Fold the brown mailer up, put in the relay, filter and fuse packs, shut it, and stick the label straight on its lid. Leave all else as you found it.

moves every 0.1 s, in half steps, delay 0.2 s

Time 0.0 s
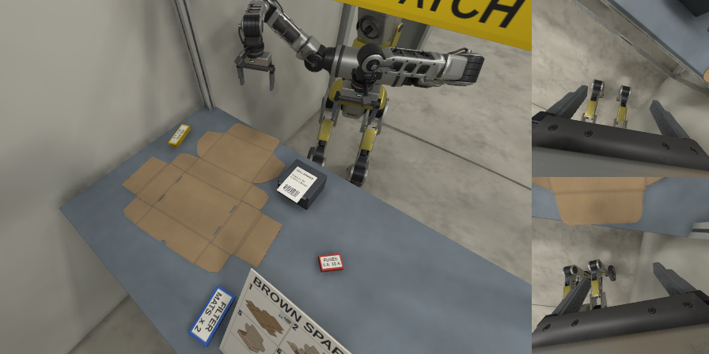C555 R483642459500600500406500533110e490600530 L565646414500600500406500533110e636604418

hold
B504500500
B514500499
B528500499
B541500499
B550500498
B557500497
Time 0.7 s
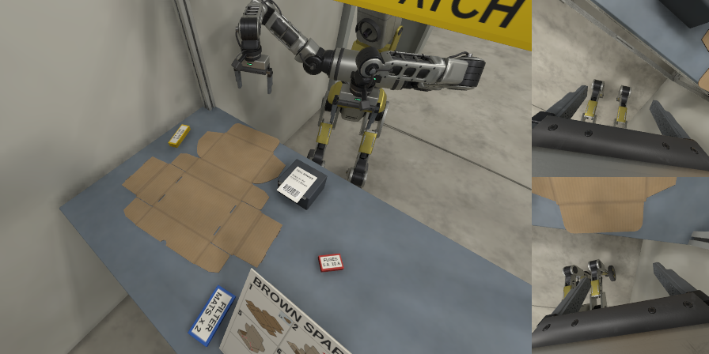C555 R480642452500600500406500533110e488600524 L562646406500600500406500533110e634604412

B560500498
B559500498
B554500498
B546500498
B536500498
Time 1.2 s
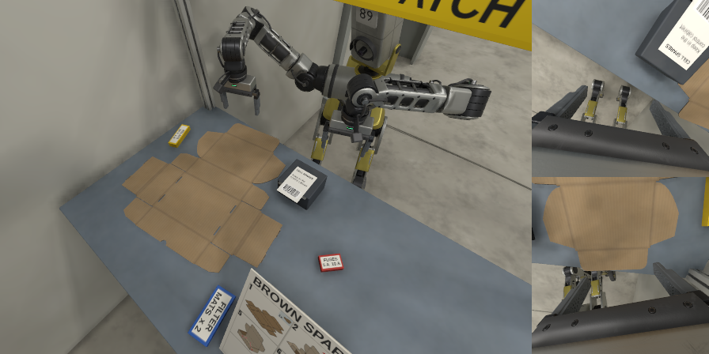C555 R469642423500600500406500534110e478600496 L551646376500600500406500534110e623604382

B524500499
B511500500
hold
hold
hold
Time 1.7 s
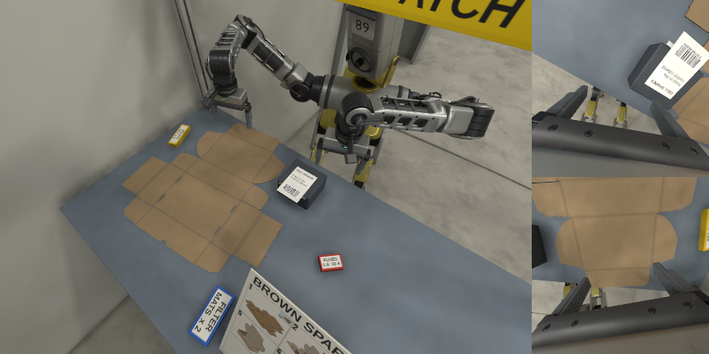C555 R464642409500600500406500534110e472600480 L546646363500600500406500534110e617604366

hold
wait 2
R498500502
R496500506498502500500
R494500512496504498500
R491500516496504496500
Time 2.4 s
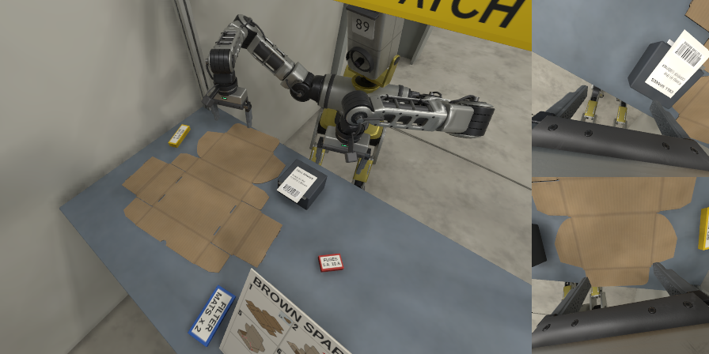C555 R464642410500600500406500534110e472600480 L546646363500600500406500534110e617604366

R489502520494506496500e497514524
R489504522494506496500
R491504524492506494500
R489508524490506494500
R491512524490506492500e493536532
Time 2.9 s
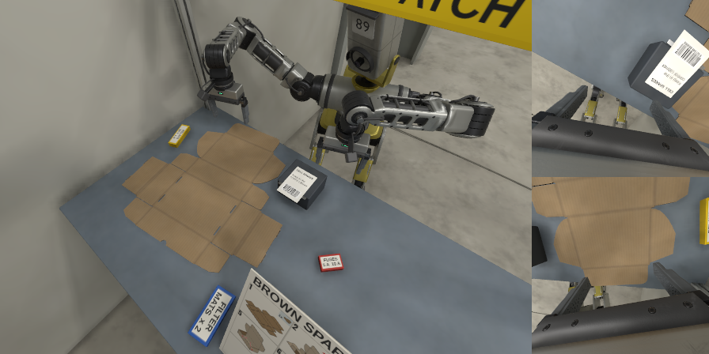C555 R461642416505600493408507539110e471606488 L546646363500600500406500534110e617604366

R493514522490504490500
R497516518490502490500
R501518514490500490500
R506520508488498490500e483556515
R508520500488496490500e480560507
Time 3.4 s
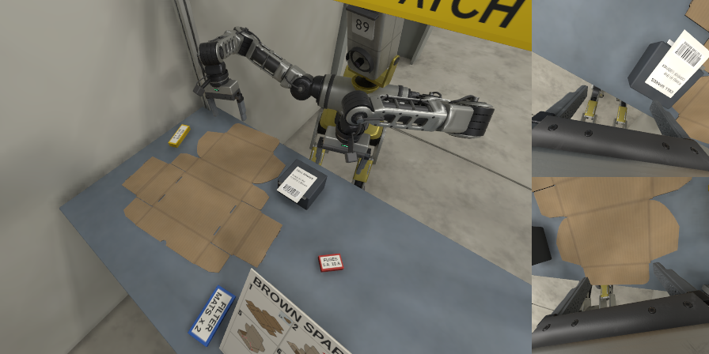C555 R460647421514598483411520541110e468618496 L546646363500600500406500534110e617604366

R512520492488494490500e480560499
R518518487490492492500e480554489
R525514481490488492500e481550483
R529512477490486494500e481546477
R531508473492484496500e481540471
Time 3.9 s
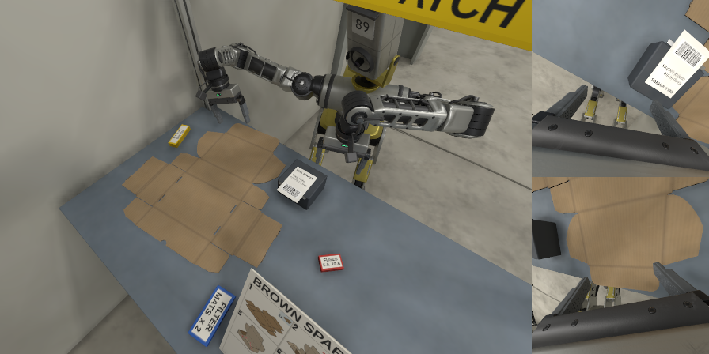C555 R463651419523594474411531533110e463632497 L546646363500600500406500534110e617604366

R531502471492482500500e479534465
R533498469492482502500e483528459
R535494469492482504500e486520457
R535492471494482506500e488514456
R535488473494484506500e490508456
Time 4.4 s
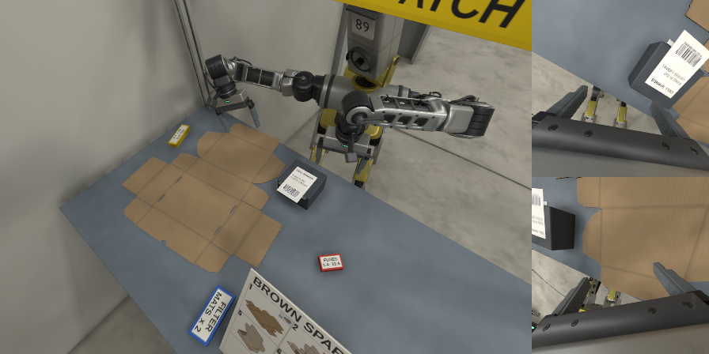C555 R472652411529591471407534516110e458642488 L546646363500600500406500534110e617604366

R533486475496486508500e491496462 Le500498500
R529486479496486510500e495492466
R529484481496486510500e497488466
R525486485498488510500e497486470
R520488489498490508500
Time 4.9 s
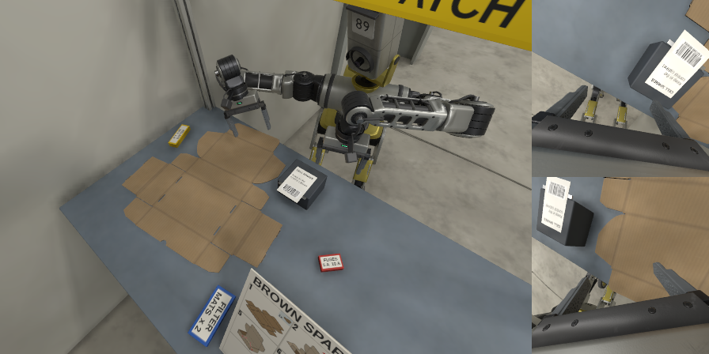C555 R481649405526592471404527500110e455643477 L546646363500600500406500534110e617604366

R516490491496492506500
R512492492498494506500
R510494494498496506500
Re502492498
R502498500
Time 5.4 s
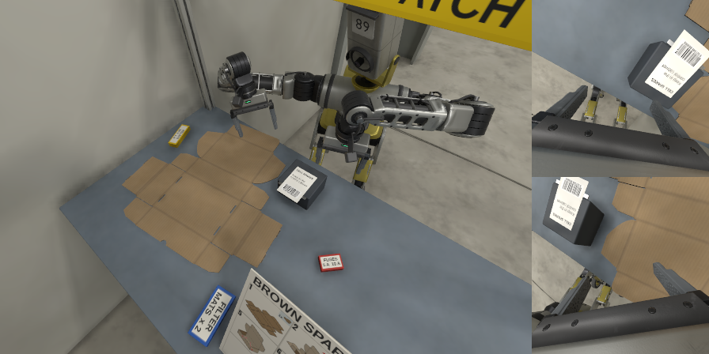C555 R486646402521593471402519491110e454641469 L546646363500600500406500534110e617604366

R500498500
hold
hold
L468502511508472502470
L435504522518444505500
L423504525522436505500
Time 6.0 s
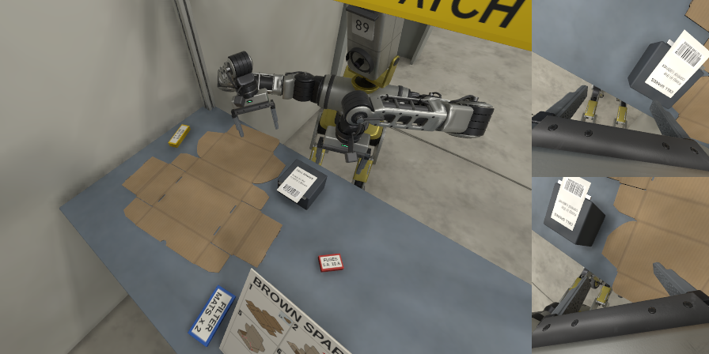C555 R486646401521593470402519491110e455640470 L546646363500600500406500534110e617604366

L423504523520436507500
L423502523520436507500e449506518
L423502523520436507500e453506520
L421504521520436507500e455510520
L423504519520438507500
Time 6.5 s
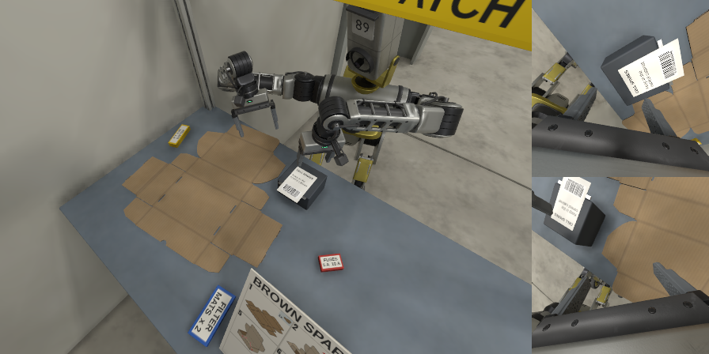C555 R486646401521593470402519491110e455640470 L526647370490598516403494476080e601607370

L429502517518442507500
L439502516516450505500
L458500510512466504500
L476500505506480502500e490512504
Le496510498
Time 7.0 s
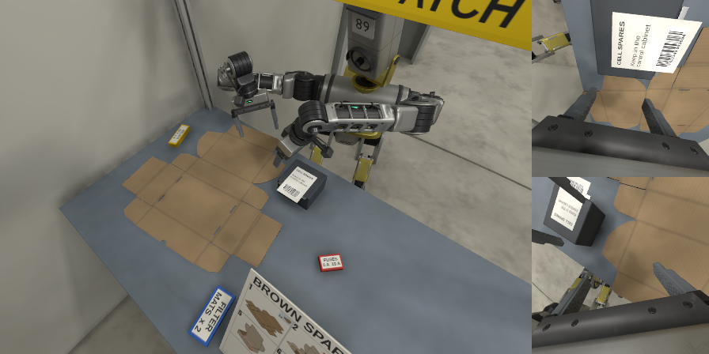C555 R486646401521593470402519491110e455640470 L506647375474594523431499427080e589610376

L498500502
L500500500
hold
L500504500500500502488
L502524502
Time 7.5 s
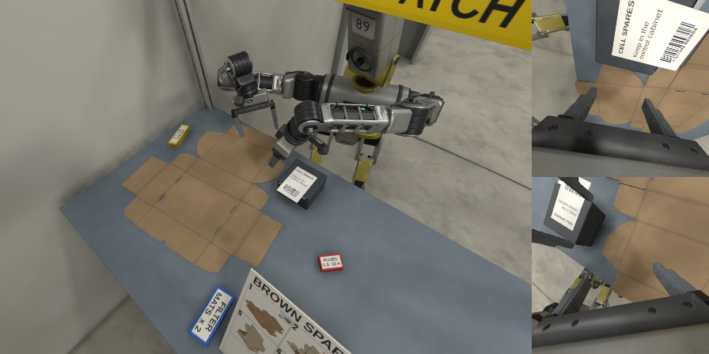C555 R486646401521593470402519491110e455640470 L503647376471593523438500421080e588612377

L502546502500500500500
L502556502
L504552504
L510536496
L516518489
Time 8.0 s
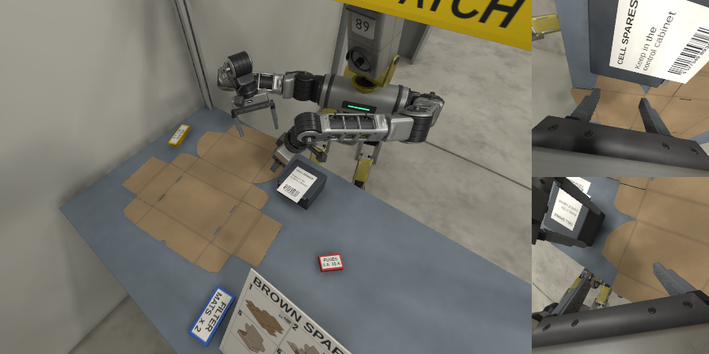C555 R486646401521593470402519491110e455640470 L503659376471593523438500421068e591616372

L521506485
L523502481e520492491
L525500479e522492491
L535502469
L544502460
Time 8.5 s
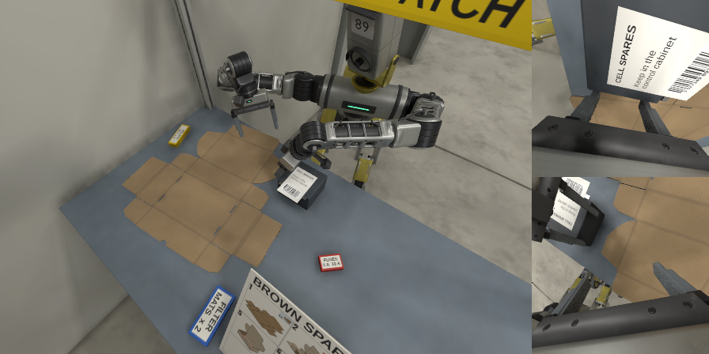C555 R486646402521593470402519491110e455640470 L507661374470592524438500422068e595616369

R504500496 L554506448
L562512438
L569518432
L567520432
L558516442
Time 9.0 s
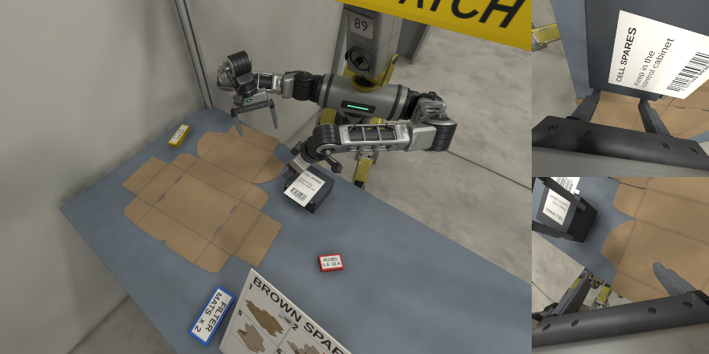C555 R486646402521593470402519491110e455640470 L514659369468591526437500423068e602616364

R500498498 L556516444
L564518438e538496487
L568520434
L564520438
L566522438
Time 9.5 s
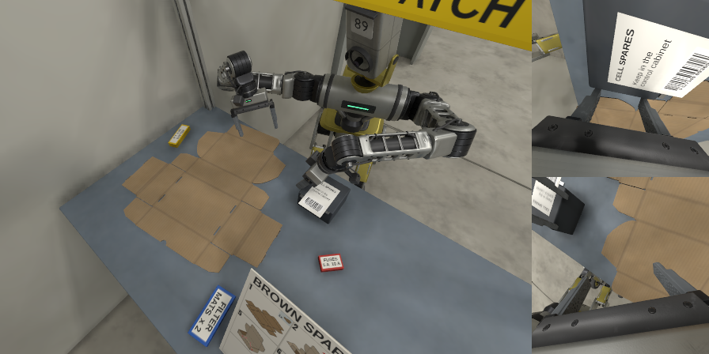C555 R486646402521593470402519491110e455640470 L524658361466590526437499422067e612616360

L569522432
L571524431
L564524440
L562524444
L568524436e532498497
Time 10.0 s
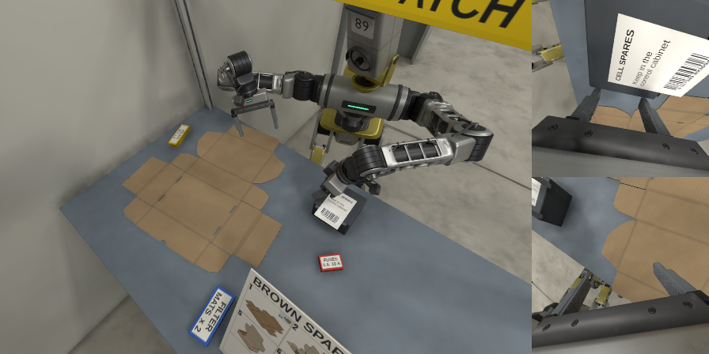C555 R486646402521593470402519491110e455640470 L535658352466591526437499423067e622618357

L573526433e532500497
L575526431
L573526433
L566526438
L568526438
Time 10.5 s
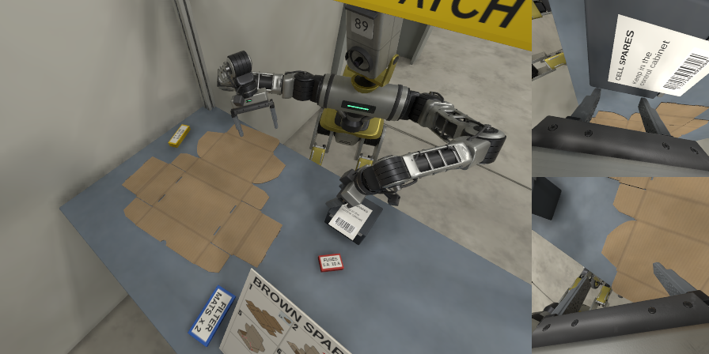C555 R486646402521593470402519491110e455640470 L544658343466590526437499422067e629618356

L573526433
L575526433
L574528435
L574528435
L566526440e518500501
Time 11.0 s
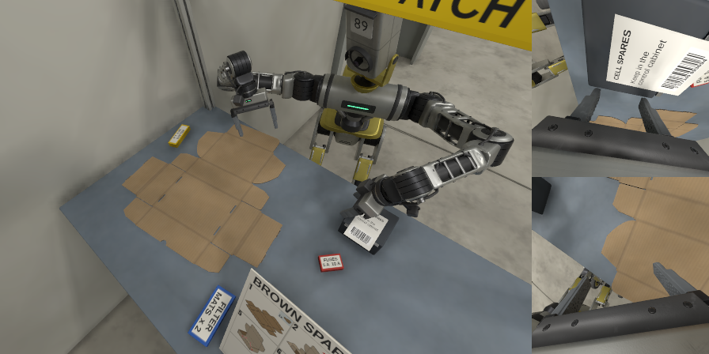C555 R486646402521593470402519491110e455640470 L554658335466591526437499423068e634620355

L572528439
R504500494 L576528435
L574528435
L572528439
L578528437
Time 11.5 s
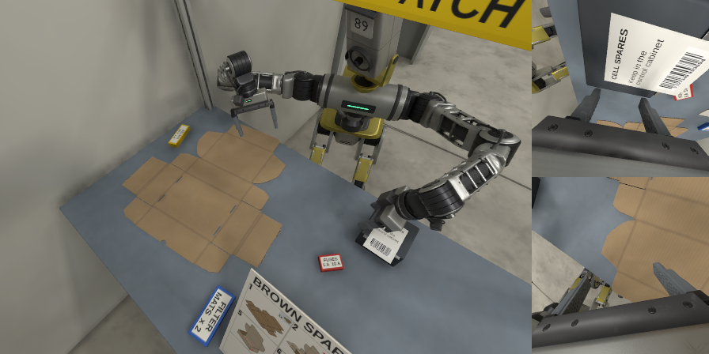C555 R486646402521593470402519491110e455640470 L564658327465590527436499423068e639621355

L574528439
L574528439
L570526445
L572526441
L576526439
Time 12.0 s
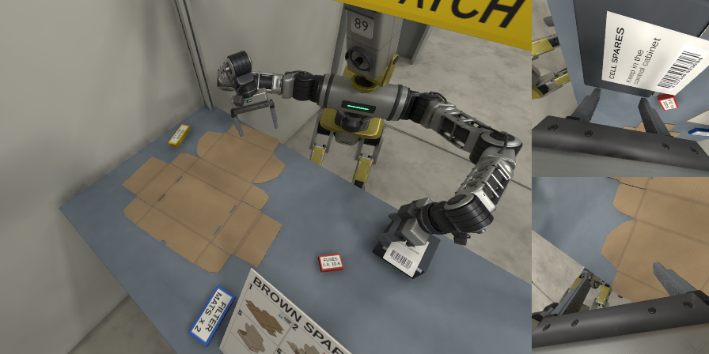C555 R486646402521593470402519491110e455640470 L575658317467591526436499423067e641623355

L578528439
L572526447
L551512462e498490504
L527494481
L512468492
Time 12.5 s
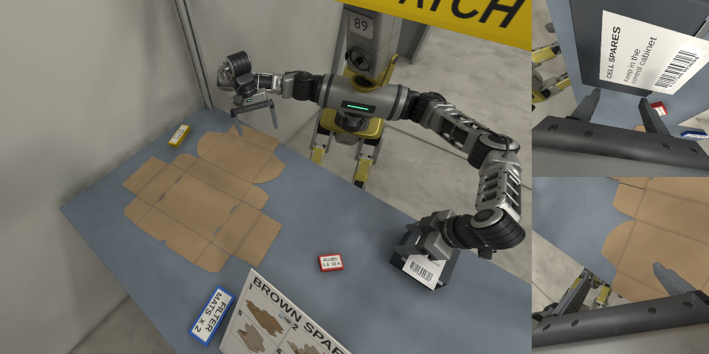C555 R486646402521593470402519491110e455640470 L583658310467591526437499422068e640625354

L496442502
R496500504 L492448506
L494474502
L498492500
L500498500
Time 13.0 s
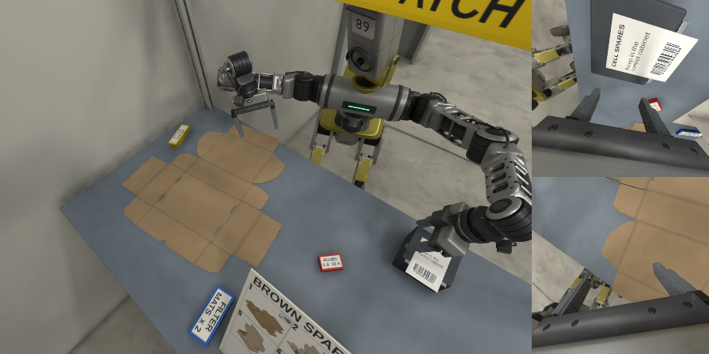C555 R486646402521593470402519491110e455640470 L585648309470593523438500421068e635619356

R502500498 L504500500
hold
hold
R519504461498478508460 L490504510492532496460
R539508419493456518460 L479506517484564491460
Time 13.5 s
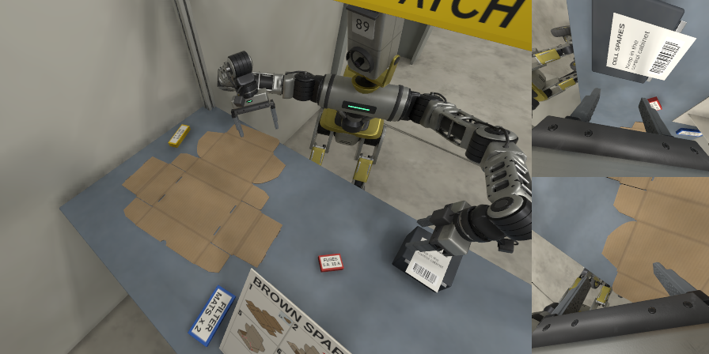C555 R486646401521593470402519491110e455640470 L585647309471593523438500421068e635618356

R546510404491448522460 L475508519482574489460
R545508408491448522460 L477506521482574489468e468486509
R545508408491448522460 L477506521480574489500
R543508406489448520466 L475506517480574489500
R545506406489448520500 L475506517482572491500
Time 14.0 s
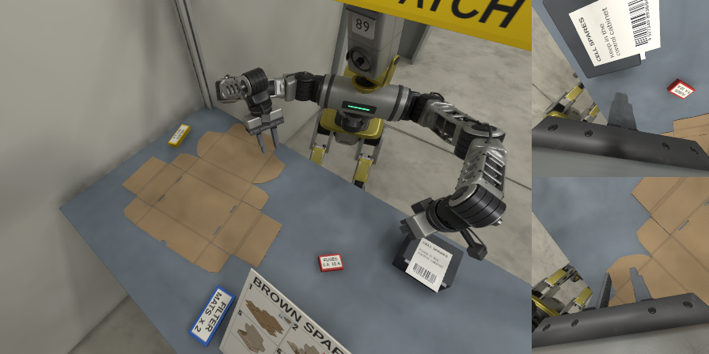C555 R498648377516595473415499447022e458637442 L579649314495598519403499477000e626616357

R545506406489450522500 L475504517482572491500
R545506406489450522500 L475504515482574489500e494484510
R543506406489448522500 L473504515482574489500e496482510
R543506406491448522500 L473504515482574489500e502488506
R545506406491448522500 L473504515482574489500e506490504
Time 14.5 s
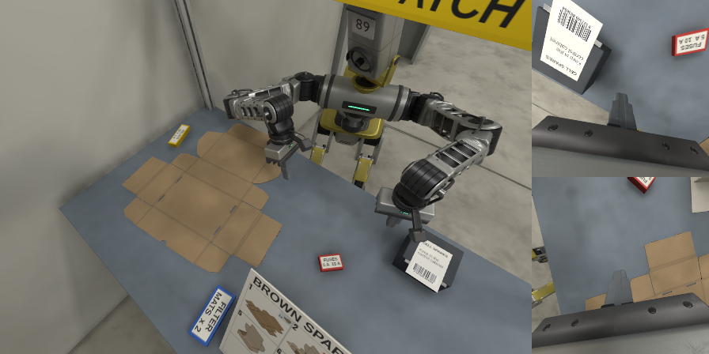C555 R509649353512595472448482416000e467635423 L573650319510599501409509539000e624613359

R543506406489448520500 L471504515482572491500e508490504
R541506405489450520500 L469504515482572491500e510490504
R539506413489454520500 L472502513484566491500
R535504425489458518500 L474502513486558491500
R524502447494472512500 L482502509490540494500
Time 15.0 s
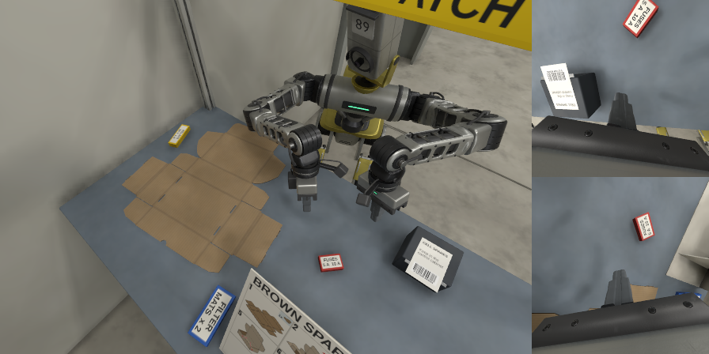C555 R522651327508595470498470405000e486631404 L565651323511596475457528586000e626610360

R511500470496486506500 L490502506496522498500
R502498488496494502500 L496500502498508500500
hold
L500500500500500500500
hold
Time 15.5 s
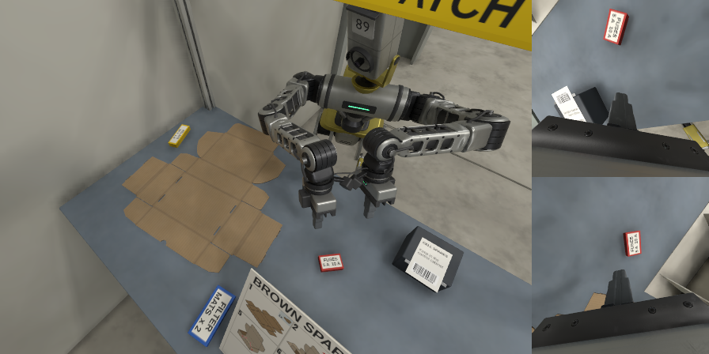C555 R526652318507594467519466408000e498629398 L561651325507594466481535592000e627610360

hold
B499500494
B499500483
R500500500 B500500471
R498502500 L498500500 B500500461
B500500451
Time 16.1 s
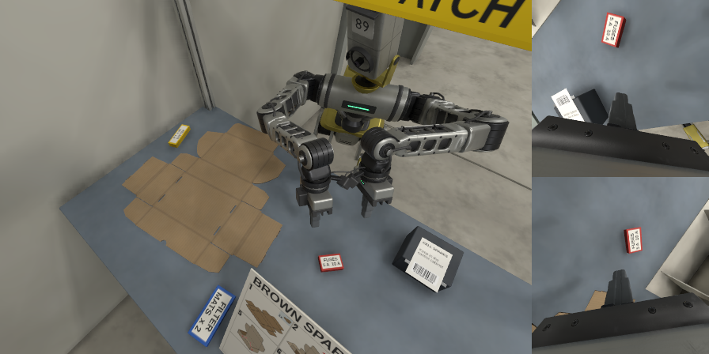C555 R523652319506594466517466408000e497629400 L559651325506594466484534592000e625610360

R498498502 L498500502 B500500442
R498498500 B500500435
R498500500 L498500500 B500500430
B500500427
B500500425
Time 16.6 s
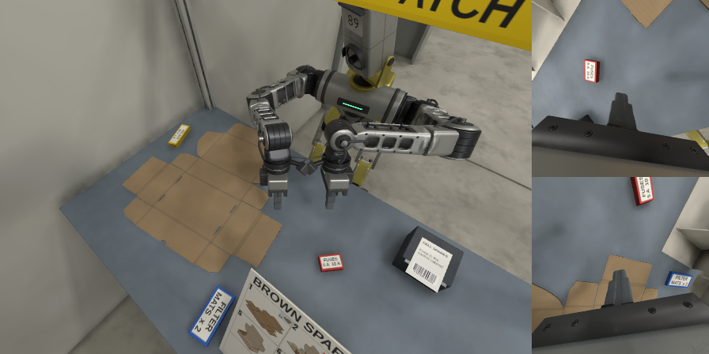C555 R497652334499594466498466406000e487629419 L533652333499594466502534594000e605610354

B500500425
B500500427
B500500431
B500500437
B500500444
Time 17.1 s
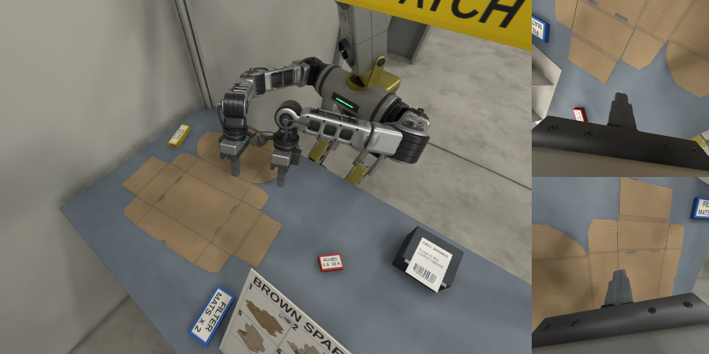C555 R466652365490594467471466411000e480629448 L500651353490594467529534589000e574610353

B500500453
B500500463
L502500498 B500500474
R502500498 B500500485
R502500496 L502500498
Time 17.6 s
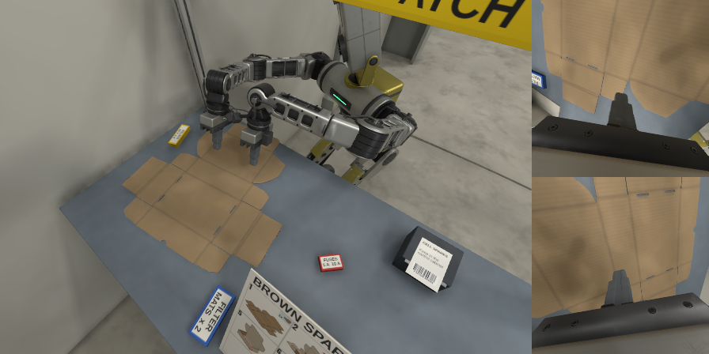C555 R450652391483594470454466418000e481629470 L481651373483594470547534582000e554610357

hold
hold
hold
R500538498 L502538498
R502576494 L502578496
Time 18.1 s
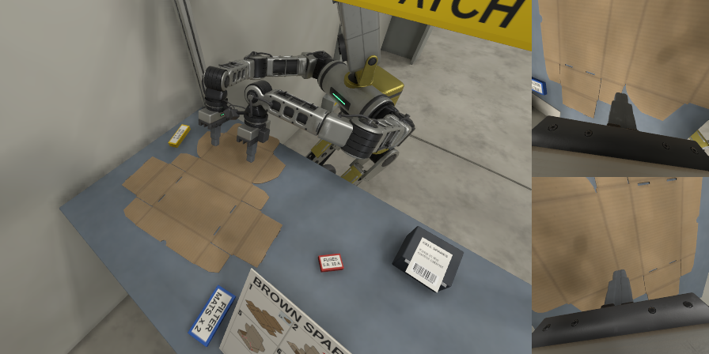C555 R448652394483594471452466419000e482629472 L479651375482594470549534580000e551610357

R500592494 L502594494500498500500
R502584496500498500500 L504586496e497530484
R502566498 L502564498
R500544498 L500544498
R500522500 L500524500
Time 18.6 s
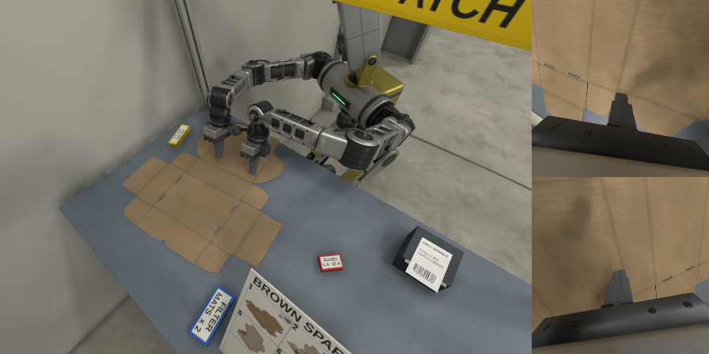C555 R449670393483594471452466419000e479639475 L480670374482594470548535581000e551617353

R500512500 L502512500
hold
L500508500
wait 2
R524506507 L524506507
R548506514 L548506514
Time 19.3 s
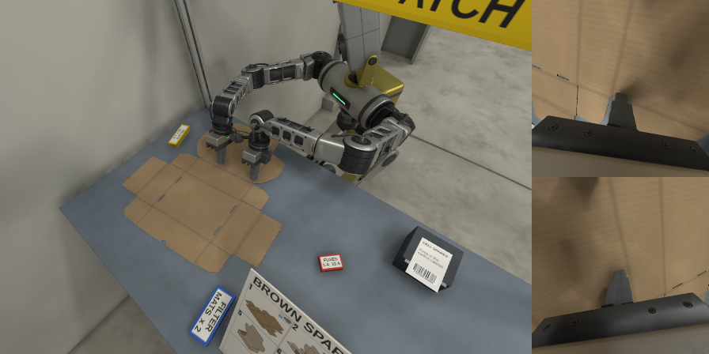C555 R449676393482594470452465419000e478643476 L480676374482594470548535581000e550620352

R559506516e491500526 L559508518
R559506516 L559508516
R557506516 L559508516
R557506516 L559508516
R557506516 L559508516
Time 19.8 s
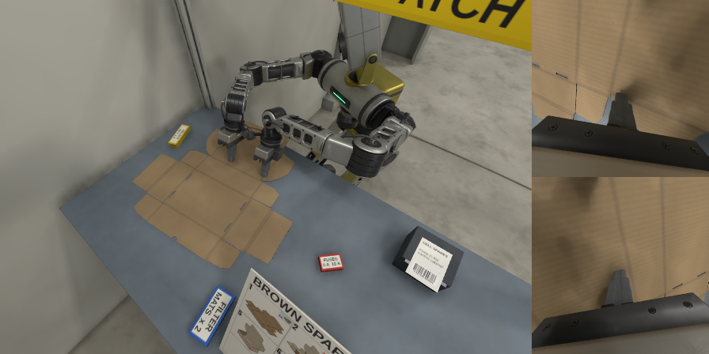C555 R460676396482594470452465419000e476643482 L490675377481593470548536580000e556617348

R559506516 L559508518e526494489
R557506516 L559508516e526492491
R559506516e498500510 L559508516
R559506516e500494504 L559508516
R559506516 L561508518
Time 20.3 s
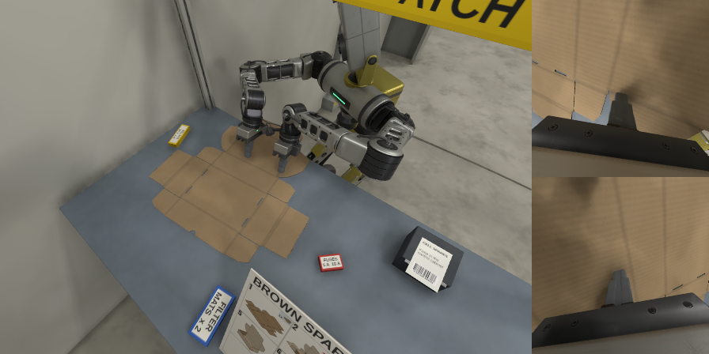C555 R475676400482594470452465420000e475645485 L506675382481593470548536580000e563615344

R557506516 L561508516
R557506516 L559508516e516490493
R553506516 L556508514e514490495
R548506514 L550508512e512494494
R534506509 L536508509
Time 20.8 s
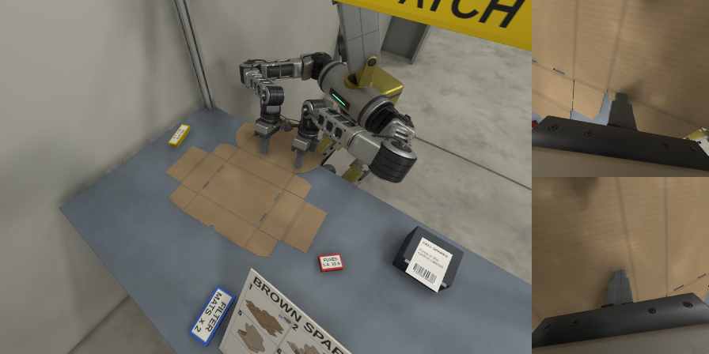C555 R490676405482594470452465420000e475644486 L521676386481593470548536580000e568614342

R520506505 L522508505
hold
hold
hold
R494472500 L500474496502500496500
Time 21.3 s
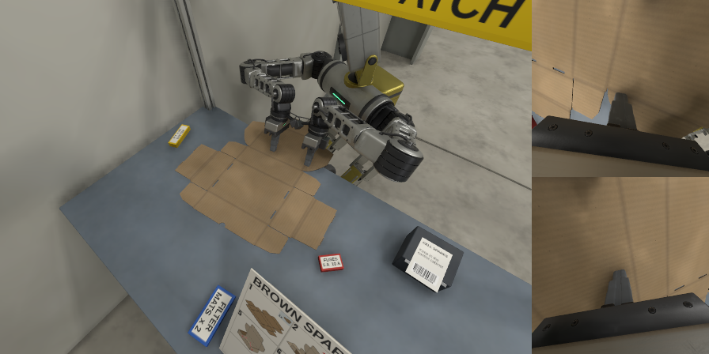C555 R497676407482594470452465419000e475643485 L528676388481594470547535581000e571612341

R480442499504500498500 L498444490504500496500
R454438504506500496500 L503438478506500496500
R432452512510500492500 L513452464510500492500
R419464517514500491500 L522464455514500491500
R415470519516500491500e504464510 L528470453514500491500
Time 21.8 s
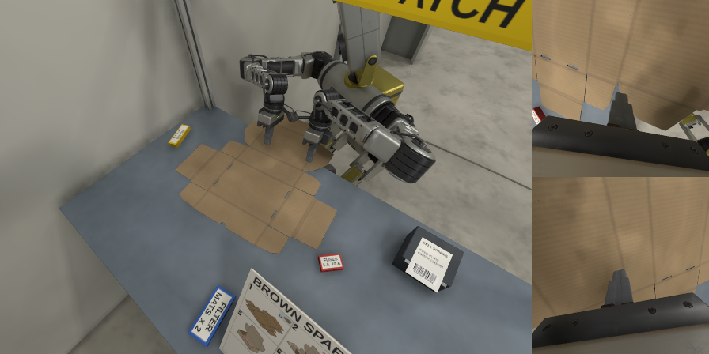C555 R490665408485595474451470418000e476638485 L529665385484595474549530582000e576611340

R413472519516500493500e506460506 L528472453514500491500
R411472521514500493500e510454500 L528472453514500491500
R413472521514500493500e512458488 L530474451516500491500
R413470519516500493500e517464471 L530474453516500491500
R421476517516500493500e520466459 L526474457512500492500
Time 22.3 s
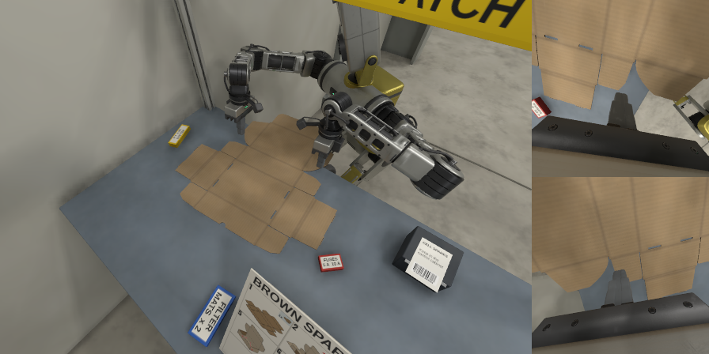C555 R466657413494599488450487415000e477629487 L536657372493599489551513585000e592618333

R431478516512500494500e522472455 L521478463510500492500
R452484510508500496500 L515484475508500494500
R474492505 L507492484
R490498502 L502498494
hold
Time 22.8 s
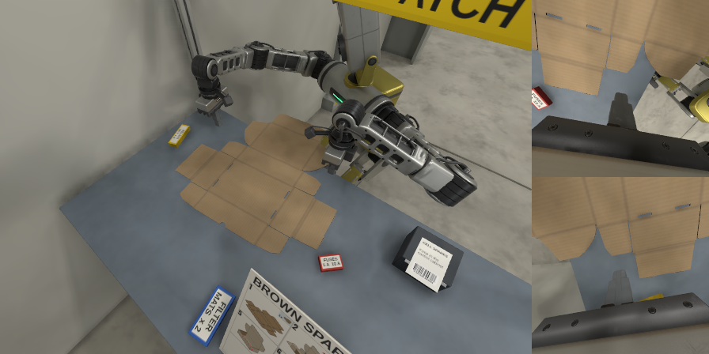C555 R448651417500600499449500414000e483621476 L542651361500600500551500586000e602623330

hold
R500502500 L500500500
hold
R498518500502502500500 L498518500
R498550500 L492550498
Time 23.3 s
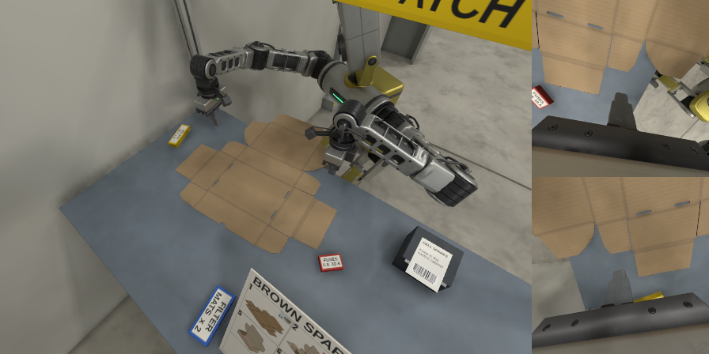C555 R448651418500600499449499414000e483621476 L542651361500600499551501586000e602623330

R498572502500502500500 L488572498502502498500e506518494
R496578504 L488578498e504520494
R498572504500502500500 L490572498500502500500
R498566500 L492564498
R498552500 L494552500
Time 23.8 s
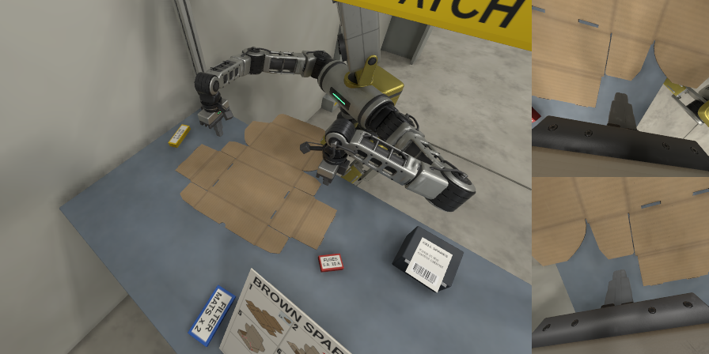C555 R447666418500600500448500415000e479628480 L540667361501600500552500585000e602627329

R500540500 L498540500
R504524498 L498524502
R510510494 L492510506
R512504490 L484506509
R516504489 L480506511
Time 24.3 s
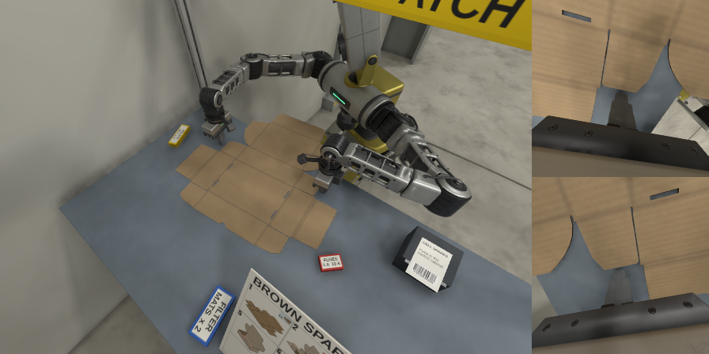C555 R448677418499600500447500415000e477635483 L539677361500600500553500585000e602631328

R514496491 L484498509
R514482491 L486484509
R517468487 L486470509
R523464485496498496500e506476490 L484462509
R523466483 L480464511
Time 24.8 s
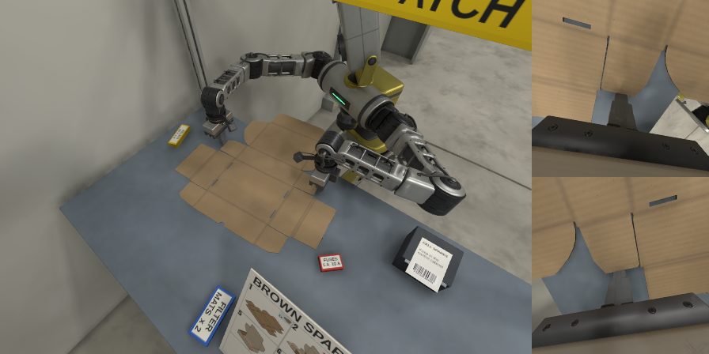C555 R449674417498600501446500416000e477633482 L537674362503600499553500585000e598629329

R525470483 L480466513e488478506
R525472481 L478468513
R525476483 L478472513
R529476479 L471474517
R539474475 L461474525
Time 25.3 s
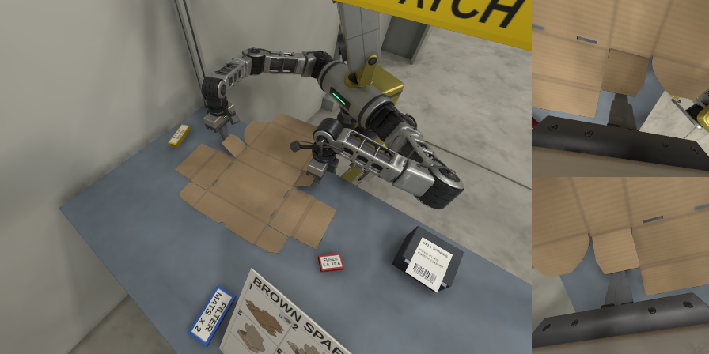C555 R453665414499600500447500415000e479628479 L533665365501600500553500585000e594624330

R549484470 L451484530
R551500468 L447500532
R553512468 L447512532
R553518468 L447518532500500502500
R549526470 L453526530e453494518
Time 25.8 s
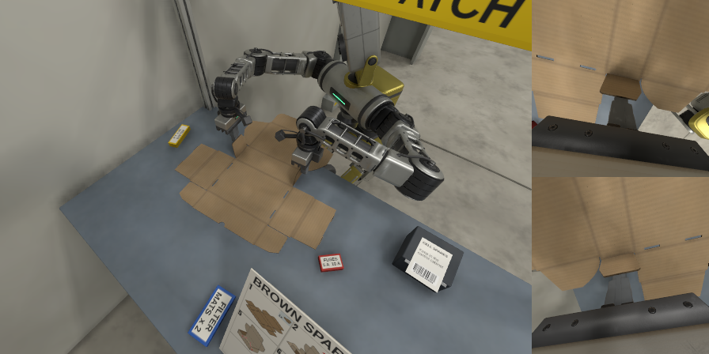C555 R465662407500600500447500415000e481627475 L521662372501600500553500585000e583620333

R541536473 L459536527
R529542481e500512490 L469540519
R516540489 L482540509
R508530494 L492530506
R504520498 L496520502
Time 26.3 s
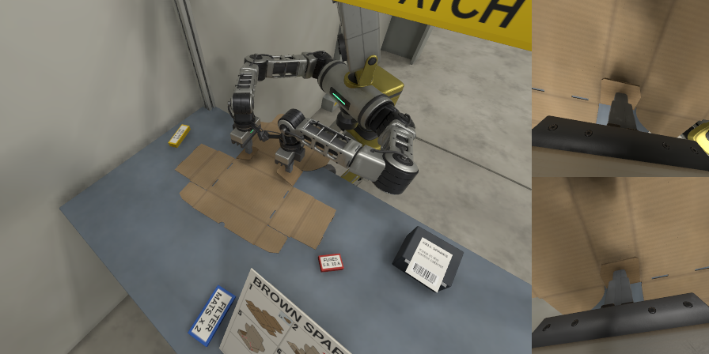C555 R476671400500600500447500415000e482630471 L510671379500600500553500585000e570620338

R502510498 L498510502
hold
L500502500
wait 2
R518504513 L518504511
R537504523 L537504523
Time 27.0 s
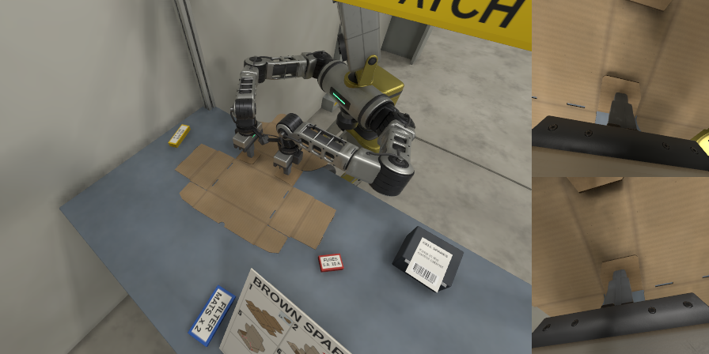C555 R477675400500600500447500415000e481632471 L510674379500600500553500585000e569622338

R545506526 L547506526
R547506522 L547506522500502498500
R549506518502502498500 L549506516e524494493
R552506514 L550506512500502498500
R554506508502502500500 L552506504500504498500
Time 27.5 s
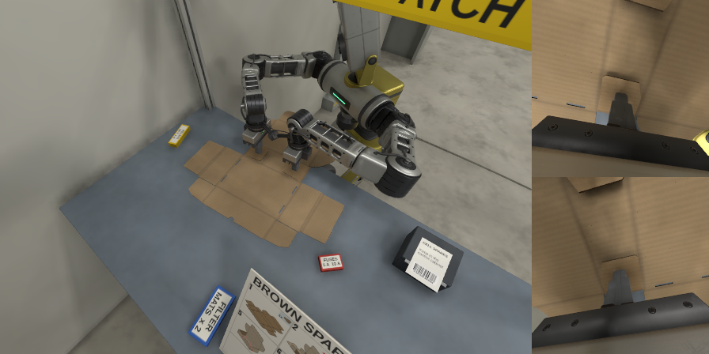C555 R487675405500600499447499415000e479632476 L519675384499600499553501585000e574621336

R554506502500504500500e504492494 L552506496502506498500
R554506496500506498500 L550506490502506498500
R554506494502506498500 L549506484500506498500
R552506488502508498500 L547506478498508498500
R553506486502508500500 L545506476498510498500
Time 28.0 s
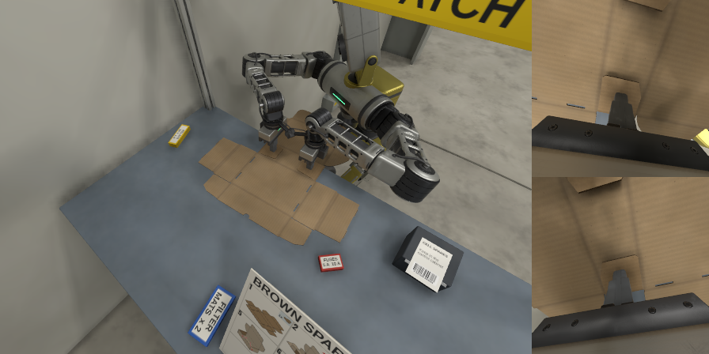C555 R499675406500600499444499417000e480631475 L531675384499600500556500583000e582622333

R547506484500508500500 L541506473500508498500
R541506483500506498500 L535506475500508498500
R530506489500504498500 L525506481
R518506493 L514506489
hold
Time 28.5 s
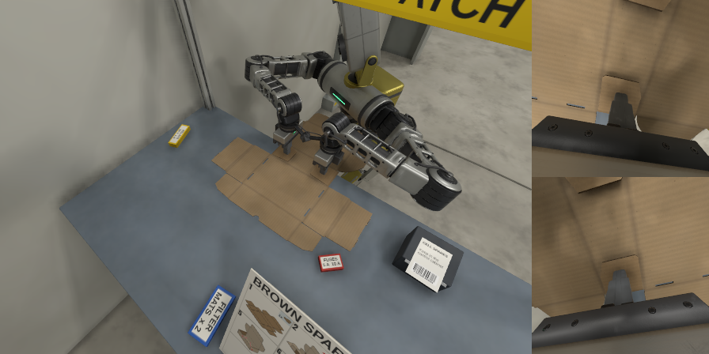C555 R511674402500600500438499422000e483630468 L542675378499600500562501578000e595627329

hold
hold
R492484504 L506476490500502498500
R482462509 L511446482e518482505
R474442513 L515420479e522476507
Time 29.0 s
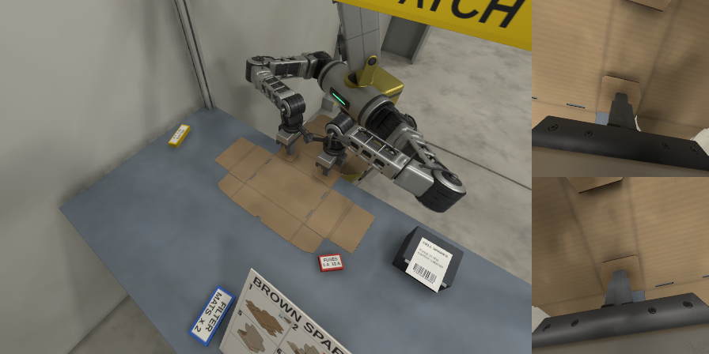C555 R513674402500600500437500422000e484630467 L544674377499600500563500578000e597628329

R473434515e503462518 L515414475498498500500e520478507
R477428517e511442522 L488434454496492508500e514490503
R481426517e515436525 L454462432495484516500e510502500
R488454510e511460514 L433488419493480522500e504510496
R496486502 L423504413491478524500e498512496
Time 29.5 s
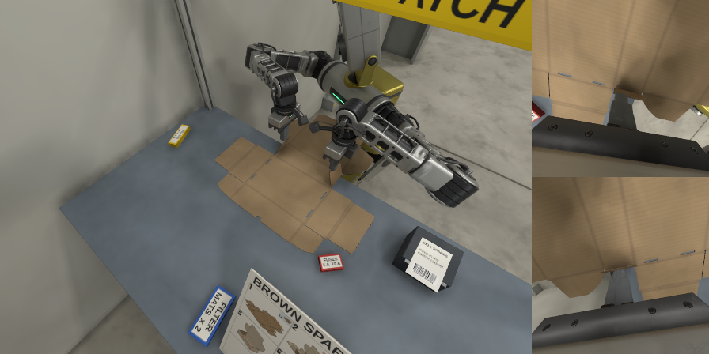C555 R506655406500600499437500422000e485617473 L542654365494600498558505581000e603624330

L417512411491478526500e494512496
L417512411491478526500e490512496
L417510411491478526500e486508497
L417510411491478526500
L417510409491478526500
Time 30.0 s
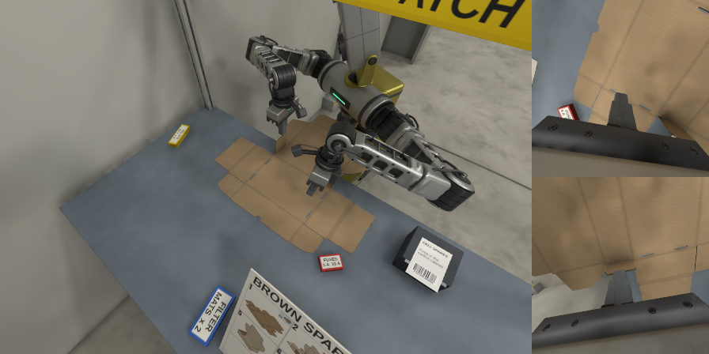C555 R506653406500600500437500422000e486615474 L520656341473595488537522590000e601626329

L417508411491478526500
L419508411491478526500
L419508411491478528500e464506501
L417508411491476528500e460500505
L419508411491476526500
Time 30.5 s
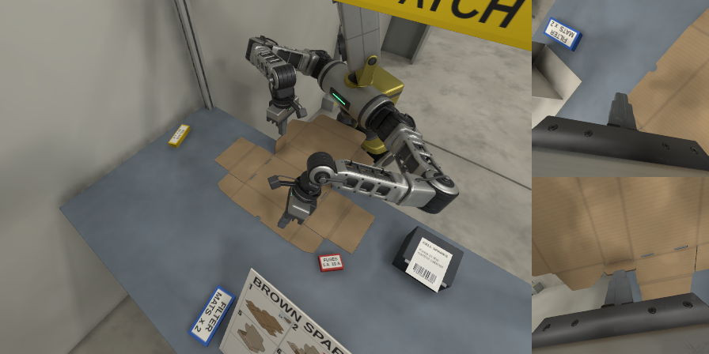C555 R506653406500600500437500422000e486615474 L497658316455585473511534593000e592629329

L419508411491478526500
L419508409491478526500
L419506411491478526500
L421506413491478526500
L427506419491480524500
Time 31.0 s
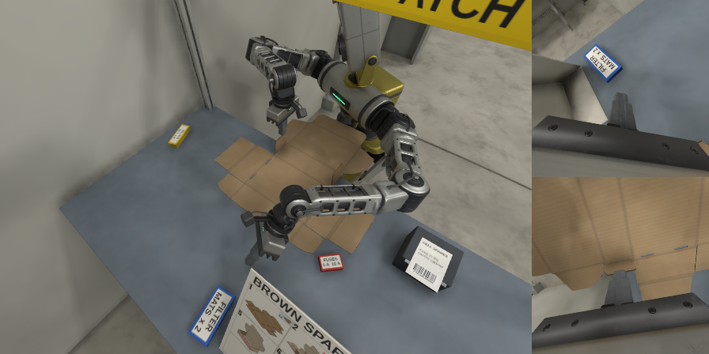C555 R506653406500600500437500422000e486615474 L478660294446573458484540590000e579631331

L437506430491484522500
L456504452493488516500
L475502475496492510500
L486500489
hold
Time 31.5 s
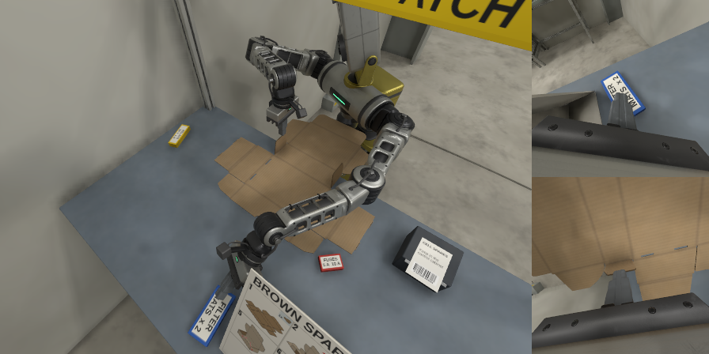C555 R506653406500600500437500422000e486615474 L462661275441559445463540584000e556637341

hold
hold
L500518500
L502536502
L502542502e512510490
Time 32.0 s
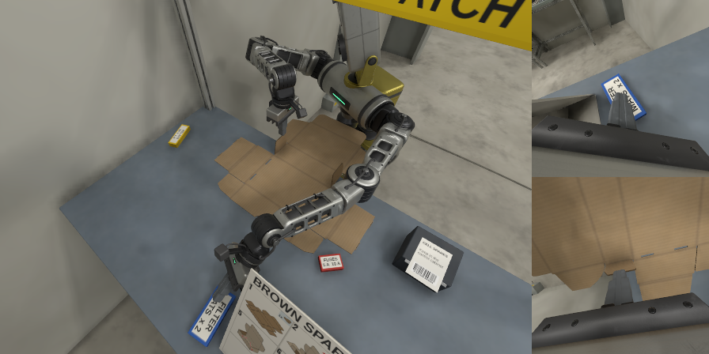C555 R506653406500600500437500422000e486615474 L461661275441559445462541583000e555637342

L502534502
L500520502
L500512500
hold
hold
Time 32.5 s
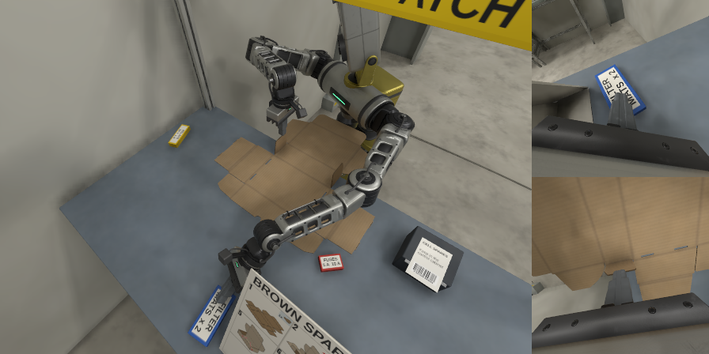C555 R506653406500600500437500422000e486615474 L461670275441559445462541583000e557640340

hold
L500502500
L500504500
hold
L500502500
L502504500
hold
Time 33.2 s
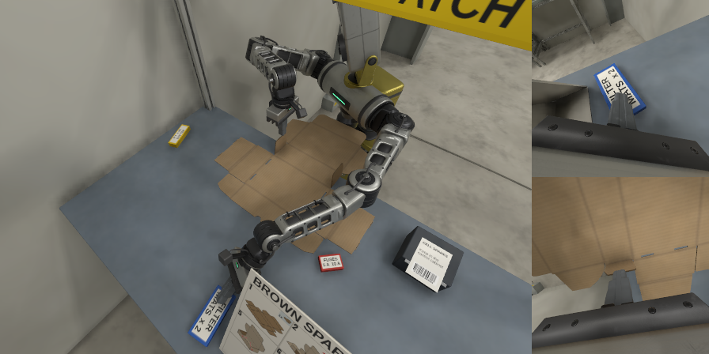C555 R506653406500600500437500422000e486615474 L461671275441559445463541583000e557640340

L504504506
L509504516
L519504529
L529506541
L532506549
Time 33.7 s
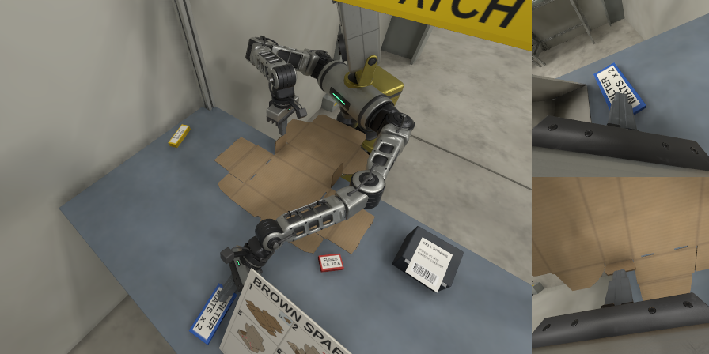C555 R506653406500600500437500422000e486615474 L463671278441558445462541583000e563639336

L536506553
L536508555
L536508555
L536508553
L536508553
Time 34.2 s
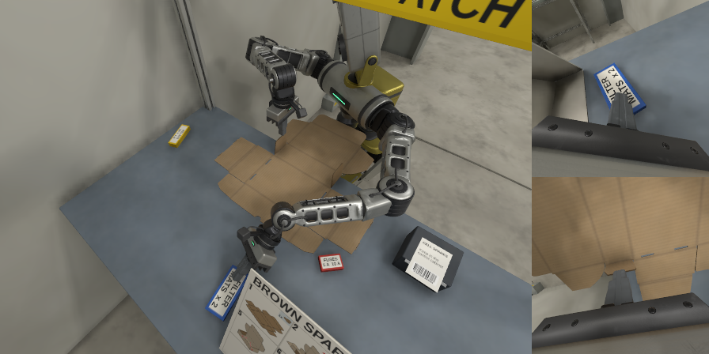C555 R506653406500600500437500422000e486615474 L472671292440558444462541583000e578637330

L534508551
L530508547
L525508537
L515508523
L506508510
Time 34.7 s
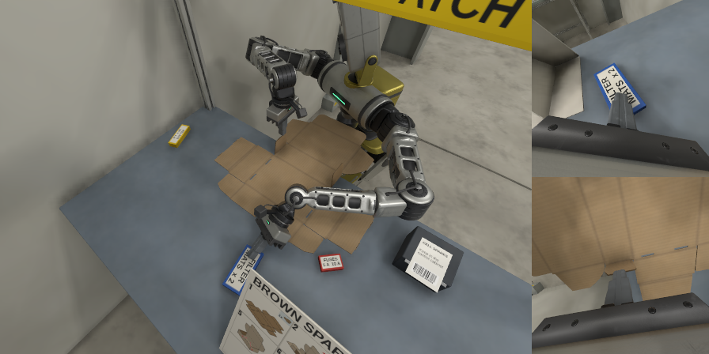C555 R506653406500600500437500422000e486615474 L481671306440558444462541583000e586637328

L502508504
hold
hold
hold
R508504452492500490540 L502474504502502494500
R516506405485500479540 L504444506504508488500
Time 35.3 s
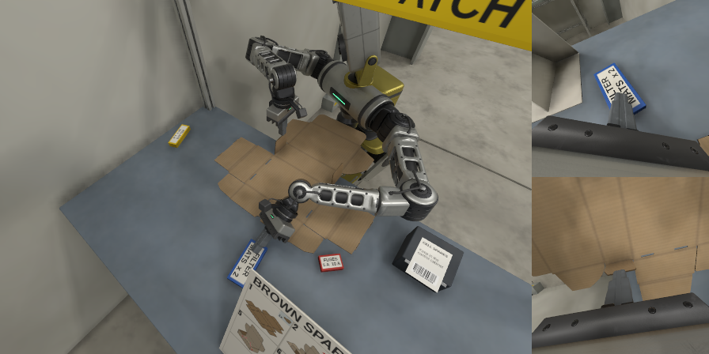C555 R506653406500600500437500422000e486615474 L483671308440558444462541583000e587637328

R520508389481500475540 L506448508507520478500
R522508391481500477514e528526439 L512474512509530466500
R524518397481500479500e530524441 L517490517512540458500
R529534409485500481500 L521494519514546454500
R536560435490500490500 L523498521514548454500
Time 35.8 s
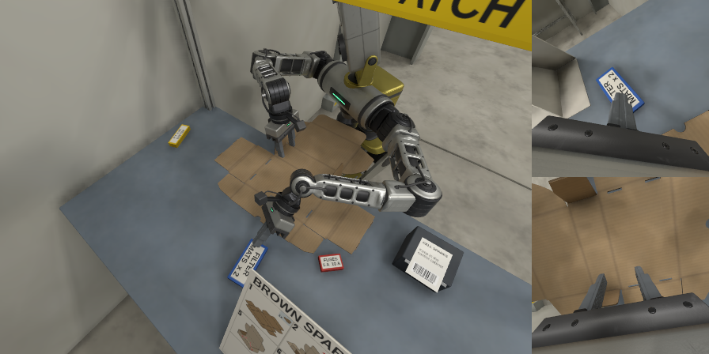C555 R511655381519597486437501422050e493622457 L485662310445573458486541590000e586631329

R541576461 L523502521512548452500
R527552483 L525504521512548452500
R508516496498500500500 L525502519514548452500
R500500500 L527506517512546454500
L523514515509540460500
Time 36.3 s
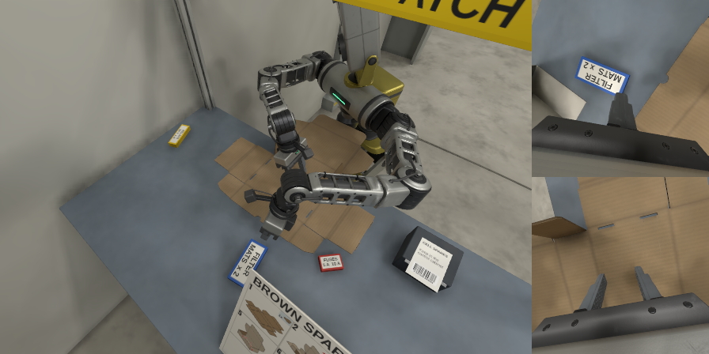C555 R519669369525595480437500422050e495630450 L492662316472595489543523587000e574627334

L518528509507528470500
L512540504505518480500e480504511
L508534502502510490500e492506502
L504516500500506496500
L502506500
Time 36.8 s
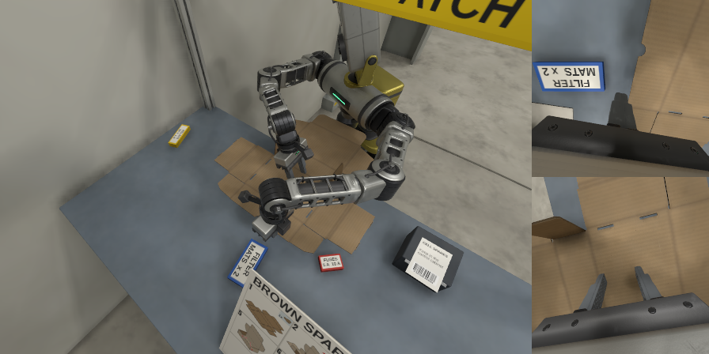C555 R519669369525595480437500422050e495631450 L497668319499600501569500572000e565627338

L500502500
hold
hold
R500520500 L500516500
R500540500 L502532500
R500546500e492518504 L502540500
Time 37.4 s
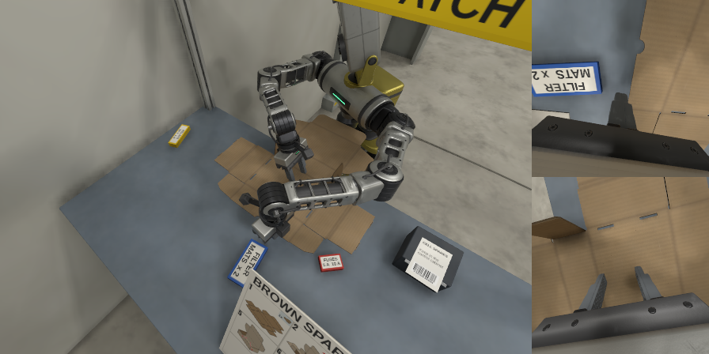C555 R519669369525595479437500422050e495631450 L497670319500600501571499571000e565628337

R500540500e494514504 L502536502498500500500
R500526500 L506520506
L510508510
L511508514
L511506514504498500500
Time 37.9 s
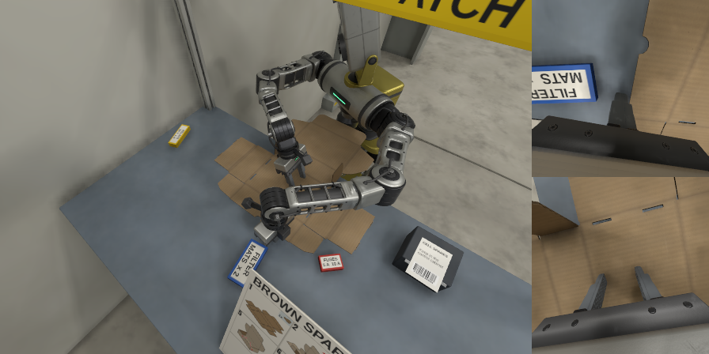C555 R519676369526594479437500422050e493634451 L498677319500600499571501571000e568631335

L510496512514494511500
L510484512521490517500
L508472510523484517500
L508470512520480511500
L509466516516488497500
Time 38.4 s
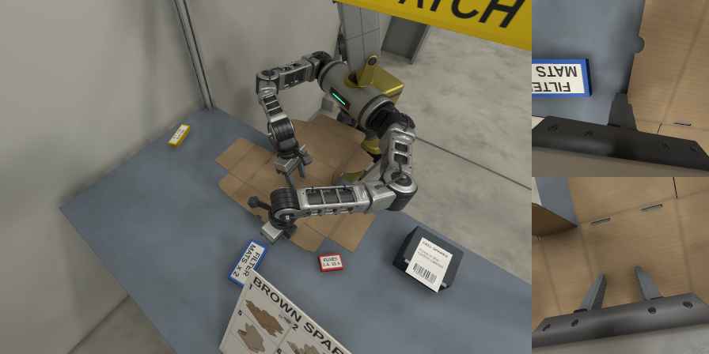C555 R519676369526594480438500422051e493634451 L500676321491599506567502575000e574632332

L513458520513500482500
R498522496500502500500 L517454529503508480500e475468515
L523458537491510484500e498466510
L528470543486506489500
L532486547486502495500
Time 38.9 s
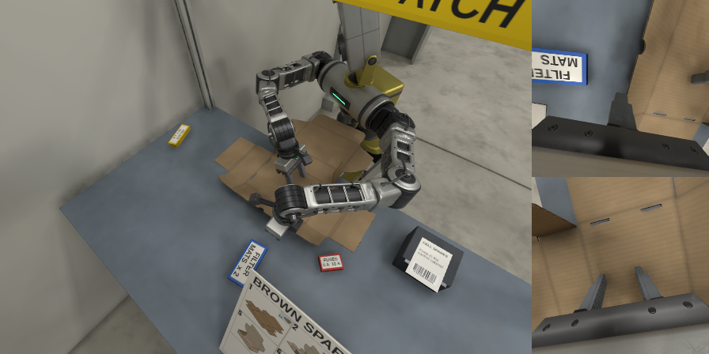C555 R519676369526594479438500422050e493634451 L504664325496599513561492579000e574627334

L536502551490502500500
L540512552494502500500
L540522552
L538532547
L533546539e532512491
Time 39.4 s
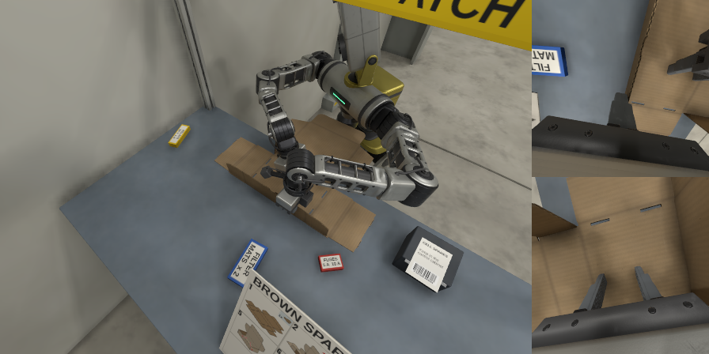C555 R519676369526594479438500422050e493634451 L512661337497600501563501578000e583626331

L527552531502500498500
L515538517
hold
hold
hold
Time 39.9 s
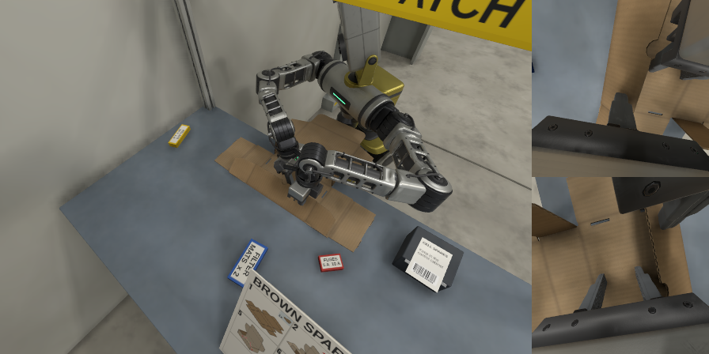C555 R519676369526594479438500422050e493634451 L519668346496600501562502578000e590628329

hold
hold
hold
hold
hold
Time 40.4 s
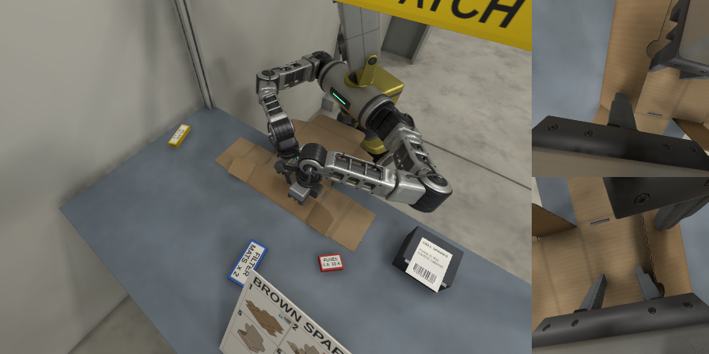C555 R519676369526594479438500422050e493634451 L519669346496600501563502578000e590629329

hold
hold
hold
hold
hold
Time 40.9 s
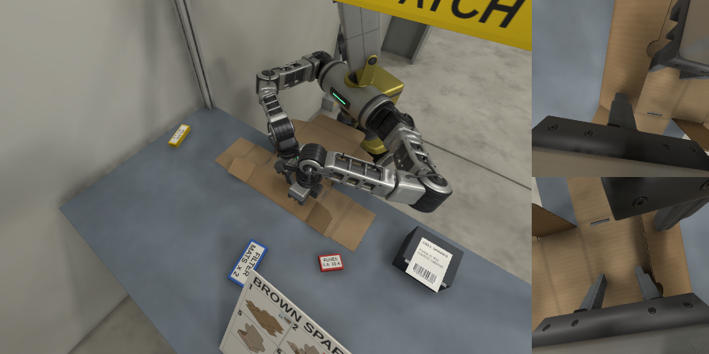C555 R519676369526594479438500422050e493634451 L519669346496600501563501578000e590629329

hold
hold
hold
hold
hold
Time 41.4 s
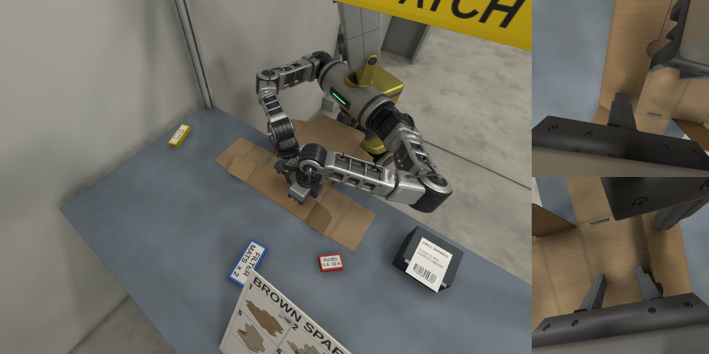C555 R519676369526594479438500422050e493634451 L519669346496600501563501578000e590629329

L500510498
L489486484
L475458467
L467438459
L472430457
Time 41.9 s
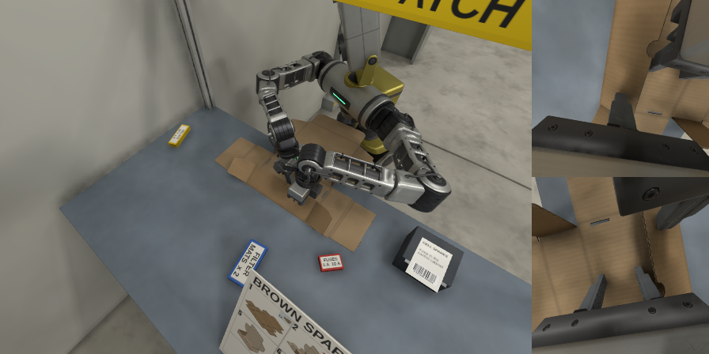C555 R519676369526594479438500422050e493634451 L519667345498600502563500578000e589628330

L488442444
L507464426498500498500
L519484419e508490500
L523496423496500498500
L516502443
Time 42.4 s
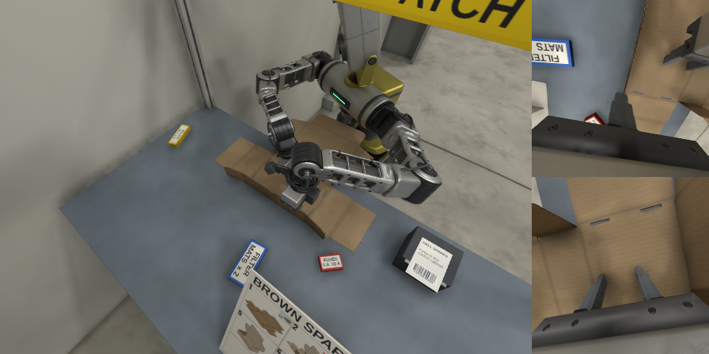C555 R519676369526594479438500422050e493634451 L515652330499600502563500578000e583623332

L507504466498500498500
hold
hold
L498502498
hold
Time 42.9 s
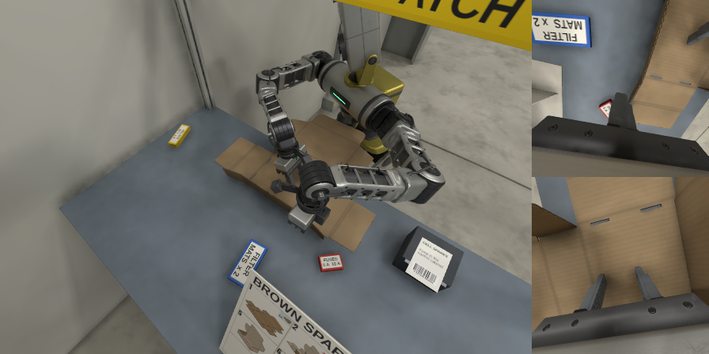C555 R519676369526594479438500422050e493634451 L518651318500600500563500578000e584622332

L500508498
L506540500500498500500
L512572502
L510588502502498500500
L508588500
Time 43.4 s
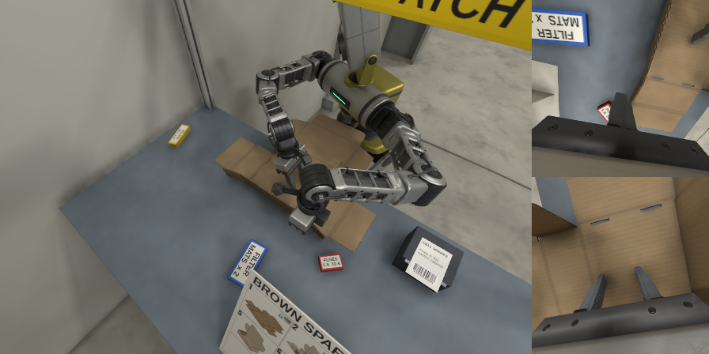C555 R519676369526594479438500422050e493634451 L520659318500600499562501578000e587626330

L524566505e536522491
L542540512
L547518524
L545508536
L534502549
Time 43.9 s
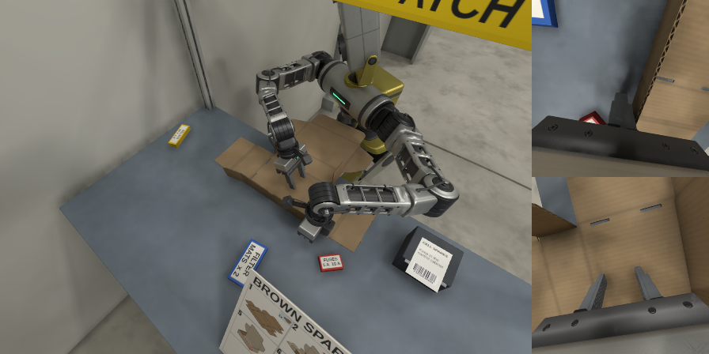C555 R519676369526594479438500422050e493634451 L527674321500600500562500579000e596632328

L520502557500500500500
L500502560496500502500
L484504561494500504500
L466504553492500506500
L452502542490500508500e462480503
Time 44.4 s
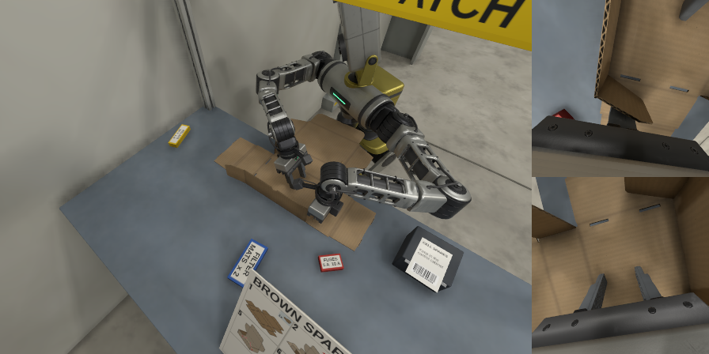C555 R519676370526594480438500422050e493634451 L532674335498600497561504579000e604634328

L445502526492502508500
L444502506492500508500
L448504490
L457502482498500504500
L475502485
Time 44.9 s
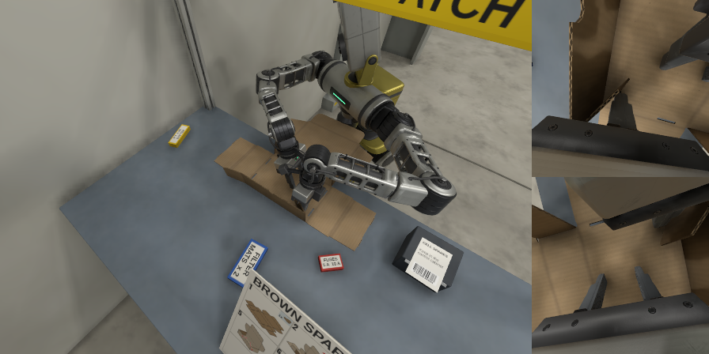C555 R519676370526594479438500422050e493634451 L519674343492599488561514578000e593630329

hold
hold
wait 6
L502500498
L524490507502500498500
L548476512504500496500
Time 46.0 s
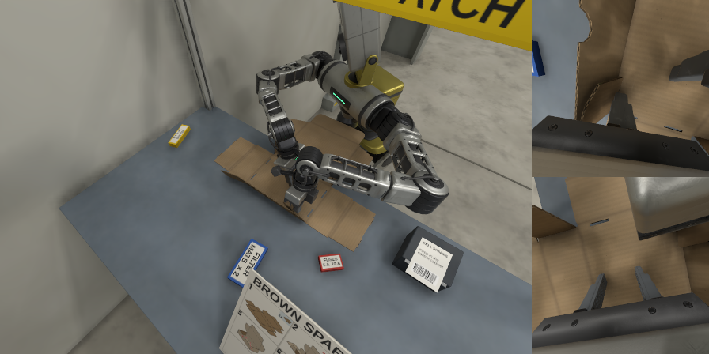C555 R519676369526594479437500422050e493634451 L515674341491599488561515578000e589630329

L550452506506500496500
L542430496506500494500
L532422491506500494500e514472507
L522428489
L512452490502500498500
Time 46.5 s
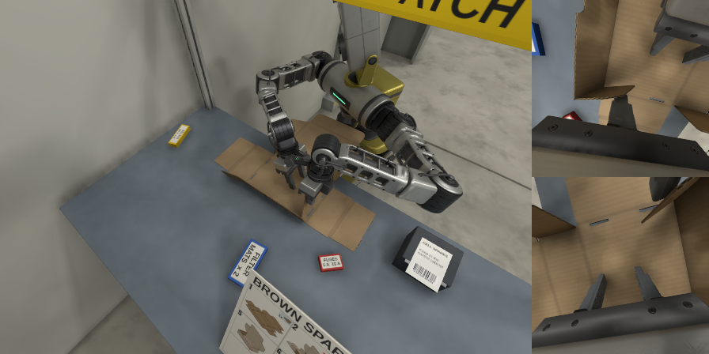C555 R519676369526594479437500422050e493634451 L526661343494599492561510578000e596628329

L506476494502500498500
L502492496
hold
hold
hold
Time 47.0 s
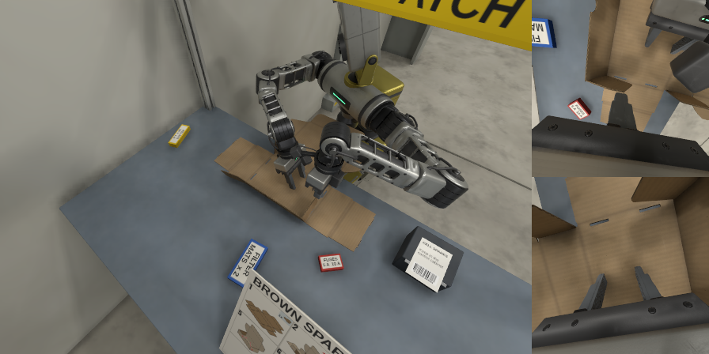C555 R519676369526594479437500422050e493634451 L529652341495600494561508579000e597624330

hold
L498504498
L496504496
hold
hold
hold
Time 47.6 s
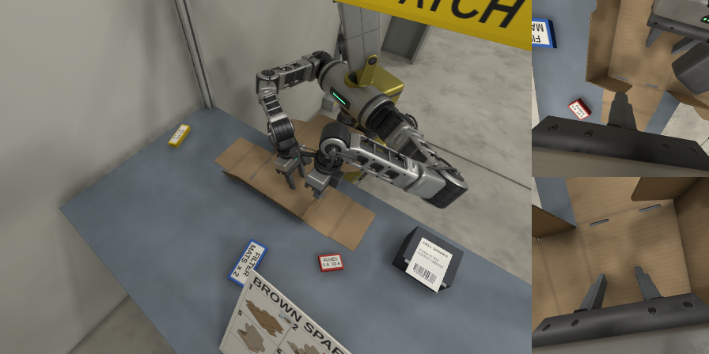C555 R519676369526594479437500422050e493634451 L529652341495600493561508579000e597624330

R502496498 L487502532514500511540
R500470502500498502500 L472502567527502521540
R486442509 L469502581529502523535
R465430519500500500500 L469508579529502523500e508512496
R451428522 L472532565521500517500e508514496
R445430526500500500460 L476558549512500510500e502516496
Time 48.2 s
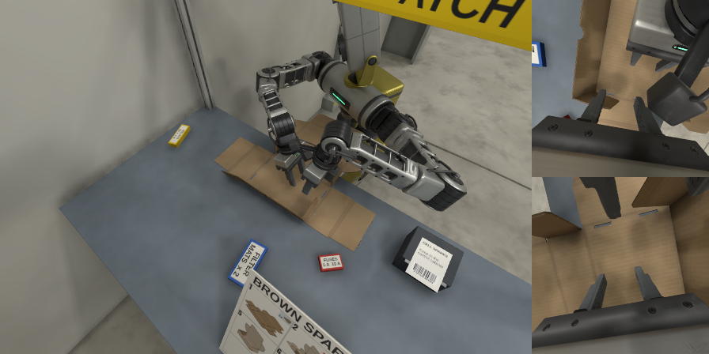C555 R517667371525595480438500422050e493629453 L523652355481598511561503579050e598627329

R437434528502500502460 L481572537506500504500
R433442530506500506464 L485572527
R429464529510498512500 L491546514
R431482529513500517500 L498516504
R451490522511500514500
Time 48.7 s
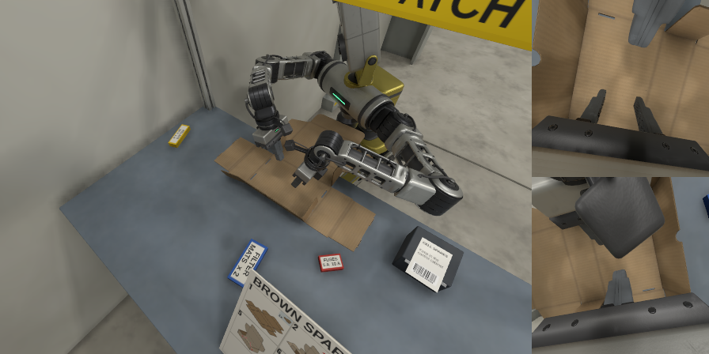C555 R500649379522596482438500421000e494621456 L518668367475595520561499579050e596631328

R474496511506500508500
R488500504502500504500
hold
R500500500
hold
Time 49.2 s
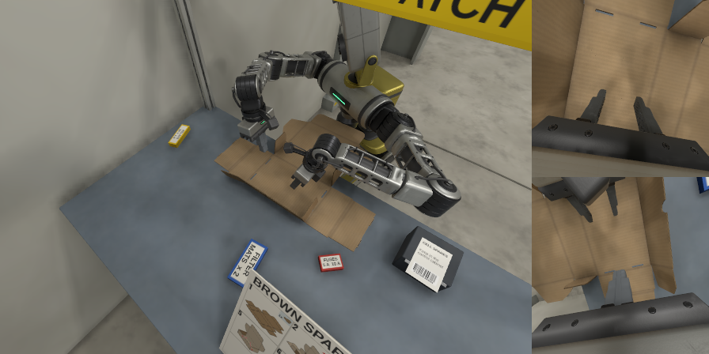C555 R490648383514598489438500421000e496619455 L518669367475595520561500579050e596631328

hold
hold
L502498502
hold
hold
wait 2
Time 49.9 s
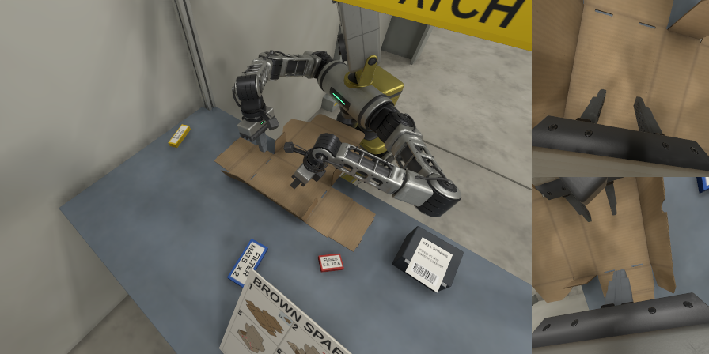C555 R490648383514598489438500421000e496619455 L518669367475595520561500579050e597631328

R498500502 L498500502 B500500502
R496500502 L496500502500502500500 B499500504
R496502502502502500500 L494500502 B499500506
R494500504 L492500502 B499500508
R490500506500502500500 L490500504500502500500 B498500510
R488500508498504500500e491494514 L488500506500504500500 B498500511
R488500512500504500500 L484500507500504502500 B498500513
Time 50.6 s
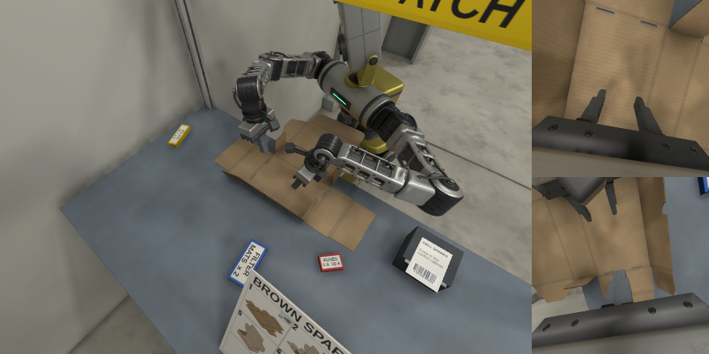C555 R491648381514598490439500421000e496619454 L519669366475595519561500580050e598631329

R485500513500504500500 L482502507500504500500 B498500515
R482500513500506500500 L480500507500506500500 B497500517
R479500515500506500500 L478500511500506500500 B497500518
R477500517500506500500 L476500511500506500500 B497500519
R475500519500506500500 L472500513500506500500 B497500520
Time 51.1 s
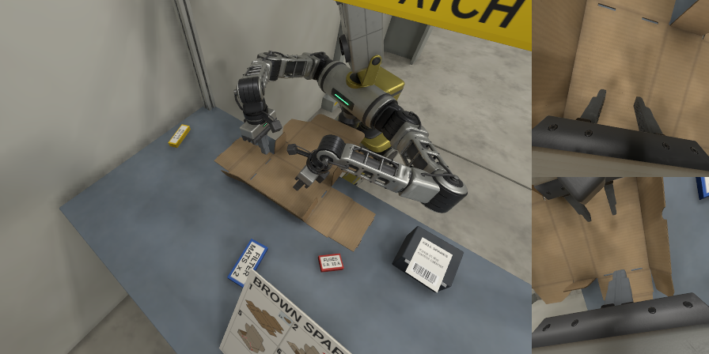C555 R492648380514598489440500420000e494618453 L520669365474595519560500580050e601630331

R475500521500508500500 L469500515500508500500 B496500521
R473500523500508500500 L467500515500508500500 B496500522
R471500525500508500500 L467500515500508502500 B496500522
R471500525500508500500 L465500515500508502500 B496500523
R471500525500508500500 L465500517500508500500e462488509 B496500523
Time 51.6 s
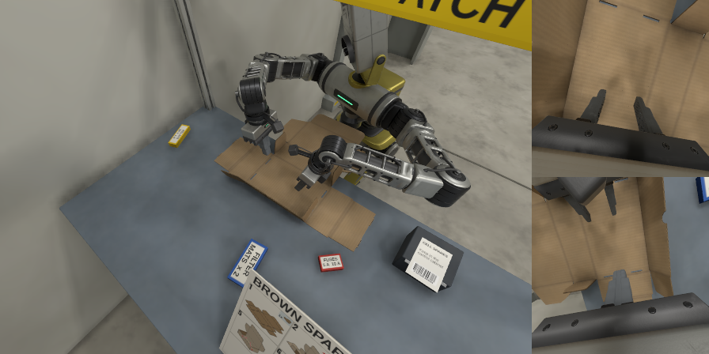C555 R493648379514598489441500419000e491619452 L521669364474595519559500581050e603629334

R469500525500508500500 L465500517500508500500 B496500523
R467502525500510500500e481496527 L465500517500510500500 B496500523
R469500525502510500500 L465500517500510500500 B496500523
R471498527500508500500 L465500517500508500500 B497500523
R471500527500508500500 L465500517500508500500 B497499523
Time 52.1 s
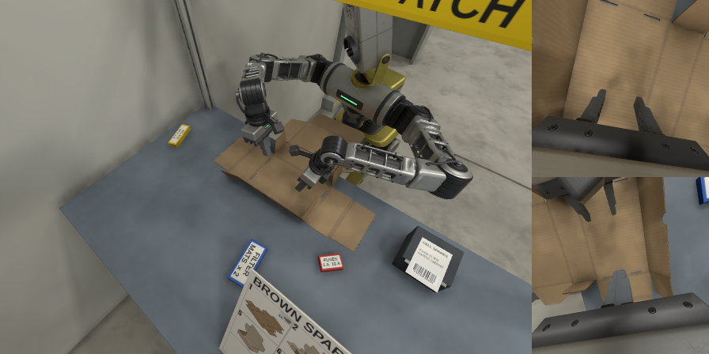C555 R493648379514598490441500419000e488619452 L522669364474595519559500581050e605627338

R469502525500510500500 L463500517500510500500 B496499522
R471500525500510500500 L465500517500510500500 B496500521
R473500525500508500500 L469500517500508502500 B497501519
R473500523500508500500 L469500515500508502500 B497500518
R473500523500508500500 L469500515500508500500 B497500517
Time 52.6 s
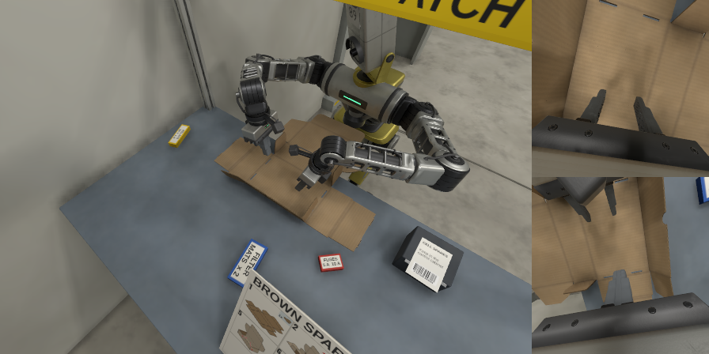C555 R493648379514598489441500419000e484620452 L521669364474595519559500581050e606627344

R475500523500508500500 L471500515500506500500 B497500516
R477500519500506500500 L474500513500506500500 B498500514
R479500517500506500500 L476500511500506500500e476494509 B498500513
R481500517502506500500 L478500511500506500500e478492509 B498500511
R485500515502504500500 L482500511 B499500509
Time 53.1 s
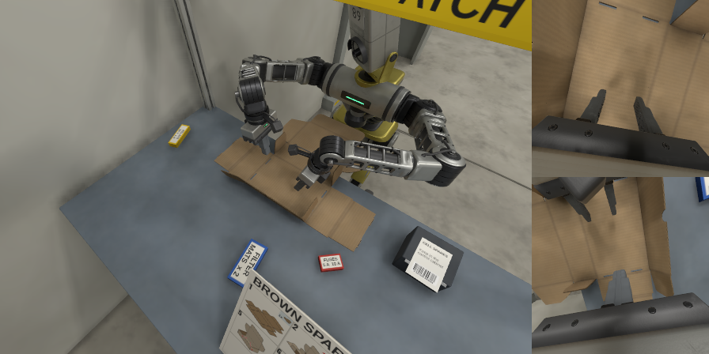C555 R492648380514598489440500420000e482621452 L520669365474595519560500580050e606628348

R485500513500504500500 L484500509500504500500 B499500507
R488500512500504500500e493496518 L486500507500504500500 B499500505
R492500510 L490500508 B499500503
R494500508500502500500 L492500506500502500500
R494500506 L494500504
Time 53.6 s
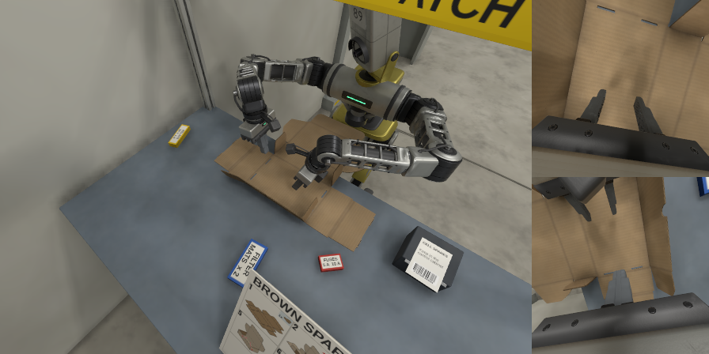C555 R491648381514599490439500421000e480621454 L519669366475595520560500580050e604627351

R496500504 L496500504500502500500
R500500504500502500500
R500500502
hold
hold
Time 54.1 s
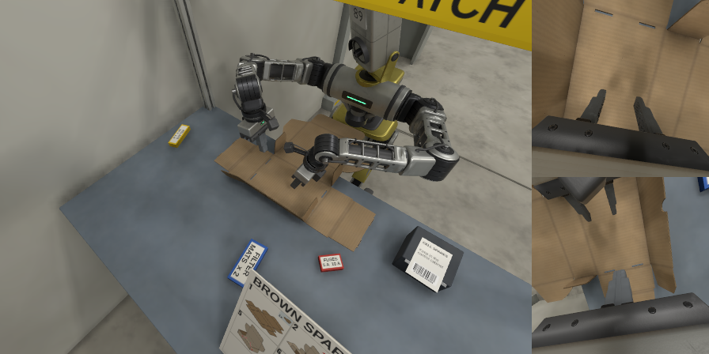C555 R490648383514599489438500422000e479621455 L518669367475595520561500579050e603627351

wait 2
R500502500e498498502 L500502500e500496498
Re494494504 Le500492498
Re494490506 Le502490496
Re492486506 Le502486496
Re492484506 Le502484496
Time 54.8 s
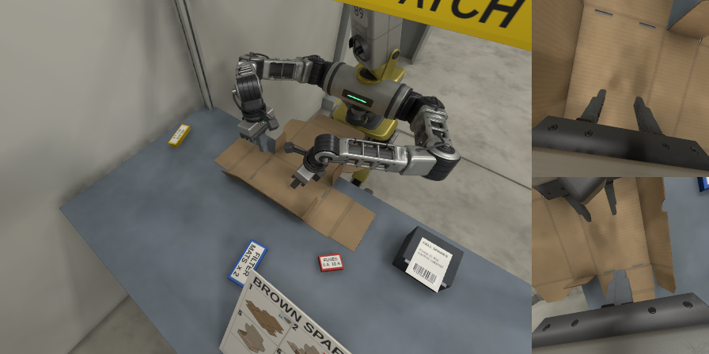C555 R490648383514598489438500422000e479620455 L518669367475595520561500579050e603626351

Re492482506 Le502482496
Re492482506 Le502482496
Re492482506 Le500480496
Re492482506 Le500480496
Re492480506 Le500480496
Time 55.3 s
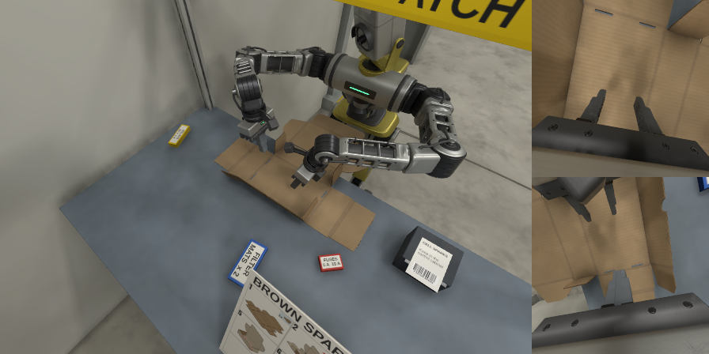C555 R490648383514599489438500422000e477615457 L518669367475595520561500579050e604621350

Re492478506 Le500478496
R500500500e494482504 L500500500e500482498
Re496488504 Le500488498
L500498500
R500498500
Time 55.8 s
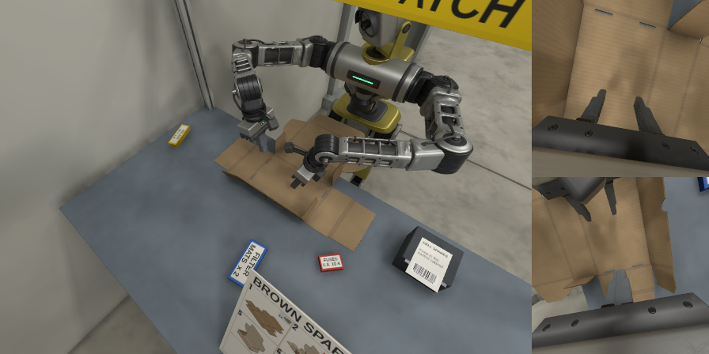C555 R490648383514599489438500422000e475610458 L518669367475595520561500579050e604616349

hold
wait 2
L500500500
hold
R484502489498500504500 L500506502
R449506464493502514500 L498522502
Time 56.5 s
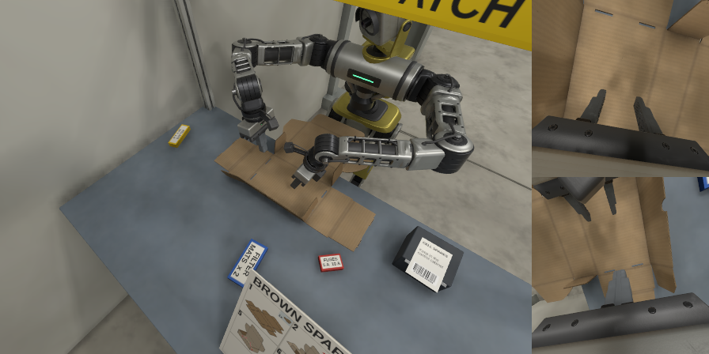C555 R490648383514599489438500422000e474609458 L518669367475595520561500579050e604615349

R418512443491502524500e515494467 L496538504
R408514437491502528500e521490461 L496542504
R406512437491502528500 L498534504500502502500
R406510437489502528500 L500518502
R420526445491500524500
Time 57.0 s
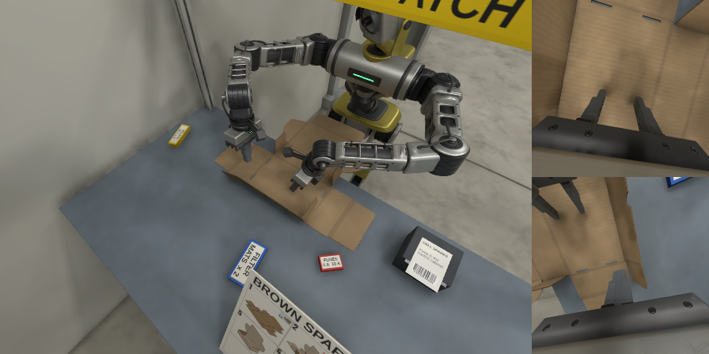C555 R475650372499599484438487423000e478608452 L517676368475595520561500579050e603618349

R455562472495500514500
R486588493
R496596502e487538514
R496584512
R489550538
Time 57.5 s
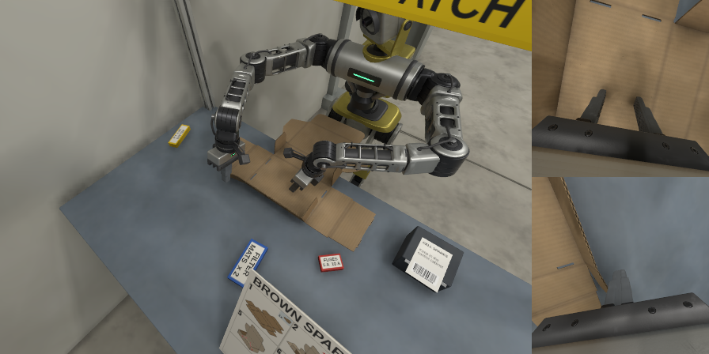C555 R459665362483596479441473424000e481617445 L517676368474594520562500579050e603619349

R490522558502500496500
R506508564508500492500
R526504561514500491500
R544500550516500489500
R555500536514500489500
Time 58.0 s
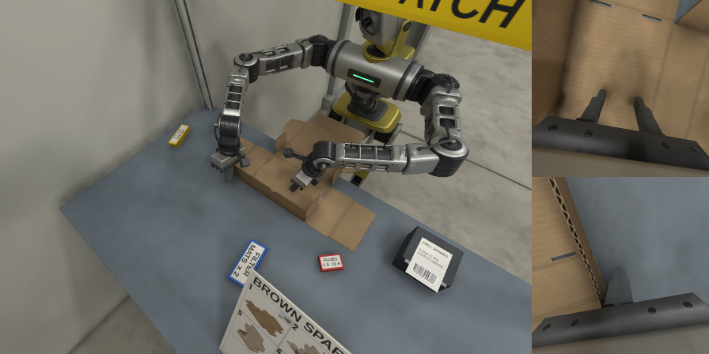C555 R459674373485597481440476424000e474619455 L517676368474594520562500579050e603619349

R563500516510500490500
R566500498e504492490
R565500480500500500500e511488476
R553502464496500504500
R538502451496500504500
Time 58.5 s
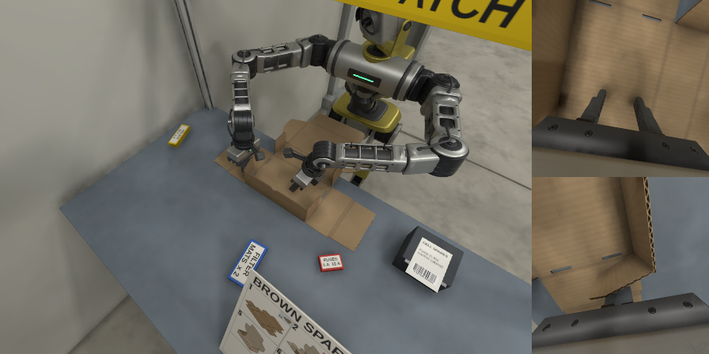C555 R476674381493599491438489422000e474617456 L517676368474594520562500579050e603618349

R522500445496500502500
R504502448
R496502458498498500500
R495500478
hold
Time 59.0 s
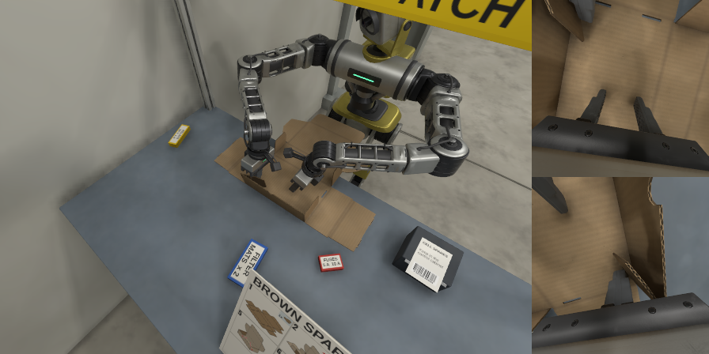C555 R483674368491599488439485422000e480618445 L517676368474594520562500579050e603619349

hold
hold
hold
hold
hold
hold
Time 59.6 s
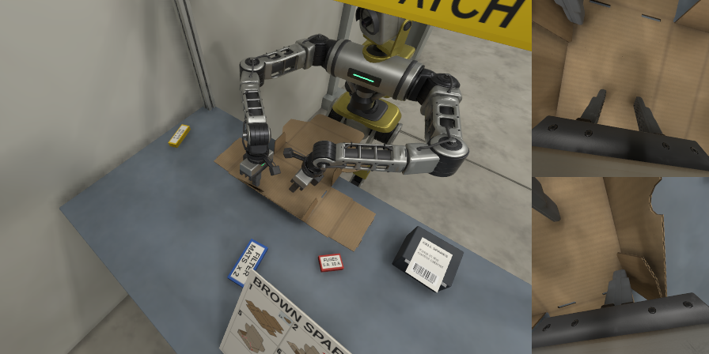C555 R482674366491599488439485422000e481618445 L517676368474594520562500579050e603619349

hold
R500498508
R501486532
R496468552502502498500
R488442548
R485426535504500498500e489462532
R485422525e497456520
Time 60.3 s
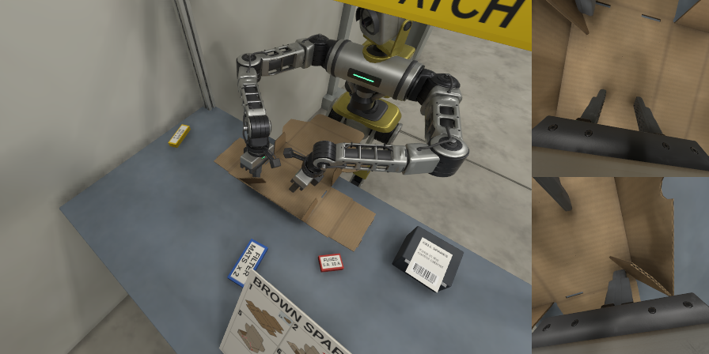C555 R482670373491599488439485422000e477616450 L517676368474594520562500579050e603619349

R485434517502500498500
R490458512502500498500
R492480506
hold
hold
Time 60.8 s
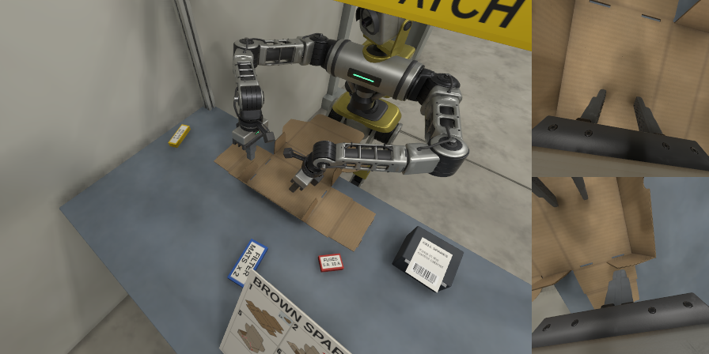C555 R479652380492599490439487422000e476608456 L517676368474594520562500579050e603619349

hold
hold
hold
R498504498
hold
R498502498
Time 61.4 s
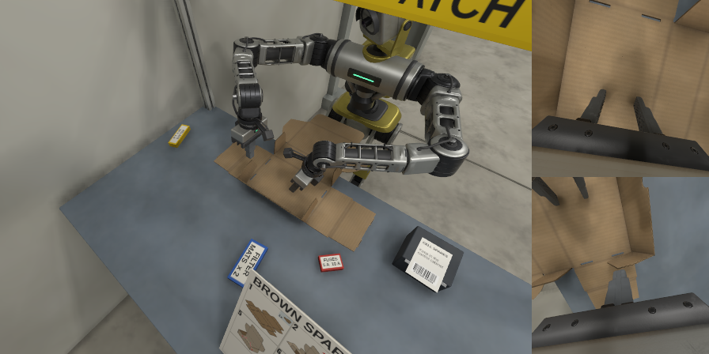C555 R479652380492599490439488422000e476607456 L517676368474594520562500579050e603619349

hold
hold
R519498523500474500500
R538496545502450498500
R544494554502442498500
R544496554502440498500 L500516502500500498530
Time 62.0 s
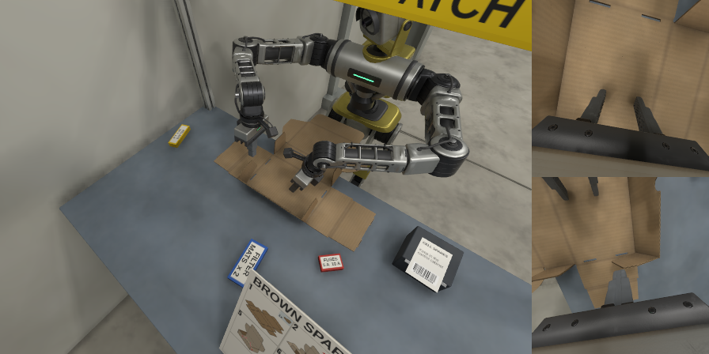C555 R482651383494599489450488414000e475608458 L517676368474594520562500579050e603619349

R544496554500440498500e486500544 L496498500
R544496554502442498500 L486484497
R546494556502442500500 L458484488
R546494556502440500500 L439498482
R544496556502442498500 L454522488e459510521
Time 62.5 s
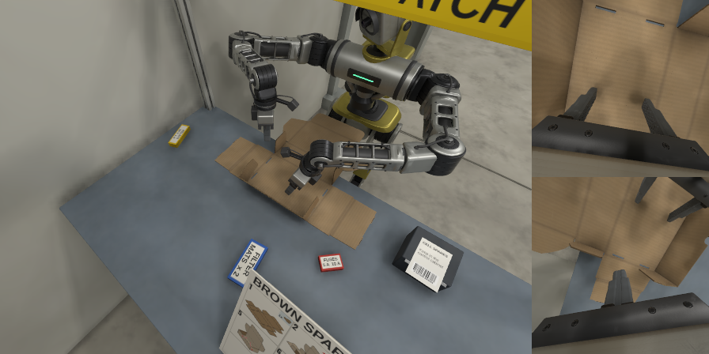C555 R496650400501599489510489401000e470609472 L513673366475595520562500579080e598618351

R546496556502442498500 L484532495e486510507
R548504558502442498500 L500522498
R546520558502448498500
R536546547502466498500
R527566533502486498500e495520522 L502522498
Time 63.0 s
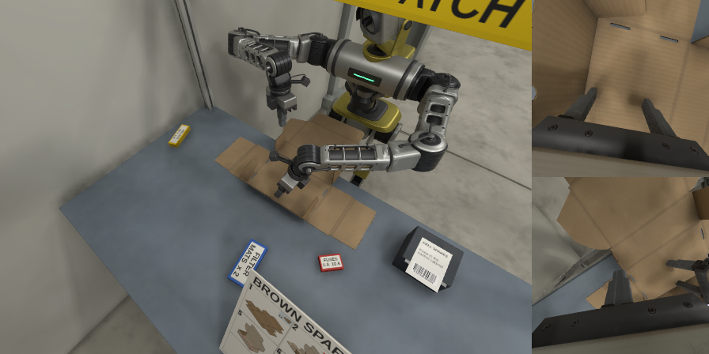C555 R507650414507599492556490418000e469610479 L507676365474594520562500579079e593619354

R513564517e498518512
R502548502500500500500
R498530498
R498516498
R498508498
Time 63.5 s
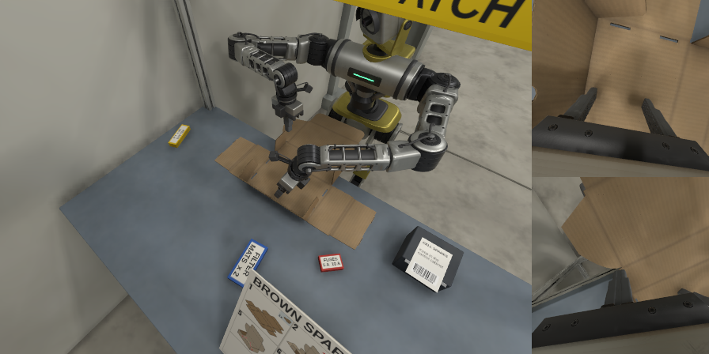C555 R513664421508599493565490425000e467616483 L507676365474594520562500579079e593619353

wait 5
R498500498
hold
R498500498
hold
hold
R490498490 L502526498
R483492481502498498500 L502530498
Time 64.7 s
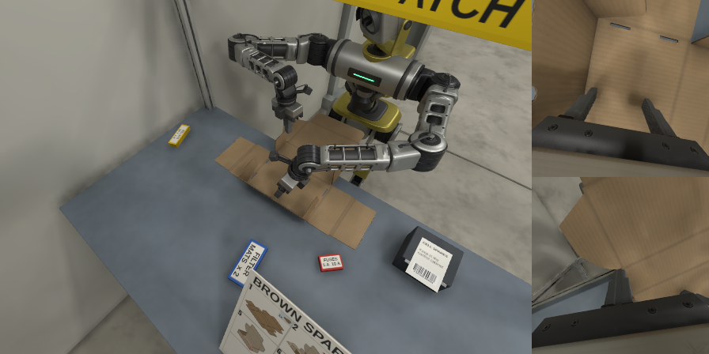C555 R512665421508599493565490425000e467617483 L507676365474594520562500579079e593619353

R479482477506498494500
R477474473508500492500
R475474467508500494500
R473478465508500494500
R469486463510502492500
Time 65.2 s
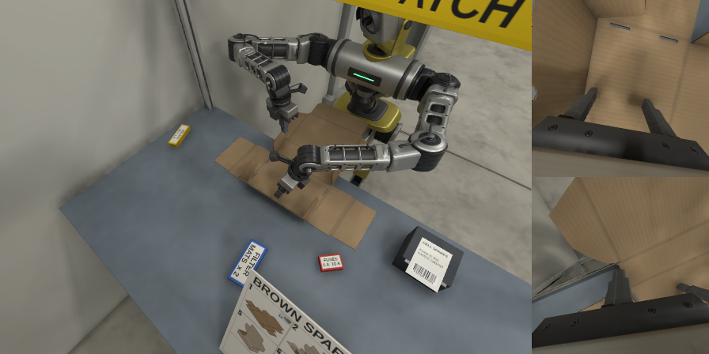C555 R508659415513599499566491425000e468615479 L507676365473594520561500579079e593619353

R467494461510502494500
R465504459508500494500
R465512459508500494500
R465518459510502494500
R465524461510502494500 L504526500500502498471
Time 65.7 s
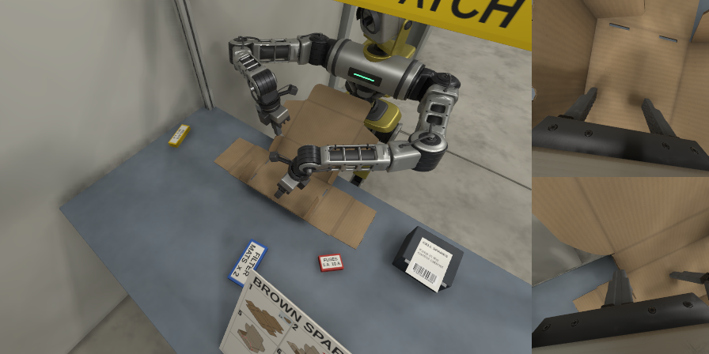C555 R502654407520598507565492425000e469614471 L507676364473594520561500579079e593620353

R467528463510502494500e511504464 L516506495
R469532465512500494500 L528484487500500498500
R475532469512500494500 L533468467506498506500
R479532477510500496500 L532460453511500514500
R486524489508500498500 L530472445513500518500
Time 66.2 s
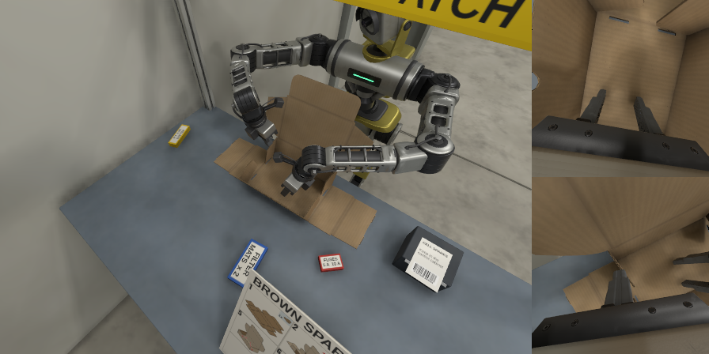C555 R494657397527595516564494424000e473615460 L510673362473594521561500579050e596619352

L524482445515500521500
R500516504 L515490461511500514500
L507496478506500508500
L502498492
hold
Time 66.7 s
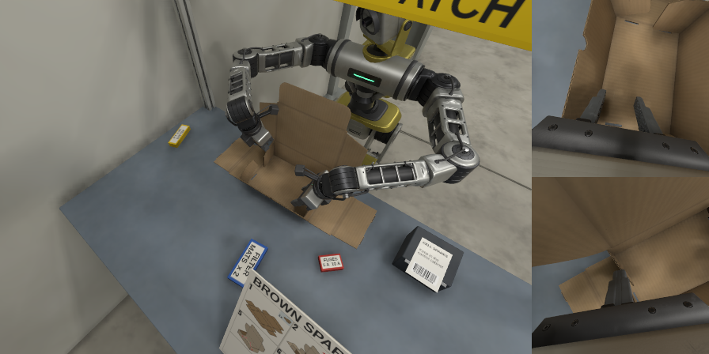C555 R491659394529594518564496423000e475616455 L517667350459586531561500579050e610622346

hold
L498502500
hold
L502510502
L506516502500498500500e510500496
L508518502500496500500
L510518504
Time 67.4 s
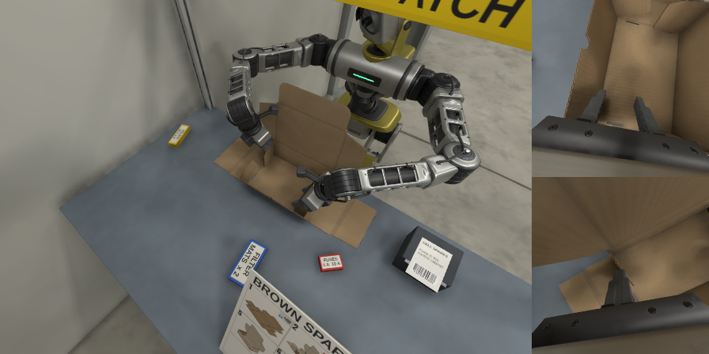C555 R491659394529594518564496423000e475616455 L518668349458585531561500579050e612623346

L512518512
L513514518
L515512523
L517514523
L517516523
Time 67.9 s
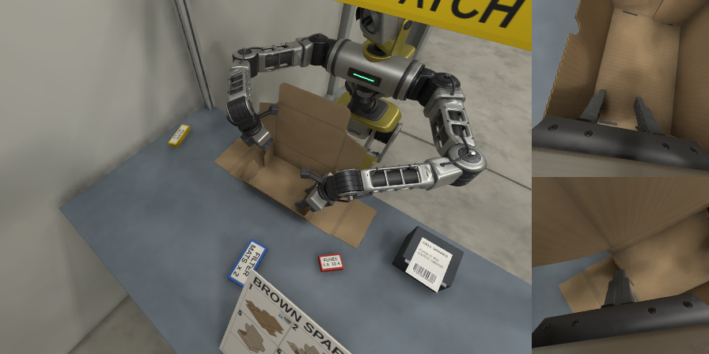C555 R491659394528594518564496423000e475616455 L521672352458585531560501580050e615624345

L513518520
L509522514
L506526510
L504528508
L502526506502500500500
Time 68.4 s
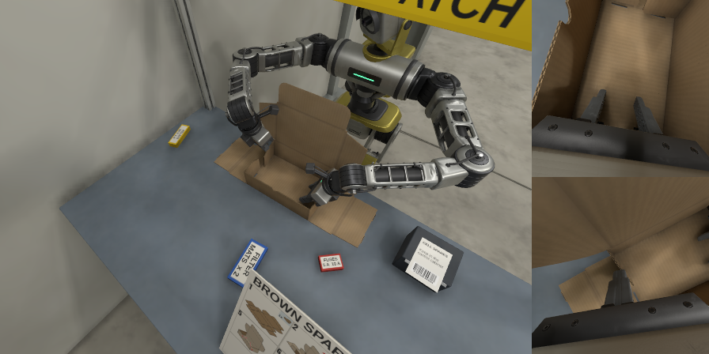C555 R492659394528594518564496423000e475616455 L524674357458585530559501580050e620625345

hold
hold
R496486502502498500500
R486462503500496502500e504468500 L500526504
R456466510490486508500e495462524 Le504506500
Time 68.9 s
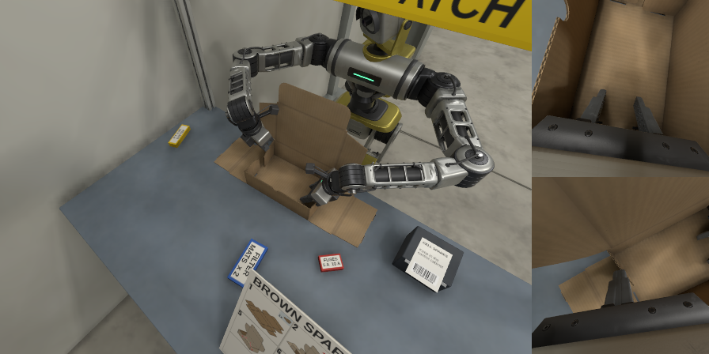C555 R491658394528594519564496423000e475616455 L525675357459586530560500580050e619625345

R423484519480478511500e482482545
R413500527478476513500e478496557
R415512531481480515500e480504559
R421526535487490514500e482512557
R428540541491498514500e484516561
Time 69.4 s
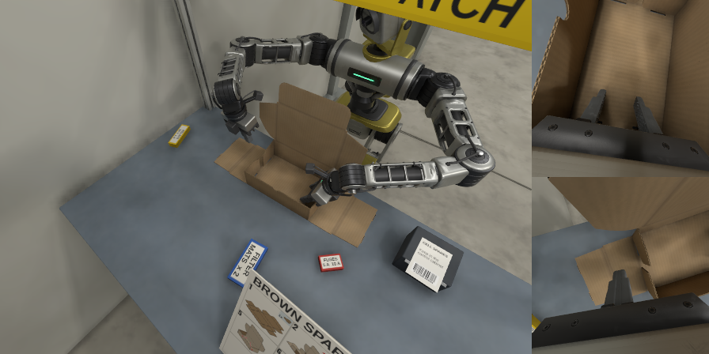C555 R475653399517598509576492436000e472611464 L525675357459586530560500580050e619624345

R434548544493504514500e486520558
R438548544496508512500e490520556
R443544540496508512500e492516546
R451540536498506510500e496512542
R467528525498504506500e497510524
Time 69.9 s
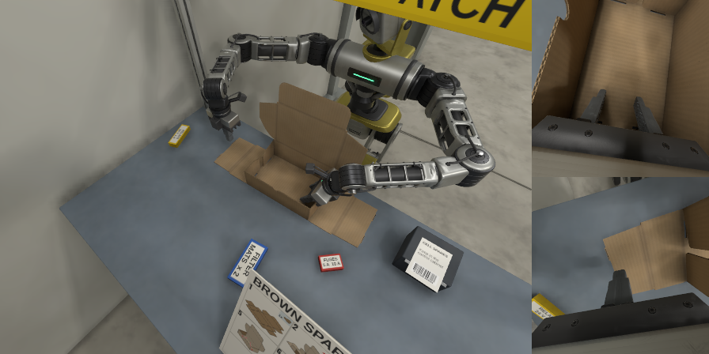C555 R456664412505600501576497435000e468615480 L525675357459586530560500580050e619624345

R482516511500502504500
R492506504500502502500
hold
R498502498
hold
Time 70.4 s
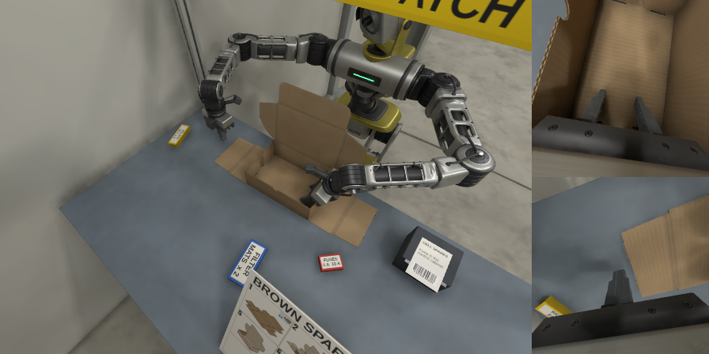C555 R450669417500600500574500433000e467618487 L525675357459586530560500580050e619624345

R500504498
R502518496
R504534494
R504540494
R504538496
R506524494
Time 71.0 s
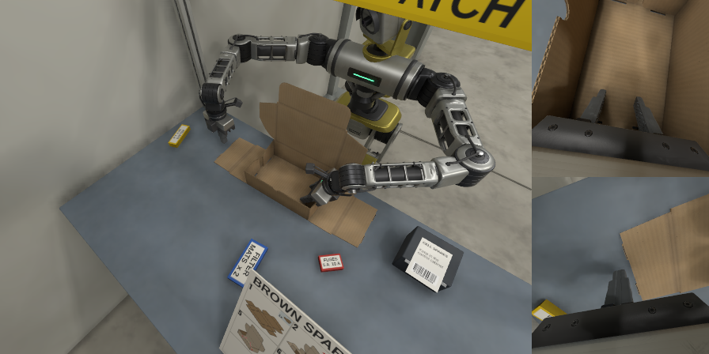C555 R450673416500600500574500433000e467619486 L525675357459586530560500580050e619624345

R508508490
R515506487
R517504487500498496500
R512492488507494484500
R506476490511488472500
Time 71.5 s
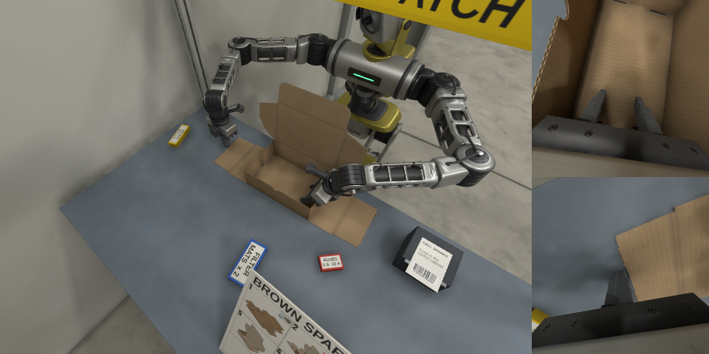C555 R453677415500600500574500433000e467621485 L525675357459586530560500580050e619624345

R508466488503482464500
R510464488493482460500
R512466488482494457500
R517464487472506457500e497506514
R521464483467512459500e497508526
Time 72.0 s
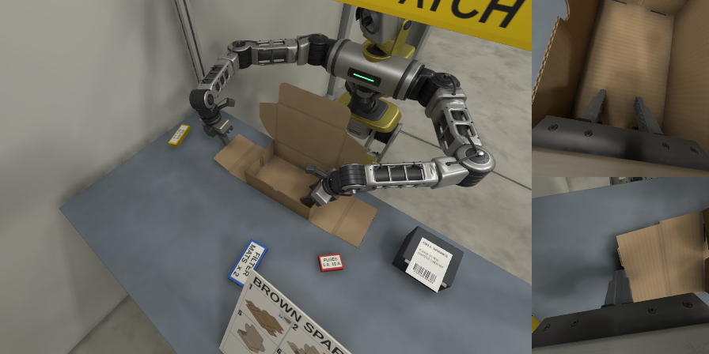C555 R453671414524597505579483441000e468620478 L525675357459586530559500580050e619624345

R527464479467514461500
R535458475473512465500
R543452476483510471500
R549450472493506480500
R551456468503502484540
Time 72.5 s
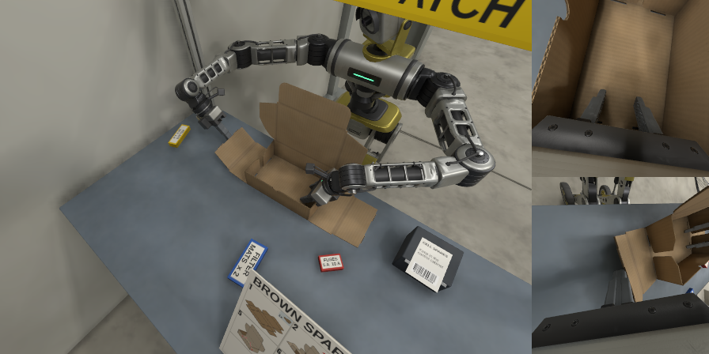C555 R459661410555580477560442445000e467623483 L525675357459586530559500580050e619624345

R557472466513500486540e503488470 Le504516500
R559490464517500487540e503494462
R561500464517500487528e505498462
R561506462516500489515
R559516462518498495500
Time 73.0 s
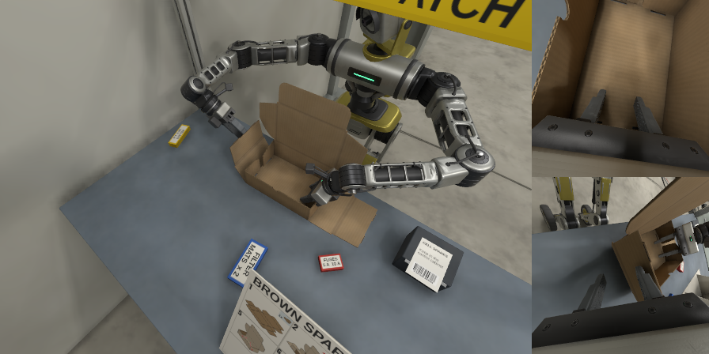C555 R476651401568571479548436440067e468622476 L525675357459586530559500580050e619625345

R555524462518496499490
R545522466514496501500
R535518469510496504490
R521516479513490515500
R509516486519484525497e522472451
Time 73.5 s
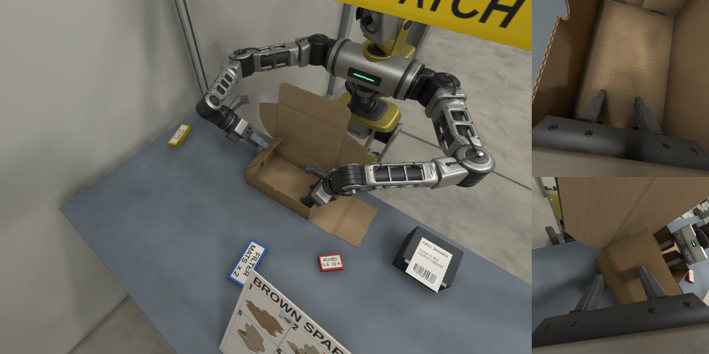C555 R490654392571570490547443433059e470623466 L525675357459586530559500580050e619625345

R500518490521482531500e524466449 Le504510498
R494516496519484529500
R492512498513488520500
R494510498510494512500
hold
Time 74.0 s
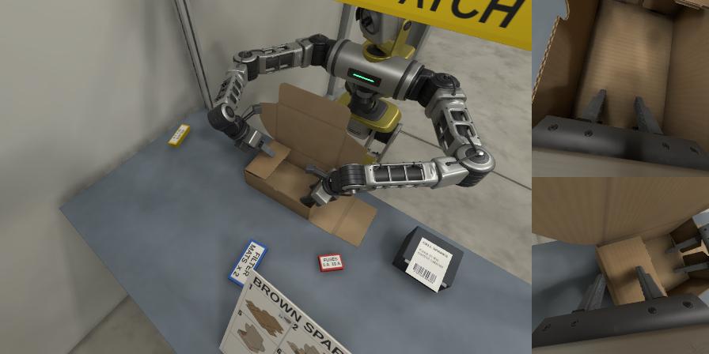C555 R493658389553584512567468433055e476617452 L525675357459586530559500580050e619624345

R496504498
R496504500500500500500
hold
hold
hold
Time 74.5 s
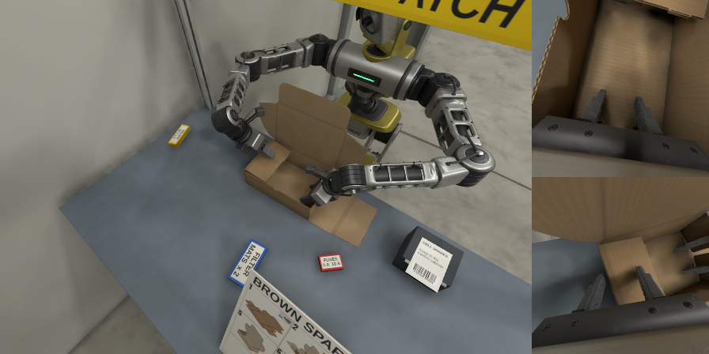C555 R492659389550585515569472433055e477617451 L525675357459586530559500580050e619624345

R498516496508494512495
R496526496515486523491
R496530496517486523500
R494534498515490519500
R496534498513490517500
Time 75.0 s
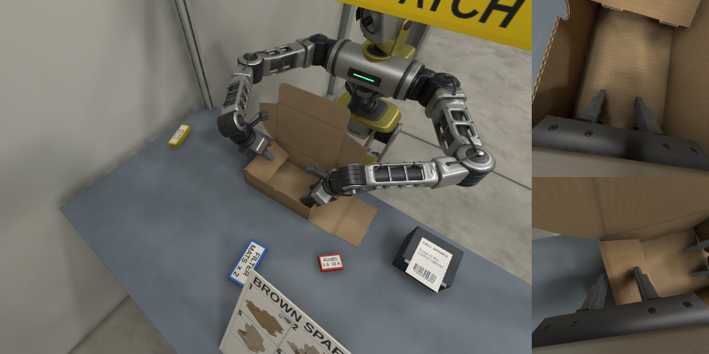C555 R492663388538589526576486437046e480616445 L525675357459586530560500580050e619624345

R498530498510492512500
R498532498506496508500
R496530500506496506480
R492518504504498504500
R488504506500500502460
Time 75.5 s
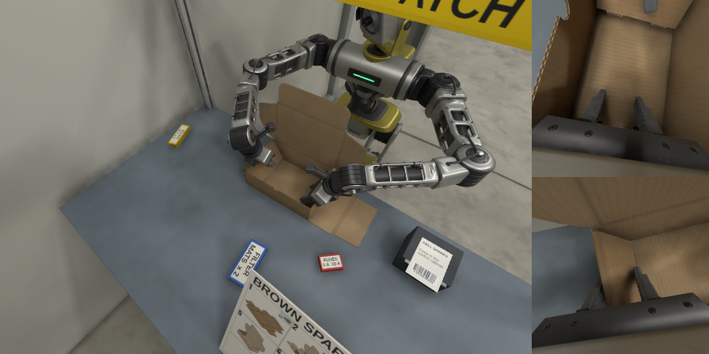C555 R491670388527590535581499441046e484618440 L525675357459586530560500580050e619624345

R492502506500500500490
R492502508502500502490
R494504510502500504490
R494504512502500504490
R494504508504500502490
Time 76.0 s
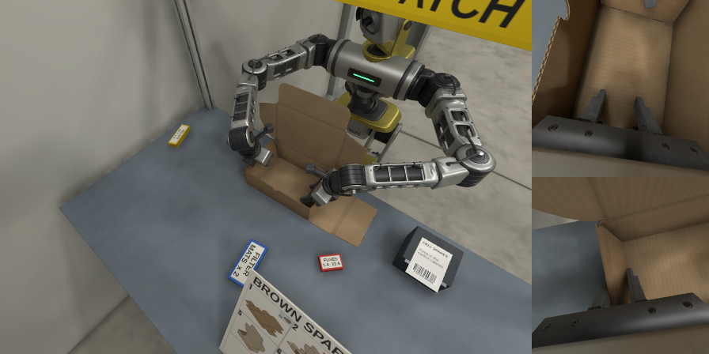C555 R490671390527590534581498442021e482618443 L525675357459586530560500580050e619624345

R494504506504500502490
R496506504504500502491
R496506502504500502492
R498506502504500504493
R498506502504500502494
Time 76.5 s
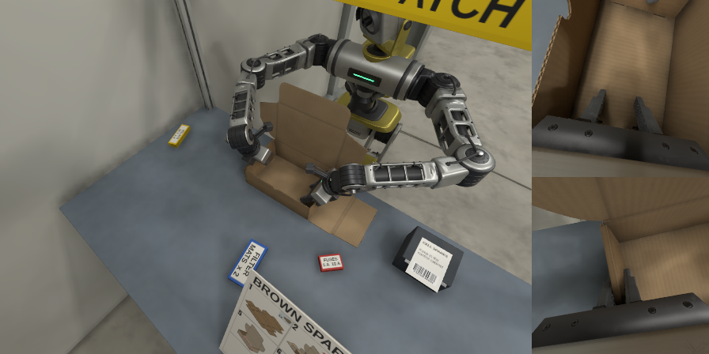C555 R489671391527590534581498441013e481618443 L525675357459586530560500580050e619624345

R500506500502498502495e502494498
R500506500502498500495
R502506500500500500495
hold
hold
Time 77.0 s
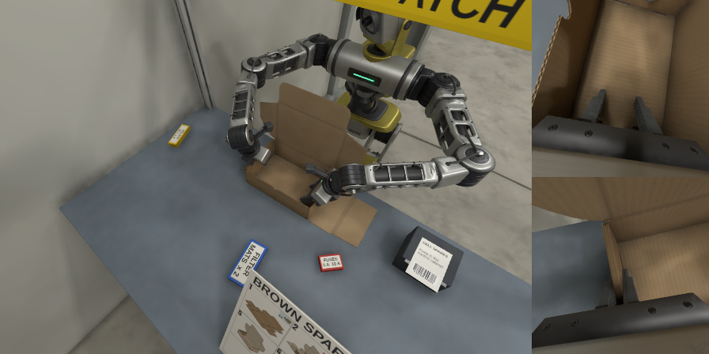C555 R489671391526590535581500441009e482617443 L525675357459586530560500580050e619624345

R502518498
R502530498
R502542500
R500550500
R502544500
hold
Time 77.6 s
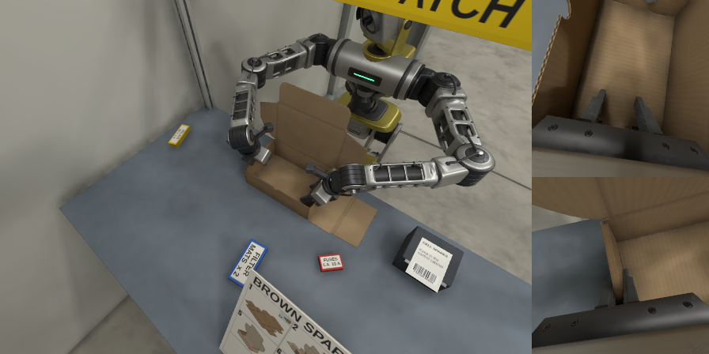C555 R489672391525591534581500441010e482618443 L525675357459586531560500580050e619624345

hold
R502530502504498496500
hold
hold
L500492504502498502500
L502460506
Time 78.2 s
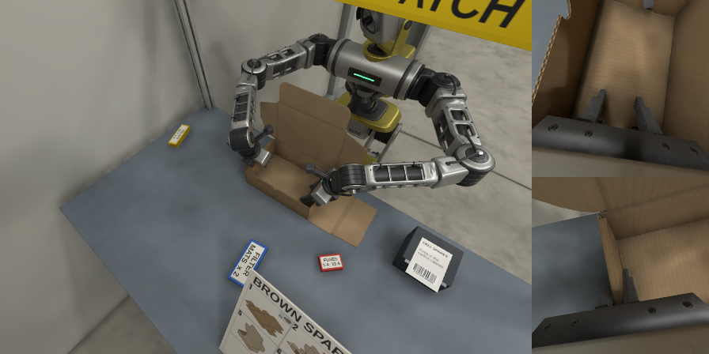C555 R489674391525591534581500441009e482619443 L525675357459586531560500580050e619624345

L498434504500496504500
L502426496496498498460
L513426486487500482460
L525430477475504467460e467422515
L537444467471522469479
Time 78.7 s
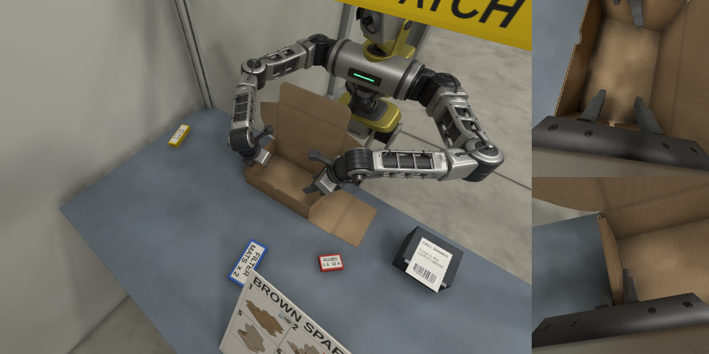C555 R489674391525591534581500441009e482619443 L527661358461588528559500581036e620619345

L548464460473540475500
L552488460481554485500
L549502464488562496500
L547508464492564500500
L547510464492566500500e532506495
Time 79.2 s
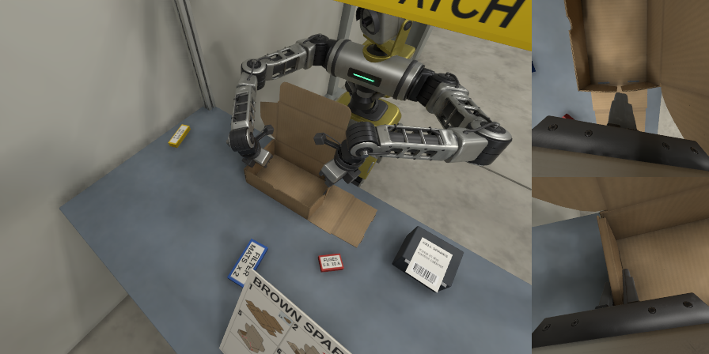C555 R489674391525591534581500441009e481619443 L541649348488598513586504551000e618607347

L547510464492566500500e532506495
L549510464492566502500e536508495
L553520462492566500500e542510498
L560530456490562498500
L564544454488554498500
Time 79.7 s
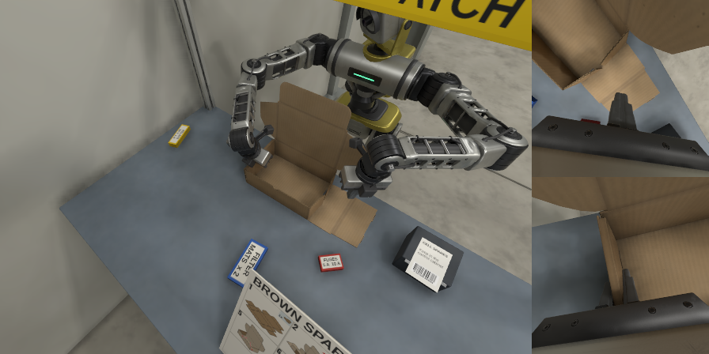C555 R489674391525591534581500441009e481619443 L554651339494599511600507497000e626608345

L568560456488542498500
L563564460490532496500
L553558466492524496500
L535540475494516498500
L517522487496508498500
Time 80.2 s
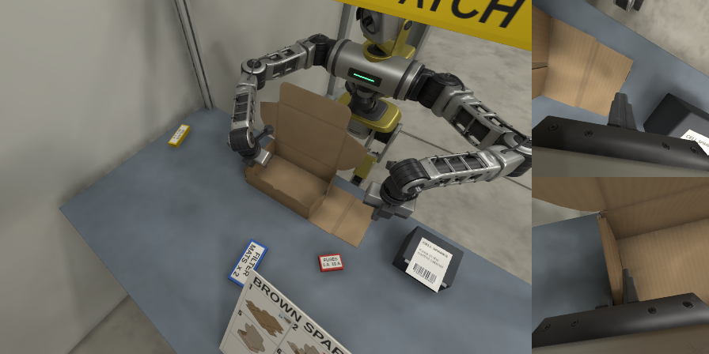C555 R489674391525591534581500441009e481619443 L573666328500600501589501454000e643616346

L504510494
L500504496500500500500
hold
hold
hold
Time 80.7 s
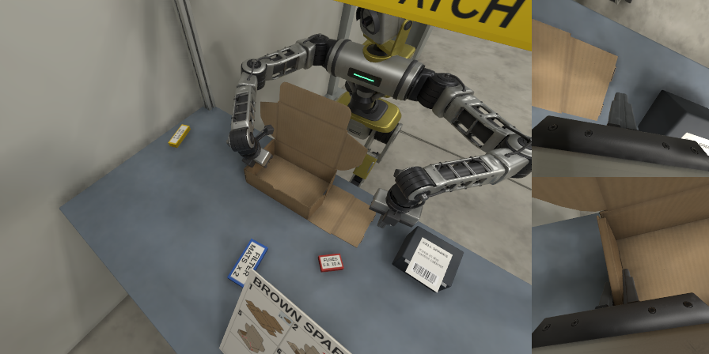C555 R489674391525591534581500441009e481619443 L576669326500600499587500450000e645617346

hold
L494504498
L492506496
hold
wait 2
L494518500
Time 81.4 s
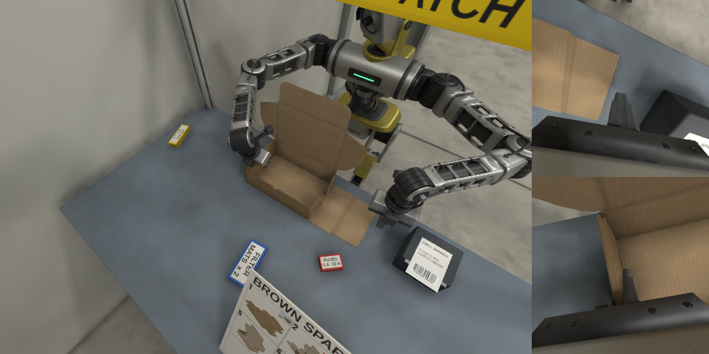C555 R489674391525591534581500441009e481619443 L575669326500600500587500450000e644618346

L490536502502502500500
L488542502e492510498
L488540500500502498500e490508498
L486524503e488504498
L486510505500502500500e490502498
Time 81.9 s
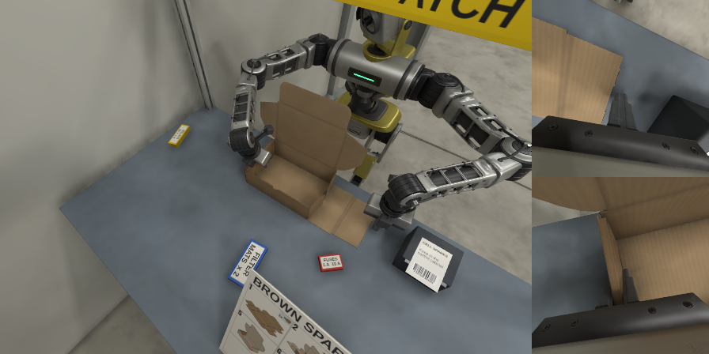C555 R489674391525591534581500441009e481619443 L574676326500600500586500449000e643619345

L482510509e488502498
L480508511504502500500e486502497
L484496509518506499500e480502497
L486480507532510499500e474498497
L484466507536516509500
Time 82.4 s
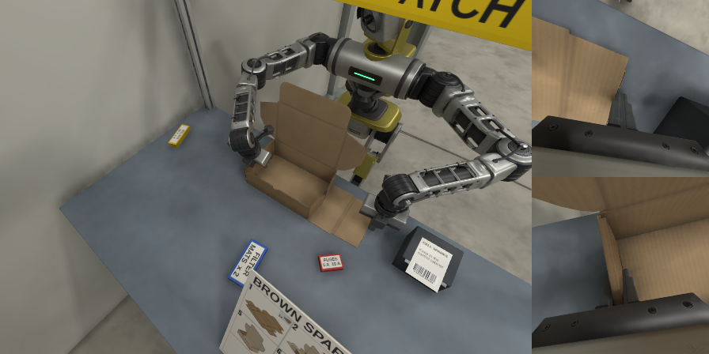C555 R489674391524591534581500441009e482619443 L572677327502600502585500448000e641619345

L480464507535518519500
L480466509535508531500
R504528502 L480466511533494539500
L477466515530488543500
L471466519528486543500
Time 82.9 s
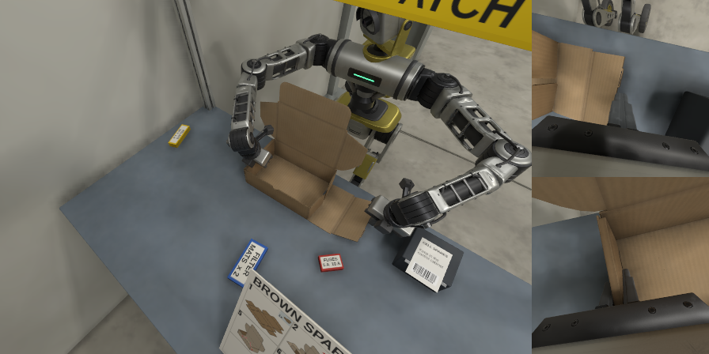C555 R489674391525591534581500441009e481619443 L569667329484592535577534446000e640621345

L465458527525488535500e532508507
L463452533521490525500e518498505
L457452534518494513500
L453458538516498503540
L448472544518500495540
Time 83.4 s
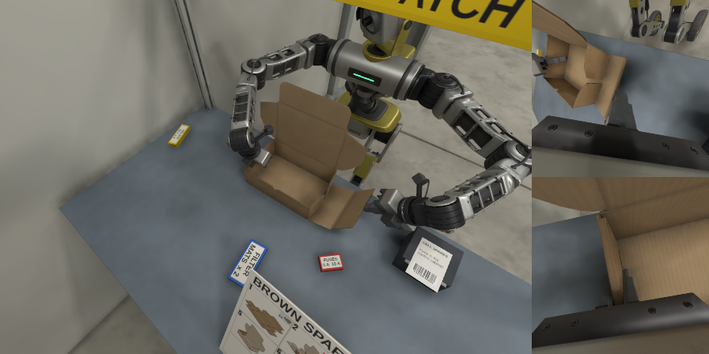C555 R489674391525591534581500441009e481619443 L561655337456575550568564464000e646623346

L448490548518500489540
L446502548517500487535e450498492
L444508548517500487528e448498494
L444516544513502484500e440502496
L446526540507504484490e438504498
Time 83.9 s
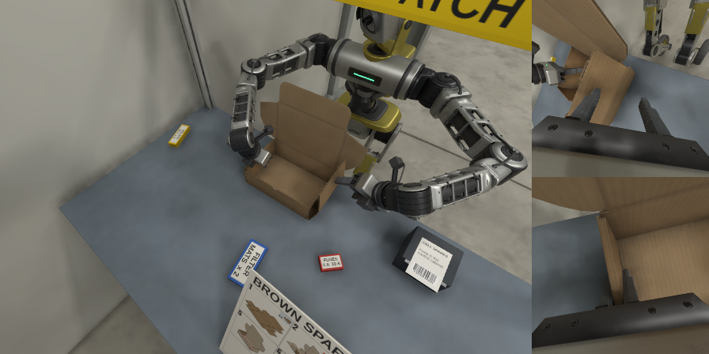C555 R489674391525591534581500441009e482619443 L547651350462569562574563475070e633622344

L451524532503504486500e444502502
L459518525498504488496e450496504
L472516513491510482500e448484508
L484518501481516473500e436474512
L492518496477518471500e437472516
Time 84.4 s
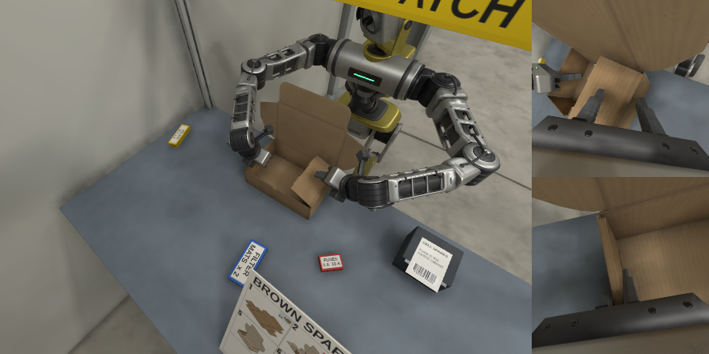C555 R489674391525591534581500441009e481619443 L536656358473572564580554473057e621623344

Re502508496 L496518494479516473497
L498514492485512479500
L498510494492506488500
L498510494496502494500
hold
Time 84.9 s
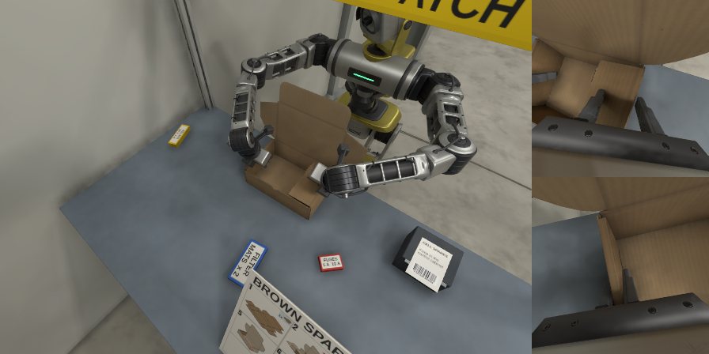C555 R489674391525591534581500441009e482618443 L535659358500585552584528454055e604616349

L498504498500500500500
L498502498
hold
hold
L498504498
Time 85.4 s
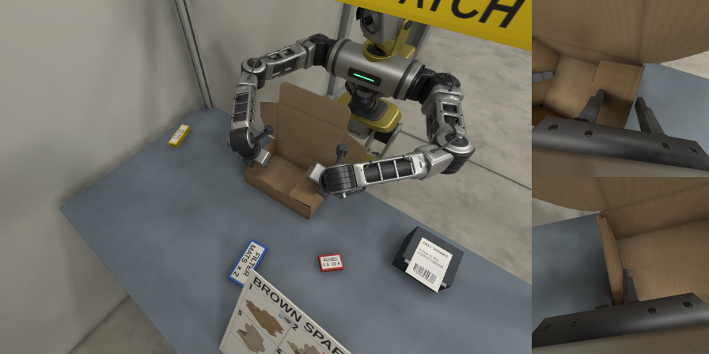C555 R489674391525591534581500441009e482618443 L535659358500585552584528454055e604616349

L498512498496504494495
L498522496489510484500
L496528496483512477493
L496532496485512477500
L496534496487510482500
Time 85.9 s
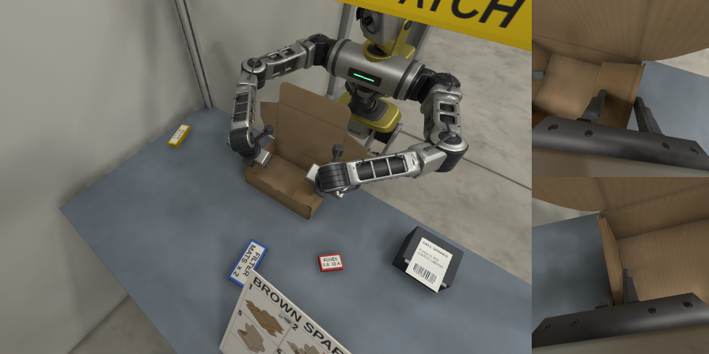C555 R489674391525591534581500441009e482618443 L535661357509588547584519449047e601615350

L498534496491508486497
L500534496492506490500
L498536498494504492500
L500526494496502494482
L506512490
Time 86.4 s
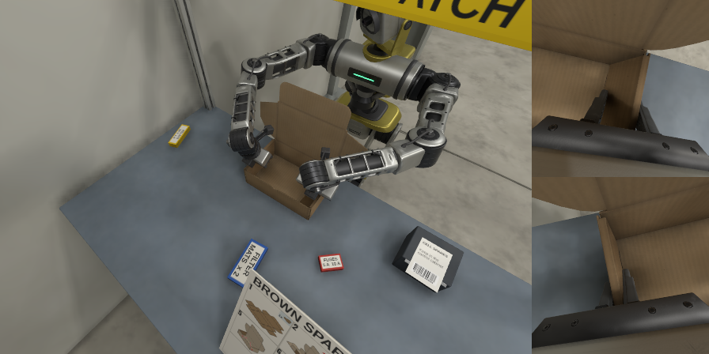C555 R489674391525591534581500441009e482618443 L535670357525590536581501441044e590618355

L502506496500502502490
L506506496500500500490
L508508498500500498490
L510508498498500498490
L510508498498500496490
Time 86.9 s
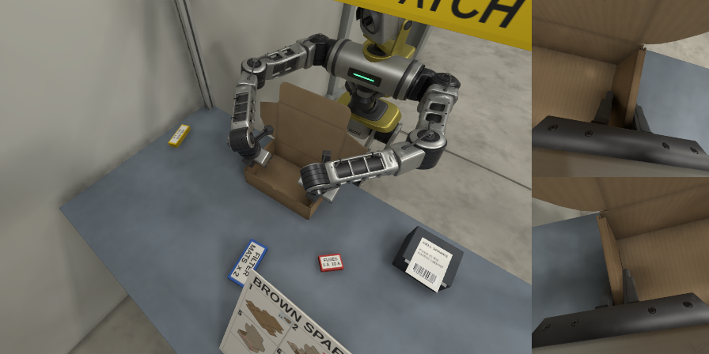C555 R489674391525591534581500441009e482618443 L537671356525590536580502441025e592618354

hold
hold
L504506498498502494513
L502506498
L498504498
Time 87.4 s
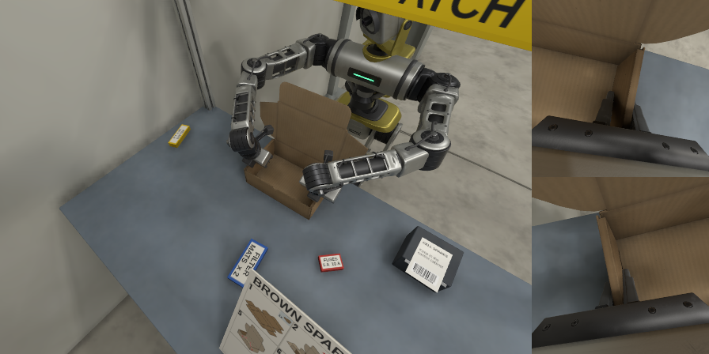C555 R489674391524591534581500442009e482618443 L537671356524590536580502441028e594618353

L494500498
L490502498
L490504498500500500491
L498502494
L504496490500500500490
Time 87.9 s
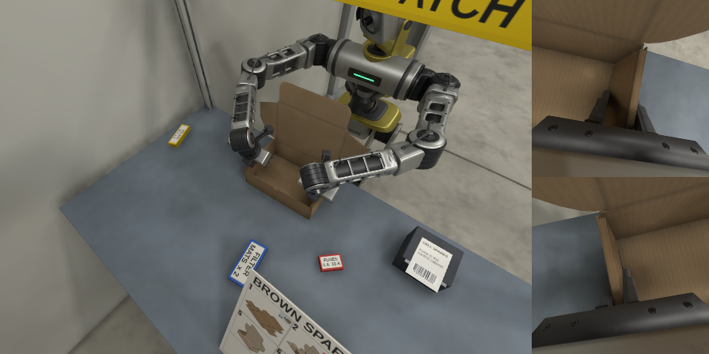C555 R489674391524591534581500442009e482618443 L536671356526590535580500440029e591618354

L506492490
L506492490498500498490
L506490490498500498490
L506492492498500498496
L504506494
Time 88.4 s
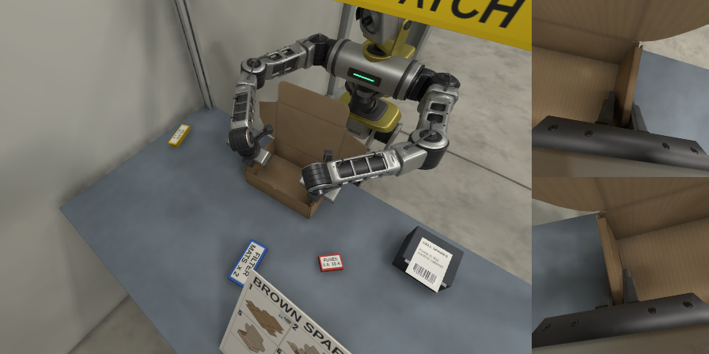C555 R489674390526591533581499441009e481618443 L537669355525590536580501440018e593617354

L502520494500500498492e496504500
L502518496500500496492e498502502
L502510500498500498483e502496500
L502512504e502500498
L498512508
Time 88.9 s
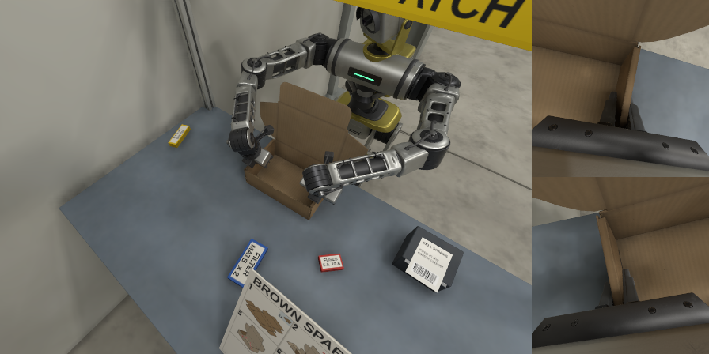C555 R489674390525591534581500441009e482618443 L538670355525590536580501440013e593617353

L498512508
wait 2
L498522508
L498534508
L498546508
L498552508
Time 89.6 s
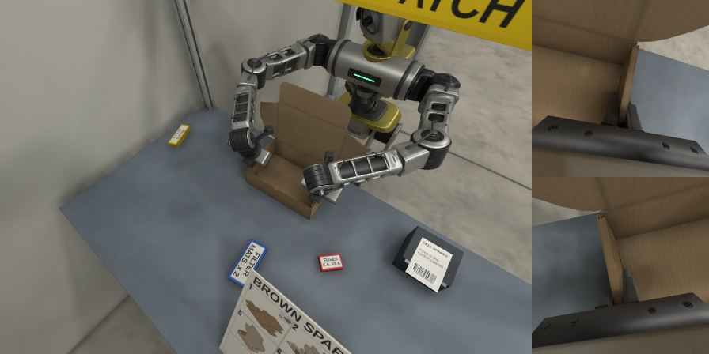C555 R489674390525591534581500442009e482619443 L538670355526590535581500441009e594617353

L498546508
hold
hold
hold
Re502496496
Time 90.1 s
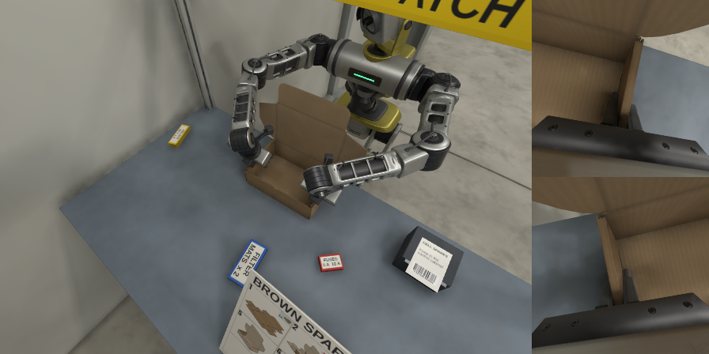C555 R489674390525591534581500442009e482619443 L538674355525591534581500441009e594618353

Re506480492
Re508476492
Re510476490
Re512476490
Re514478489
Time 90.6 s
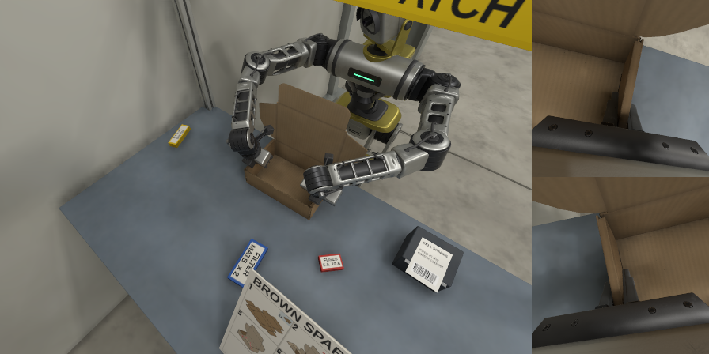C555 R489674390525591534581500441009e483613442 L538674355525591534581500441009e594618353

Re517480487
Re519482485
Re519484485
Re523482483
hold
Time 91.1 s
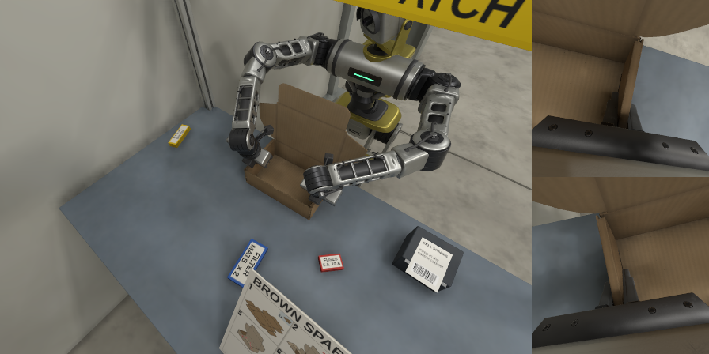C555 R489674390525591534581500441009e489603439 L538674355525591534581500441009e594618353

hold
R502510508504502498525
R502488512
R502448510e483488525
R500412500500502496510e481488525
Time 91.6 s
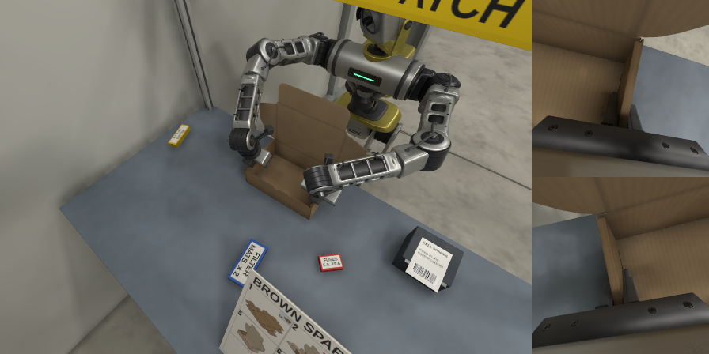C555 R489673392525590535581501441034e490599439 L538674355525591533580500441009e594618353

R496406494498510488500e481498523
R496416490495518476500e479514519
R507440484491530462500e475526517
R519456479492542450500e469540523
R525452481494548444500e463542533
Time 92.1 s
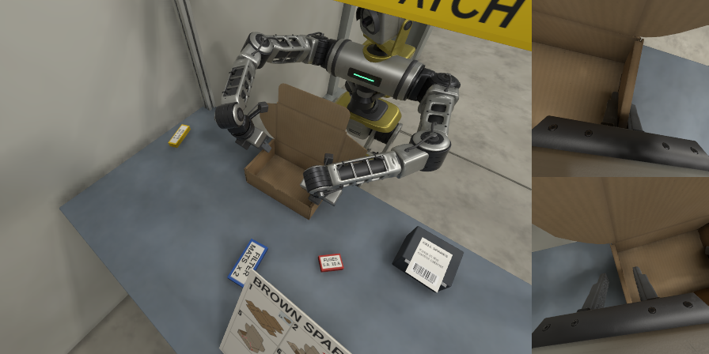C555 R489651391540587528573488433044e485599444 L538674355525591533581500441009e594618353

R520440487498550444500e460544545
R512428492504550446500e460552551
R500422500508548446500e462556555
R488418508510548444500e466556565
R477418517512548444500e469558579
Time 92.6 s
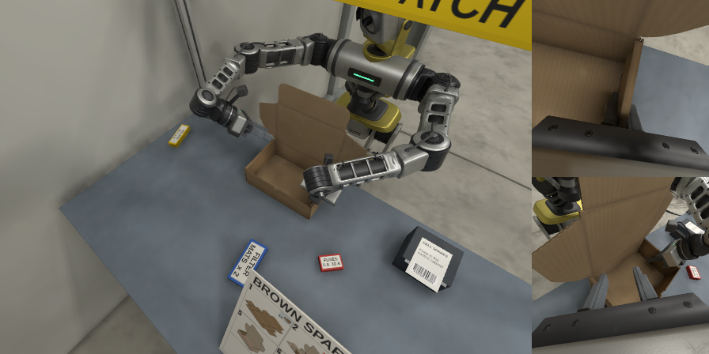C555 R495632388586551493516461409044e474614458 L538674355525591533581500441009e594618353

R471420527514548444500e473564587 Le496514502
R469422539516546445500e482566599
R480432553516544443500e490564616
R496446560516540445500e501554628
R518470545514528458500e510544602
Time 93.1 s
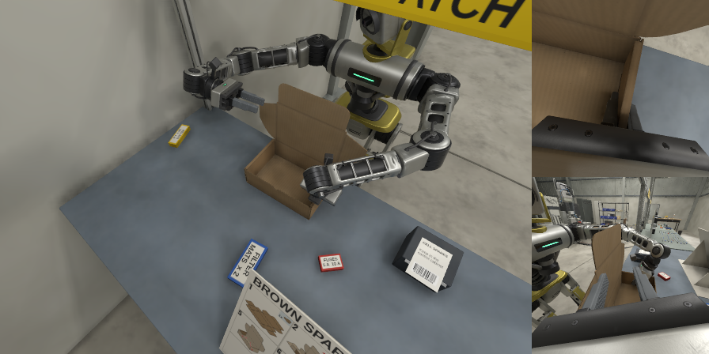C555 R489609398589506455457481412044e468631484 L538674355525591534580500441009e594617353

R537488521509516472500e514536567
R532498507505510484500e511526536
R516502503502504492500
hold
hold
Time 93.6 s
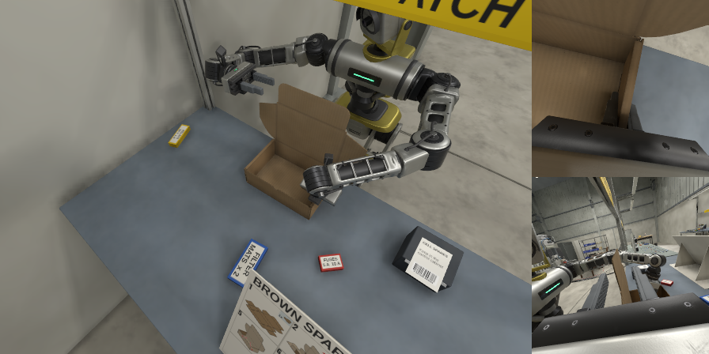C555 R496605406580490441440500420044e470639502 L538674355525591534580500441009e594618353

R496502496500500500500
hold
R502504496500500500486
R520502487e502518490
R541498475498500502500e503530472
R551496470496500504500e503534462
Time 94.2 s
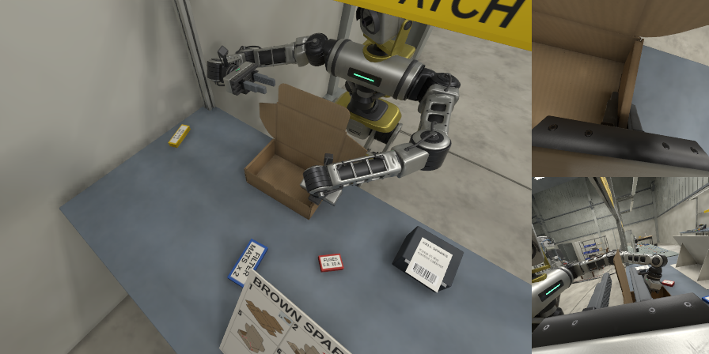C555 R498605405580490441440500420030e470640501 L538674355525591534580500441009e594618353

R547498474496500504470e505534464
R527500483
hold
hold
hold
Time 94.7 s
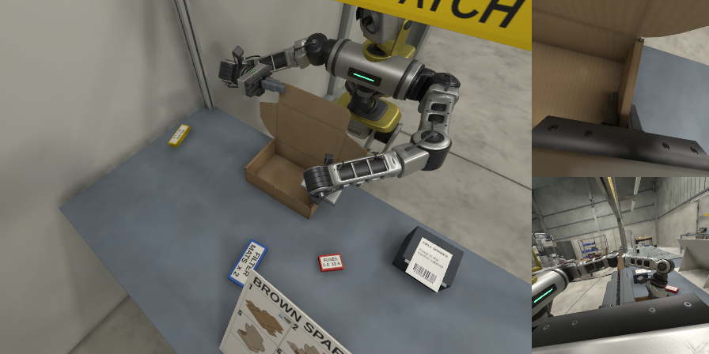C555 R507603400580490441440496420002e471646494 L538674355525591534580500441009e594618353

hold
R498506492504500496500
R491508482529500477500e503512486
R483512469556500458500e507524472
R479518465568498448500e507524470
R481524465572498447500e503508484
R483530467572500447500
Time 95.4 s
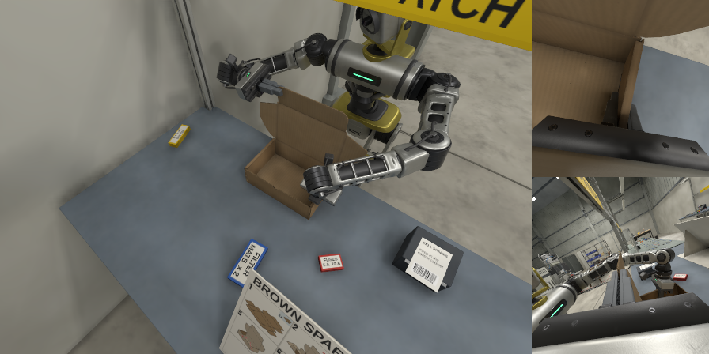C555 R505604397578490438443529423002e472648491 L538674355525591534580500440009e594618353

R487534472572500447500e498494500
R489538476572498447500e498496500
R491540478572498447500
R495544484572500447500 L498532508504500496500
R498544490572498449500e500496510
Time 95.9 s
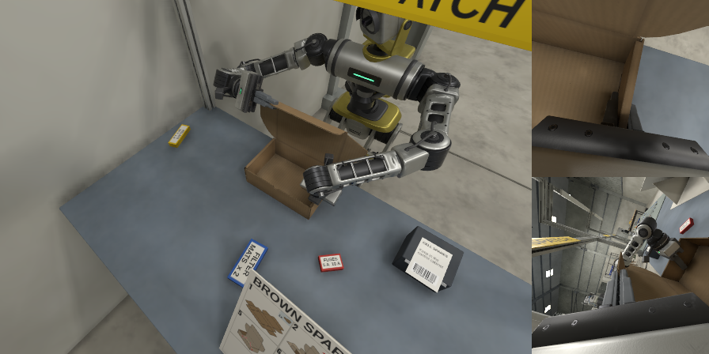C555 R500612390574496433478593471002e471647489 L538674355525591534580500440009e594618353

R502544496570498449500
R506544502570498447500
R510540506572498447500e499496518
R514536511572498447500
R515534515570498445500
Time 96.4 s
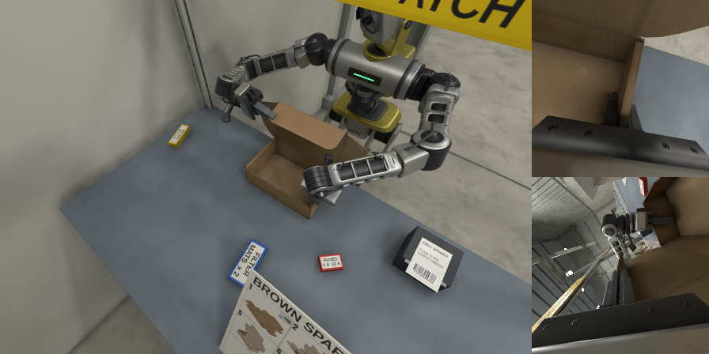C555 R500622390573504432521593529002e471645493 L538674355525591534580500440009e594618353

R515530517566498448500e501500516
R512518510541498467500e502504504
R506506502517500487500e502504502
R502502498504500494500
hold
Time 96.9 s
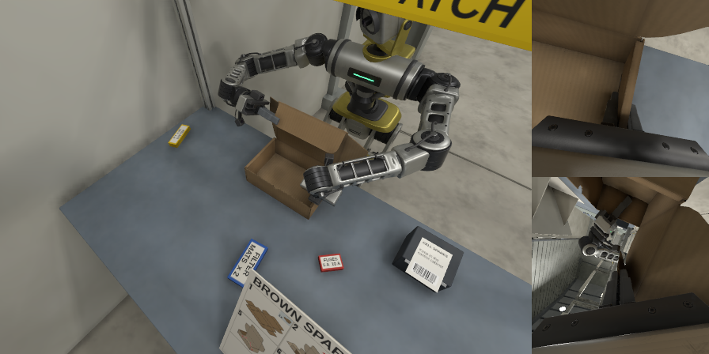C555 R503628394576510436549555567002e471644497 L538674355525591534580501440009e594618353

hold
R500502496
hold
R500500494498500498500
R496492488480500513500
R491484482457498528500
R487480480447498534500
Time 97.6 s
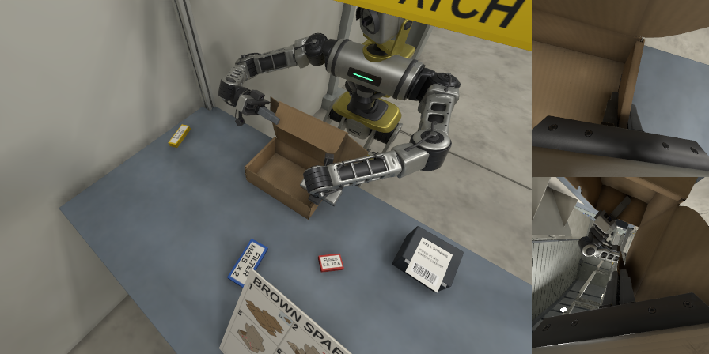C555 R503627393576510436547561564002e471645496 L538674355524591534580501440009e594618353

R489478482447500534500
R493476484447500536500e503512482
R492474488447498536500
R494474488447500536500
R496474490447500536528
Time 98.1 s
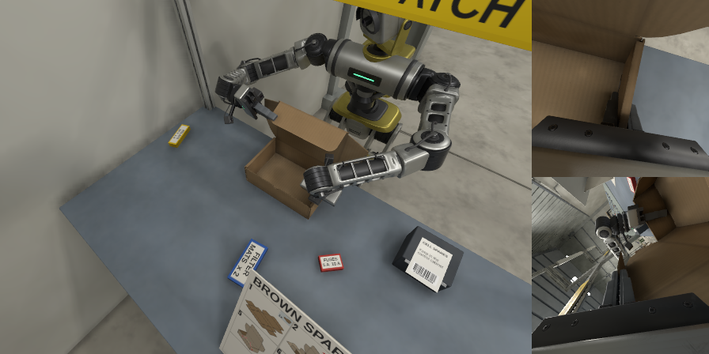C555 R500620390574504433516596524002e472649490 L538674355525591534580501440009e594618353

R496482492459500529500
R494488498473500517500
R475494517484500509500
R457500534
R451502538498500502500
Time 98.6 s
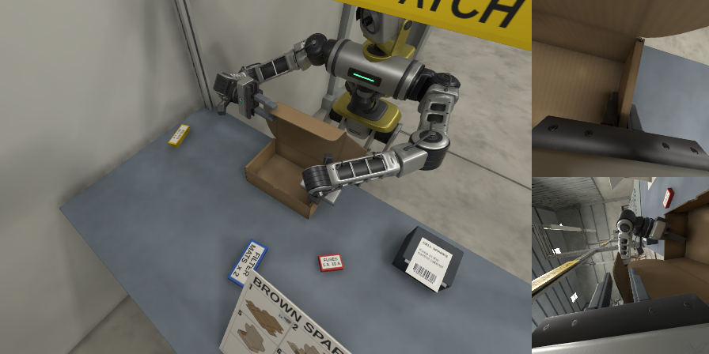C555 R498615391574499433493599491030e473652488 L538674355526591533580499440009e594618353

R457502532498500502500e497490528
R471502521
R484502509
R490502502500500500500
hold
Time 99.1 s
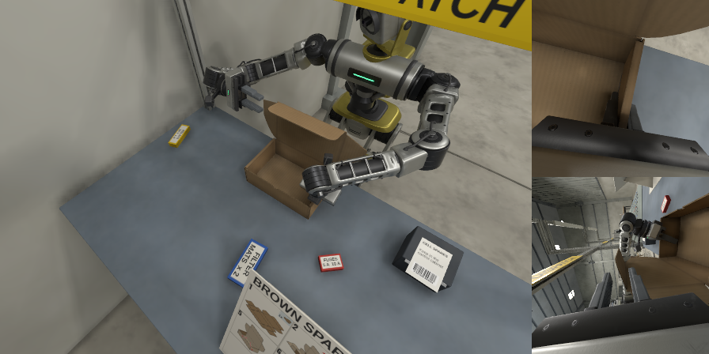C555 R489615399574499432492599489030e473651494 L538674355526591533580499440009e594618353

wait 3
R498504496
R498506494
hold
R496504496
hold
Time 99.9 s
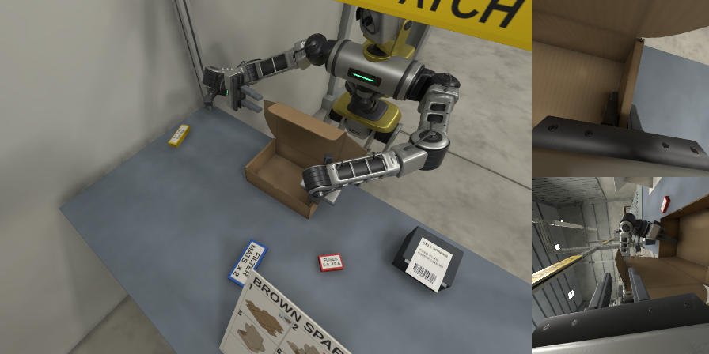C555 R489615399574499432491599489030e473651494 L538674355526591533580499440009e594618353

hold
R511488528519490523500
R524476563536480545500 L500530508
R525472575544480554500 L500522508
R521480575546482554500 L500514508
R521488579546486554500 L500506510504502498500
R521502583546490556500 L502498512504500498500
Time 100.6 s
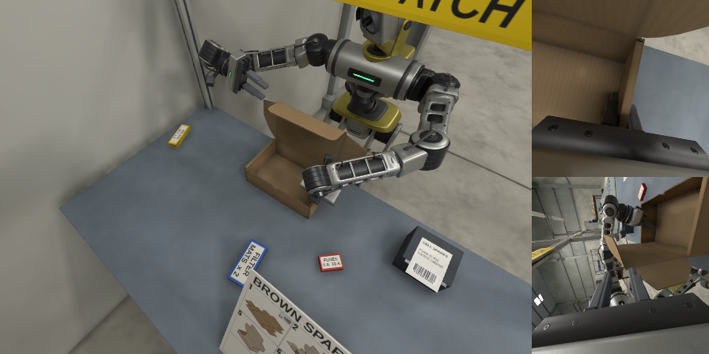C555 R493611410576533445465593508030e469638494 L538674355526591533580499440009e594618353

R519528583544500556500 L507496524504488498500
R515550581542508556500e506446546 L509498532502476498500
R513568581540514555500e510452566 L509498536502470500500
R513580581538518555500e512468556 L509500538502466500500
R513584579536522553500e512478542 L506500548500458500500
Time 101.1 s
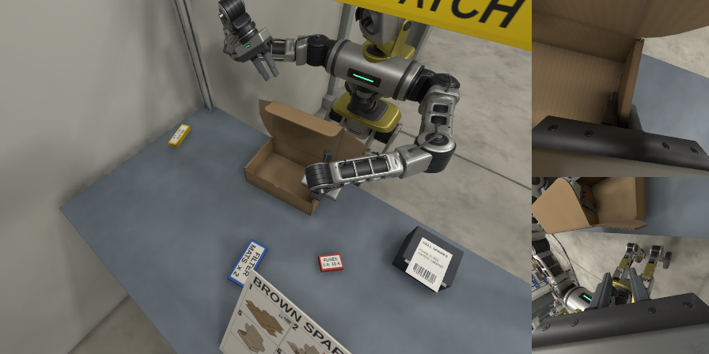C555 R499617435540589477422546543030e468618500 L539673361522590538587500450009e600617350

R513576573532520549500e511476532 L502500560500450500500
R508548544521512529500e507480520 L496500566502446500500
R501516514508504508500 L490500564502446500500
L484500563502446500500
L478500563500446500500
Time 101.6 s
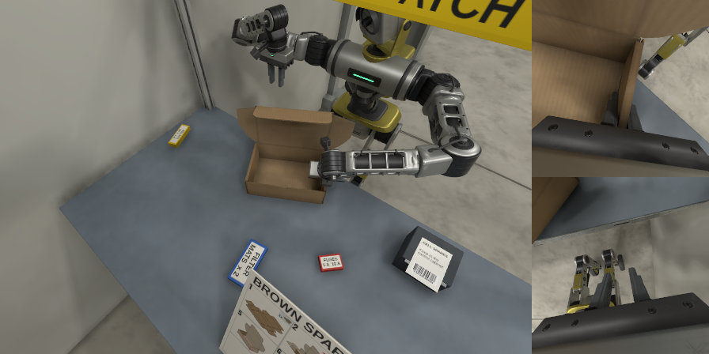C555 R502634452500600499421500562030e471613508 L540673374505590543599500488009e609616347

L472500559500446500500e500480502
L468500557502446500500e490474506
L462500555502446500500
L458500553500446500500
L452500546500446500500
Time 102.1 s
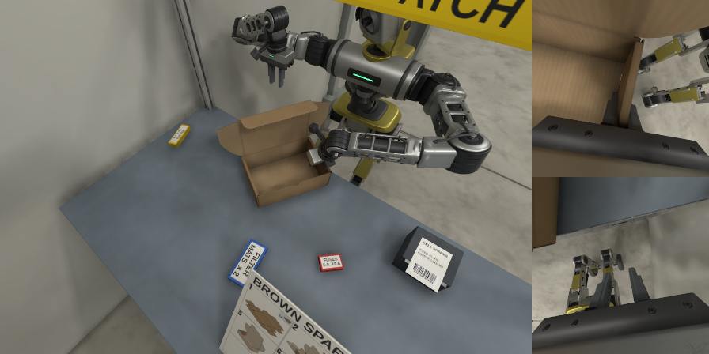C555 R502635452500600500422500562030e471613508 L534673391483590540592500539009e611612347

L448500542500444500500
L447500536500444500500e445454536
L445500532500446500500e440452544
L439500526500446502500e438460550
L437500518500444502500e440468554
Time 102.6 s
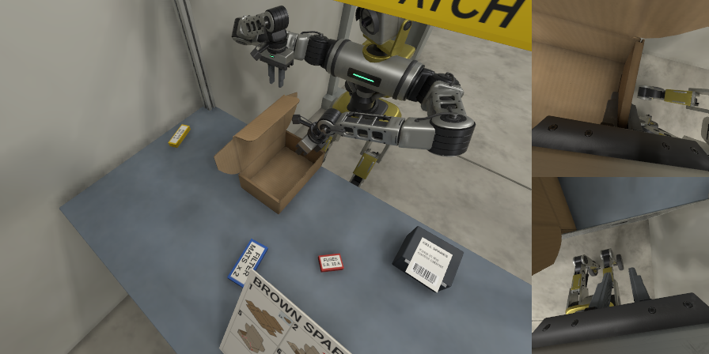C555 R502635452500600500421500562030e471613508 L520673404465590526559500580009e598602354

L438498512500444500500e442474556
L438498506500446500500e444482558
L438500500500446502500e446490558
L438500494500446502500e448498558
L440498490500444502500
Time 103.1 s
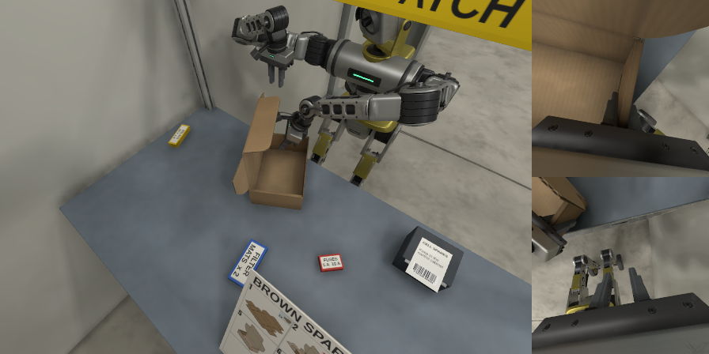C555 R502635452500600500421500562030e471613508 L503673409457590505511500599009e581594369

L444500486500446500500e456522546
L449500480500450500500e461542531
L453500476500454502500e463548527
L463500477498460502500e471536529
L471500481498466502500e477530527
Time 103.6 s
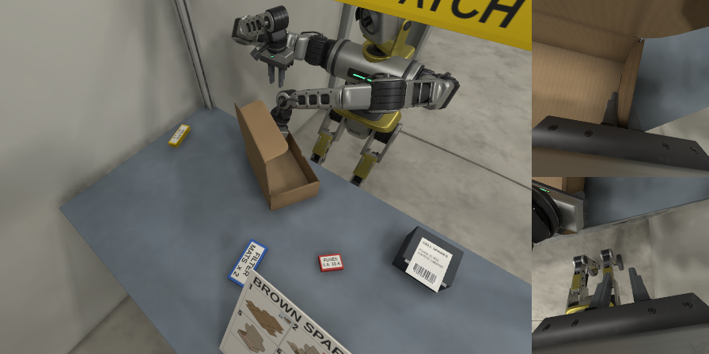C555 R502635452500600500421500562030e471613508 L487673406460590483460500592009e568599383

L477502483500472500500e481540517
L483504485500478500525e484552507
L490504490e492538500
hold
L498502500498500502500
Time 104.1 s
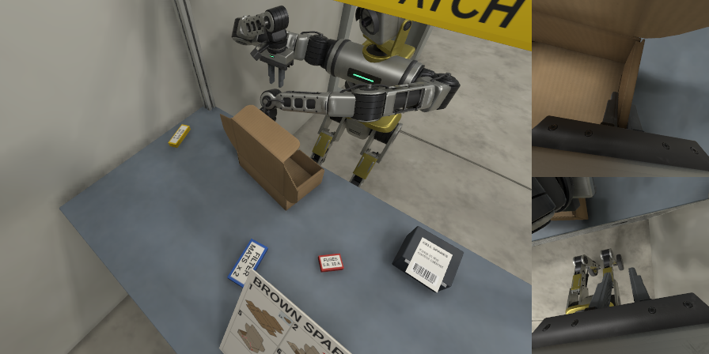C555 R502635452500600500421500562030e471613508 L479673400468590471433500574033e562612388

L500498500
L500498500500500500500
hold
hold
hold
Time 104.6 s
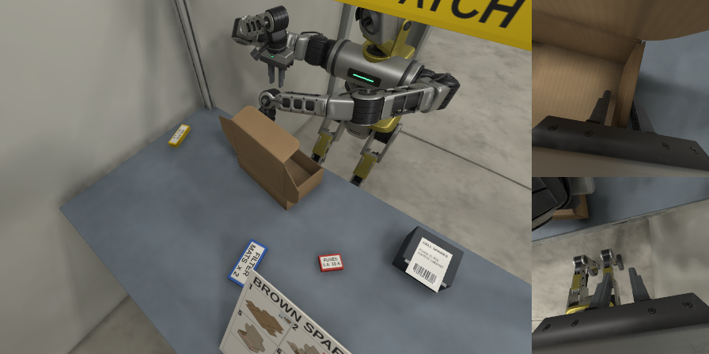C555 R502635452500600500421500562030e471613508 L479673400468590470432500574034e562612388

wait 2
R504498502 L502498502
L504498502
hold
R500500500 L500500500
hold
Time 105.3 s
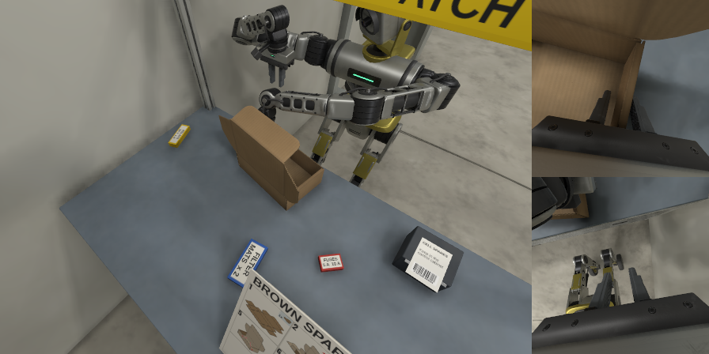C555 R502634452500600500421500562030e471613508 L479673400468590471432500574034e562612388

hold
R500494500 L500496500
R500484500e500482500 L500484500e500484500
R500470500e500466502 L500468500e500468500
R500458500e500458500 L500456500e500458500
R500448500e500456496 L500450500e502454500
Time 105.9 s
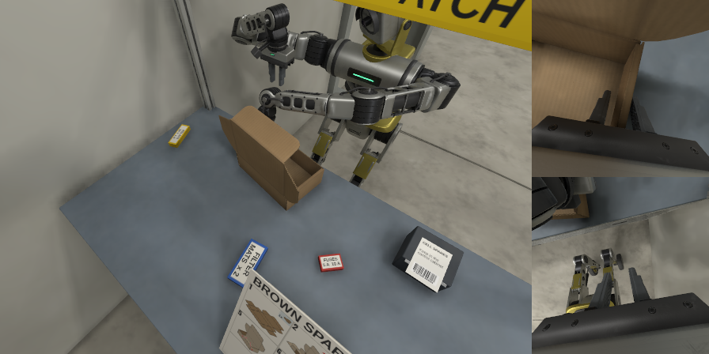C555 R502632452500600500421500562030e471611508 L479671400468590471432500574034e562610388

R500456500e500460496 L500456500e502460500
R500464500e500466498 L500462500e500466498
R500464500e500464500 L500464500e500464500
R500466500e500464500 L500466500e500464500
R500462500e500462500 L500464500e500462500
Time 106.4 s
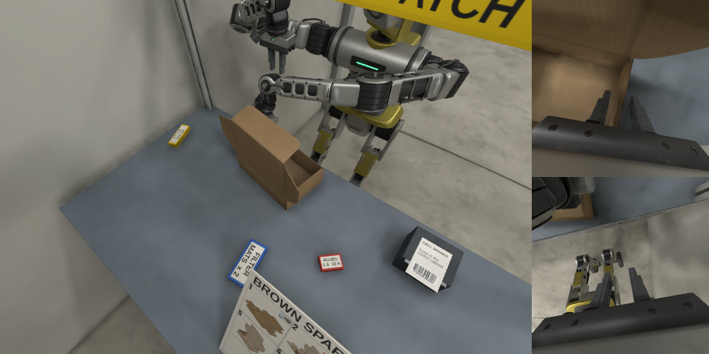C555 R502620452500600500421500562030e471600507 L479659400468590471433500574034e562599388

R500462500e500460502 L500462500e500460500
R500462500e500462502 L500462500e500460500
R500462500e500462500 L500462500e500462500
R500464500e500464502 L500464500e500464500
R500474500e500468504 L500474500e500470500
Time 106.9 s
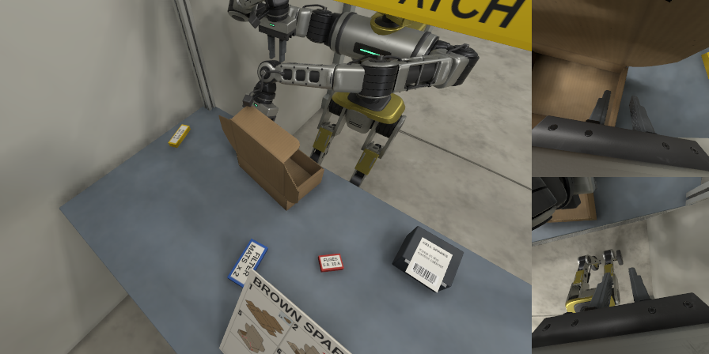C555 R502609452500600500421500562030e471587507 L479647400468590471432500574034e562586388

Re500482506 L500488500e498482500
hold
hold
R500498500
hold
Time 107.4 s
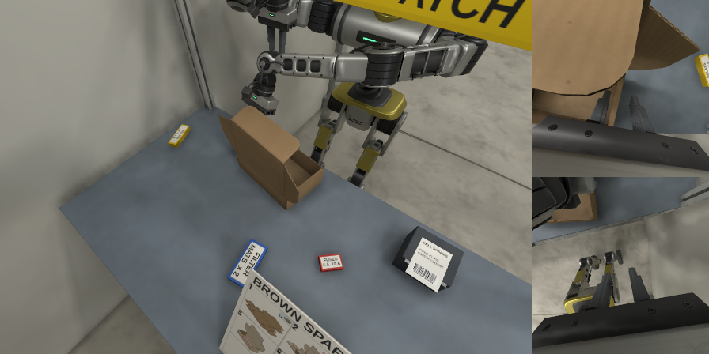C555 R502604452500600500421500562030e471582508 L479643400468590471432500574034e562581388

R504496498 L504500496500500500540
R533484481e495474464 L533502469502494500540
R567470460e495446426 L568502438504484498540
R586462449e503428410 L587504421504480498515
R586462451e515422412 L589504421504482498500
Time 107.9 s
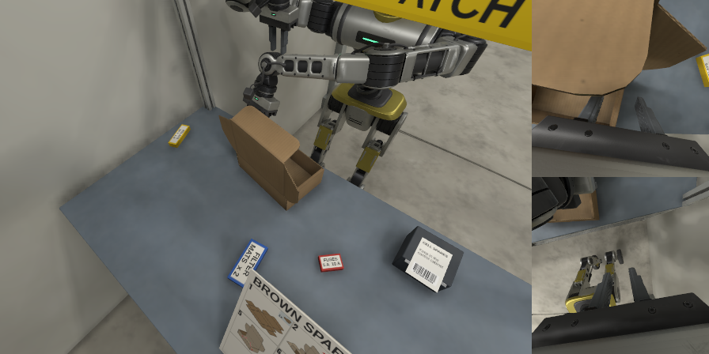C555 R507602449500600500421500562030e470577500 L484643396469590470430500571074e567579379

R584462455e525426413 L589504425504482498500
R580464455e531436415 L589504425504480498500
R551478470e524462447 L589504423504480498500
R518494491 L587504423506482498500
L585506425506482496500
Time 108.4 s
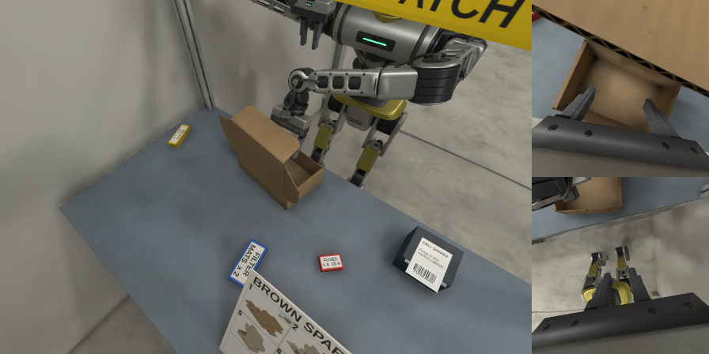C555 R528593437500600500422500562030e475560480 L506644376475592469419498559085e583575363

R498500500 L587506425504480496500e581494463
L587504425504480498500e583492469
L587502425504480498500e585500473
L587504425504482498500e585504479
L587506425504482498500e585506485
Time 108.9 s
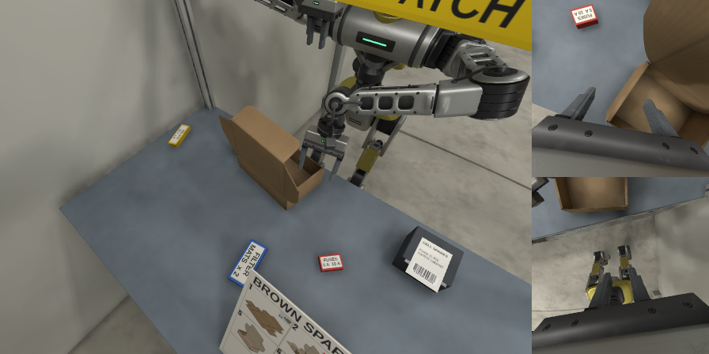C555 R531592436500600500422500562030e476559478 L531645355482593469410496543085e607574350

L587504423504480498500e586510489
L589504423504480496500e582510495
L587506425504482496500e576508501
L585504425504482498500
L587504425504480498500
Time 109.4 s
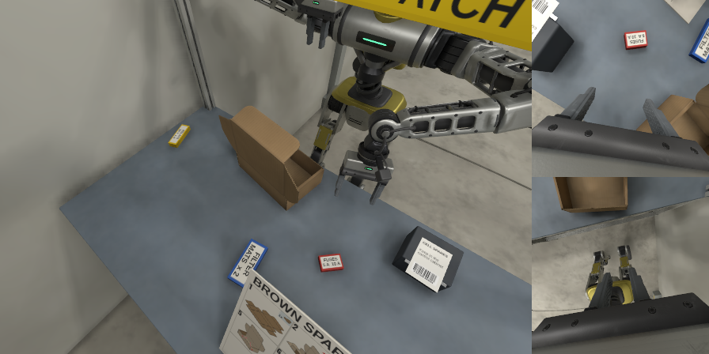C555 R531592436500600500421500562030e476559478 L557647331490595471403497524085e635577346

L587504425504480498500
L587504425504482498500e556510512
L587504425504482498500e546508512
L587504425504480498500e536512509
L587506425504480498500e530512509
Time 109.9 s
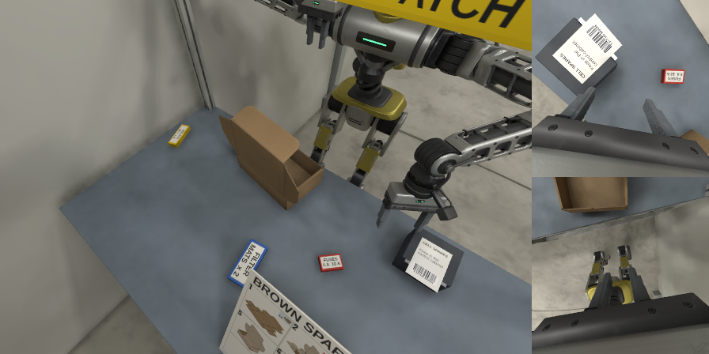C555 R531592436500600500421500562030e476559478 L579648312495596474400497507085e649580348

L585504425502482498500e522510507
L585502427504482498500e514508505
L581504431504482498500e506508502
L570504439502484498500e496506498
L548502458502490498500
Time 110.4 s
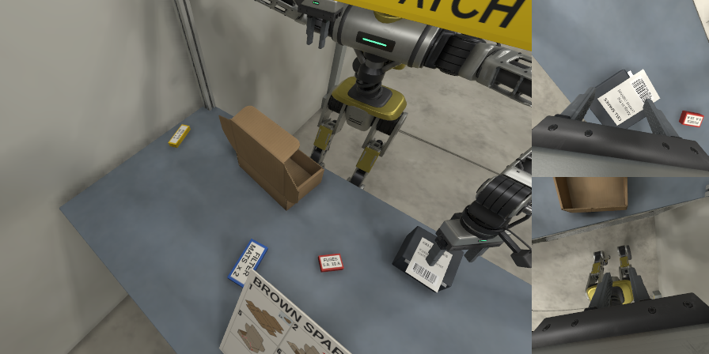C555 R531592436500600500421500562030e476559478 L603649291501597478401498489085e657583350

L527500477500494498500
L510500490
hold
L500500500
hold
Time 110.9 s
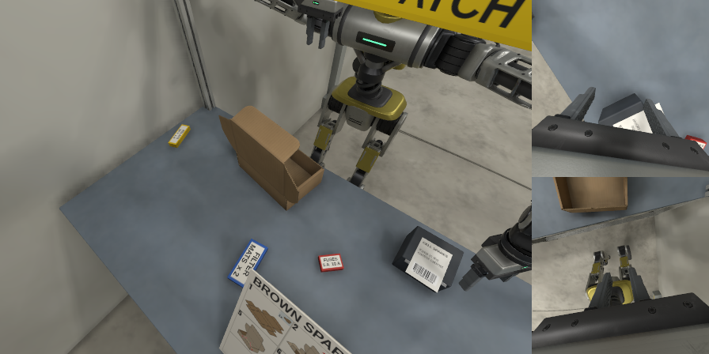C555 R531592436500600500421500562030e476559478 L615650281504598479402500480085e656584349

hold
B501500495
B502500484
B503500472
R498500502 L496500500 B504500461
B505500451
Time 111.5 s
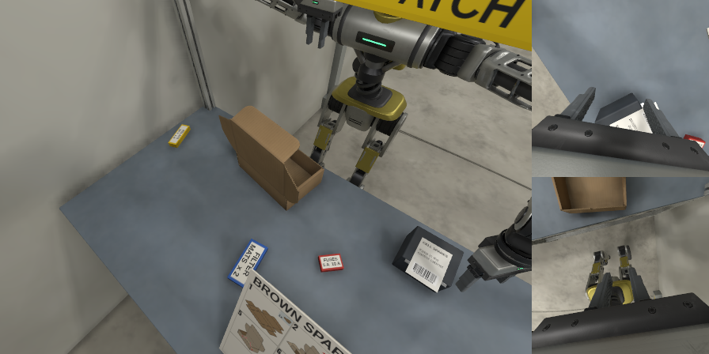C555 R530592437500600500423500564030e476559480 L611650281504598479402500482085e653584348

L498500500 B506500442
L498500500 B507499435
B508499430
L498500502 B508499426
B508500425
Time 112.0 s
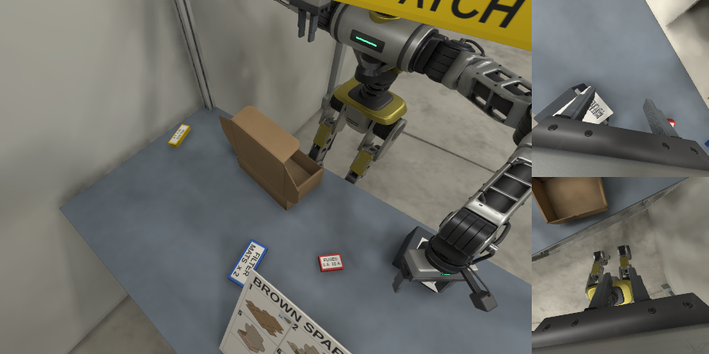C555 R523592449500600500439500579030e481559506 L567650279499598479400500505085e619584334

B508500426
B508500428
B508499432
B507499438
B506500446
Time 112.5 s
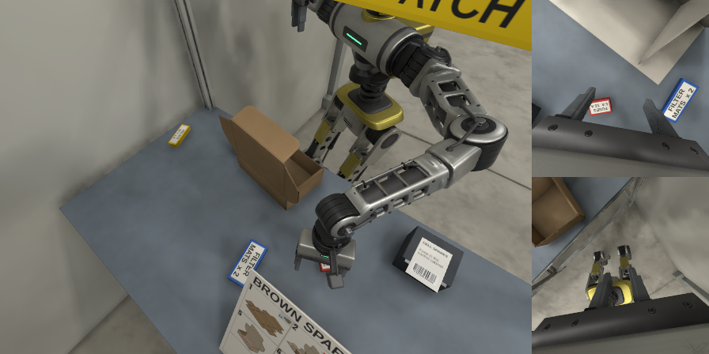C555 R519592466500600500464500593030e495559533 L512650291493598480406500533085e578584328

B505500456
L502500498 B503500467
L502500498 B502500478
B501500489
R500500498 L502500496
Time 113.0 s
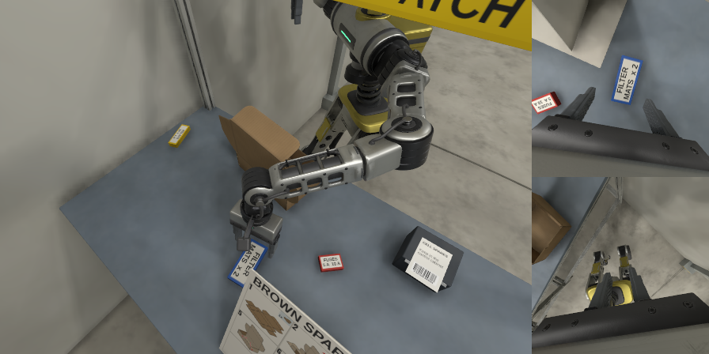C555 R519592477500600500480500598030e504559544 L483650305490598481412500548085e558584330

L502500498
hold
hold
R459524482498498510470 L502530502
R417548465493494518500 L506560502
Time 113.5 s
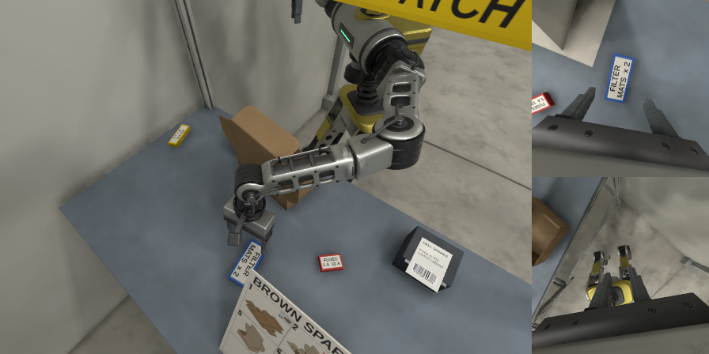C555 R519592478500600500482500598030e506559545 L480650306489598482413500550085e556584330

R401558458493494520500 L506570500500498500500
R401556458493494522500 L506562502
R401554458491494522500 L504538502
R401556458491492522500e482530489
R401556458491492524500
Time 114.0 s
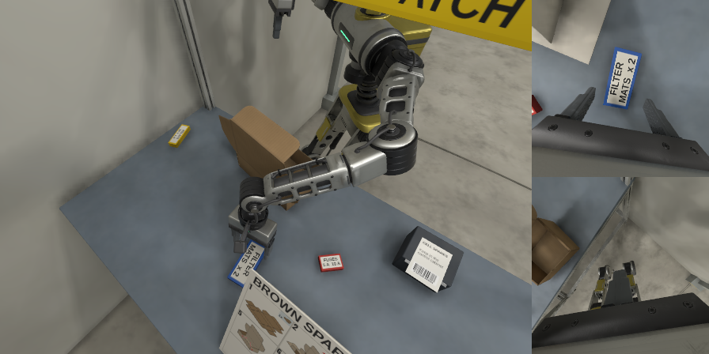C555 R496605469484599494477502597000e499569541 L482665307490598481413500549085e555590330

R401554458491494524500
R401554458491494524500
R401554458493494524500
R403554458493494522500
R403554458491494522500e485532475
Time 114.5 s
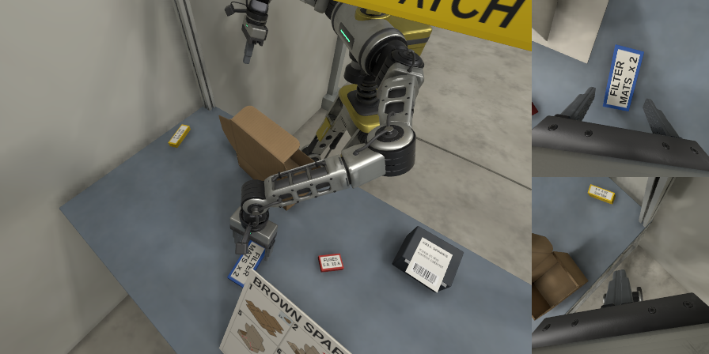C555 R472619458467593486471504596000e494576538 L482665307489598481413500549085e555590330

R401554458491494524500
R401552460491492524500
R403552458491492522500
R403554458491494522500
R403554458491494524500e488538454
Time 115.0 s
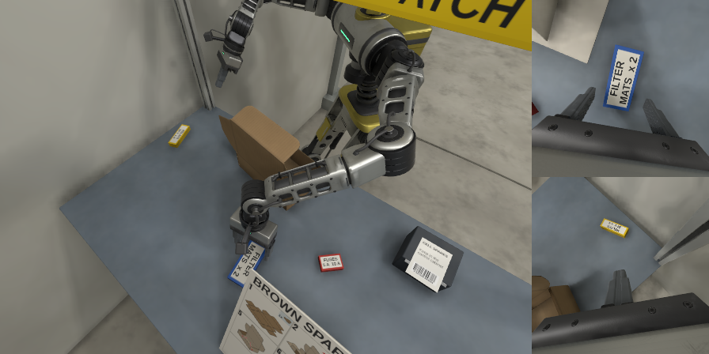C555 R445634447450584478464503593000e490586530 L482665307489598481413500549085e555590330

R403552458493494524500
R403550458493494522500
R405552461491494522500
R411546463491494522500
R423540467493494518500
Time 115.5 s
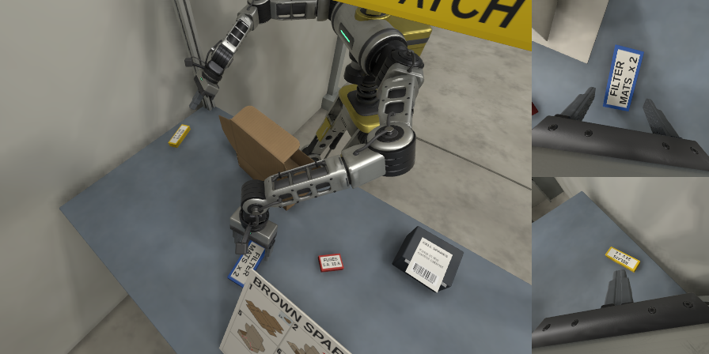C555 R419649436436570469458501591000e487598516 L482665307489598481413500549085e555590330

R449528478496496512500
R470514489496498508500
R486504495
hold
hold
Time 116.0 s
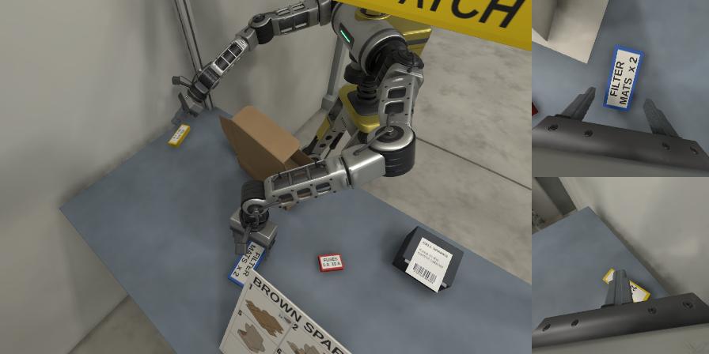C555 R402658429429559463454500589000e489608500 L482665307489598481413500549085e555590330

hold
R500520502e502504494
R500540502
R502544500
R502538500
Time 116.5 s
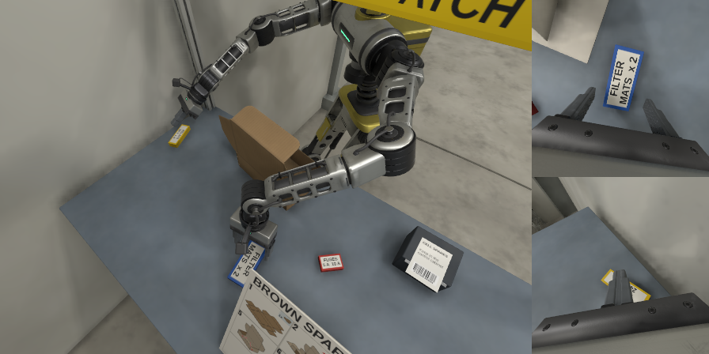C555 R401661429428559463454500589000e489609499 L482665307489598481413500549085e555590330

R500524500
R500514500
R500506500
hold
hold
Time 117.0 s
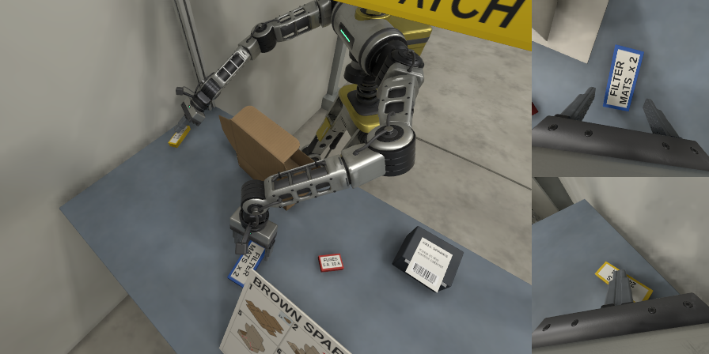C555 R402669429428559463454500589000e491614496 L482665307489598481413500549085e555590330

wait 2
R500502500
R500504500
R500506500
R500504500
R500504500
R508504500
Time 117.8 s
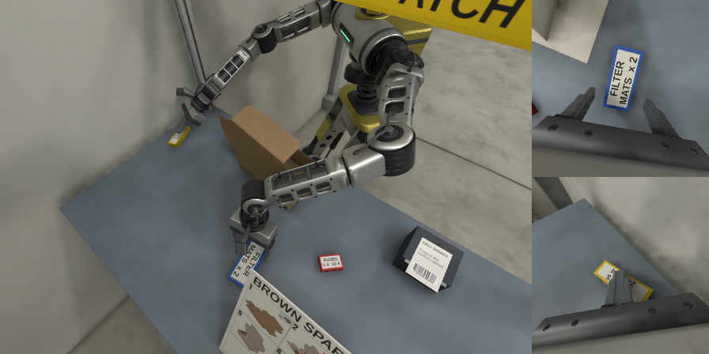C555 R401670429428559463454500589000e491614496 L482665307489598481413500549085e555590330

R522504503
R538504509
R556504512
R566506512
R568504514
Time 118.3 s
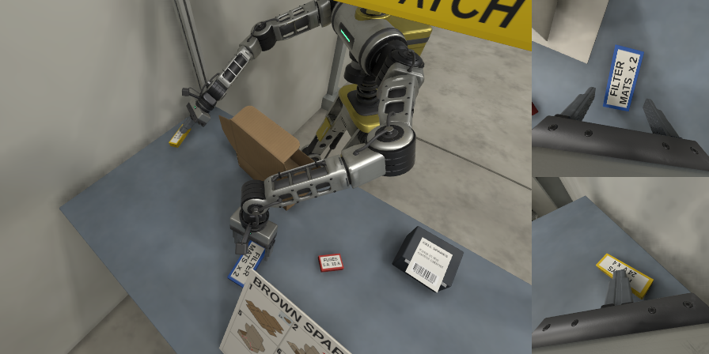C555 R408670430428559463454500589000e490615502 L482665307489598481413500549085e555590330

R570502515
R570504515
R566506512
R560504510
R546504508
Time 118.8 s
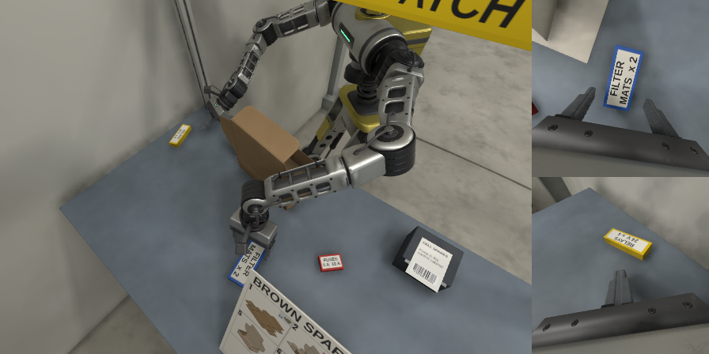C555 R429671434428559463454500589000e492620520 L482665307489598481413500549085e555590330

R526504505
R512504502
hold
R502500500
hold
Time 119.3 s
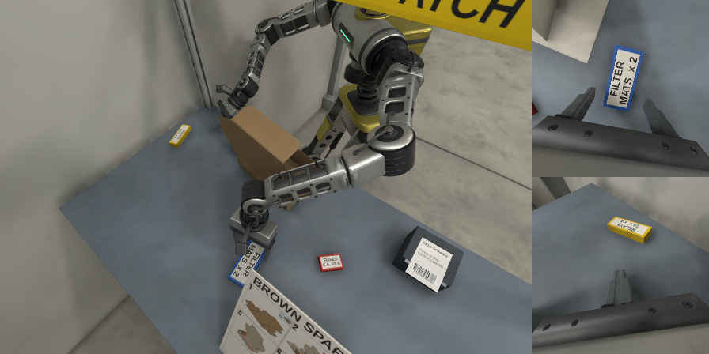C555 R436672435428559463454500589000e494622523 L482665307489598481413500549085e555590330

hold
R498462500
R500430500504498500540
R502438502512486492540e482438511 L502500500
R504468504523474481540
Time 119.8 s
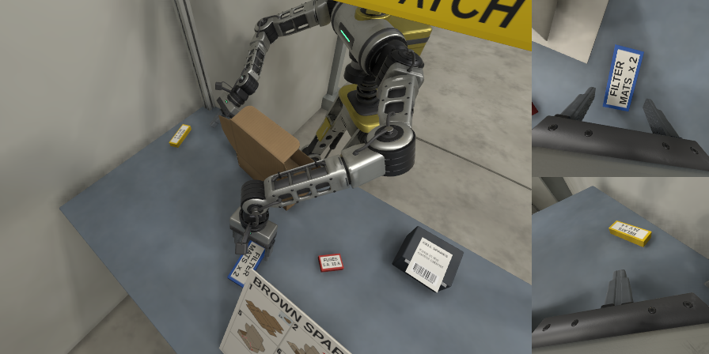C555 R436666435428559463454500589003e493620524 L482665307489598481413500549085e555590330

R504492510533462473520
R506508512537454467500
R507514514539450465500
R509516514539448465500
R509516514537450465500
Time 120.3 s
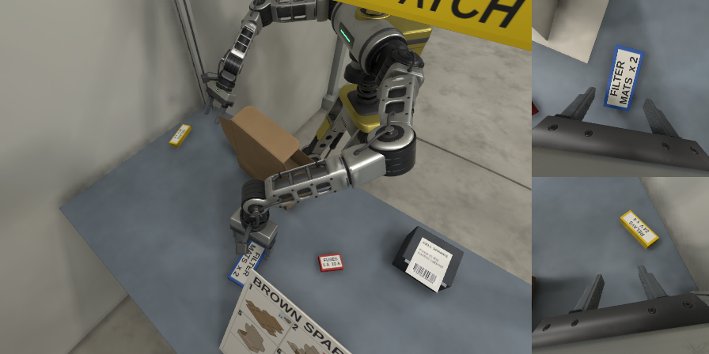C555 R437662438456582463427492568060e489603524 L482665307489598481413500549085e555590330

R509512514533456469500
R508508510523470479500
R506506506512482488500
R502502502506492496500
R500500500
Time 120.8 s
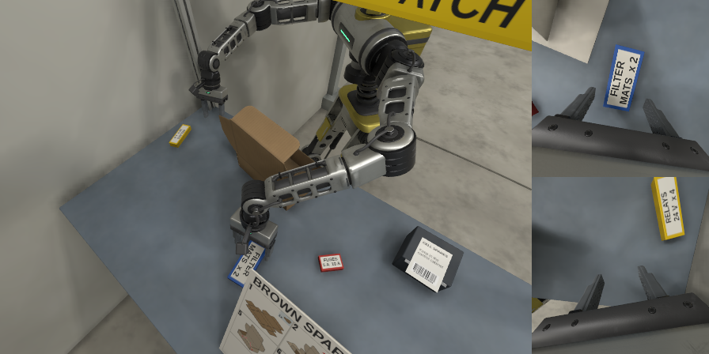C555 R439665441493598480406500533060e487600509 L482665307489598481413500549085e555590330

hold
R500500502500500500500
hold
R500500500 L500502500502500498489
L498518500
L498538500500500500500
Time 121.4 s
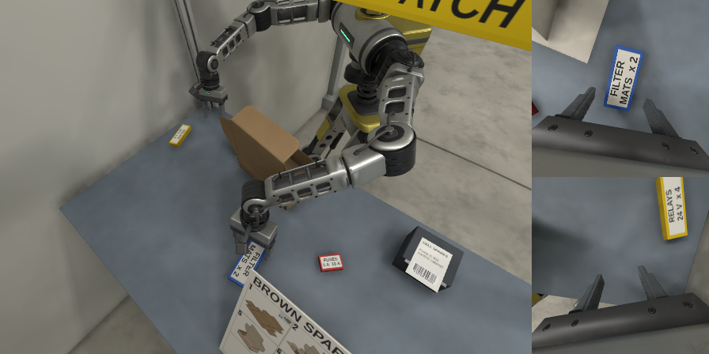C555 R439665441493598481405500532060e487600508 L482665307490598482413500549084e555590330

L498546500
L498544500
L498528500
hold
L500500500
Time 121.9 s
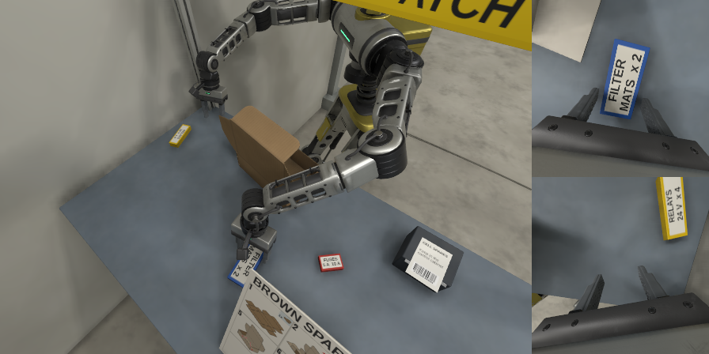C555 R439665441493598481405500532060e487600508 L481675307490598482413500549074e552594332

L500500500500500500479
hold
hold
hold
hold
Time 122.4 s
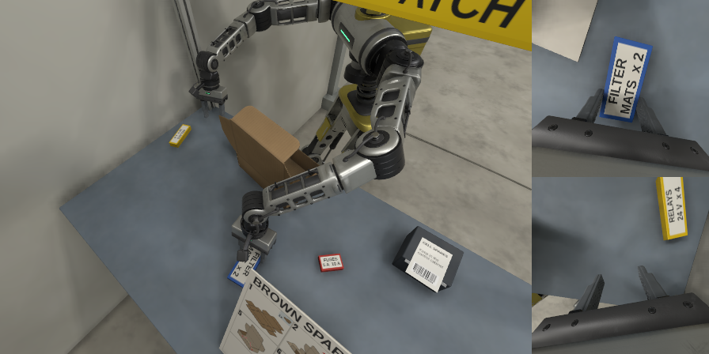C555 R439665441493598481405500532060e487600508 L481675307490598482413500549057e552594332

L500500500500500500495
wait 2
R519466515500518500500 L500464500500500500504
R539430529500534500500 L500428500
R547416538500540500500 L502412500e518462495
R547420536500542500500 L502416500e514464497
R545420536500542500500 L500418500e514468499
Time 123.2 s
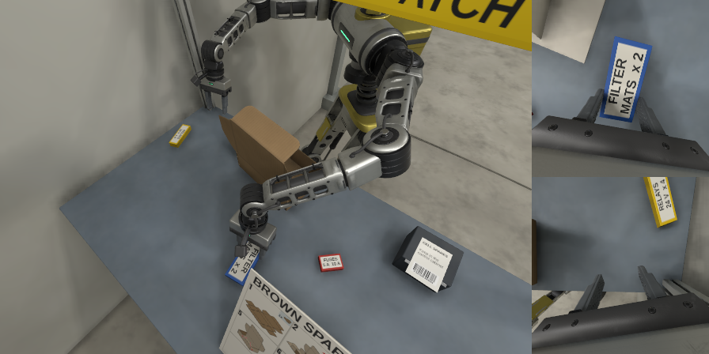C555 R446653447489598483414499551060e487592519 L481663307490598482413500549057e555589330

R547420536500540498500 L500424500
R549418536500540498500 L500452500
R547420536500540498500 L500484498
R543426532500538498500e519454529
R537436527500532500500e517460523
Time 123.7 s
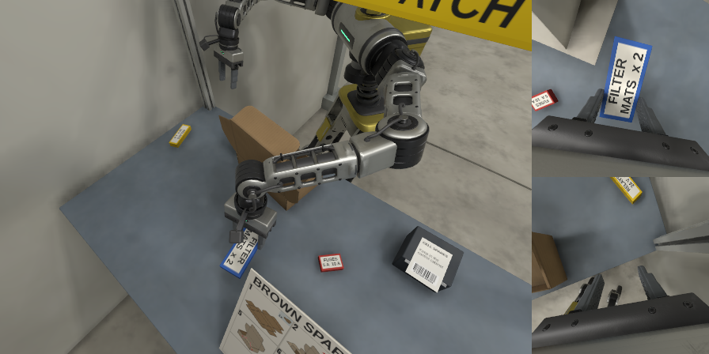C555 R459630456483598488440500580060e491579532 L481647307490598482413500549057e557584330

R525456519500522500500e512472512
R514476511500512498500
R506492504
R500498502500502500500
R500500500
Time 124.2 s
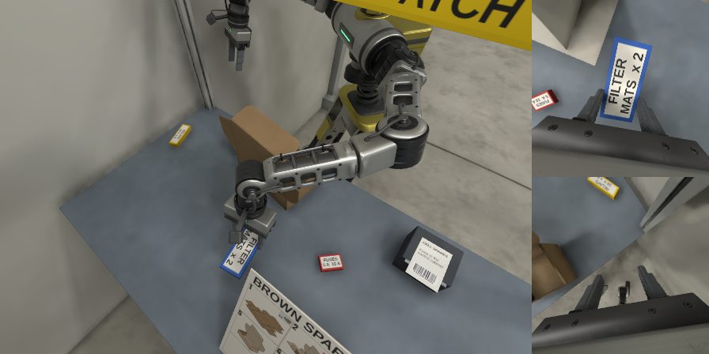C555 R465620461481598491456500590060e494573535 L481647307490598482413500549057e557584330

hold
B500500501
B499500508
B497500520
B495500534
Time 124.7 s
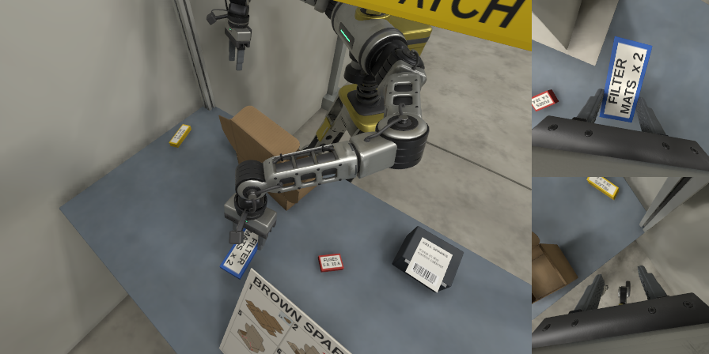C555 R465620461481598491456500590060e494573535 L482647306490598482413500549057e557584330

L504500498 B493500546
R500500498 B491500557
R500500498 L502500498 B490499565
B489499570
R500500500500498500500 L502500500 B489499571
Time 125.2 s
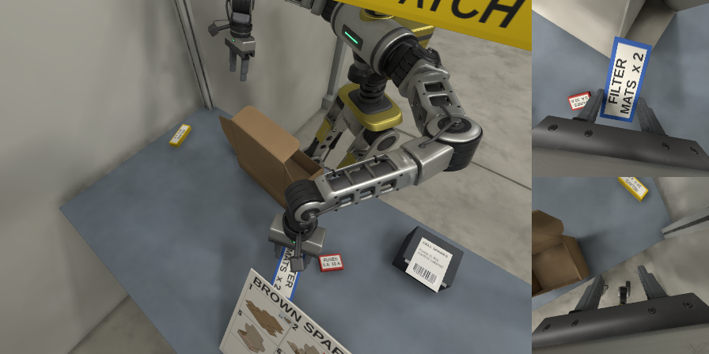C555 R469620441483598488442500581060e487573522 L512647292493598481406500534057e579584328

B490499570
R500500500500500500500 B490499567
R500500500 B491500561
B493500551
L498500500 B494500539
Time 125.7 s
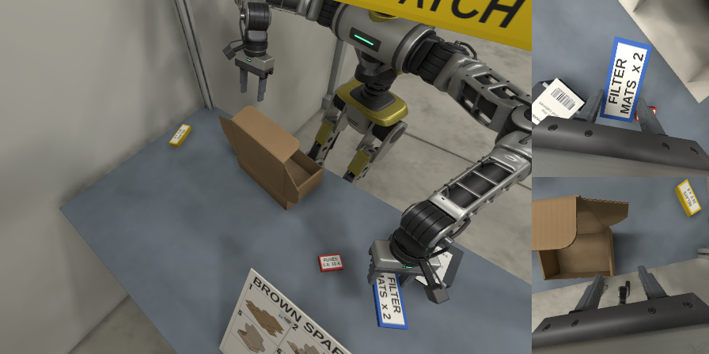C555 R483620413487598484422500562060e479573496 L565647281499598480400500507057e619584334

R498500502 B496500527
L496498502 B498500513
R498500502 L496500500
hold
hold
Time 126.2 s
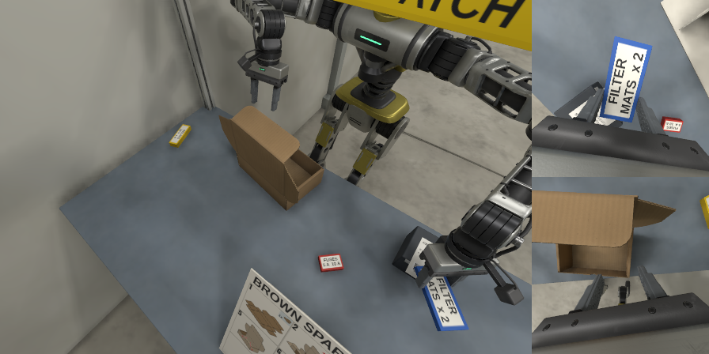C555 R491620403488598483415499553060e477573482 L586647280501598480400500496057e638584340

L500500500
R500500500
hold
hold
R458518510498514506460 L472500543500510500500
R413536523494526512460 L445500584500520500500
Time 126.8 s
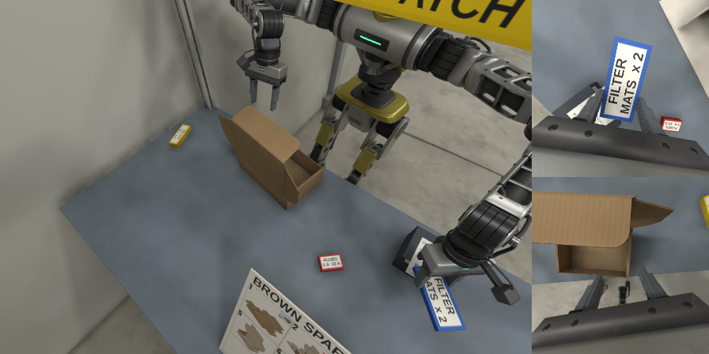C555 R491620403488598483415500553060e477573482 L585647280501598480400500496057e638584340

R397544528491530514460 L434498600500522500500
R399542526491530514475 L436500600500522500500e494490500
R403542526493530514500 L438502598500522500500e488484500
R403540526493530516500 L438500598502522500500
R401542528493532516500e497516524 L436500600502524500500
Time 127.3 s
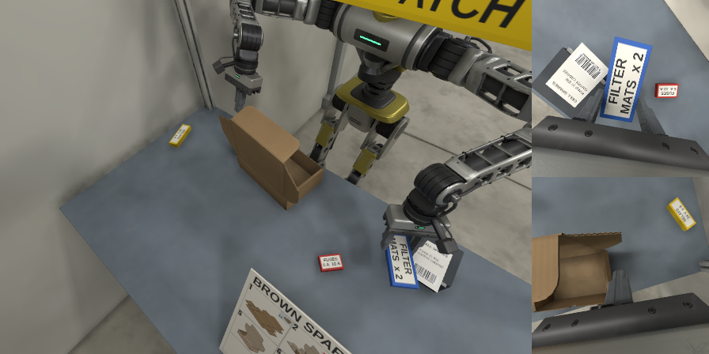C555 R467630409474595481431495572000e475578491 L571648303497598479401500515057e639583341

R401542528493532514500 L436500598502524500500
R401540526491530514500 L436500598500522500500
R401540528491530516500 L436502598500522500500e440482498
R401540528493530516500 L436500598502522500500e436482500
R403540526493530514500 L436500598502522502500e430484503
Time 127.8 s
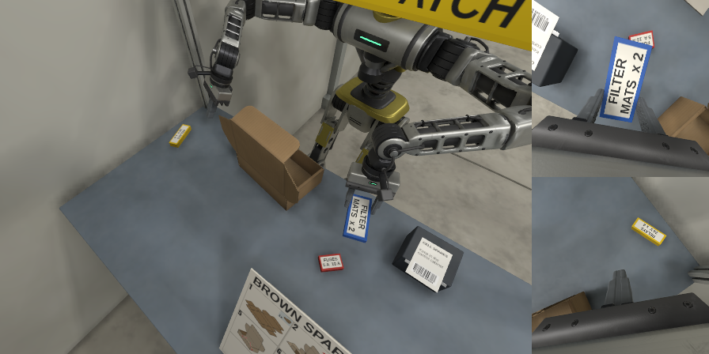C555 R437643418454588487459493591000e474585496 L551648334493598480407501538057e626579339

R405540527491530514500 L438502598500522502500
R403540528491530516500 L436500598500524500500
R403540528493530516500 L436498600502524500500
R403540526493530514500 L436500598502522500500e413492525
R405540527491530514500 L436500598500522500500e411492533
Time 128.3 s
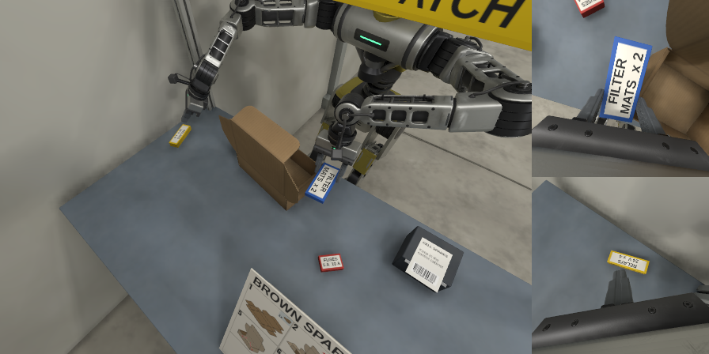C555 R412653426441581496486495599000e473591493 L536648359489598482417501556057e609576341

R411538525491528514500 L436500598500522502500e413496539
R445524514496516510500 L436502598500522502500e414500545
R484506501498506504500 L437504588500522500500
L440514544500516500500
L446522496
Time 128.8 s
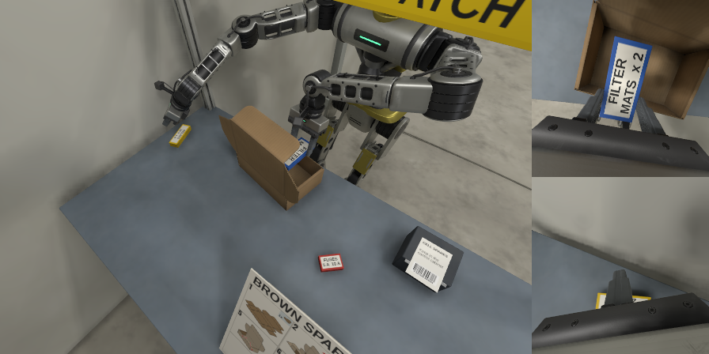C555 R392662432433574506508500600000e475601481 L516648388485598485432501573057e579575354

L463520481502502502500
L480512487
L492504496
hold
hold
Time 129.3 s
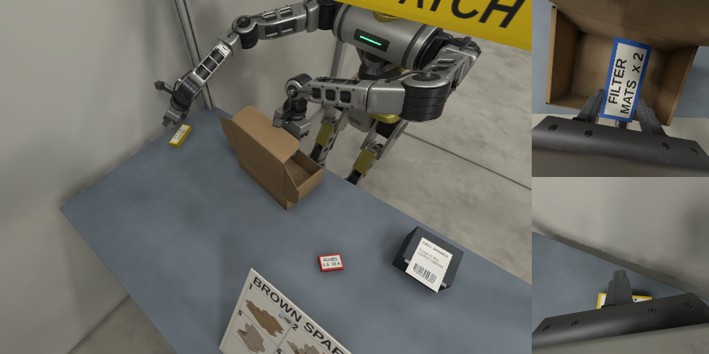C555 R392662432433574506508500600000e475601480 L507652387484598487434500575057e575580356

L500538496
L500574494e490534502
L496582492
L492570492
L494560494
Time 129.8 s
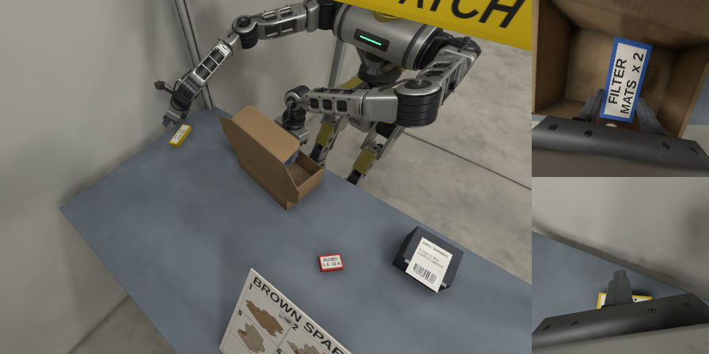C555 R392662432433574505508500600000e475601480 L507665386484598487434500576057e573586357

L496546498500500500510
L498524498
hold
L500500500
hold
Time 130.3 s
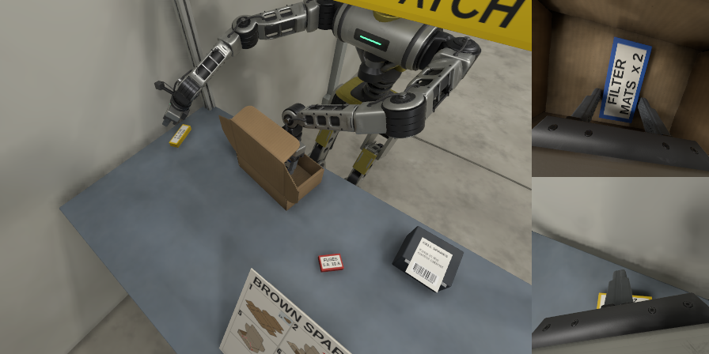C555 R392662432433574505508500600000e475601480 L506675385484598487434500575067e571593358

hold
L502494500
L508464506
L515430515e512450492
L525410521
L529410517500502500503
L533430481500508500500
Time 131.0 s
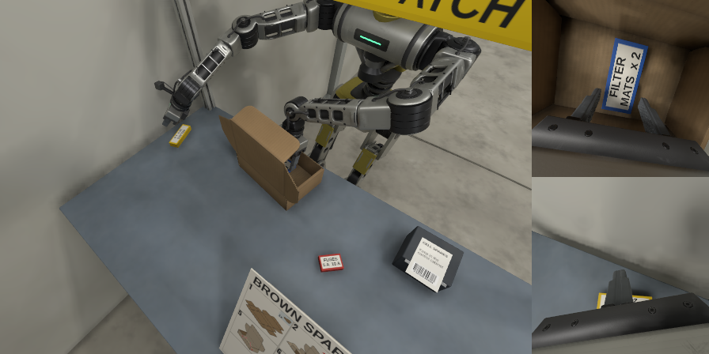C555 R392662432433574505508500600000e475601480 L508667387484598487434500575067e572587357

L534452441500514498500
L535472411500518498500e572484459
L534488397500520500500
L532494393500520500500
L532498393500520500500
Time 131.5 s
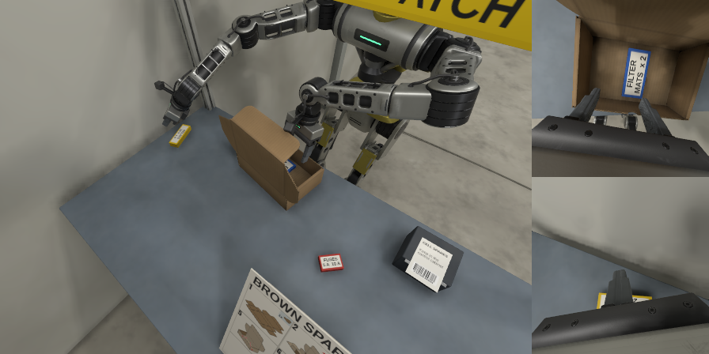C555 R392662432433574505508500600000e475601480 L517650377483598488442500581070e586577349

L532502393500522500500
L532506393500522500500e557514482
L532514393498522500500e546512488
L530522395498520500500
L530532397500520498500
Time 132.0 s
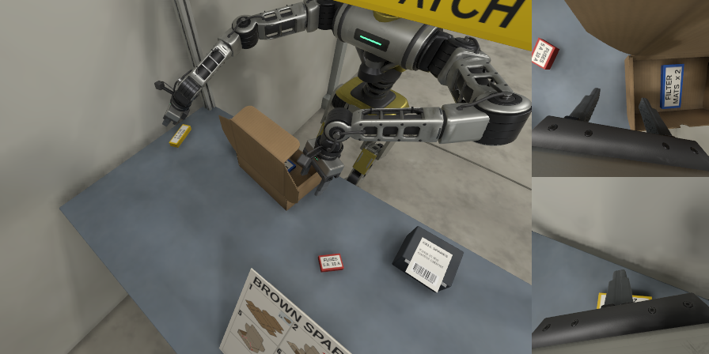C555 R392662432433574505508500600000e475601480 L526650347481598492459499591070e606581341

L530534397500520500500
L532536399498520500500
L530536401498520500500
L527534407498520500500e488526500
L523530421498518500500e484520501
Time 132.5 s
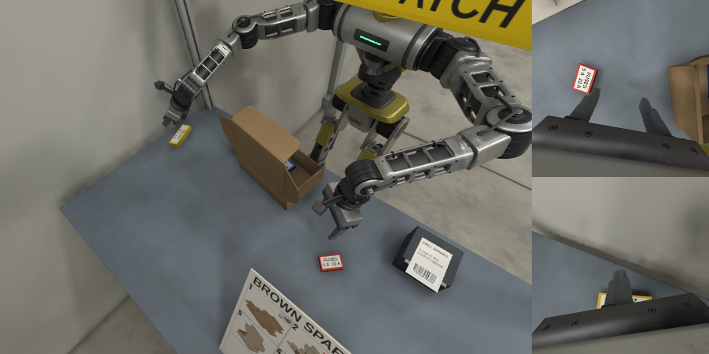C555 R392662432433574505508500600000e475601480 L534658318480598496478499597070e613589338

L516520445498512500500
L509512470500506500500
L502504488
hold
hold
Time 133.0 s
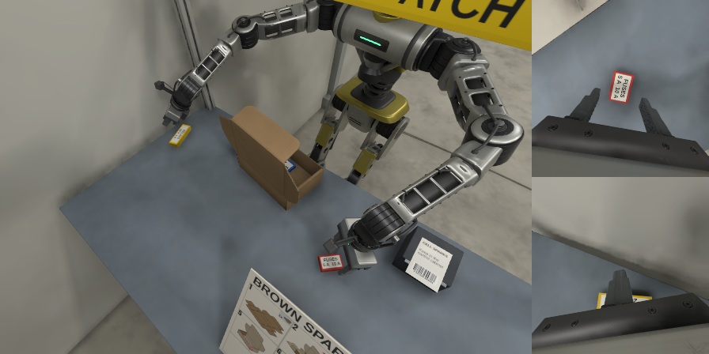C555 R392662432433574505508500600000e475601481 L539665300479598499491500600070e610595339

R504524498
R506548496
R510552496e505522484
R514544497e504514490
R522526499
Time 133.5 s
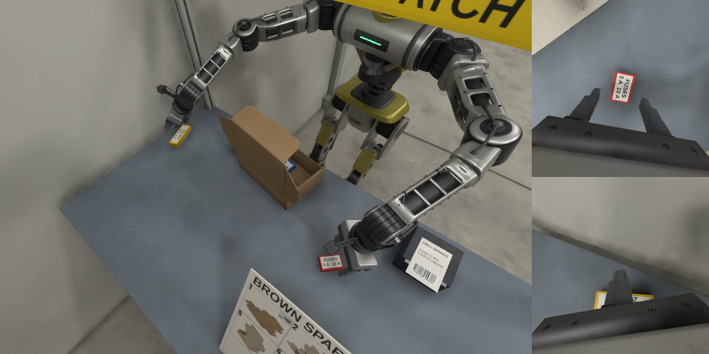C555 R393667431433574505508500600000e476604479 L539665300480598498491500600070e610595339

R530508499
R542500502
R556500502
R560500500
R560500500
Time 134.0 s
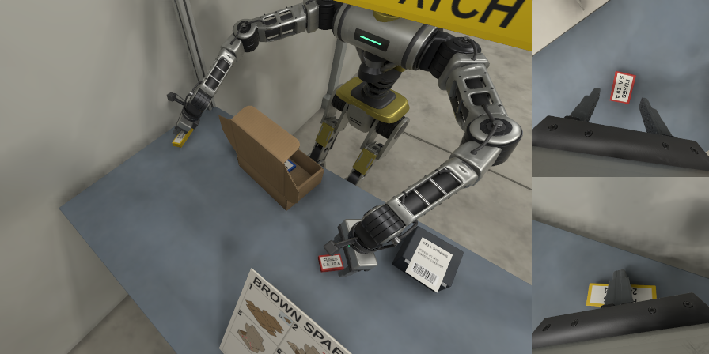C555 R400673431433574505508500600000e475604482 L539665300480598498491500600070e610595339

R560500500
R560502500
R560502500e498490512
R560502500
R560502502
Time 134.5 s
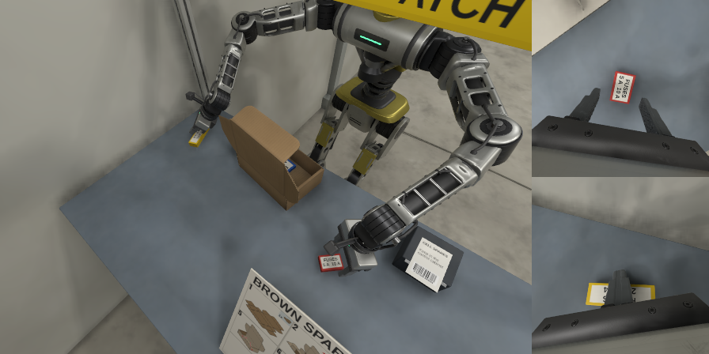C555 R419673431433574505508501600000e474601491 L539665300480598498491500600070e610595339

R556502502
R534502499
hold
R500502500
hold
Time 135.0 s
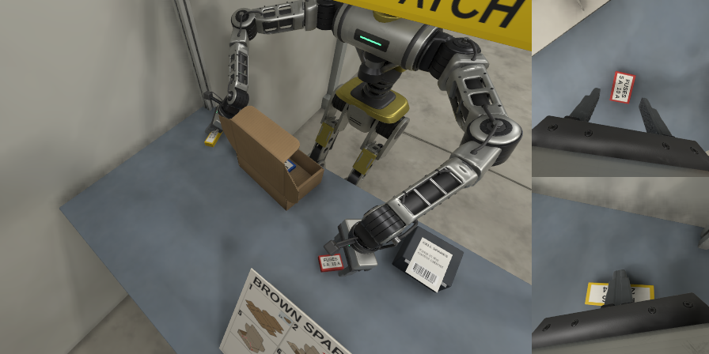C555 R431673431433574505508500600000e473600493 L539665300479598498491500600070e610595339

hold
R490466500
R486436499502494496540
R510446500506472490540e499462538
R542476504513448482540e500468552
R556496504517436477520e504478556 Le502502500
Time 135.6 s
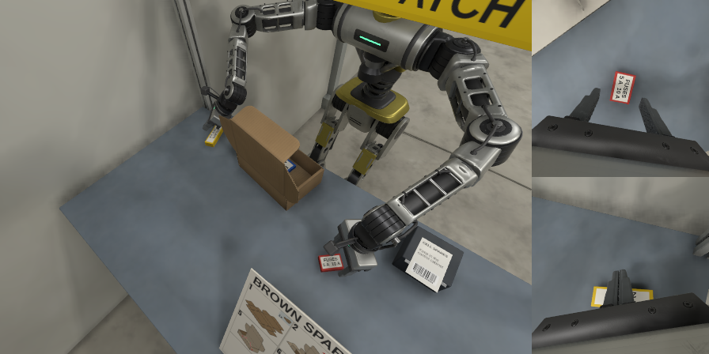C555 R430666431434575505507500600015e473597495 L539665300480598498491500600070e610595339

R556504502517434475500e506488550
R542506500515434475500e507488538 Le500498500
R524508497515434475500e505488524
R502508494517432475500
R486504491517432477500
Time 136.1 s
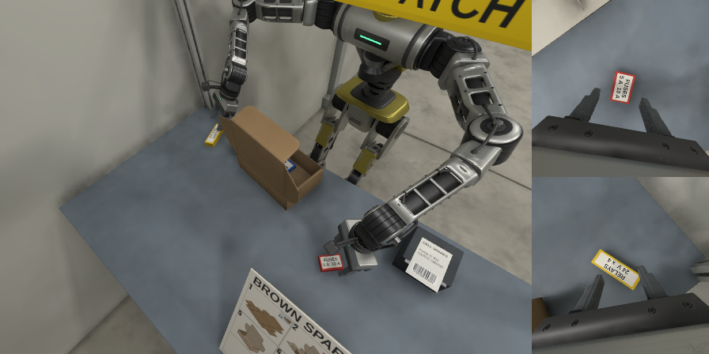C555 R443664432459589482445491583060e475591510 L540665300480598498491500600070e610595339

R478504489515438479500
R476504491513446480500
R484504495509462486500
R492502498504478492500
hold
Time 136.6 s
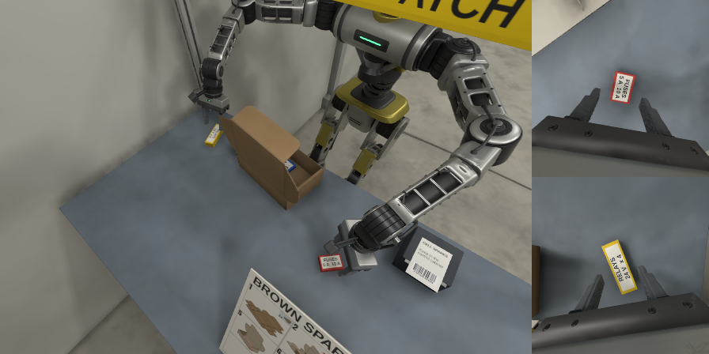C555 R439665429488597479410498543060e474592505 L539665300480598498491500600070e610595339

hold
R500500500
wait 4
R498500502
hold
hold
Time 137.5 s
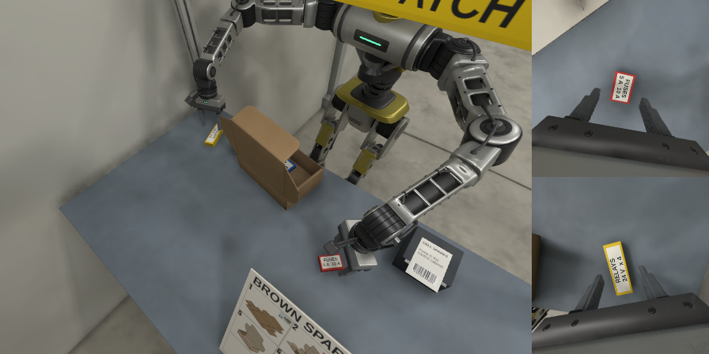C555 R438665429493598480406500534060e473592502 L539665300480598498491500600070e610595339

hold
R502520500500498500492
R504540500
R504548500500498500500
R502544500500498500500e500514492
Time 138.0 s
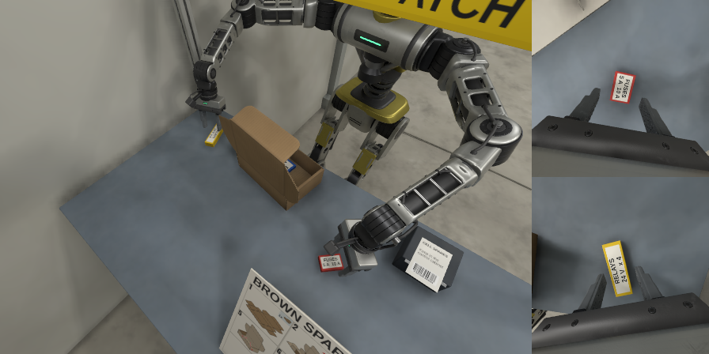C555 R438668429494598480406500533052e473593502 L540665300480598498491500600070e610595339

R502528500e500506494
hold
hold
R500498500500500500479
R500500500
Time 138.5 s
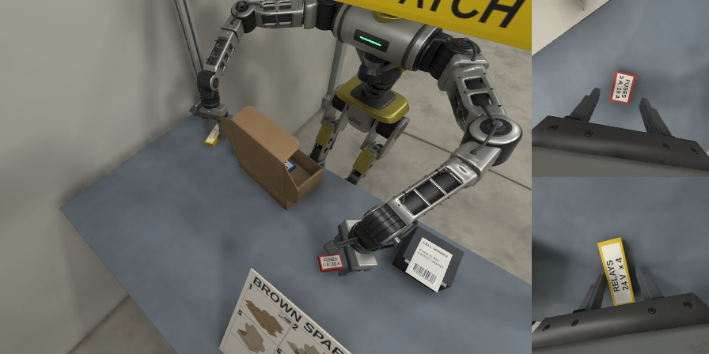C555 R439676429494598480405500532052e473596500 L539665300480598498491500600070e610595339

hold
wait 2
R500500500502500500494
hold
R500500500500500500500
hold
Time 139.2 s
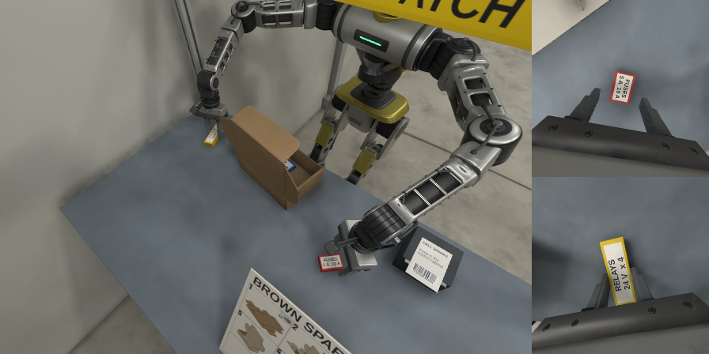C555 R439675429494598481405500532035e473596500 L539665300480598498491500600070e610595339

R500494500
R504462498
R510430494500502500500
R533420481500508500500
R555428468500516500500e500462496
R570438459500520500500e501462486
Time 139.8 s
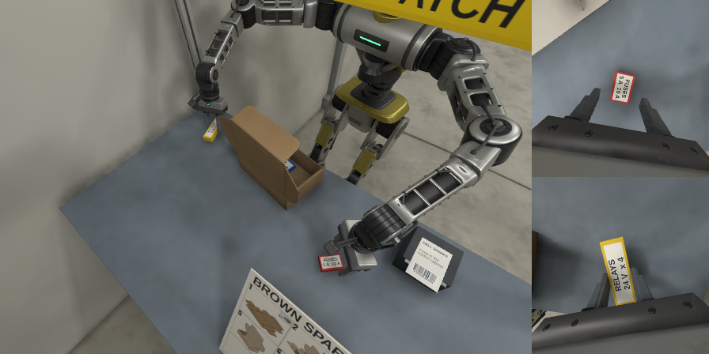C555 R441665428493598480406500533035e473593502 L539665300480598498491500600070e610595339

R578448455500522500500e501468478
R584464453500526500500e501474466
R586476451500528498500e502478456
R588488449500530498500e504482442
R590496447500532500500
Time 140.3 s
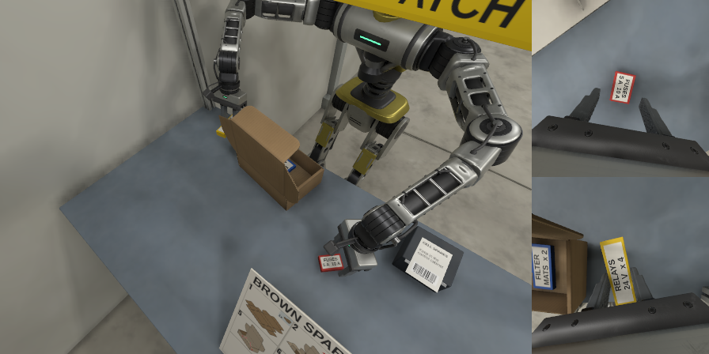C555 R462651416489598482415500553035e474584498 L539665300480598498491500600070e610595339

R588502447500530500500
R582502447498526500500
R570508451498518498500
R556510456500510498500
R535506469500506500500e514498456
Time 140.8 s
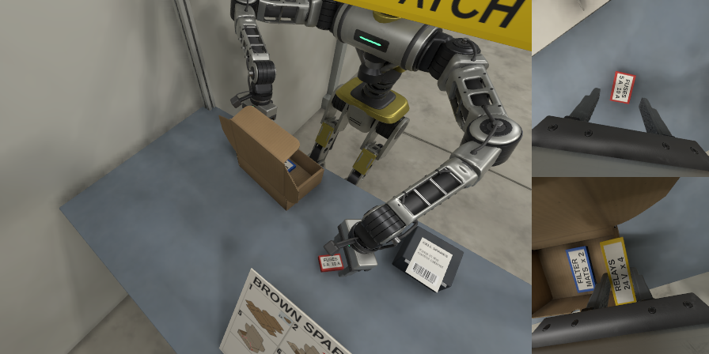C555 R485651402484598486432500573035e476581479 L539665300480598498491500600070e610595339

R519502483e509492476
R506500492e502500492
Re500502500
L500500500
hold
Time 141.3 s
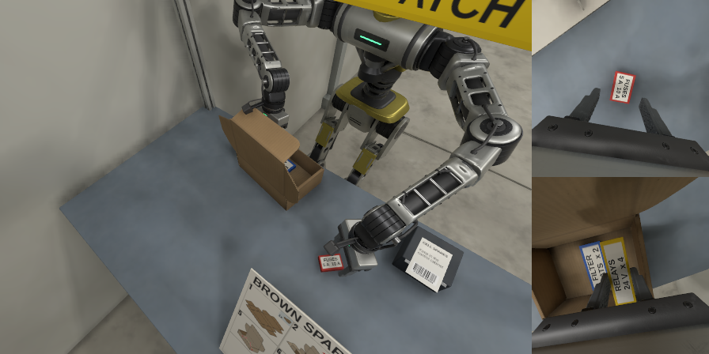C555 R492652395484598486434500576035e479581469 L539665300480598498491500600070e610594339

R500506500
R500538500
R500570496500502500500
R496580494
R492572492e505534482
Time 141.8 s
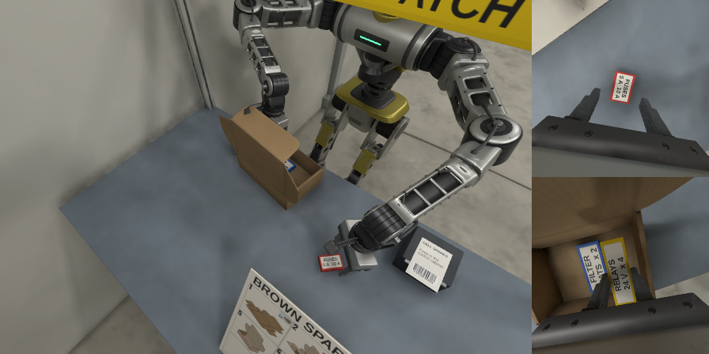C555 R492658395484598487435500576035e479583469 L540665300480598498491500600070e610595339

R494558494
R496544496500500500510
R498524498500500500509
hold
hold
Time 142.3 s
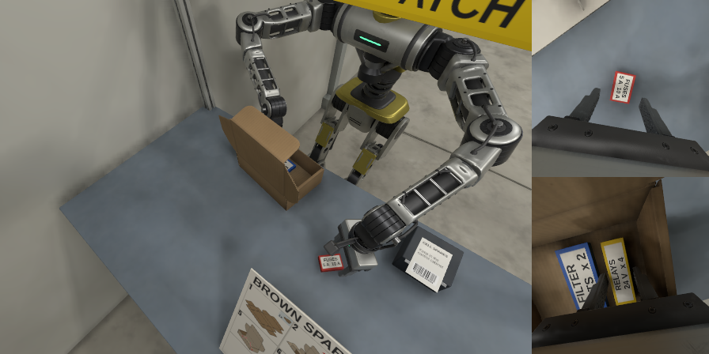C555 R491675394484598487435500576045e480592465 L540665300480598498491500600070e610595339

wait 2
R502494502
R508464508
R515430515
R523410521e493448526
R521406525498496500496e495440532
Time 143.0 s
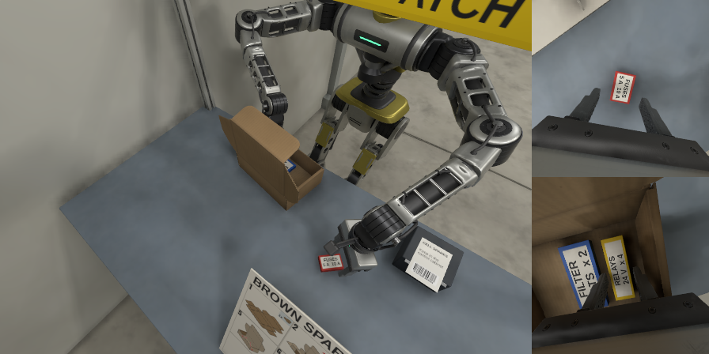C555 R492669395484598487435500576044e479591466 L539665300480598498491500600070e610595339

R491412528492484500500
R457422530484470499500
R429432529478460499500
R415440529476456499500
R411444529476454499500
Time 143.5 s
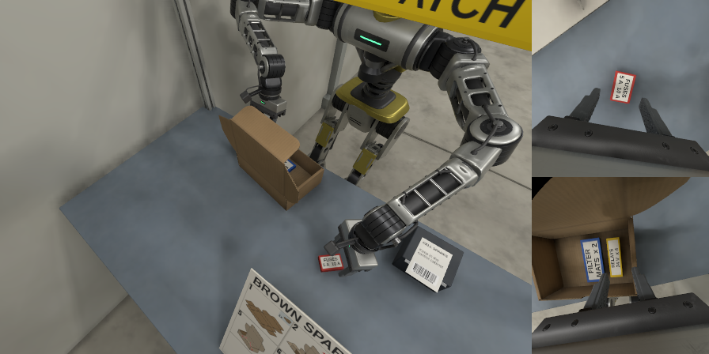C555 R489645402487596475424506564040e476579481 L540665300480598498491500600070e610595339

R411444529474452499500
R415444523472446501500
R424444511468440501500
R442450494464436501500
R463458479464434501500
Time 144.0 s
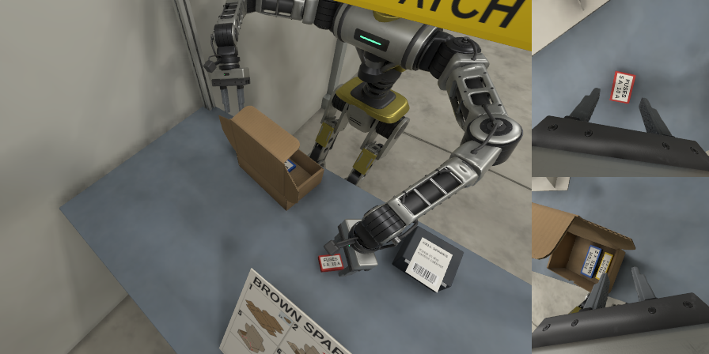C555 R463627410510584447403519513040e475585509 L540665300479598498491500600070e610595339

R485466463464434503500e492522450
R500472452462434503500e493520428
R506478452464438501500e497520414
R507482460470446501500
R505488472480464501500
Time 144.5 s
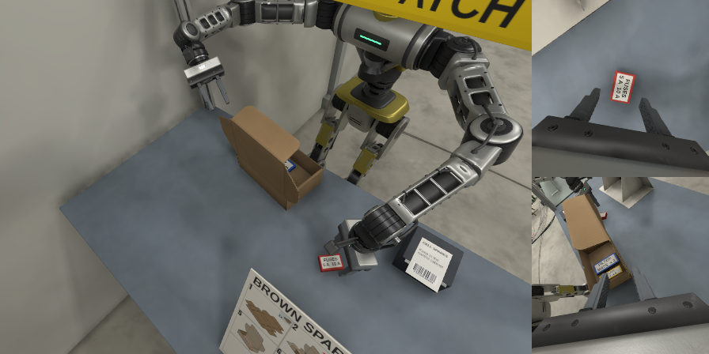C555 R458618400547563438415512448040e473592493 L540665300480598498491500600070e610594339

R501494484488482502500
R498498494496492500500
R500500500500498500500
R500500500
hold
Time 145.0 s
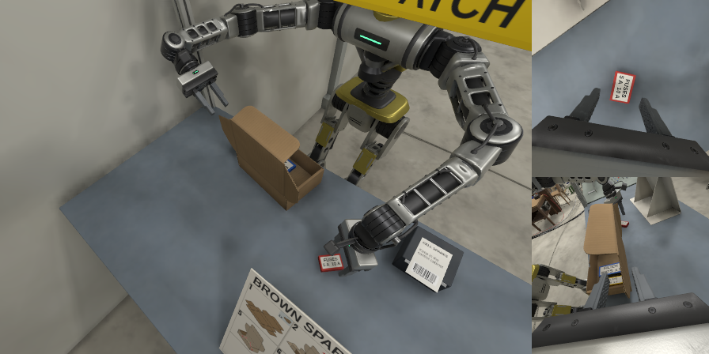C555 R459616396558557442427505432040e474593482 L540665300480598498491500600070e610594339

L500504500500500500489
L500520502
L502538504
L504546504500498500500
L504544504
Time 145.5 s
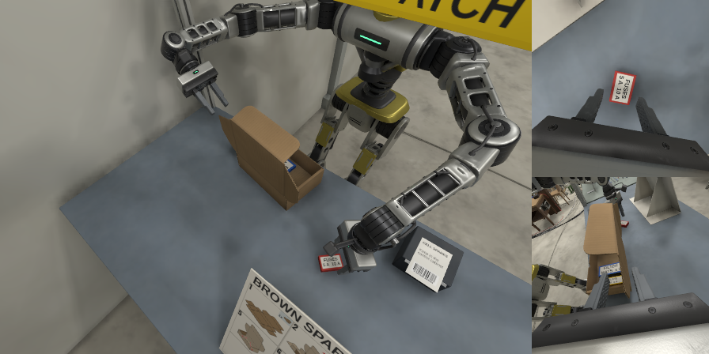C555 R459616396558557442427505432040e474593482 L540669300480598498491500600059e609596339

L502528502
hold
hold
L500498500500500500479
hold
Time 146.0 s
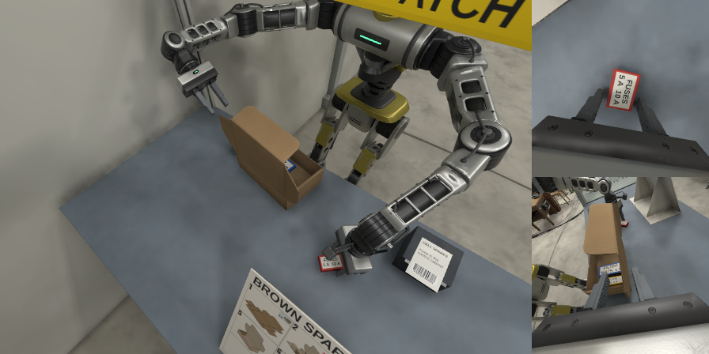C555 R459616396558557442427505432040e474593482 L540676301480598498490500599059e609600339

L500500500
hold
hold
L500500500500500500494
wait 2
L500464504
L496428512500496500500
L489420538500490500500
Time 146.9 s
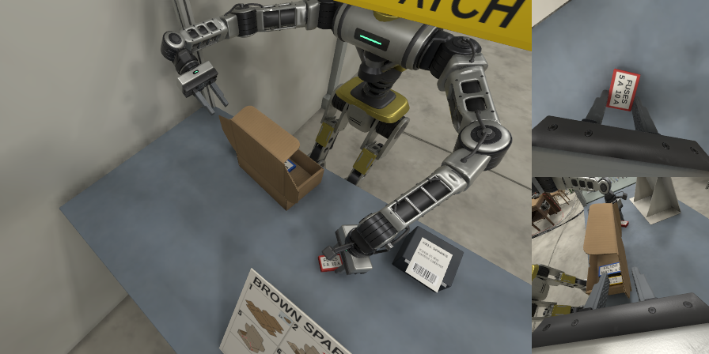C555 R459617396558557442427505432040e474593482 L540673301479598498490500599041e610598339

L482434565500484500500
L477446579500482500500e518456501
L475452587500480500500
R500498500 L473460591502476500500
L473470595502474500500
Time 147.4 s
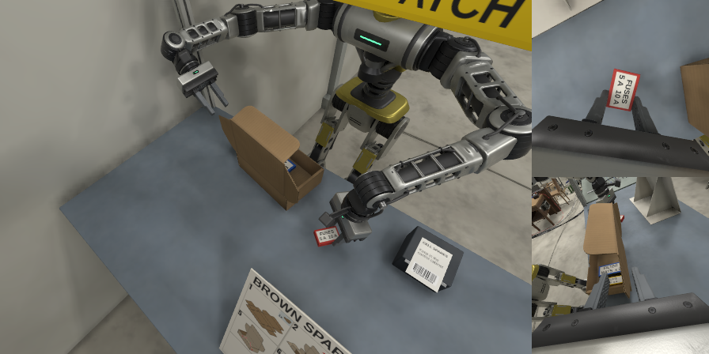C555 R459617396558557442427505432040e474593482 L535655318480598494475501597041e615586338

L472484597502472500500
L470494599500470500500e462478509
L470498599500468500500e450478512
L472500599502470500500e445484514
L471504595502474500500e441488518
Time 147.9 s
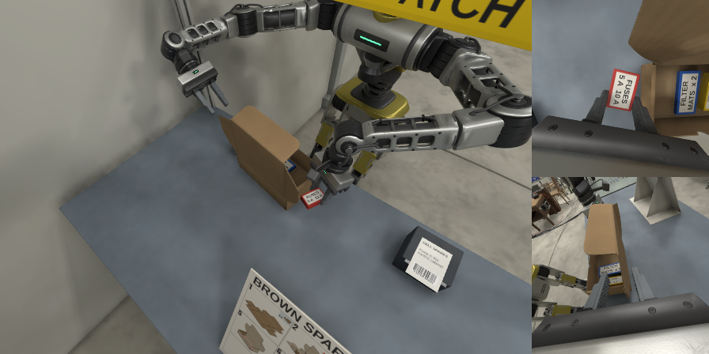C555 R459616396558557442427505432040e474593482 L528650343482598489453501588041e610582340

L467504587500478500500
L467506577500484500500
L472508565502492500500
L480506541502496502500
L489504522
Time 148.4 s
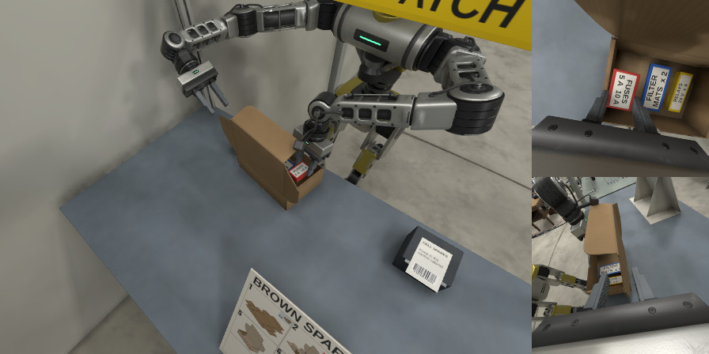C555 R459616396558557442427505432040e474593482 L519652369485598486436500577041e591579346

L496502510
hold
hold
hold
L498538500
L496574500500498500500e482532503
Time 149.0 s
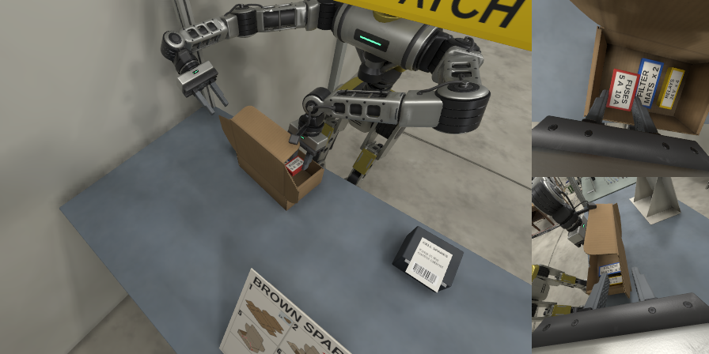C555 R459616396558557442427505432040e474593482 L518652372484598487435500576041e588579347

L494582496
L490572494
L494560494
L496544496500500500510
L498524498500500500509
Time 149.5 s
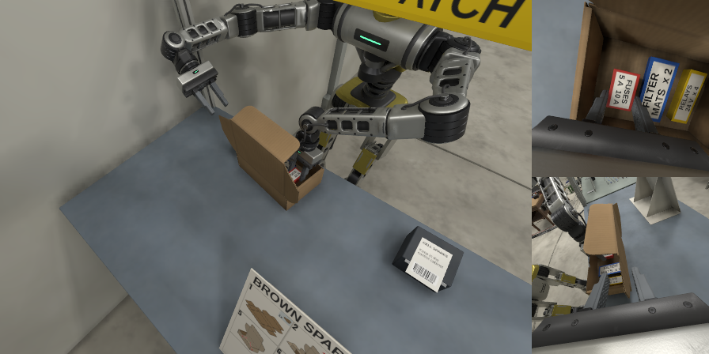C555 R459616396558557442427505432040e474593482 L516670371484598487434500575041e584590348

hold
hold
hold
hold
L502494500
L508462506
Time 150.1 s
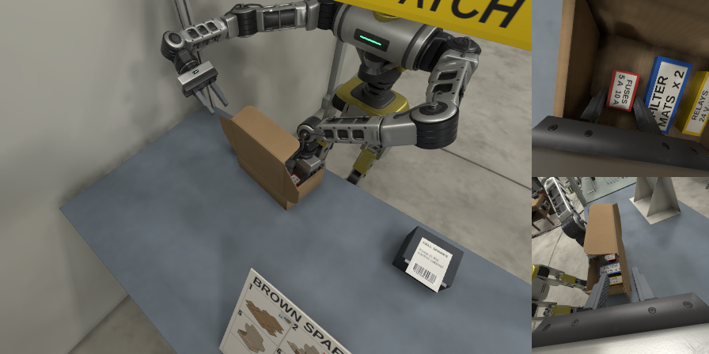C555 R459616396558557442427505432040e474593482 L516675370484598487434500576050e583592349

L515428515e516450495
L523410521
L529406519500504500490
L526412487502516508500
L522422449503530516500
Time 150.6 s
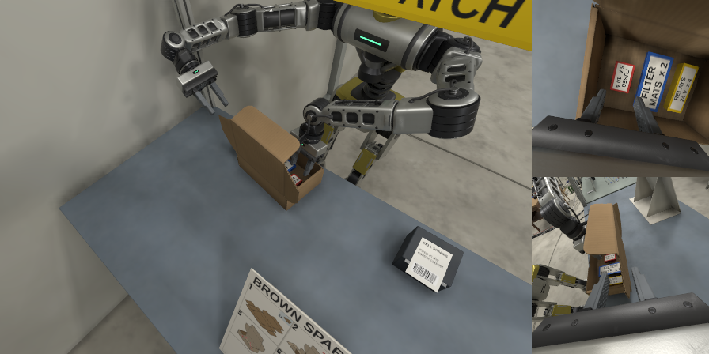C555 R459616396558557442427505432040e474593482 L520659374484598487435500576050e587583347

L519434421503540520500
L517442409503544524500e613506474
L515444407503546526500e605512484
L515444407503548526500
L509444408505552526500
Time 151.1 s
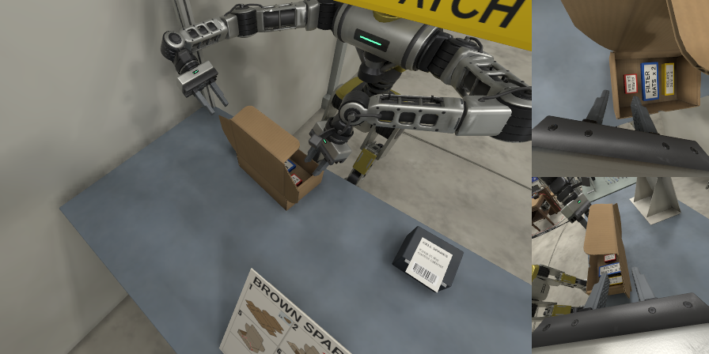C555 R459616396558557442427505432040e474593482 L525639356464593498464488593040e612578340

L499444416505558530500
L484450437503564534500
L469458461503566536500
L455466482505568538500
L448474496505566538500
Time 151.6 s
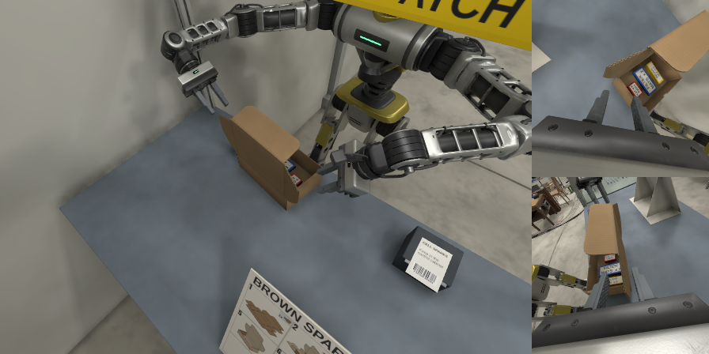C555 R459616396558557442427505432040e474593482 L525624335445579528521481596040e625586338

L450480504503560534500e403518512
L458482504503552528500e395506522
L470486503501536520500
L482494501500520512500
L492498500500508506500
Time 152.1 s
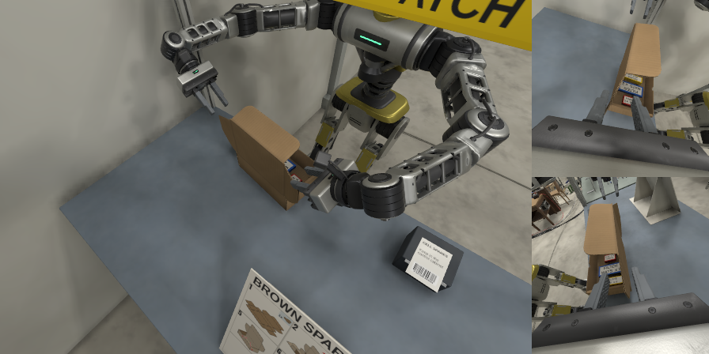C555 R459616396558557442427505432040e474593482 L512617334449559563574492567040e601592341

hold
L500500498
hold
R500502500500500500490 L500502498500500500490
R504520498500502500500 L498520502
R508544494 L494542506
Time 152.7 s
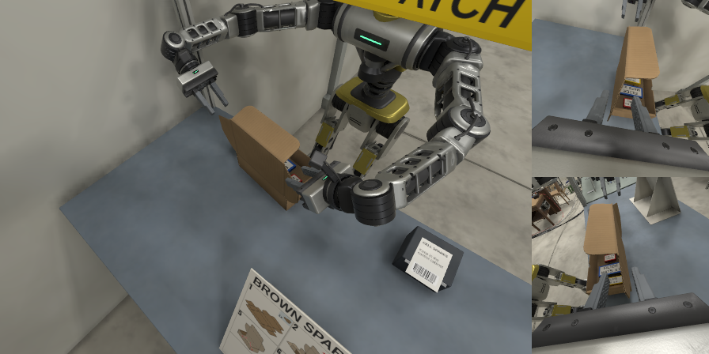C555 R459616396558557442427505432040e474593482 L511616335451557566578495563040e594592343

R508556492500504500500 L492554506
R508556490498506502500 L492558506500500502500
R508556492e500522510 L492558508498500502500
R508554492500504500470e500516504 L494554508498500500470
R506536494 L498536506
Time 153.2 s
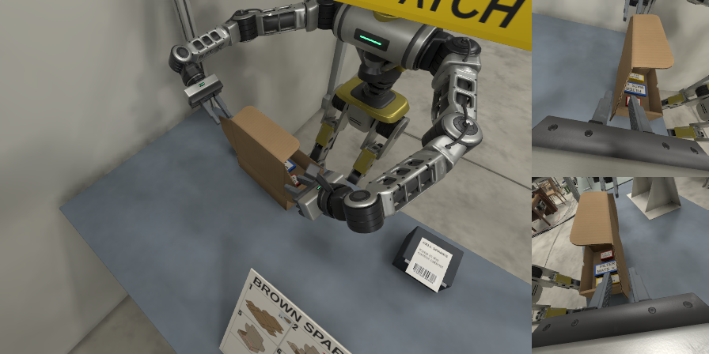C555 R461627394556557440425504435030e474599485 L509627336451557566578495563030e594598344

R502514498 L502514504500496500500
L504510504
L506510504500494500500e530500489
R502502500502516500500 L506510504500480498500
R508502502502536502500 L508510508500462496500
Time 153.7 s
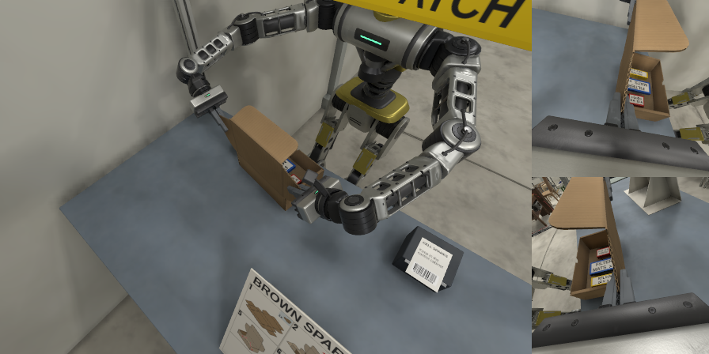C555 R462635393555557439423504436003e474602485 L509634337449557564577496564002e598601342

R514504507502548502500 L510510510498452498500
R516504505504556502500 L510510512498442496500
R516504503504560500500e504462568 L507512514498438496500e582470493
R514504503504550500500e504450544 L506510512498448496500e552460496
R512504500504540500500e501468514 L504510510500458496500e528458499
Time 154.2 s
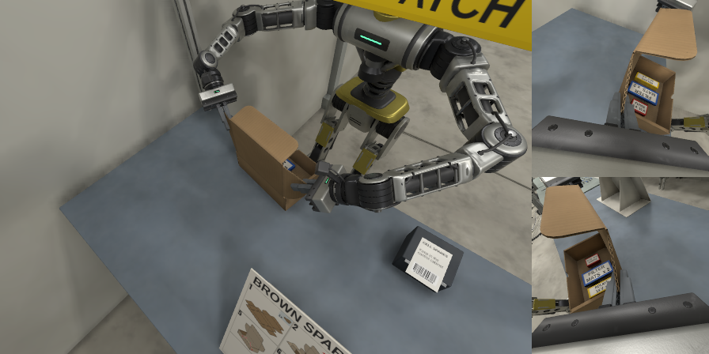C555 R464635395529558424406503466003e474600503 L511634340430558542549497587002e618600338

R508504498504534500500e502456504 L502512508500464496500e514454503
R510504498504532500500e500454496 L502512508500466496500e504456502
R510504496506532498500e500480494 L502512508500466496500e494466502
R508504494506532498500e498506490 L500512508500466494500e492488500
R508506494504532500500e497520486 L500512508500468496500e494514498
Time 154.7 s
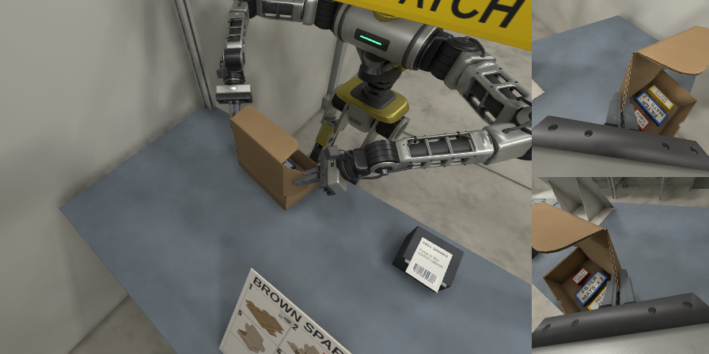C555 R468635395494559419400502509003e475588510 L512634343419559507507498600002e627587338

R510506494504534500500e497532480 L500514510500466496500e490532496
R510506490506546498500 L498514512500452494500
R512506488506558498500 L495514514500440494500
R515506487504564500500 L493514514500434498500
R515508487500562504500 L493516514498436502500
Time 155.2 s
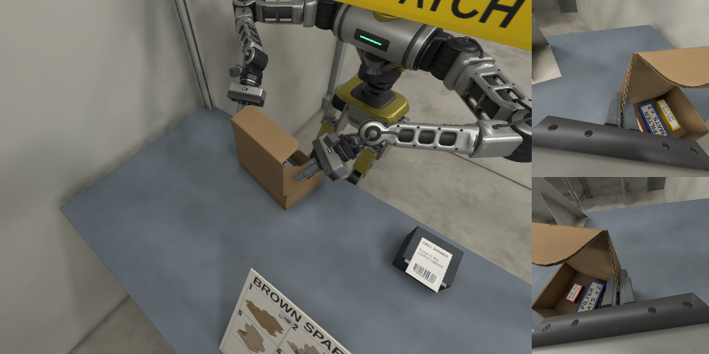C555 R471634395463560429412501547003e473595501 L512634346424559475468499595002e620593338

R516510493494548508500 L500518512494448508500
R518514501487532514500 L508520512489466514500
R520516509481516521500 L515524515483482521500
R519520515477504527500 L519528515477494525500
R519524517475500529500e506536500 L523530515473500529500e500542506
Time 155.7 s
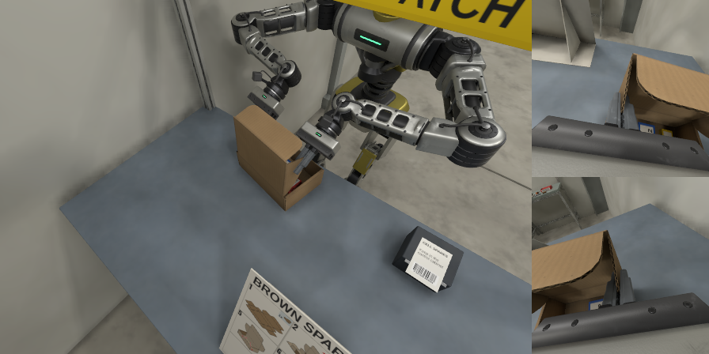C555 R476636394429548448441501581003e475603482 L512635351437547439430499571002e603601341

R517526519475498531500e508538496 L523532515473502529500e502542508
R515526517475496531500e510538498 L520532513473504527500e500544510
R511524514479496529500 L516530511475504523500e500540510
R508518510485496519500 L512520506483502515500e498526508
R506510506492498510500 L508512504492502508500
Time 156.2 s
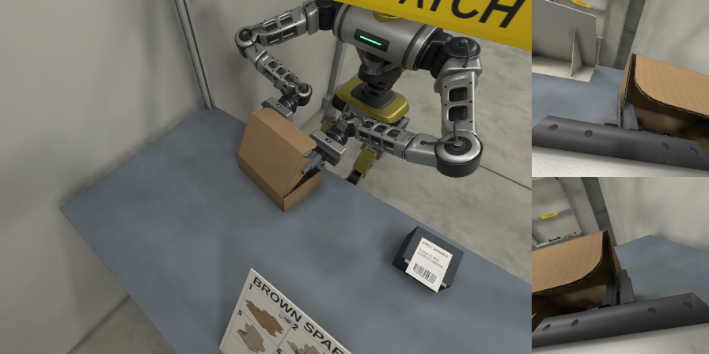C555 R481641398422512439439503579003e477612482 L518641356427512432431497573003e603611342

L504506502496500502500
L502504500
hold
hold
R500500500500500498518
hold
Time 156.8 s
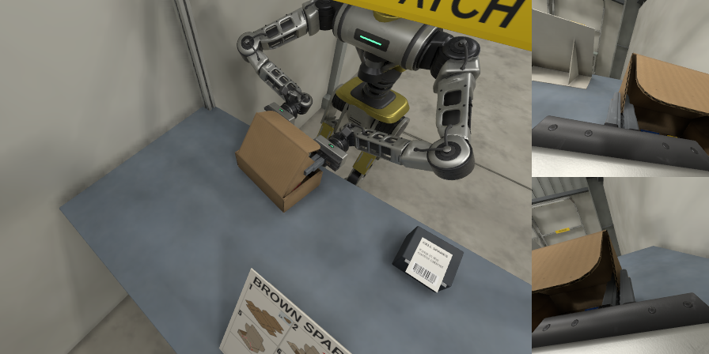C555 R482643400422500437437502578003e478615481 L519643357426500433433498574002e603615343

hold
hold
hold
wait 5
R514504513504500496500
R541508534508500490500
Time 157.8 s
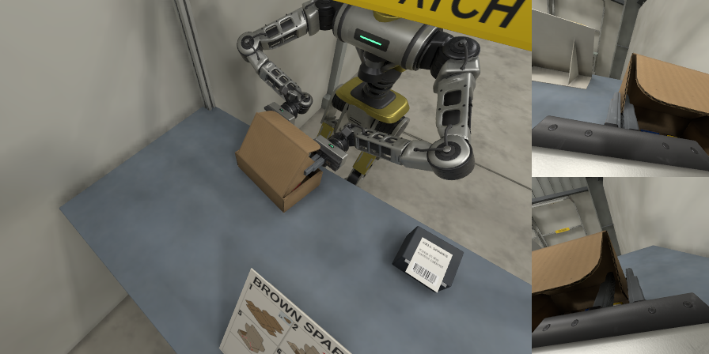C555 R482643400422500437437502578021e478615481 L519643357426499433433498574002e603615344

R548506546520500489540e498500508
R534500543538498489540e492478510
R515496537554496492540e485460515
R499492530566494494540e483446515
R489490528570494497530e486438509
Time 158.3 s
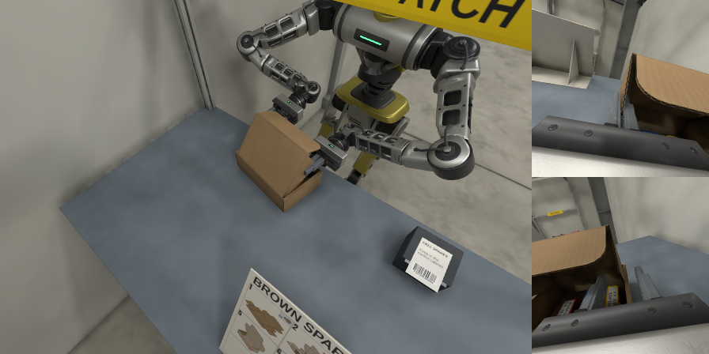C555 R491644409424521439436490576073e476612484 L519643357426499433433498574002e603615344

R487488530570494497500
R487488530570492497500
R489486530570492495500
R489484526570490493500
R491482522570486491500e505434482
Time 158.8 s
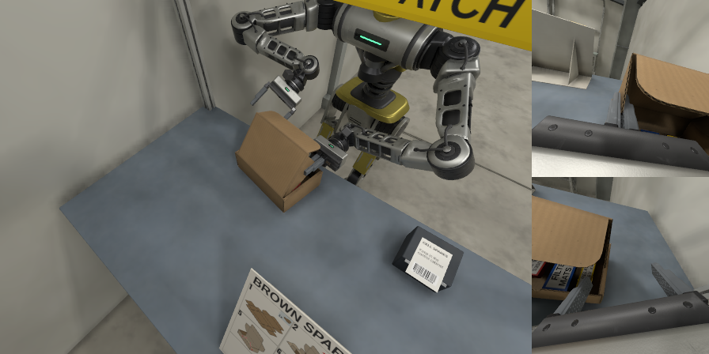C555 R489641418429558461430449550105e474596486 L519643357426499433433498574002e603615344

R493480514568482488500e507428478
R498478504563476482500e513430478
R502476488555470472500e513440484
R507474468543464462500e511464486
R514472450530460453500
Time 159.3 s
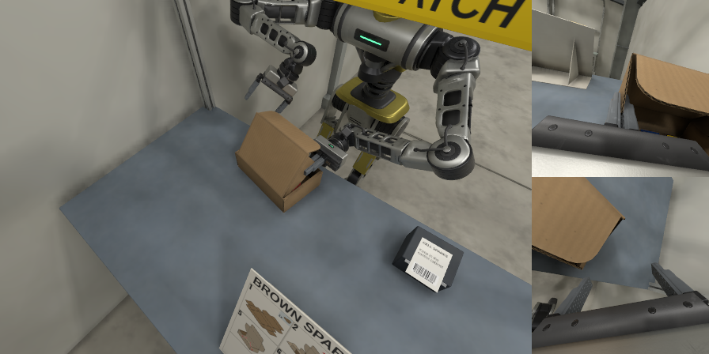C555 R487635421440579491420440505105e475581482 L519643357426499433433498574002e603615344

R520472437518460447500
R523474429510460442500
R525474425504460440500
R527476425500462440492
R529482427500464442500
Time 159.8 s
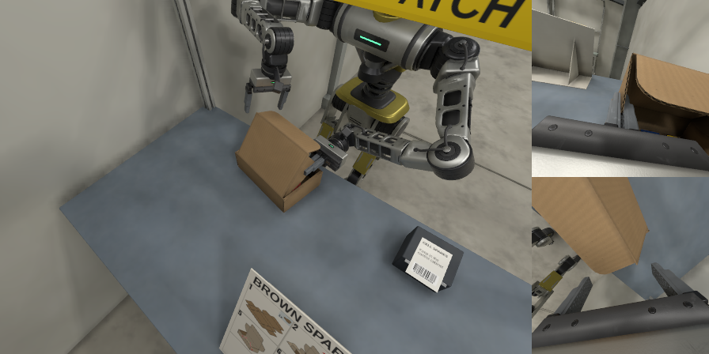C555 R491627407483599499409484461105e477578476 L519643357426499433433498574002e603615343

R524502445500472456500
R519530473499486478500
R514540495500496494500
R508528500500500498500
R502514498
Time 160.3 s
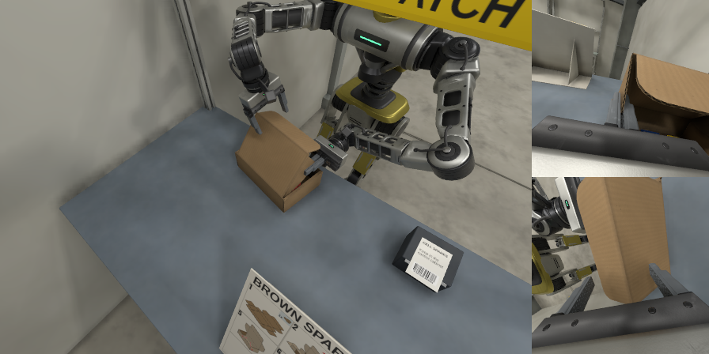C555 R498626391528596501426522437097e481586462 L519643357425499433433498575002e603615343

hold
hold
hold
R498510496502502500494e502496498
R494518492502504500473
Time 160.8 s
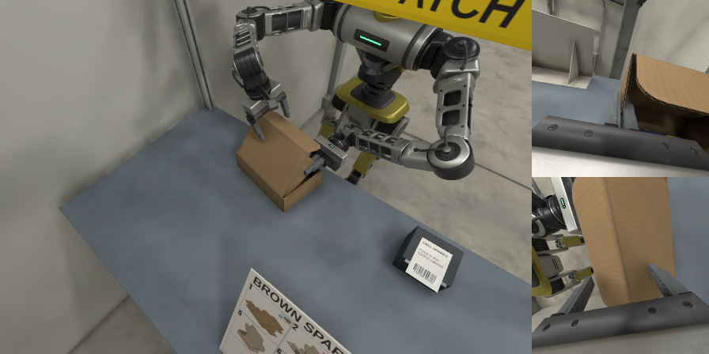C555 R499630391529596501426523437097e481588462 L519643357426499433433498574002e603615343

R492518490492504510500
R494518494481500521487
R494516494481500523500
R496512496485500517500
R496510496490500512500
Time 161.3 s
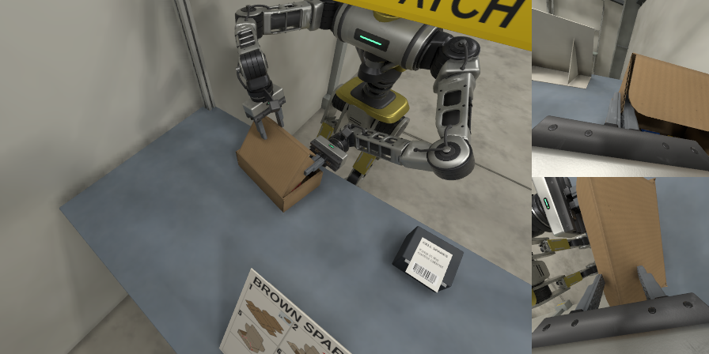C555 R498634389518598493423510437058e480587464 L519644357425499434434497575003e603615344

R496508498494500508500
hold
hold
L500500498500498498518
hold
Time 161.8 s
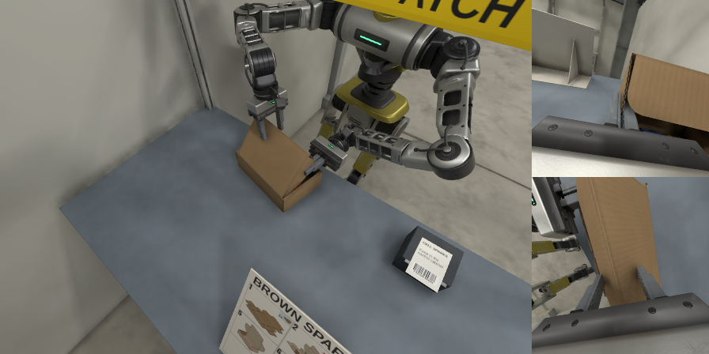C555 R497635388510598486423499437058e479587467 L519644357425500433433498575002e603615343

hold
hold
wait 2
L504500504
L527504525506500492500
L552508544511500486500e514504497
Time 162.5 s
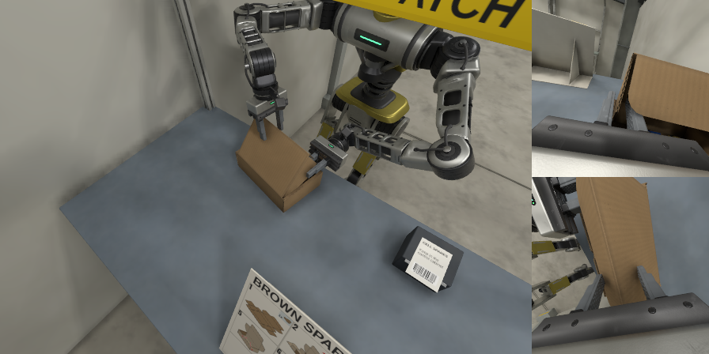C555 R497635388510598486423499437058e479587467 L519644357426500433433498574020e603615344

L567508524511500486500e532494491
R500504500500500502497 L570504491508498490514e559484484
R506514504494502510496 L570498453500494494500e583474481
R514524509485502519507 L565490424492488498500e589472487
R516530513481502521500 L561476412478470499500e564496498
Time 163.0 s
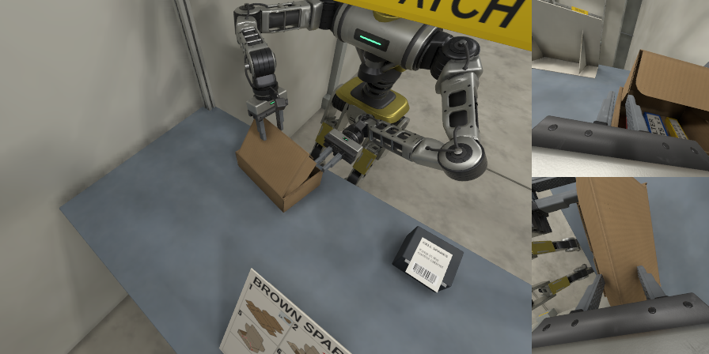C555 R497635388510598486423498437058e479587467 L533645361427512433432499574033e611614342

R516530511481502521500 L557464412466452501500e528524507
R514530509483502521500 L555460416462444501500e510536510
R512532508483500523500 L555460420460442499500e506538512
R510532506483500521500 L553462426464444497500e509544516
R508530506483500519500 L549466432468446495500e519560525
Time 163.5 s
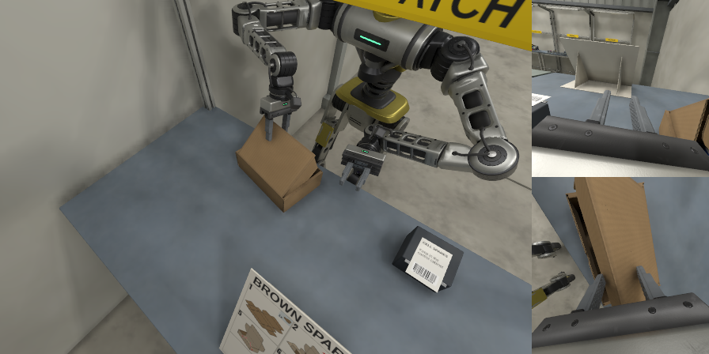C555 R501643391487594468425469442056e476589474 L552636336457491410410515541034e626617342

R506530504483500519500 L547472432476444487500e519568533
R506530504483500521500 L545478430487440478500e507564534
R504524504487500516500 L536488433503442470500e491554530
L528502439519444465500e475546527
R500502500 L520510449531450463500e463542527
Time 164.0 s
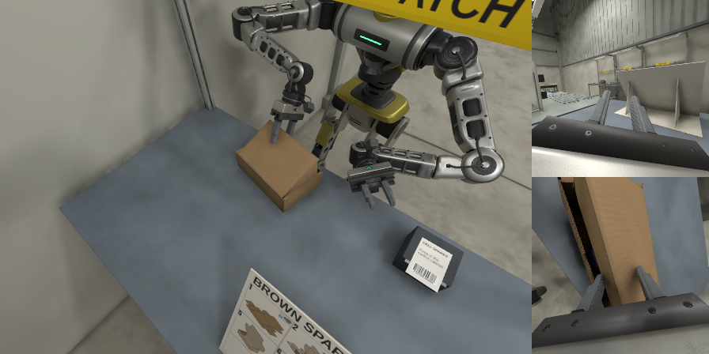C555 R503650393469583454433447448056e476592474 L564629318502472404405530489034e629630348

L512514458539456465500e453542528
L507516464543458466500e443540532
L507518466547460466500e433532534
L507520470549462466500e425524533
L505520474549462468500e417512531
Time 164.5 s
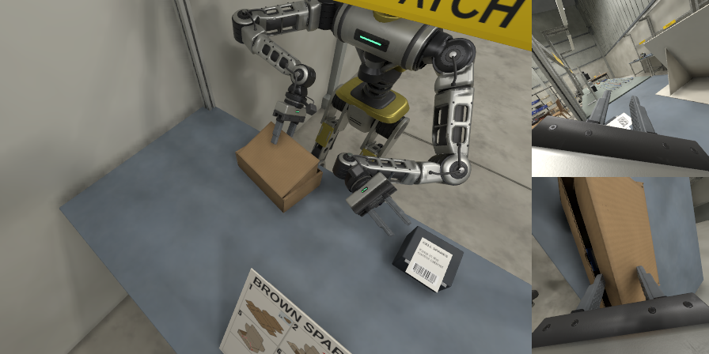C555 R503651393467582452434444449056e476593474 L569631305541493409434567465034e619642356

L505520474549462468500e411498527
L505518476549462468500e409480521
L503516478545466470500e413466513
L503512480541470471500e422452505
L503508486531478479500e442454498
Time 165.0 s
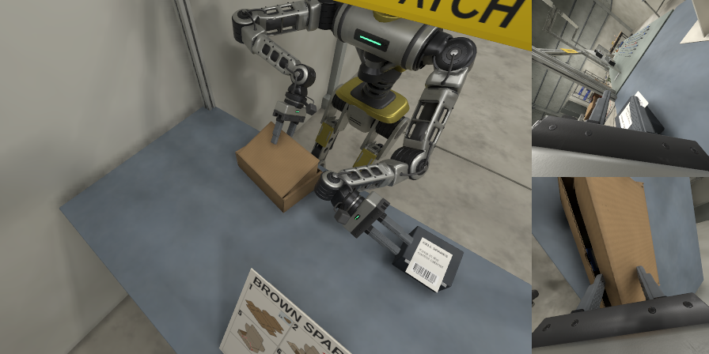C555 R503651393467582452434444449056e476593474 L571637297573513433471595486034e595643364

L500506494518488489500
L500504498508494494500
hold
L500500498
hold
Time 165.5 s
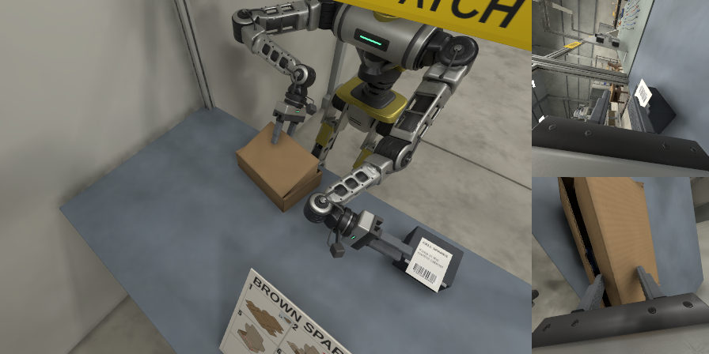C555 R503651393467582452434444449056e476593474 L572639294586514451488599507034e582633364

R500502500500500500512
R502502502504498494500
R506504504510498488500
R506504506513500484500
R508504508515500483500
R510504510519498477500e500490500 Le500500498
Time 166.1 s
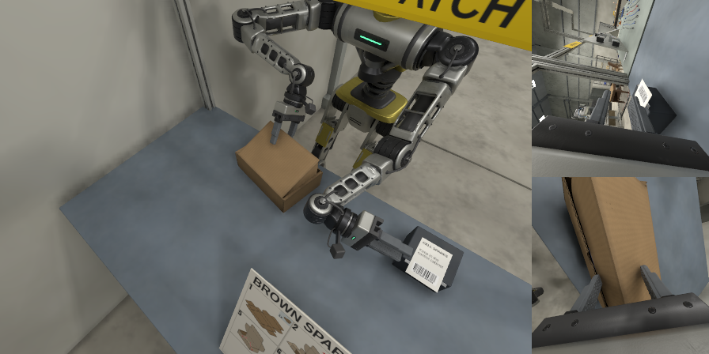C555 R504651393472586456432451446069e476593474 L572639294586514451488599506034e582633364

R514504511523498471500
R514506511525500469500
R514512511525500469500
R510518506523500473500
R506524504519500477500
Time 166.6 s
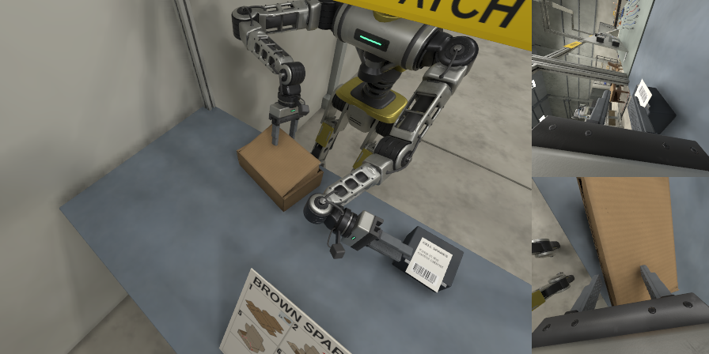C555 R507652396492596472424476439068e476592474 L572639294586514451488599506034e582633364

R506528504513500484500
R504528502506500492500
R502520502504500496500
hold
R500486502502500498500
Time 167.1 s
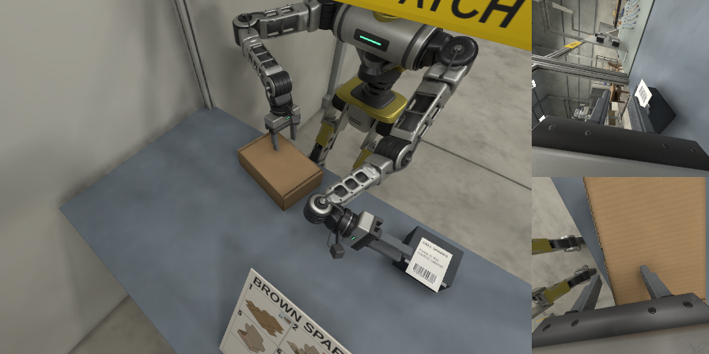C555 R508657397510598485422499438068e477596472 L572639294586514451488599506034e582633364

R500454500502500498460
R478438489496500496460
R451450478488500492460e493486520
R431468469484500487472e491498522
R423478463483500485500e495506516
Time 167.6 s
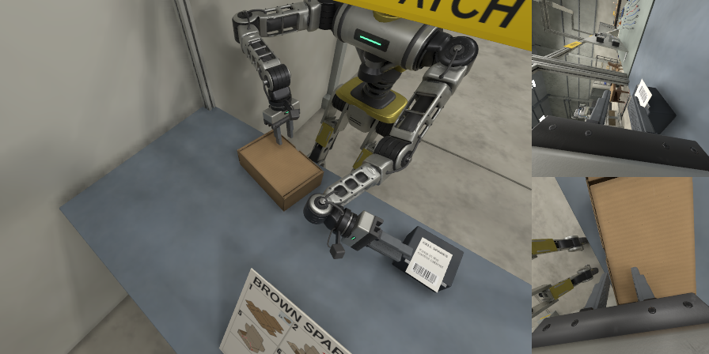C555 R507649396512598485422500437028e477593472 L572639294586514451488599506034e582633364

R425484463483500485500
R431486467484500487500
R451490478488500492500
R472494487492500496500
R488496492
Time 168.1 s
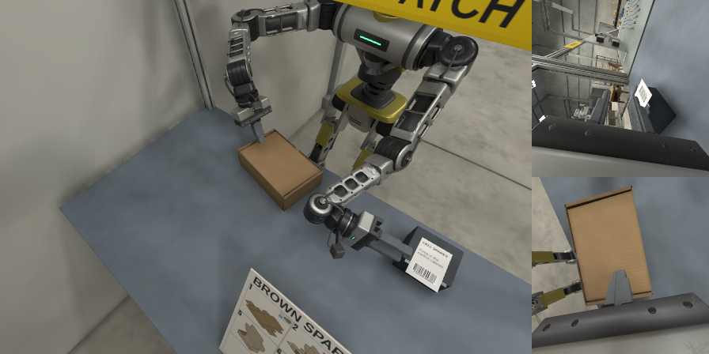C555 R487643387524592470422501438000e476595475 L572639294586514451488599506034e582633364

hold
R500500500
hold
hold
L504526500e496508512
L510564498500500500496e493514518
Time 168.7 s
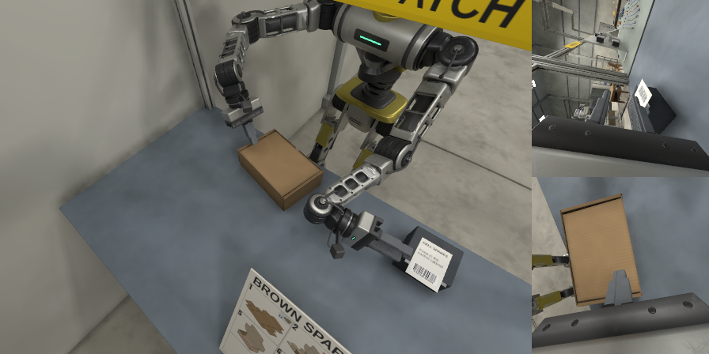C555 R483642385526591467422500437000e476596475 L572639294586514451488599506034e582633364

L516580497e497512514
L520574493
R500500500 L526552489
L533526483
L537510479
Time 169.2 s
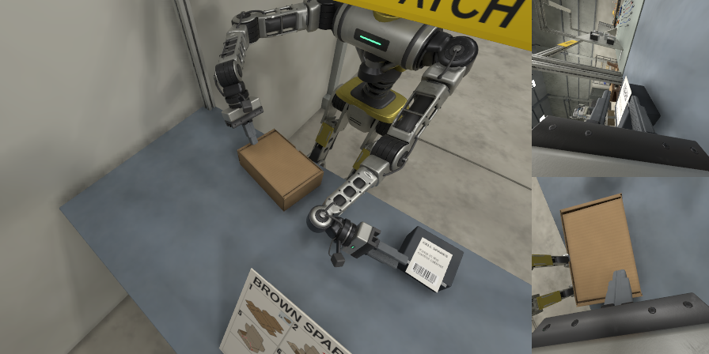C555 R483642385526591467422500438000e476596475 L576656293586513451489599506030e582636366

L537506481
L524504487
L508502494
hold
L500498500500500500470
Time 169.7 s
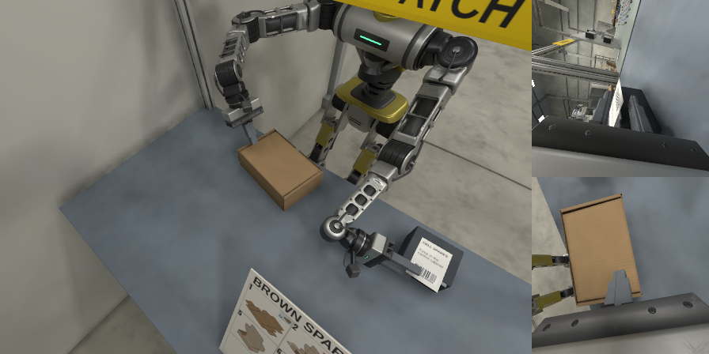C555 R483642385526591467422500438000e476596475 L584659288586514451488599507030e587638365

R500500500
L500500500
hold
hold
hold
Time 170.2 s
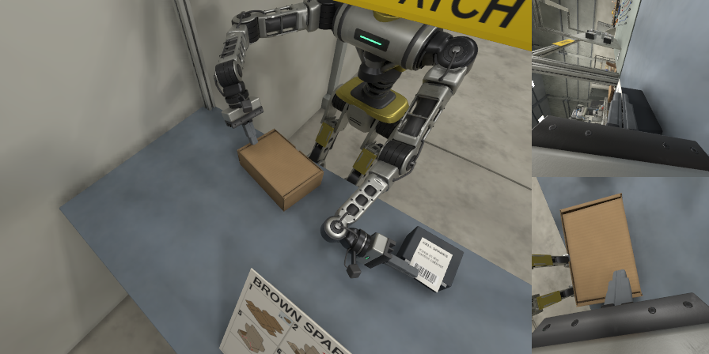C555 R483642385526591467422500438000e476596475 L584658288586513451488599506000e587639365

L494486494484498507500
L490464490463498515500
L492436492451498520500
L500420500447496526500
L506412508447496530500e512518508
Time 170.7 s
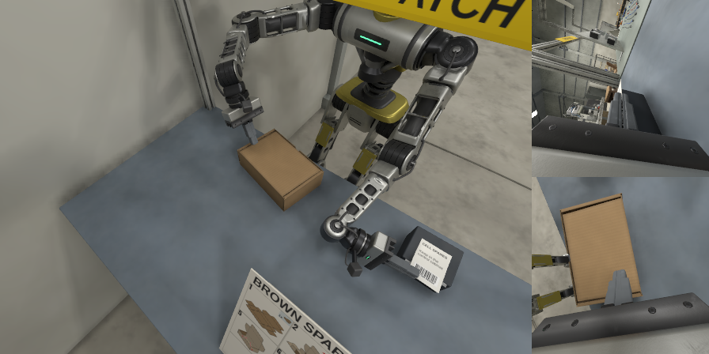C555 R483642385526591467422500438000e476596475 L583654287586511450483598493000e587638364

L506414508455502532500e503522520
L483436483473524529500e503520520
L452460456491548524500
L426480447503562516500
L412490451508566510500
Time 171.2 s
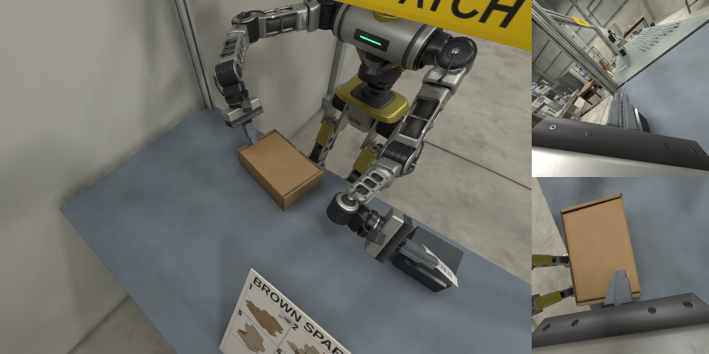C555 R483642385526591467422500438000e476596475 L580632285576515437451577460000e590643367

L401496462510566506500
L395496476512566506500
L388496492512568504500
L386496506510568502500
L385498522510568500500
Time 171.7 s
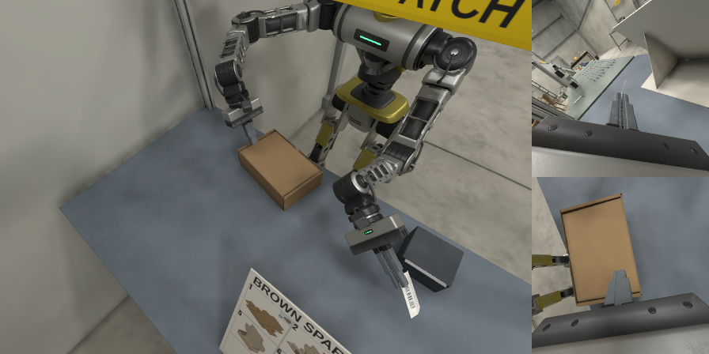C555 R483642385526591467422500438000e476596475 L554629275524527407431573504000e591645369

L387498534508570500500
L388498548506570500500
L394498560506568500500
L399498572504566500500
L407500581502566500500
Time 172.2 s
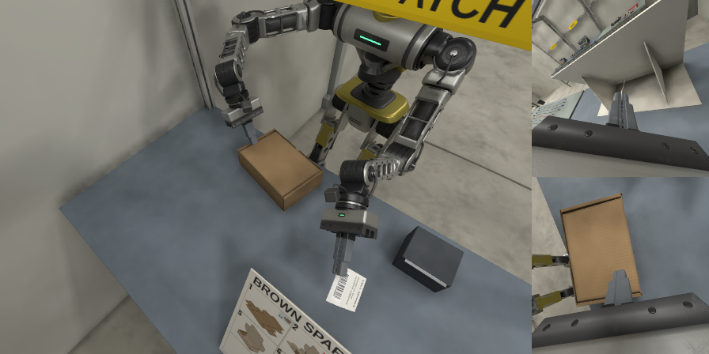C555 R483642385526591467422500438000e476596475 L527627282469533411446570546000e592646369

L417502591502568500500
L424500597500566502500
L434500604500566504500
L446500610500566504500
L460500617500564506500
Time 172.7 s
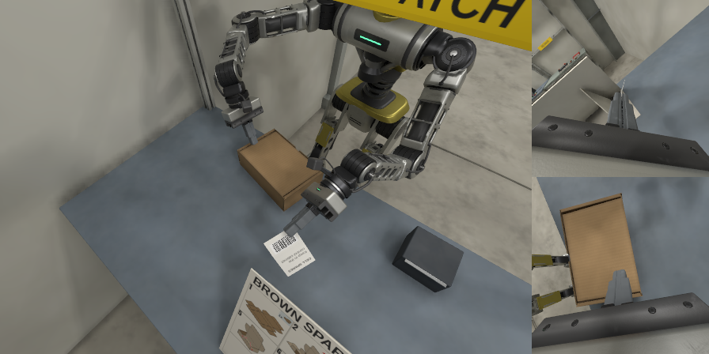C555 R483642385526591467422500438000e476596475 L502626305422534447482569570000e598646366

L470500621500564508500
L484502621502566508500
L496504622502566508500e506504502
L512504623504564510500
L526502621506564510500
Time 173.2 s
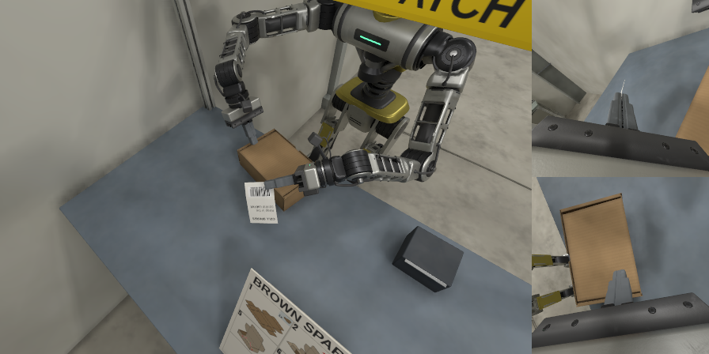C555 R483642385526591467422500438000e476596475 L492625341404527507524570567000e603645362

L538500613508564510500
L544502602508560510500
L541514578508548508500
L534522553506536504500
L523518533504522502500
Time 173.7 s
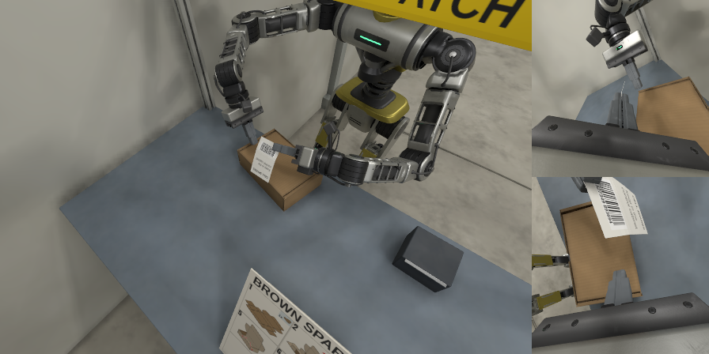C555 R483642385526591467422500438000e476596475 L501625371421515559550571549000e604648366

L511512518502512500500
L504506508500506500500
hold
hold
L500508498506492504500
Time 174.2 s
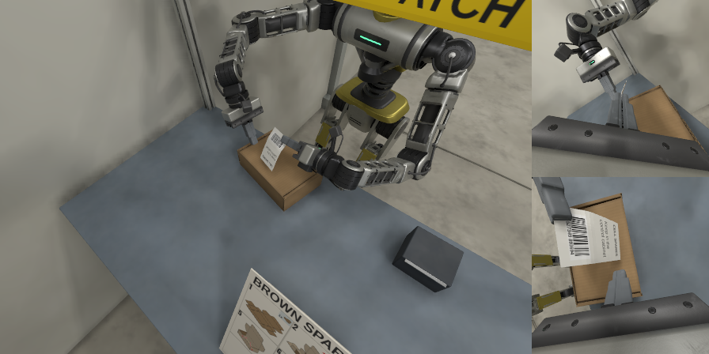C555 R483642385526591467422500438000e476596475 L505629377430512570556571543000e604649367

L500516498512486508500
L500518498514486511500
L500516496512486510500
L500510498508490506500
L500504500504496502500
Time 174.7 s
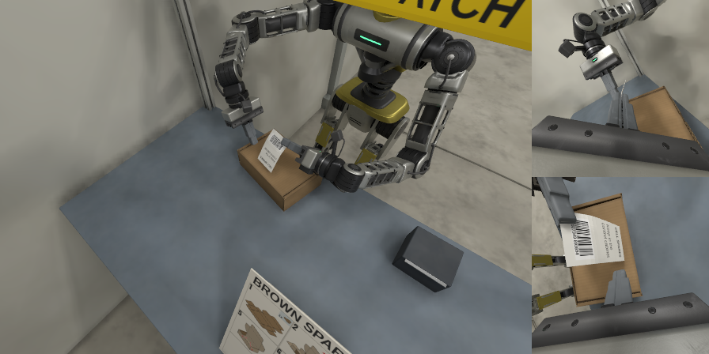C555 R483642385526591467422500438000e476596475 L505632377424502564547570554000e608655374

hold
L500502498502500500500
hold
hold
L502506502
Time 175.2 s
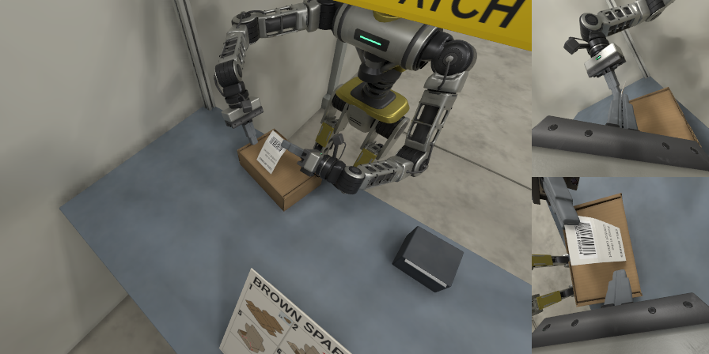C555 R483642385526591467422500438000e476596475 L505633376422498562544569557000e608656375

L502510502
L504512500
L506514502
L508516506500504490500
L512516510503510480500
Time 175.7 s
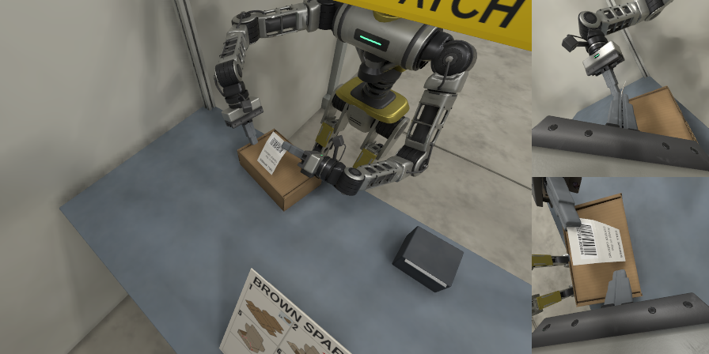C555 R483642385526591467422500438000e476596475 L506635377422498562544569557000e609657376

L514518511503514478500
L512520510503514478500
L512520510503512480500
L510522510503510482500
L508516506502506488500
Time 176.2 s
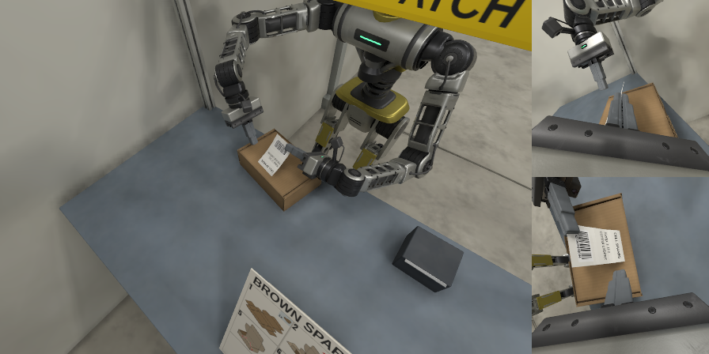C555 R483642385526591467422500438000e476596475 L509640379428509569559560554000e610655372

L504508502500504494500
L502504502
hold
hold
hold
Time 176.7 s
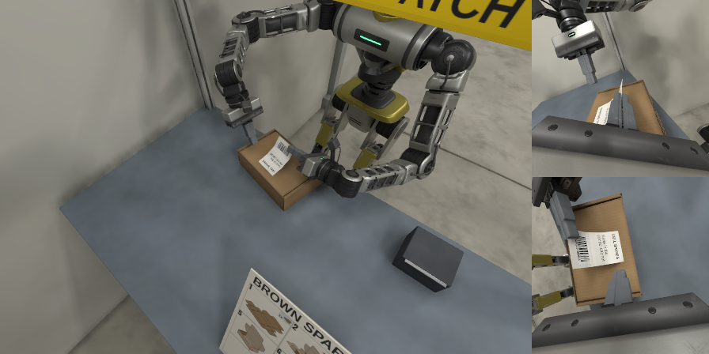C555 R483642385526591467422500438000e476596475 L510643381433515573568553551000e610654371

R519514479500502500500
R540530457
R546538450500502500500 L500500498
R542538453500504500500
R531538465
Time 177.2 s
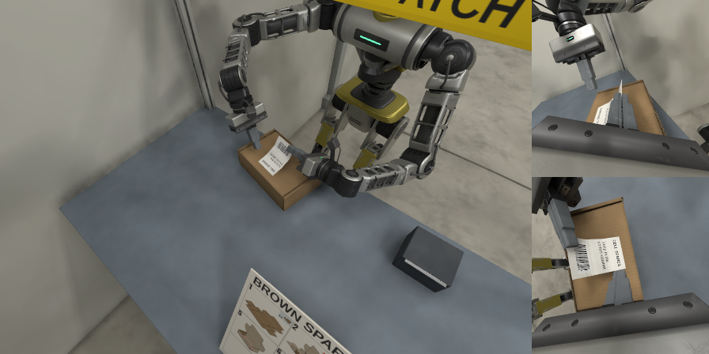C555 R488646379526591467421500438000e478599468 L510643381433515573568553551000e610654371

R521538477e511510480
R510534488
R502528496
R498518500
L502496502502500500514
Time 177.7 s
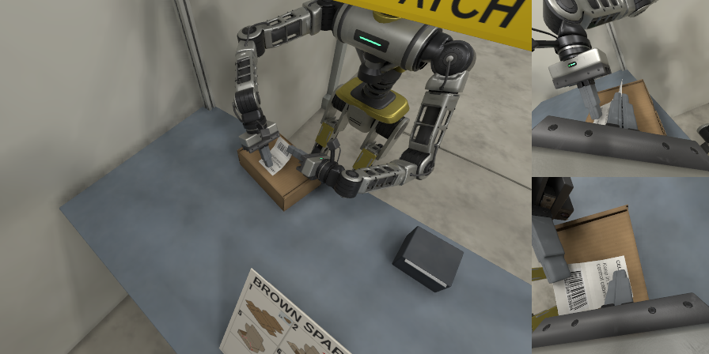C555 R495656372526591467420500439000e481602462 L510643380433515573568553551000e610654371

hold
hold
L500502500500502500500
hold
hold
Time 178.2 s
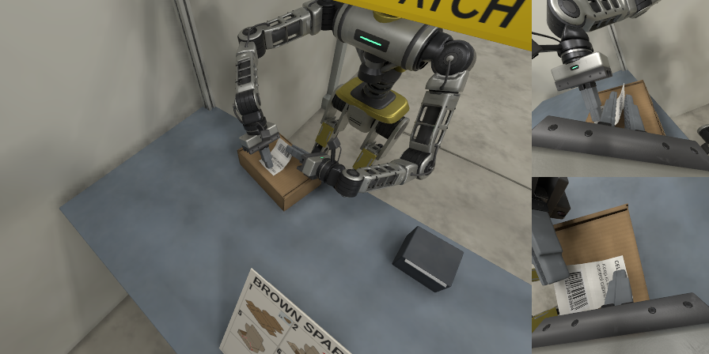C555 R495656372526590466420500439000e481602463 L511643381433515572567553552014e610654371

L502500494
L519496477
L536492459
L544492452
R498510500 L544492448498498496540
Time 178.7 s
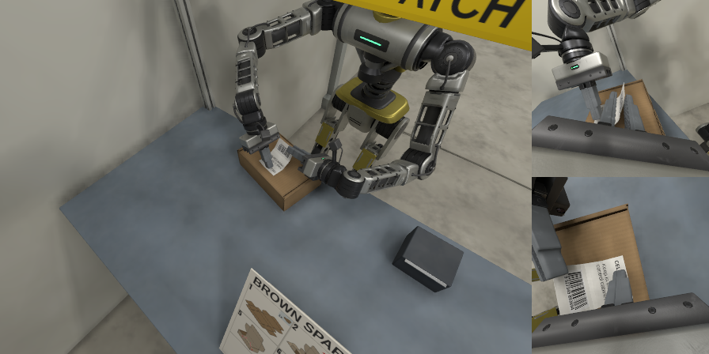C555 R495656372526590466420500439000e481602463 L513642377433515573568553551014e613653369

R498492500 L546494444489494478540
R502472502500500500536 L548496444482490457540
R518470513 L542502451478486449523
R531484527 L531510461476486449500
R537494531 L521516469474486449500
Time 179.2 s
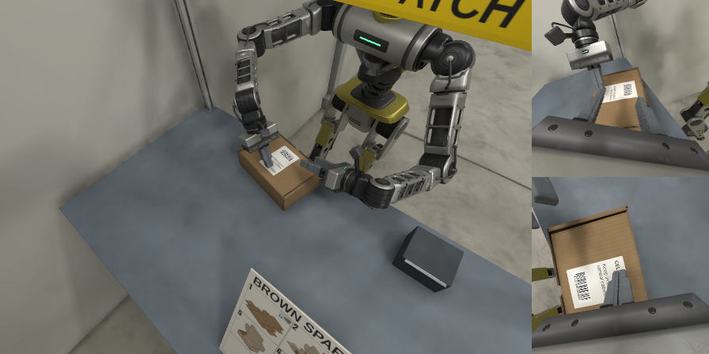C555 R495653372526591466420500440030e480600464 L526641362435536566575542551068e622645358

R535498527 L515520477474484447500
R521510517 L511522480476484447500
R506526506 L509522482476486449500
R502532500 L509520484476486449500
R500530498e502506496 L511518486478486451500e457456482
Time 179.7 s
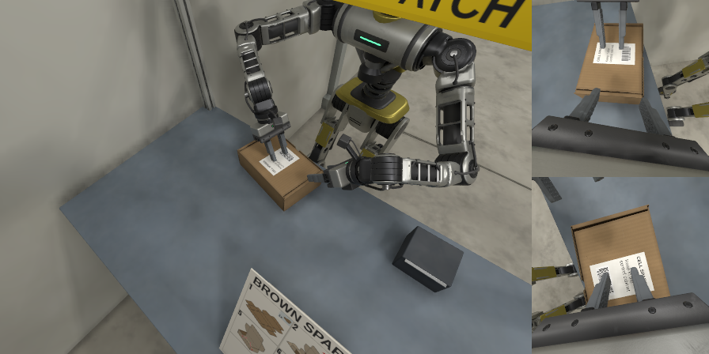C555 R503652379525591466420500440036e478601469 L531645356453575546582518555070e620634350

R500518500e502502498 L506510490487492470500e474468489
R500510502
R500496500
R502482502
R518480513
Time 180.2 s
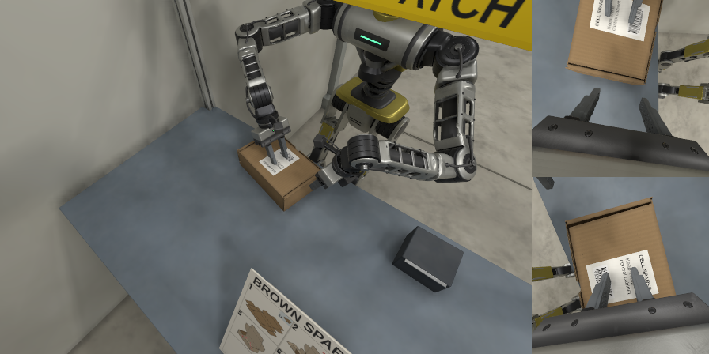C555 R503656379525590466420499439036e478602469 L533649352478593530579500561070e611626346

R531494525
R523516519
R508530506
R500524500
R500506500
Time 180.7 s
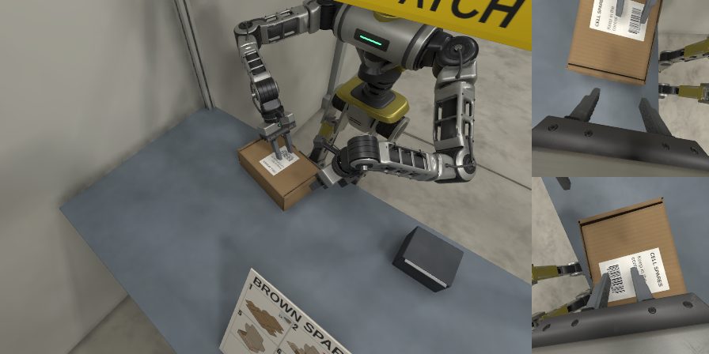C555 R508655382525591466420500440036e478601471 L533649353477593530580500560070e611626346

R498468500
R496426504502500498540e496460500
R481410523500500500540e489450522 L502498502498500500500
R464420543500500500527
R452432556
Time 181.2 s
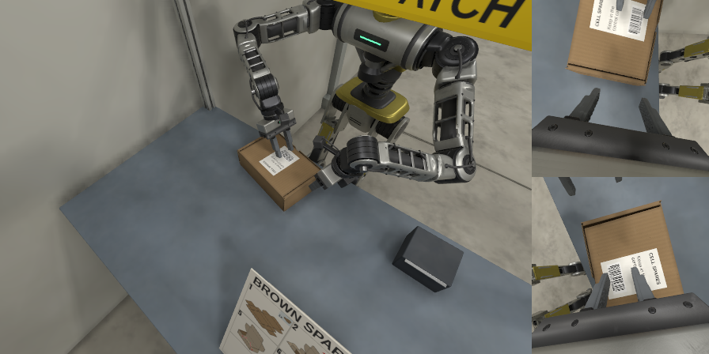C555 R507646383526591466420500440069e476596474 L533649353477593530580500560070e611626346

R448442562
R450450560 L500500498
R456456552
R471470535
R483484519
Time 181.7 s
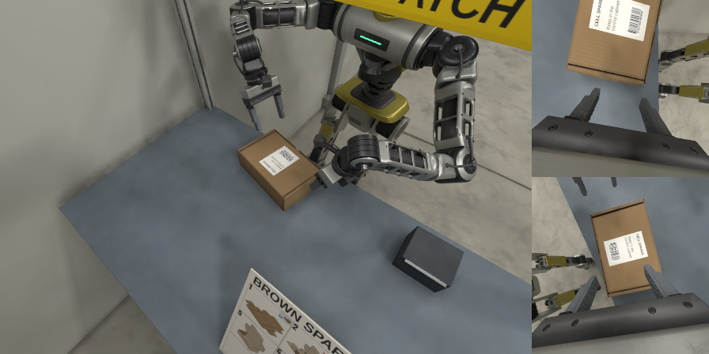C555 R495630397526590466420500440080e474591487 L533649353477593530580500560070e611626346

hold
hold
hold
R500500500
L500506502
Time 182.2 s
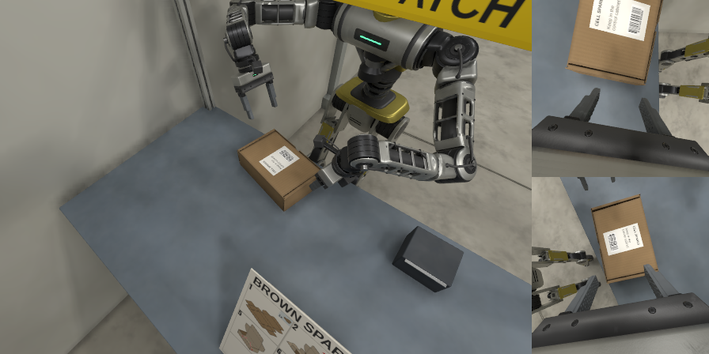C555 R491626403526590466420500440080e473590492 L533649353477593529580500560070e611626346

L496530504
L494556504
L494566504500498500500
L494564506
L488548510
L481528515
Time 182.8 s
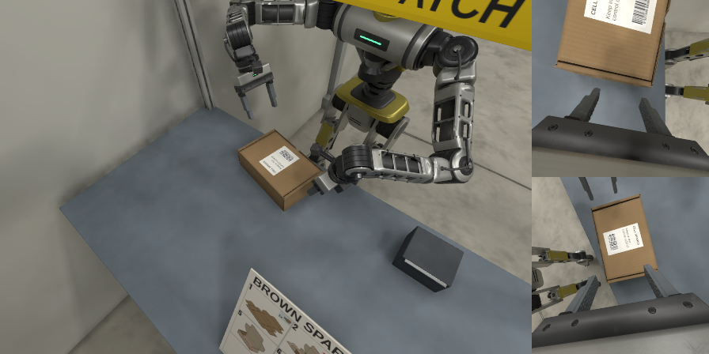C555 R491626403526590466420500440080e473590492 L532661354477593529579500561070e613631349

L475512519
L469504523
L463500527
L459498533
L457500532
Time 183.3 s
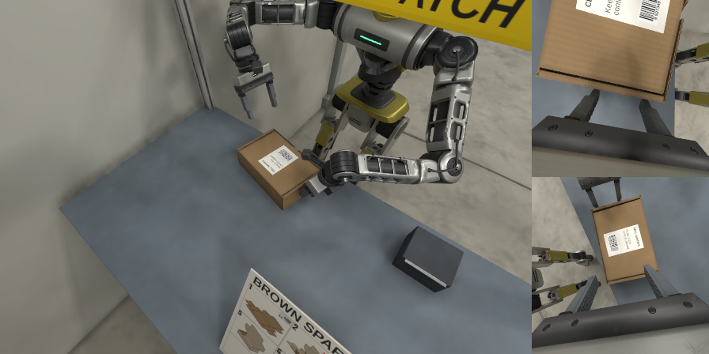C555 R491626403526591466420500440080e473590492 L525666358477593529579500561070e606633352

L457500530
L459500533
L459500533
L459498531
L459500531
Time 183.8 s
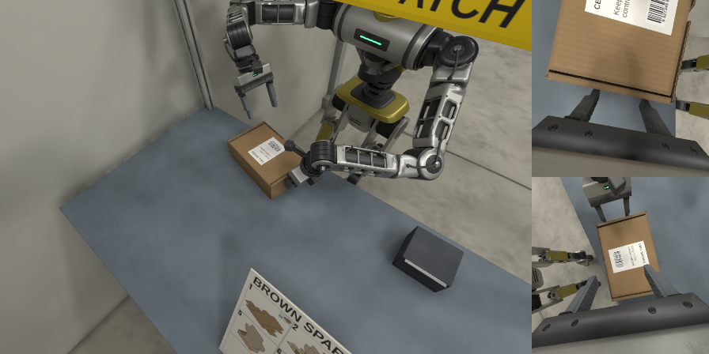C555 R491626403526591466420500440080e473590492 L515666366478593529579500561070e597633355

L459500531
L461500529
L475500519
L496496504
L521482485
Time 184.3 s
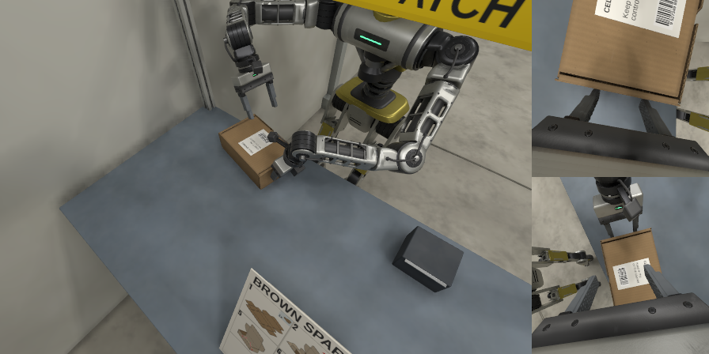C555 R491626403526590466420500440080e473590492 L503666375478593529579500561070e585632360

L539462469
L541438467
L541422469
L558438456500498500500
L578462441500496498500
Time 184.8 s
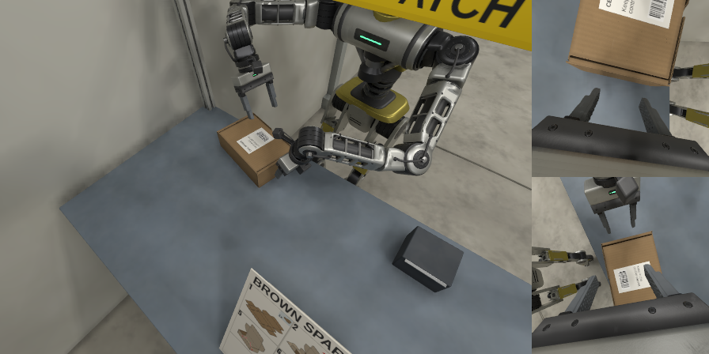C555 R491626403526590466420500440080e473590492 L509658371477593529579500561070e590630356

L591482431500494498500e583486463
L593490427500494498500e595476461
Re500492500 L593494427500494498500e595476471
L593494429498494498500
L595496429498496498500
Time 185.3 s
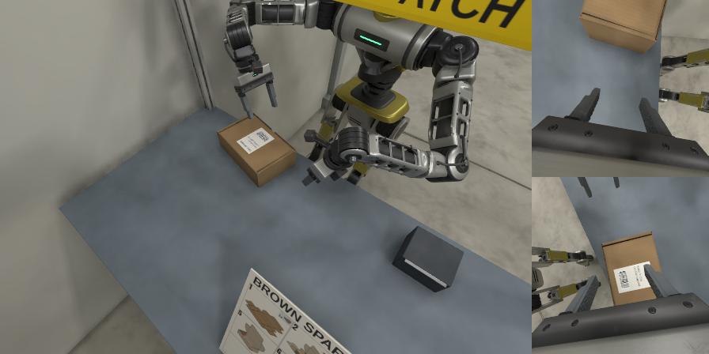C555 R491626403526590466420500440080e473590492 L531648354476593528576500564070e610624346

L593496427500496498500
L593496427500494498500
L593498427498494498500
L593502427498494498500
L593506427498494498500
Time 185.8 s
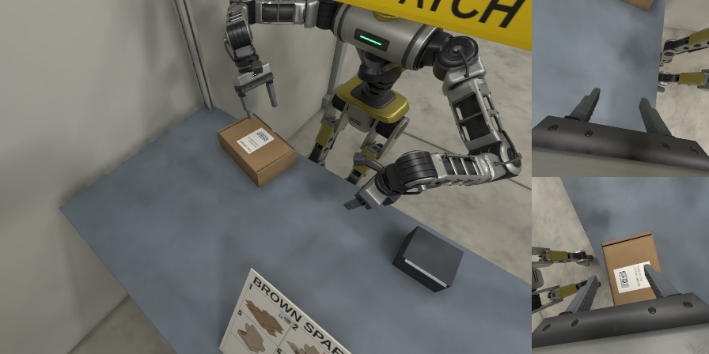C555 R491626403526590466420500440080e473589492 L559646332476594525572500569070e637617344

L593510427498494498500
L593510429498494498500
L595510429498494498500
L595510427498494498500
L593510427498494498500
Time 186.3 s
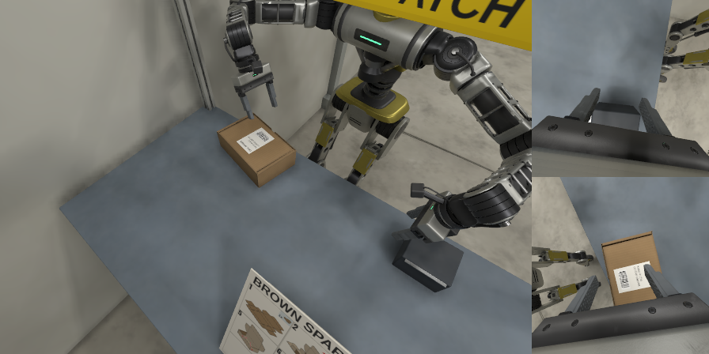C555 R491626403526590466420500440080e473589492 L585648312476594523568500573070e652611346

L591510429498494498500
L584510435498494498500
L574510443498496498500
L550506460
L525504479498498498500
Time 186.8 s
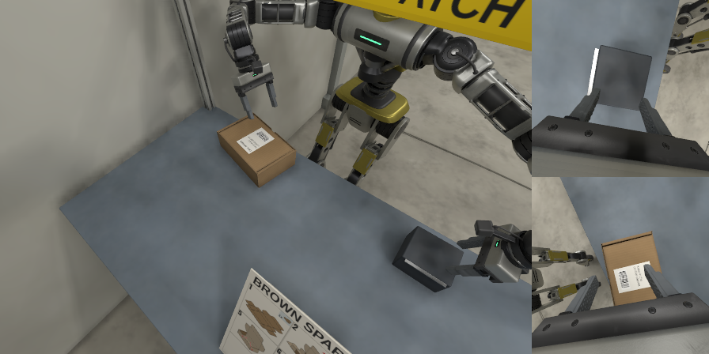C555 R491626403526590466420500440080e473589492 L608650294476595520564500576070e654608347

L508502492
hold
hold
hold
L500500500
L498516500
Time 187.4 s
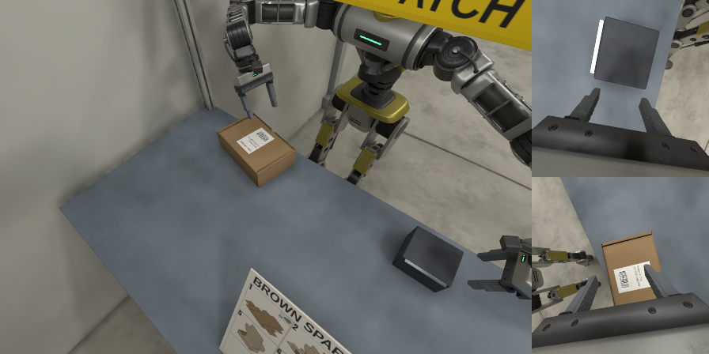C555 R491626403526590466420500440080e473589492 L615651288476595519563500577070e651608346

L496542502
L496560504
L496564504
L492552506
L488530510
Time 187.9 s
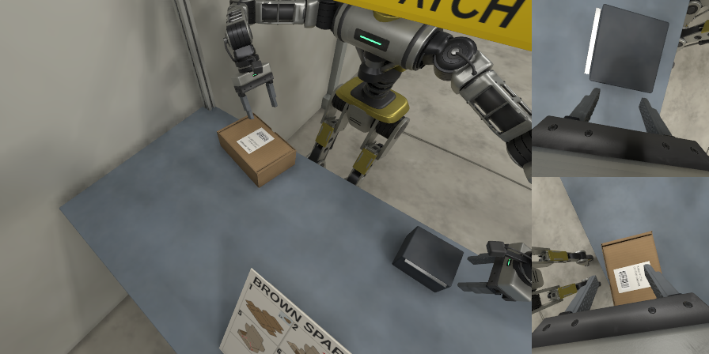C555 R491626403526590466420500440080e473589492 L615663289476595519563500577070e651611346

L483510513
L481502515
L473500519502500502500
L465498523e506494500
L457498528e504498500
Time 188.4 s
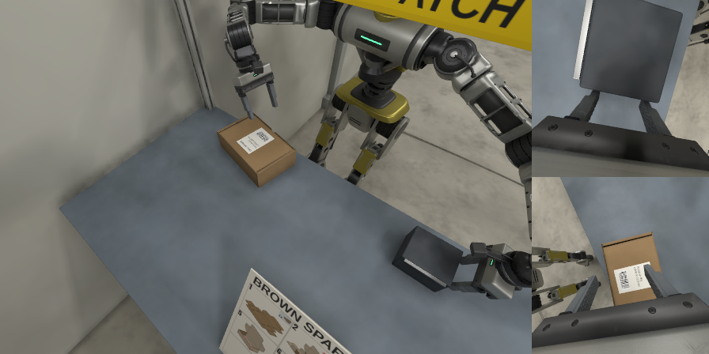C555 R491626402526591466420500440080e473589492 L613667291478596518563500578070e653613347

R496500504 L451498532
L449498536
R498502502 L453500536
L453498534
L451500536
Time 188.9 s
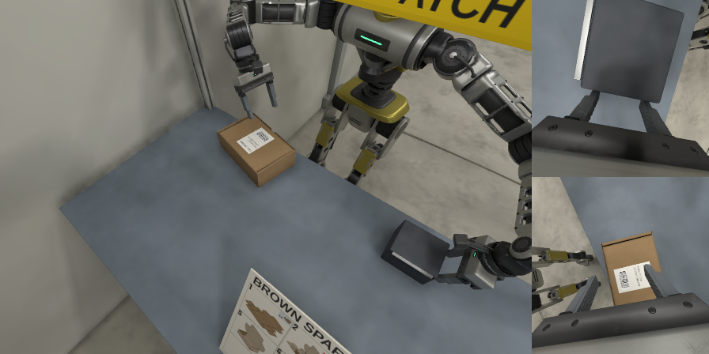C555 R491626403526591466420500440080e473589492 L606667296478596517562500578070e655612348

L449500538
L451500536
L451498536
L451498538
R498500502 L448500540
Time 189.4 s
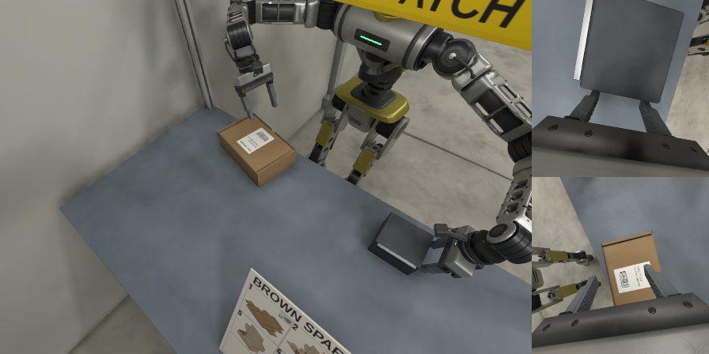C555 R491626403526591466420500440080e473589492 L598667302478596517562500578070e655613349

L451500538
L449498538
L449498538
L449498538
L448500540
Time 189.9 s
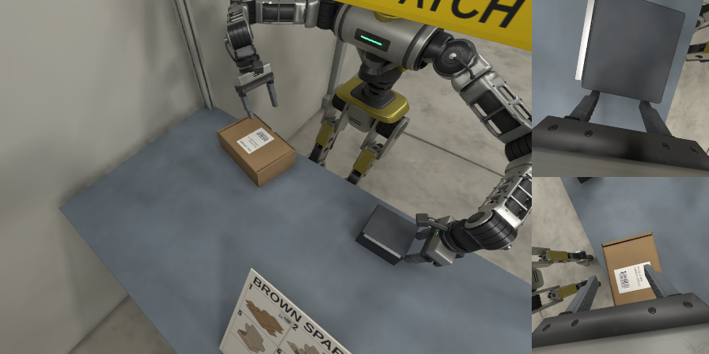C555 R491626402526591466420500440080e473589492 L590667308479596517562500578070e654614349

L446500540
L449500538
L448498540
L453498536
L448498540
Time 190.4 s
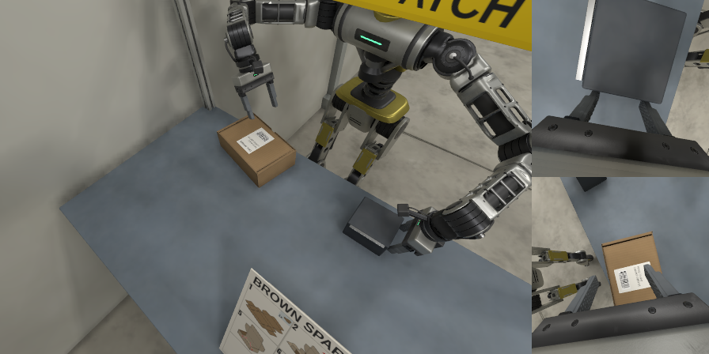C555 R491626403526591466420500440080e473589492 L582667314479596517562500578070e652617348

L448498540
L451498538
L451500538
L451498538
L448498540
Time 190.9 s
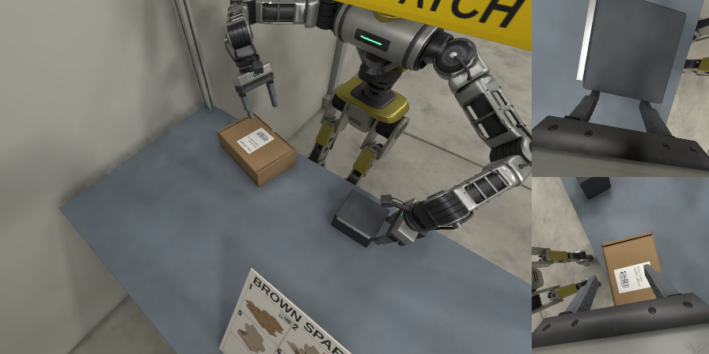C555 R491626403526591466420500440080e473589492 L574667321478596517563500578070e648619348

L450498540
L453498538
L453498538
L450498540
L453496538
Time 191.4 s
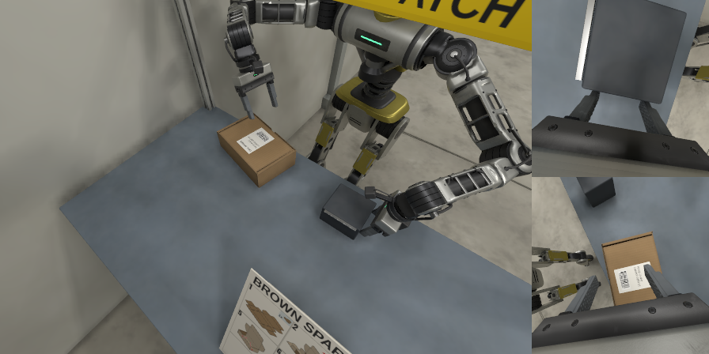C555 R491626402526591466420500440080e473589492 L566667327479596517562500578070e643622347

L453496538
L450498540
L448498542
L453498538
L453498538
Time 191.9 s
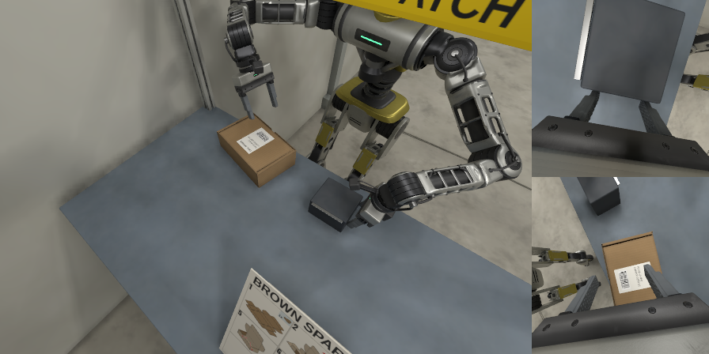C555 R491626403526591466420500440080e473589492 L558667333478596517562500578070e637625347

L450498540
L448496542
L452494540
L453496538
L453496538
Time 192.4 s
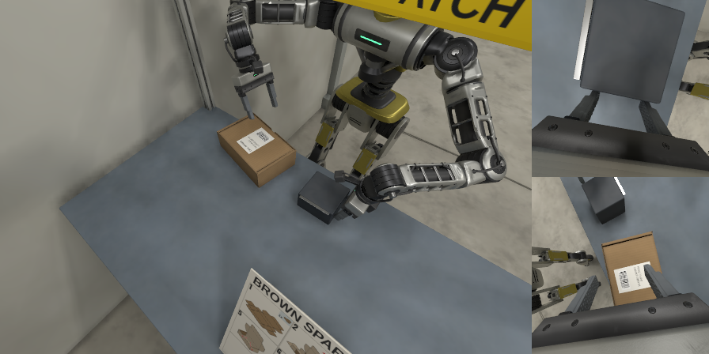C555 R491626403526591466420500440080e473589492 L550667340478596518562500578070e631628347

L450496540
L452498540
L452496540
L452496540
L450496540
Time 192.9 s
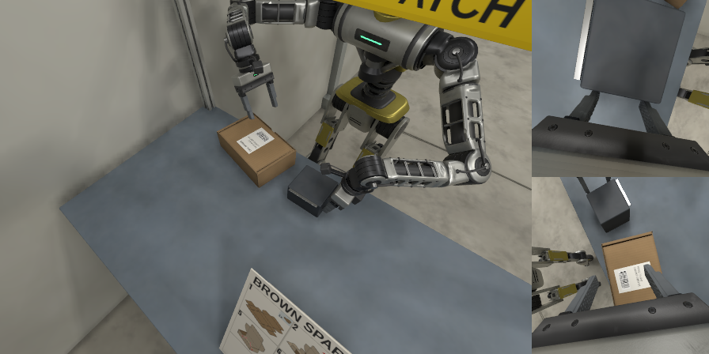C555 R491626403526591466420500440080e473589492 L542667346479596517562500578070e623630348

L461498533
L473498525
L492492510
L510484492e520488491
L527466479
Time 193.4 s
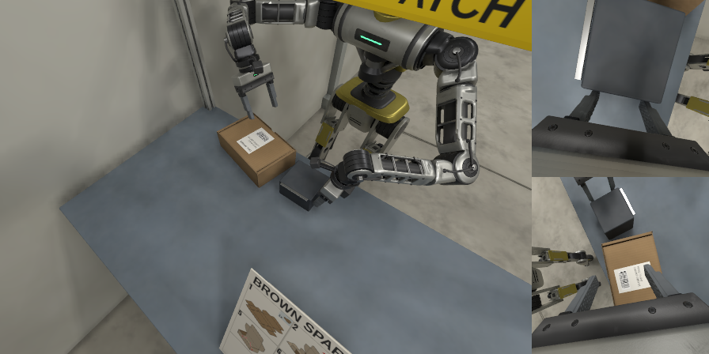C555 R491626403526591466420500440080e473589492 L536667351478596518563500578070e617632349

L533436473
L527416479
L523408483
L521412485e503454480
L519420485e507444478
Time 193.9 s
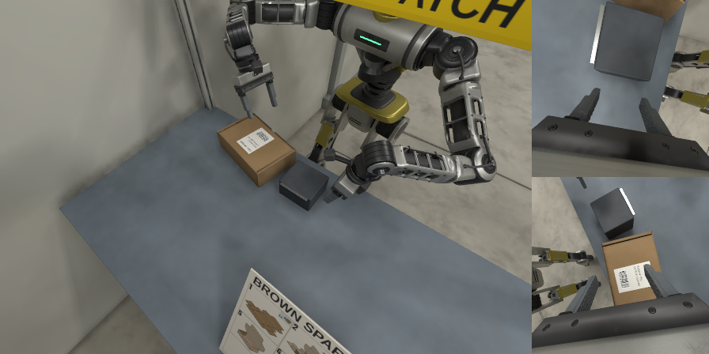C555 R491626403526590466420500440080e473589492 L542652346476595519563500578070e622626345

L514438489e507448482
L508462492e504466490
L502482496e502484496
Le502494498
hold
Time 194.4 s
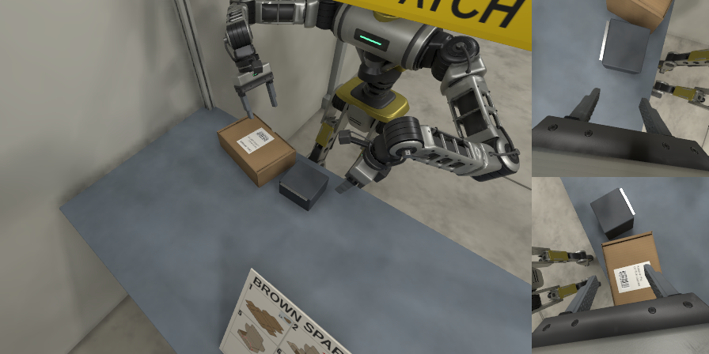C555 R491626403526590466420500440080e473589492 L546635343476595519563500577070e624613341

L500500500
hold
hold
hold
hold
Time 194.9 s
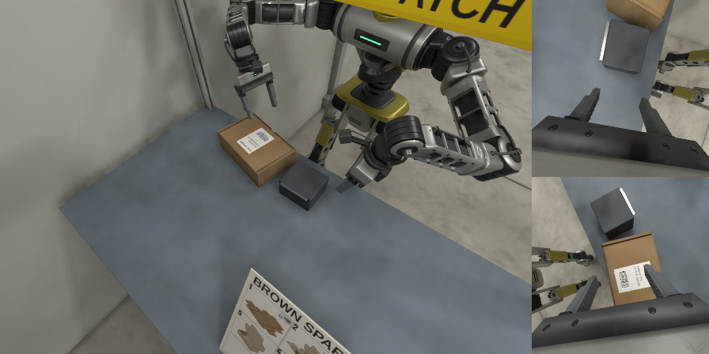C555 R491626403526590466420500440080e473589492 L546634343476595519563500578070e624613340

hold
hold
hold
hold
hold
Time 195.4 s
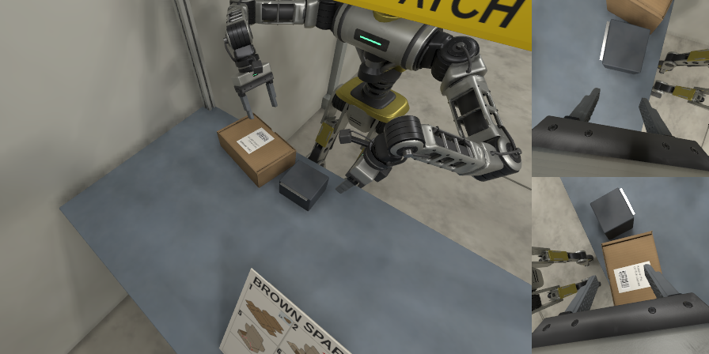C555 R491626403526590466420500440080e473589492 L546634343476595519563500578070e624613340

done
